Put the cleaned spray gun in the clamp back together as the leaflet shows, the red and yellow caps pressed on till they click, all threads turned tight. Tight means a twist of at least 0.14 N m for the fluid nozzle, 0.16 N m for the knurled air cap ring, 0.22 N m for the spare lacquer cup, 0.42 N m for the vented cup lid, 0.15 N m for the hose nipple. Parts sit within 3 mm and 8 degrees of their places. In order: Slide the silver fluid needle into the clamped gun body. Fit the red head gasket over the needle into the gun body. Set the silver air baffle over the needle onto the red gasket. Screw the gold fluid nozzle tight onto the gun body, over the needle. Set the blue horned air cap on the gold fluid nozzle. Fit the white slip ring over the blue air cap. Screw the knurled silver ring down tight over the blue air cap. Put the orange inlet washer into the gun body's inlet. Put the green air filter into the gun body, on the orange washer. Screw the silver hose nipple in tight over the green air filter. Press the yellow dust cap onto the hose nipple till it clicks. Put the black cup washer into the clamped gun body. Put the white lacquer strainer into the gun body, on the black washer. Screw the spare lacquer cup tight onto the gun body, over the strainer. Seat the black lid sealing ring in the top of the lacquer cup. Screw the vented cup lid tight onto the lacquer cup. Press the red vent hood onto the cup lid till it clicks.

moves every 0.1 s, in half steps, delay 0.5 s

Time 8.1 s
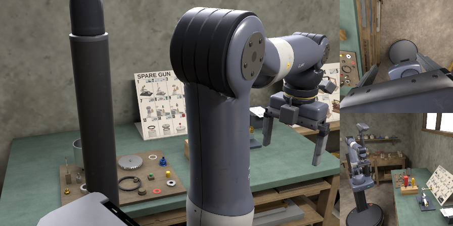C523 R571593413500600500569500427110e517519349

hold
R500494500
R500480500e500482500
R500464498e500464500
R500454498e500456500
R500450498e500458500
R502454500e500460500
R502466500e502460502
R500482498e502468502
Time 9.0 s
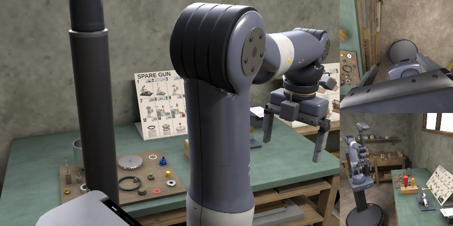C523 R570589413500600500569500427110e516518349

hold
hold
hold
hold
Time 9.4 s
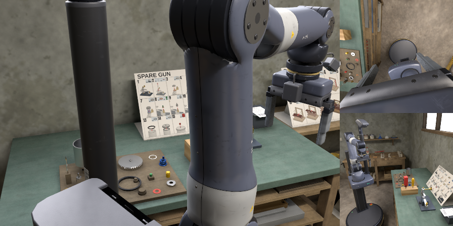C523 R571579413500600500569500427110e516507349

hold
B501499503
B505497510
B510495518
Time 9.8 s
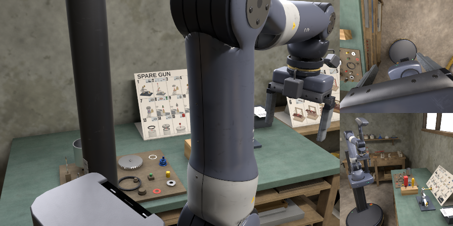C523 R570578413500600500569500427110e517505349

B514492527
B519489536
B523487543
B526486550
B530485557
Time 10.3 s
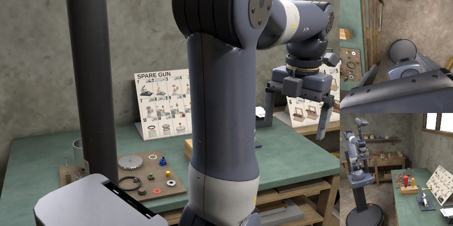C523 R571578415500600500571500429110e519505349

B534483563
B536481568
B539480574
R502500500 B540480576
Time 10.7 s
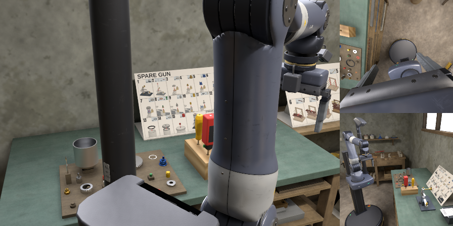C523 R572578425500600500579500439110e529505353

B542479580
B542479580
B543478581
B543478580
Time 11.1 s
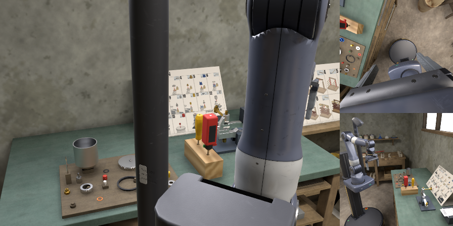C523 R571578441500600500590500457110e543505362

B543479579
B541480577
B539481574
B536482568
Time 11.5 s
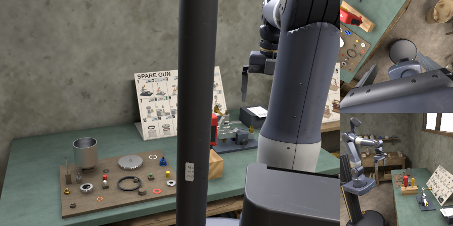C523 R565578460500600500598500480110e558505377

B534482564
B530484558
B526486551
B523488544
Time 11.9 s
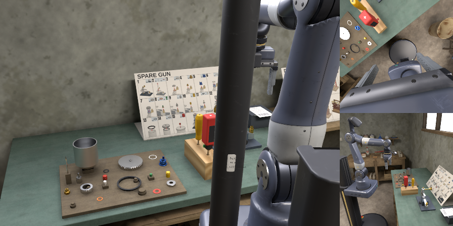C523 R556578477500600500600500504110e568505394

B519489537
B515492528
B510494519
B505497511
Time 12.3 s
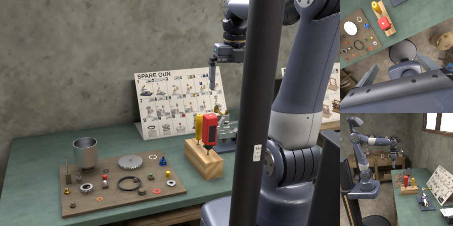C523 R547578486500600500598500520110e572505405

hold
hold
hold
hold
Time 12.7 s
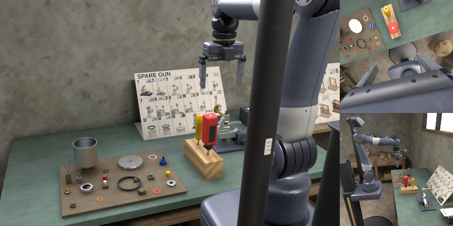C523 R541578492500600500595500530110e574505414

R480506499500498500500
R454514500500494500500
R429522501500486500500
R413528499500478500460
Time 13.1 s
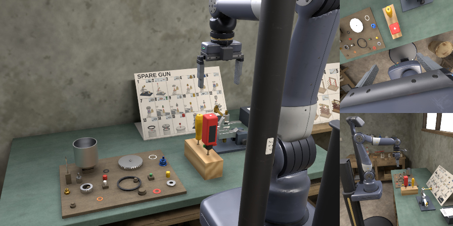C523 R540578492500600500595500531110e575505416

R401532500500474500460
R397534499500476502460
R397534499500476502460
R397534499500474502460
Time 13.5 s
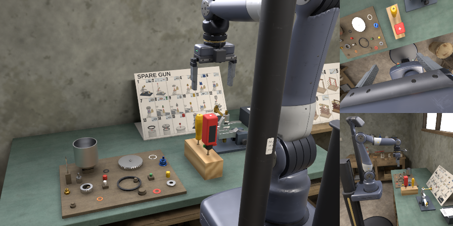C523 R531581492500600500593500536110e573504420

R397536499500474502460
R397536499500474502460
R397536499500474502460
R399534499500474502463
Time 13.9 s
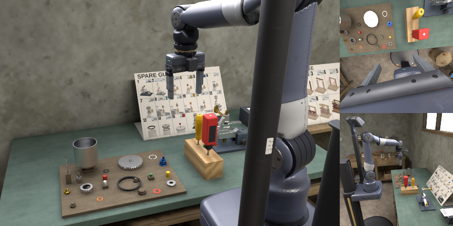C523 R508588491501600500585499553082e563505432

R399536499500474502500
R399536499500474502500
R399538499500474502500
R399538499500474502500
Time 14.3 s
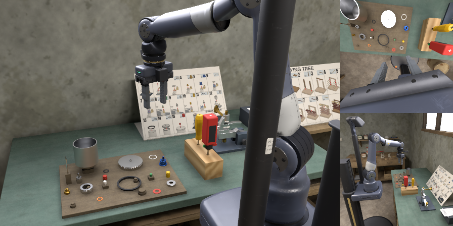C523 R488596491501600500574500567050e552508440

R403538500500474502500
R401540500500474502500
R401542500502474502500
R401544500502474500500
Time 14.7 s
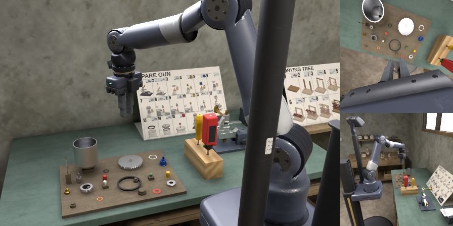C523 R462605491501600500558500582018e530518449

R405546500500474500500
R413548499500476502500
R430546499500480502500
R448540499500486502500
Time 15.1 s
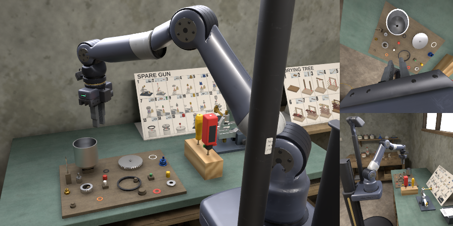C523 R440614491501600500541500591018e513532453

R468532500500492502500
R486522498
R498510500
hold
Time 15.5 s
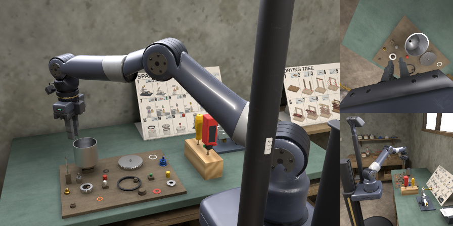C523 R421625490501600500524500597018e497553456

hold
hold
R502498498
hold
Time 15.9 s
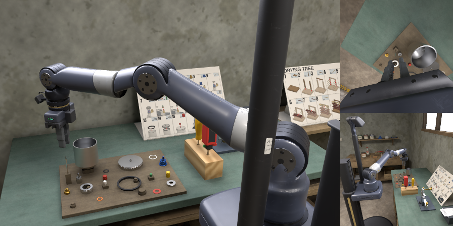C523 R416630490501600499520500598018e493562457

R504496497
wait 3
R500512498
R500526498500498502500
R500534498
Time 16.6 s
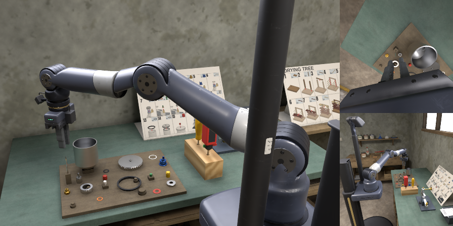C523 R416630490500600500520500598018e493561457

R502534500
R502534500
R502528500
R502516498
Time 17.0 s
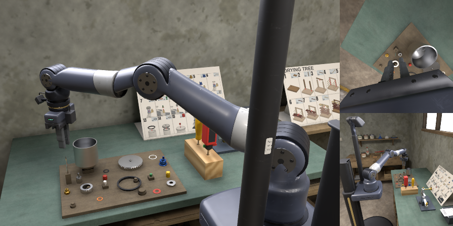C523 R416632490500600499520500598018e493562457

R502508498
R502502498
hold
R502498498
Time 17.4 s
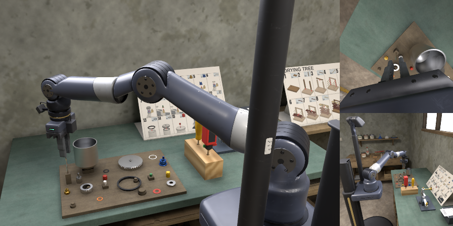C523 R416640490500600499519501598018e492564457

R502498498500500500482
hold
hold
hold
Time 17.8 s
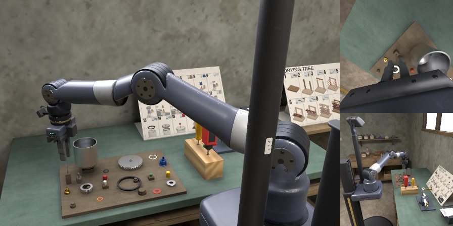C523 R416642490500600499519501598018e492565457

hold
hold
R502476500
R502450500
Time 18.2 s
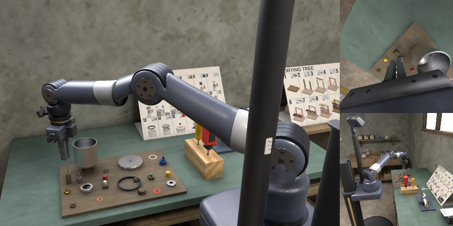C523 R416642490500600499519501598002e492565457

R504422499
R506406499
R516398504
R533404512
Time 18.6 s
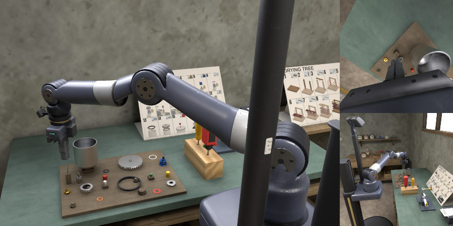C523 R416642490500600499519501598002e492565457

R553414525
R570428533
R582440539
R589448542
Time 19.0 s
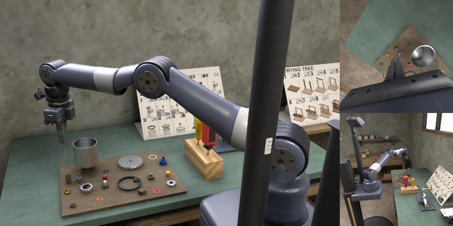C523 R417622491500600499519501598002e495558457

R591458542
R593466542
R595470544
R595474546
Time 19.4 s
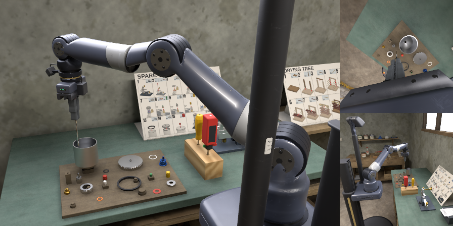C523 R431605498499600499519501598002e506542458

R597476547
R599480547
R599482547
R597486547
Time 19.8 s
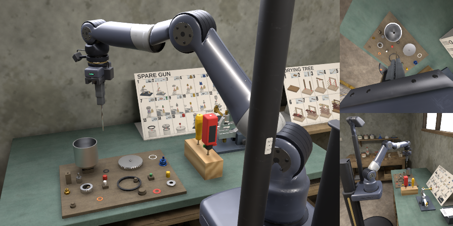C523 R448598506499600499519501598002e517531459

R599488547
R599490547
R597492547
R597494547
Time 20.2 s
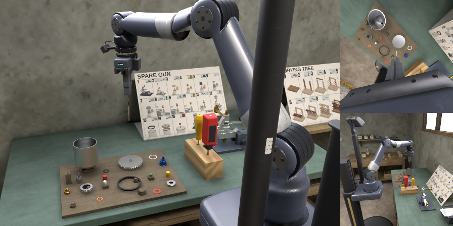C523 R472593518499600499519501598002e533521460

R599494547502500500500
R597496547
R599498547
R599500547
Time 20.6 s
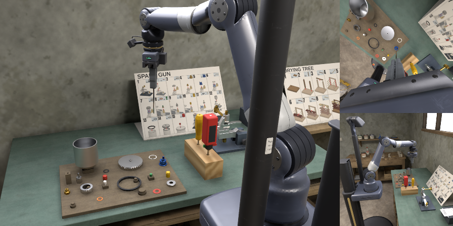C523 R493592529499600499519501598002e543518461

R599502547
R599506547
R597508547
R597510547
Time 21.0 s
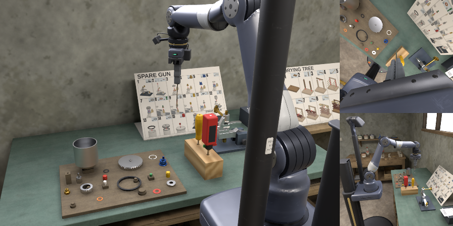C523 R514591539499600500519500598002e551516464

R593514544
R589518544
R574520536
R557522527
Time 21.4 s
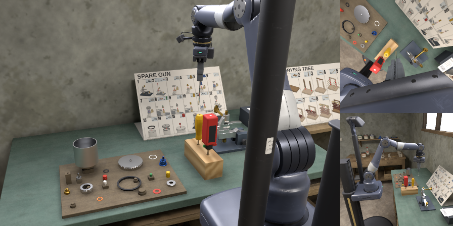C523 R536592550499600500519500598002e559518469

R536520517
R519518506
R506510501
hold
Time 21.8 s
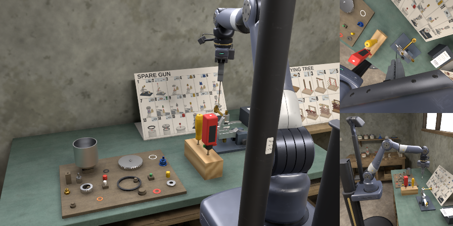C523 R553596558499600500519500598002e564520475

hold
hold
hold
hold
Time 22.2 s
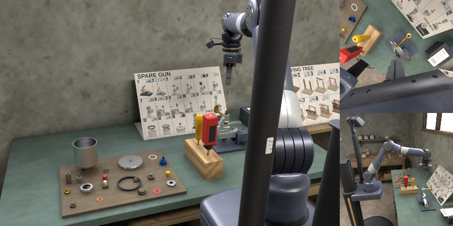C523 R560600562499600500519500598002e567523479

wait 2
R502510496
R503518492
R503516494
R500508498
R500506498
R502506498
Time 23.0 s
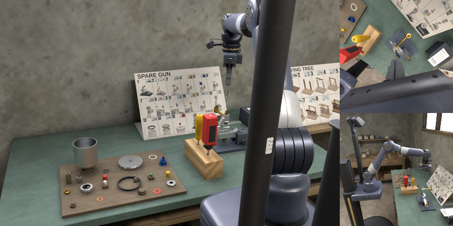C523 R560601562499600500519500598002e567523479

R502504498
hold
hold
R500514498
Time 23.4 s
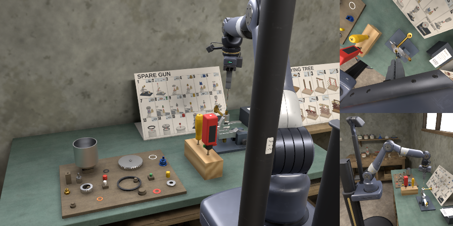C523 R560604561499600500519500598002e567523479

R500532498
R500550498
R502560498
R502562498
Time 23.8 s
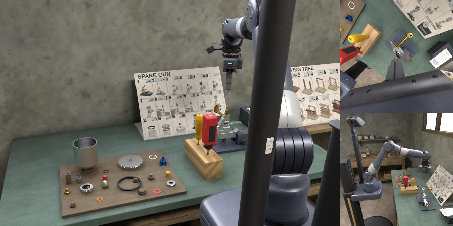C523 R560605561499600500519500598002e567524479

R500556498
R500546498
R500536498
R502522498
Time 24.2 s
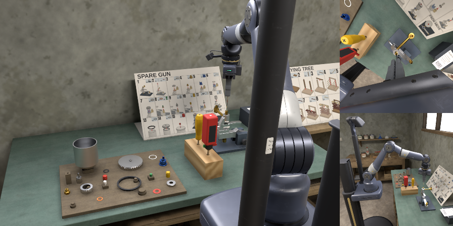C523 R560613561499600500519500598002e567525481

R502512498
R500504498
hold
hold
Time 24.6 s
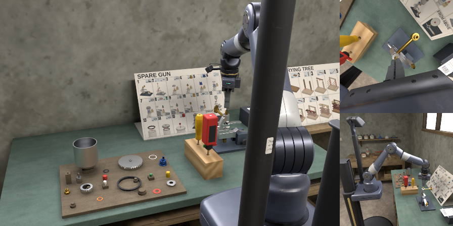C523 R560626561499600500519500598002e566529485

R502500498500500500511
hold
hold
R500498498
hold
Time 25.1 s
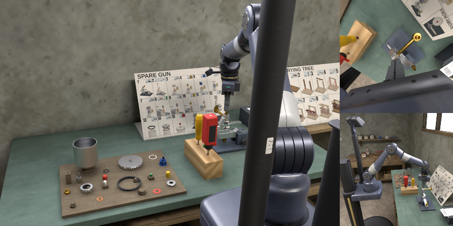C523 R560628561499600500519500598002e566529486

hold
R499476496
R495450491
R485428478
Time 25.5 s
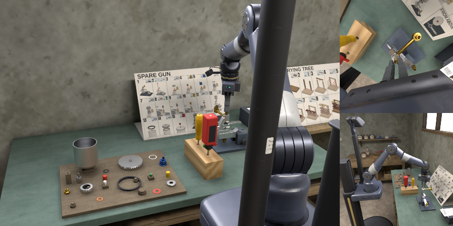C523 R561628561499600500519500598013e566529486

R471420462500498500500
R455428442
R445442428500498500528
R436460419
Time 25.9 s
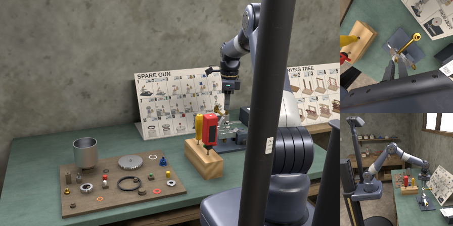C523 R560623561499600500519500598013e566527484

R434476415498498500500
R432488415
R430498413500498500500
R430508413500496502500
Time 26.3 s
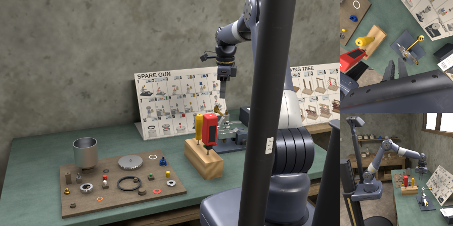C523 R550608549500600501518499598013e563518470

R432514415
R434520415
R434524417500498500500
R434532417
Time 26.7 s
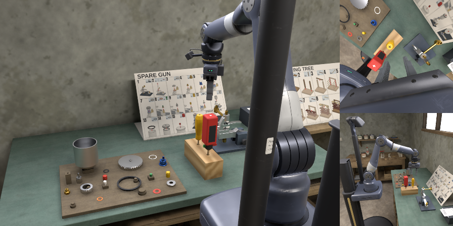C523 R535605531500600501517499599041e560511457

R437538422498498502500
R437544422498498502500
R441550426
R445558428500498500500
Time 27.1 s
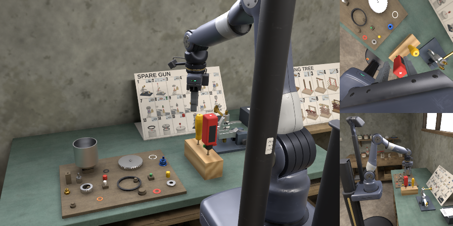C523 R520609512500600501515499599041e557509447

R446566433500496500500
R451576439
R458584448498498502500
R469592462
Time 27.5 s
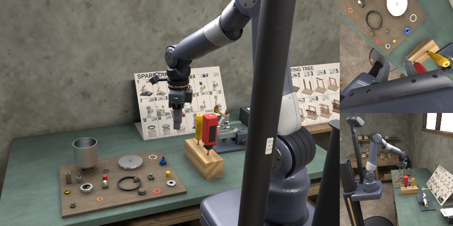C523 R506618495500600500514500599041e552509444

R481596473500498502500
R492586487
R499568496
R502548500
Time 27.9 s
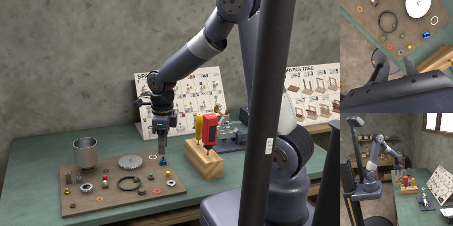C523 R495635481501600500512500599041e540513447

R502530500
R502512500
hold
hold
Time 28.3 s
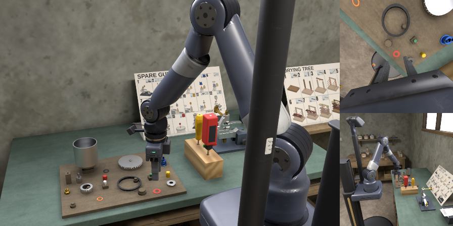C523 R492652478500600500511500599041e529520452

R502500500
hold
R502506500
R502520500
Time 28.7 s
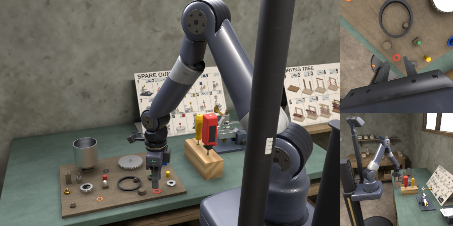C523 R492658478500600500511500599041e524524455

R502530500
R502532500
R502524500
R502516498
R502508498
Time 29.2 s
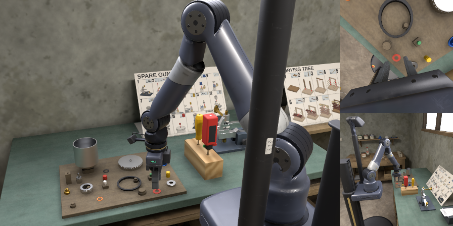C523 R492660478500600500511500599041e523525456

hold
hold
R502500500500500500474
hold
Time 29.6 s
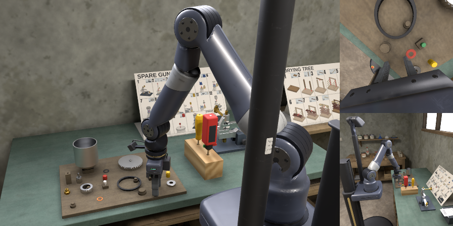C523 R492666478500600500511500599041e520529459

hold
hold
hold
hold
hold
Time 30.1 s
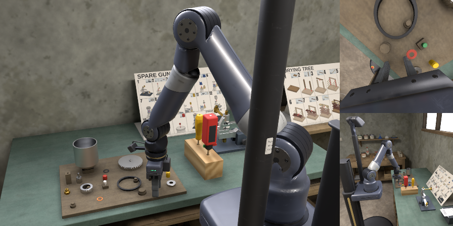C523 R492666478500600500511500599031e519529459

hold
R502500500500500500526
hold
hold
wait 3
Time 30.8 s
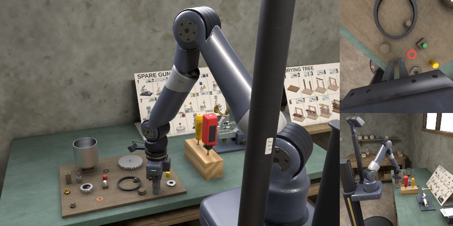C523 R492666478500600500511500599015e519529459

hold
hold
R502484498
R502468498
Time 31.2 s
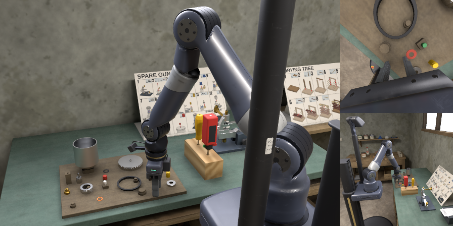C523 R492666478500600500511500599041e519529459

R502460500
R502462500
R502478500
hold
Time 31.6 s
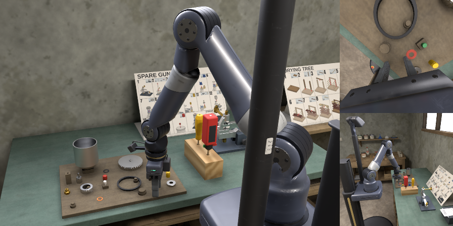C523 R492665478500600500511500599041e520528458

hold
hold
hold
R504498501
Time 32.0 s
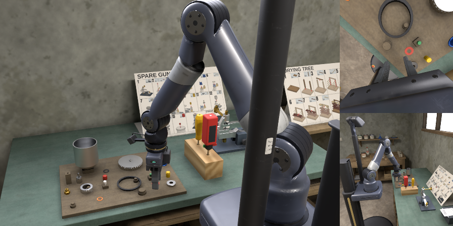C523 R492658478500600500511500599041e524524455

hold
hold
R502500500
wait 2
R501492506500502500500
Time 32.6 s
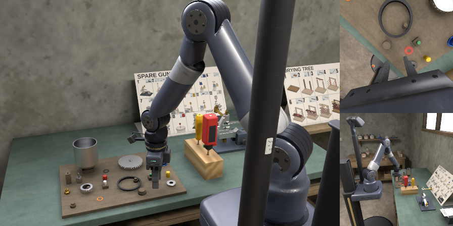C523 R492658478500600500511500599041e524524455

R500486514500506500500
R499488520500514502500
R499492520500522500500
R499494520500528500500
R499494520500530500500
R499496520500530500500
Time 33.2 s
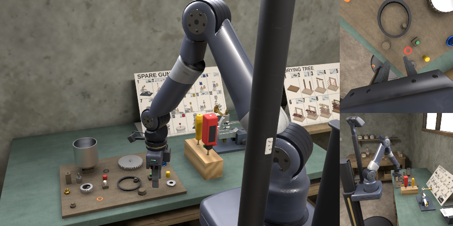C523 R492657479500600500513500599041e525524456

R499500520500528500500
R500504518500524500500
R500506516500520500500
R501510510500512500500
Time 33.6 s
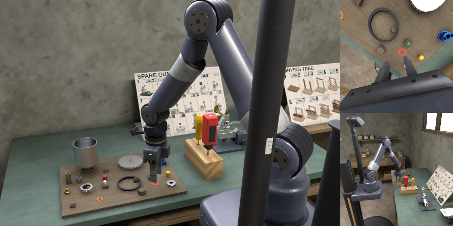C523 R491656484500600500532500595041e526524457

R501512506502506500500
R502508502
hold
hold
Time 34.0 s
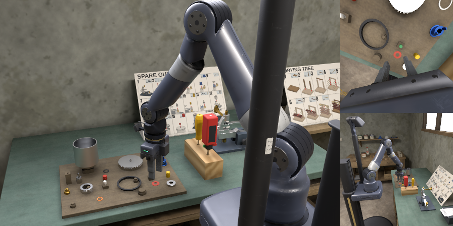C523 R491656488500600500548500588041e526525459

hold
R502512500
R502528500
R502532500
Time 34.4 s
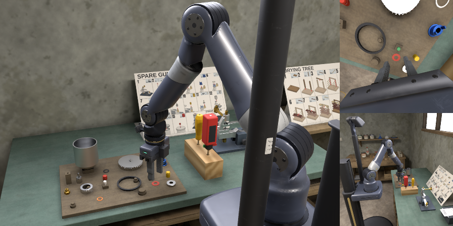C523 R490658489500600500552500585041e525527461

R502528500
R502520498
R502512498
hold
hold
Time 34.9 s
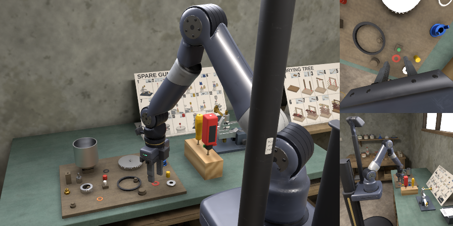C523 R490662489500600500552500585041e523529462

R502500500500500500474
hold
hold
hold
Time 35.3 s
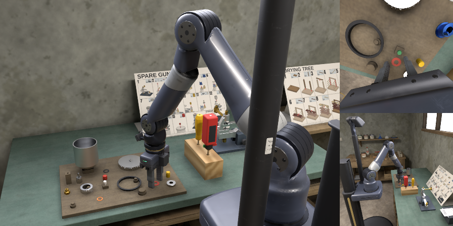C523 R490666489500600500552500585041e520532464

hold
hold
hold
hold
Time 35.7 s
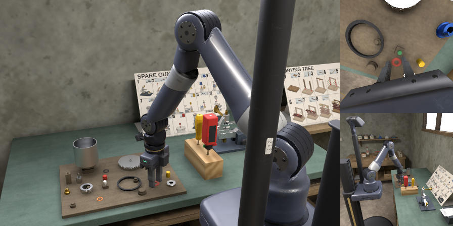C523 R490666489500600500552500586025e520532464

R504478501
R504454501
R507430505500496502500
R513412512498494500500
R522402519498494500500
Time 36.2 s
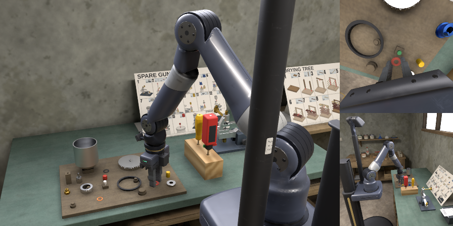C523 R490666489500600500552500585026e520532464

R529404526500492500500
R536410535500492500500
R543416542500492500500
R548424548500492498500
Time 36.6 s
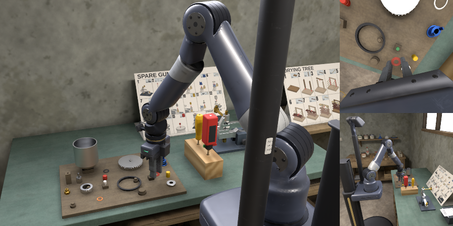C523 R492652490500600500550500587026e529523459

R554428553500492498500
R557436558500492500500
R563442562500492500500
R564450565500492498500
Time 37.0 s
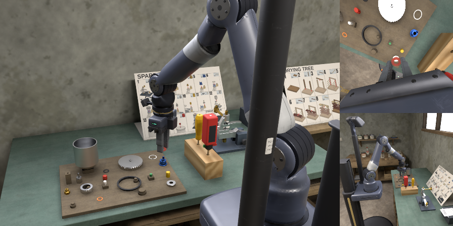C523 R499632498499600500545501590026e542514453

R568454567500492498500
R570462569502492500500
R570468569502494500500
R572474572500494498500
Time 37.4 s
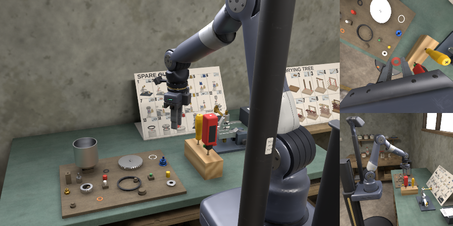C523 R511618511499600499539501592026e551511452

R572480572500492498500
R571488574500492500500
R572496572500492500500
R574504572502492500500
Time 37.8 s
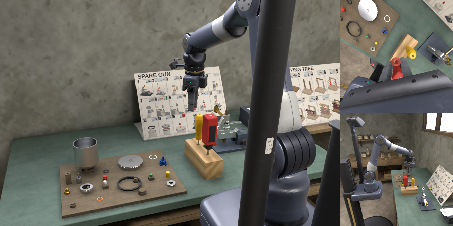C523 R526609526499600500533500594026e557512456

R572512572502492500500
R568524569502492498500
R561538560500494498500
R545544542500496500500
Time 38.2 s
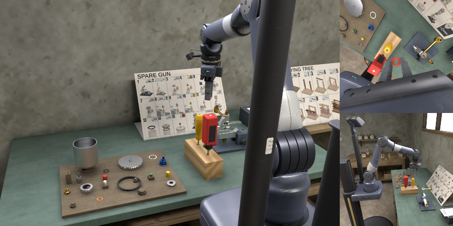C523 R542606542499600499527501596026e561515466

R529546526502496500500
R513536512
R506526503
hold
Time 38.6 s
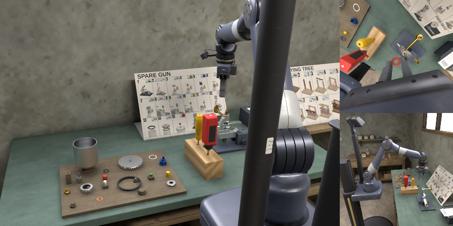C523 R556610556500600499522501597026e564521475

R500502498
hold
hold
hold
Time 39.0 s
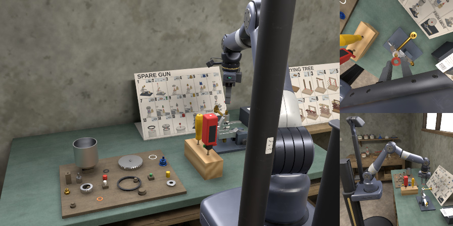C523 R561620561499600500520500598026e567527483

hold
R501498496
hold
hold
R500498498
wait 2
R500510498
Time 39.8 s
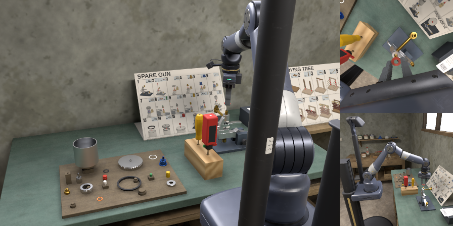C523 R561620561499600500520500598026e567527483

R500522498
R500528498
R500526498
R502520498
R502514498
R502510498
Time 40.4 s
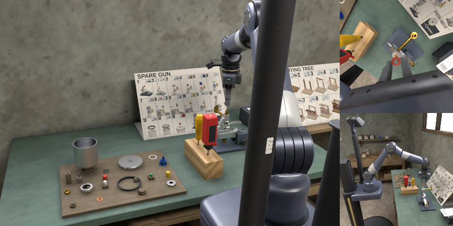C523 R561622561499600500520500598026e567528484

R500506498
hold
hold
hold
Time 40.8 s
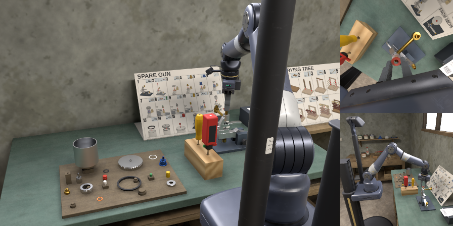C523 R561627561499600500520500598026e566529485

R500508498
R500518498
R502518498
R502510498
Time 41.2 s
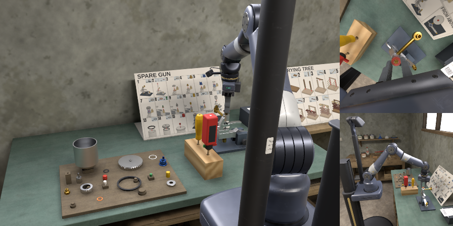C523 R561629561499600500520500598026e566529486

R500504498
hold
hold
hold
R502500498500500500510
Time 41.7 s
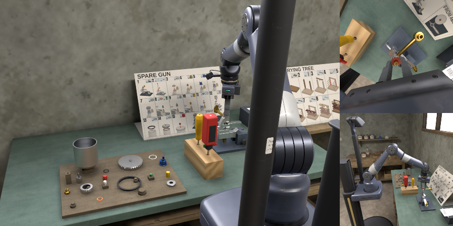C523 R561632561499600500520500598026e566531487

R502500498500500500509
hold
hold
hold
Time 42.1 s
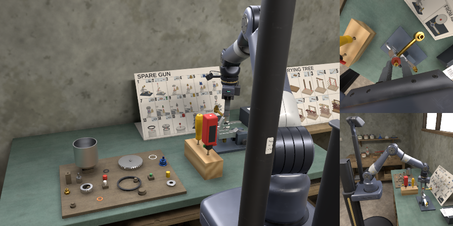C523 R561632561500600500520500598026e566531487

hold
R500476498
R499452496
R493434489
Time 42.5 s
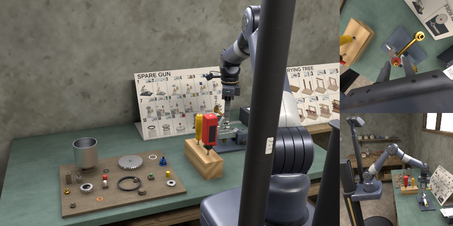C523 R561632561500600500520500598035e566531487

R484426480
R469426458
R453434438500498500511
R445450424
R442464420
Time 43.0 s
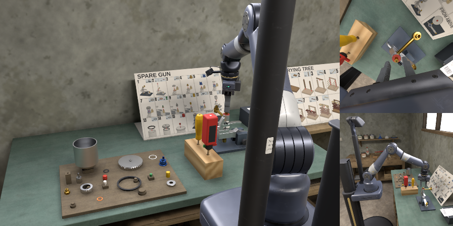C523 R560624560500600500520500598035e566527484

R438476416
R434484413
R434494413
R436500415
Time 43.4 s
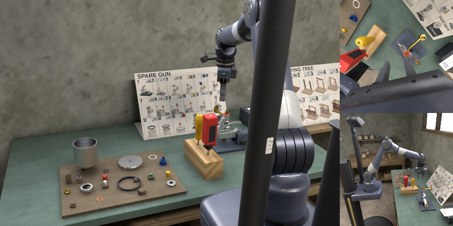C523 R551610548500600500519500598046e563518470

R436506415
R436514415
R438522416
R438530418
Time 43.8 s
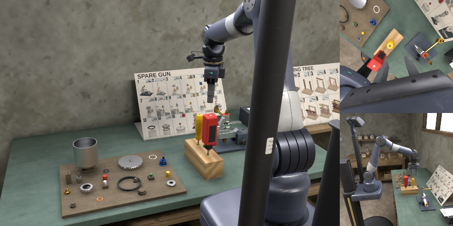C523 R536606530500600501519499598046e560511456

R441540422
R445550426
R450564433
R455574442
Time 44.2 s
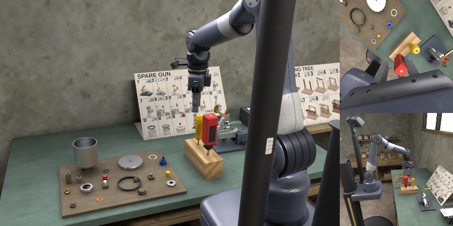C523 R522609511500600500520500598046e558508446

R467586456
R478598469
R490602485
R499596496
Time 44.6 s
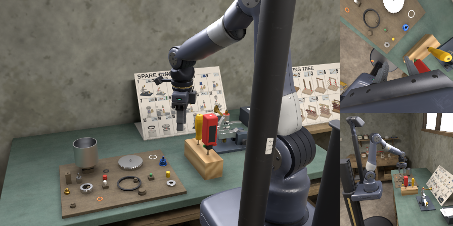C523 R510618496500600500520500598046e555508444

R502584500
R502566500
R502546498
R502526498
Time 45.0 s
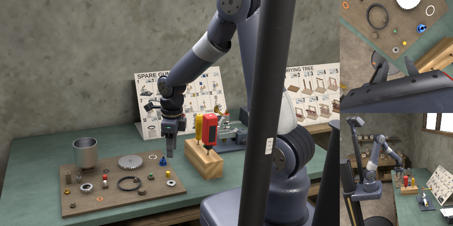C523 R504641488500600500520500598046e541514452

R502512500
hold
hold
hold
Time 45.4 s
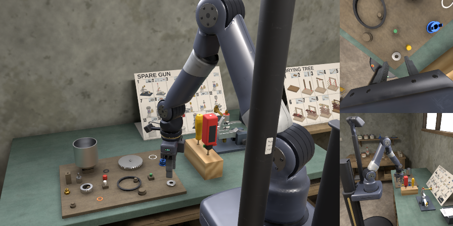C523 R504655488500600500520500598046e533521459

hold
hold
R504500501
hold
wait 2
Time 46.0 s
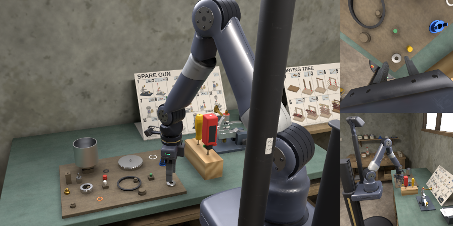C523 R504658488500600500520500598046e531523461

R502512498
R502526498
R502530500
R502526500
R502518500
R502510500
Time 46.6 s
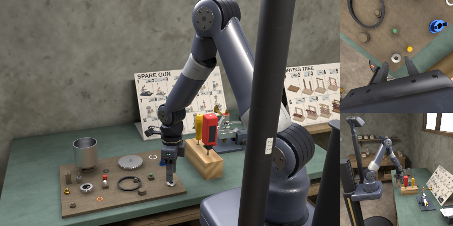C523 R504658488500600500520500598046e531523462

R502504500
hold
hold
R502498498500500500474
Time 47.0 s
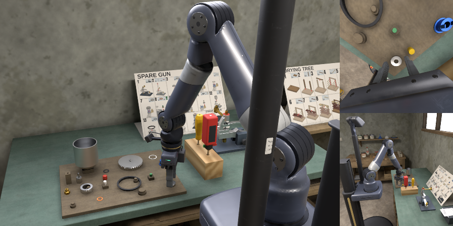C523 R504664488500600500520500598046e528527465

hold
hold
hold
hold
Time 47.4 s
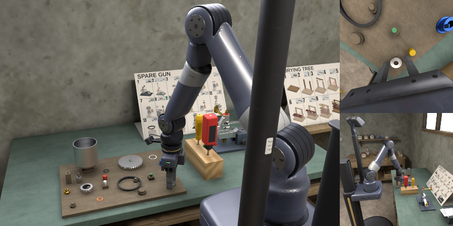C523 R504666488500600500520500598046e527528466

hold
hold
hold
R502478500
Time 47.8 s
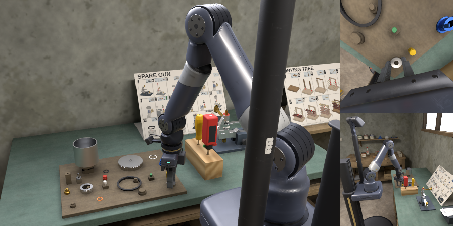C523 R504666488500600500520500598031e527528466

R502452500
R502426498
R502408498
R502398498
R502396500
R503394504
R509394511
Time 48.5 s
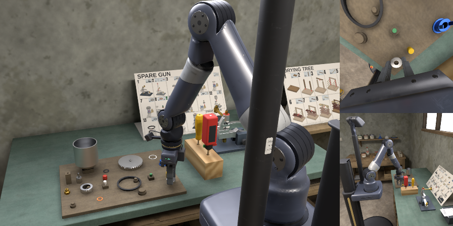C523 R504659488500600500520500598031e532522461

R521402525
R533412540
R545426558
R554442569
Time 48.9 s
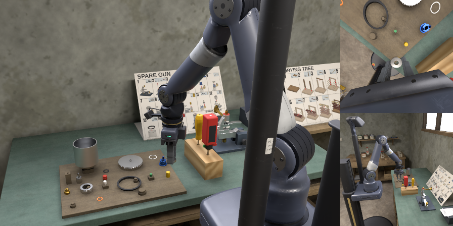C523 R504636488500600500519500598031e545512448

R559456576
R562468580
R564480583
R566486583
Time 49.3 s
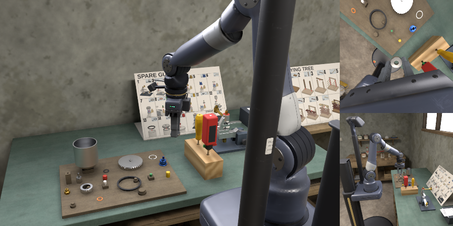C523 R508617493499600500519500598031e554508442

R566492583
R566500585
R566506585
R566510583
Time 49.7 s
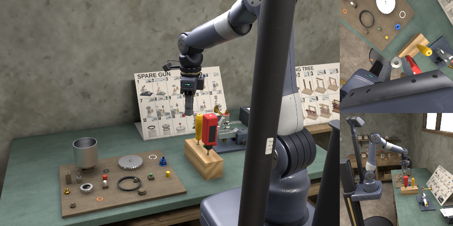C523 R522606512499600500519501598031e559508447

R566514583
R566520583
R561526578
R557532572
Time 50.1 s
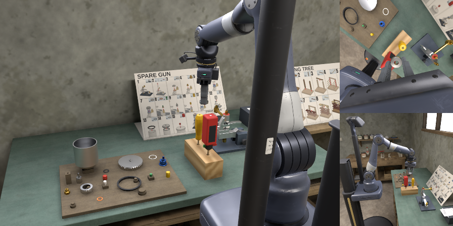C523 R536605530499600499519501598031e561512458

R545534558
R533534542
R519530525
R509522509
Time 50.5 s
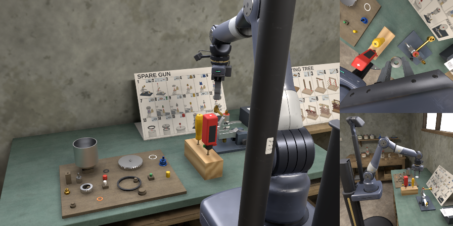C523 R551609549499600499519501598031e564519473

R504510502
hold
hold
hold
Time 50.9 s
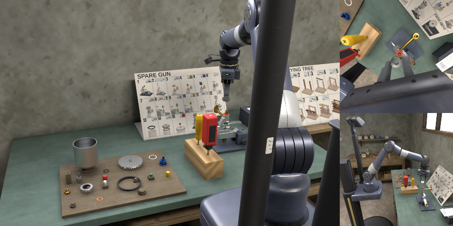C523 R560617560500600500519500598031e566526482

hold
hold
R501498496
hold
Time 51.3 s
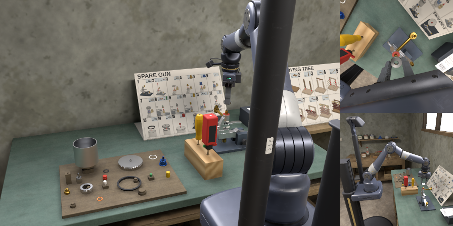C523 R561619561500600500519500598031e567527483

hold
R500498498
hold
R500500498
R500510498
R500522498
R500528498
R500528498
R502522498
R502516498
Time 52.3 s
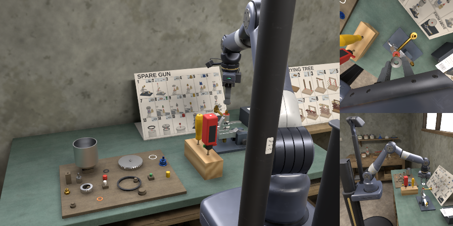C523 R561619561500600500519500598031e566527483

R500510498
R500506498
hold
hold
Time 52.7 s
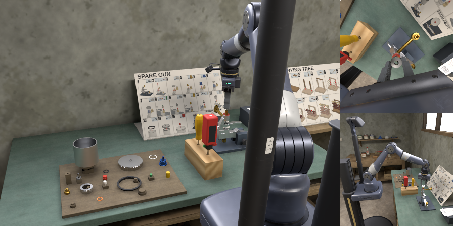C523 R560626561500600500519500598031e566529485

hold
R500506498
R500516498
R500516498
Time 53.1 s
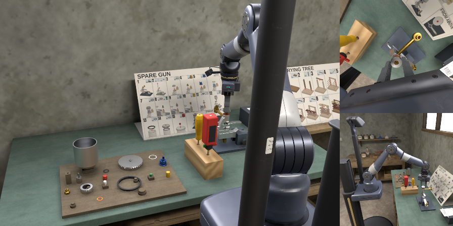C523 R560628561500600500519500598031e566529486

R502508498
hold
hold
R500500498500500500510
R500500498500500500509
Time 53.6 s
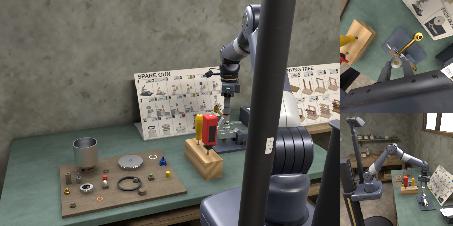C523 R560630561500600500519500598031e566530487

hold
hold
hold
hold
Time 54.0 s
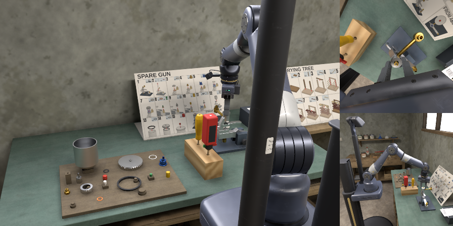C523 R560631561500600500519500598031e566530487

R499478496
R493456493500496500500
R476438483500488500500
R455436470500482500500
R435442457500478500500
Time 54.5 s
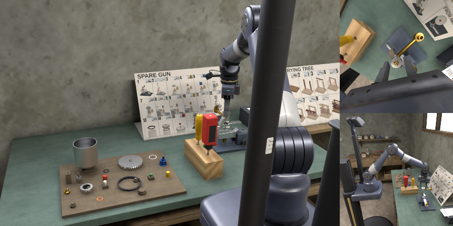C523 R560631561500600500519500598040e566530487

R422458450500476500493
R414472447500474500500
R412482445500474502500
R412490445500476502500
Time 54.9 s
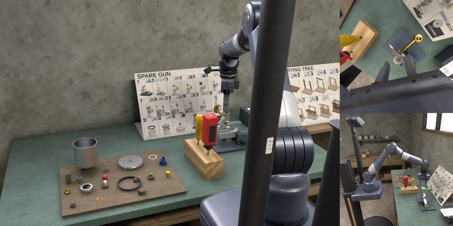C523 R556621559500600500514500599040e564525481

R413496443500476500500
R412502445498474500500
R410506444498474502500
R410510444500476502500
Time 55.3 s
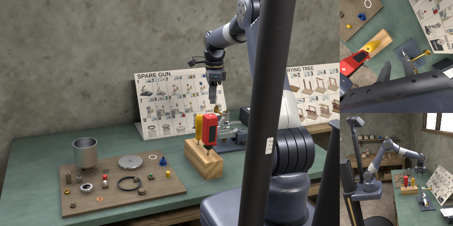C523 R539613548500600500495500600033e557519472

R413510443500476500500
R414512445500476500500
R414516447500476502500
R412518445500474502500
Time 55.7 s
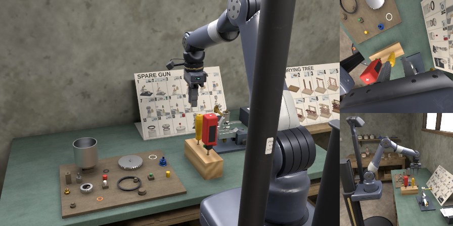C523 R519613536500600500476500597033e550517466

R414520445500474502500
R414522447500476502500
R416524447500476500500
R414526445500474500500
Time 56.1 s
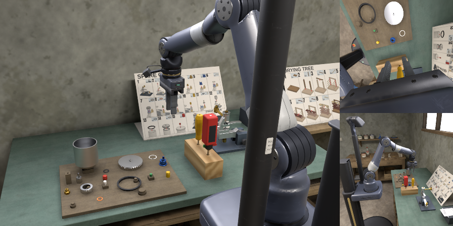C523 R501615525500600500460500592033e544518463

R416528447500476502500
R418528449500476502500
R418530447500474502500
R416534447500474502500
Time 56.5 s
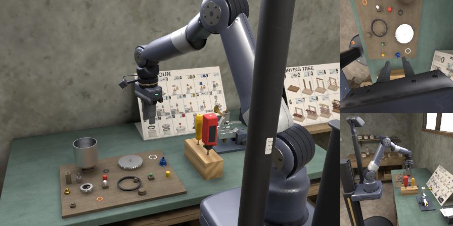C523 R479621512500600500442500581033e532522460

R418536447500476500500
R420538450500476500500
R422540450500476502500
R424544450498476502500
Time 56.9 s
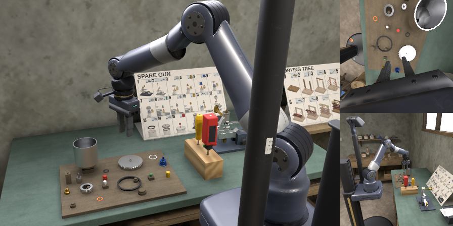C523 R462626502500600500429500570033e523526458

R425548452500476502500
R431554457500476502500
R439556460500478502500
R451554470500482502500
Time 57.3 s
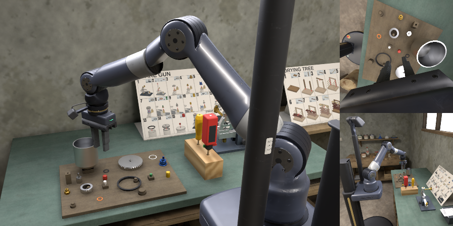C523 R441636489501600500415500553033e507539455

R468548480500486502500
R483538488500492502500
R495524495
R500510498
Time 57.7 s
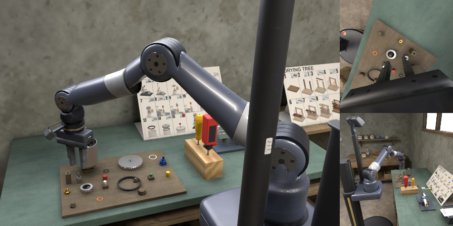C523 R425648479500600499407501537033e495553451

R502502500500500500500
hold
hold
hold
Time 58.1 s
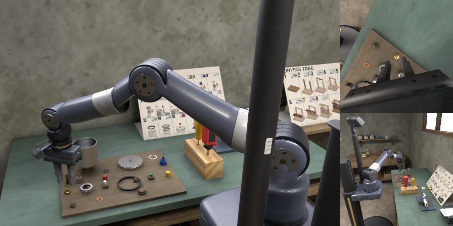C523 R418658475500600499404500528033e491562451

hold
hold
R504496499
hold
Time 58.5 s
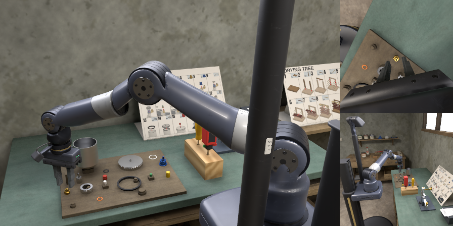C523 R418659475500600499404500528033e491562451

hold
R502500500
hold
R502506500
R504518501
R504528501
R502528500
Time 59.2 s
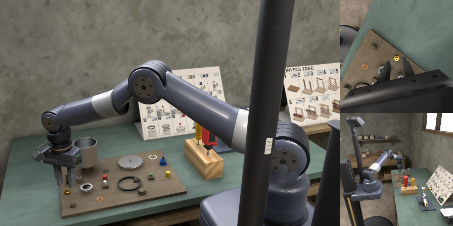C523 R418658475500600499404500528033e491562451

R502522498
R502514498
hold
R500500500
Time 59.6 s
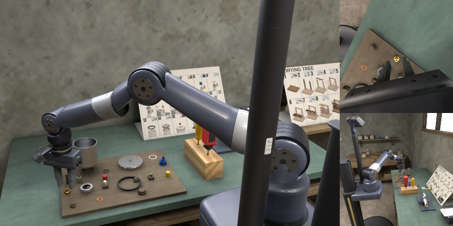C523 R419662475500600499404500528033e490564451

R502498500500500500476
hold
R502498498
hold
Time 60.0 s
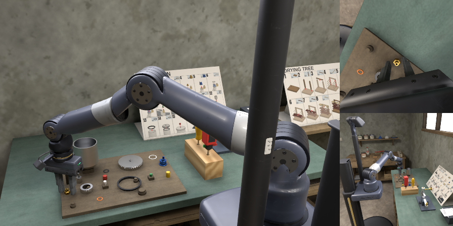C523 R419666475500600499404500528033e489566451

hold
hold
R508478503
R515454508
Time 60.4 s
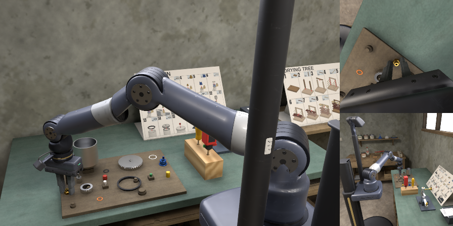C523 R419666475500600499404500528019e489566451

R536434521
R557430531
R571430541
R579436546
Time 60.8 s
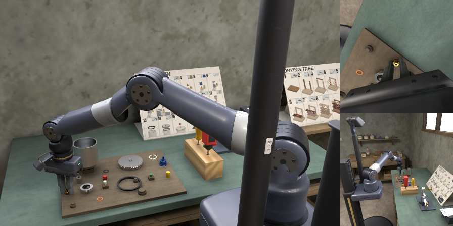C523 R419665475500600499404501528018e490565451

R583444547
R585448549
R586452551
R588454552
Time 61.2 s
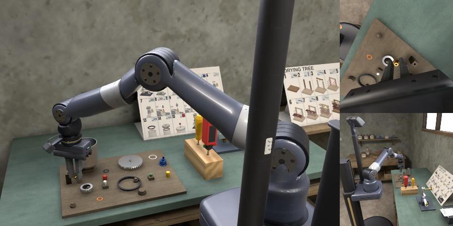C523 R430650482500600499404500528018e498549454

R590458552
R590458554
R590462554
R592464554
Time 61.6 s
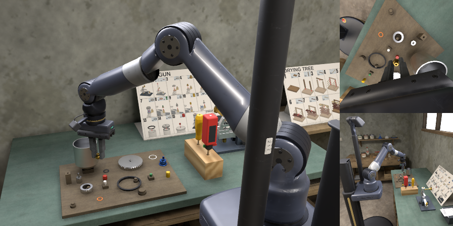C523 R445640492500600499404500528018e508538456

R592464554
R590466552
R592468554
R594470554
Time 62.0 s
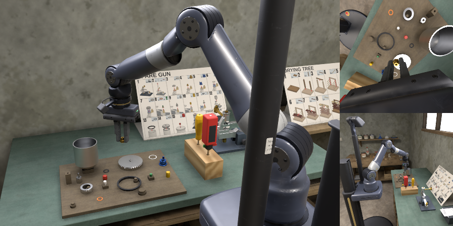C523 R465631503500600499404500528018e521528460

R594472554
R592472554
R594474554
R592476554
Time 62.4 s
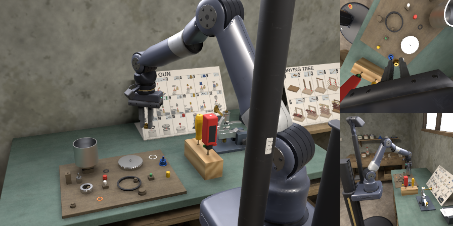C523 R484624515500600499404500528018e533522462

R594478556
R594480556
R594484556
R594488554
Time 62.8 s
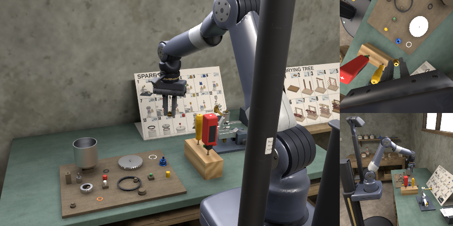C523 R507617529500600499404500528018e546518465

R596492554
R594494554
R592502554
R586512551
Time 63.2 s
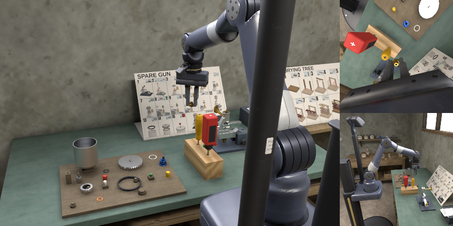C523 R525613540500600499404500528018e553518468

R571524541502500500500
R551532529
R528530516
R511524505
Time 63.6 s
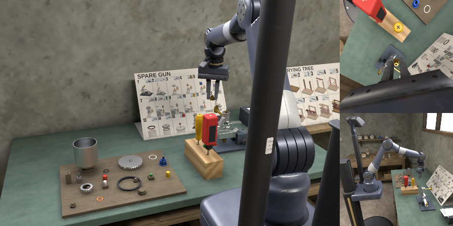C523 R549612554500600499404500528018e562522476

R502512500
R500504498
hold
hold
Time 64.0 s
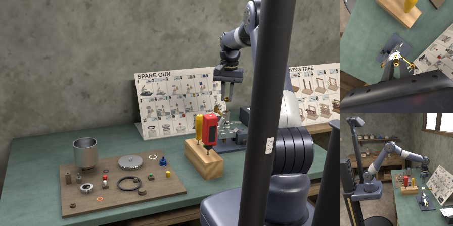C523 R560618561499600499404500528018e566526482

hold
hold
hold
hold
hold
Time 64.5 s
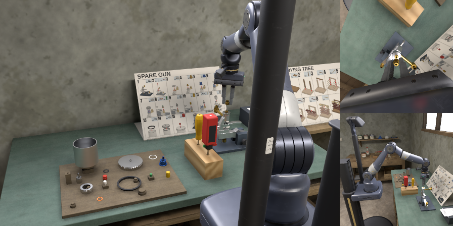C523 R561620561500600500404500528018e566527484

R500510498
R500522498
R500526498
R500524498500502500500
R501518496500516500500
R500510498500530500500
R500506498500534500500
R500504498500534500500
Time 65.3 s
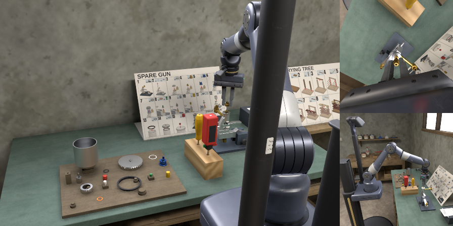C523 R561623561500600500404500528018e566528484

R502504498500534500500
R502504498500536500500
R500504498500536500500
R500502498500532500500
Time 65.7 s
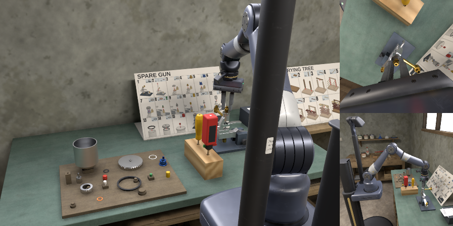C523 R560627561500600500408500539018e566529486

R500502498500520500500
hold
hold
R500502498500544500500
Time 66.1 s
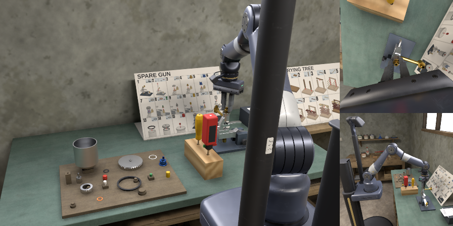C523 R561628561500600500424500565018e566529486

R500502498500586500500
R500502498500602500500
R500500498500602500500
R500502498500602500500
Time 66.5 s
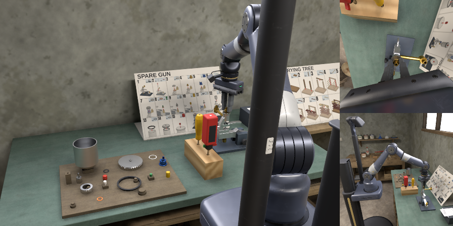C523 R561628561500600500433500574018e566529486

R500502498500604500500
R500502498500604500500
R500502498500602500500
R500502498500602500500
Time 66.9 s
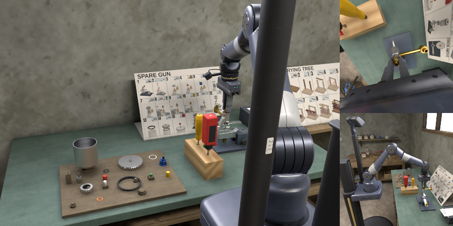C523 R561628561499600500488500599018e566529486

R500502498500602500500
R500502498500604500500
R500502498500604500500
R500502498500602500500
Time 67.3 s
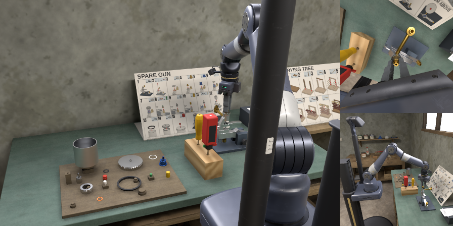C523 R561628561500600500562500579018e566529486

R500500498500602500500
R500500498500602500500
R500502498500602500500
R500502498500602500500
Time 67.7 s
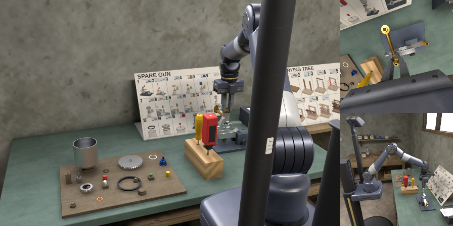C523 R560628561500600500599500512018e566529486

R500502498500602500500
R500502498500604500500
R500500498500604500500
R500502498500604500500
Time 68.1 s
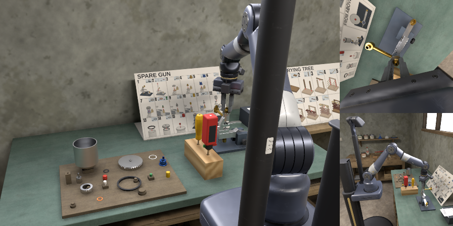C523 R560628561500600500579500439018e566529486

R500502498500602500500
R500502498500602500500
R500502498500602500500
R500502498500602500500
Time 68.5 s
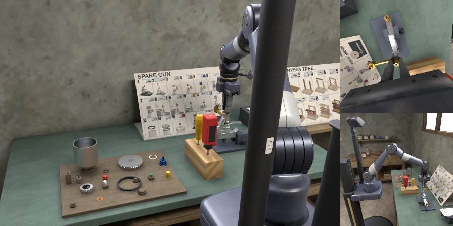C523 R560628561500600500523500403018e566529486

R500500498500594500500
R500500498500560500500
hold
hold
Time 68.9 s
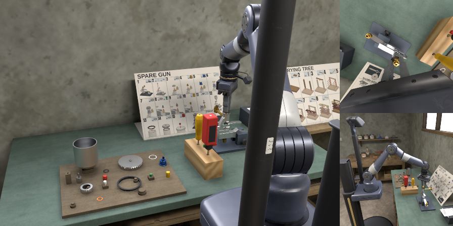C523 R560628561500600500447500415018e566529486

hold
R500500498500500500510
hold
hold
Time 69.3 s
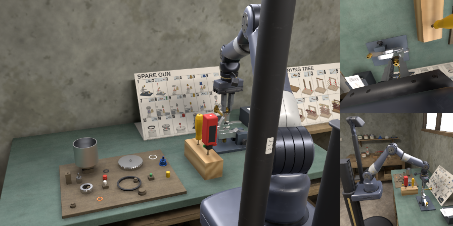C523 R560628561500600500406500465018e566529486

hold
hold
hold
R502498498500454500500
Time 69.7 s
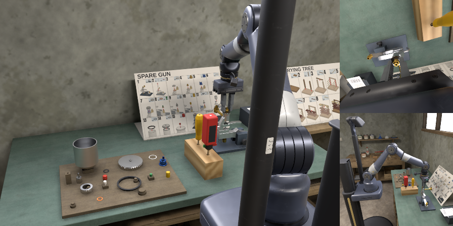C523 R560628561500600500406500465025e566530486

R502498498500410500500
R500498498500396500500
R500498498500394502500
R500498498500392502500
R502500498500392500500
R500500498500392500500
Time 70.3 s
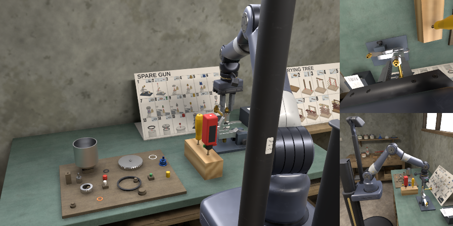C523 R560628561500600500412500452028e566530486

R500498498500392500500
R502498498500394500500
R502498498500392500500
R500498498500394502500
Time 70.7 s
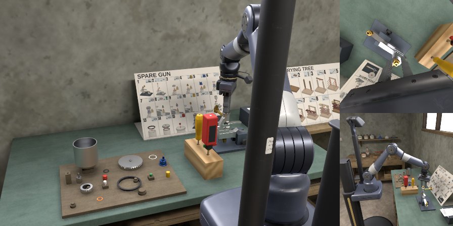C523 R560628561500600500474500403028e566529486

R500498498500394502500
R502498498500392500500
R502498498500392500500
R500498498500394500500
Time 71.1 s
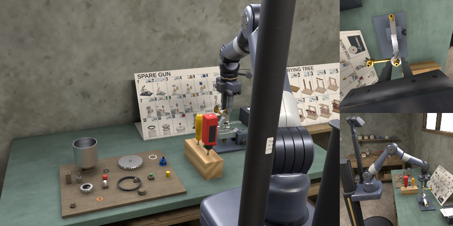C523 R560628561500600500553500415028e566529486

R500498498500394500500
R500498498500392500500
R500498498500392500500
R500498498500394500500
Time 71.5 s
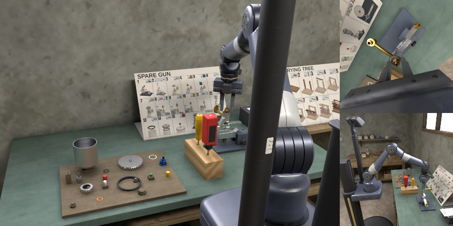C523 R560628561500600500598500481028e566529486

R500498498500394500500
R502498498500394500500
R502498498500394502500
R502498498500394502500
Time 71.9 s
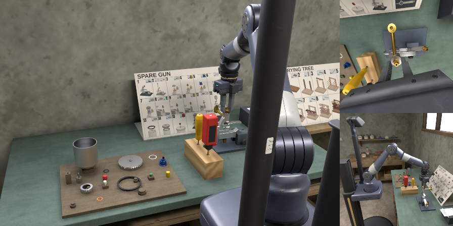C523 R560628561500600500575500567028e566529486

R500498498500394500500
R500498498502392500500
R500498498502392500500
R502498498500392500500
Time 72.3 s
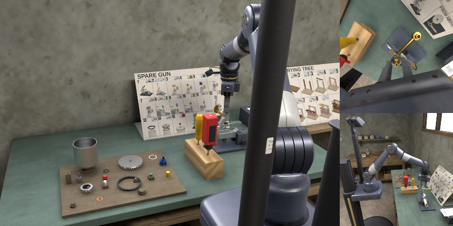C523 R560628561500600500513500599028e566529486

R500498498500400500500
R500498498500438500500
R500498498500478500500
hold
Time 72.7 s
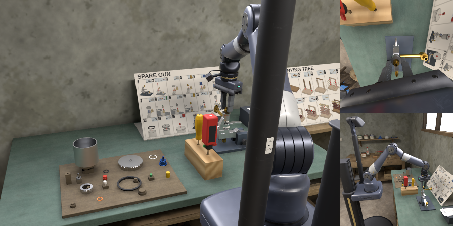C523 R560628561500600500437500578028e566529486

R502500498500500500481
hold
hold
R500498498
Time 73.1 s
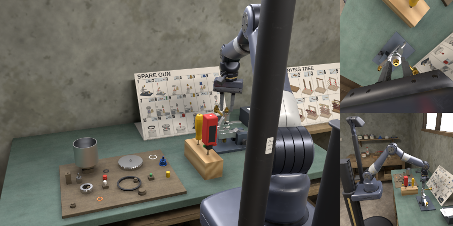C523 R560628561500600500402500521028e566529486

hold
hold
R500498498500546500500
R500498498500592500500
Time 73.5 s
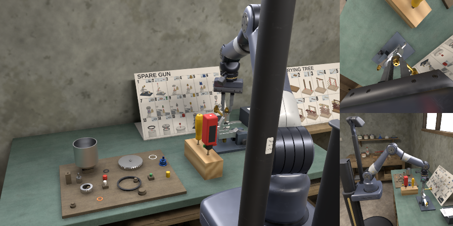C523 R560628561500600499402500520018e566529486

R500498498502606500500
R500498498502606500500
R500498498500608500500
R500498498500606500500
R500498498500606500500
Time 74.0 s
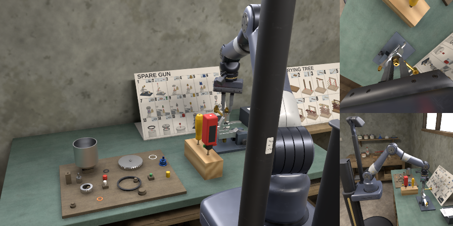C523 R561628561500600499410500543018e566529486

R500498498500608500500
R500498498500606500500
R500498498500608500500
R500498498500608500500
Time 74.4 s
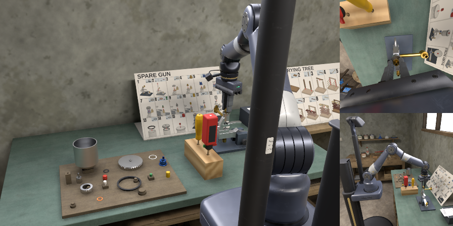C523 R561628561500600500469500595018e566529486

R500498498500608500500
R500498500500608500500
R500498500502606500500
R500498500502606500500
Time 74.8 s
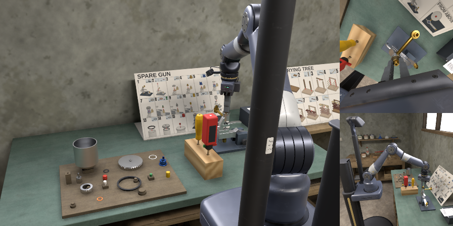C523 R561628561500600500548500588018e566529486

R500498500500608500500
R500498500500606500500
R500498500502608500500
R500498498502608500500
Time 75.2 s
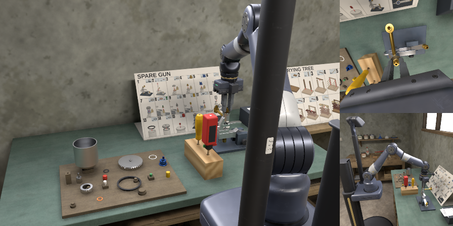C523 R560628561500600500597500526018e566529486

R500498498500608500500
R500498498500608500500
R500498498500606500500
R500498498500608500500
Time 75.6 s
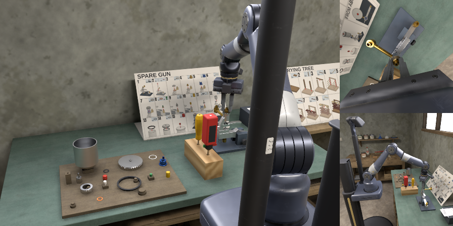C523 R560628561500600500585500447018e566529486

R500498498500606500500
R500498498500606500500
R500498498500608500500
R500498498500608500500
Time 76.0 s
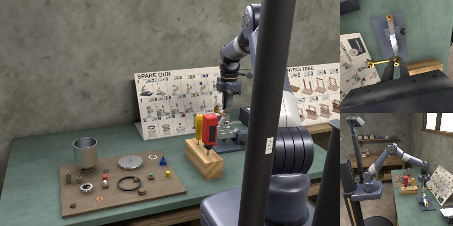C523 R560628561500600500519500402018e566529486

R500498498500600500500
R500498498500562500500
hold
hold
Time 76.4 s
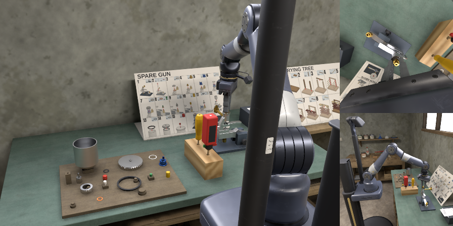C523 R560628561500600500450500413018e566529486

hold
R500498498500500500510
hold
hold
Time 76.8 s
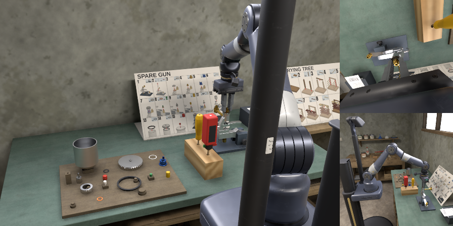C523 R560628561500600500406500465018e566529486

hold
hold
hold
R502498498500454500500
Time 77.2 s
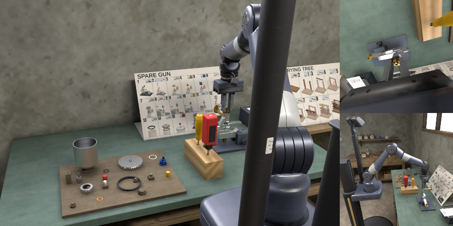C523 R560628561500600500406500465028e566529486

R502498498500410500500
R500500498500394500500
R500500498500392500500
R500498498500392500500
R502498498500394500500
R502498498500392500500
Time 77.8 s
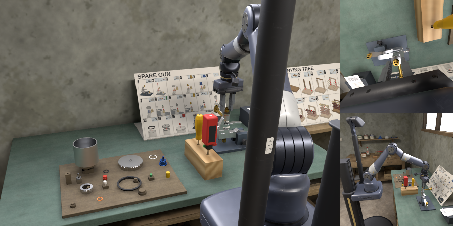C523 R560628561500600500417500444028e566529486

R500498498500394500500
R500498498500394502500
R500498498500394502500
R502500498500392500500
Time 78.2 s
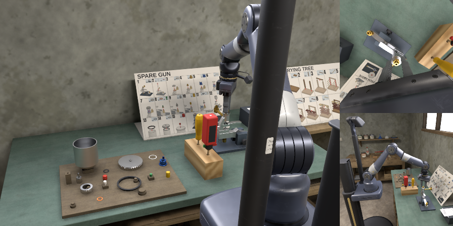C523 R560628561500600500474500403028e566529486

R502498498500392500500
R500498498500394500500
R500498498500394500500
R500500498500392500500
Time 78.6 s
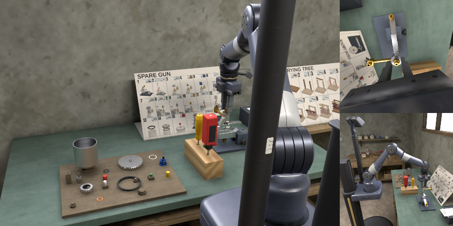C523 R560628561500600500561500421028e566529486

R500500498500392500500
R500498498500392500500
R502498498500392500500
R502498498500394500500
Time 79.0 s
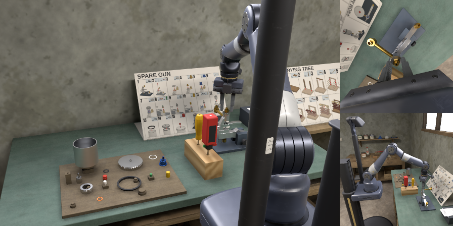C523 R560628561500600500598500480028e566529486

R500498498500394500500
R500498498500392500500
R500498498500392500500
R502498498500392502500
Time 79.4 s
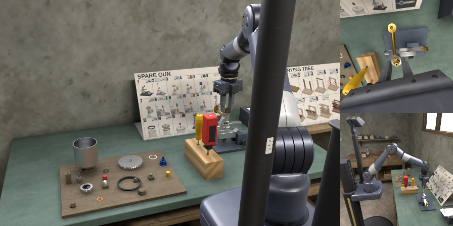C523 R560628561500600500575500566028e566529486

R502498498500394502500
R502498498500392500500
R500498498502392500500
R500500498502394500500
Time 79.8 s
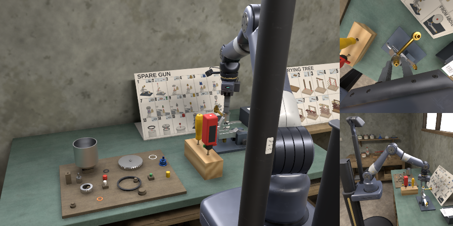C523 R560628561500600500503500600028e566529486

R500500498500402500500
R500498498500436500500
hold
hold
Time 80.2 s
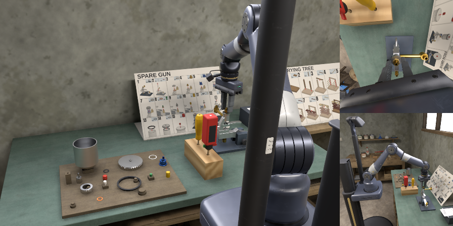C523 R560628561500600499429500570028e566529486

R502500498500500500481
hold
R500498498
hold
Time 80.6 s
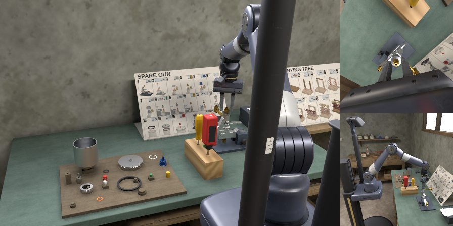C523 R560628561500600500402500520028e566529486

hold
hold
R500498498500546500500
R500498498500592500500
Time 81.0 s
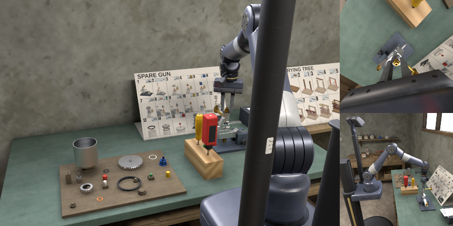C523 R560628561500600500402500519018e566529486

R500498498500608500500
R500498498500606500500
R500498498500606500500
R500498498500608500500
R500498498500608500500
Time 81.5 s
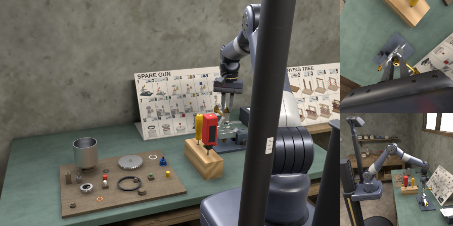C523 R560628561500600500410500543018e566529486

R500498498500606500500
R500498498500608500500
R500498498500608500500
R500498498500608500500
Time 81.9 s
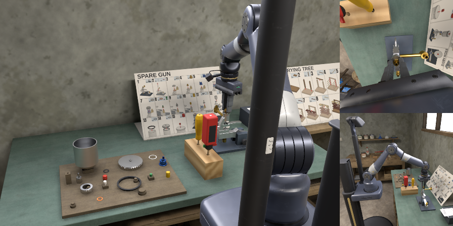C523 R561628561500600500469500595018e566529486

R500498498500608500500
R500498498500608500500
R500498498500606500500
R500498498500608500500
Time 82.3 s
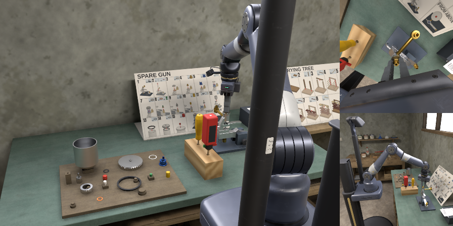C523 R561628561500600500538500592018e566529486

R500498498500608500500
R500498498500606500500
R500498498500606500500
R500498498500606500500
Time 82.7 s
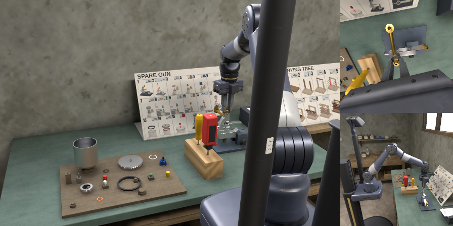C523 R560628561500600500597500525018e566529486

R500498498500608500500
R500498498500608500500
R500498498500608500500
R500498498500608500500
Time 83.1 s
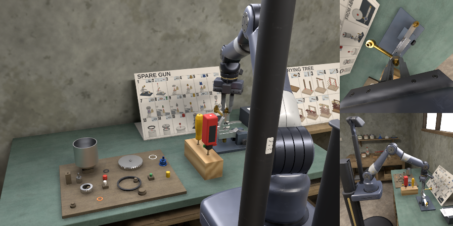C523 R560628561500600500584500446018e566529486

R500498498500608500500
R500498498500606500500
R500498498500606500500
R500498498500606500500
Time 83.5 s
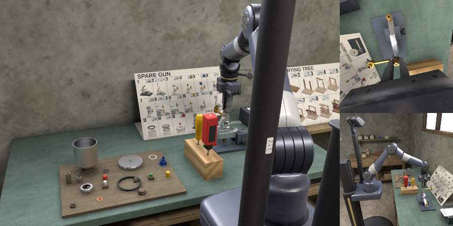C523 R560628561500600500519500402018e566529486

R500498498500598500500
R500498498500562500500
hold
hold
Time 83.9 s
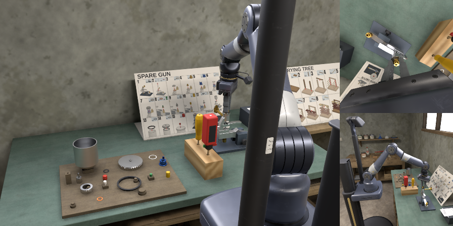C523 R560628561500600500450500414018e566529486

R500498498500500500500
hold
R500498498500500500510
hold
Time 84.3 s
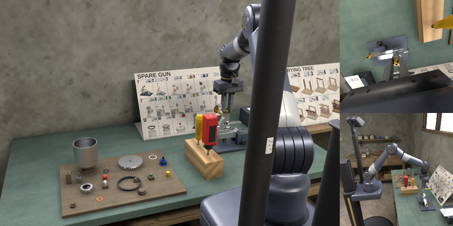C523 R560628561500600500406500465018e566529486

hold
hold
hold
hold
R502498498500454500500
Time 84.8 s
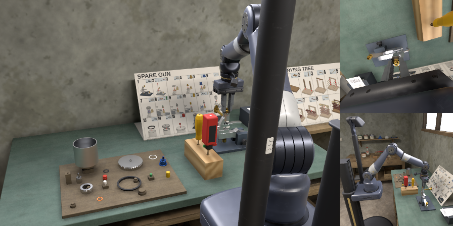C523 R560628561500600500406500465027e566529486

R502498498500410500500
R500498498500394500500
R500498498500392500500
R500498498500392500500
R502500498500394500500
R502500498500394500500
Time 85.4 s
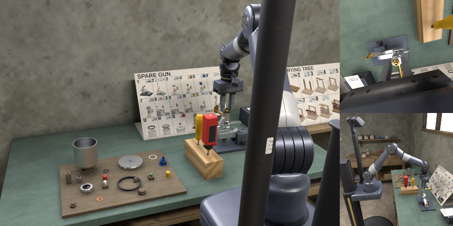C523 R560628561500600500417500444028e566529486

R500498498500392502500
R500498498500394502500
R502498498500394500500
R502498498500392500500
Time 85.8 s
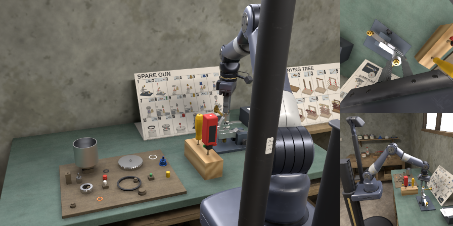C523 R560628561500600500484500401028e566529486

R500498498500392500500
R500498498500392500500
R500498498500392500500
R500498498500392500500
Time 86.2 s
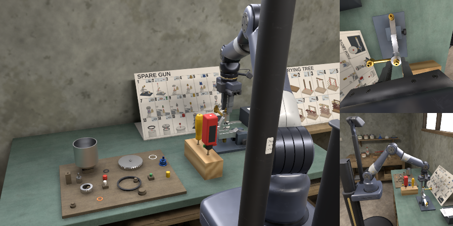C523 R560628561500600500561500421028e566529486

R500500498500392500500
R500500498500394500500
R502498498500394500500
R502498498500394500500
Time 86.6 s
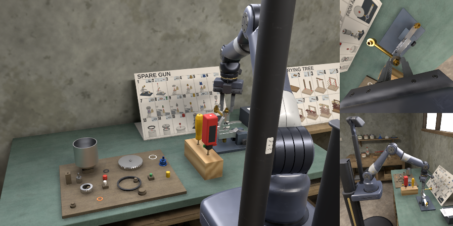C523 R560628561500600500600500490028e566529486

R500498498500392500500
R500498498500392500500
R500498498500394500500
R502498498500392500500
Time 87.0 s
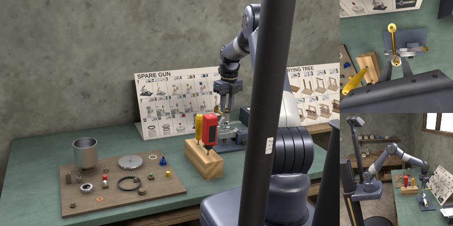C523 R560628561500600500575500566028e566529486

R502500498500392500500
R500500498500392502500
R500498498500392502500
R502498498500394500500
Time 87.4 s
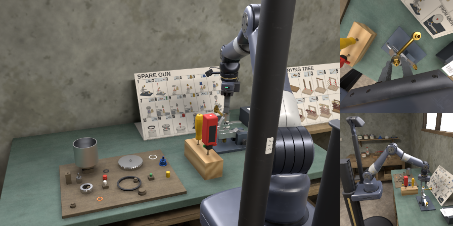C523 R560628561500600500503500600028e566529486

R502498498500400500500
R500498498500438500500
hold
hold
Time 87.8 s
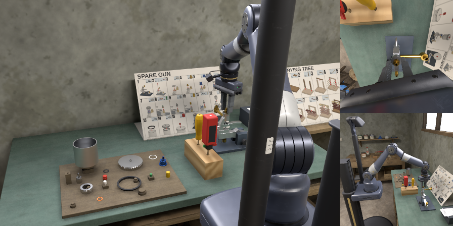C523 R560629561500600500436500577028e566530486

R500498498502500500481
hold
hold
hold
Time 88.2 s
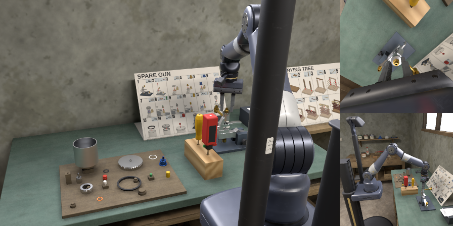C523 R560628561500600499402500521028e566530486

hold
hold
R500500498500546500500
R500500498500592500500
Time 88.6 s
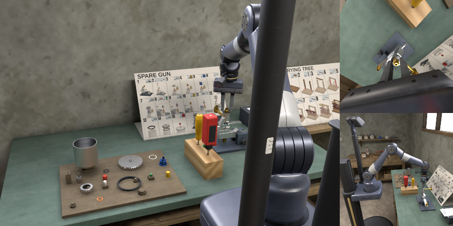C523 R560628561500600500402500520018e566529486

R500500498500604500500
R500500498500606500500
R500500498500606500500
R500500498500606500500
R500500498500606500500
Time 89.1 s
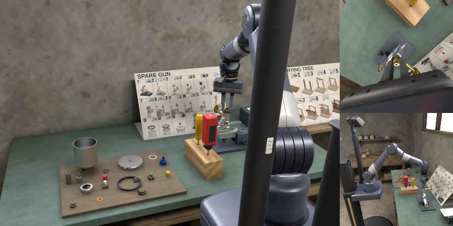C523 R560628561500600500410500543018e566529486

R500500498500608500500
R500500498500608500500
R500500498500606500500
R500500498500606500500
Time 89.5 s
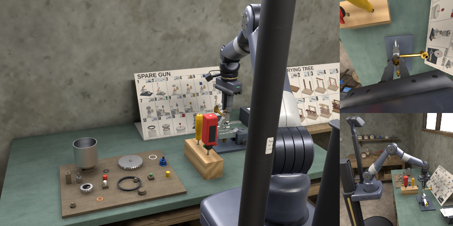C523 R560628561500600500469500595018e566529486

R500500498500608500500
R500500498500608500500
R500500498500608500500
R500500498500606500500
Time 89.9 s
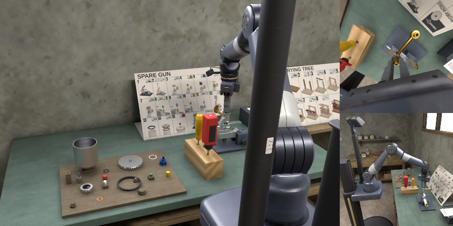C523 R560628561500600500548500588018e566529486

R500500498500606500500
R500500498500608500500
R500500498500608500500
R500500498500608500500
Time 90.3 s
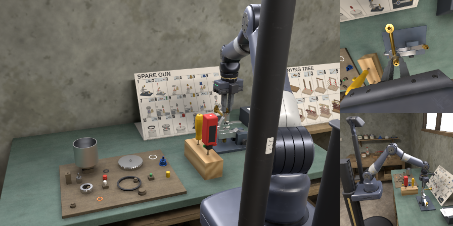C523 R560628561500600500594500534018e566529486

R500500498500608500500
R500500498500606500500
R500500498500608500500
R500500498500606500500
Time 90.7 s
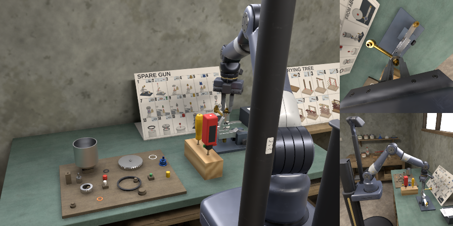C523 R560628561499600500590500456018e566529486

R500500498500606500500
R500500498500606500500
R500500498500608500500
R500500498500606500500
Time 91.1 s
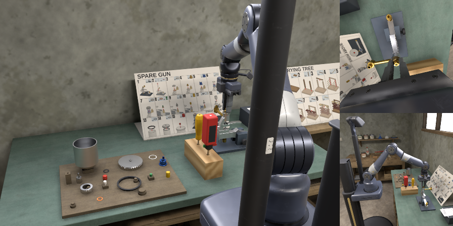C523 R561628561500600500518500402018e566529486

R500500498500600500500
R500500498500564500500
hold
hold
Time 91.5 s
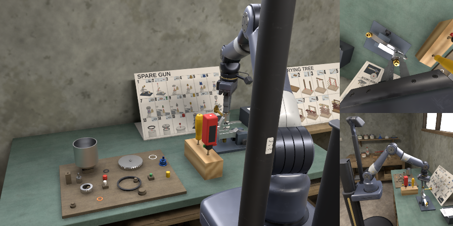C523 R561628561500600500449500414018e566529486

hold
R500500498500500500510
hold
hold
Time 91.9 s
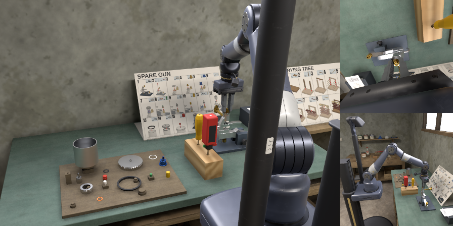C523 R560628561500600500407500464018e566529486

hold
hold
hold
R502498500500458500500
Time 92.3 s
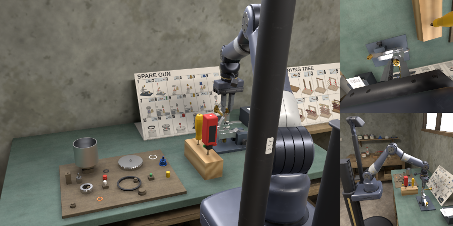C523 R560629561500600500406500465028e566529486

R502498498500418500500
R500498498500404500500
R500498498500402500500
R500498498500402500500
R502498498500402500500
R500498498500402500500
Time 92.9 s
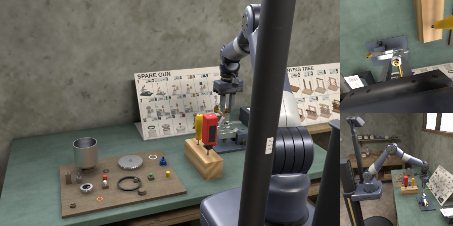C523 R560629561500600500416500446028e566529486

R500500498500400500500
R500500498500402500500
R502498498500404502500
R502498498500404502500
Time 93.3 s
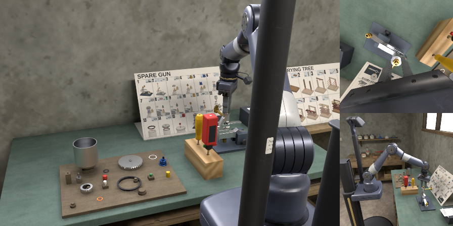C523 R560629561500600500466500406028e566529486

R502498498500402500500
R500498498500402500500
R500498498500402500500
R500498498500402500500
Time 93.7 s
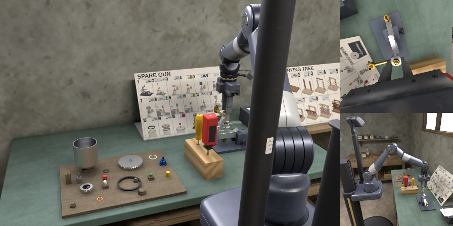C523 R560629561500600500548500412028e566529486

R500498498500402500500
R500498498500404500500
R502500498500402500500
R502500498500402500500
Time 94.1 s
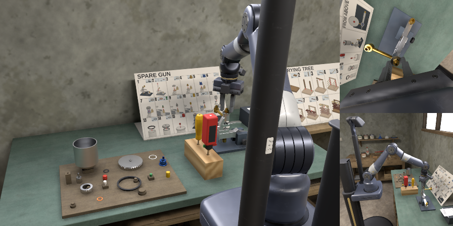C523 R560629561500600500595500468028e566529486

R500498498500410500500
R500498498500444500500
R500498498500480500500
hold
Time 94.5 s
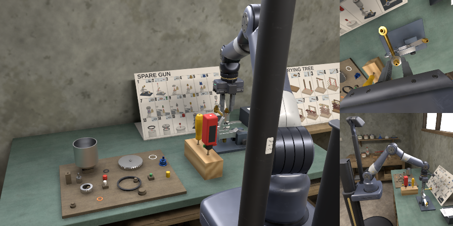C523 R560628561500600500595500532028e566529486

R500498498500500500481
hold
hold
hold
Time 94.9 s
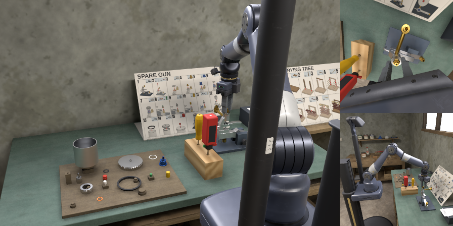C523 R560629561500600500559500581028e566529486

hold
hold
R500500498502542500500
R500500498502584500500
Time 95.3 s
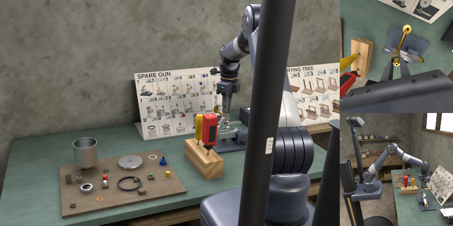C523 R560629561500600500557500582018e566530486

R500500498500596500500
R500500498500596500500
R500500498500598500500
R500500498500600500500
R500500498500598500500
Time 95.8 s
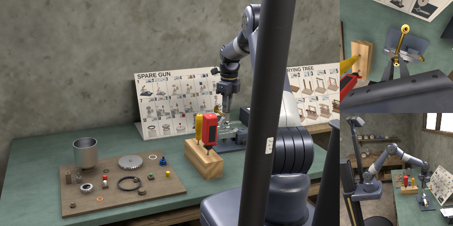C523 R560629561500600500568500574018e566529486

R500500498500598500500
R500500498502598500500
R500500498502598500500
R500500498500598500500
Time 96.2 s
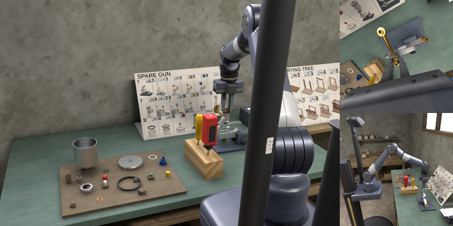C523 R560629561500600500600500509018e566529486

R500500498500598502500
R500500498500596500500
R500500498500598500500
R500500498500598500500
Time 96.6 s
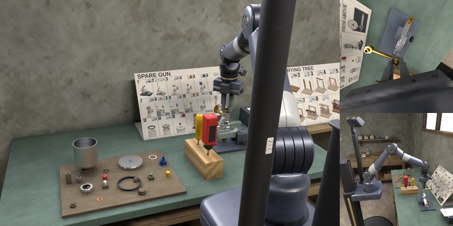C523 R561629561500600500573500431018e566529486

R500500498500596500500
R500500498500598500500
R500500498502600500500
R500498498500600500500
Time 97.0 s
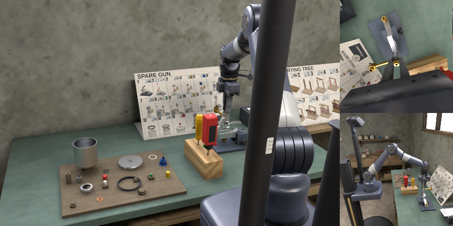C523 R561629561500600500507500400018e566530486

R500498498500590500500
R500498498500556500500
R500498498500520500500
R500498498500504500500
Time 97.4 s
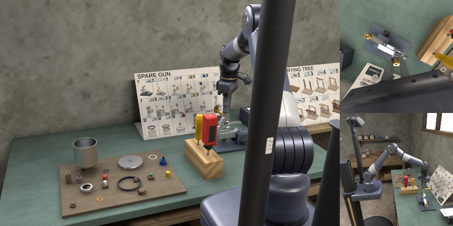C523 R560629561500600500437500422019e566529486

hold
R500498498500500500510
hold
hold
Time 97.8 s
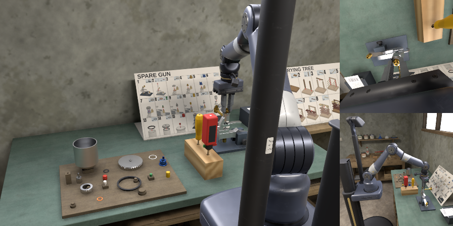C523 R560629561500600500407500464018e566530486

hold
hold
hold
R501478496500498500500
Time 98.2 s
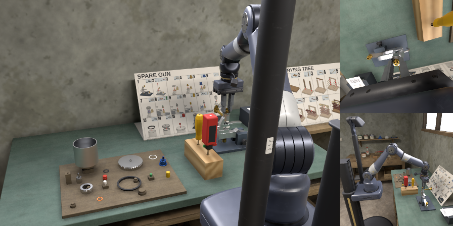C523 R560629561500600500406500465023e566530486

R497454496500494500500
R487432488500484500500
R474424481500476500500
R454428468500472500500
R437444458500470500511
R424466450500468500500
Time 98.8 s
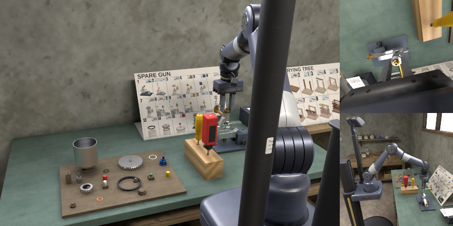C523 R560625561500600500407500464028e566528484

R418486445500468500500
R415504443500466502500
R416516445500466502500
R420528448498468500500
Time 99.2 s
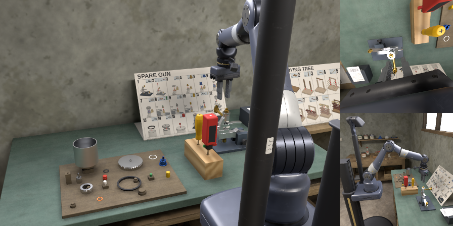C523 R554612557500600500414500450028e564523478

R422538448500468500500
R424548448500468502500
R427554452500468502500
R433560457500468500500
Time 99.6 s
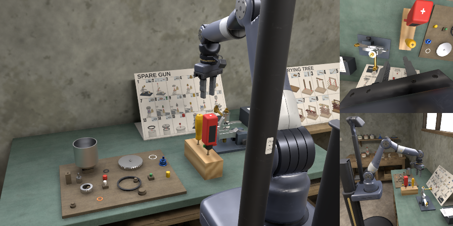C523 R536608546500600500429500430039e558518469

R437568458500466500500
R444576461500468502500
R452582466500468502500
R461582475500468502500
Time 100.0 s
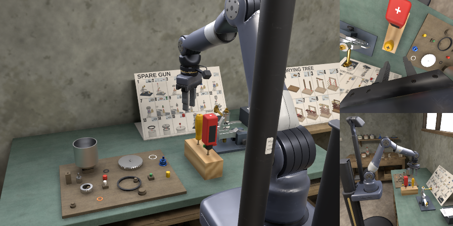C523 R518616535500600500449500414039e550518466

R470584480500470500500
R482572486500478500500
R491558491500484502500
R499540496500490502500
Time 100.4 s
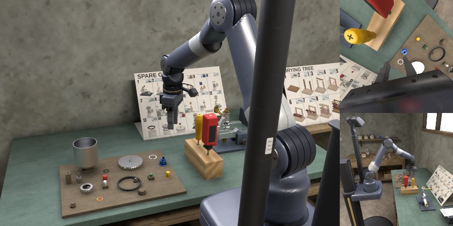C523 R503634525500600500474500403039e539524469

R500526498
R502512498
R502502498
hold
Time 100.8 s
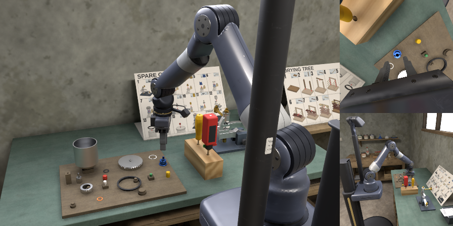C523 R496651521501600500494500400039e531531475

hold
hold
hold
hold
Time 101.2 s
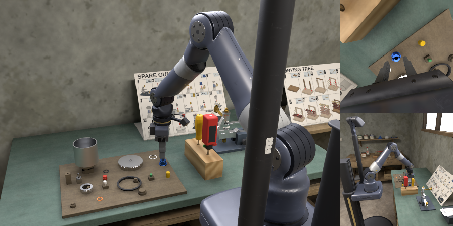C523 R496657521500600500497500400039e530533476

R504498501
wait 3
R502514498
R502528498
R500534498
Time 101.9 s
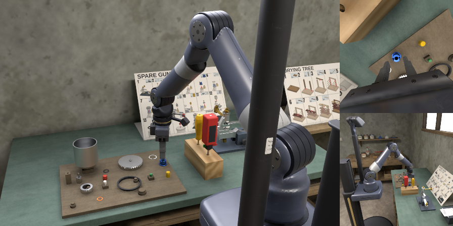C523 R496656521500600500497500400039e530533476

R500532498
R502522498
R502512500
hold
hold
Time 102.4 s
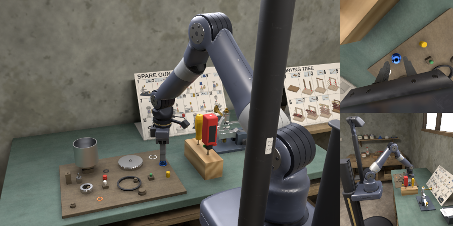C523 R496660521500600500497500400039e529536478

R502498498500500500474
hold
hold
hold
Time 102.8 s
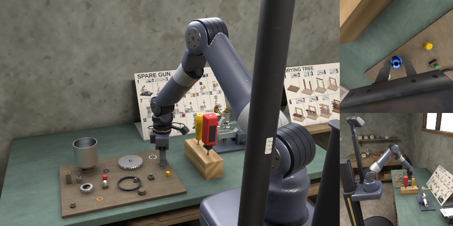C523 R496665521500600500497500400039e528538480

hold
hold
hold
hold
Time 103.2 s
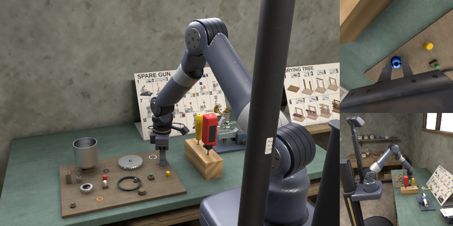C523 R496665521500600500497500400025e528538480

R502478498
R504454499
R504428501500506500500
R506410503500514500500
R513400506500522500500
R521400511500530500500
R530402518500532500500
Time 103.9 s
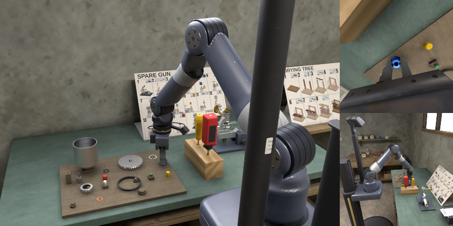C523 R496664521500600500497500400024e528537479

R539406523500532500500
R551414529500532500500
R560422536500532500500
R567434541500532498500
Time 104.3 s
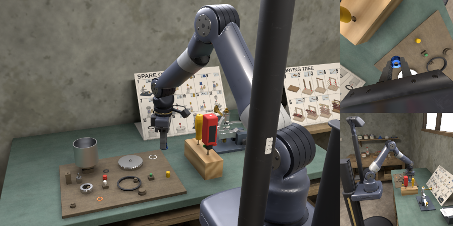C523 R497645521500600500487500401024e535527472

R573442546500534498500
R579454548500532500500
R584464551500532500500
R586476551500532500500
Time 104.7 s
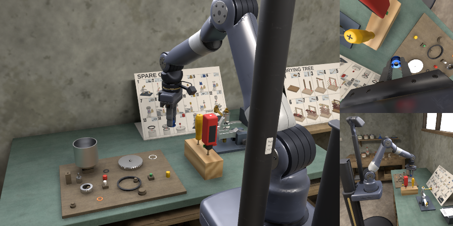C523 R506625527500600500463500407024e544520466

R588486553500532498500
R588496555500532498500
R588504553500532500500
R586514551500532500500
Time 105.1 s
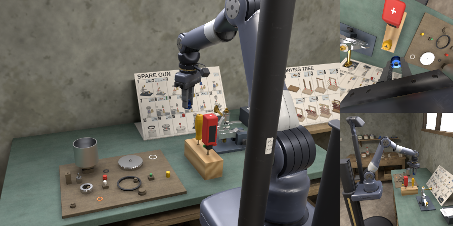C523 R524611538500600500439500421024e554517467

R579522546500530500500
R562530538502524498500
R545532526502516498500
R527528513500508500500
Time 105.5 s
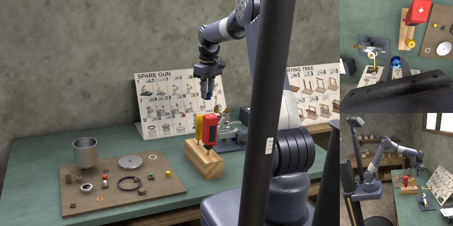C523 R543609550500600500421500439024e561520474

R511522505500504500500
hold
hold
hold
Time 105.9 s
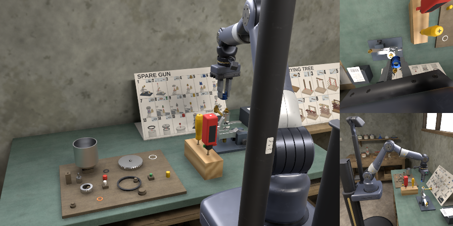C523 R557613559500600500411499455024e565524480

hold
hold
hold
R500500498
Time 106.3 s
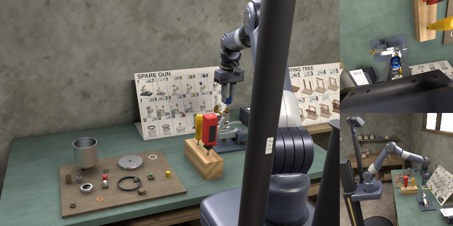C523 R561618561500600500409500458024e566527483

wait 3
R501512496
R501526496500502500500
R500530498
R500526500502502500500
R502516498
R502510496
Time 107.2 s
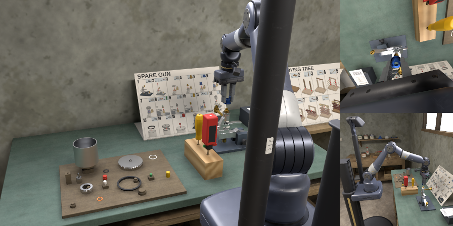C523 R560619561500600500409500458024e566527483

R500506498
R500508500
R500510498
R502512498
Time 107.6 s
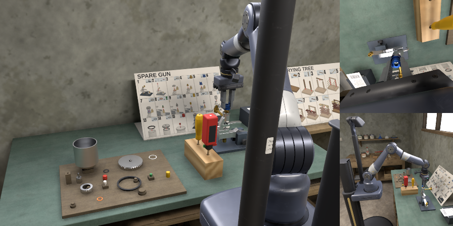C523 R560625561500600500408500460024e566528485

hold
hold
R500500498500500500510
R500500498500500500508
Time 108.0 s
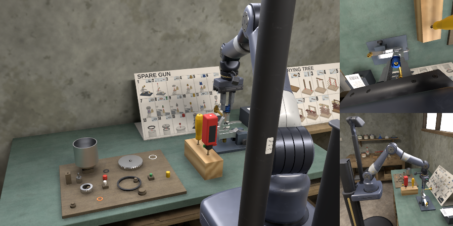C523 R560627561500600500408500460024e566529486

hold
hold
hold
hold
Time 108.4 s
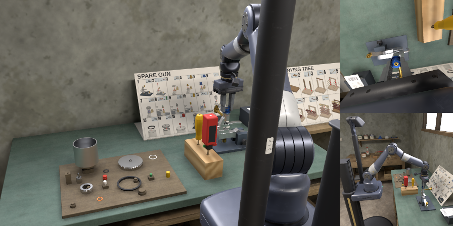C523 R560628561500600500408500460030e566529486

R502476498
R500456498
R493450495
R479456489500496500500
R452470480500490500500
R425486470500484500514
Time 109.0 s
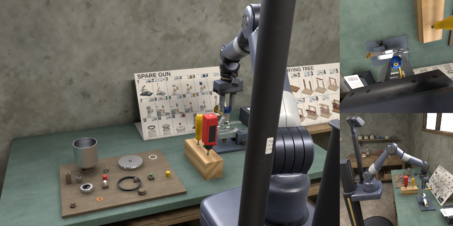C523 R560628561500600500408500460032e566529485

R408502462500482500500
R400514459500480500500
R402522461500480500500
R402530461498478500500
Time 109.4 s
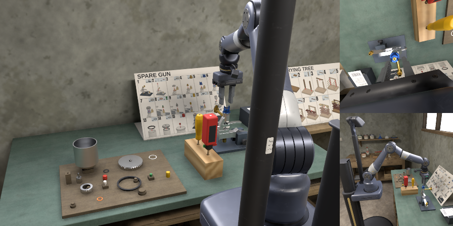C523 R557618560500600500409500458032e564525481

R404536462500478502500
R408540464500480502500
R408544462500480500500
R408548464500478500500
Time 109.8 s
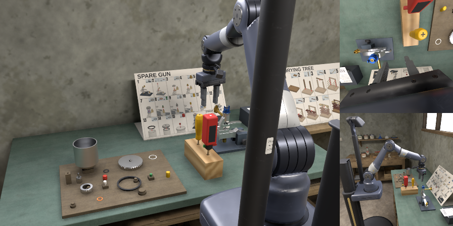C523 R539619553500600500415500447046e557524478

R414554465500478502500
R417562467500480502500
R425568470500480502500
R435572474500480502500
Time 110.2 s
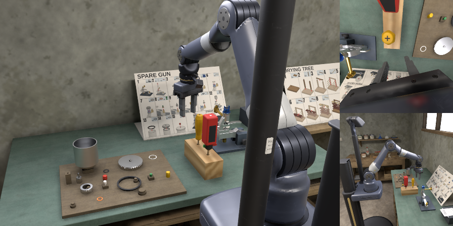C523 R515628544501600500426500432046e544527477

R456568480502484502500
R473560487500488500500
R489542495500494500500
R496528498
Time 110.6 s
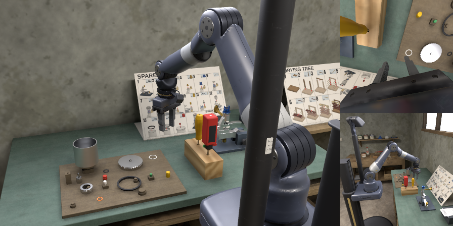C523 R498639538501600500436500423046e535532479

R500512498
R502502498500498502500
R502498498
hold
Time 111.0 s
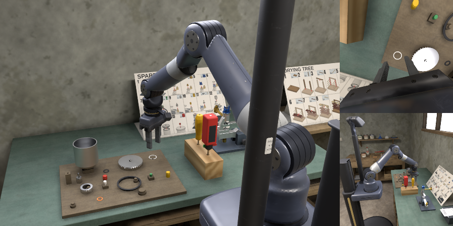C523 R486656533501600499447500415046e525543482

hold
hold
hold
R504496501
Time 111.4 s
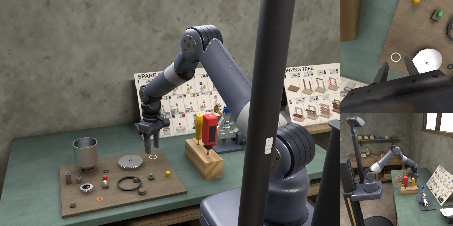C523 R486659533500600500448500415046e525543483

hold
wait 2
R502514498
R502528498
R502532498
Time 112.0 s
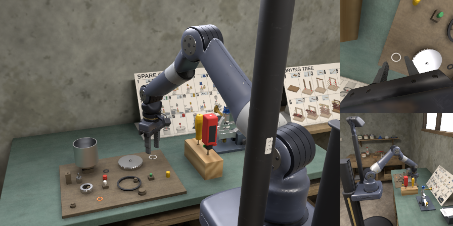C523 R486658533500600500448500415046e525543483

R502528498
R502520498
R502510498
hold
R502500498
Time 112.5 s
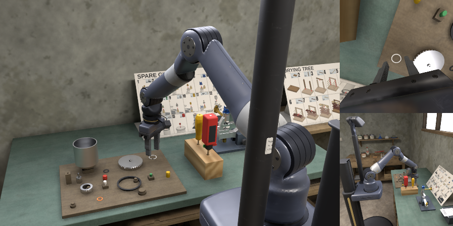C523 R486663533500600499448500415046e524546484

R502500498502500500473
hold
hold
hold
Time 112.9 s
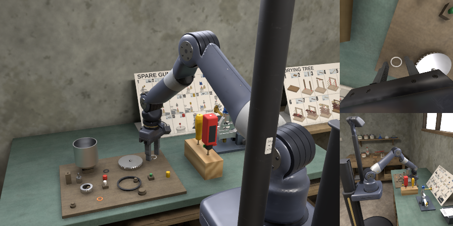C523 R486666533500600500448500415046e523548485

hold
hold
hold
hold
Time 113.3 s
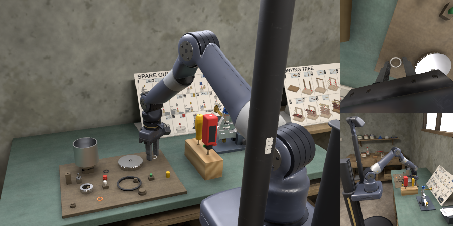C523 R486667533500600500448500414031e523548485

R508478503500502500500
R517454506500506500500
R539434513500512500500
R560426518500516500500
R573422525500518500500
R581426528498520500500
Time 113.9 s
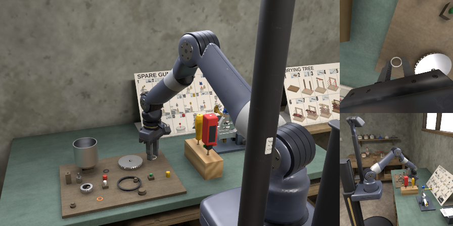C523 R486667533500600500448500415030e523548485

R583432529498522500500
R585434529500522498500
R587436531500520498500
R589438531500520500500
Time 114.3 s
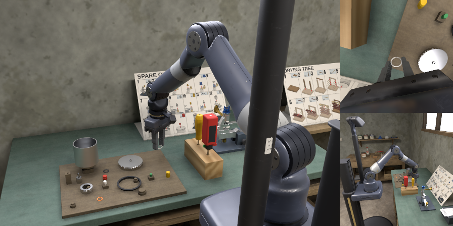C523 R494654536500600501441500419030e530539483

R591440532500522500500
R591444532500522498500
R591448532500520498500
R590450534500520500500
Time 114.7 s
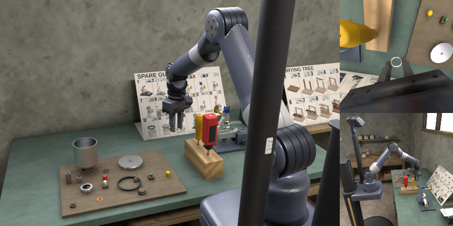C523 R514637544500600500428500431030e545529480

R591456532500520500500
R591462532500520500500
R579474528500516500500
R564490522500510498500
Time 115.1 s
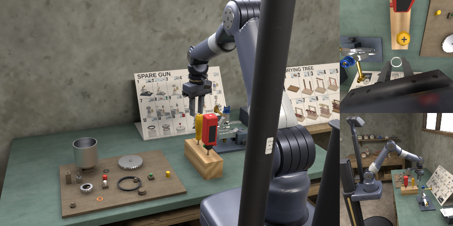C523 R533624551500600500417500444030e556525479

R539506513500506498500
R519514506
hold
R502502498
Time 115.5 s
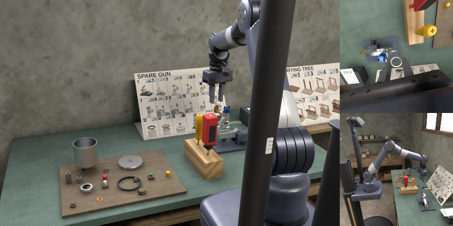C523 R551616557499600500411499455030e563524480

hold
hold
hold
hold
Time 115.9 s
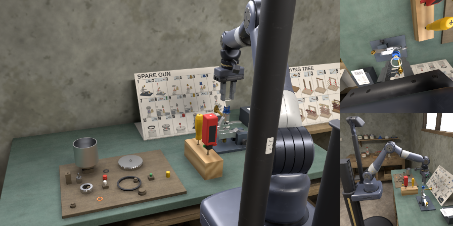C523 R561617561500600500408500460030e566526482

hold
R498498498
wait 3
R502512498
R502522498
R502524498
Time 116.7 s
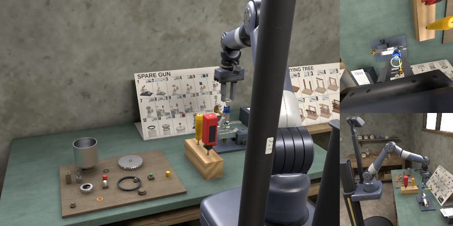C523 R560617561500600500408500460030e566526482

R500518498
R500512498
R500506498
R502504498
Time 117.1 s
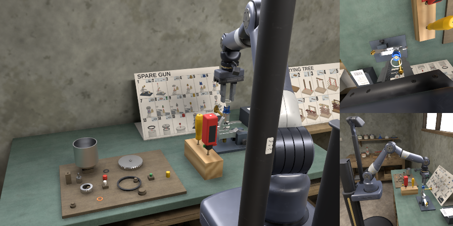C523 R560619561500600500408500460030e566526483

R502506498
R500508498
R500510498
R500508498
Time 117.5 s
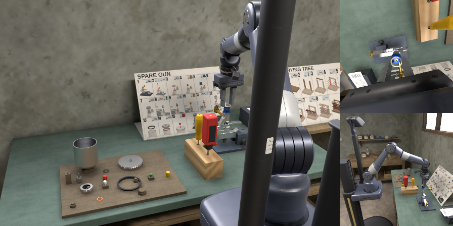C523 R560623561500600500408500460030e566528484

R500506498
hold
hold
hold
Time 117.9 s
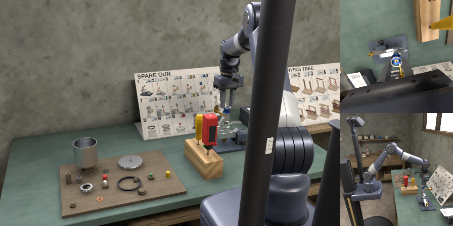C523 R560625561500600500408500460030e566528485

R502510498
R502518498
R502516498
R500508498
R500504498
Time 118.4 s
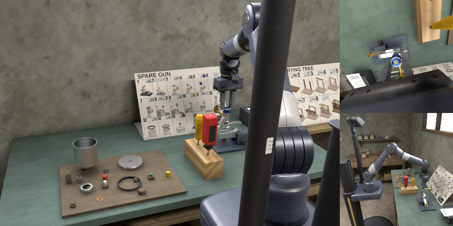C523 R560626561500600500408500460030e566529485

R500502498
hold
hold
R500502498500500500510
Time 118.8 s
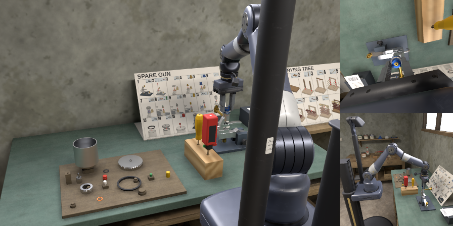C523 R561629561500600500408500460030e566530486

hold
hold
hold
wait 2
R500474498
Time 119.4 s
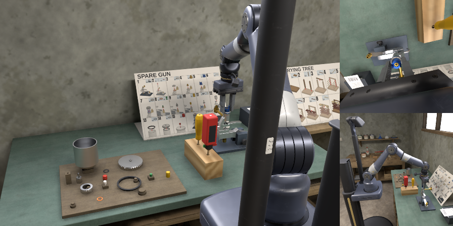C523 R561629561500600500408500460032e566530486

R500450498
R493434493500492500500
R484426486500484500500
R463432473500474500500
R444448461500468500515
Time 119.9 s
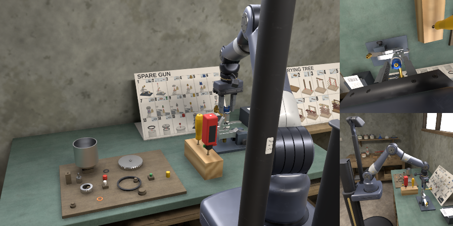C523 R560627561500600500408500460040e566529486

R433468453500464500500
R428482451500464500500
R424494448500464500500
R424502448498462502500
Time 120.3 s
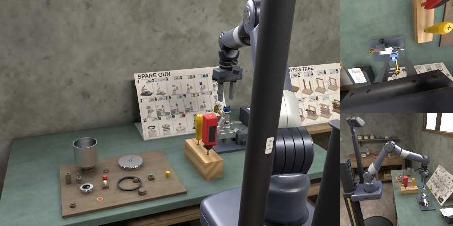C523 R556613558500600500414500449040e565523479

R426508448498462502500
R426512448500464500500
R424514448500464500500
R426518450500464502500
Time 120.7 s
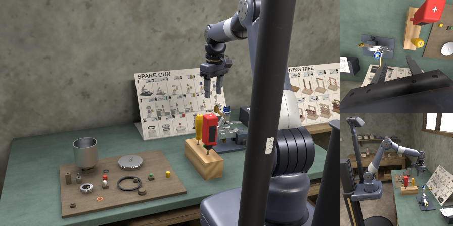C523 R540608548501600501431501428055e559518470

R428520451500464502500
R428520451500464500500
R426524450500464500500
R428526451500464502500
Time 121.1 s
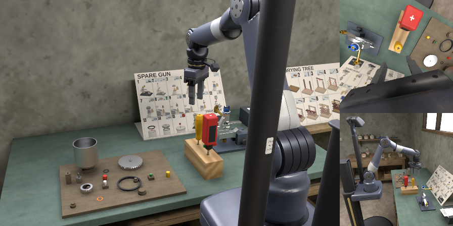C523 R523611537501600500454500411055e553517465

R428526451498464502500
R430528451498464502500
R429528453500464502500
R430530451500464500500
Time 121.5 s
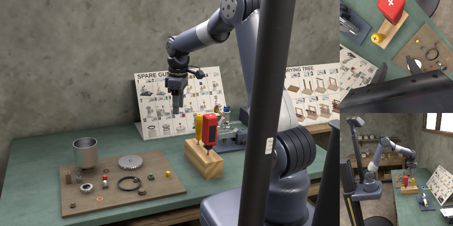C523 R506616526501600501481501402055e546517462

R429530453500464500500
R429534453500462502500
R431534453500464502500
R431534453500464502500
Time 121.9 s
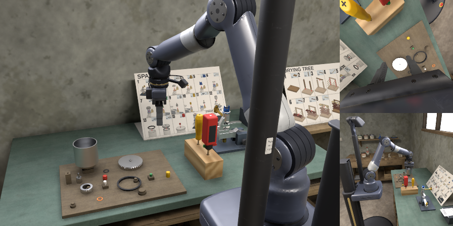C523 R491621516500600500505500400055e540518461

R431534453500464502500
R431536453500464502500
R433538453500464500500
R433540453500462500500
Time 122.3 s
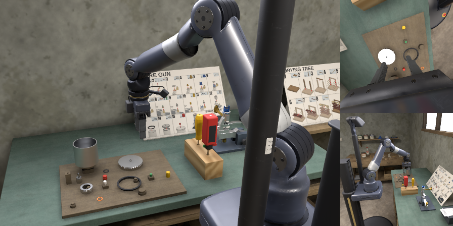C523 R473630505500600500536500407055e528524459

R433542453500462502500
R435542455500464502500
R437544458500464502500
R443544460500466502500
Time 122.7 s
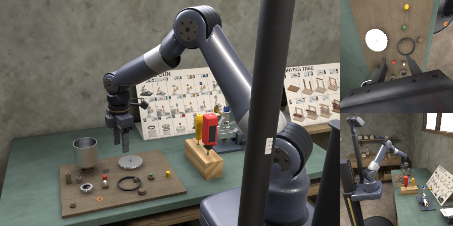C523 R458638495500600500561500420055e517531457

R452544466500472500500
R463538473500480500500
R476530483500488502500
R489522491500494502500
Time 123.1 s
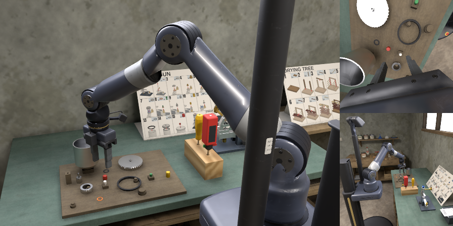C523 R443648485500600500581500441055e506540455

R499512496
hold
hold
hold
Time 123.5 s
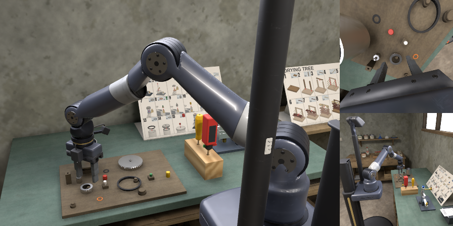C523 R434657479500600500589500455055e498549453

hold
hold
R504496501
hold
R502498500
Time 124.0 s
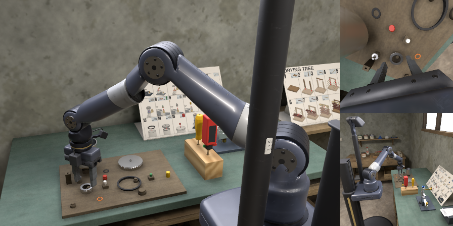C523 R433659479500600500590500456055e498550453

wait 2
R502512500
R502524500
R502528498
R502524498
R502518498
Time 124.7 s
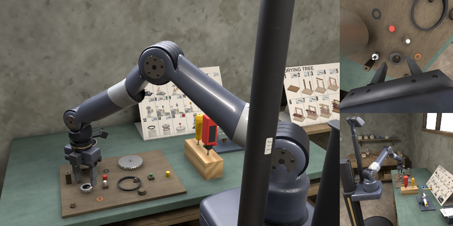C523 R434659479500600500590500456055e498550453

R502510500
hold
hold
R502498498500500500474
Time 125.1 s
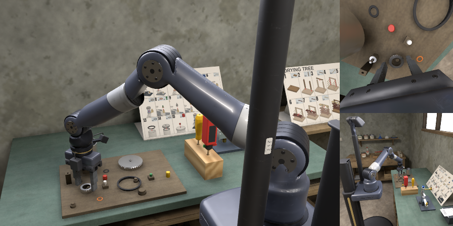C523 R434664479500600500590500456055e497552453

hold
hold
hold
R502498500
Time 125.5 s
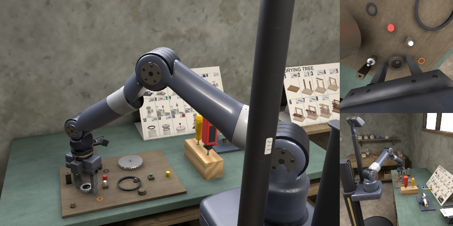C523 R434666479500600500590500456055e496554454

hold
hold
hold
R502476498
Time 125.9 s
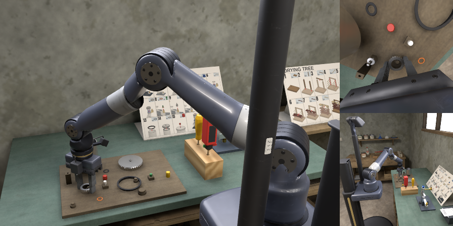C523 R434666479500600500590500456040e496554454

R504452501
R511430505500490500500
R521418511500480500500
R534418520500472500500
R547426528500466500500
R556436535500464500500
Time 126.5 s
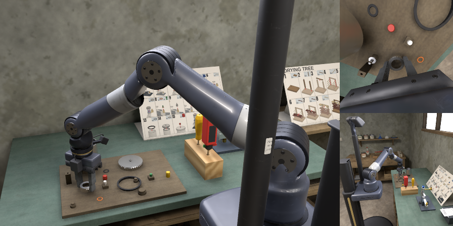C523 R434661479500600500590500456040e497551453

R562442538500462500500
R563448540500464498500
R567452543500464498500
R569460543500464500500
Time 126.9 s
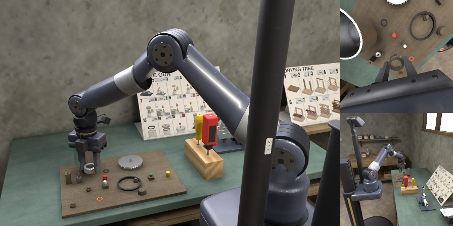C523 R439646482499600500596501471040e503542453

R573462546500464500500
R573464546500464498500
R573468546500464498500
R575470546500464500500
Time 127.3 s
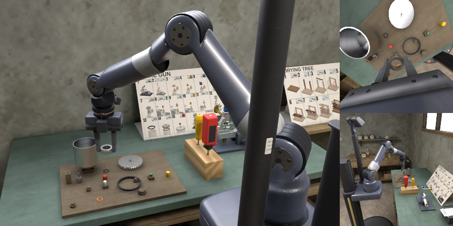C523 R454632492500600500600500503040e517529455

R575472546500464500500
R577472548500464500500
R575476548500464500500
R577478548500464498500
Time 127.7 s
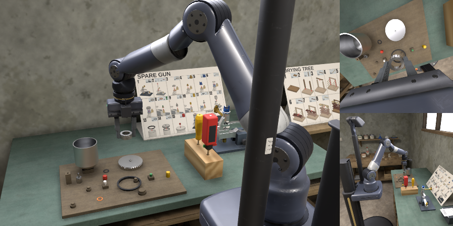C523 R470625502500600500595500530040e528523457

R577478548502464498500
R577480546502464500500
R577480548500462500500
R577484548500464498500
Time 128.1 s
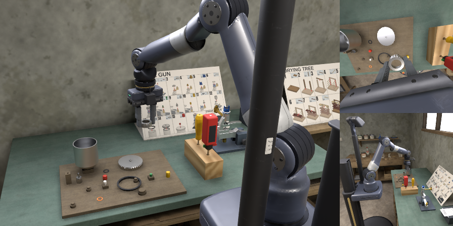C523 R484620512499600499585501552040e535519459

R577486548500464498500
R577486548500464500500
R579486548500464500500
R579488548500464500500
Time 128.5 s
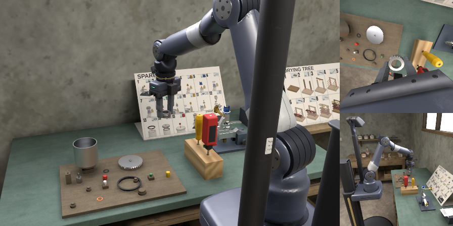C523 R503615524499600500564501577040e545517461

R577490548502464500500
R577492548502464500500
R579494548500462498500
R579496548500462498500
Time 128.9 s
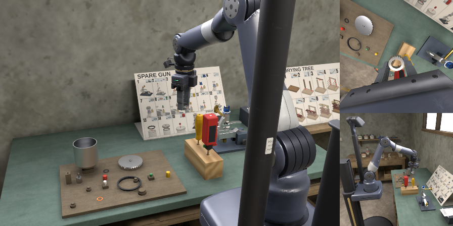C523 R519612535499600499541501591040e552517465

R577498548500464500500
R575502546500466500500
R571506545502468500500
R562510538502472500500
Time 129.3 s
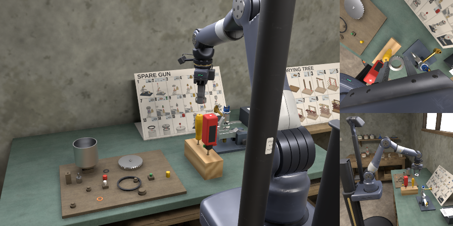C523 R534611544499600500518501598040e556518469

R551514531502478500500
R532516518500488498500
R517516508500494498500
hold
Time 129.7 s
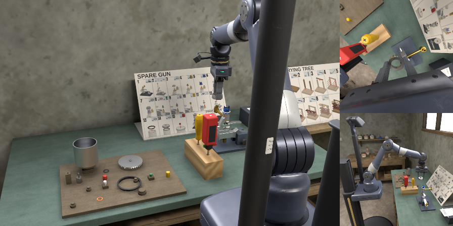C523 R553611556499600499488501599040e564522477

R502502498
R502498498
hold
R500500498
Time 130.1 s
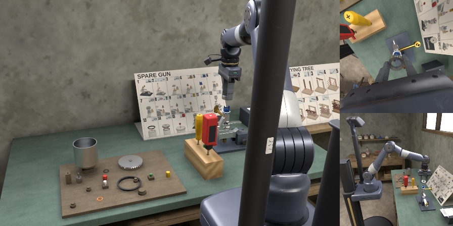C523 R560615561500600499476501597040e566526482

R500512498
R500524498
R500530498
R500532498
R500528498
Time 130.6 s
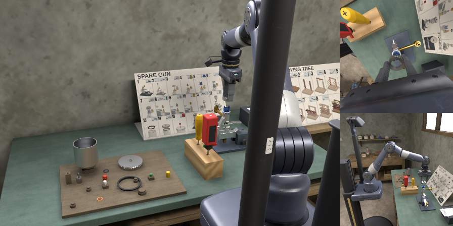C523 R561615561500600500476500597040e567526482

R502520498
R502512498
R500506498
R500508498
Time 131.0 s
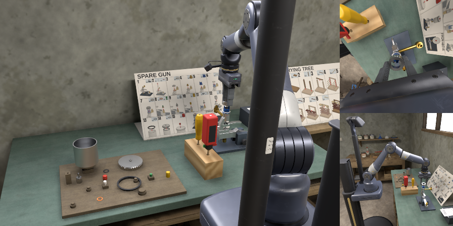C523 R561622561500600500476500597040e566528484

R500512498
R500514498
R500508498
R502504498
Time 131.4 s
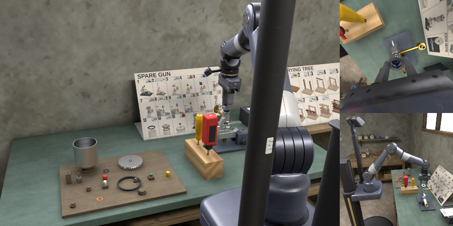C523 R561625561500600500476500597040e566528485

R502504498
R502506498
R500504498
R500504498
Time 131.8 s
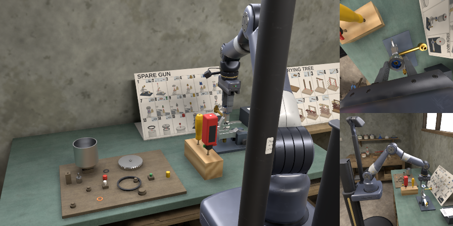C523 R561627561500600500476500597040e566529486

R500504498
hold
hold
R500504498500486502500
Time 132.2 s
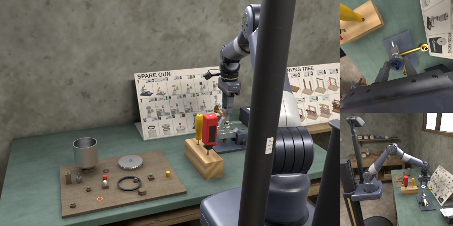C523 R561629561500600500476500597040e566530486

R500504498500470502500
R502504498500464500500
R502502498500462500500
R500502498500460500500
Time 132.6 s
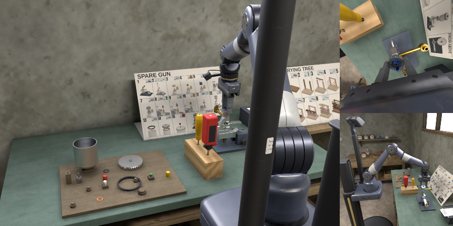C523 R561629561500600500476500597040e566530486

R500502498500460500500
R500502498500462500500
R502502498500466500500
R502500498500476500500
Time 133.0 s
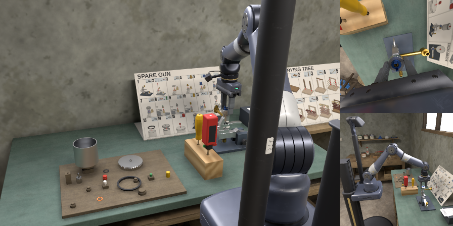C523 R561629561500600500457500590041e566530487

hold
hold
hold
R502498498
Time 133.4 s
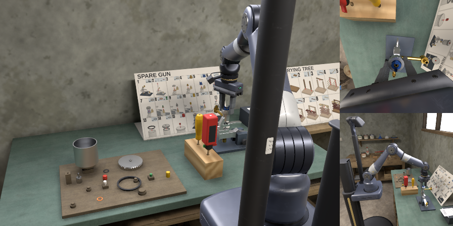C523 R560630561500600500434500575040e566530487

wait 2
R502498498500542500500
R502498498500586500500
R502498498500600500500
R500498498500602500500
R500498498500604500500
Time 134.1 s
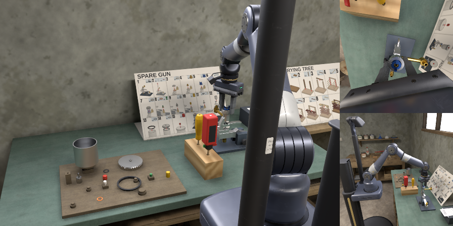C523 R561630561500600500429500571040e566530487

R500498498500604500500
R500498498500606500500
R500498498500606500500
R500498498500602500500
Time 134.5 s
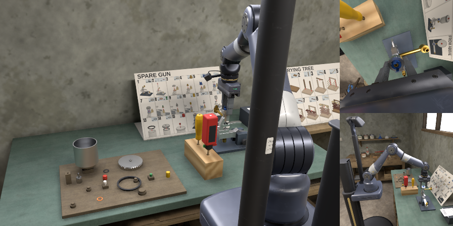C523 R561630561499600500482500598040e566530487

R500498498500604500500
R502498500500604500500
R502498500500604500500
R502498500500604500500
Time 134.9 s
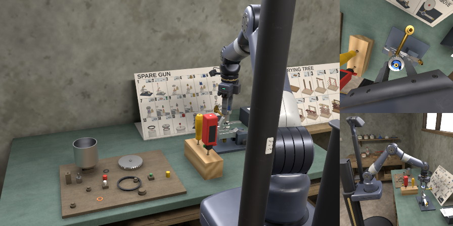C523 R561630561500600500566500575040e566530486

R502498500500604500500
R502498500500604500500
R502498500500604500500
R502498500500604500500
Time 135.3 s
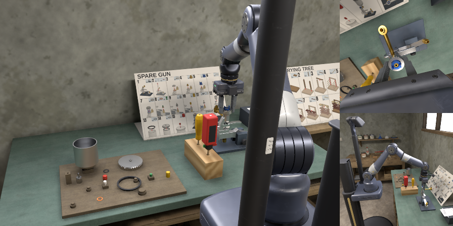C523 R560630561500600500600500506040e566530486

R502498500502604498500
R502498500500604498500
R502498500500604500500
R502498500500604500500
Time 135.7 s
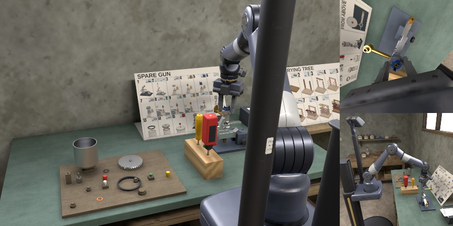C523 R560630561500600500575500433040e566530487

R502498498500604500500
R502498498500604500500
R502498498500604498500
R502498498500604498500
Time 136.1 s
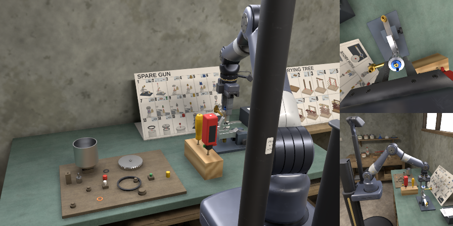C523 R560630561500600500514500401040e566530487

R502498498500596500500
R502498498500560500500
R502498498500522500500
hold
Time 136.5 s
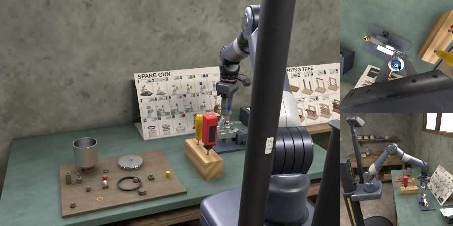C523 R560630561500600500432500427040e566530487

hold
R502498498500498500511
hold
hold
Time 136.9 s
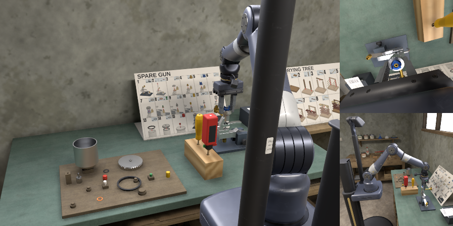C523 R560630561500600500406500465040e566530487

hold
hold
hold
hold
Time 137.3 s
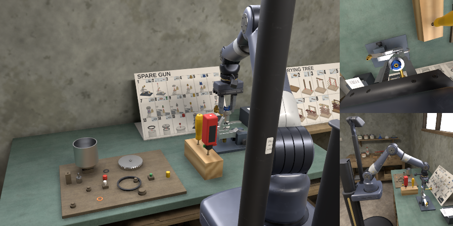C523 R561630561500600500406500465044e566530487

hold
R498500498
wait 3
R501498496500456500500
R500498498500410500500
R502498498502394500500
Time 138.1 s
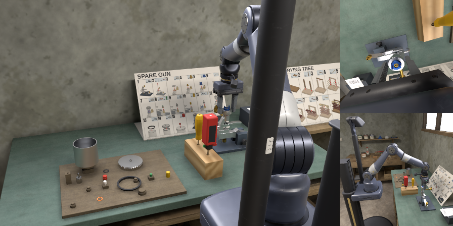C523 R560630561500600499406500465051e566530487

R502498498502392500500
R500496498500392500500
R500498498500392500500
R500498498500392500500
R502498498500394500500
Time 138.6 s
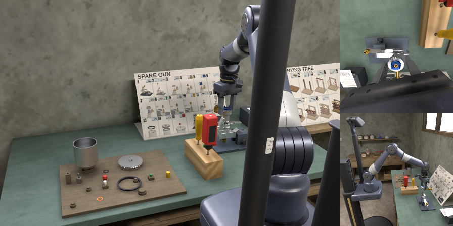C523 R560630561500600500430500429051e566530487

R500498498500394500500
R501498496500394500500
R501498496500394500500
R502498498500392500500
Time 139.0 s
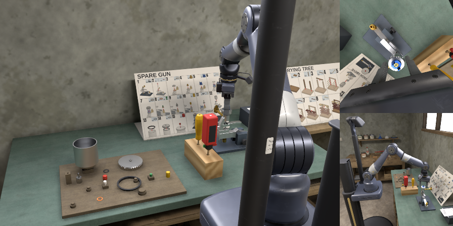C523 R560630561500600500495500400051e566530486

R502498498500392500500
R500498498498392500500
R500498498500394500500
R500498498500394500500
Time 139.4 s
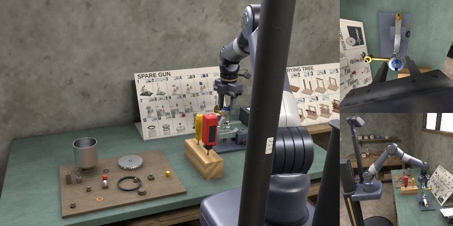C523 R560630561500600501576500435051e566529486

R502498498500392500500
R502498498500392500500
R502498498500392500500
R500498498500394500500
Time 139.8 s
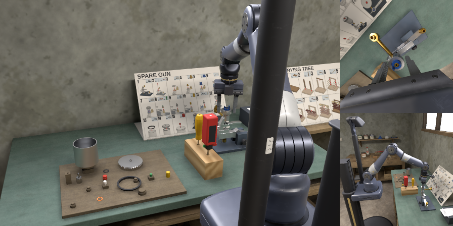C523 R560630561500600500599500510051e566530486

R500498498500394500500
R500498498500394500500
R500498498500392500500
R500498500500394500500
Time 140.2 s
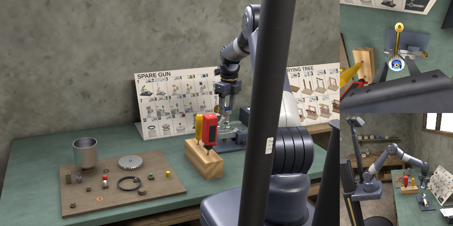C523 R560630561500600500568500574051e566530486

R502498500500394502500
R502498498500392502500
R502498498502392500500
R500498498502400500500
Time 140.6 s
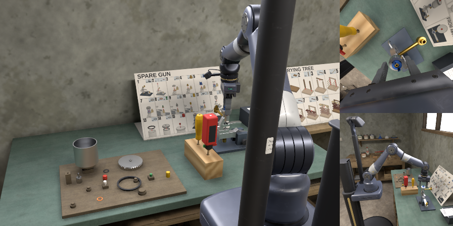C523 R560629561500600499483501598051e566530486

R500498498500438500500
R500498498500478500500
hold
R500498498500502500479
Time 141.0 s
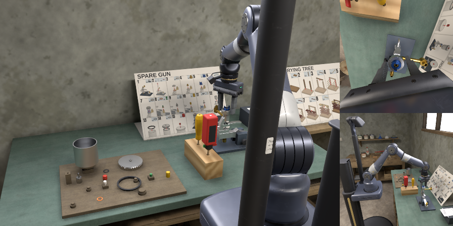C523 R560629561500600499416500555051e566530487

hold
hold
hold
R500498498
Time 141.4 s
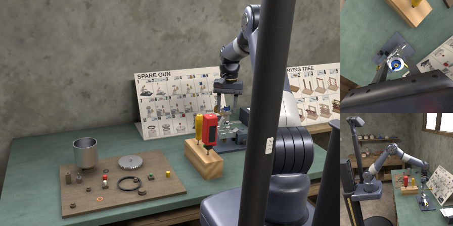C523 R560629561500600500402500519051e566530486

hold
hold
R500498498500544500500
R500500498500590500500
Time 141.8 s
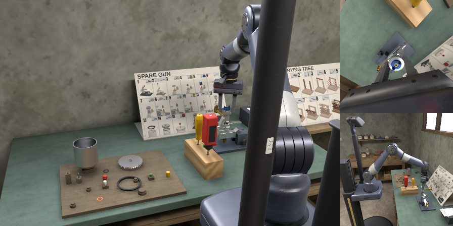C523 R560629561500600500402500520040e566530486

R500500498502606500500
R500500498500606500500
R500500498500608500500
R500500498500608500500
R500500498500608500500
R500500498500608500500
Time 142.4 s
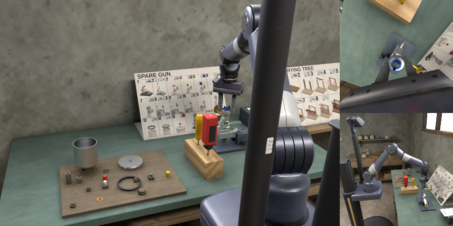C523 R560629561500600500420500560040e566530486

R500500498500608500500
R500500498500606500500
R500500498500606500500
R500500498500608500500
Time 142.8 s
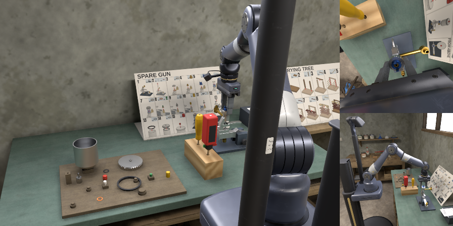C523 R560629561500600500488500599040e566530486

R500500498500608500500
R500500498500608500500
R500500498500606500500
R500500498500608500500
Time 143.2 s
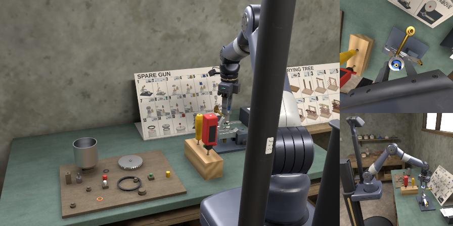C523 R560629561500600500565500576040e566530487

R500500498500608500500
R500500498500606500500
R500500498500606498500
R500500498500606498500
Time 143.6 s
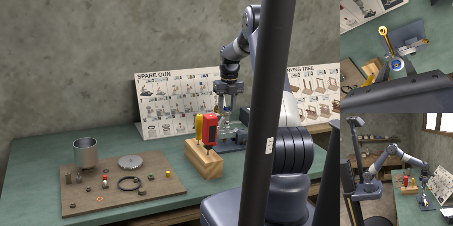C523 R560629561500600500600500505040e566530487

R498500498500608500500
R498500498500608500500
R500500498500606500500
R500500498500606500500
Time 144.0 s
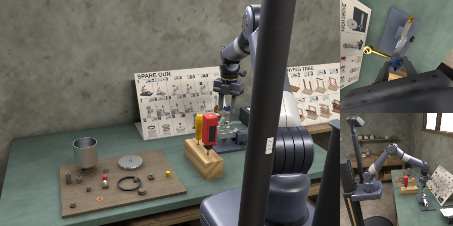C523 R561629561499600500572500430040e566530487

R500500498500608500500
R500500498500606500500
R500500498500606500500
R500500498500600500500
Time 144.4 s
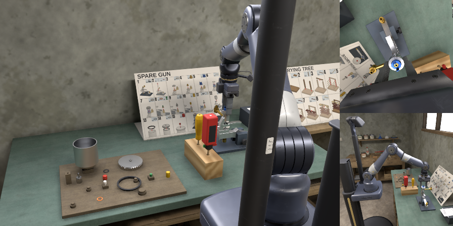C523 R560630561500600500498500400039e566530487

R500498498500562500500
R500498498500520500500
R500498498500504500500
hold
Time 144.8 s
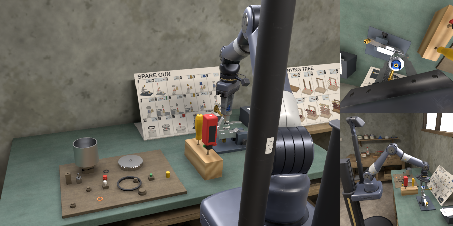C523 R560630561500600500426500432039e566530487

R500498498500500500511
hold
hold
hold
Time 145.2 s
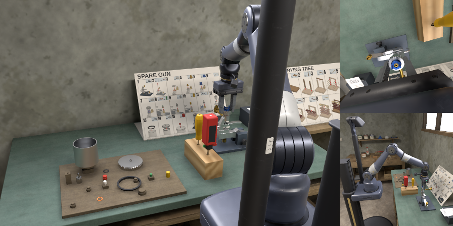C523 R560630561500600500406500465039e566530487

hold
hold
R500500498500454500500
R500500498500410500500
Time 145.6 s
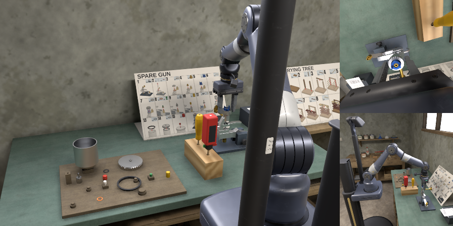C523 R560630561500600500406500465050e566530487

R500498498500394500500
R502498498500392500500
R502498498500392500500
R500498498500394502500
R500498498500394502500
R502498498500394500500
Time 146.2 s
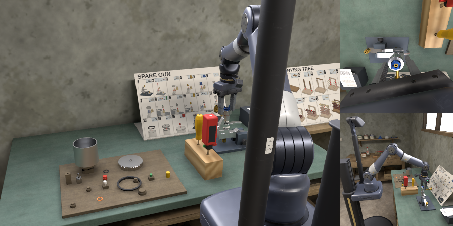C523 R560630561500600500430500429050e566530487

R502498498500394500500
R500500498500392500500
R500500498500392500500
R500498498500394500500
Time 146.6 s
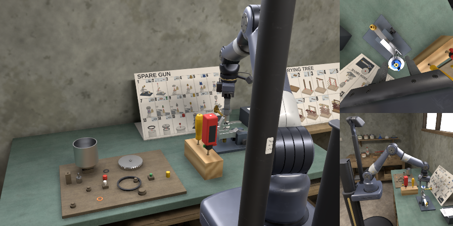C523 R560630561500600500494500400050e566530487

R500498498500394502500
R501498496500392502500
R502498498500392500500
R502498498500392500500
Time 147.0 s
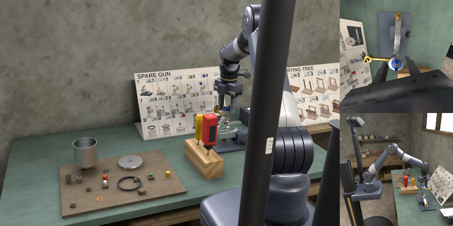C523 R560630561500600500576500435050e566530487

R500500498500392500500
R500500498500392500500
R500498498500394500500
R502498498500394500500
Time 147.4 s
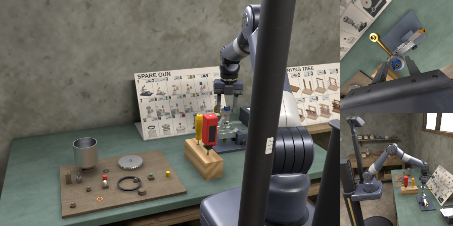C523 R560630561499600500599501511050e566530486

R502498498502394500500
R500498498502392500500
R500498498500394500500
R500498498500392500500
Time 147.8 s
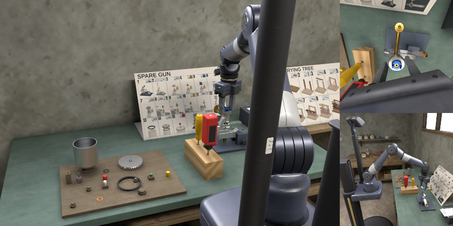C523 R560630561500600499560501580050e566530487

R502498498500392500500
R502498498500394500500
R500500498500394500500
R500500498500400500500
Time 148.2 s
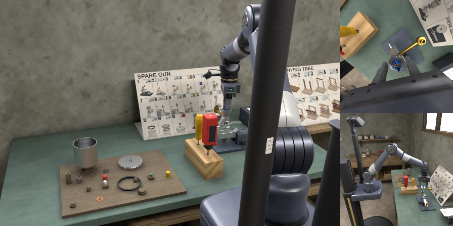C523 R560630561500600500483500599050e566530486

R500498498500438500500
R500498498500480500500
hold
R502498498500500500479
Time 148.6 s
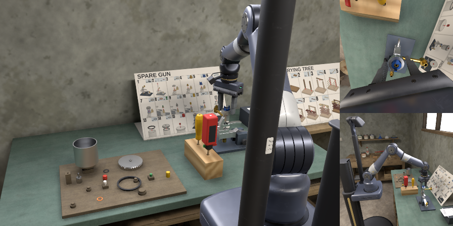C523 R560629561500600500422500563050e566530486

hold
hold
hold
hold
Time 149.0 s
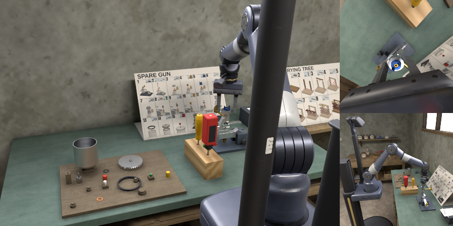C523 R560630561500600500402500520050e566530487

hold
R500500498500546500500
R500500498500592500500
R500500498500604500500
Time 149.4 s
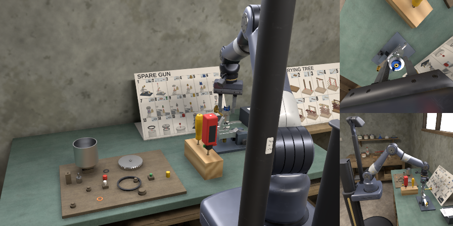C523 R560630561500600500402500520040e566530487

R500500498500606500500
R500500498500608500500
R500500498500608500500
R500500498500606500500
R500500498500608500500
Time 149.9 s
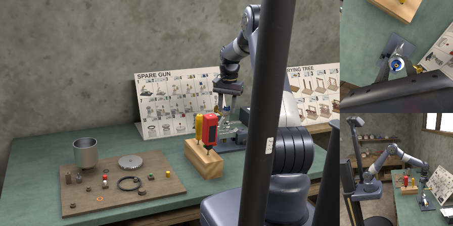C523 R560630561500600499420500560040e566530487

R500500498500606500500
R500500498500606500500
R500500498500608500500
R501500496500606500500
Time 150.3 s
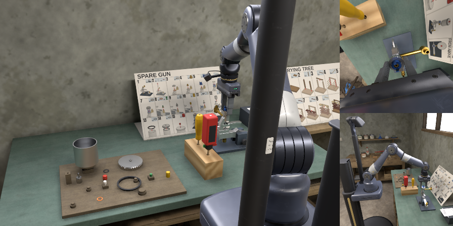C523 R560630561500600500478500598040e566530487

R501500496500608500500
R501500496500608500500
R501500496500608500500
R501500496498608500500
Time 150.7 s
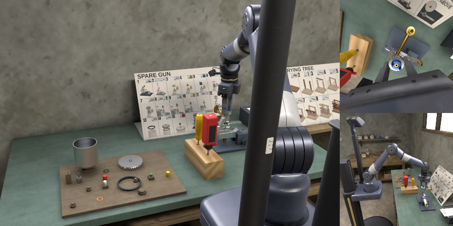C523 R560630561499600500565501576040e566530487

R501500496498606500500
R501500496500608500500
R501500496500608500500
R499500496498606500500
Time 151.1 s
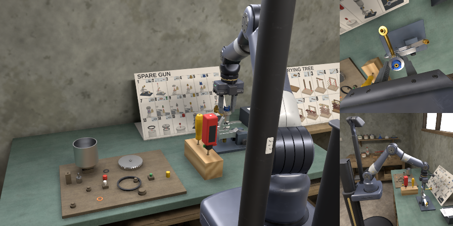C523 R560630561499600501599501515040e566530486

R499500496498608500500
R498500498500608500500
R498500498500608500500
R498500498500608500500
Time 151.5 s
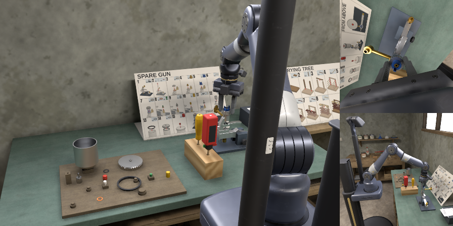C523 R561630561500600501578501438040e566530486

R498500498500606500500
R498500498500606500500
R498500498500608500500
R498500498500600500500
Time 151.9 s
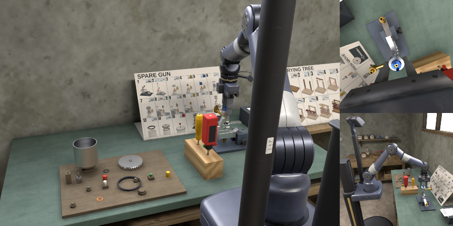C523 R561630561500600500509500400040e566530486

R500500498500562500500
hold
hold
R500500498500500500500
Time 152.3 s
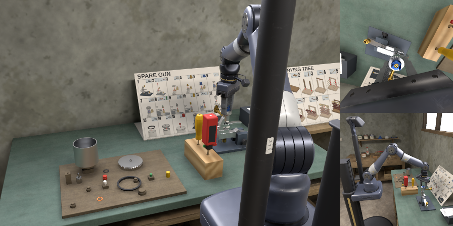C523 R561630561500600500433500425040e566530486

hold
R500500498500500500510
hold
hold
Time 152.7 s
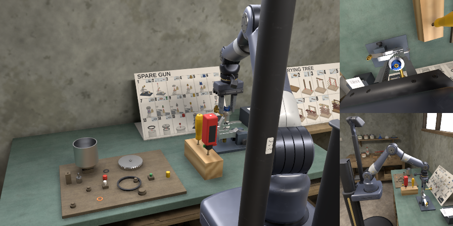C523 R561630561500600500406500465040e566530487

hold
hold
hold
R500498498500458500500
R500498498500416500500
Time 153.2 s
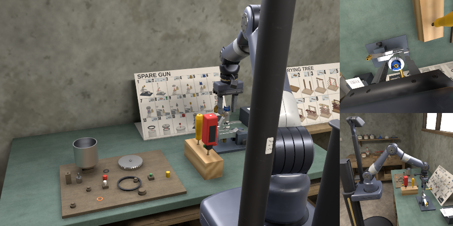C523 R560630561500600500406500465050e566530487

R500498498500402500500
R500498498500402502500
R500498498500400502500
R502498498500400500500
R502498498500400500500
R500498498500400500500
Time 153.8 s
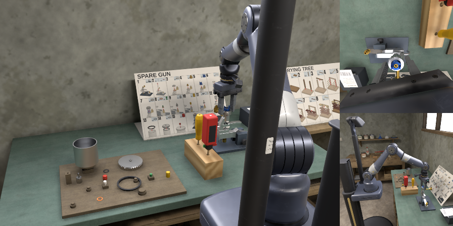C523 R560630561500600500428500431050e566530487

R500500498500402500500
R500500498500402500500
R502498498500400500500
R502498498500400500500
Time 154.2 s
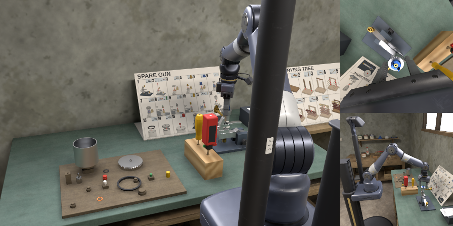C523 R560630561500600500485500401050e566530486

R500498498500400500500
R500498498500400500500
R500498498500402500500
R502498498500406500500
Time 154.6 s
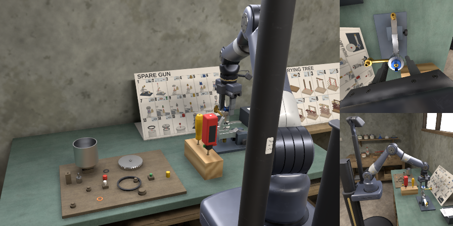C523 R560630561500600500565500424050e566530486

R500500498500442500500
hold
R500498498500498500500
R502498498500500500479
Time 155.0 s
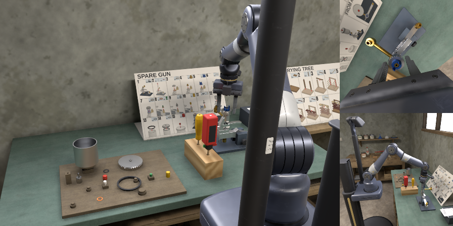C523 R560630561500600500598500480050e566530486

hold
hold
hold
hold
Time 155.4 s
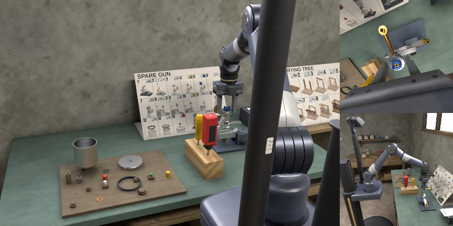C523 R560630561500600500597500525050e566530486

hold
R500498498500542500500
R500498498500584500500
R500498498500600500500
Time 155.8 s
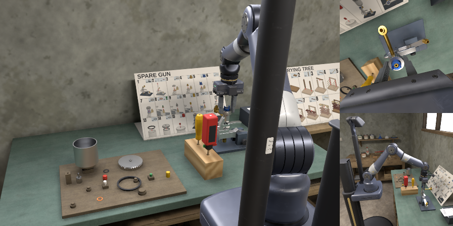C523 R561630561500600500597500525040e566530486

R500498498500600500500
R500498498500598500500
R500498498500598500500
R500498498500598500500
R500498498500600500500
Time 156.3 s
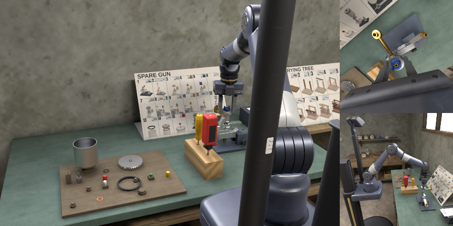C523 R560630561500600500600500494040e566530486

R500498498500600500500
R500498498500600500500
R500498498500600500500
R500498498500598500500
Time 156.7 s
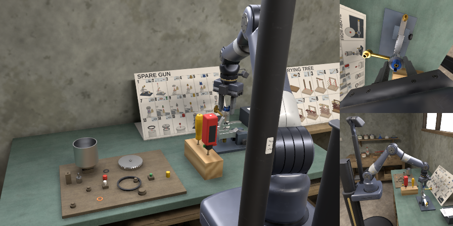C523 R560630561500600500561500421040e566530487

R500498498500598500500
R500498498500600500500
R501498496500602500500
R501498496500596500500
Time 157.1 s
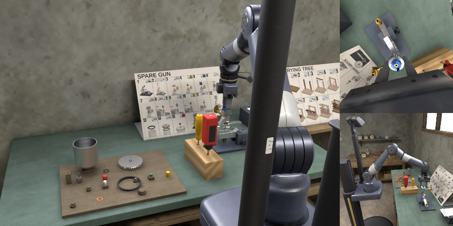C523 R560630561500600500489500401040e566530487

R501498496500558500500
hold
hold
R501500496498502500500
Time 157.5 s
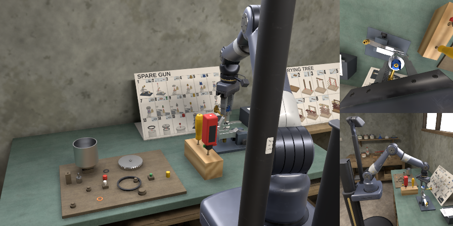C523 R560630561500600500425500434040e566530487

hold
R501500496500502500500
hold
hold
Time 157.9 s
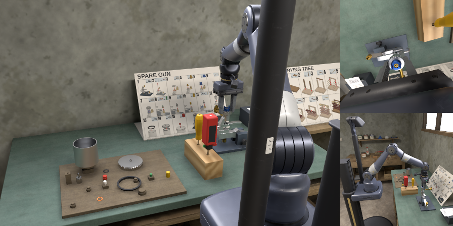C523 R560630561500600500407500464041e566530487

R501500496500502500510
hold
hold
hold
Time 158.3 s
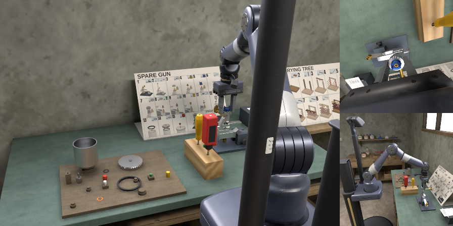C523 R560630561500600500407500464040e566530487

hold
hold
R500476498
R500452498
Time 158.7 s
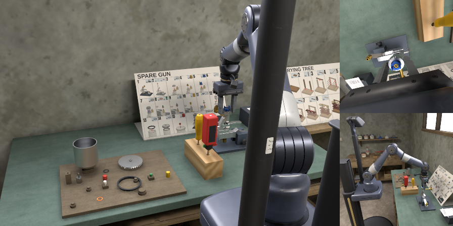C523 R560630561500600500406500465050e566530487

R495434493500496500500
R486426486500490500500
R466430469500486500500
R447446455500482500482
R433466443500480500500
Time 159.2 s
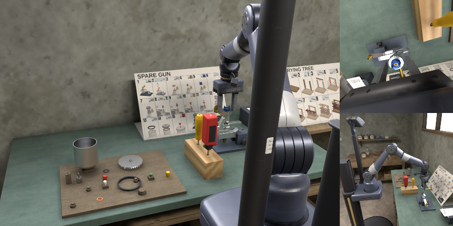C523 R560627561500600500406500465050e566529486

R424482434500478500500
R420496431498478500500
R420504431498478500500
R420510431500478502500
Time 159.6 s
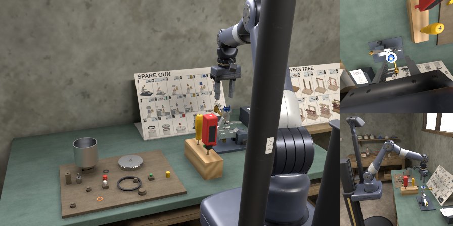C523 R553611555500600500410500456047e564521476

R422516432500478502500
R424520434500478500500
R421522436500478500500
R424526434498478502500
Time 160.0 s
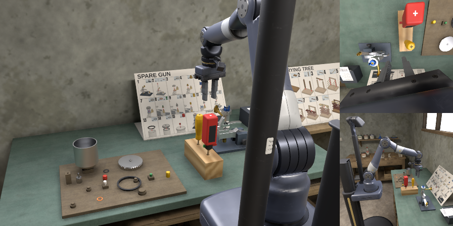C523 R537609543501600500418500443032e559517468

R426528434498478502500
R425530436500476502500
R425532436500476502500
R425534436500478500500
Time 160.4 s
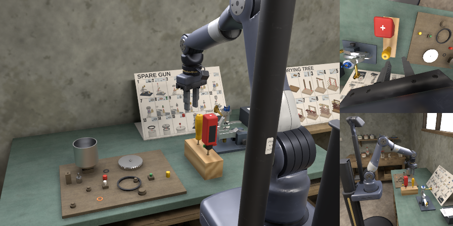C523 R520613528501600500429501430032e553514461

R425534438500478500500
R425538436500478502500
R427538438500478502500
R429540439500478502500
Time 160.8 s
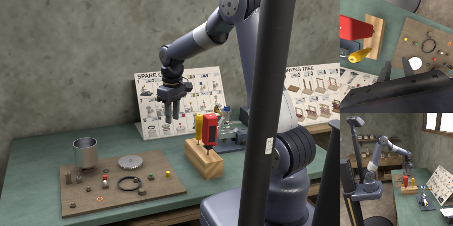C523 R500621512500600500444500417032e544515457

R429540439500478502500
R429542439500478502500
R429544439498478500500
R431546441498478500500
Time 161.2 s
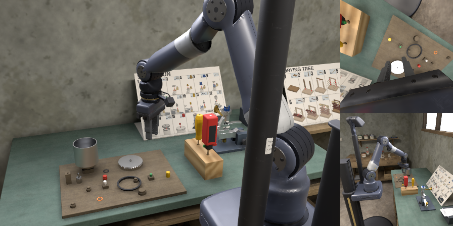C523 R485628500501600500457500410032e537517455

R431548441500478502500
R434550445500478502500
R440550448500480502500
R451546457500484502500
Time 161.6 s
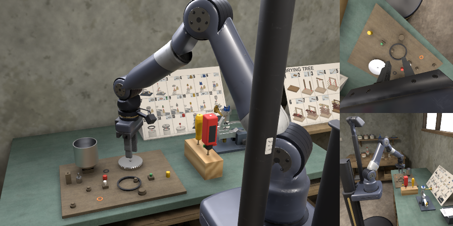C523 R467639484501600500475500403032e522524452

R466540469500488502500
R480530481
R491522491
R496510498
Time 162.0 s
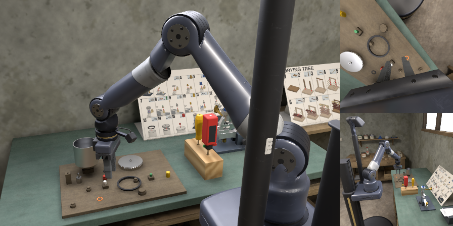C523 R454649474501600500490500401032e512531449

hold
R502498498500498500500
hold
hold
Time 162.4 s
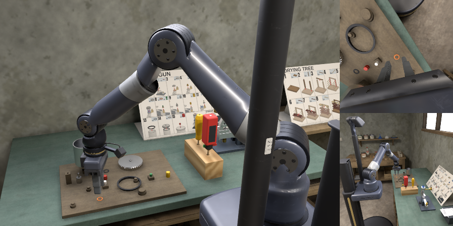C523 R447658467500600500497500400032e504538447

hold
hold
R504498502
hold
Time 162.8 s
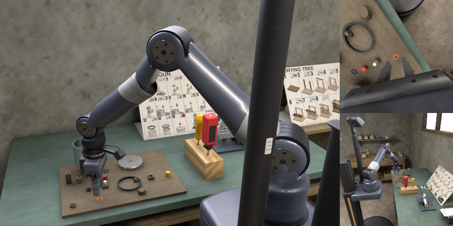C523 R446658467500600500498500400032e503540447

R504498501
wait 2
R502514500
R502528500
R502532500
R502528500
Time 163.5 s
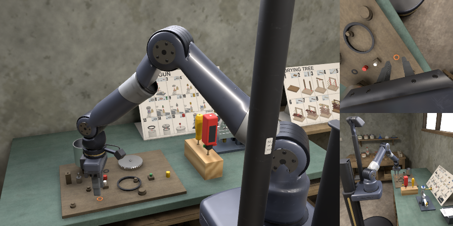C523 R446658468500600500498500400032e503539447

R502520498
R502510498
hold
hold
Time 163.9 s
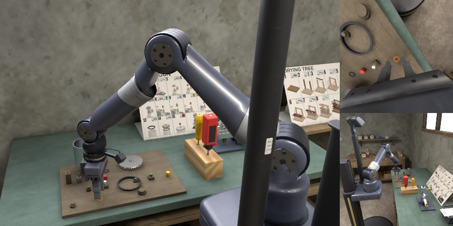C523 R446663468500600500498500400032e502541448

R502500500
R502500500500500500476
hold
hold
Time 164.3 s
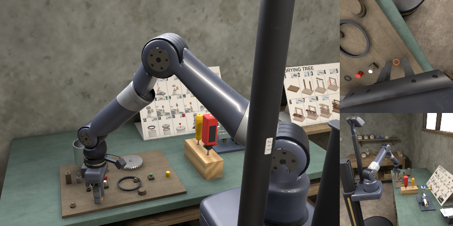C523 R447666467500600500498500400032e500544448

hold
hold
hold
hold
hold
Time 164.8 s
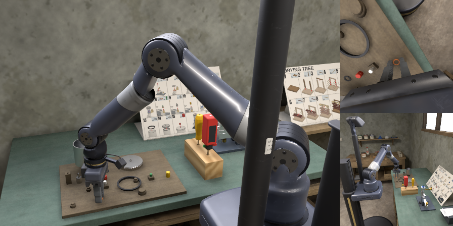C523 R446666468500600500498500400018e500544449

R504478501
R506452503
R515424510
R526408515
R539404525
R550408535
R559418542
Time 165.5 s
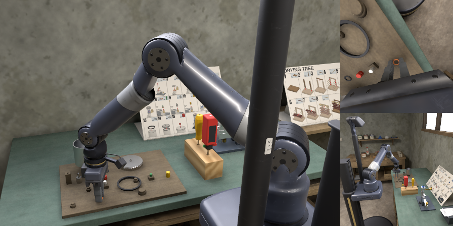C523 R447663468500600500498500400018e502541448

R567424547
R572434549
R576440552
R580446556
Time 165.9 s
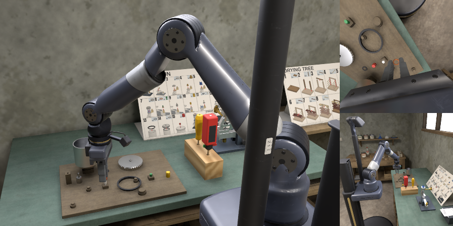C523 R453644472500600500498500400018e515528448

R582450557
R582456557
R585460559
R585464561
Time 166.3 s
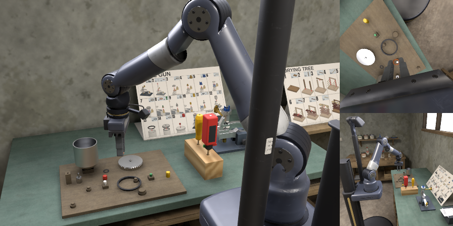C523 R468628483500600500498500400018e529518448

R587468561
R589472562
R589474562
R589478564
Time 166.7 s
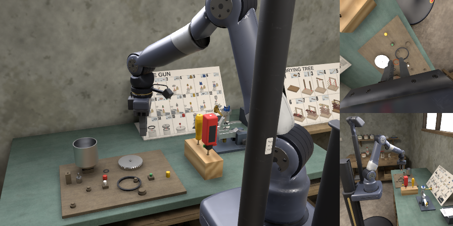C523 R483619494500600500498500400018e539514449

R589484564
R589488562
R591490562
R591492564
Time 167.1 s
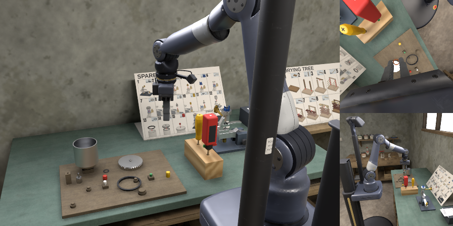C523 R502612507500600500498500400018e549511450

R591496564
R591502564
R591506564
R589510562
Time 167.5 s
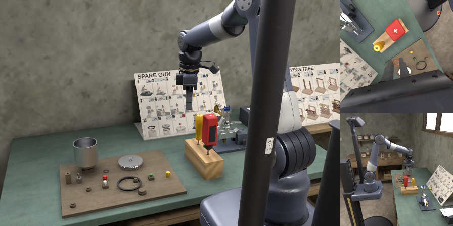C523 R521608521500600500498500400018e556511454

R589514562
R587520561
R585526561
R585534559
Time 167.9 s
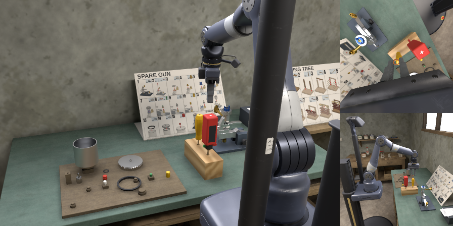C523 R544607537500600500498500400018e563514463

R582542557
R578554554
R570564549
R559576540
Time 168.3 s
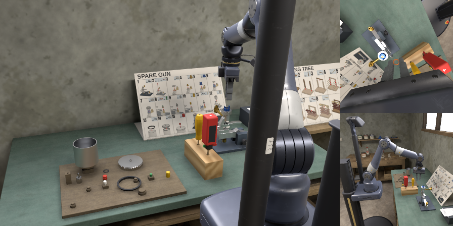C523 R563611551500600500498500400018e569520475

R547582530
R528576520
R515566510
R508546503
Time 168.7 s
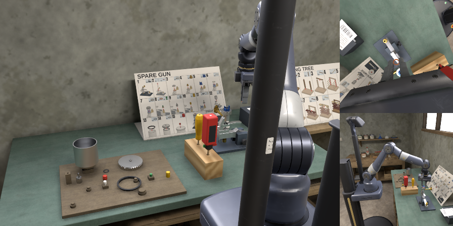C523 R581622564500600499498499400018e576531488

R502528500
R500512498
hold
hold
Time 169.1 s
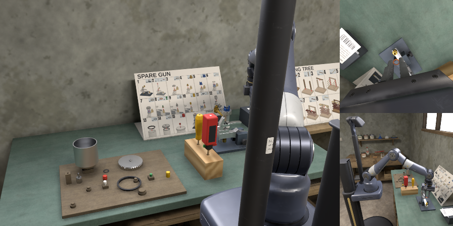C523 R590639570500600500498500400018e580541496

hold
hold
R498498498
R496498498
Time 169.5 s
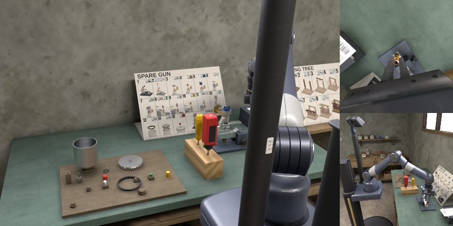C523 R591645570500600500498500400018e581543497

hold
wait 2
R501510496
R501520496
R500520498
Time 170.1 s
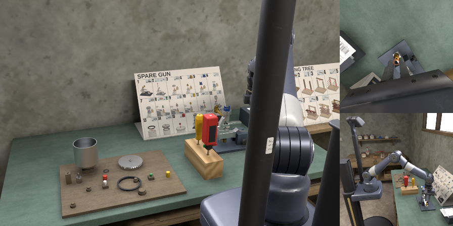C523 R590645570500600500498500400018e580543497

R502514498
R500510498
R500506498
hold
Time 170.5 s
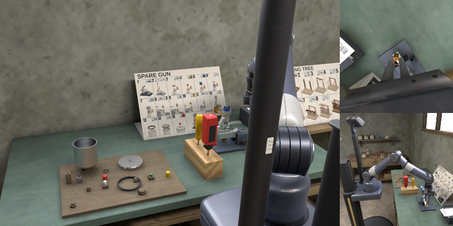C523 R590647570500600500498500400018e581544498

hold
hold
R500504498
R500510498
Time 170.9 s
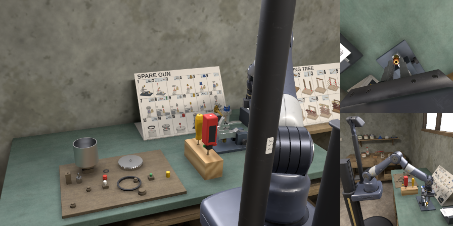C523 R590650570500600500498500400018e581545499

R500510498
R500506498
hold
hold
R500500498500500500510
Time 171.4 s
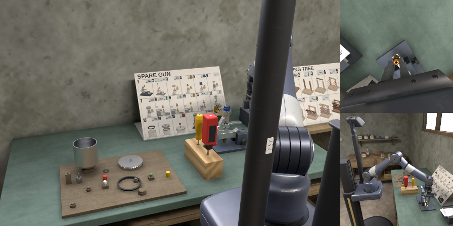C523 R590651570500600500498500400018e581545499

R500500498500500500509
hold
hold
hold
hold
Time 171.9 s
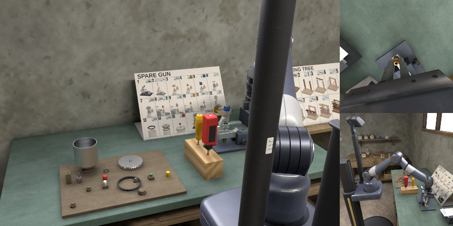C523 R590652570500600500498500400018e581546500

R500476498
R500450498
R497422496
R491404491
R478398483
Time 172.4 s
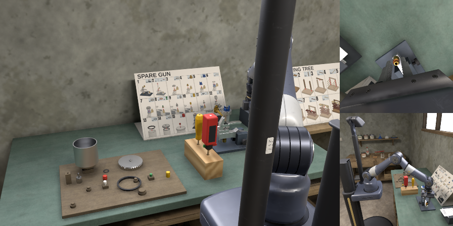C523 R590652570500600500498500400027e581546500

R467400474
R452410464
R441418456500502502497
R432432449
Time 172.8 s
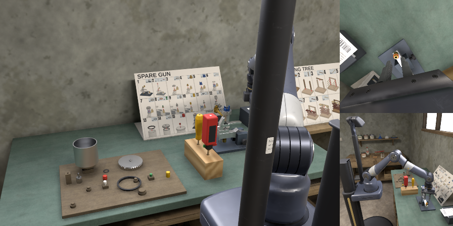C523 R589637569500600500498500400027e580539494

R426442444
R421454442
R417464439
R415476437
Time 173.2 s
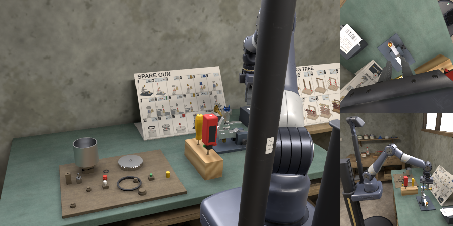C523 R579617562500600501497501400026e574527483

R412482434
R413490437
R413498437
R412506434
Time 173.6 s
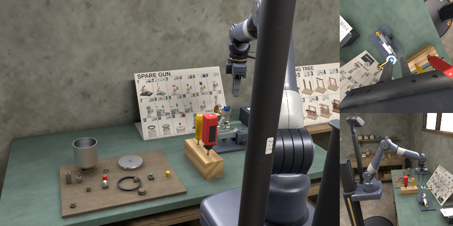C523 R562607550500600501497501400024e568517470

R413512437
R415518437
R415526437
R417532437
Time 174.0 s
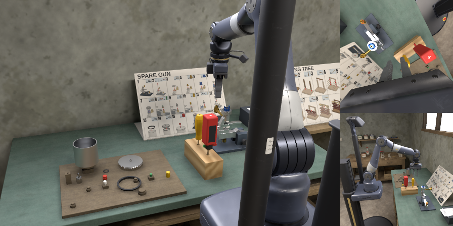C523 R542604536500600500497500400024e562512460

R419538439
R422544444
R424552446
R430562449
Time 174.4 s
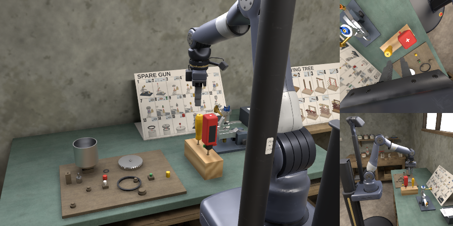C523 R522609522500600500497500400024e556511454

R434570451
R441576456
R448584461
R460588469
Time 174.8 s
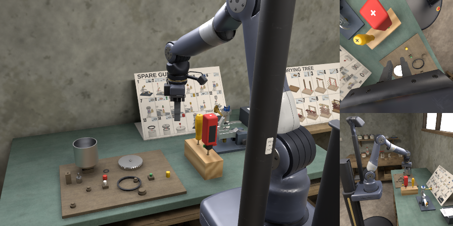C523 R507617511500600500497500400024e550512453

R471590476
R482582486
R491568493
R499546496
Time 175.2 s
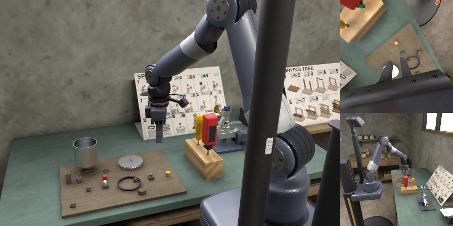C523 R492633501500600500497500400024e539517456

R502528498500500500500
R502512498
hold
hold
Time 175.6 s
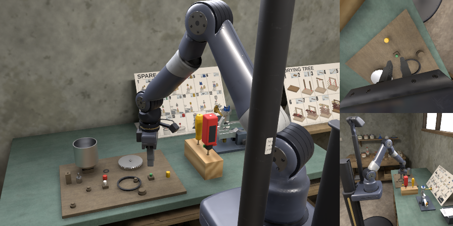C523 R486654496500600500497500400024e525527463

hold
R502498500
hold
R504498502
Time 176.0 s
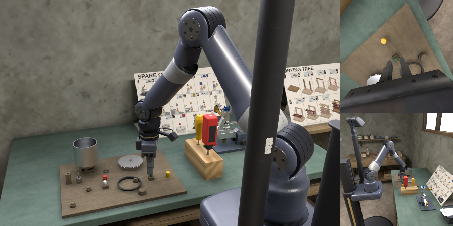C523 R486658496500600500497500400024e523530464

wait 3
R502512498
R502524498
R502522500
R504512501
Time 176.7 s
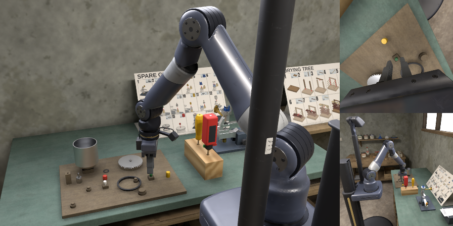C523 R486658496500600500497500400024e523530464

R502504500
R502500498
hold
R502498498500498500476
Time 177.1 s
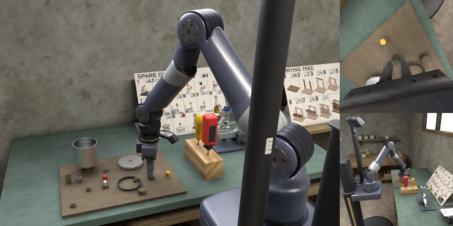C523 R486662496500600500497500400024e521532466

hold
hold
hold
hold
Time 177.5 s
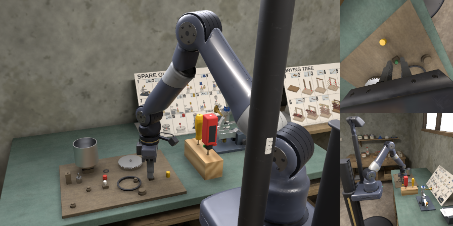C523 R486663496500600500497500400024e521532466

hold
hold
hold
R502478500
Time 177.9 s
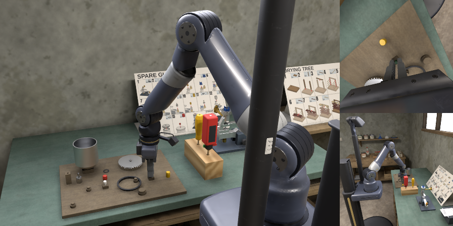C523 R486662496500600500498500400009e521532466

R502454500
R506428501
R508410503
R515402508
R526400515
R539406525
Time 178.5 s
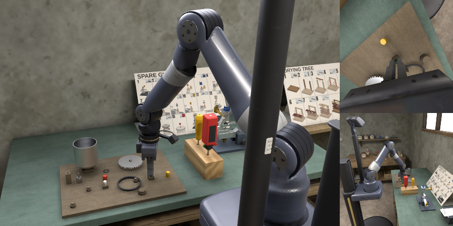C523 R486658496500600500498500400009e523529464

R548414534
R559424542
R567432545
R572442549
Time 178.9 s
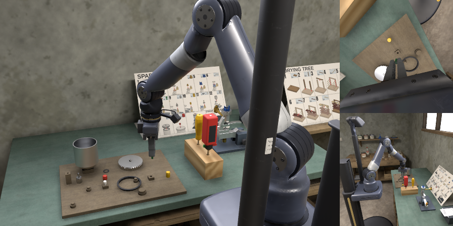C523 R488640498500600500498500400009e531521459

R578452554
R580462556
R584468557
R585476559
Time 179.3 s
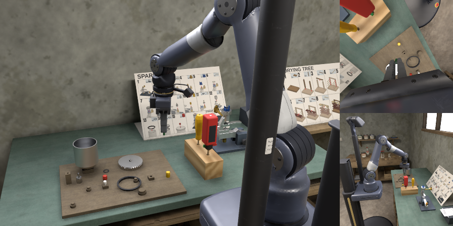C523 R501620507500600500498500400009e546513453

R585482559
R585488559
R585492559
R587498559
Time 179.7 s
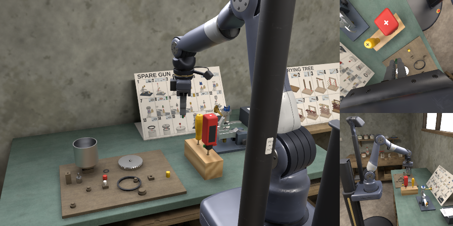C523 R516612518500600500498500400009e553511453

R587502559
R585510559
R585514559
R583520559
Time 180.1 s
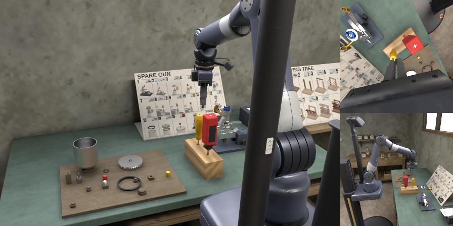C523 R537608533500600500498500400009e560512459

R582524557
R582532557
R580538554
R576548552
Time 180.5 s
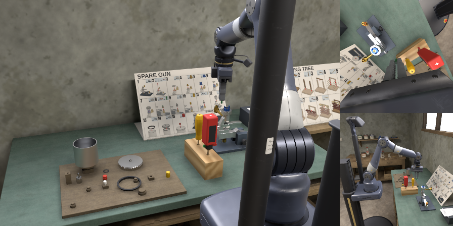C523 R554609545500600500498500400009e564515466

R570556549
R561566542
R550570533
R534566520
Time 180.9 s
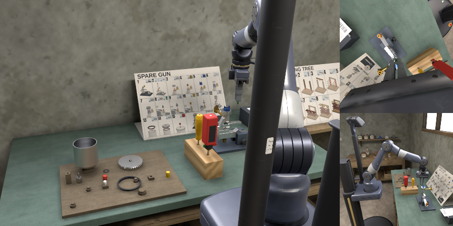C523 R574617559500600499498499400009e572525481

R517556512
R507542505
R504526501
R500512498
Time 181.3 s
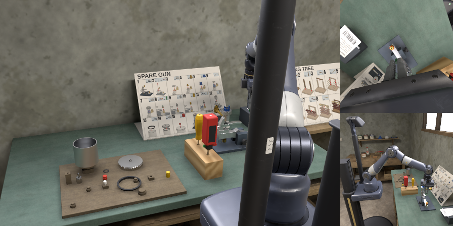C523 R588631568500600499498499400009e579536492

hold
hold
hold
hold
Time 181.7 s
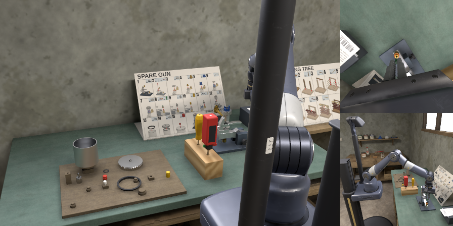C523 R591641570500600500498500400009e581541496

R501498496
R499498496
hold
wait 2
R500508498
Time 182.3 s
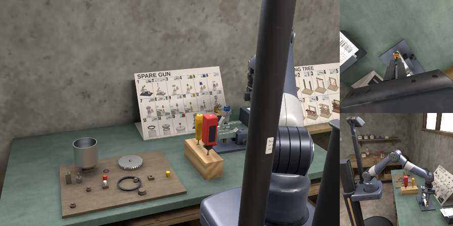C523 R590642570500600500498500400009e581542496

R500516498
R500516498
R500512498
R500508498
R500504498
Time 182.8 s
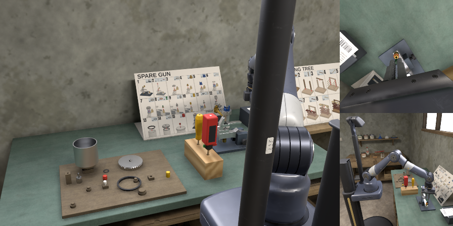C523 R590642570500600500498500400009e580542497

hold
hold
R501508496
R501516496
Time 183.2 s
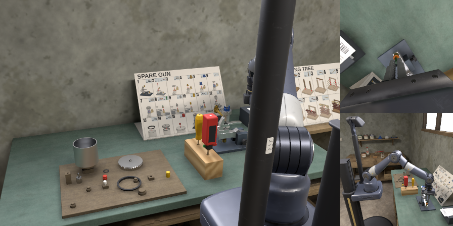C523 R590646570500600500498500400009e581543498

R500514498
R500508498
hold
hold
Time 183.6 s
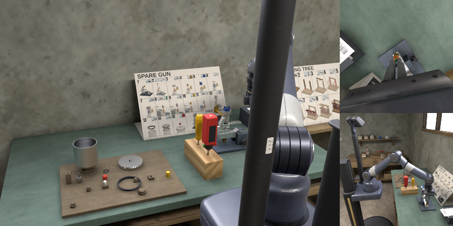C523 R590646570500600500498500400009e581544498

R500500498500500500510
hold
hold
hold
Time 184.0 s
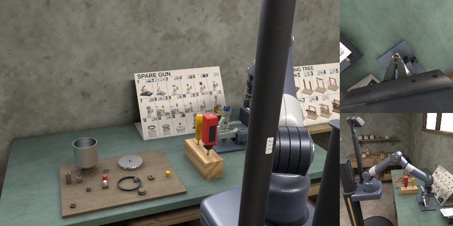C523 R590649570500600500498500400009e581545499

hold
hold
R500476498
R498450498
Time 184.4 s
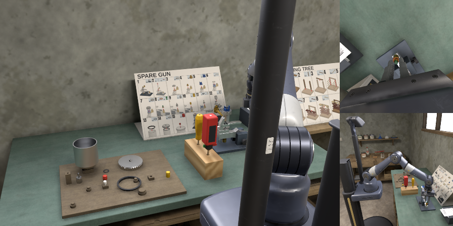C523 R590649570500600500498500400019e581545499

R491426493500498500500
R477412487500496498500
R455412476500492498500
R438422466501490496516
R424432460501490496500
R417442457499490496500
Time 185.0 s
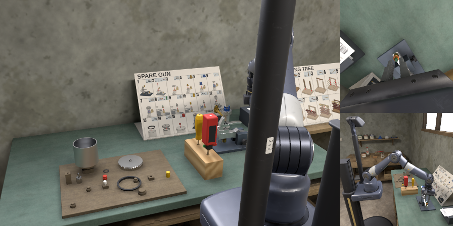C523 R590642570500600500498500400019e580540495

R413452457499490496500
R411458454501490496500
R409464452501490496500
R407468452501490496500
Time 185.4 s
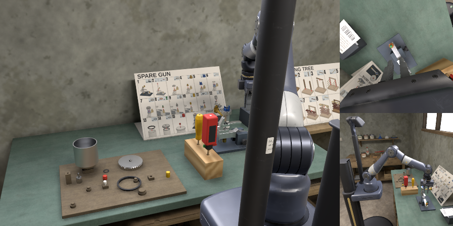C523 R581626566502600501503501400019e575531488

R407472454500488498500
R407474454500488498500
R405478452501490496500
R405482452499490496500
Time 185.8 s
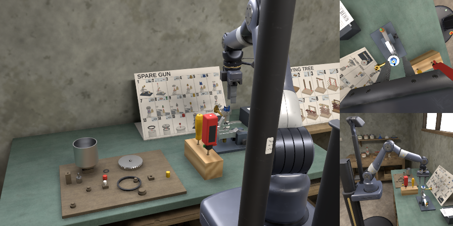C523 R559614555506600501512501401035e564521475

R405484452500490498500
R405486454500490498500
R405490452501490496500
R403492451501490496500
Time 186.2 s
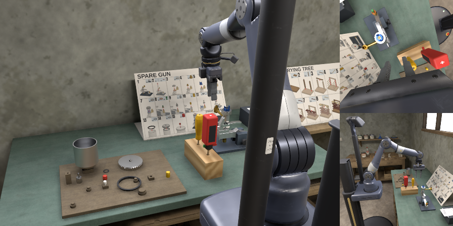C523 R538608545509600503520501402035e556517467

R403496451500490498500
R403498451500490498500
R403500451501490496500
R403502453502490496500
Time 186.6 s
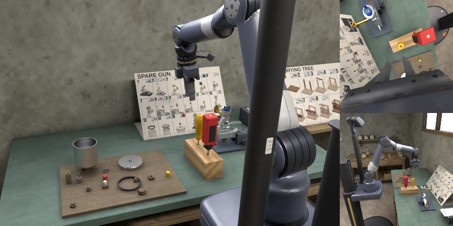C523 R519605536511599503527500404035e550516464

R405508454502490498500
R405510452500488498500
R405514452500488498500
R407518454502490498500
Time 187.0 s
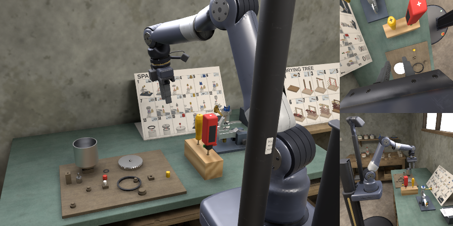C523 R497604525514599505534500406035e540518461

R407522454502490496500
R409526454502490496500
R411534454502490498500
R411542456502490498500
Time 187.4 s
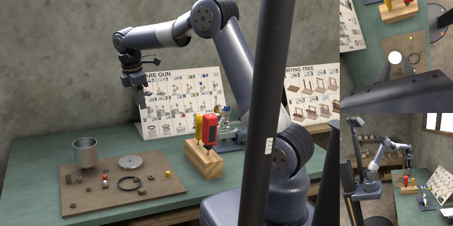C523 R472606514517598508543500410035e525525458

R416550459502490498500
R422560460502488498500
R432570465502488498500
R441580472502490498500
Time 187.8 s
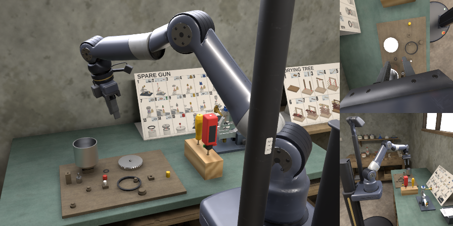C523 R454611505519598511549500413035e514533457

R458590479502490498500
R475592487502492498500
R489584495
R498570498500498500500
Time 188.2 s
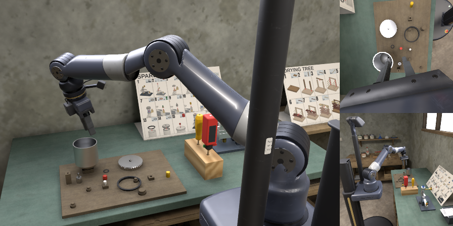C523 R435623496521597514556500417035e499549454

R502546498
R502530498
R502512500
hold
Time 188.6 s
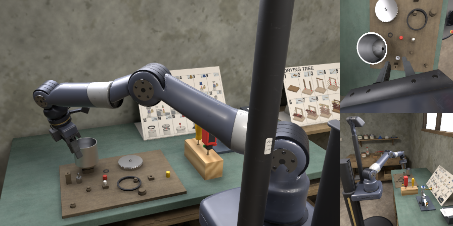C523 R424645491522596517562500422035e489569453

hold
R502496498
hold
hold
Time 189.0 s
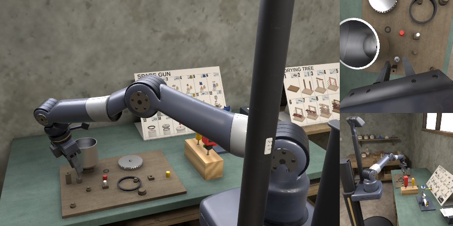C523 R424654491522596517563499422035e488573453

hold
R504498499
hold
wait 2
R509492491500502502500
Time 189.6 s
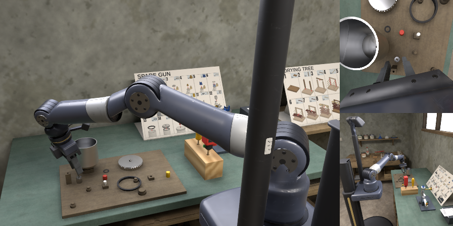C523 R424654491522596517562500422035e488572453

R512486481497506506500
R513484473493512511500
R514488470488518515500
R516492470488522519500
R514496470487522521500
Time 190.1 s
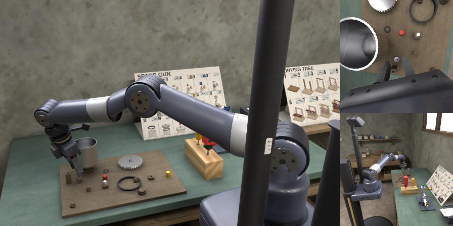C523 R424654491522596517562500422035e488572453

R511500473490520519500
R511504477492516515500
R508510483495510511500
R505512491497506506500
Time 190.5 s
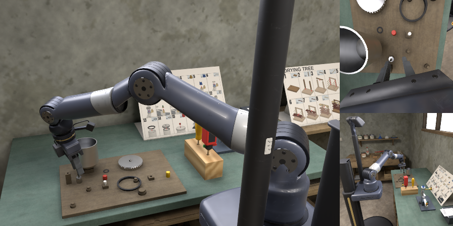C523 R427652486516598510555500417035e492561452

R504508497
hold
hold
R502498500500500502500
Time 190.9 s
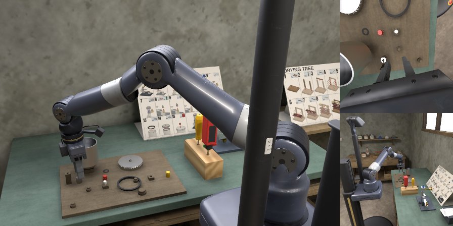C523 R429653479502600501541500409035e497551452

hold
hold
R499492506500498498500
R496488514502494496500
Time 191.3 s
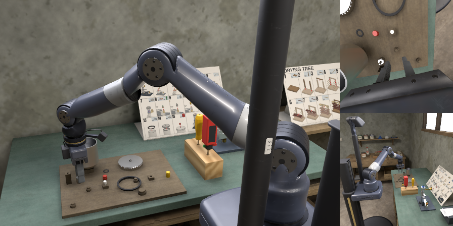C523 R430654479501600500540500408035e497551452

R498488518505490493500
R498490518507484489500
R497492520510478487500
R497494522512476485500
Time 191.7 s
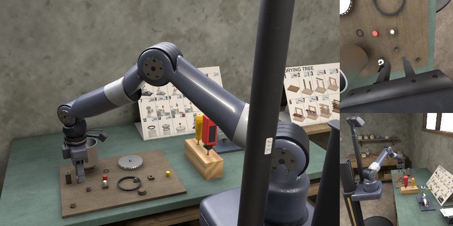C523 R429654479500600500540500408035e497551452

R497494522512474483500
R497494522514474484500
R497496522514476486500
R497498520513478490500
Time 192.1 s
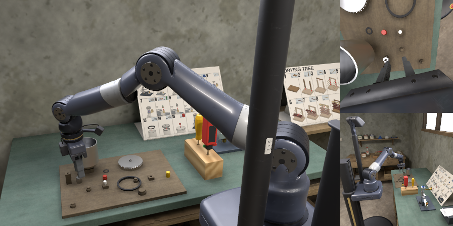C523 R428652483506600505549501413035e496553453

R497502520511480491500
R498506516509484493500
R499510510507490495500
R499512506504496497500
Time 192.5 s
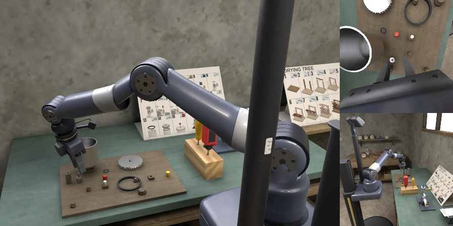C523 R427651489517597518567502425035e491561452

R502506502502498498500
R502500500
hold
hold
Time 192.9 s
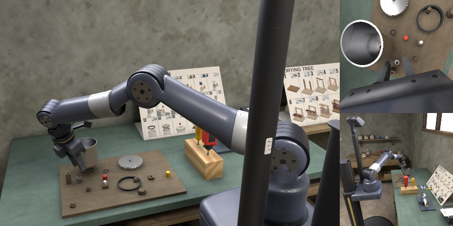C523 R426652492520595526575503434035e490565451

R502488498500496502500
R502476500500490502500
R502474500500482500500
R502480500500474498500
R500482500500470498500
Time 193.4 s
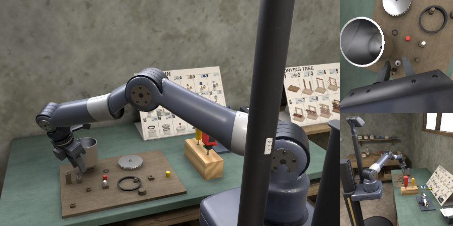C523 R426654493521594528576503435035e489567451

R500482500500468500500
R502482500498466500500
R502484500498466498500
R502484500500466498500
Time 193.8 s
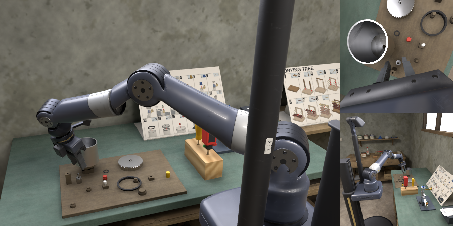C523 R426650493517594529582503443035e491561450

R502484498500468500500
R504484499500468500500
R506486501500470500500
R510494501498474498500
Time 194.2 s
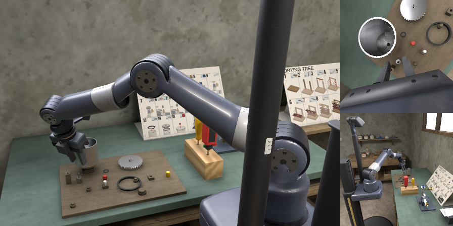C523 R426646493510594532594501466035e493555449

R510500499498478498500
R508512499500484500500
R506520501500490500500
R504534501500496500500
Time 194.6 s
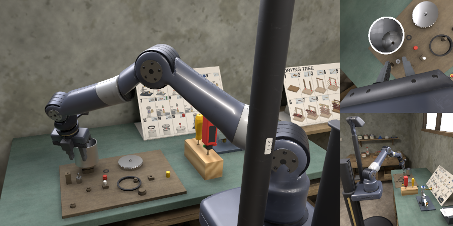C523 R426644493503594534599501490035e497549448

R502542500
R502536498
R502524498
R502510498
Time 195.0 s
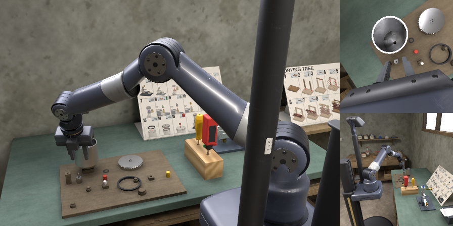C523 R427644493498594534600500504035e498547449

hold
hold
R514494498500496500500
R529488496502492500500
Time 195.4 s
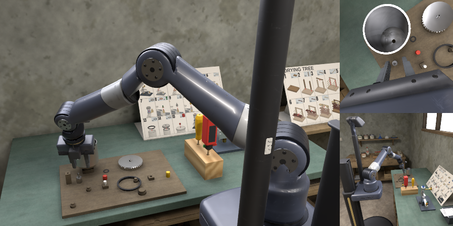C523 R427653493498594534600500506035e496551449

R535488496502486500500
R537490497504478499500
R538492499504470499500
R540490501504466501500
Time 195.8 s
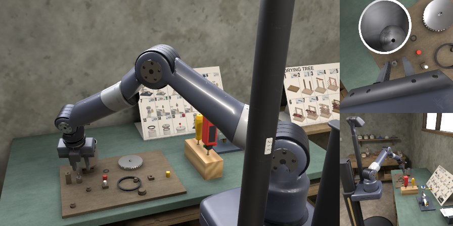C523 R428654493498594534600500506035e496550449

R539490507506466501500
R536490515506466501500
R527494524504468501500
R514496530504470501500
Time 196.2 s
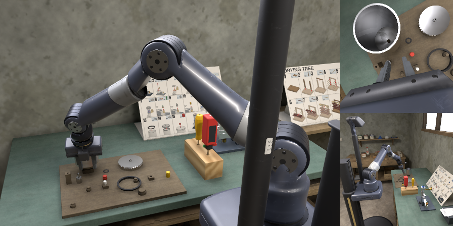C523 R435652492494593536598499520035e502542449

R500502532504474501500
R492508529504480501500
R492514519502488500500
R495514511502494500500
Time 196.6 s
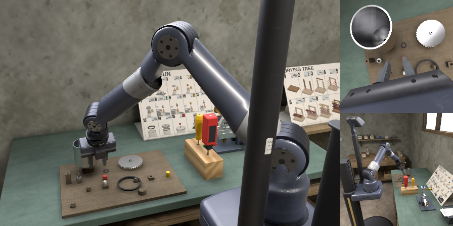C523 R443650495484592536589498545035e508535451

hold
hold
hold
hold
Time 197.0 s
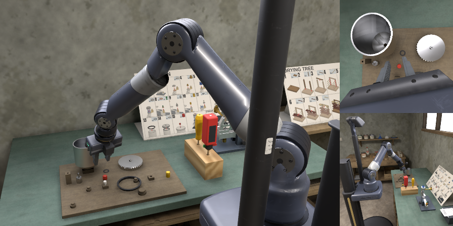C523 R442652501477591535580497560035e508537455

R508492503496502499500
R514486504490506497500
R520488504485510494500
R520496503481512494500
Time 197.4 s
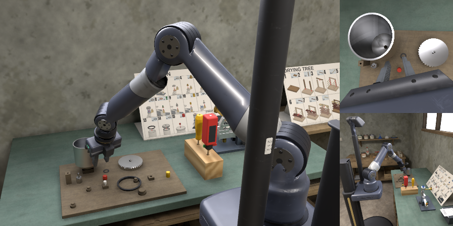C523 R441653502476591535579497561035e508538455

R516506502480514496500
R512514500480512496500
R508522497484510496500
R504528499490508497500
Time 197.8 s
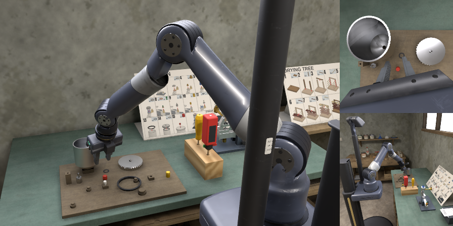C523 R444651503480593530582499558035e509537456

R504540499
R502546498498500500500
R502538498
R502524498
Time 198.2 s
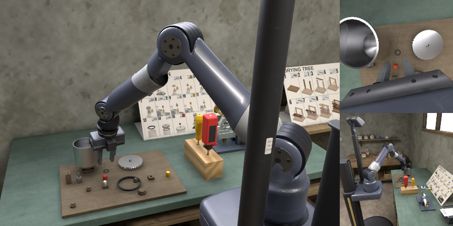C523 R446654503485597519586503551035e509539459

R502510498
hold
R502498500
R502498500500500500475
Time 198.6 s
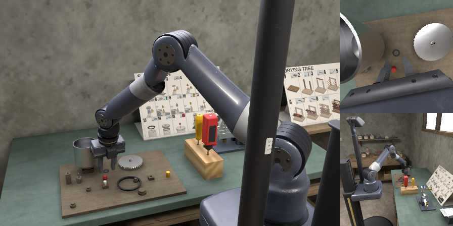C523 R446663503487598516587504549035e506544462

hold
hold
hold
hold
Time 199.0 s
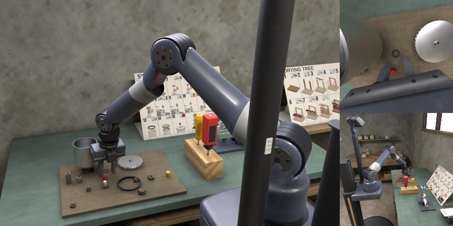C523 R446665503487598516587504549035e505546463

hold
hold
hold
R502498498500500500526
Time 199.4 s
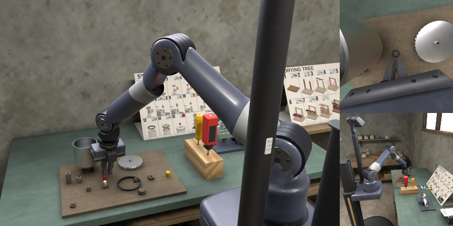C523 R446665503487598516587504549009e505547463

hold
hold
hold
hold
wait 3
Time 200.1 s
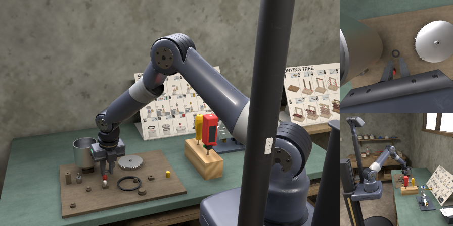C523 R446665503487598516587503549028e505547463

R502480500
R502460500
R502450498
R502450498
R502466498
R502484500
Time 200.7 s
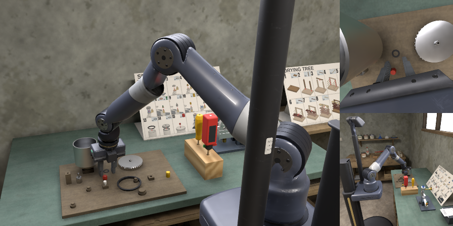C523 R446665503487598516587503549035e505547463

R502494500
hold
hold
R502480498500496500500
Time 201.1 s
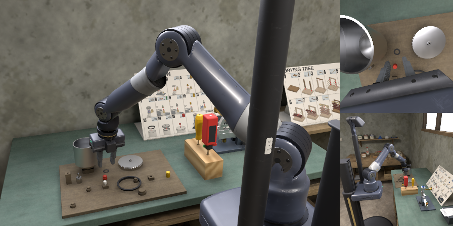C523 R446655503487598516587504549035e509540461

R501464496498490500500
R497458496496482498500
R495460493494474497500
R493462493495468495500
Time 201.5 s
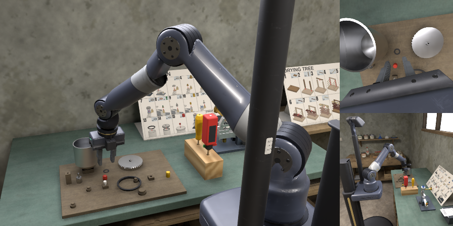C523 R446654503487598516587503549035e509540461

R493464491495466493500
R489462491495464493500
R487462490495464493500
R487466488495466493500
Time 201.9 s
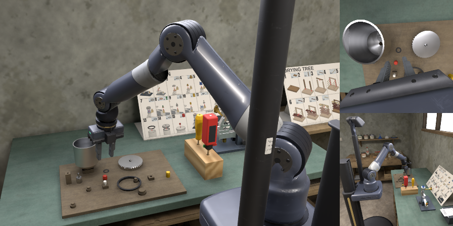C523 R445647502487598513582503558035e511538460

R487468488495466493500
R485468488497466494500
R483468488497466492500
R482468486497464492500
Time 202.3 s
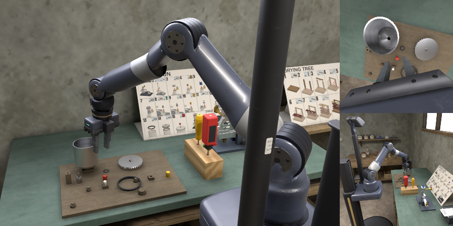C523 R442638500489599505561503579035e512536459

R481470488497464492500
R480474485499466492500
R478480485499466492500
R474486485499466492500
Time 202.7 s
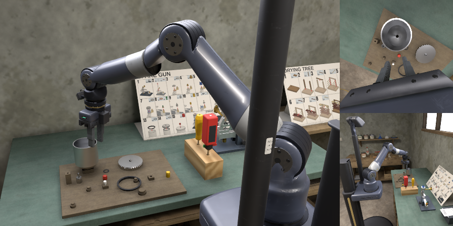C523 R439632498494600500542502591035e510537459

R474494485501466492500
R474506485501464492500
R477516487501464492500
R483526490503466492500
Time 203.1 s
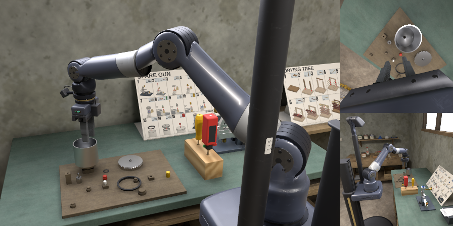C523 R433626495501600498512502599035e505543458

R487530492503466492500
R493534495503464492500
R495536495503464494500
R498534498505466495500
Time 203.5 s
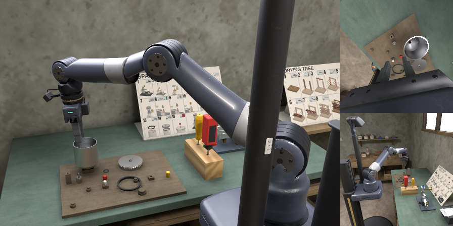C523 R427627492509600499485502599035e498552457

R500536500505468495500
R500540500505470495500
R500544500504474497500
R502552500502484496500
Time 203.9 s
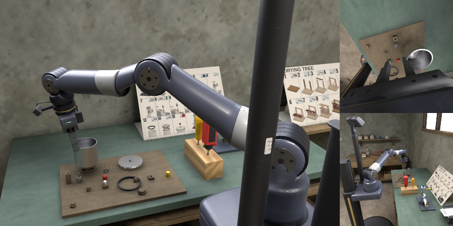C523 R425635491514599505459502591035e494559456

R502556500
R502546500
R504528499502500502500
R504510499
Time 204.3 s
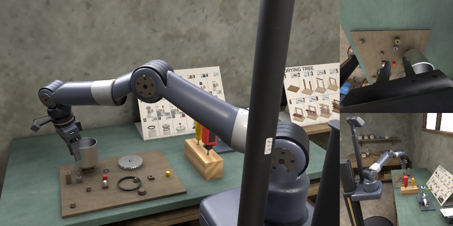C523 R424643491516598511441501581035e492562455

hold
hold
hold
R502516500
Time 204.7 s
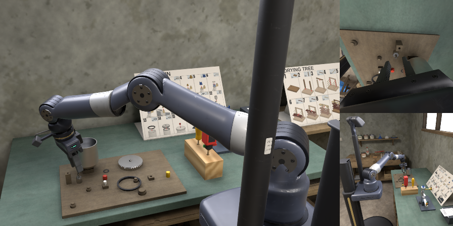C523 R425654491517598512437501578035e490568455

R502536500
R502544500
R502540498
R502530498
R502518498
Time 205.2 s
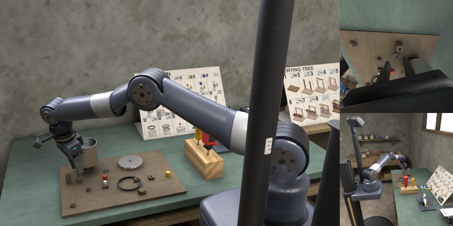C523 R424655491516598513437500578035e490569455

R502506500
hold
hold
R502498498500500500474
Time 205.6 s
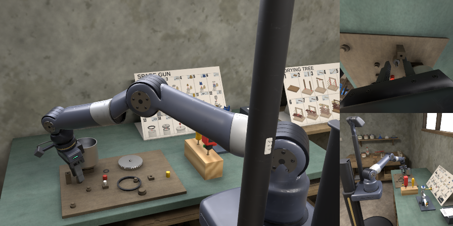C523 R425663491516598512437500578035e488573455

hold
hold
hold
hold
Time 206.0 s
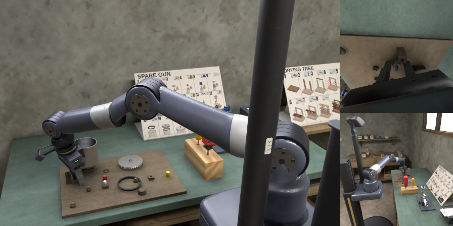C523 R425666491516598513438500578035e488575455

hold
hold
hold
R502476498
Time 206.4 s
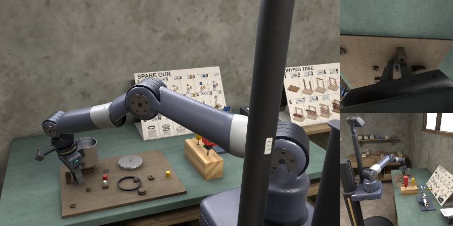C523 R425666491516598512438500578020e488575455

R502450498
R502422500
R504404501
R506396501
R512398503
R529404512500498500500
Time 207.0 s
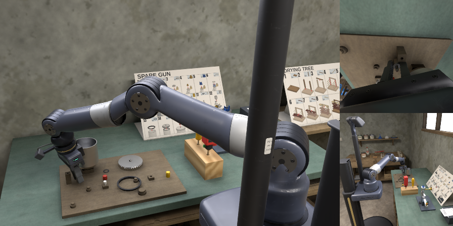C523 R424661491516598513437500578020e489572455

R550408522500494500500
R567420531500494500500
R578432534500494498500
R584442537500494498500
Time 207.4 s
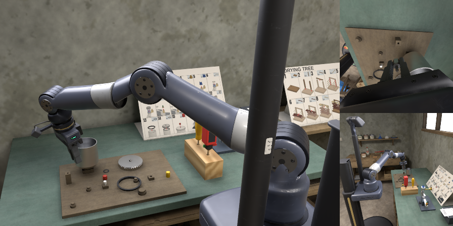C523 R425642491516598513437500578020e492563454

R588450539500494500500
R591456542500494500500
R593460544500494500500
R593466544500494498500
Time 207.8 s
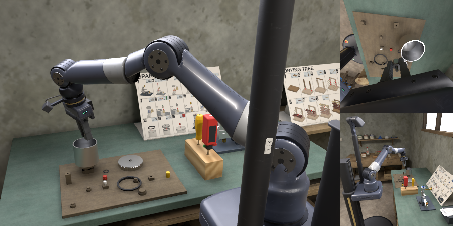C523 R438622498515598513434500575020e504542455

R595468544500492498500
R595472544500492500500
R597476543500494500500
R597478545500494500500
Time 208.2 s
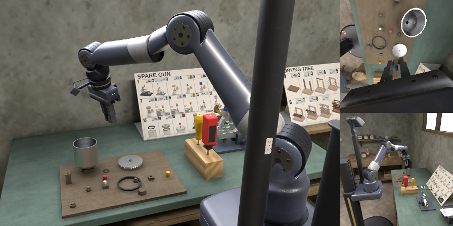C523 R458612507514598514431500572020e519528456

R599480545500494498500
R597484545500494498500
R599486547500494500500
R599488547500494500500
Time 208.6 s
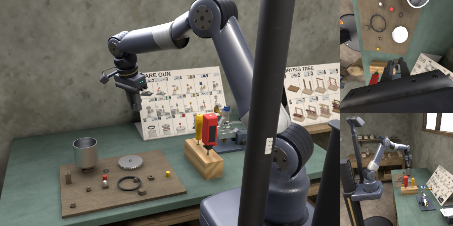C523 R479607517514598515427500568020e532520457

R599492545502494500500
R597496545502494500500
R597496545500494498500
R599500545500494498500
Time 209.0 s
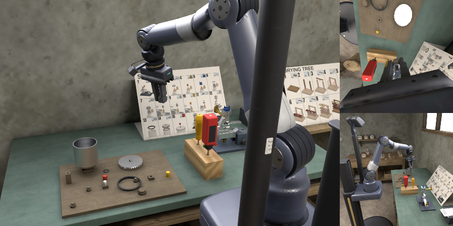C523 R497603526513598515424501565020e541516457

R599504545500494500500
R597506545500494500500
R597510545500494498500
R597514545502494498500
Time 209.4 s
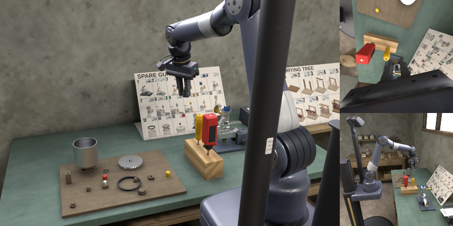C523 R522602538512598516420500560020e552514459

R597518545502494500500
R595524544502494500500
R593530544500494500500
R591538542500494498500
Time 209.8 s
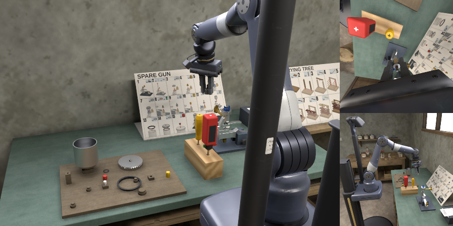C523 R541603546511598516418500557020e558514461

R588544539500494498500
R582554539502494500500
R574562534502494500500
R563572528500494500500
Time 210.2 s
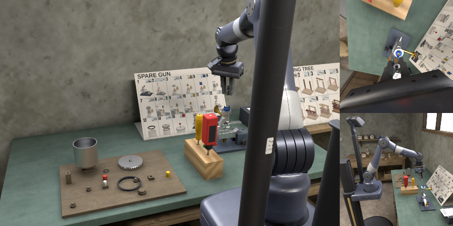C523 R564609558510598517415500553020e566517470

R550580522500494500500
R532574514502494498500
R517562506
R506544501
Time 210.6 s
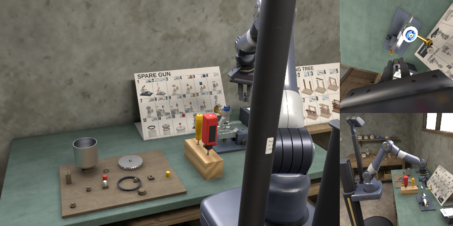C523 R583621566510598518412500548020e573524481

R502526498
R500512498
hold
hold
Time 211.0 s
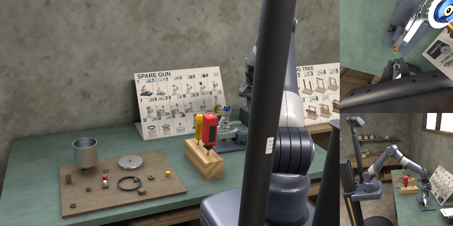C523 R590636570510598518411500545020e577531488

hold
hold
hold
R498498498
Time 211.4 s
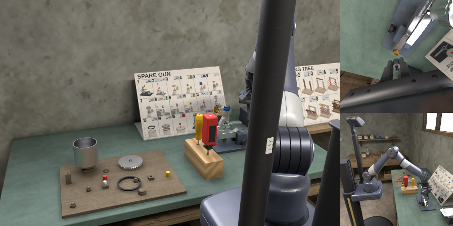C523 R591642570510598518411500545020e578534491

hold
R498498498500498500500
R500498498
hold
R500500498
R500510498
R500522498
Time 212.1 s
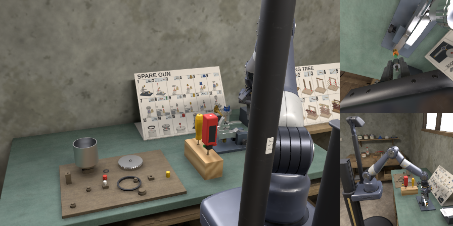C523 R590642570510598518410500545020e578534491

R500526498
R500522498500504500500
R500514498500516500500
R500508498500528500500
R500506498502534500500
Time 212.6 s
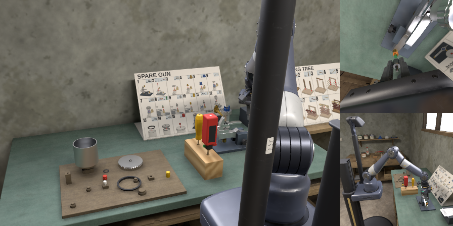C523 R590643570510598518410500544020e578535491

R500504498502536500500
R500504498500534500500
R502504498500534500500
R500502498500536500500
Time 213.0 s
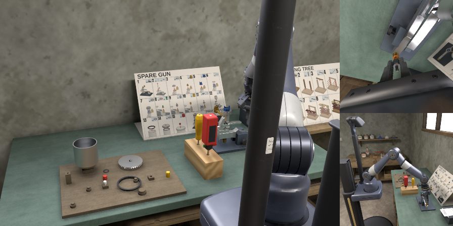C523 R590648570511598517414501552020e577538494

R500502498500534500500
R500502498500520500500
hold
hold
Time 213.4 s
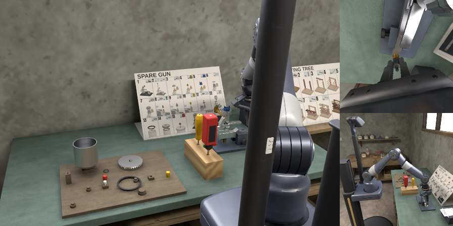C523 R590649570515598514431500572020e576539495

R500502498500516500500
R500502498500532500500
R500502498500536500500
R500502498500536500500
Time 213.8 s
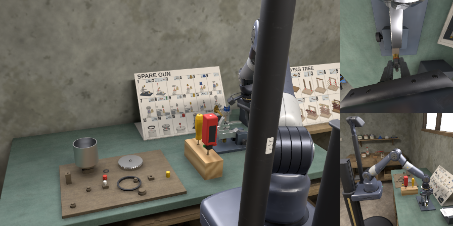C523 R590649570518598511446500584020e576540496

R500502498500538500500
R500502498500538500500
R500502498500538500500
R500502498500538500500
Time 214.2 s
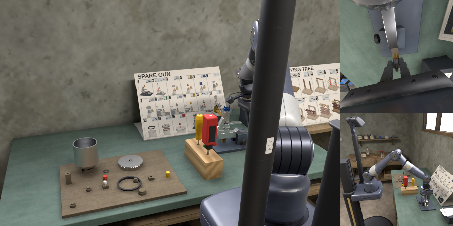C523 R590649570519598509458500591020e575541497

R500502498500538500500
R500502498500538500500
R500502498500538500500
R500502498500534500500
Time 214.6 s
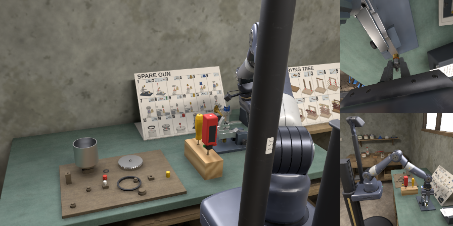C523 R590649570520598503485500599020e575543498

R500502498500522500500
hold
hold
R500502498500498502510
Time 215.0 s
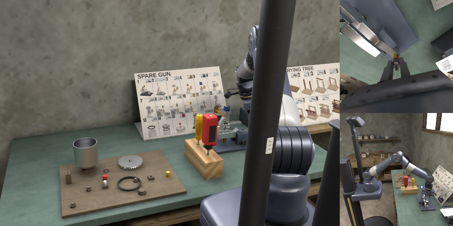C523 R590649570520598496518500598020e575547501

hold
R500502498500500500500
hold
hold
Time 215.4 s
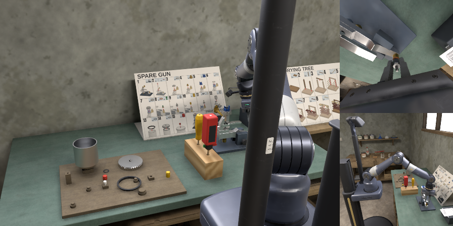C523 R590650570520598493531500595020e575548501

hold
R500496498505500511500
R500494498507500523500
R502494498509500527500
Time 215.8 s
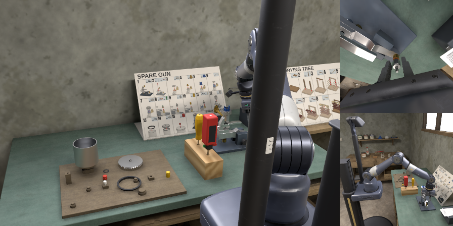C523 R590650570520598493531500595030e575548501

R500496500509492525500
R500496500504456515500
R500496498501418506500
R498498498500402502500
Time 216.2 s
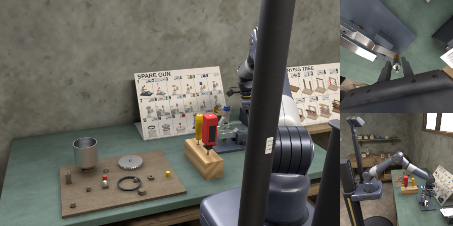C523 R590649570511599496531500595030e577546500

R500500498500404500500
R500500498500440500500
R500498498500478500500
hold
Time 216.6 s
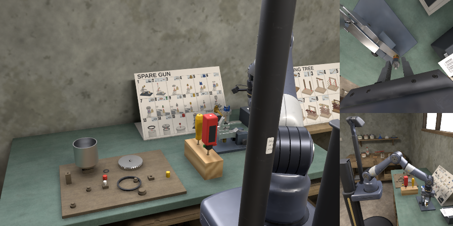C523 R590649570500600500499500600030e581545499

R500498498500500500479
hold
hold
hold
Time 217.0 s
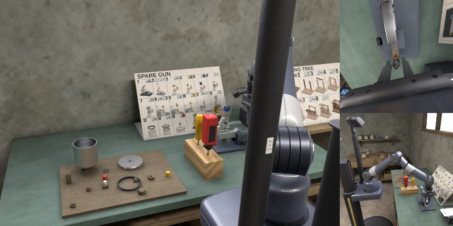C523 R590649570499600499454500589030e581545499

hold
hold
R500498498500544500500
R500498498500586500500
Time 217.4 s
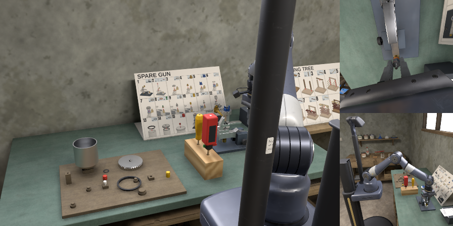C523 R590649570499600499454500589020e581545499

R500500498500600500500
R500500498500602498500
R500500498500604498500
R500498498500600500500
R500498498500602500500
R500498500500602500500
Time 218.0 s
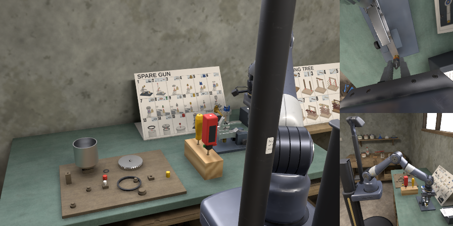C523 R590649570499600499484500599020e581545499

R500498500500600500500
R500500500500600500500
R500500500502602500500
R500500500502602500500
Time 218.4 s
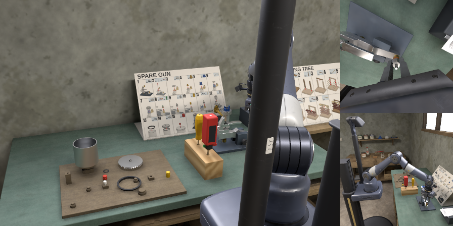C523 R590649570500600500558500581020e581545499

R500500500500602500500
R500500500500602500500
R500498500500600500500
R500498500500602500500
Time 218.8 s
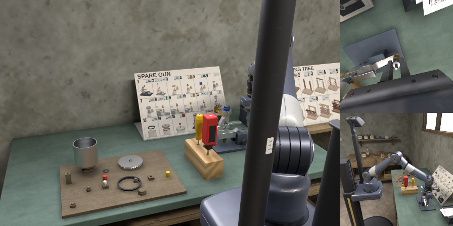C523 R590649570500600500598500518020e581545499

R500498498500600500500
R500498498500600498500
R500498498500602498500
R500498498500602500500
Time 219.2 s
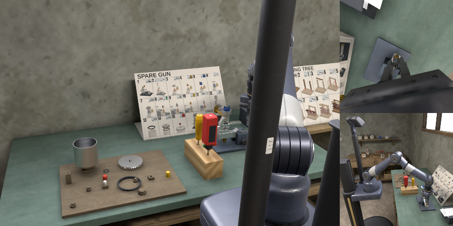C523 R590649570500600500583500444020e581545499

R500500498500602500500
R500500498500602500500
R500500498500602500500
R500500498500602500500
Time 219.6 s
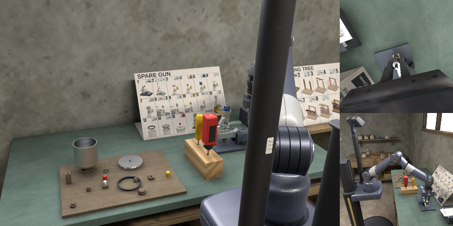C523 R590649570500600500510500400020e581545499

R500498498500602500500
R500498498500594500500
R500498498500558500500
hold
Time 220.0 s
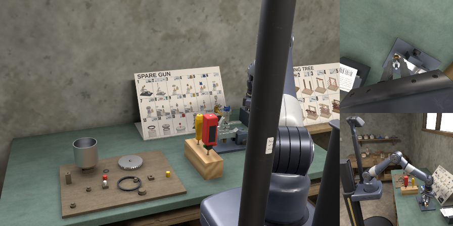C523 R590649570500600500445500416020e581545499

hold
hold
R500498498500500500510
hold
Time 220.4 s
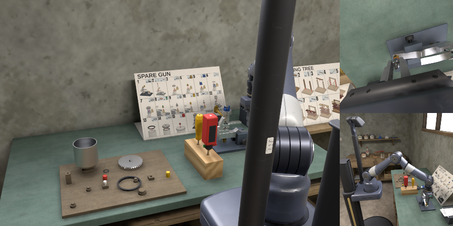C523 R590649570500600500402500481020e581545499

hold
hold
hold
hold
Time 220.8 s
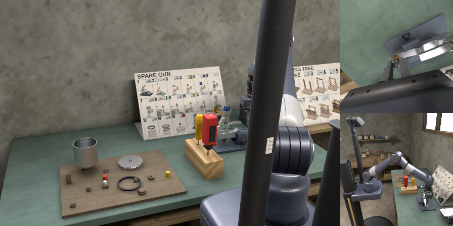C523 R590649570500600500401500485020e581545499

R500500498500456500500
R500500498500412500500
R500498498500398500500
R500498498502398500500
R500498498502398500500
R500498498500396500500
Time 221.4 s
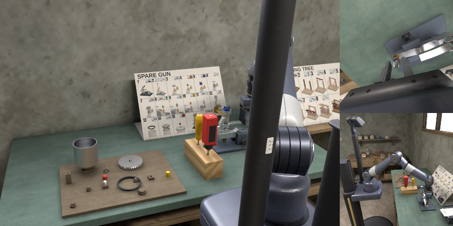C523 R590649570500600500402500481030e581545499

R500498498500398500500
R500498498500398500500
R500498498500396500500
R500498498500396500500
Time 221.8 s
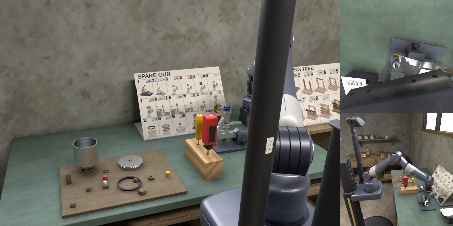C523 R590650570500600500435500424030e581545499

R500498498500396500500
R500498498500398500500
R500498498500398500500
R500498498500396500500
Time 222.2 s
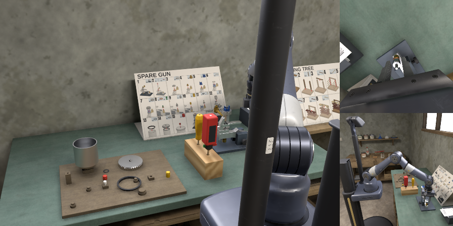C523 R590649570500600500508500400030e581545499

R500498498500398500500
R500500498500398500500
R500500498500398500500
R500498498500398500500
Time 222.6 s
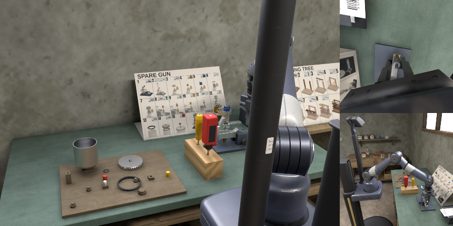C523 R590649570500600500582500443030e581545499

R500498498500398500500
R500498498500396500500
R500498498500398500500
R500498498500398500500
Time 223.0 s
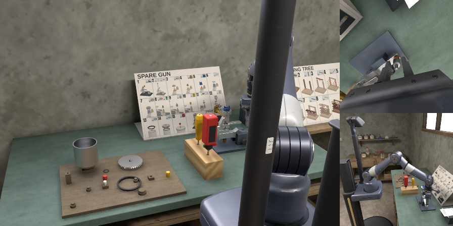C523 R590650570500600500598500518030e581545499

R500498498500398500500
R500498498500396500500
R500498498502398500500
R500498498502396500500
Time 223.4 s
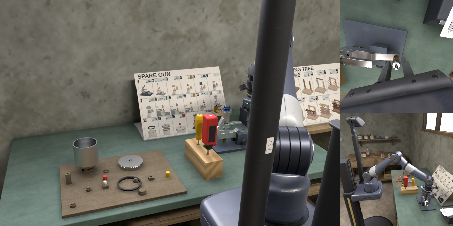C523 R590649570499600500565500576030e581545499

R500498498500396500500
R500498498500404500500
R500498498500440500500
hold
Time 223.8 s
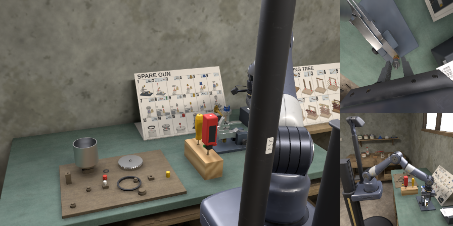C523 R590649570500600499482501598030e581545499

hold
R500500498500500500479
hold
R500498498
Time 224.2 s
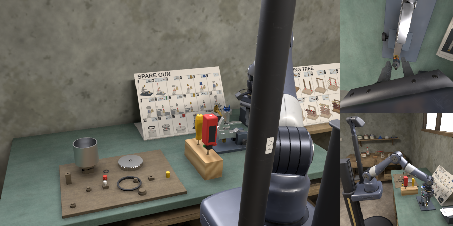C523 R590649570500600500422500562030e581545499

hold
hold
hold
R500498498500544500500
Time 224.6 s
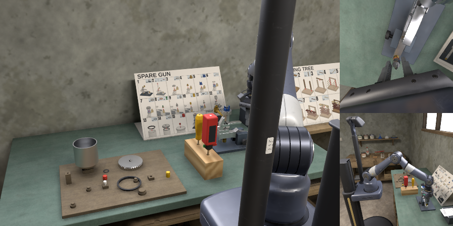C523 R590650570500600500419500559021e581545499

R500498498500588500500
R500498498500602500500
R500498498500604500500
R500498498500604500500
R500498498500602500500
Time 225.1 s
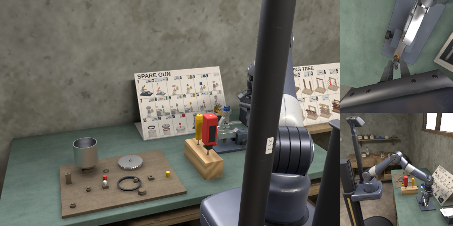C523 R590650570500600499428500569020e581545499

R500498498500600500500
R500498498500602500500
R500498498500604500500
R500498498500604500500
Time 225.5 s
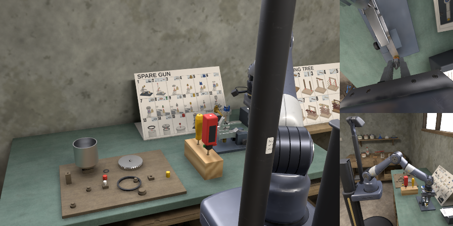C523 R590650570499600500499500600020e581545499

R500498498500604500500
R500498498500602500500
R500498498500602500500
R500498498500604500500
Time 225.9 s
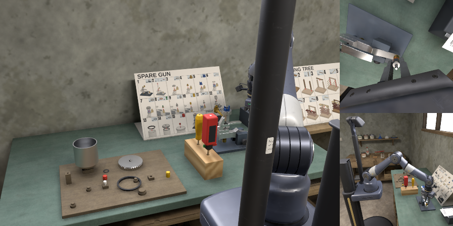C523 R590650570499600500569501572020e581545499

R500498498500602500500
R500498498500602500500
R500498498500604500500
R500498498500604500500
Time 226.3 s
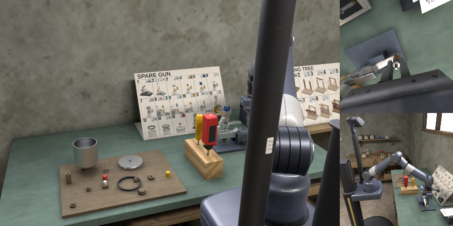C523 R590650570499600500600501502020e581545499

R500498498500602500500
R500498498500604500500
R500498498500602500500
R500498498500604500500
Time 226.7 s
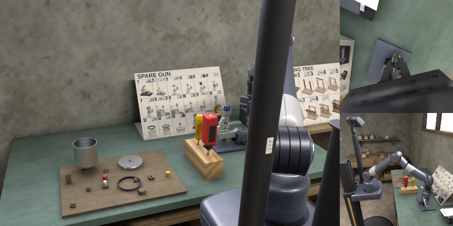C523 R590650570500600501579501438020e581545499

R500498498500604500500
R500498498500604500500
R500498498500602500500
R500498498500602500500
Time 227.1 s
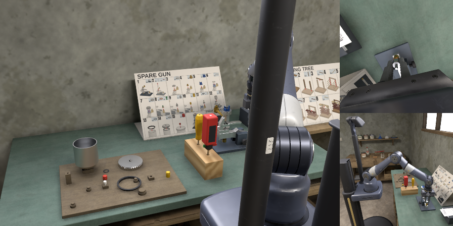C523 R590650570500600500502500400020e581545499

R500498498500602500500
R500498498500594500500
R500498498500560500500
hold
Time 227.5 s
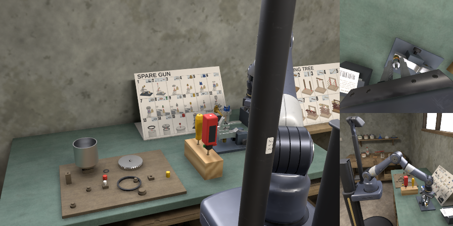C523 R590650570500600500438500422020e581545499

hold
hold
R500498498500500500510
hold
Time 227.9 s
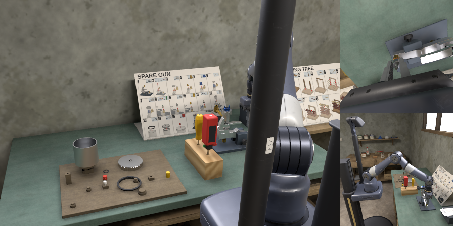C523 R590650570500600500401500484020e581545499

hold
hold
hold
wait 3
R500498498500456500500
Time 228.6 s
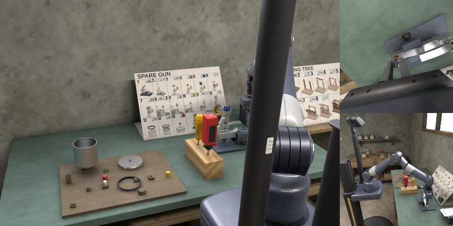C523 R590650570500600500401500485025e581545499

R500498498500412500500
R500498498500398500500
R500498498500398502500
R500498498500398502500
R500498498500396500500
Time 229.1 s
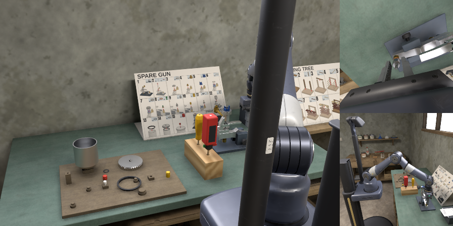C523 R590650570500600500402500481030e581545499

R500498498500396500500
R500498498500398500500
R500498498500398500500
R500498498500396500500
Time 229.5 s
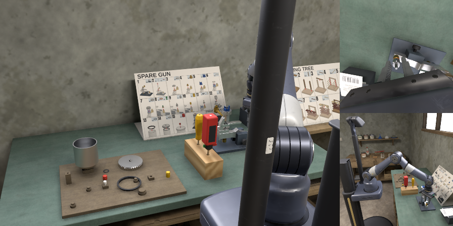C523 R590650570500600500451500413030e581545499

R500500498500396502500
R500500498500398502500
R500498498500398500500
R500498498500398500500
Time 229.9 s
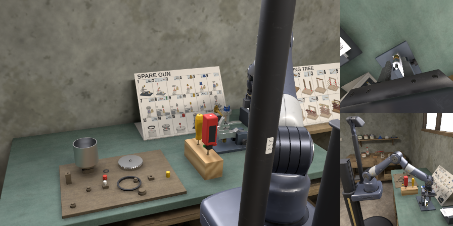C523 R590650570500600500527500404030e581545499

R500498498500396500500
R500498498500398500500
R500498498500398500500
R500498498500398500500
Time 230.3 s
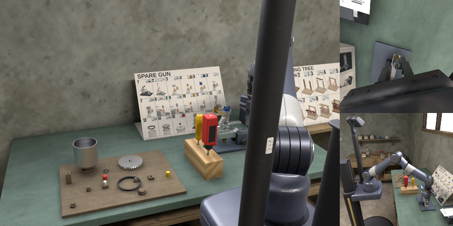C523 R590650570500600500587500451030e581545499

R500498498500396500500
R500498498500396500500
R500498498500396502500
R500498498500398502500
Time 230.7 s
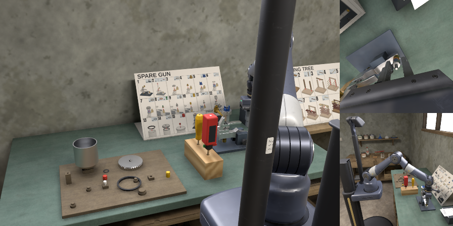C523 R590650570500600500596500527030e581545499

R500498498502398500500
R500498498502396500500
R500498498500396500500
R500500498500398500500
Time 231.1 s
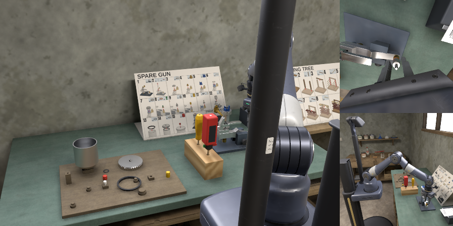C523 R590650570499600499549501587030e581545499

R500498498500398500500
R500498498500404500500
R500498498502440500500
hold
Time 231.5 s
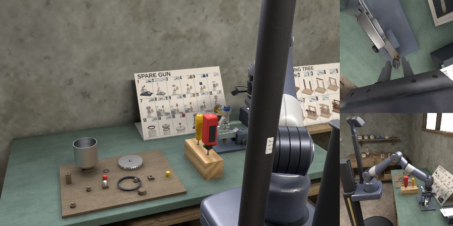C523 R590650570499600500482500598030e581545499

R500498498500498500500
R500498498500500500479
hold
hold
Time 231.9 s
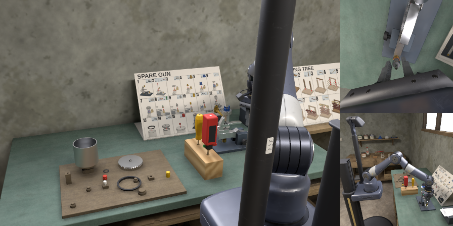C523 R590650570500600499422500562030e581545499

hold
hold
hold
R500500498500544500500
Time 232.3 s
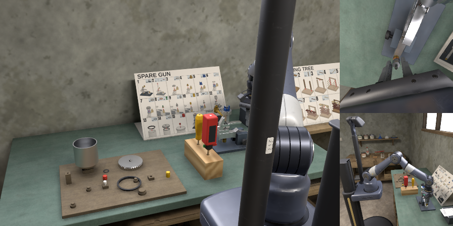C523 R590650570500600500419500559021e581545499

R500500498500588500500
R500500498500602500500
R500500498500602500500
R500500498500602500500
R500500498500602500500
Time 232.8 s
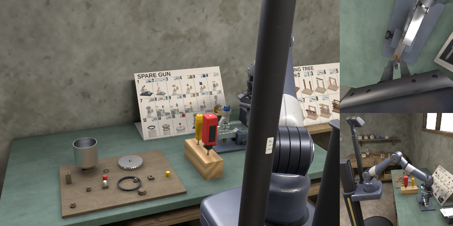C523 R590650570500600500428500569020e581545499

R500500498500604500500
R500500498500604500500
R500500498500604500500
R500500498500602500500
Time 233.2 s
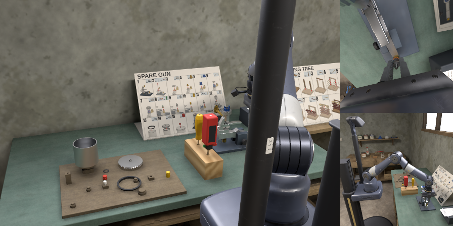C523 R590650570500600500498500600020e581545499

R500500498500604500500
R500500498500602500500
R500500498500602500500
R500500498500604500500
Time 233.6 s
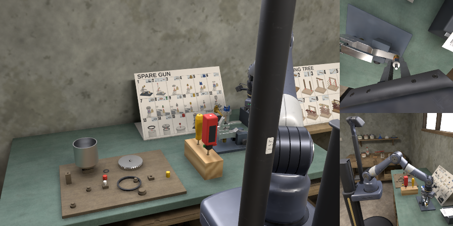C523 R590650570500600500562500579020e581545499

R500500498500602500500
R500500498500604500500
R500500498500602500500
R500500498500604500500
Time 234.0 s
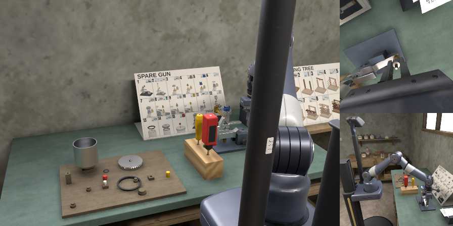C523 R590650570500600500599500512020e581545499

R500500498500602500500
R500500498500602500500
R500500498500604500500
R500500498500604500500
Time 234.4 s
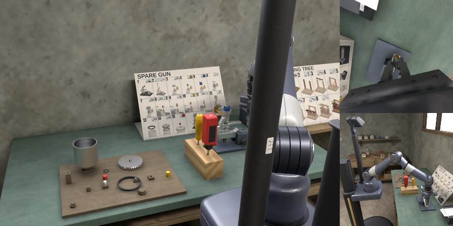C523 R590650570500600500579500438020e581545499

R500500498500604500500
R500500498500604500500
R500500498500602500500
R500500498500602500500
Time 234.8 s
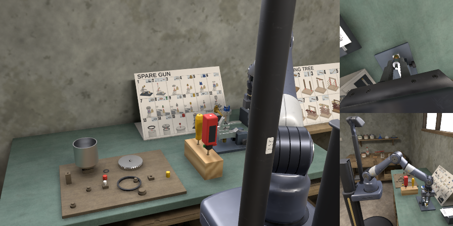C523 R590650570500600500512500401020e581545499

R500500498500604500500
R500500498500596500500
R500500498500560500500
hold
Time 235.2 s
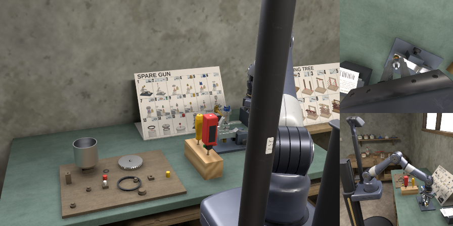C523 R590650570500600500431500428020e581545499

hold
hold
R500500498500500500510
hold
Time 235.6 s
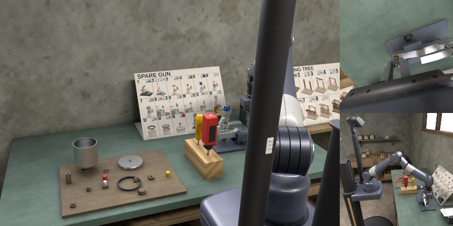C523 R590650570500600500401500484020e581545499

hold
hold
hold
hold
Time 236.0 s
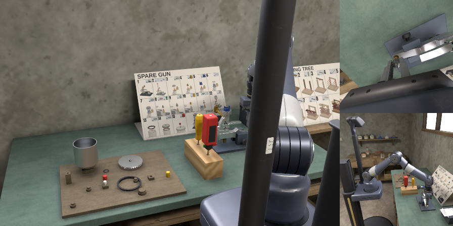C523 R590650570500600500401500485026e581545499

R500498498500456500500
R500498498500412500500
R500498498500400500500
R500498498500398500500
R500498498500396500500
R500498498500398500500
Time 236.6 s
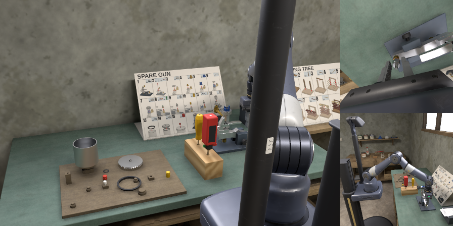C523 R590650570500600500402500481030e581545499

R500498498500398500500
R500498498500396500500
R500498498500398502500
R500498498500398502500
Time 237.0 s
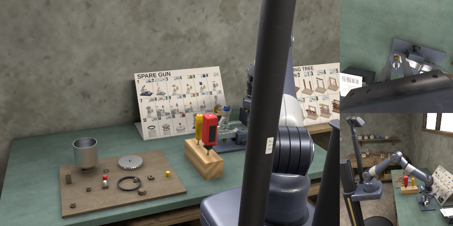C523 R590650570500600500452500412030e581545499

R500498498500398500500
R500498498500396500500
R500498498500396500500
R500500498500398500500
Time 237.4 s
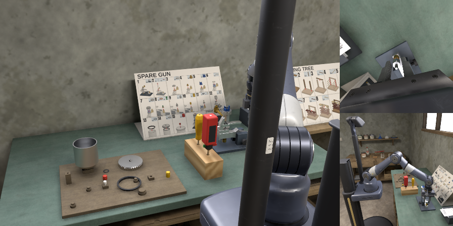C523 R590650570500600500527500404030e581545499

R500498498500398500500
R500498498500398500500
R500498498500398500500
R500498498500398500500
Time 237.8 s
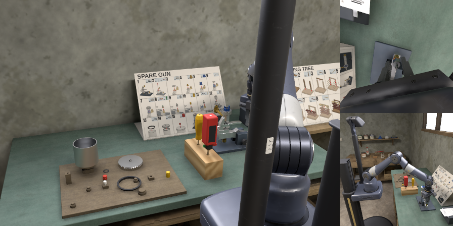C523 R590650570500600500588500452030e581545499

R500498498500396500500
R500498498500398500500
R500498498500398500500
R500498498500398500500
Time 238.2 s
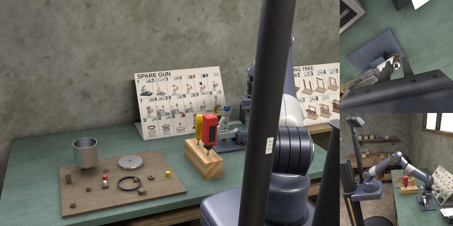C523 R590650570500600500598500518030e581545499

R500498498500396502500
R500498498500396502500
R500500498502400500500
R500500498502398500500
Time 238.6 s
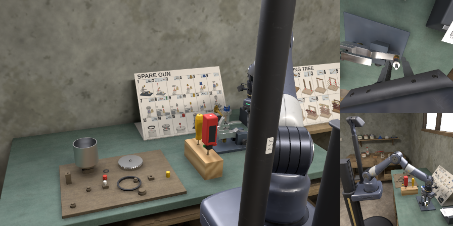C523 R590650570500600500549500587030e581545499

R500498498500396500500
R500498498500404500500
R500498498500440500500
hold
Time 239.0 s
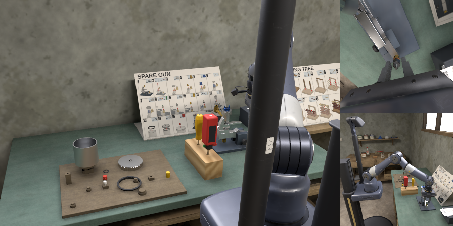C523 R590650570499600500473500596030e581545499

hold
R500498500502500500479
hold
hold
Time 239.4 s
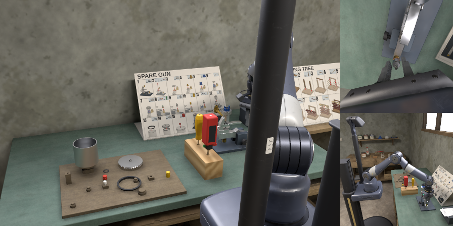C523 R590650570500600499420500560030e581545499

hold
R500498498
hold
hold
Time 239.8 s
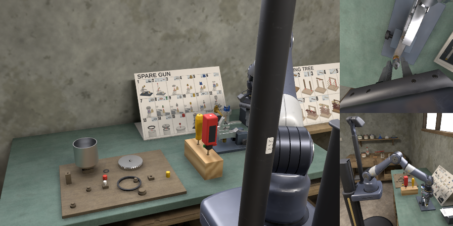C523 R590650570500600500419500559022e581545499

R500498498500544500500
R500498498500588500500
R500500498500600500500
R500500498500602500500
R498498498500604500500
R498498498500604500500
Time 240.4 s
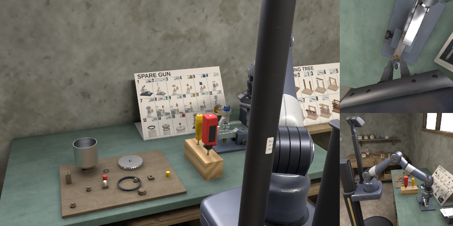C523 R590650570500600500428500570020e581545499

R498498498500602500500
R500498498500602500500
R500498500500602500500
R500498500500604500500
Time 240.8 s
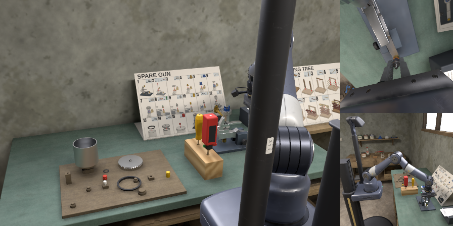C523 R591650570500600500488500599020e581545499

R500498500500602500500
R500500500500604500500
R500500500500604500500
R500500500500602500500
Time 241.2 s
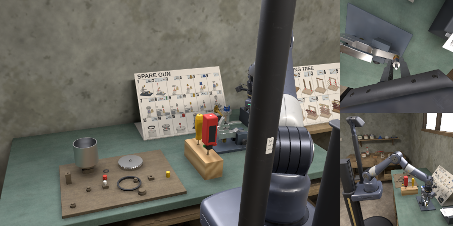C523 R590650570500600500562500579020e581545499

R500500500502602500500
R500500500502604500500
R500500500500604500500
R500498500500604500500
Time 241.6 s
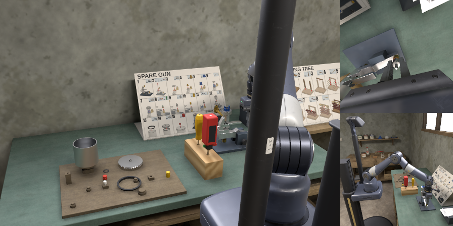C523 R590650570500600500600500502020e581545499

R500498500500604500500
R500498500500602500500
R500498498500602500500
R502498498500602498500
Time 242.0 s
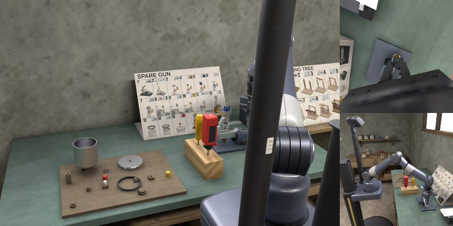C523 R590650570500600500572500431020e581545499

R502498498500602498500
R500498498500602500500
R500500498500604500500
R500500498500604500500
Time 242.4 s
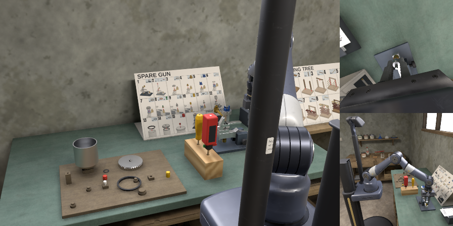C523 R590650570500600500502500400020e581545499

R500498498500602500500
R500498498500596500500
R500498498500560500500
hold
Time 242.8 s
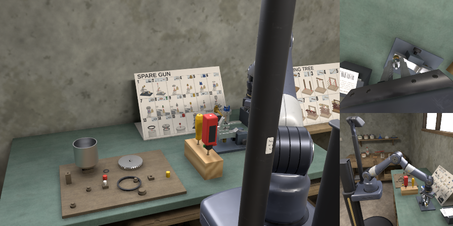C523 R590650570500600500438500421020e581545499

hold
R500498498500500500500
R500498498500500500510
hold
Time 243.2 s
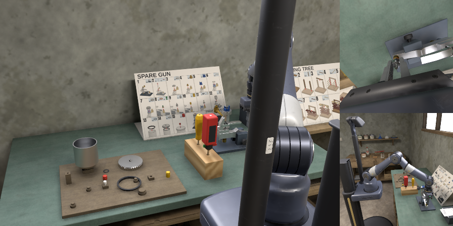C523 R590650570500600500402500482020e581545499

hold
hold
hold
hold
R500500498500458500500
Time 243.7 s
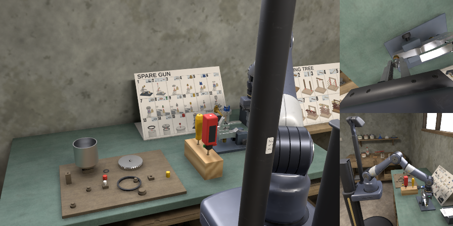C523 R590650570500600500401500485027e581545499

R500498498500414500500
R500498498500398500500
R500498498502396500500
R500498498502396500500
R500498498500398500500
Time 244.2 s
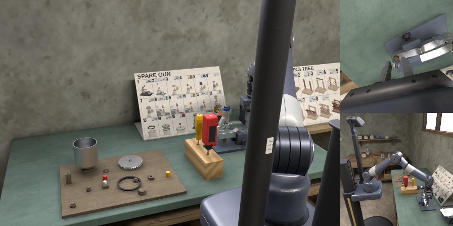C523 R590650570500600500402500480030e581545499

R500498498500396500500
R500498498500396500500
R500498498500398500500
R500498498500398500500
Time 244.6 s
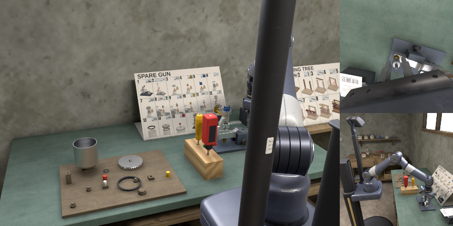C523 R590650570500600500443500418030e581545499

R500500498500396500500
R500498498500398500500
R500498498500398500500
R500498498500396500500
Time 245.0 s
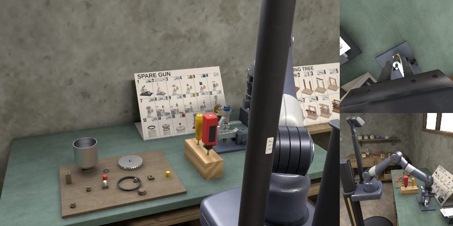C523 R590650570500600500518500402030e581545499

R500498498500396500500
R500498498500398500500
R500498498500398500500
R500498498500396500500
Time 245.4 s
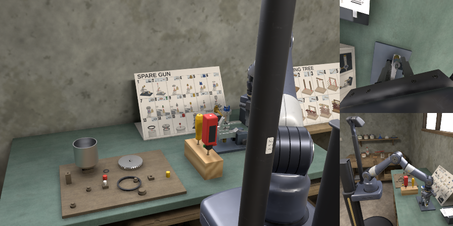C523 R590650570500600500587500451030e581545499

R500498498500398500500
R500500498500406500500
R500500498500440500500
R500498498500478500500
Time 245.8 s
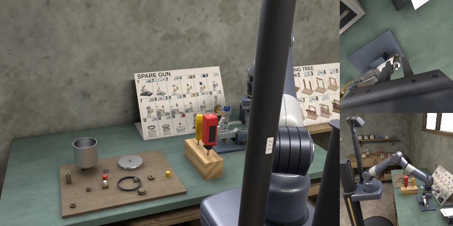C523 R590650570500600500596500527030e581545499

hold
R500498498500500500479
hold
hold
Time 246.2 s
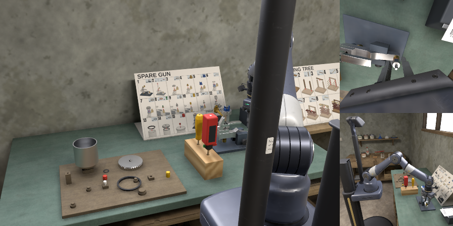C523 R590650570499600500561500580030e581546499

hold
hold
hold
R500498498502546500500
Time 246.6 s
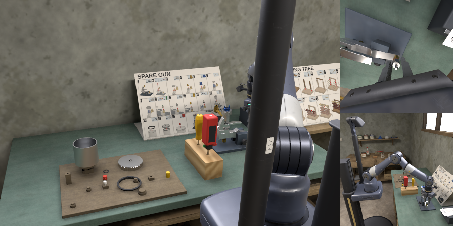C523 R590650570499600500559501581021e581546499

R500498498500592500500
R500498498500606500500
R500498498500606500500
R500498498500608500500
R500498498500606500500
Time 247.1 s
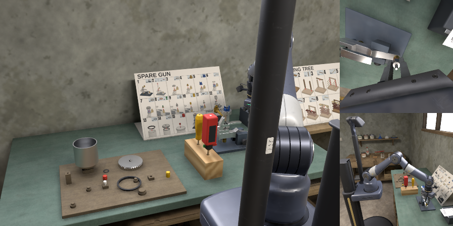C523 R590650570499600500563501578020e581546499

R500498498500606500500
R500498498500608500500
R500498498500608500500
R500498498500606500500
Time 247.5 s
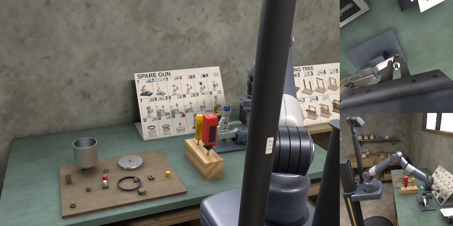C523 R590650570500600500600500498020e581545499

R500498498500608500500
R500498498500608500500
R498498498500608500500
R498498498500608500500
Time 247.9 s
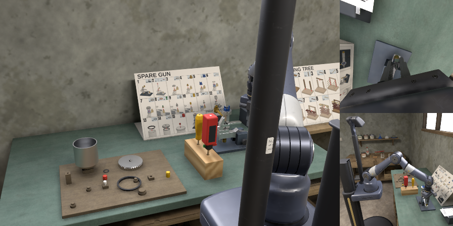C523 R591650570500600500574500433020e581545499

R500498498500606500500
R500498498500608500500
R500498498500610500500
R500498498500602500500
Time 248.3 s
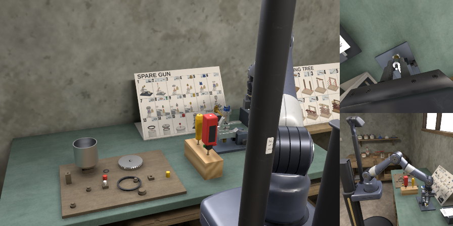C523 R590650570500600500491500400019e581545499

R500500498500564500500
R500500498500522500500
hold
hold
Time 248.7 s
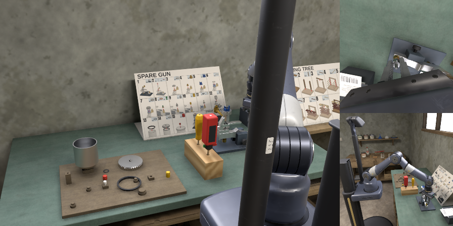C523 R590650570500600500422500437021e581545499

R500500498500500500510
hold
R500498498
hold
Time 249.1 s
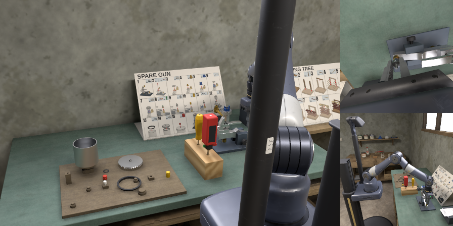C523 R590650570500600500407500462019e581545499

hold
hold
R500476498
R499450496
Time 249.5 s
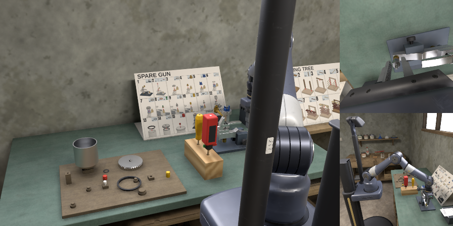C523 R590650570500600500407500462029e581546499

R491428491500494500500
R478416481500490500500
R460414465500484500500
R444422453500480500500
R434430445500478500500
R429438441500478500500
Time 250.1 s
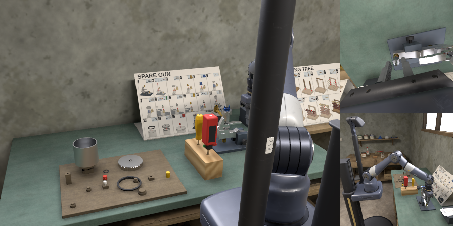C523 R590643570500600500408500462029e580541496

R425444438498478500500
R421450436498478500500
R421458436500478500500
R419464435500478502500
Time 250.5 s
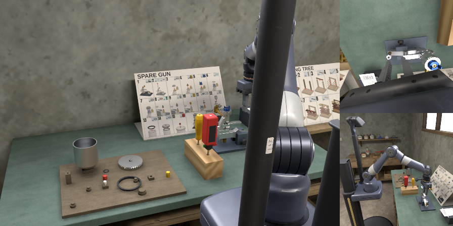C523 R580626562500600500413500450029e574527484

R418468433498478502500
R418472431498478500500
R416478431500478500500
R414484431500478502500
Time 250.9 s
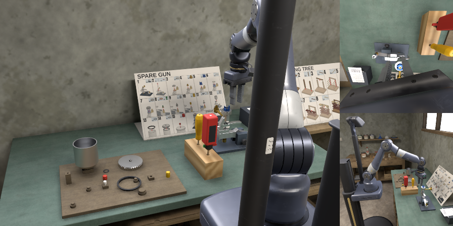C523 R565615550500600500422500438029e569519474

R416492431498478502500
R416500431498478500500
R414510431500478500500
R418520433500478502500
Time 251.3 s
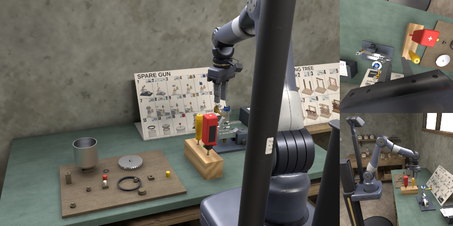C523 R545607534501600500435501424029e562512458

R421536436500478502500
R427552440500478502500
R436568450498478502500
R449584459498478502500
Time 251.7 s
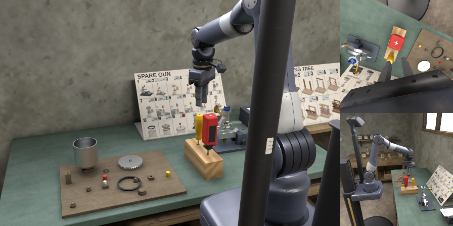C523 R528606521501600500447500415029e559510451

R465596471500478502500
R478604481500480500500
R489604491500488500500
R498602498
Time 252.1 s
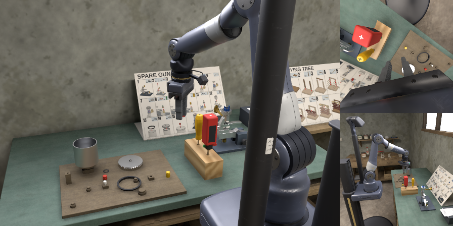C523 R508616505500600500465501407029e550511450

R502586500
R504570499
R502546498
R502528498
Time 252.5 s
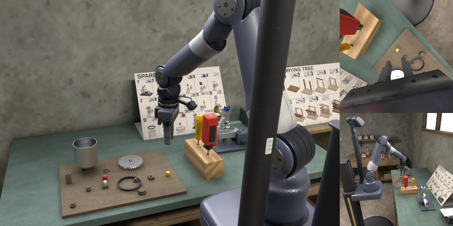C523 R501637500501600500479500402029e539518458

R502514500
hold
hold
hold
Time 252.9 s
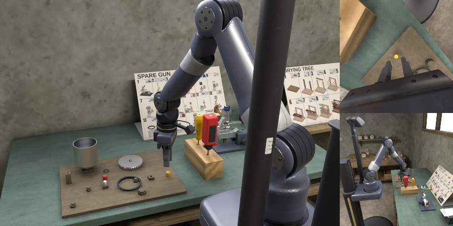C523 R501654500501600500480500402029e532524465

hold
hold
hold
R504498501
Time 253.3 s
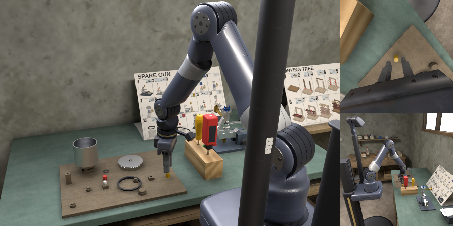C523 R501658500501600500480500402029e530527467

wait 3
R502512498
R502524498
R502526498
R500522500
R500514500
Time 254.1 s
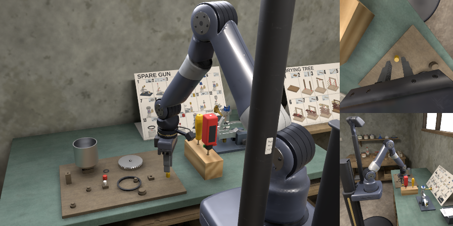C523 R501658500501600500480500402029e531526467

R502508498
hold
hold
R502498500500500502477
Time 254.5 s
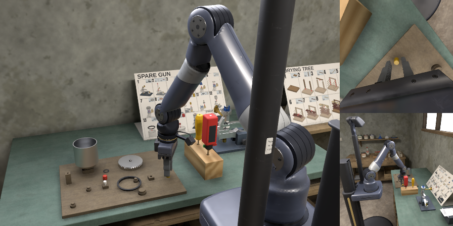C523 R501664500501600500480500402029e528530470

hold
hold
hold
hold
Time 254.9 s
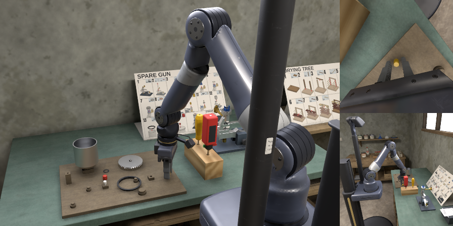C523 R501665499501600500480500402029e528531470

hold
hold
hold
R502476498
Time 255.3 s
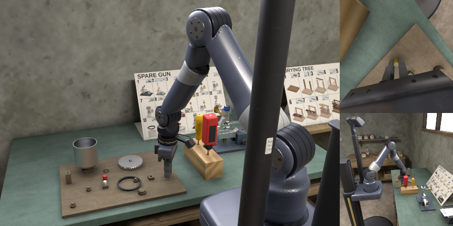C523 R501665500500600500480500402014e528530471

R502450498
R502424500
R502406500
R502396500
R506394503
R513392508
R524398515
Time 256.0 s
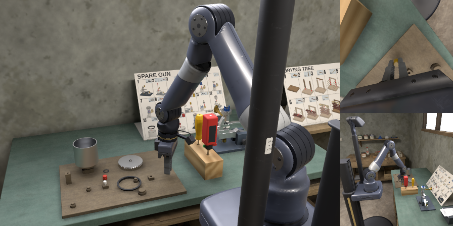C523 R501660500500600500480500402014e530527468

R537404529
R550414539
R562426548
R570442553
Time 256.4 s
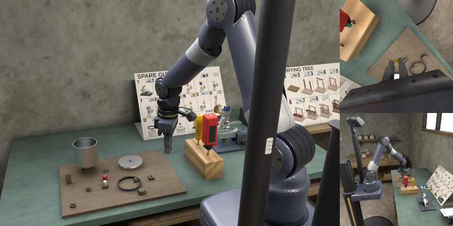C523 R502635500500600500480500402014e543514454

R577456560
R581468563
R584478567
R584488567
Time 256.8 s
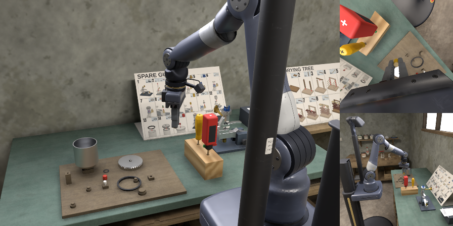C523 R509616506499600500480500402014e552510449

R586498565
R586504567
R586512567
R584516565
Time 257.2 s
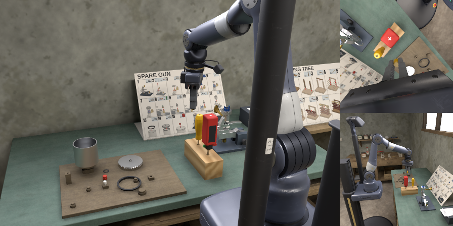C523 R525606519499600499480499402014e558509450

R585522563
R583526563
R581532563
R579538562
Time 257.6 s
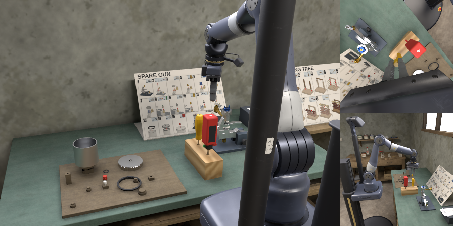C523 R546605536499600499480499402014e564513461

R577544560
R573548558
R568556551
R561562546
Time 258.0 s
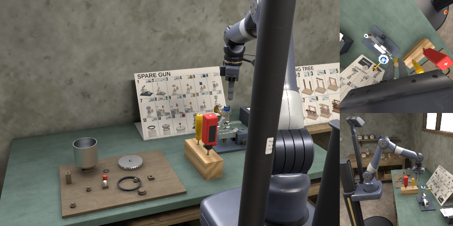C523 R565610550499600499480499402014e569519474

R544562534
R527556522
R515542510
R506526503
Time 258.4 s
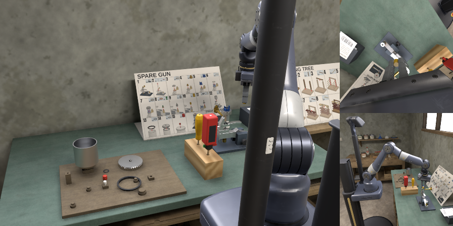C523 R580619562499600499480499402014e575527484

R500512498
hold
hold
hold
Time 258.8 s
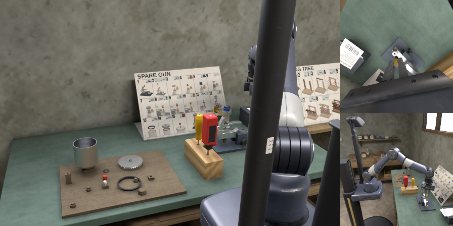C523 R590634570500600499480499402014e580539494

hold
hold
R498498498
hold
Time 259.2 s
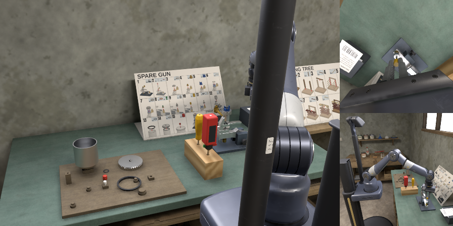C523 R591637570500600500480500402014e581540495

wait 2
R501508496
R501518496
R500518498
R500510500
R500506498
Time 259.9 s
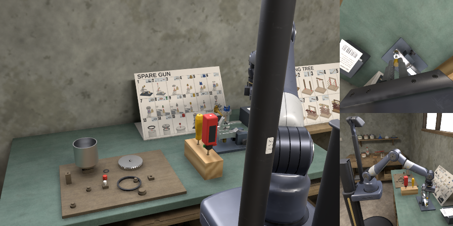C523 R590637570500600500480500402014e580540495

R500504498
R500504498
R500502498
hold
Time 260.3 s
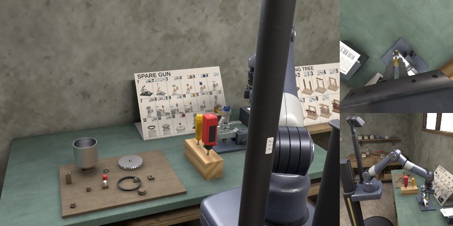C523 R590640570500600500480500402014e581541496

R500500498
hold
hold
R500504498
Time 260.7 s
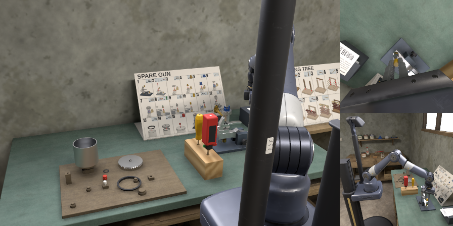C523 R590642570500600500480500402014e581541496

R500510498
R500514498
R500514498
R500512498
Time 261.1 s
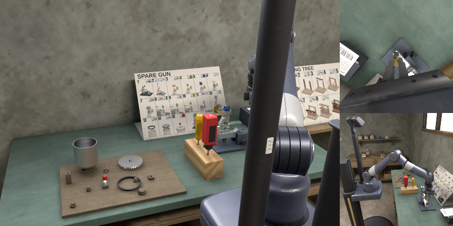C523 R590642570500600500480500402014e581541496

R500514498
hold
hold
R500504498
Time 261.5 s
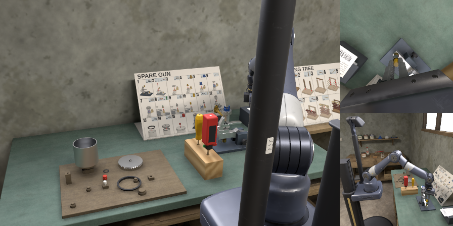C523 R590644570500600500480500402014e581542497

R500496498
R500494498
hold
hold
R500494498502500500510
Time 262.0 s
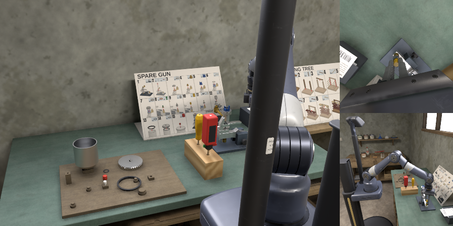C523 R590645570500600500480500402014e581543497

R500494498500500500509
hold
hold
hold
hold
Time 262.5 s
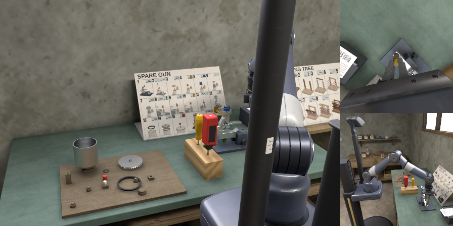C523 R590645570500600500480500402014e581543497

R498476498
R495450495502498500500
R485426490
R472414484500498500500
R453412476
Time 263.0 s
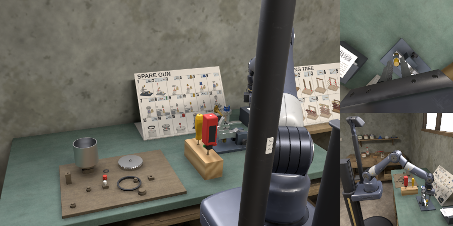C523 R590644570500600500480500402023e581543497

R437420470500496502513
R424436464
R414450459500498502500
R407462456500496500500
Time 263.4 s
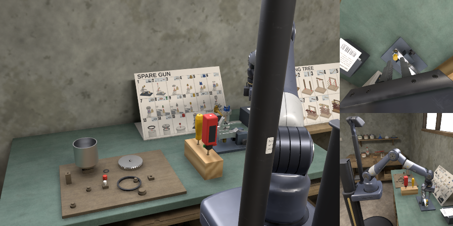C523 R588632569500600501481501402023e578535491

R407474456500496500500
R403482453500496502500
R403490453
R403496453498498502500
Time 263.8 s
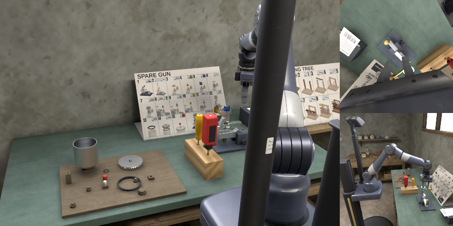C523 R573616563499600501483501401036e571525482

R403500455500496502500
R403506455500496502500
R403510453
R405512456500498502500
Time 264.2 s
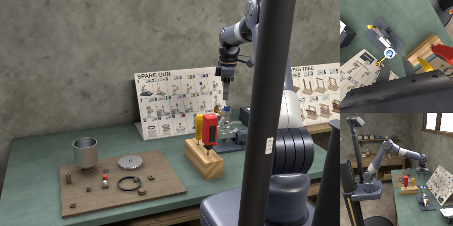C523 R552611553499600501486501401036e563520474

R407516456500496502500
R405520454500496502500
R405522456500496502500
R409524456
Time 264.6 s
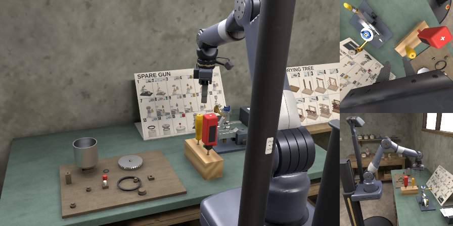C523 R530612543498600500488500401036e554518469

R409528456500498502500
R409532456500496502500
R409534458500496502500
R411536458499496504500
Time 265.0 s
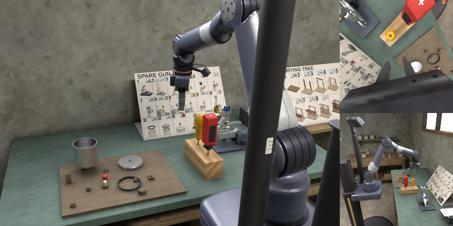C523 R508616534498600500490500400036e545519467

R413540459
R416546459502498502500
R416550459502496502500
R422554462
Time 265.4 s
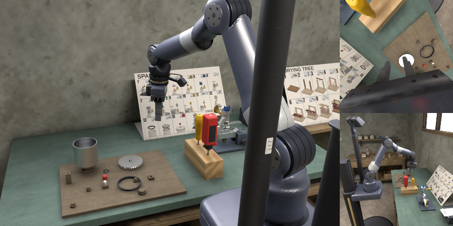C523 R490622525497600500492500400036e538522466

R430560467500498502500
R449558475500498502500
R468550482500498502500
R483536492
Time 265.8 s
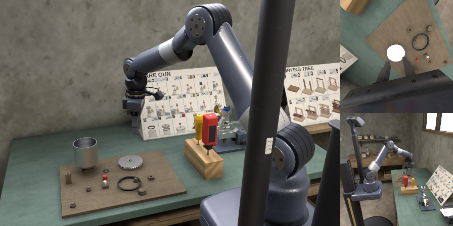C523 R467633515496600501495500400036e522531466

R495526495
R500512498
R502502498
hold
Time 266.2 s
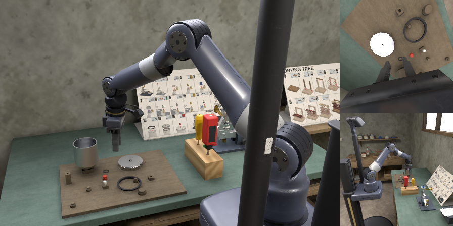C523 R453646509496600500497500400036e512541466

hold
hold
hold
R504498501
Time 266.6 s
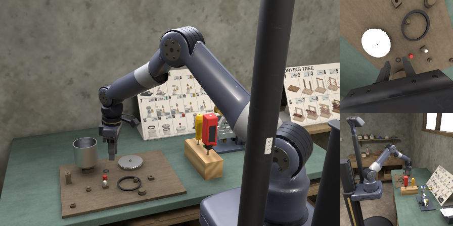C523 R452651508495600500497500400036e511543467

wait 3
R492510499
R480524499
R472538498
R472546500
R480548499
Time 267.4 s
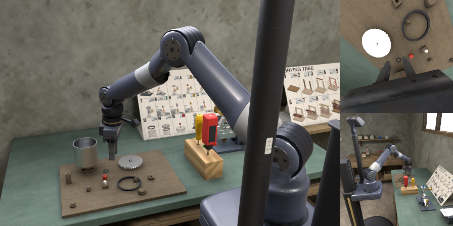C523 R452651508495600500497500400036e511543467

R490542499
R498530498
R502518498
R502506500
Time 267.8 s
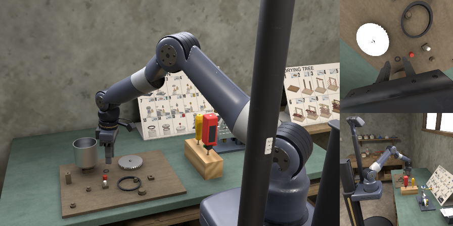C523 R448656508495600500497500400036e507548468

hold
hold
R502500498500500500474
hold
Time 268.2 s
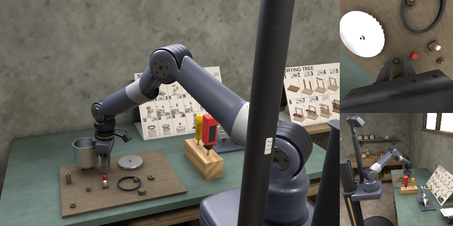C523 R445666508495600500497500400036e504555470

hold
hold
hold
hold
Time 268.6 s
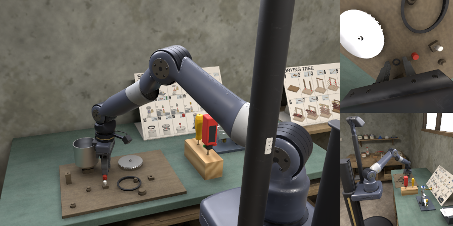C523 R445666508495600500497500400035e503556470

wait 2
R510480503500496500500
R519462510500492500500
R535450523500482502500
R552450533500472500500
R563452540500466500500
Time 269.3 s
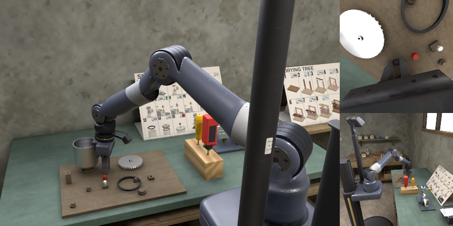C523 R445666508495600500497500400020e503556470

R567456543500464500500
R569460545500464500500
R569462543500464500500
R569464545500464500500
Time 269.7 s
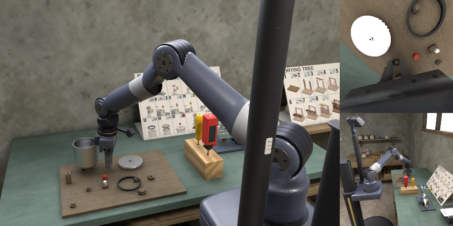C523 R450659512495600500508500400020e509548471

R571466545500464498500
R571466545500464498500
R573466546500462500500
R573468546500464500500
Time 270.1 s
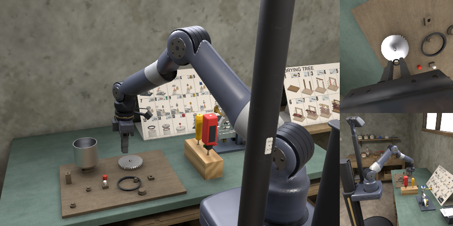C523 R465650522495600498534500406020e519541475

R573470546500464500500
R571470547500464500500
R573472546500464500500
R575474546500462500500
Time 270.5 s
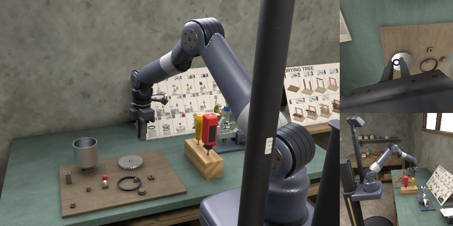C523 R480642532496600497559500419020e528537478

R573474546502464500500
R571474547502464498500
R573474548500464498500
R575476548500462500500
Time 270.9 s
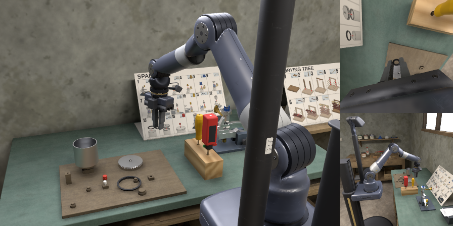C523 R495636543496600496579500439020e537535482

R573478546500464500500
R573480546500464500500
R575480548500464500500
R575482548500464500500
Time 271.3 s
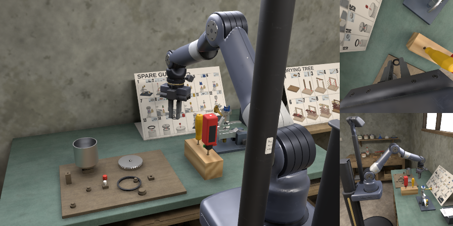C523 R511630553498600496593500464020e544535486

R575484548500464500500
R573486546502464498500
R569492543502466498500
R560498538500472500500
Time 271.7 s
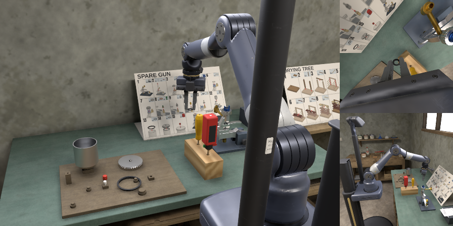C523 R525626562499600495599501487020e550537490

R550506533500480500500
R534512520500488500500
R519514510500494500500
hold
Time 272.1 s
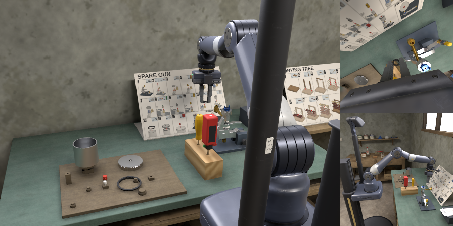C523 R543623574501600495598500519020e558543497

R502502498
hold
hold
hold
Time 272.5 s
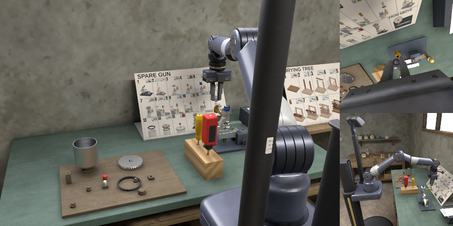C523 R553624580501600494595501531020e562548501

hold
R498498498
hold
hold
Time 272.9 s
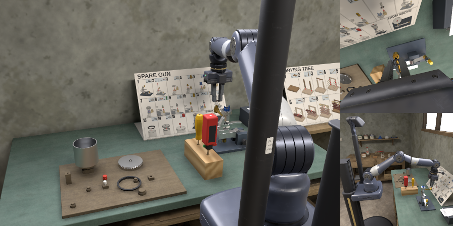C523 R553625581501600495595501532020e562549501

R500500498
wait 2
R500510498
R500520498
R500522498
R500514498502500500500
R502508500
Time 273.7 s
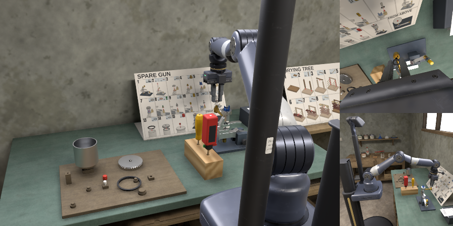C523 R553626581501600495595501532020e562549501

R502504498
hold
R500500498
hold
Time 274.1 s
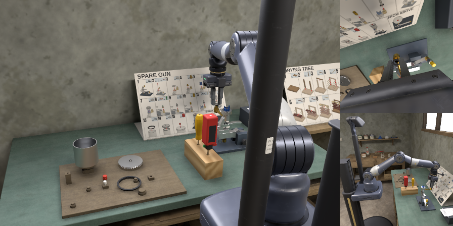C523 R553630581501600495595501532020e562550502

hold
R500508498
R500514498
R500512498
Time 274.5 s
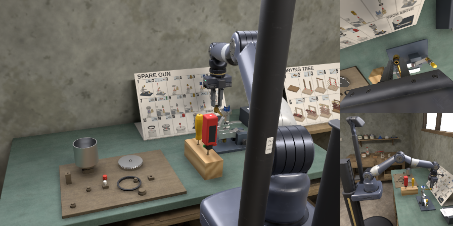C523 R553631581501600495595500532020e562550502

R500506498
R500504498
hold
hold
R502502498500500500510
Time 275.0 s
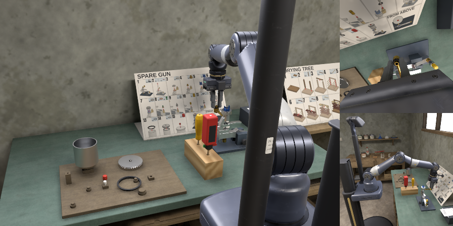C523 R553633581501600495595500532020e562551502

hold
hold
hold
hold
hold
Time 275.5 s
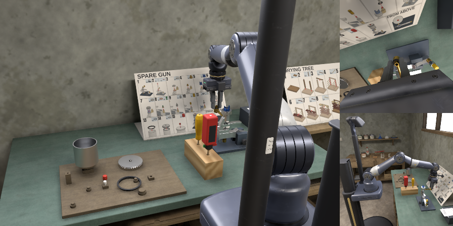C523 R553633581501600495595500532021e562551503

R499476496
R493452491
R477436477
R459434459
R441446442
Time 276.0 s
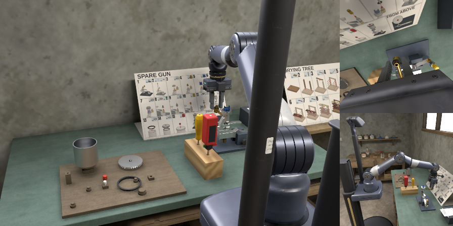C523 R553634581501600495595500532030e562551503

R428464430502500500495
R423482426
R421492423
R419502421
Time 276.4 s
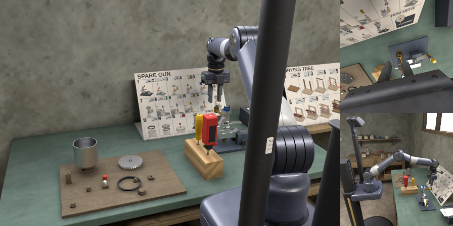C523 R548622576501600496595500532030e560543497

R421508421500500502500
R423512424
R421516423
R423520426502500500500
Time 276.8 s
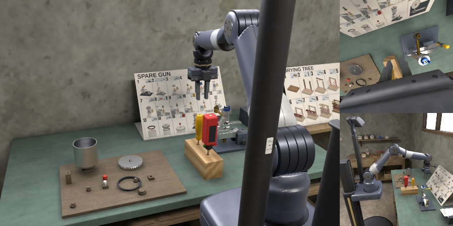C523 R531617561501600497595500532025e553531485

R423522426
R423526424
R425528426500500502500
R425530426
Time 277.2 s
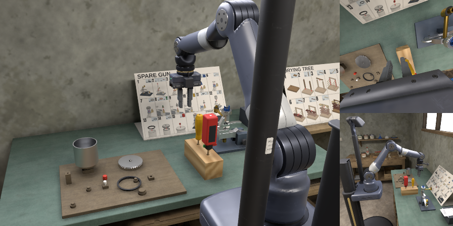C523 R513620544501600497595500532025e546526476

R426532428
R427534426502500502500
R426534428
R426538428
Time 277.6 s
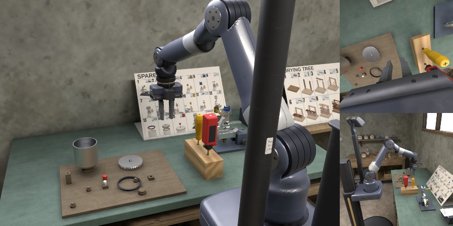C523 R497625530501600498595500532025e540524471

R428540430
R428542430
R430544431502500502500
R432548433
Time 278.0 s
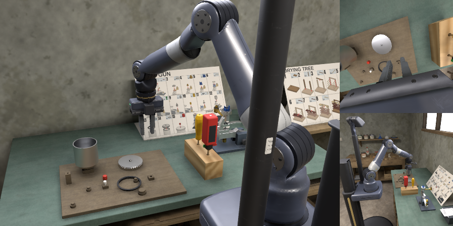C523 R478634512501600499595500532025e528526464

R437548438
R448546449
R461540461
R477532475
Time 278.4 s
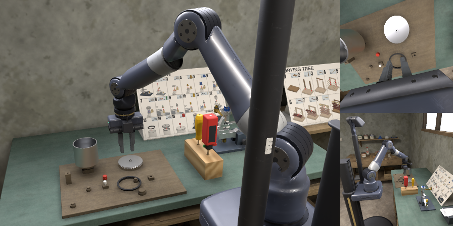C523 R464642498501600499595500532025e520530461

R490524487
R499512496
hold
hold
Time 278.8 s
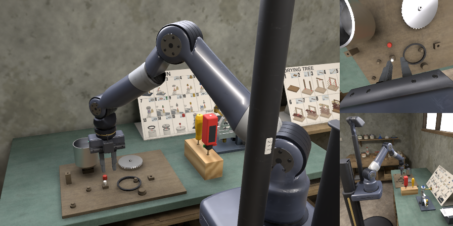C523 R450653486500600500595500532025e509538456

hold
hold
hold
R504498501
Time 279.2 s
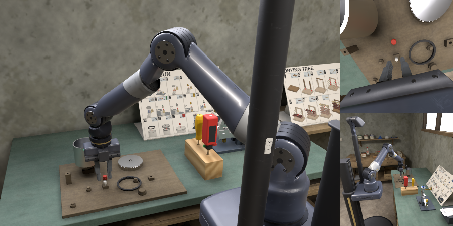C523 R448657483500600500595500532025e505541456

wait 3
R502512500
R502526500
R502524498502500500500
R502514498
R502506498
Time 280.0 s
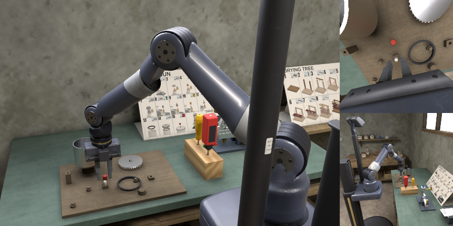C523 R448657484500600500595500532025e505541456

hold
R502498500500500500475
hold
hold
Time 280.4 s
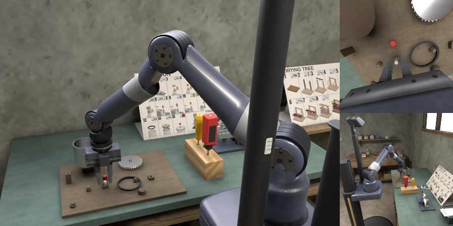C523 R448662484500600500595500532025e504544456

hold
hold
hold
hold
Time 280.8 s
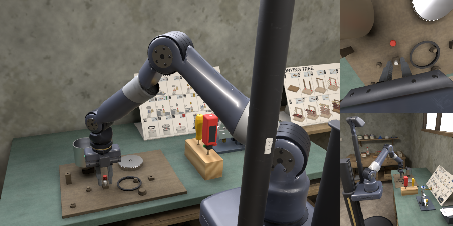C523 R448662484500600500595500532020e503544456

hold
R502478498
R504454501
R515430510
R527418524
R542416538
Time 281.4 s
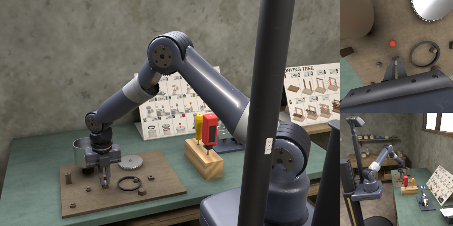C523 R448662484500600500595500532009e503544456

R553424547
R562434554
R565444559
R569452563
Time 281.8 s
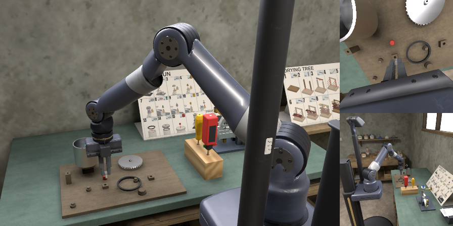C523 R451649486500600500595500532009e510536455

R572458566
R574464566
R574466566
R576470568
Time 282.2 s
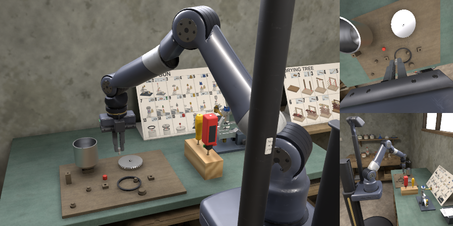C523 R462635496499600500595500532009e519529457

R576472568
R578474568
R576478570
R578482570
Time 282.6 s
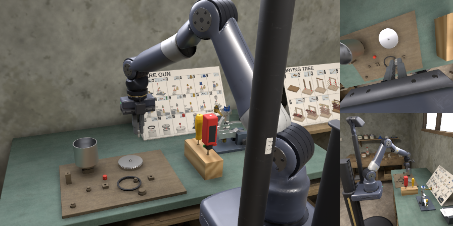C523 R479626513500600500595500532009e532523462

R578484568
R578484568
R578486570
R576490570
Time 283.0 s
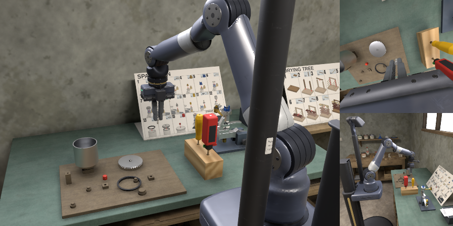C523 R494621526499600500595500532009e538522465

R576492570
R578494568
R580496569
R578498570
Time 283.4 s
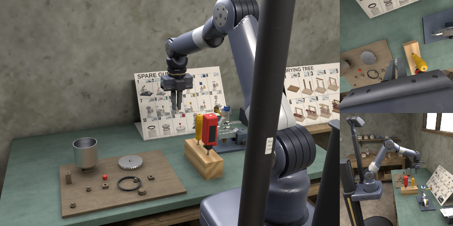C523 R513617544500600500595500532009e547523474

R578500570
R576506568
R571510561
R560516552
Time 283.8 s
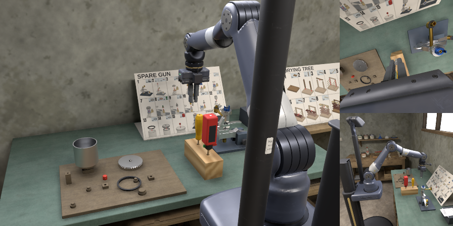C523 R530616560500600500595500532009e553528483

R545518540
R527518524
R515516512
R506510503
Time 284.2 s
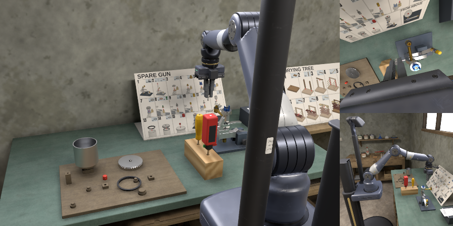C523 R546618575500600500595500532009e560538493

hold
R500498498
hold
R500500498
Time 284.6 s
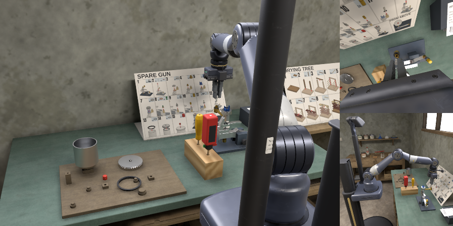C523 R553622581500600500595500532009e562543498

R500508498
R500516498
R500516498
R500512498
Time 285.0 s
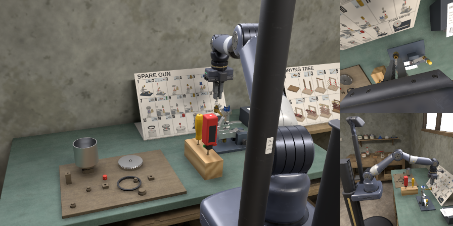C523 R553622581500600501595500532009e563544498

R500508498
R500504498
hold
R502500498
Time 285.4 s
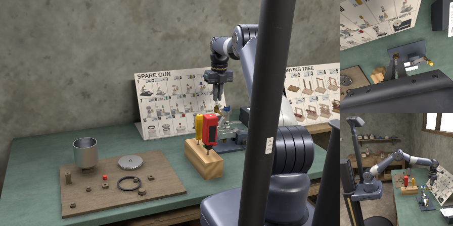C523 R553625581500600500595500532009e562545499

hold
hold
R500508498
R500516498
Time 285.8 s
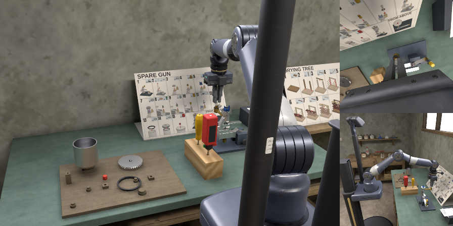C523 R553627581500600500595500532009e562545499

R500514498
R502508498
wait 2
R500500498500500500510
hold
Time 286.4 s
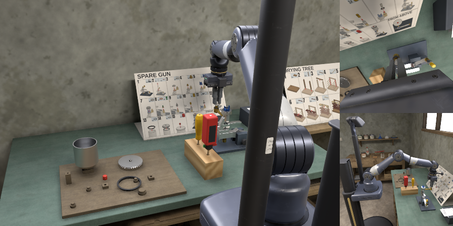C523 R553629581500600500595500532009e562546500

hold
hold
R502498498
hold
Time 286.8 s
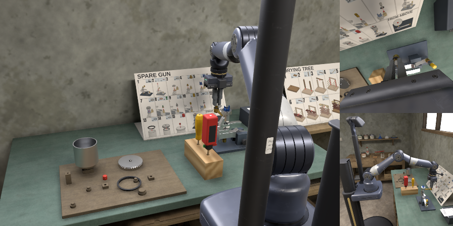C523 R553630581500600501595500532009e562546500

hold
hold
hold
R500498498
R498498498
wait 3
R499476496500498500500
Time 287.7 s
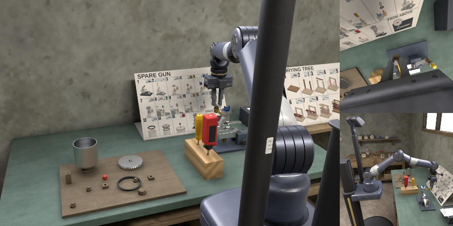C523 R553630581500600500595500532019e562546500

R493452493500496500500
R474434483500490500500
R453428470500484500500
R433436459500482500500
R419452451500482500540
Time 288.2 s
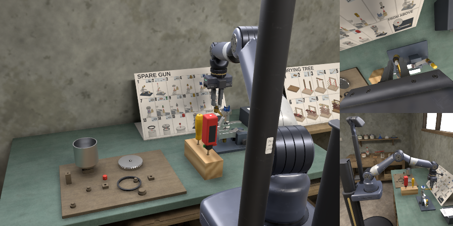C523 R553630581500600500595500532019e562546500

R410468446500480500540
R408478444498480500540
R408486444498480500540
R406492444500480502540
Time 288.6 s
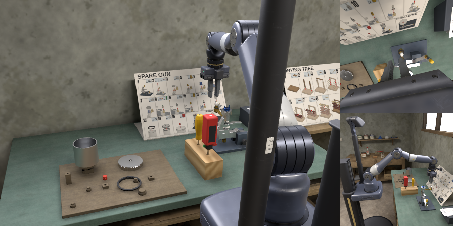C523 R547617578500600501592500539019e560540495

R408498446500480502540
R408502444500480500540
R406506444500480500532
R406508444500480502500
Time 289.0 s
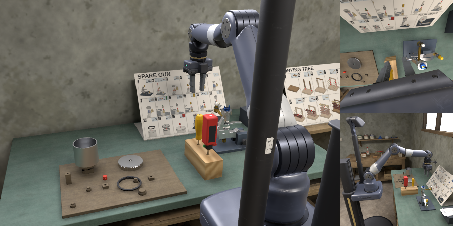C523 R525609565500600500584500554044e549532485

R406510444500480502500
R408512444500482500500
R408516446500482500500
R410518446500480502500
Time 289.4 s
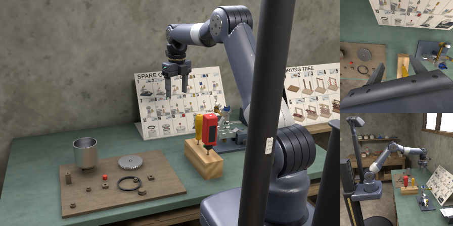C523 R504609553500600500575500566080e541530479

R410520444500480502500
R410522444500480500500
R408524446500480500500
R410526446500480502500
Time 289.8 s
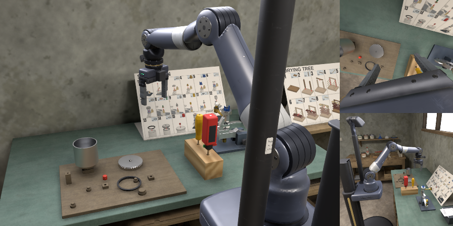C523 R483612541500600500565500576098e531532475

R412528447500480502500
R414530449500480502500
R416536449500482502500
R421538452500482500500
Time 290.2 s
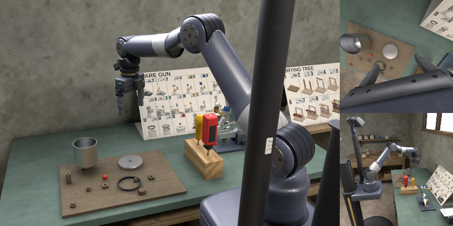C523 R462617530500600500552500585098e519538472

R435538459500484500500
R451536470500488502500
R472528482500494502500
R487520490
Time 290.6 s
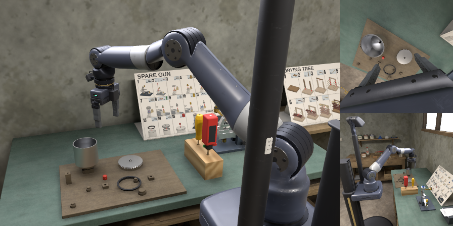C523 R442624518500600500538500592098e508548468

R497510496
hold
hold
hold
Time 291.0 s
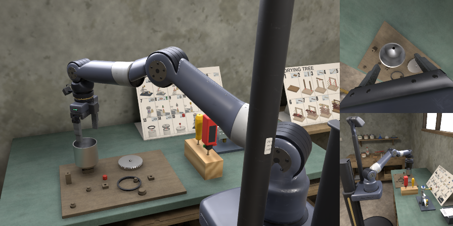C523 R428633510500600500529500596098e500559467

hold
hold
R504496499
hold
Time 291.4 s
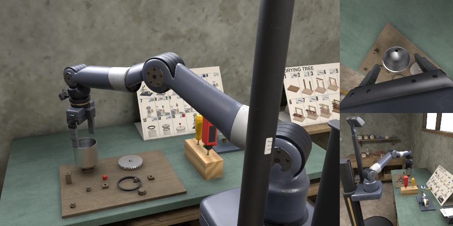C523 R427635510500600500528500596098e499560467

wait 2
R504512499
R504528499
R502536498
R502536500
R502536498
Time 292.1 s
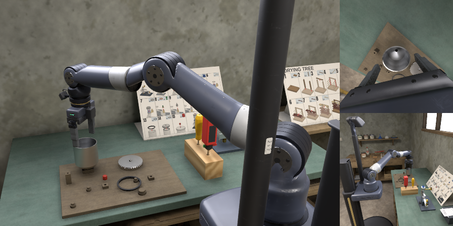C523 R427635510500600500528500596098e499560467

R502530498
R502520498
R502510498
hold
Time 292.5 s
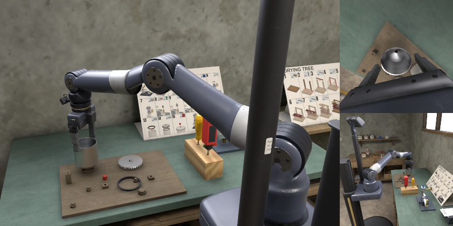C523 R428641510500600500528500596098e498562467

hold
R502498500500500500475
hold
hold
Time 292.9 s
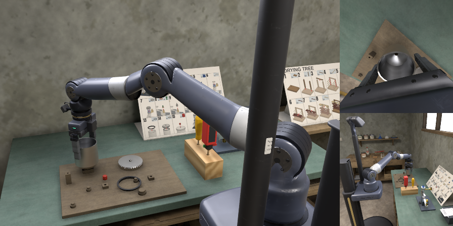C523 R428648510500600500528500596098e498564468

hold
hold
hold
hold
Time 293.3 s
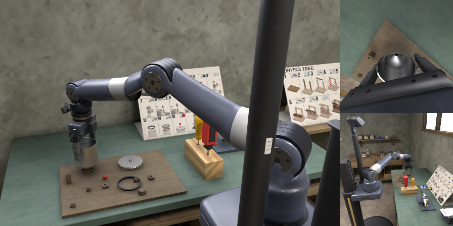C523 R428648510500600500528500596097e498564468

hold
R502476498
R504452499
R506430499
R512420503
R530420516
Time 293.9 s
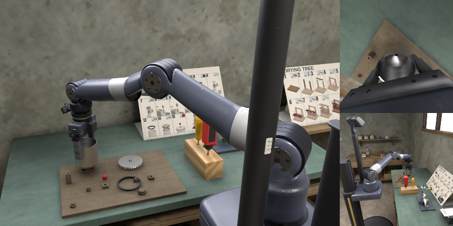C523 R428648510500600500528500596084e497565468

R551424529
R570434537
R581444543
R587452547
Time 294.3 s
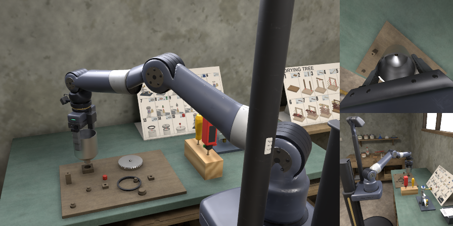C523 R428637510500600500528500596084e499560467

R590456550
R592462550
R592466550
R592468550
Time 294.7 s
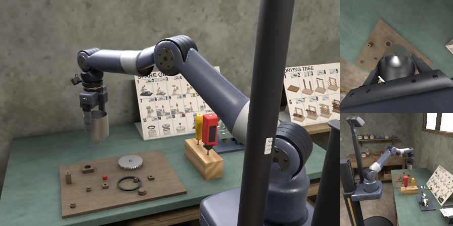C523 R442621518499600500528500596084e510545469

R594470550
R594474550
R594476550
R594476552
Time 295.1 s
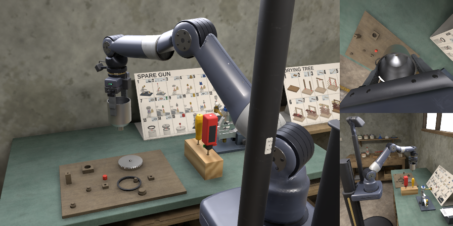C523 R462612529499600500528500596084e522536471

R594480552
R594482550
R596482551
R596484553
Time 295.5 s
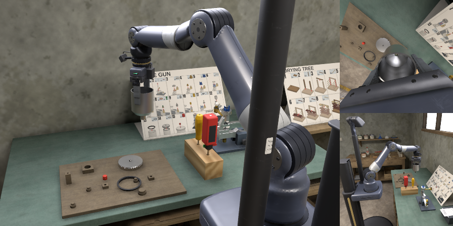C523 R480608539499600500528500596084e530531474

R596486553
R596488553
R594490550
R594492552
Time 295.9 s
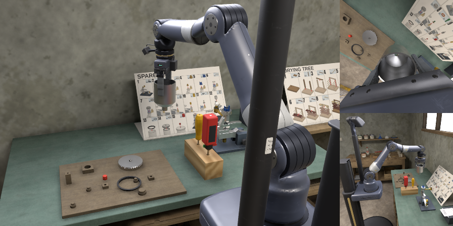C523 R500604551499600500528500596084e540529477

R594494552
R592498550
R589504548
R576510540
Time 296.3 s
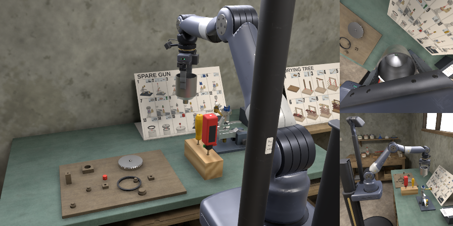C523 R521601563499600500528500596084e549530483

R558514532
R536516519
R519516506
R508508501
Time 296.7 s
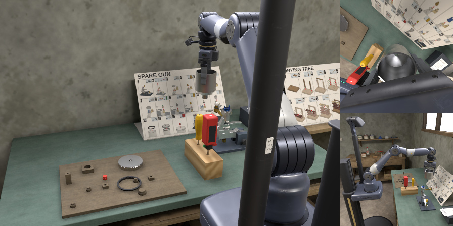C523 R544601576499600500528500596084e559537492

R502502498
hold
R500498498
R500500498
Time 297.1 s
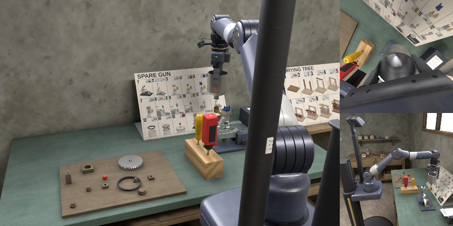C523 R553605581500600500528500596084e563542497

R500508498
R500516498
R500516498
R500508498
R500506498
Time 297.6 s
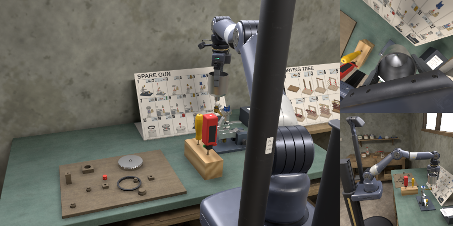C523 R553605581500600500528500596084e563542497

R502508498500496500500
R502510498500484500500
R500508498500472500500
R501506496500466500500
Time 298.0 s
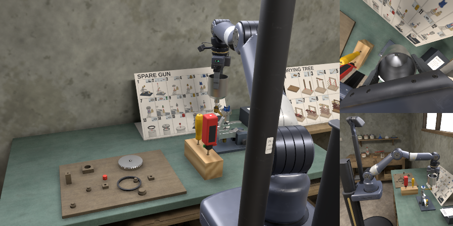C523 R553609581500600500528500596084e563542497

R501504496500466500500
R502504498500464500500
R500508498500464500500
R500508498500466502500
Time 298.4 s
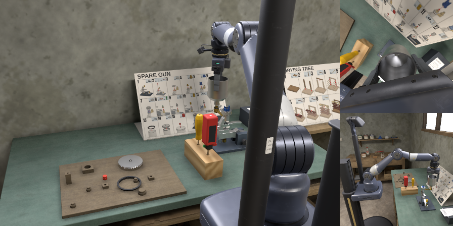C523 R553611581500600500520500598084e563543497

R500508498500468502500
R500508498500478500500
hold
hold
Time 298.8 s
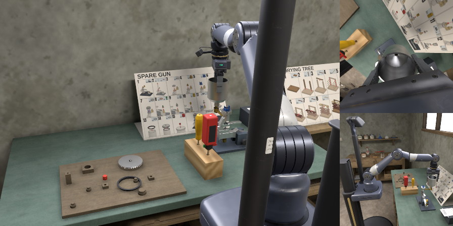C523 R553612581500600500493500600084e563542497

R500506498498486502500
R500504498498470502500
R501504496500464500500
R501504496500464500500
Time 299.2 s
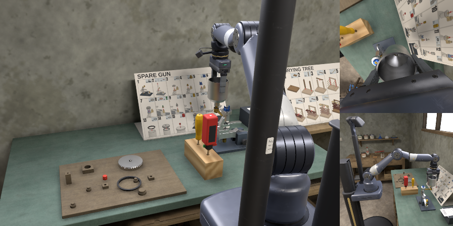C523 R553612581500600501474499597084e563542497

R501504496498464500500
R501504496498464500500
R501506496498464500500
R501506496498466500500
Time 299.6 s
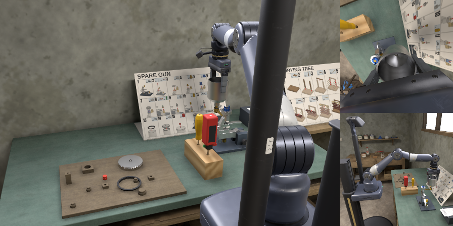C523 R553612581500600500460500592084e563542497

R502506496498478500500
hold
hold
hold
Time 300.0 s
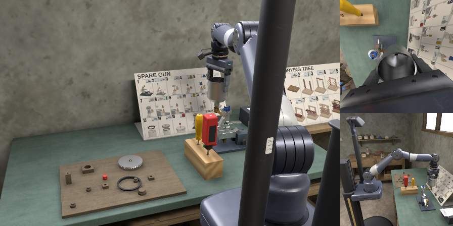C523 R553612581500600500439500579084e563542497

R502508496
hold
hold
R502500496
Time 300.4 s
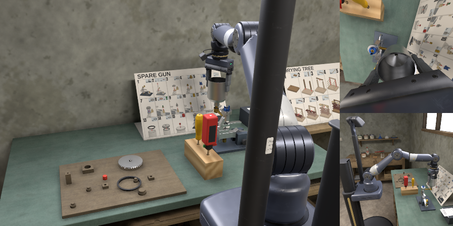C523 R553612581499600500427499568084e563543497

R502492496
R502484496
R500478498
R500476498
R500480498
R500486498
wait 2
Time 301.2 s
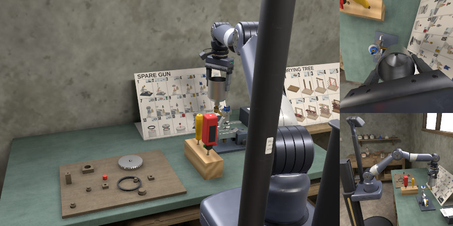C523 R553610581500600499427500568084e563543497

hold
hold
hold
hold
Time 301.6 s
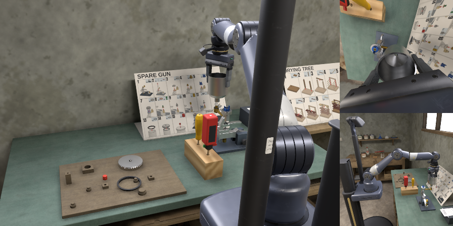C523 R553606581500600499427500568084e563542497

R501500496
hold
R500498498
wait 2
R500504498
R500510498502500500500
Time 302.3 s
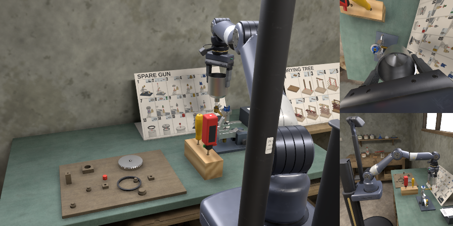C523 R553607581500600499427500568084e563542497

R500510498
R502504498
R502506498
R500510498500498500500
R501510496500486500500
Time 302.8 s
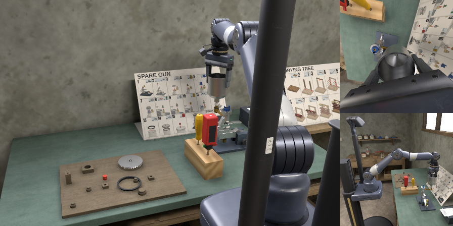C523 R553608581500600500427500568084e563542497

R501508496500472500500
R502504498500464500500
R502504498500464500500
R500506498500466500500
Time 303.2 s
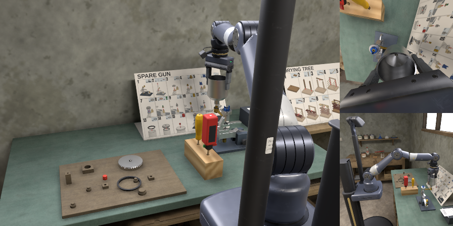C523 R553610581500600500427500568084e563542497

R500508498500466500500
R500510498500464500500
R500506498500466500500
R500502498500480500500
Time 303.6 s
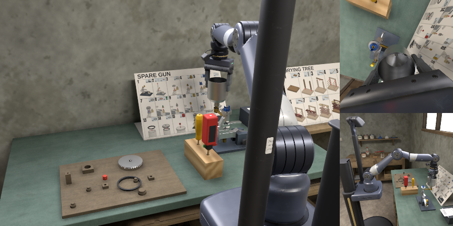C523 R553612581500600500412500548084e563542497

hold
hold
R500500498500540500500
R500500498500586500500
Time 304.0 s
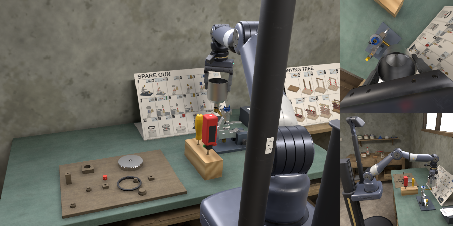C523 R553613581500600500404500527084e562542497

R500500498500604500500
R500500498500608500500
R500500498500608500500
R500500498500608500500
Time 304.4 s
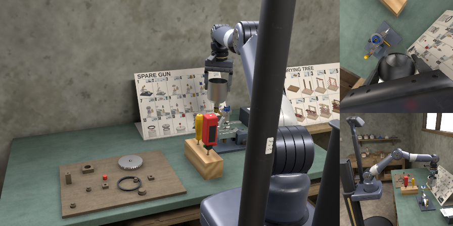C523 R553613581500600500406500534083e563542497

R500500498500608500500
R500500498500608500500
R500500498500608500500
R500500498500608500500
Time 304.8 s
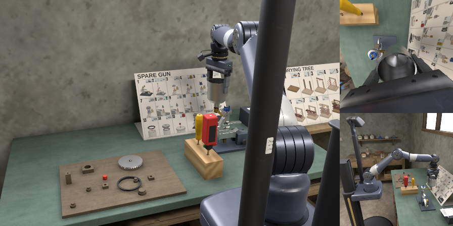C523 R553613581500600500449500586083e562542497

R500500498500608500500
R502500498500610500500
R502500498500606500500
R500500498500608500500
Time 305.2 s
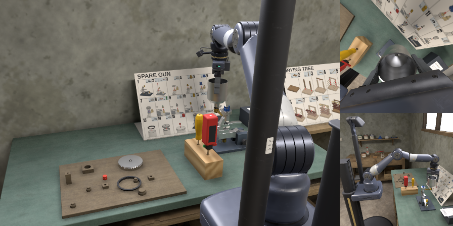C523 R553613581500600500537500593083e562543497

R501500496500608500500
R501500496500606500500
R501500496500606500500
R501500496500608500500
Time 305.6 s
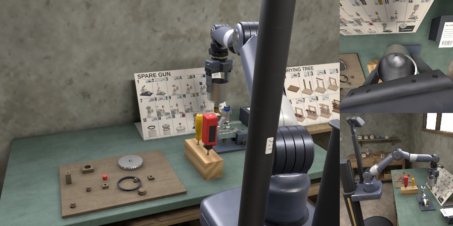C523 R553613581500600500593500537083e563543497

R501500496500608500500
R501500496500608500500
R501500496500608500500
R501500496500608500500
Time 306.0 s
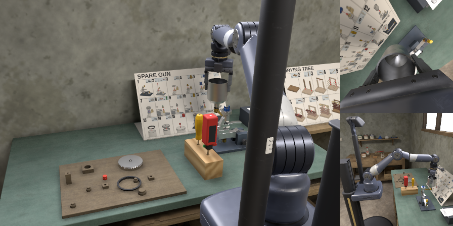C523 R553613581500600500591500458083e563543497

R500500498500606500500
R500500498500608500500
R500500498500608500500
R500500498500606500500
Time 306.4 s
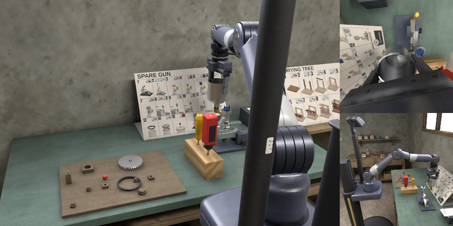C523 R553613581500600500541500409083e563543497

R500500498500606500500
R500500498500600500500
R500500498500560500500
R500500498500520500500
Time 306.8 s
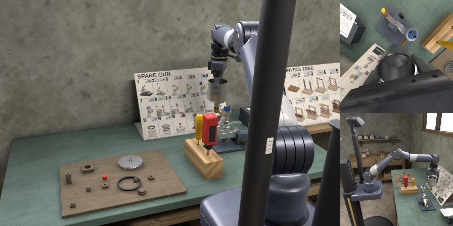C523 R553613581500600500452500412083e563542497

hold
hold
R500500498500500500510
hold
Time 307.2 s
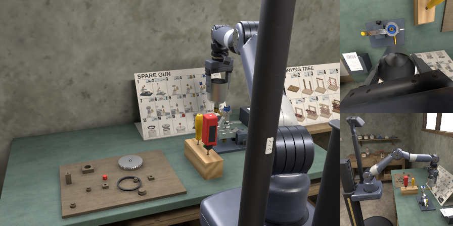C523 R553613581500600500408500460083e563542497

hold
hold
hold
hold
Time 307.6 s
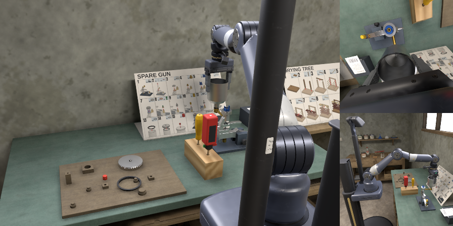C523 R553613581500600500408500462083e563542497

R502498498500454500500
R500498498500408500500
R500498498500394500500
R500498498500394500500
R502498498500394500500
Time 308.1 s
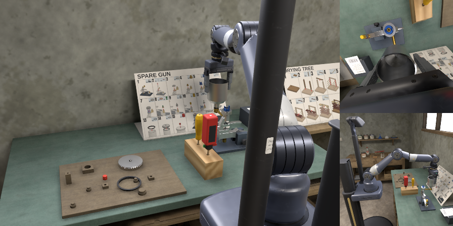C523 R553613581500600500408500462093e563542497

R502498498500394500500
R500498498500392500500
R500498498500392500500
R500498498500394500500
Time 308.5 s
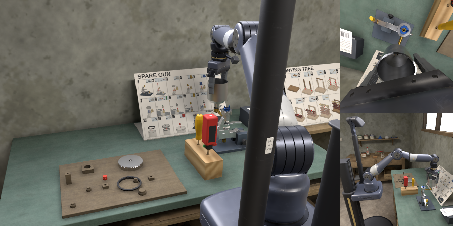C523 R553613581500600500459500409093e562542497

R502498498500392500500
R502498498500392500500
R500498498500392500500
R500498498500392500500
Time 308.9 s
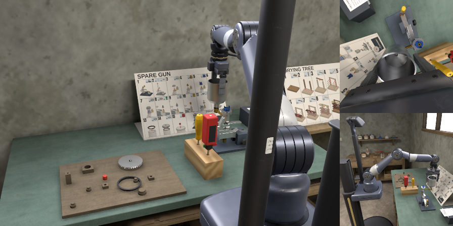C523 R553613581500600500538500407093e562542497

R500498498500394500500
R502498498500394500500
R500498498500394500500
R500498498500394500500
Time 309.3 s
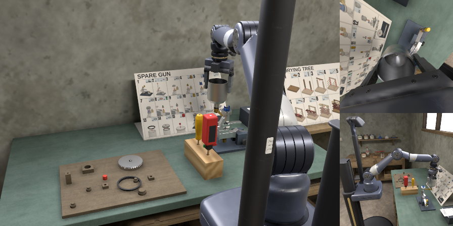C523 R553613581500600500594500465093e563542497

R500498498500394500500
R502498498500394500500
R502498498500392500500
R500498498500394500500
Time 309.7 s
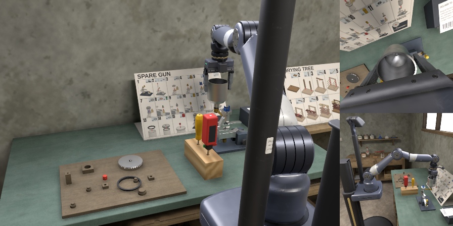C523 R553613581500600500594500535093e563542497

R500498498500392500500
R500498498500394500500
R502498498500392500500
R502498498500392500500
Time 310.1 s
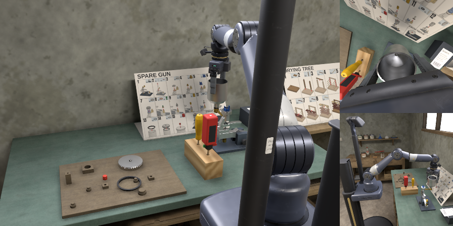C523 R553613581499600500530500595093e563542497

R500498498500394500500
R500498498500394500500
R500498498502400500500
R500498498502440500500
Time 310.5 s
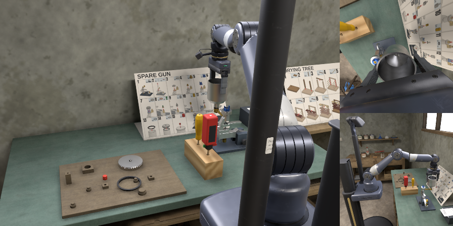C523 R553613581500600500450500586093e563543497

R501496496500480500500
R502498498
R502500498500500500480
hold
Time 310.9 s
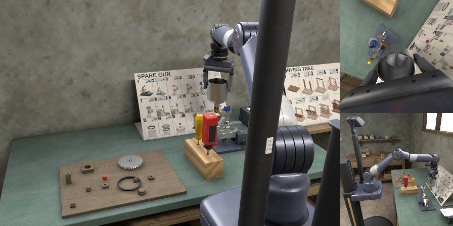C523 R553613581500600500403500525093e562543497

hold
hold
hold
hold
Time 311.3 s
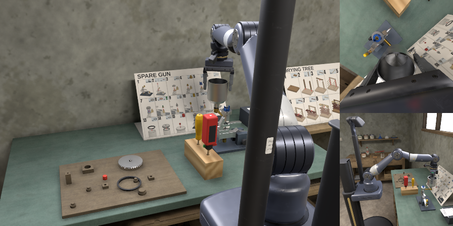C523 R553613581500600500401500516093e562543497

R500498498500546500500
R500498498500592500500
R500498498500606500500
R500498498500606500500
R500498498500608500500
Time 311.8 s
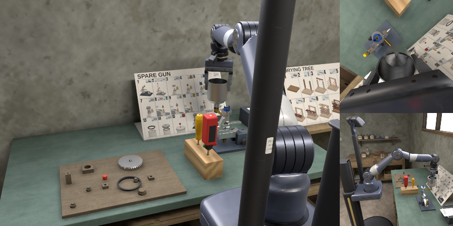C523 R553613581500600500401500516083e562542497

R500498498500606500500
R500498498500608500500
R500498498500606500500
R500498498500606500500
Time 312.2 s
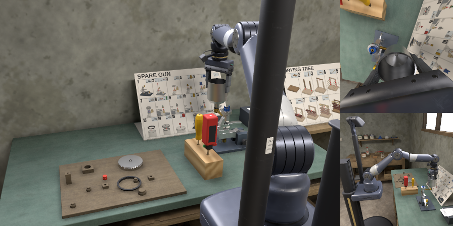C523 R553613581500600500439500579083e563543497

R500498498500608500500
R500498498500608500500
R500498498500606500500
R501498496500608500500
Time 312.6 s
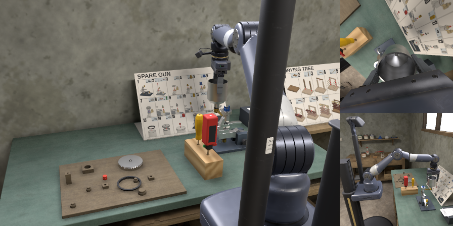C523 R553613581500600500505500600083e563543497

R501498496500606500500
R501498496500608500500
R501498496500608500500
R501498496500606500500
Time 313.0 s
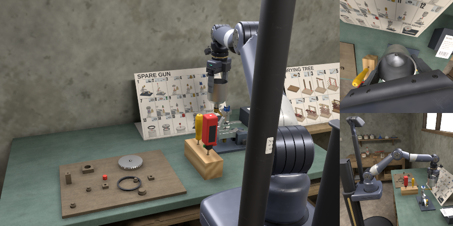C523 R553613581499600500577500564083e563542497

R501498496500606500500
R501498496500606500500
R501498496498606500500
R501498496498608500500
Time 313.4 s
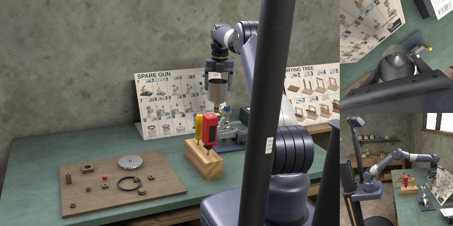C523 R553613581500600500597501478083e563542497

R500498498500608500500
R500498498500608500500
R500498498500608500500
R500498498500606500500
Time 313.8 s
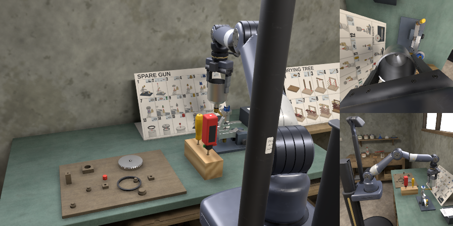C523 R553613581500600500551500414083e563542497

R500498498500606500500
R500498498500608500500
R500498498500600500500
R500498498500562500500
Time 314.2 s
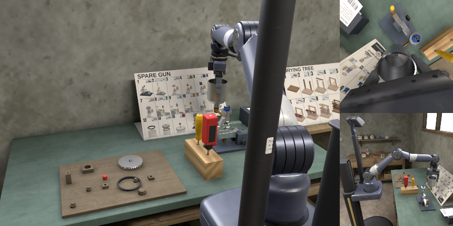C523 R553613581500600500482500402083e563542497

hold
hold
hold
R500498498500500500511
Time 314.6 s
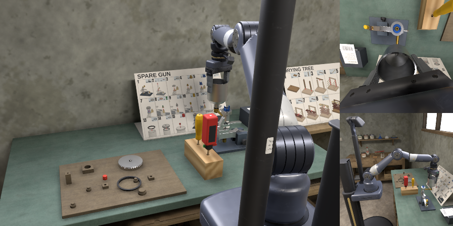C523 R553613581500600500412500452083e562542497

hold
hold
hold
hold
hold
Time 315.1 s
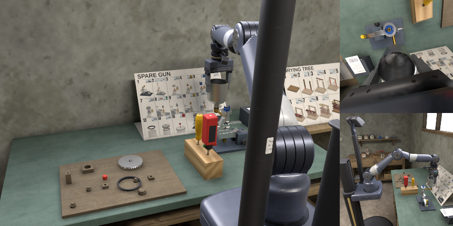C523 R553613581500600500408500461083e562542497

R500498498500454500500
R500498498500410500500
R502498498500394500500
R502498498500392500500
R500498498500394500500
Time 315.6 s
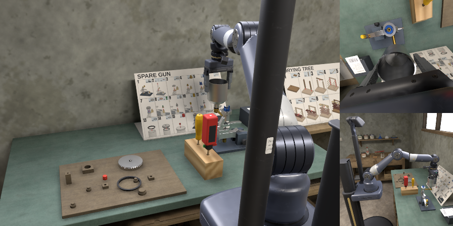C523 R553613581500600500408500461094e562542497

R500498498500394500500
R500498498500394500500
R502498498500394500500
R502500498500392500500
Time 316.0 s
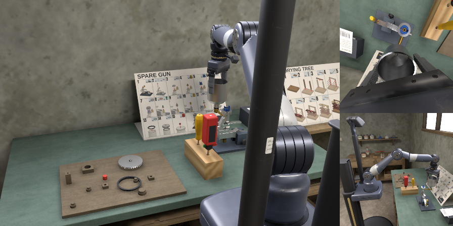C523 R553613581500600500450500414094e562542497

R500500498498392500500
R500498498498394500500
R500498498500392502500
R502498496500394502500
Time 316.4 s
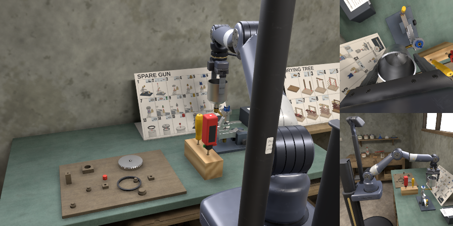C523 R553613581500600500538500407094e562542497

R502498496500394500500
R500498498500392500500
R500498498500394500500
R500500498500392500500
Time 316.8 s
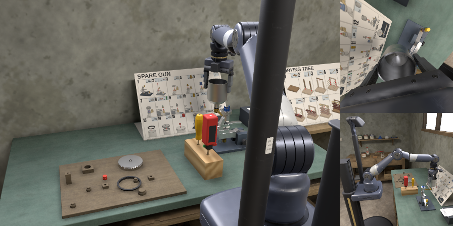C523 R553613581500600500589500455094e562543497

R500498498500392500500
R500498498500394500500
R502498498500392500500
R502498498500392500500
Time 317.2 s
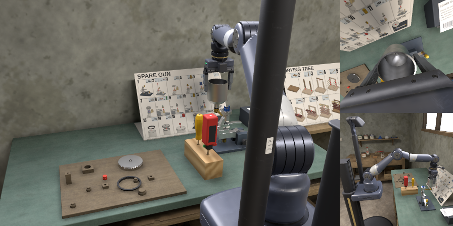C523 R553613581500600500590500544094e563542497

R502498498502394500500
R500498498502394502500
R500498498500392500500
R500500498500392500500
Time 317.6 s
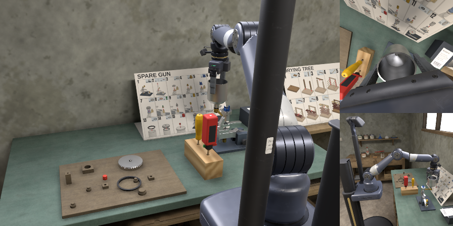C523 R553613581500600500539500592094e562543497

R500500498500392500500
R502498498500394500500
R502498498500400500500
R500498498500440500500
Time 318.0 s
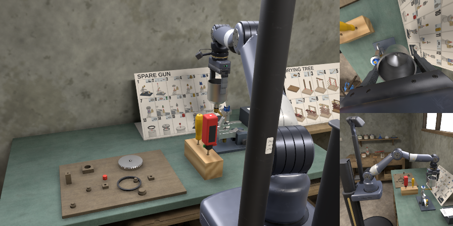C523 R553613581500600500451500587094e563542497

R500498498500480500500
hold
R502498498500500500480
hold
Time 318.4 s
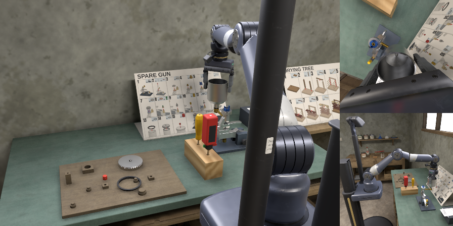C523 R553613581500600500403500525094e563543497

hold
hold
hold
hold
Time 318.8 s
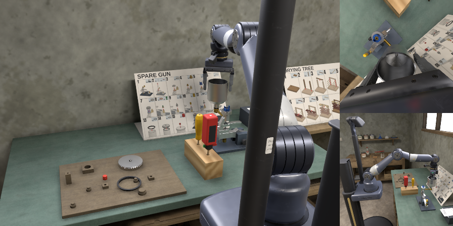C523 R553613581500600499401500516094e562543497

R500500498502546500500
R500500498502592500500
R500500498500604500500
R500500498500606500500
R500500498500608500500
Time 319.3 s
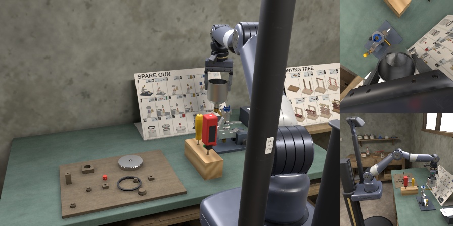C523 R553613581500600499401500516083e562543497

R500500498500606500500
R500500498500606500500
R500500498500608500500
R500500498500608500500
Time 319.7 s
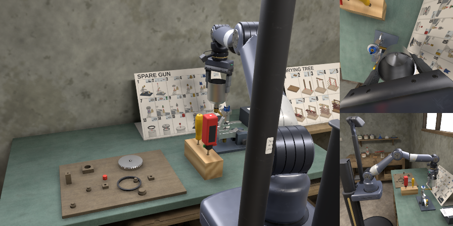C523 R553613581500600500438500579083e563543497

R500500498500608500500
R500500498500606500500
R500500498500606500500
R500500498500606500500
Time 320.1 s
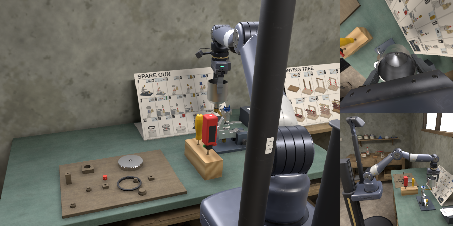C523 R553613581499600500515500599083e563543497

R500500498500606500500
R500500498500608500500
R500500498500608500500
R500500498498606500500
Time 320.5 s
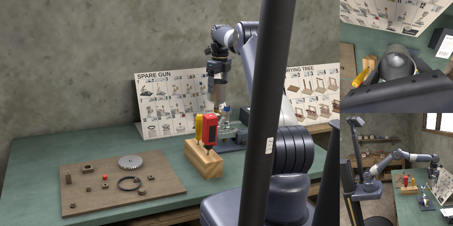C523 R553613581499600500577500564083e563542497

R500500498498606500500
R500500498500606500500
R500500498500608500500
R500500498500608500500
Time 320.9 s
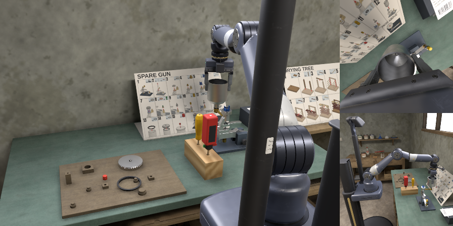C523 R553613581500600501598501478083e563542497

R500500498500608500500
R500500498500608500500
R500500498500606500500
R500500498500606500500
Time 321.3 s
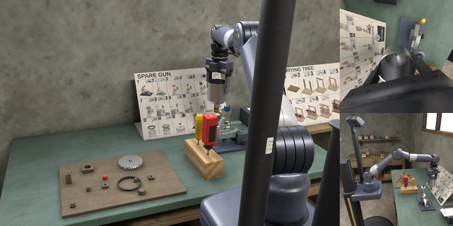C523 R553613581500600500551500414083e563542497

R500500498500608500500
R500500498500608500500
R500500498500600500500
R500500498500560500500
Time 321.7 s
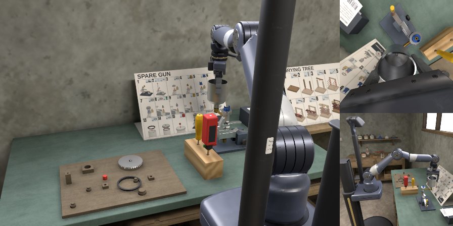C523 R553613581500600500472500404083e563542497

R500500498500522500500
hold
hold
R500500498500500500510
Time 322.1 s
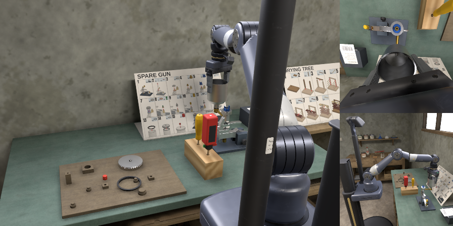C523 R553613581500600500412500453083e562542497

hold
hold
hold
hold
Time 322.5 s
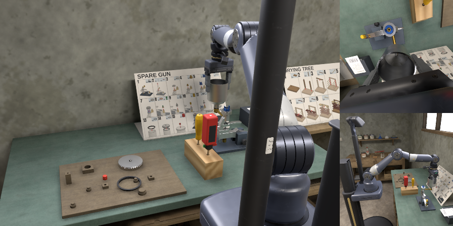C523 R553613581500600500408500462083e562543497

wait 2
R502498498500454500500
R500498498500408500500
R500498498500392500500
R500498498500394500500
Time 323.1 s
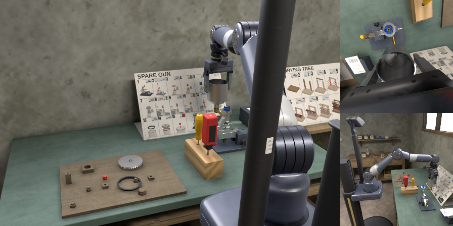C523 R553613581500600500408500462093e562543497

R502498498500394500500
R502498498500394500500
R500498498500394500500
R500498498500392500500
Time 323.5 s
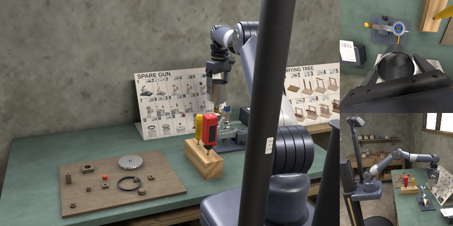C523 R553613581500600500433500425093e562543497

R500498498500392500500
R502498498500392500500
R502498498500394500500
R500500498498392500500
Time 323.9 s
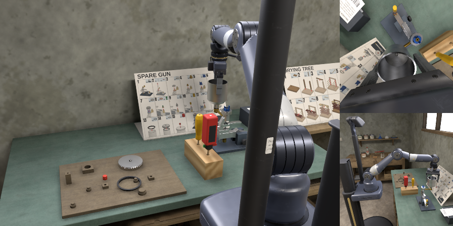C523 R553613581500600500518500402093e562542497

R500500498498394500500
R500498498500394500500
R502498496500394500500
R502498496500394500500
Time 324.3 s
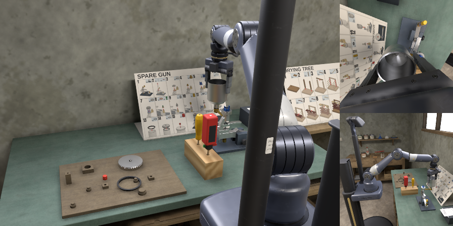C523 R553613581500600501585500447093e563542497

R500498498500394500500
R500498498500394500500
R500498498500392500500
R500500498500392500500
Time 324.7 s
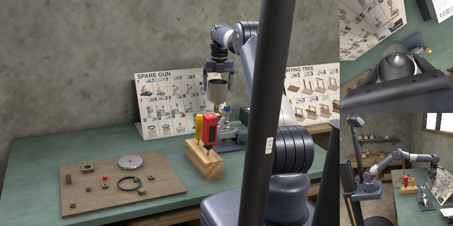C523 R553613581500600500597500525093e562542497

R500498498500394500500
R502498498500394500500
R502498498500392500500
R500498498500394500500
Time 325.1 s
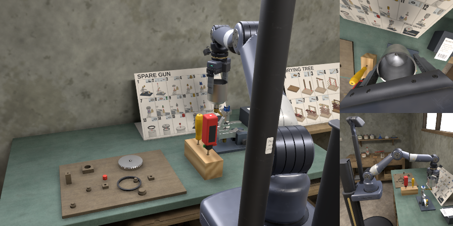C523 R553613581500600500557500582093e562542497

R500498498500392500500
R500498498500392500500
R502500498500394500500
R502500498500402500500
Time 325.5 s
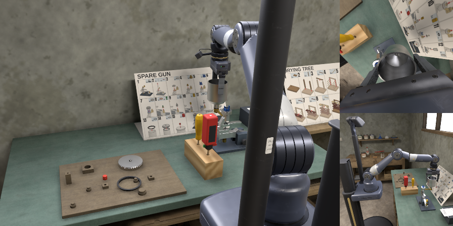C523 R553613581500600500479500598093e563542497

R500498498500438500500
R500498498
hold
R502498498500500500480
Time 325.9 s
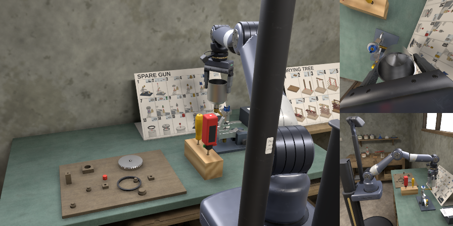C523 R553613581500600500409500542093e562543497

hold
hold
hold
hold
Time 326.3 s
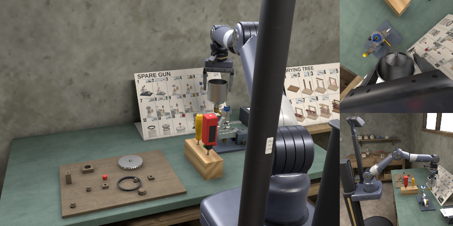C523 R553613581500600500401500516093e562543497

hold
R500500498500546502500
R500500498500592500500
R500500498500606500500
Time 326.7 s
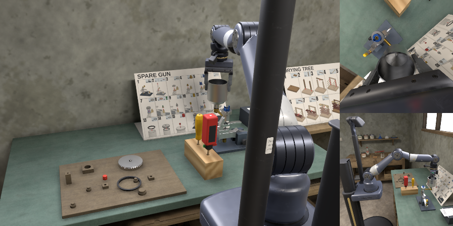C523 R553613581500600500401500516084e562543497

R500500498500606500500
R500500498500608500500
R500500498500606500500
R500500498500608500500
R500500498500606500500
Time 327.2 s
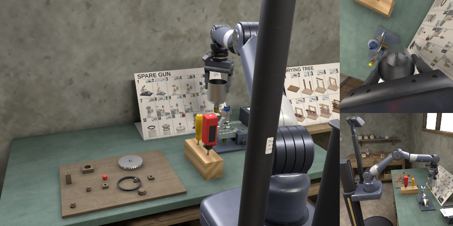C523 R553613581500600500417500556084e562543497

R500500498500606500500
R500500498500608500500
R500500498500606500500
R500500498500608498500
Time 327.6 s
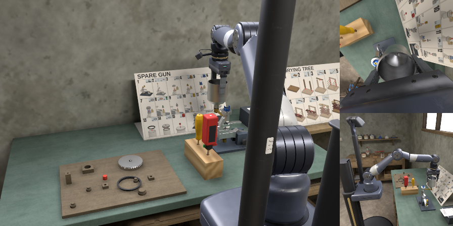C523 R553613581500600500495500600084e563543497

R500500498500608498500
R500500498500606500500
R500500498500608500500
R500500498500606498500
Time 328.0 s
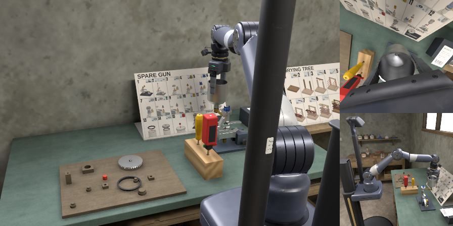C523 R553613581499600500569501572084e563543497

R500500498500608500500
R500500498500606500500
R500500498500606500500
R500500498498606500500
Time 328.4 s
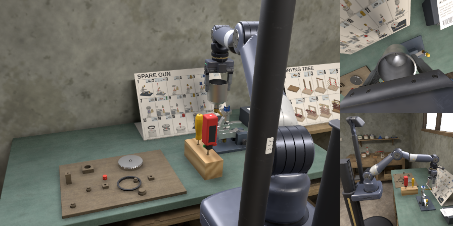C523 R553613581499600500600501499084e563542497

R500500498498606500500
R500500498498608500500
R500500498498606500500
R500500498498606500500
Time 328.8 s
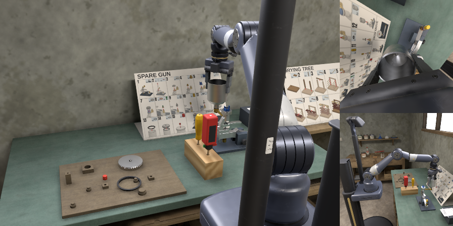C523 R553613581500600501567501426084e563542497

R501500496498606500500
R501500496498608500500
R501500496498608500500
R500500498500600500500
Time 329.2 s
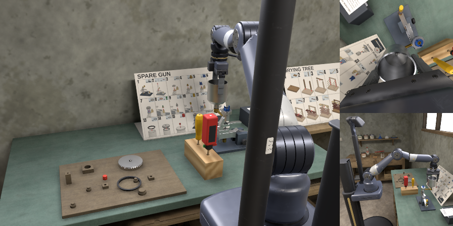C523 R553614581500600500502500400084e563542497

R500500498500562500500
hold
R500500498500504502500
hold
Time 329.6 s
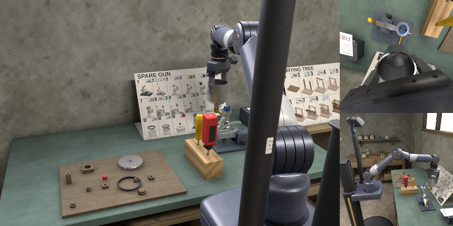C523 R553614581500600500422500437084e562542497

hold
R500500498500498500510
hold
hold
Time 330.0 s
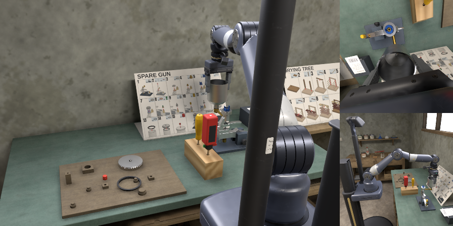C523 R553614581500600500408500462084e562543497

R502496496500500502500
hold
hold
hold
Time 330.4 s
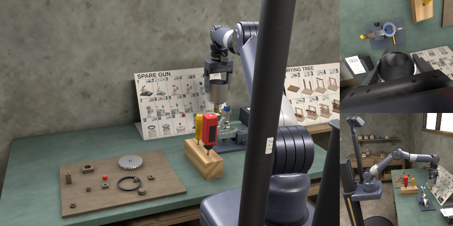C523 R553614581501600500408501461094e562543497

R500498498500458500500
R500498498500418500500
R500498498500404500500
R500498498500402500500
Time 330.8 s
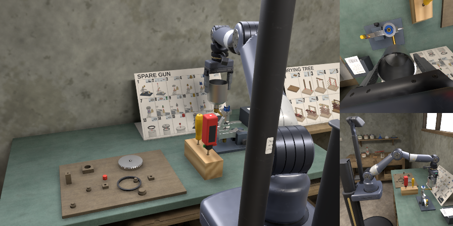C523 R553614581500600500408500461094e563542497

R502498498500402500500
R502500498500404500500
R500500498500404500500
R500498498500404500500
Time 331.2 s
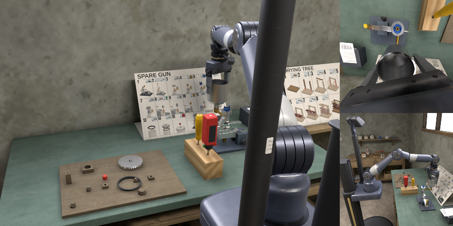C523 R553614581500600500437500423094e562543497

R500498498500404500500
R502498498500402502500
R502498498500402502500
R502498498500402500500
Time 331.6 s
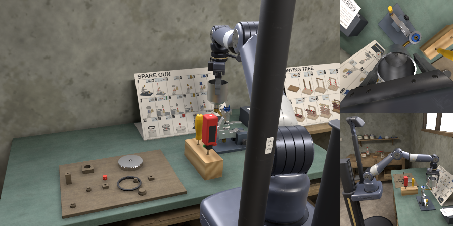C523 R553614581500600500506500400094e562543497

R500498498500404500500
R500498498500410500500
R500498498500446500500
R500498498500482500500
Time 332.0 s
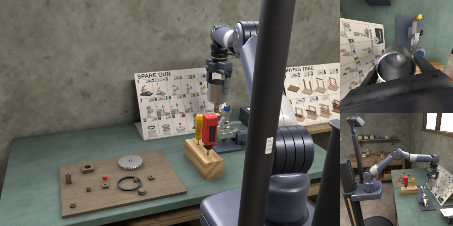C523 R553614581500600500572500431094e563542497

hold
R502500498500500500480
hold
hold
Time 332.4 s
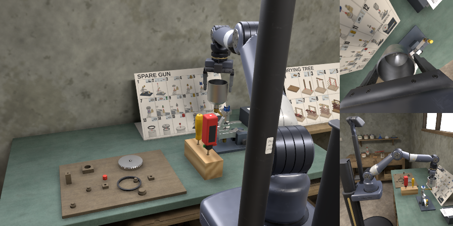C523 R553614581500600500599500484094e563542497

R500498498
hold
hold
R500498498500542500500
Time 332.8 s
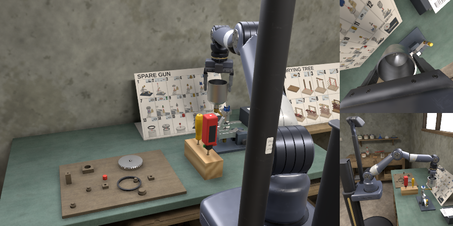C523 R553614581500600500599500486084e563543497

R500498498500584500500
R500498498500596500500
R500498498500596500500
R500498498500598500500
R500498498500598500500
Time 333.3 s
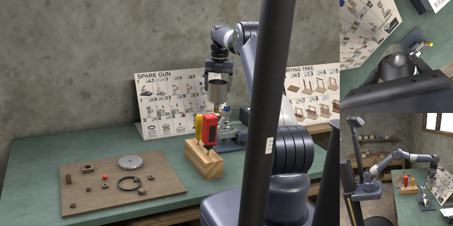C523 R553614581500600500598500482083e563543497

R500498498500596500500
R500498498500598500500
R500498498500596500500
R500498498500596500500
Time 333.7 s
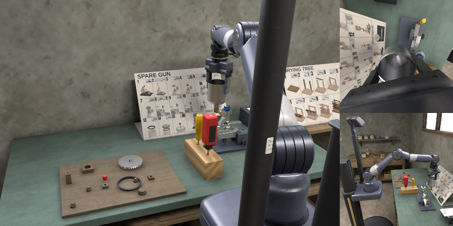C523 R553614581500600500553500415083e563543497

R500498498500598500500
R500498498500598500500
R500498498500596500500
R500498498500592500500
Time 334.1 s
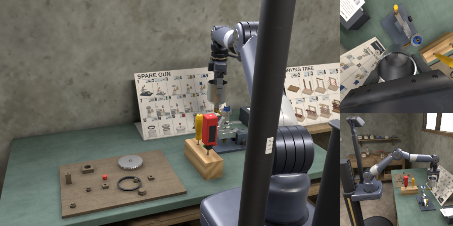C523 R553614581500600500491500400083e563543497

R500498498500560500500
hold
R501498496498508500500
hold
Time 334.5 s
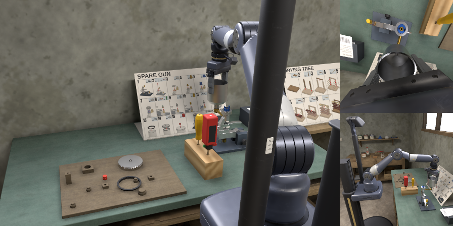C523 R553614581500600500427500432083e563542497

hold
R501498496500504500511
hold
hold
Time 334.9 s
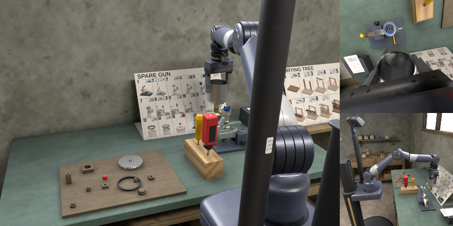C523 R553614581500600500409500460083e562543497

hold
R502500498
hold
hold
hold
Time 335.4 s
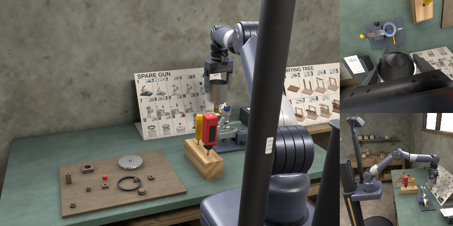C523 R553614581500600500408500461094e562542497

R500476498
R500450498
R501430496
R499424496
R490432487500496500500
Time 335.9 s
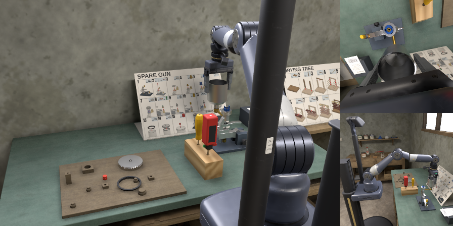C523 R553614581500600500408500461094e563543497

R477452473500490500500
R460474451500480500500
R442494432500474500504
R433510423500472500500
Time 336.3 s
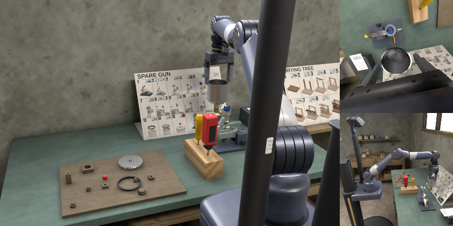C523 R553600581500600500408500461094e563541496

R431522421498470500500
R431532421498468500500
R431536421500468500500
R433540423500470502500
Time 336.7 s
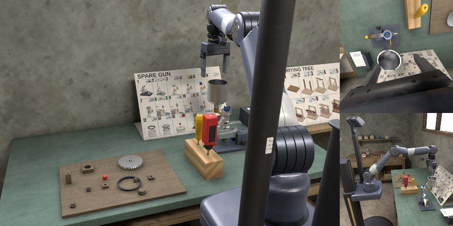C523 R544594571500600500414500449098e559532487

R437542425500470502500
R437544425500468500500
R435544425500468500500
R435548425500470502500
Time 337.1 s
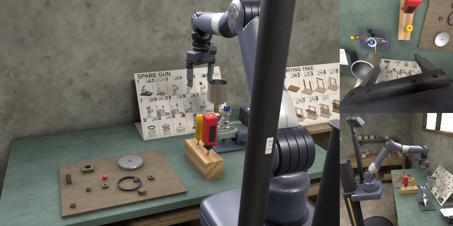C523 R528601554501600500428500430098e554523475

R437548427500470502500
R439550428500468500500
R439552428498468500500
R439554428498470502500
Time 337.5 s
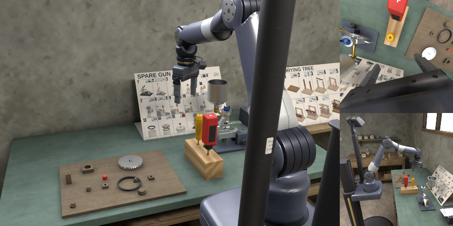C523 R515609540501600500444500417098e550520469

R439556428500470502500
R440556430500470500500
R442556432500470500500
R442558434500468502500
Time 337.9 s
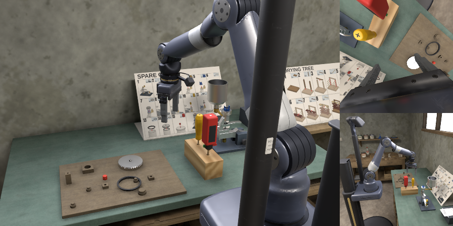C523 R499622522501600500469500405098e542519463

R444560434500470502500
R444564434500470502500
R447562439500470502500
R460556453500476502500
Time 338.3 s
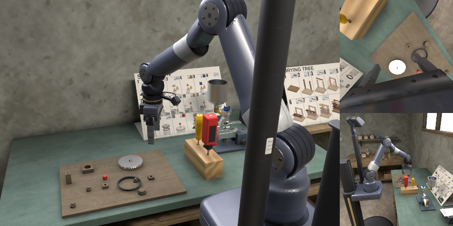C523 R485635507501600500492500400098e532522461

R470548466500484500500
R482536480500490500500
R493524489
R501512496
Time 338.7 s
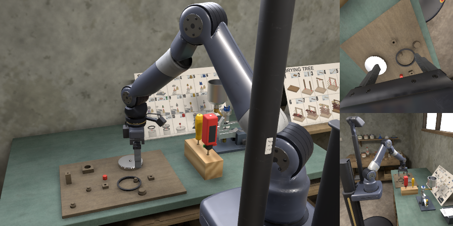C523 R473649493500600500515500401098e520528459

hold
hold
hold
hold
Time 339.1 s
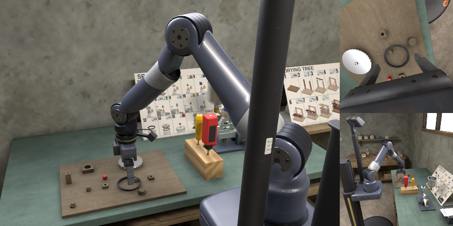C523 R468658487501600500524500403098e514534458

hold
R504496501
hold
R502498500
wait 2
R502512500
R502524500
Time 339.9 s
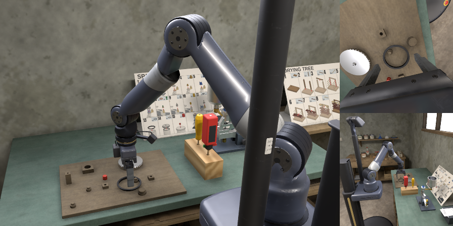C523 R468658487500600500524500403098e514534459

R502526498
R502522498
R502516500
R502508500
R502502500
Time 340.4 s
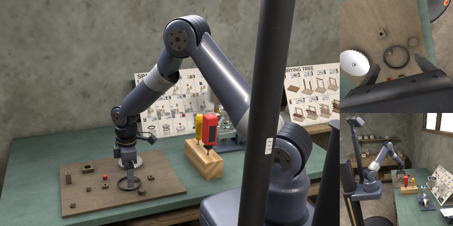C523 R468661488501600500524500403098e513535459

hold
R502498498500500502477
hold
hold
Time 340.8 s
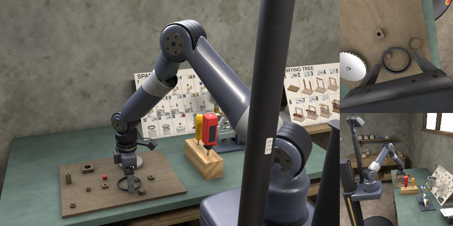C523 R468665488501600500524500403098e511538460

hold
hold
hold
hold
hold
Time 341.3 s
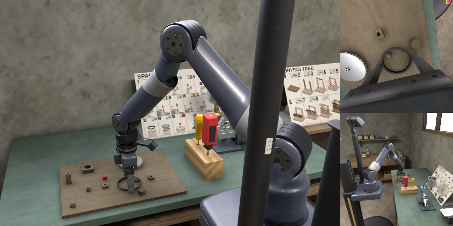C523 R468665487500600500524500403084e511538461

R502478500
R504452502500498500500
R509426507500490500500
R518410516500480500500
R530406530500474500500
R539410541498470498500
R548420550498468498500
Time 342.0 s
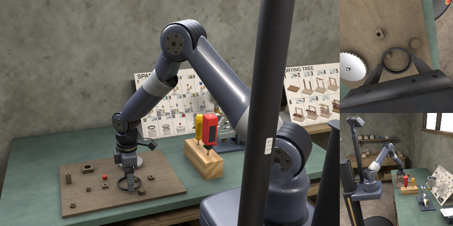C523 R468663487500600500524500403083e512537460

R553426557500466500500
R559432562500466500500
R560438564500466500500
R564442569500466500500
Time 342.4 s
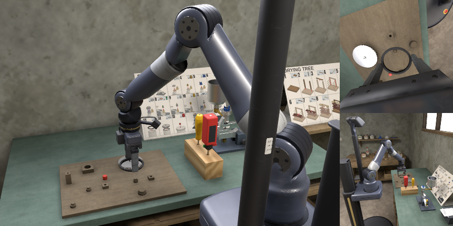C523 R473643493499600500539500408083e525524457

R566446569502466498500
R566450569502466498500
R566454571500468500500
R567456573500468500500
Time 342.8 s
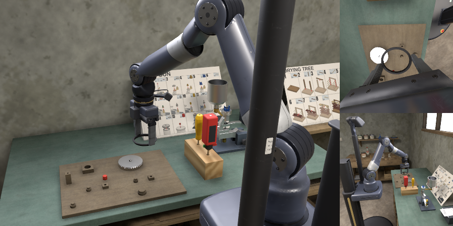C523 R484627506500600499561500421083e536519458

R568460571500468500500
R569460573500466498500
R571464576500466498500
R571466576502466500500
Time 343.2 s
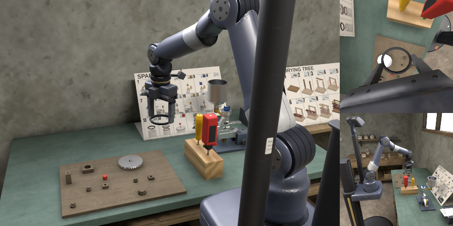C523 R498615521500600500580500440083e544517461

R571468576502466500500
R571470574500466500500
R571474576500466500500
R571476578502468500500
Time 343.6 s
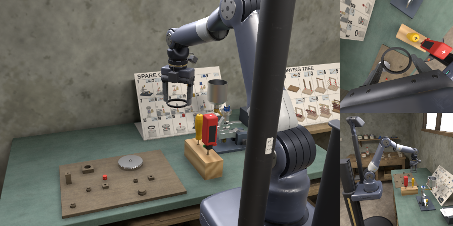C523 R513607538500600500592500462083e550519468

R571480576502468498500
R569486573500468498500
R568490571500470500500
R559500562500474500500
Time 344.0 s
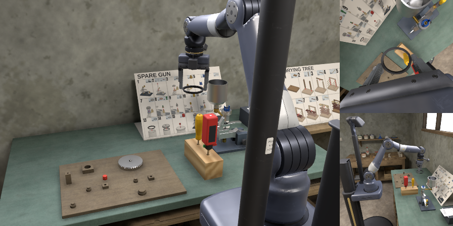C523 R527601552499600500599500484083e554522474

R547508546502480500500
R529514528502490500500
R515514512
R505508505
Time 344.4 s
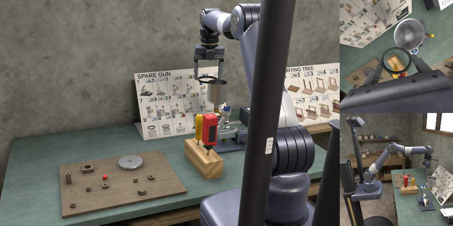C523 R542596570500600500600500509083e559531486

hold
hold
R500498498500498500500
hold
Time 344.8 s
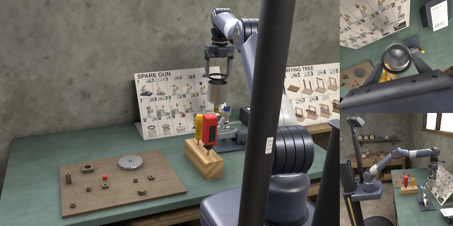C523 R553598580499600500597501523083e563541496

hold
hold
hold
R501500496
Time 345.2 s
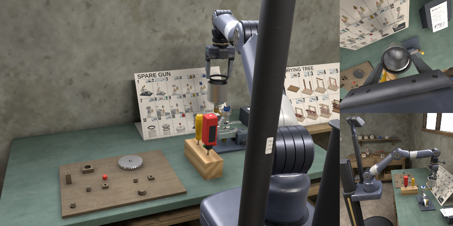C523 R553599581499600500597500524083e563542497

R499500496
R499498496
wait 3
R502508498
R502518498
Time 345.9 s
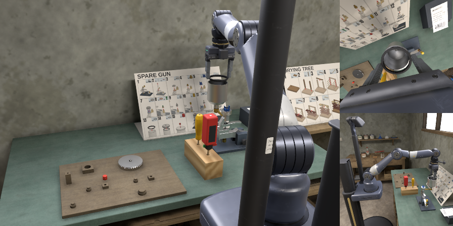C523 R553599581499600500597500524083e563542497

R500516498
R500508498
R500506498
R502506498
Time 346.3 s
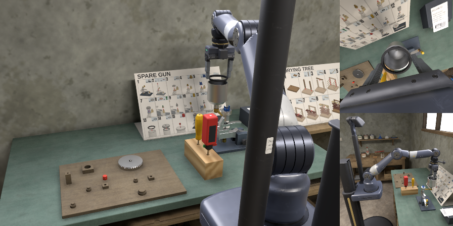C523 R553600581499600500597500524083e563541496

R502506498
R500506498
R500504498
hold
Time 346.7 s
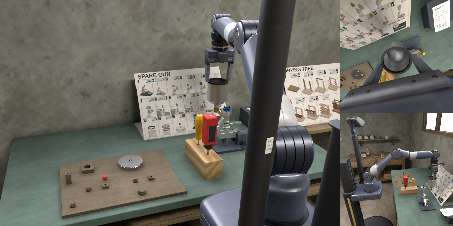C523 R553603581500600500597500524083e563541496

hold
R500502498500500500510
R500502498500500500509
hold
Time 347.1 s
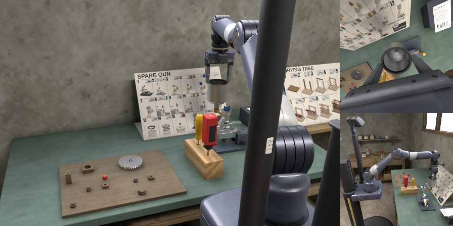C523 R553604581500600500597500524083e563541496

hold
hold
hold
hold
R499478496
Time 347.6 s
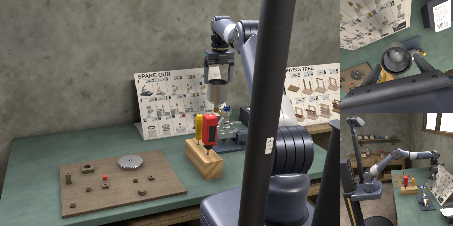C523 R553605581500600500597500524092e563542497

R491460491500496500500
R471454476500490500500
R450460461500484500500
R432476449500478500500
R421492442500474500514
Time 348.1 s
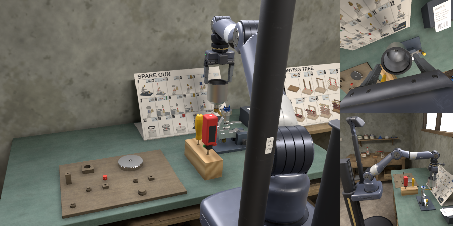C523 R553603581500600500597500524092e562541496

R415506439500474500500
R417514439500474500500
R419522439500474500500
R419528439500474502500
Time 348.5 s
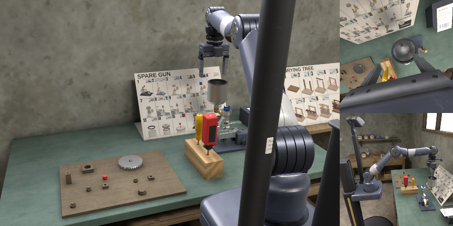C523 R545595575500600500594500533092e560537492

R421532442498474502500
R423536442498474500500
R423540442500474500500
R426542444500476502500
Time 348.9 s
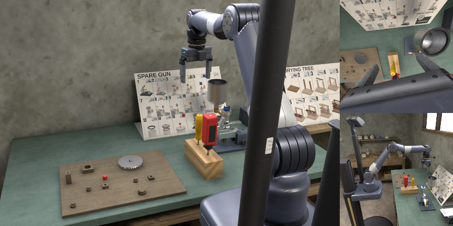C523 R523598561500600501585499553106e551527481

R426546446500474502500
R428550447500474500500
R430554447500474500500
R432560449500474502500
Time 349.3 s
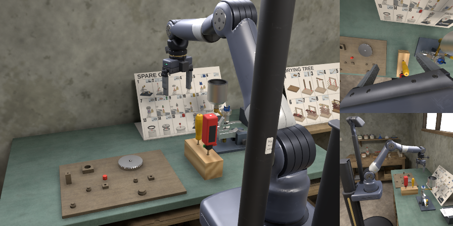C523 R506607548500600500572500569106e544526475

R436564452500474502500
R437566454500474500500
R441572456500474500500
R447578459500474502500
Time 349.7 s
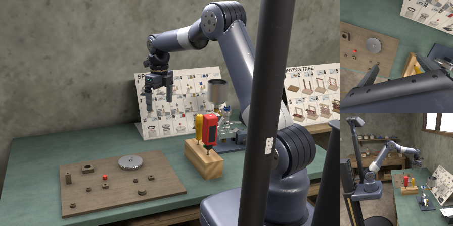C523 R489618537500600500557500582106e535528473

R456580466500476502500
R465580473500478502500
R478572481500482502500
R487558488502486502500
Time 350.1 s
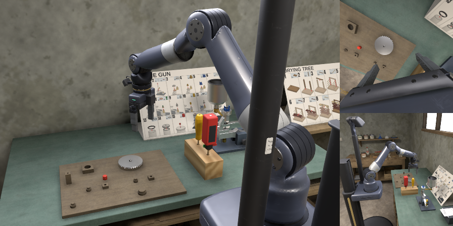C523 R476631528501600500542500591106e528531472

R495542493502492500500
R500526498
hold
R502502500
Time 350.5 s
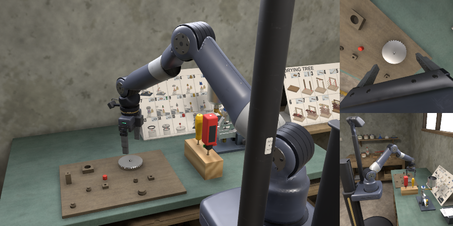C523 R466651520500600499524501597106e517542474

R502498498
hold
hold
hold
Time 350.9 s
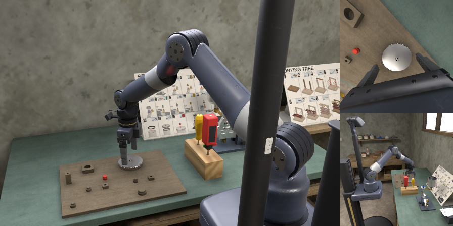C523 R465658520500600500520500598106e514546475

R504498501
hold
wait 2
R502512498
R502526500
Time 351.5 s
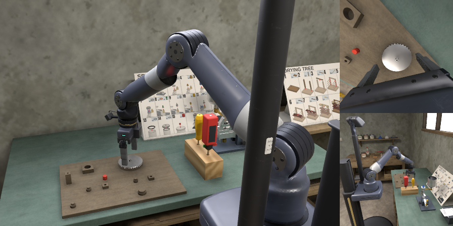C523 R465658520500600500520500598106e514546475

R502530500
R504526499
R504518499
R502510498
hold
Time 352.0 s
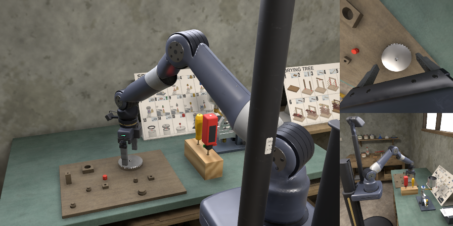C523 R466659520500600500520500598106e514546475

R502500498
R502498500500498502476
hold
R502498498500500500500
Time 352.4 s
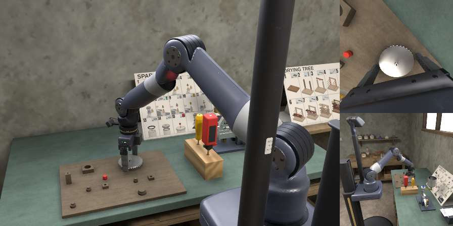C523 R466665520500600500520500598106e513550477

R502498498
hold
hold
hold
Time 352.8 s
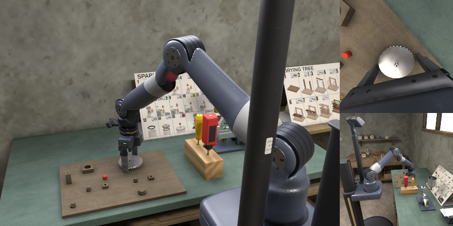C523 R466666520500600500520500598105e513550477

hold
R506478501
R510454503
R523430513
R535420523
R547416530
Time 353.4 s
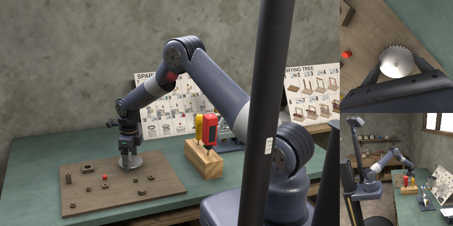C523 R466666520500600500520500598091e513550477

R556418535
R561422540
R563426542
R565428545
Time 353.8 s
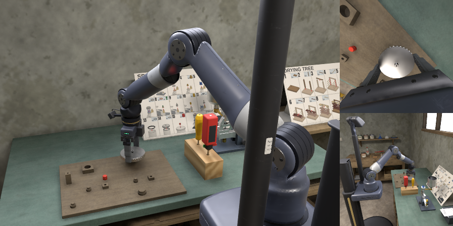C523 R469655522500600500520500598091e516545476

R567430545
R569434545
R571438547
R572438549
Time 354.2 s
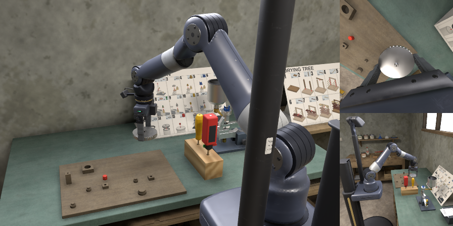C523 R483636532499600500520500598091e529533475

R575440548
R573442548
R572446549
R576448552
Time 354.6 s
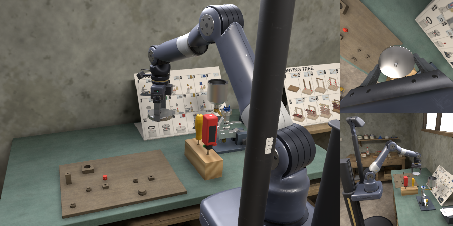C523 R497621542499600500520500598091e539528476

R578450552
R578452552
R578456552
R582460553
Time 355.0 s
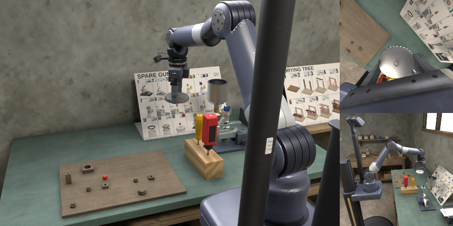C523 R513608554499600500519500598091e547527478

R584466555
R580478552
R572492549
R556510537
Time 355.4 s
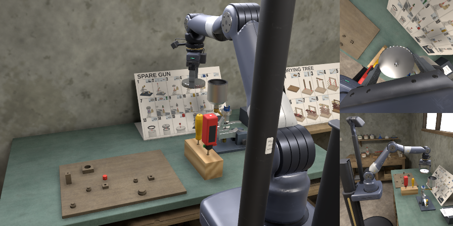C523 R530598565499600500519500598091e554530484

R539524525
R523526513
R510522503
R502512498
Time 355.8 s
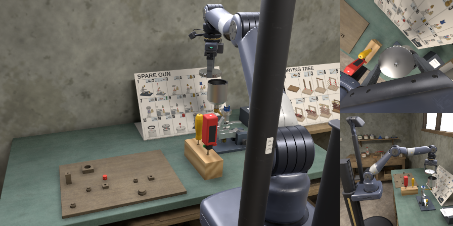C523 R547593577499600500519500598091e560538493

hold
hold
hold
hold
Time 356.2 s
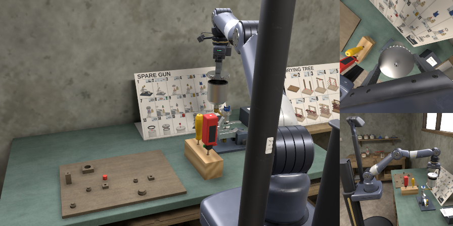C523 R553599581500600500519500598091e563542497

hold
R498500498
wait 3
R502508496
R502518496
R500516498
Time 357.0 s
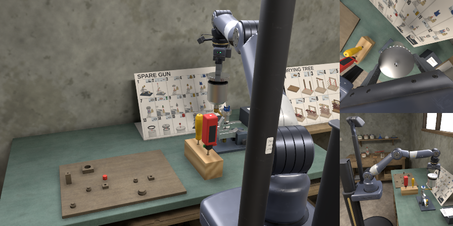C523 R553599581500600500519500598091e563542497

R500508498
R500506498
R502506498
R500508498
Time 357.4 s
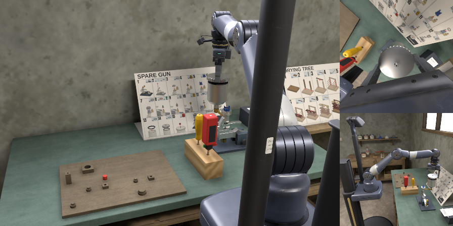C523 R553602581500600500519500598091e563541496

R500508498
R500506498
hold
hold
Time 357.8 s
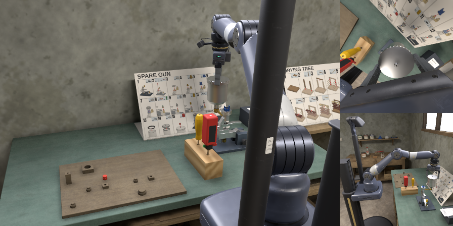C523 R553604581500600500519500598091e563541496

R500502498500546500500
R500502498500592500500
R500502498500606500500
R500502498500608500500
R500502498500610500500
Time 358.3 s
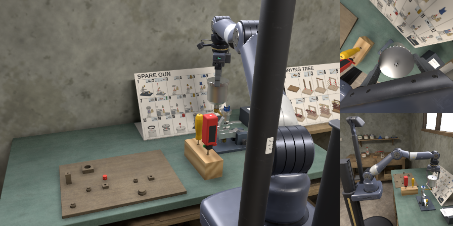C523 R553605581500600500520500598091e563542497

R500502498500610500500
R500502498500610500500
R500502498500608500500
R500502498500610500500
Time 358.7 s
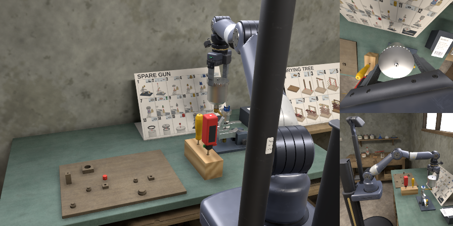C523 R553605581500600500574500567091e563542497

R500502498500610500500
R500502498500608500500
R500502498500610500500
R500502498500608500500
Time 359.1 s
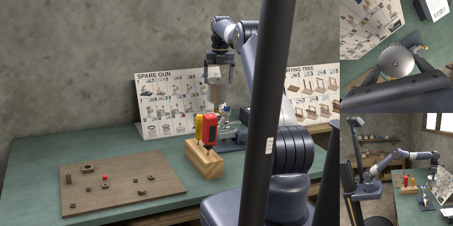C523 R553605581500600500600500490091e563542497

R500502498500608500500
R500502498500610500500
R500502498500610500500
R500502498500610500500
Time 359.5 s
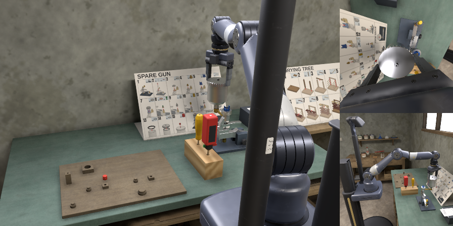C523 R553605581500600500552500415091e563542497

R500502498500610500500
R500502498500610500500
R500502498500602500500
R500502498500564500500
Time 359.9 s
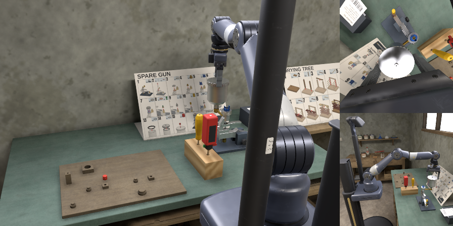C523 R553605581500600500484500401091e563542497

R500502498500522500500
hold
R500502498500502500500
hold
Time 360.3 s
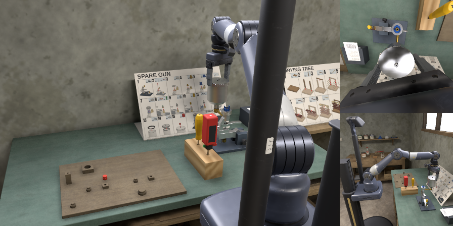C523 R553605581500600500417500445091e563542497

R500502498500500500510
hold
hold
hold
hold
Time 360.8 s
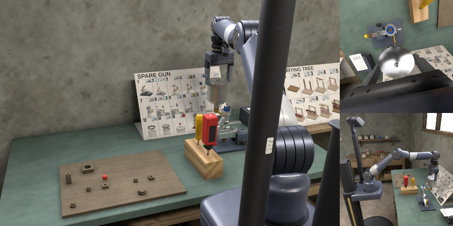C523 R553605581500600500408500461091e563542497

hold
R502498498500456500500
R502498498500410500500
R500498498500394500500
R500498498500394500500
R500498498500394500500
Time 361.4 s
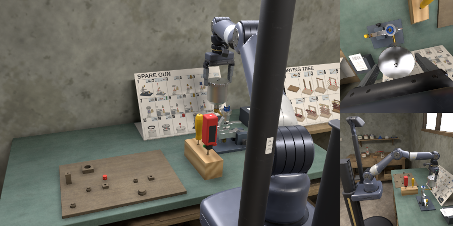C523 R553606581500600500408500461101e563542497

R502498498500394500500
R500498498500392500500
R500498498500394500500
R500498498500394500500
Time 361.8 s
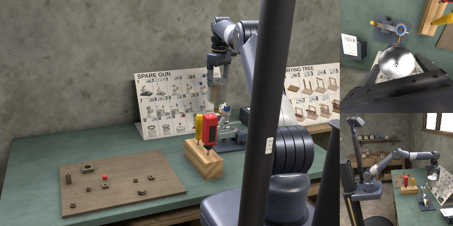C523 R553606581500600500449500414101e563542497

R502498496500394500500
R502498496500394500500
R500498498500394500500
R500498498500394500500
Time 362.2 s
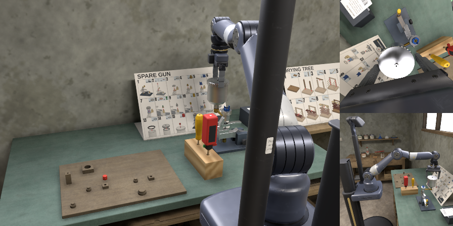C523 R553606581500600500519500402101e562542497

R500498498500392500500
R502496498500392500500
R502498498500396500500
R500498498500394500500
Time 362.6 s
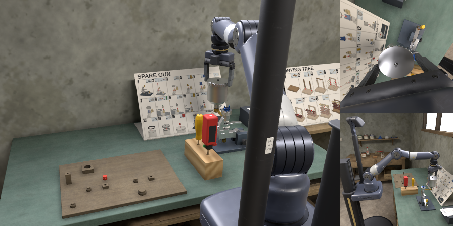C523 R553606581500600500589500455101e563541496

R500498498500392500500
R500498498500394500500
R502498498500394500500
R502498498500392500500
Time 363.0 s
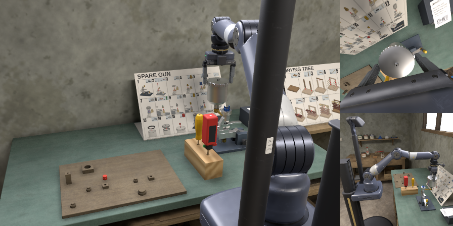C523 R553605581500600501594500534101e563541496

R500498498500394500500
R500498498500396500500
R500498498500394500500
R502498498500392500500
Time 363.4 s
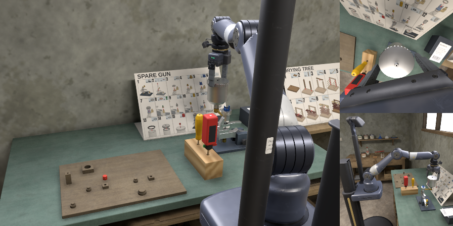C523 R553605581499600500540500592101e563542497

R502498498500394500500
R500498498500394500500
R500498498502400500500
R500498498502440500500
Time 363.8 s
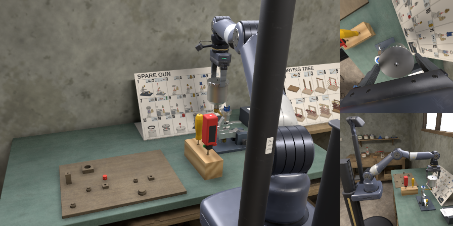C523 R553605581499600500471500596101e563542497

R502498496500480500500
hold
R500498498500500500480
hold
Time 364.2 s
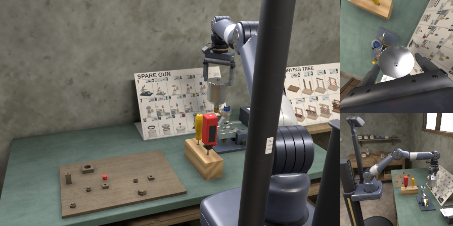C523 R553605581500600499406500535101e563542497

hold
hold
hold
hold
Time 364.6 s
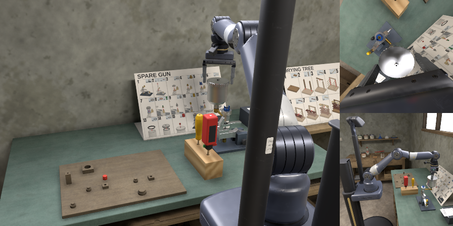C523 R553605581500600500402500518101e563542497

R500500498500546500500
R500500498500590500500
R500500498500606500500
R500500498500608500500
R500500498500606500500
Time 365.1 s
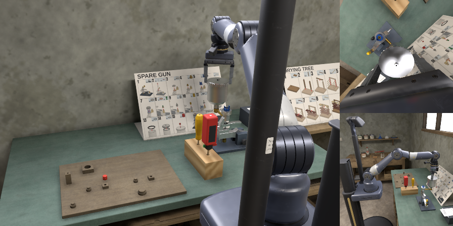C523 R553605581500600500402500517090e563542497

R502500498500606500500
R502500498500608500500
R502500498500606500500
R500500498500606500500
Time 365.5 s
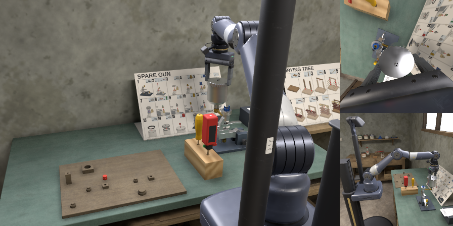C523 R553605581500600500432500573090e563542497

R500500498500608500500
R500500498500606500500
R500500498500606500500
R500500498500608500500
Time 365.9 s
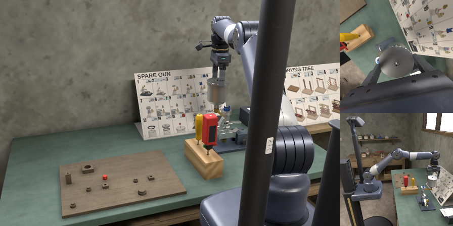C523 R553605581499600500506500600090e563542497

R501500496500608500500
R501500496500608500500
R501500496500608500500
R501500496500606500500
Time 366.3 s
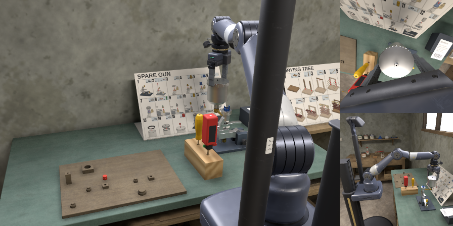C523 R553605581499600500570501571090e563542497

R501500496498606500500
R500500498498608500500
R500500498500606500500
R500500498500606500500
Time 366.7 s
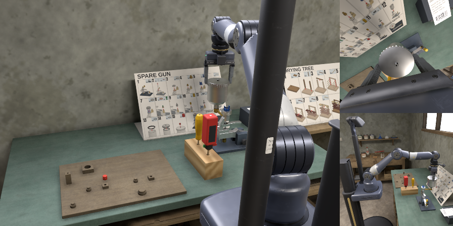C523 R553605581499600500599501487090e563541496

R500500498500606500500
R500500498498606500500
R500500498498606500500
R500500498500608500500
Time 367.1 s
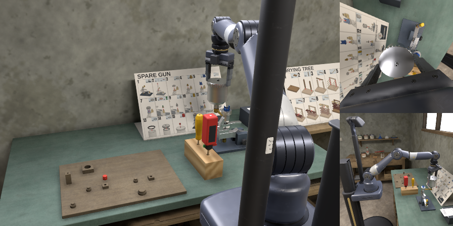C523 R553605581499600500559501419090e563542496

R500500498500608500500
R500500498500606500500
R500500498500598500500
R500498498500562500500
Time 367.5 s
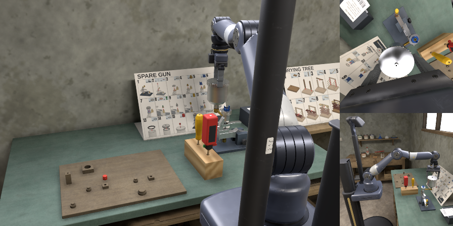C523 R553606581500600500492500400090e563542497

R501498496500528500500
hold
hold
R500498498500504500510
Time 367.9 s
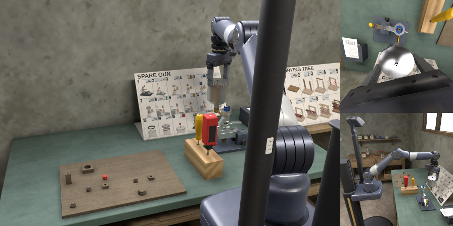C523 R553606581500600500417500444091e562542497

hold
hold
hold
hold
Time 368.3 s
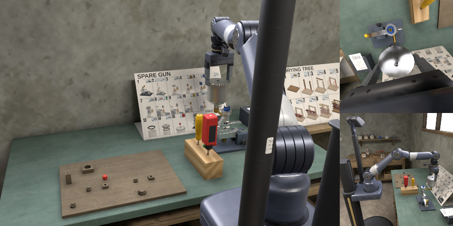C523 R553606581500600500408500460091e562542497

hold
R499476496500496500500
R495454491500492500500
R480444479500482500500
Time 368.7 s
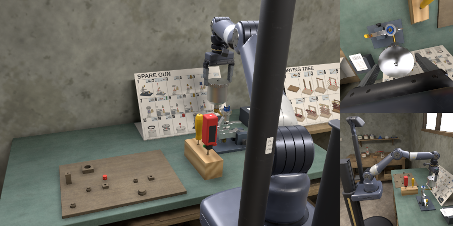C523 R553606581500600500408500461102e562542497

R464450467500474500500
R447462455500468500500
R436482446500464500460
R433498443500464500460
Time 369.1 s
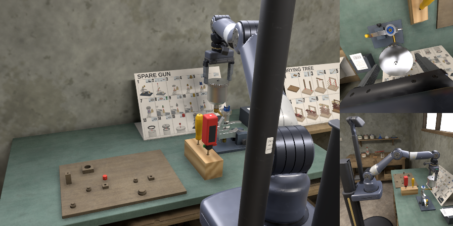C523 R552602581500600500409500459102e562542497

R431508443500464502460
R433516443500464502460
R433520443500464500460
R435524443500464500460
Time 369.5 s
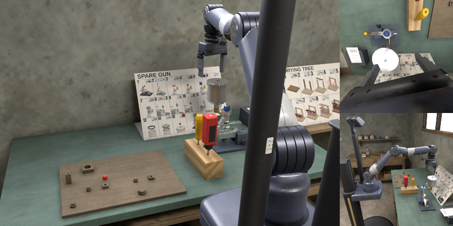C523 R541593572500600500421500438097e558533488

R434528445498464500500
R434530445498462500500
R436532446500462502500
R438534446500464502500
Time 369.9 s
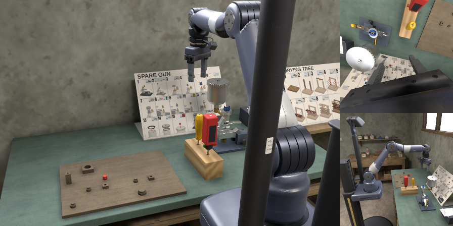C523 R528596561500600500438500421066e554527481

R438536448500466500500
R438538448500464500500
R438538448500464502500
R440538448500464502500
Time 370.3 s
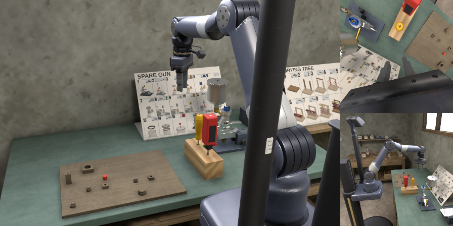C523 R511604548500600500467500406030e547523474

R440540448500464500500
R440542448500464500500
R440542450500464502500
R442544450500462502500
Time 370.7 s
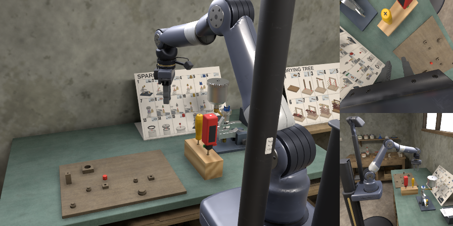C523 R498611538501600500490500400030e542523471

R442544450500464500500
R442546450500464500500
R442548450500464502500
R446546453500464502500
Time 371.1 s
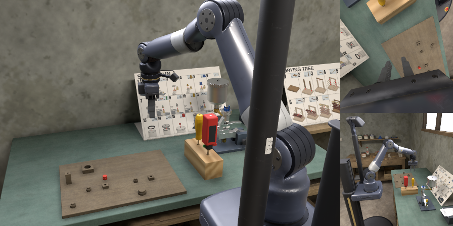C523 R484621527501600500518500402030e535525468

R446548453500464502500
R444550453500464500500
R445552455500464500500
R449554457500464502500
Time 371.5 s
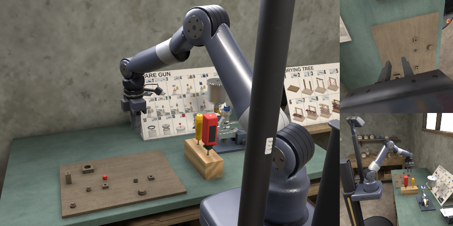C523 R469633514500600500548500412030e523530466

R453552460500466502500
R460548465500472500500
R469542474500480502500
R482534482500488502500
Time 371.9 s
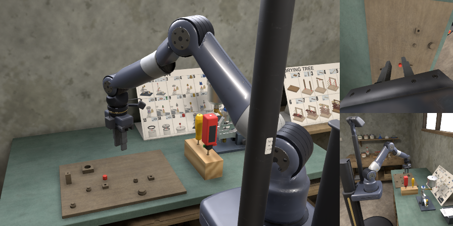C523 R456644504501600500570500429030e514537464

R491522491500494500500
R499510496
hold
hold
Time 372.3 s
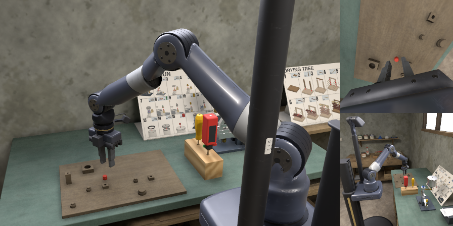C523 R447655497500600500584500446030e506545462

hold
hold
hold
R504498501
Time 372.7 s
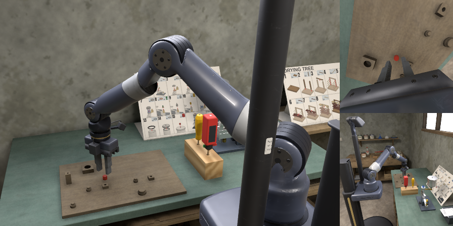C523 R446659496500600500585500448030e504547462

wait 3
R502514500
R502528500
R504526499
R504516499
R502506498500500502500
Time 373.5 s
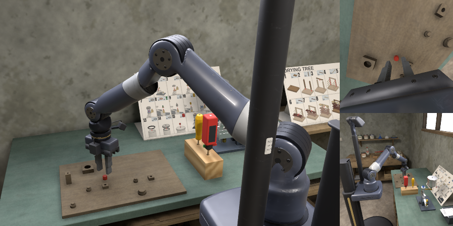C523 R446659496500600500585500448030e504547462

hold
R502498500
R502498500500500500477
hold
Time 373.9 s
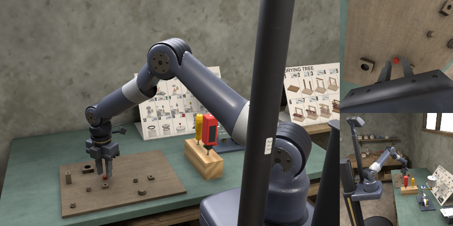C523 R446663496501600500585500448030e503550463

hold
hold
hold
hold
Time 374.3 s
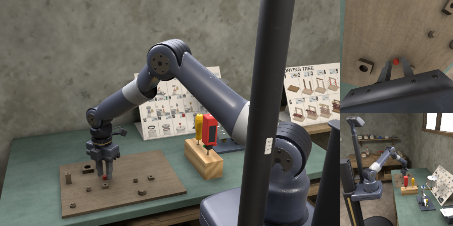C523 R446664496500600500585500448030e502550463

hold
hold
R508478503
R519458512
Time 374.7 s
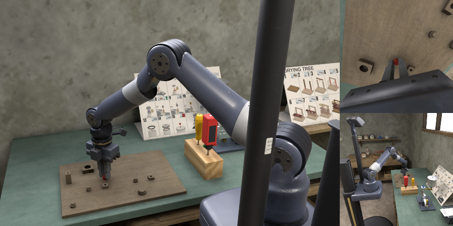C523 R446664496500600500585500448015e502550463

R537442527500496500500
R553434541500494500500
R566432551500494500500
R572436553500492500500
R574438556500492500500
R574440556500492498500
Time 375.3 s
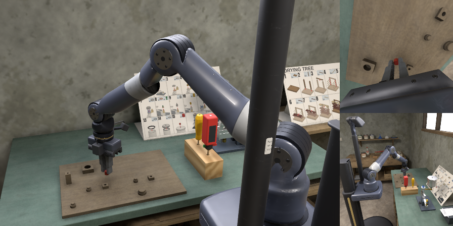C523 R450657499500600500586500449015e507545463

R575442558500494498500
R573446558500494500500
R575446558500492500500
R577446558500492498500
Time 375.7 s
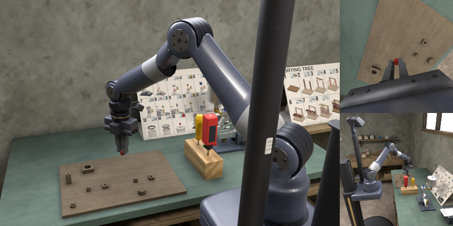C523 R465643511499600500589501454015e519534466

R575448558500494498500
R577448560500494500500
R577450558500492500500
R577450558502492500500
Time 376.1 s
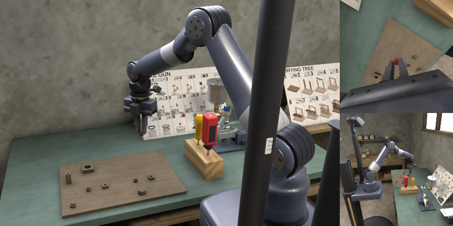C523 R481630524499600500591501459015e530528469

R577452560502494500500
R579452560500494500500
R579452560500492498500
R579454560500492498500
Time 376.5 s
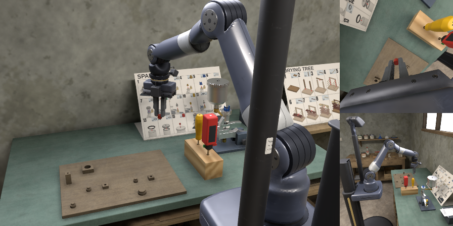C523 R497619537499600500593500464015e540525472

R579456560500494500500
R581458561500494500500
R581458561500492500500
R579460560500492500500
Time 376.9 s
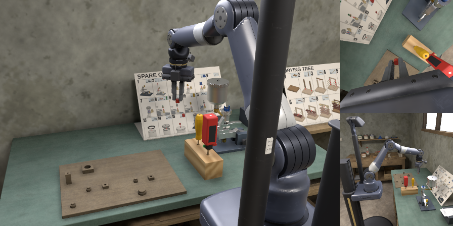C523 R514609551499600500595501469015e548525476

R579464562502494498500
R577470558502494498500
R566480549500494500500
R554490539500496500500
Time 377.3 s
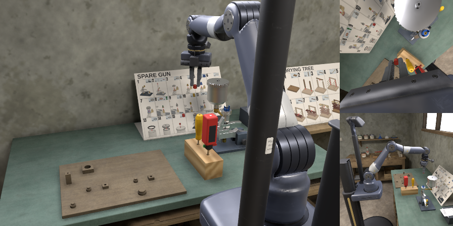C523 R532599564499600500597501475015e555529483

R535502527
R519510512
R508508503
hold
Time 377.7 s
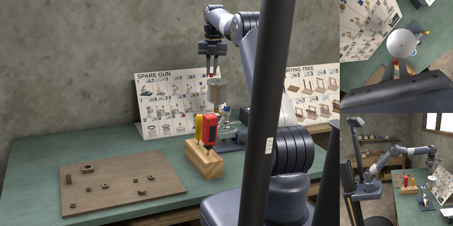C523 R547593576500600500598500479015e559535491

hold
hold
hold
hold
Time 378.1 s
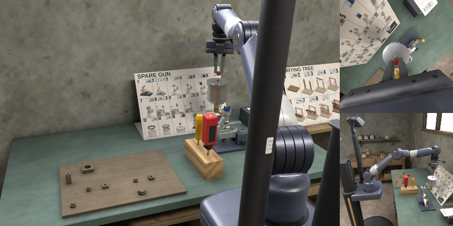C523 R553594581500600500598500480015e563542497

R498498498
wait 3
R500510498
R500520498
R500518498
R502512496
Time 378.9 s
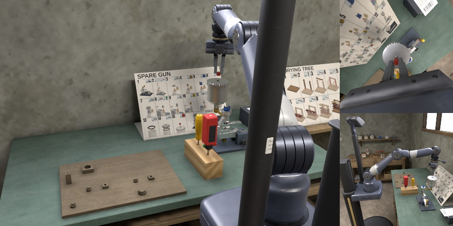C523 R553594581500600500598500480015e563542497

R502506498
R502504498
R500504498
R500504498
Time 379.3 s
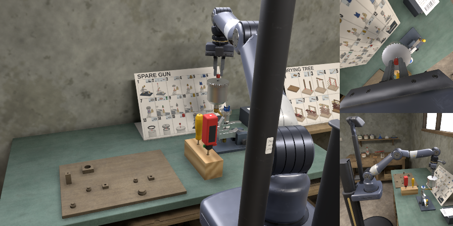C523 R553598581500600500598500480015e563542497

hold
hold
hold
R500506498
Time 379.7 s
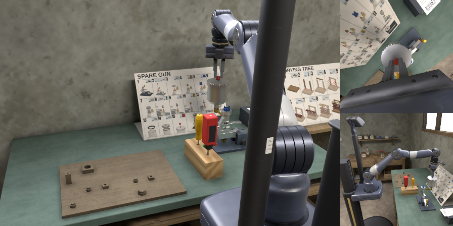C523 R553599581500600500598500480015e563542497

R501514496
R502518496
R502526496
R500526498
hold
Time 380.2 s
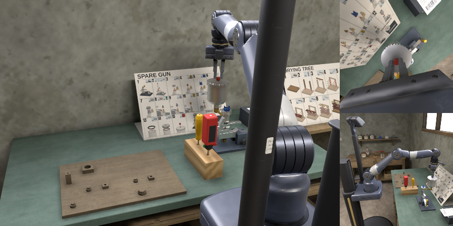C523 R553600581500600500598500480015e563542497

hold
R500516498
R500508498
R500502498
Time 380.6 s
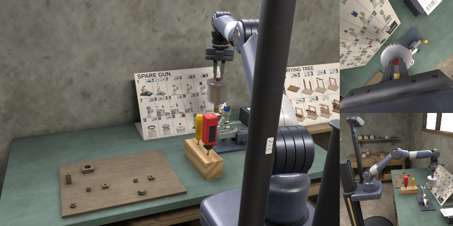C523 R553601581500600502598501480015e563541496

R500494498
hold
hold
R501494496500500500510
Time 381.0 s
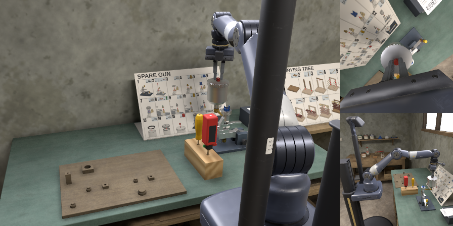C523 R553601581500600501598500480015e563542497

hold
R502496498
hold
hold
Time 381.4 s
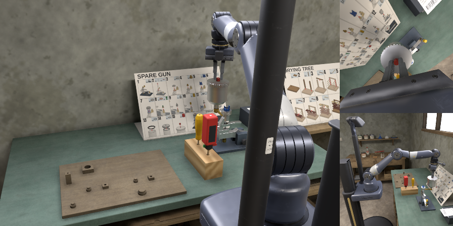C523 R553601581500600500598500480015e563542497

hold
R501480496
R501462490
R504452470
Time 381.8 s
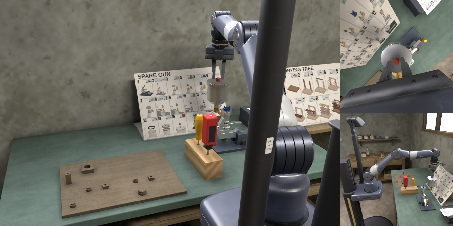C523 R553600581500600500598500480025e563542497

R506452450
R509452431
R511460417500500500535
R511468413
R510476419
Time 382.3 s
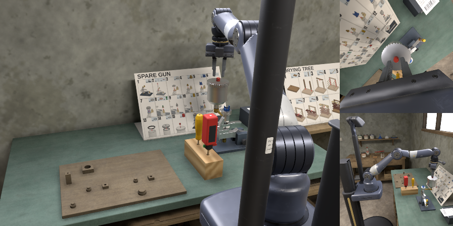C523 R553595580500600500598500480025e563538494

R508484435
R507488446
R507494463
R505496476
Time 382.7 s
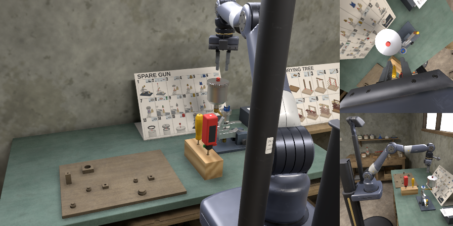C523 R555586564500600500598500480032e565522477

R502498488
hold
hold
hold
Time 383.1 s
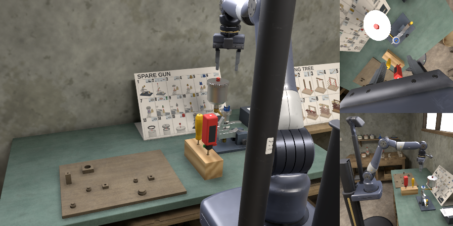C523 R556583551500600500598500480060e566515466

hold
R502498498
hold
hold
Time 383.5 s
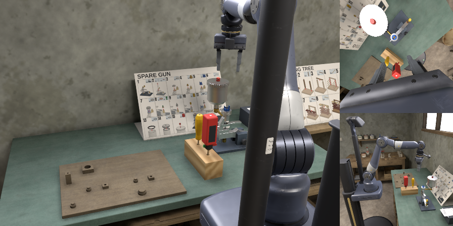C523 R557583549500600500598500480060e566514465

hold
hold
hold
hold
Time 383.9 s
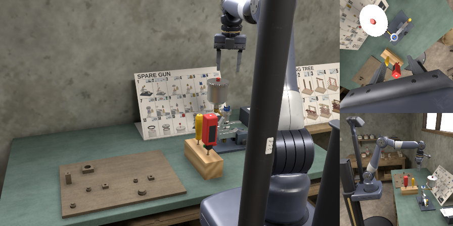C523 R557583549500600500598500480060e566514465

hold
hold
hold
hold
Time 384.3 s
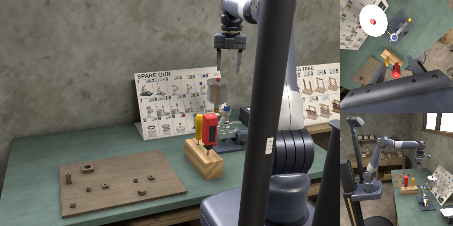C523 R557582549500600500598500480060e566514465

done
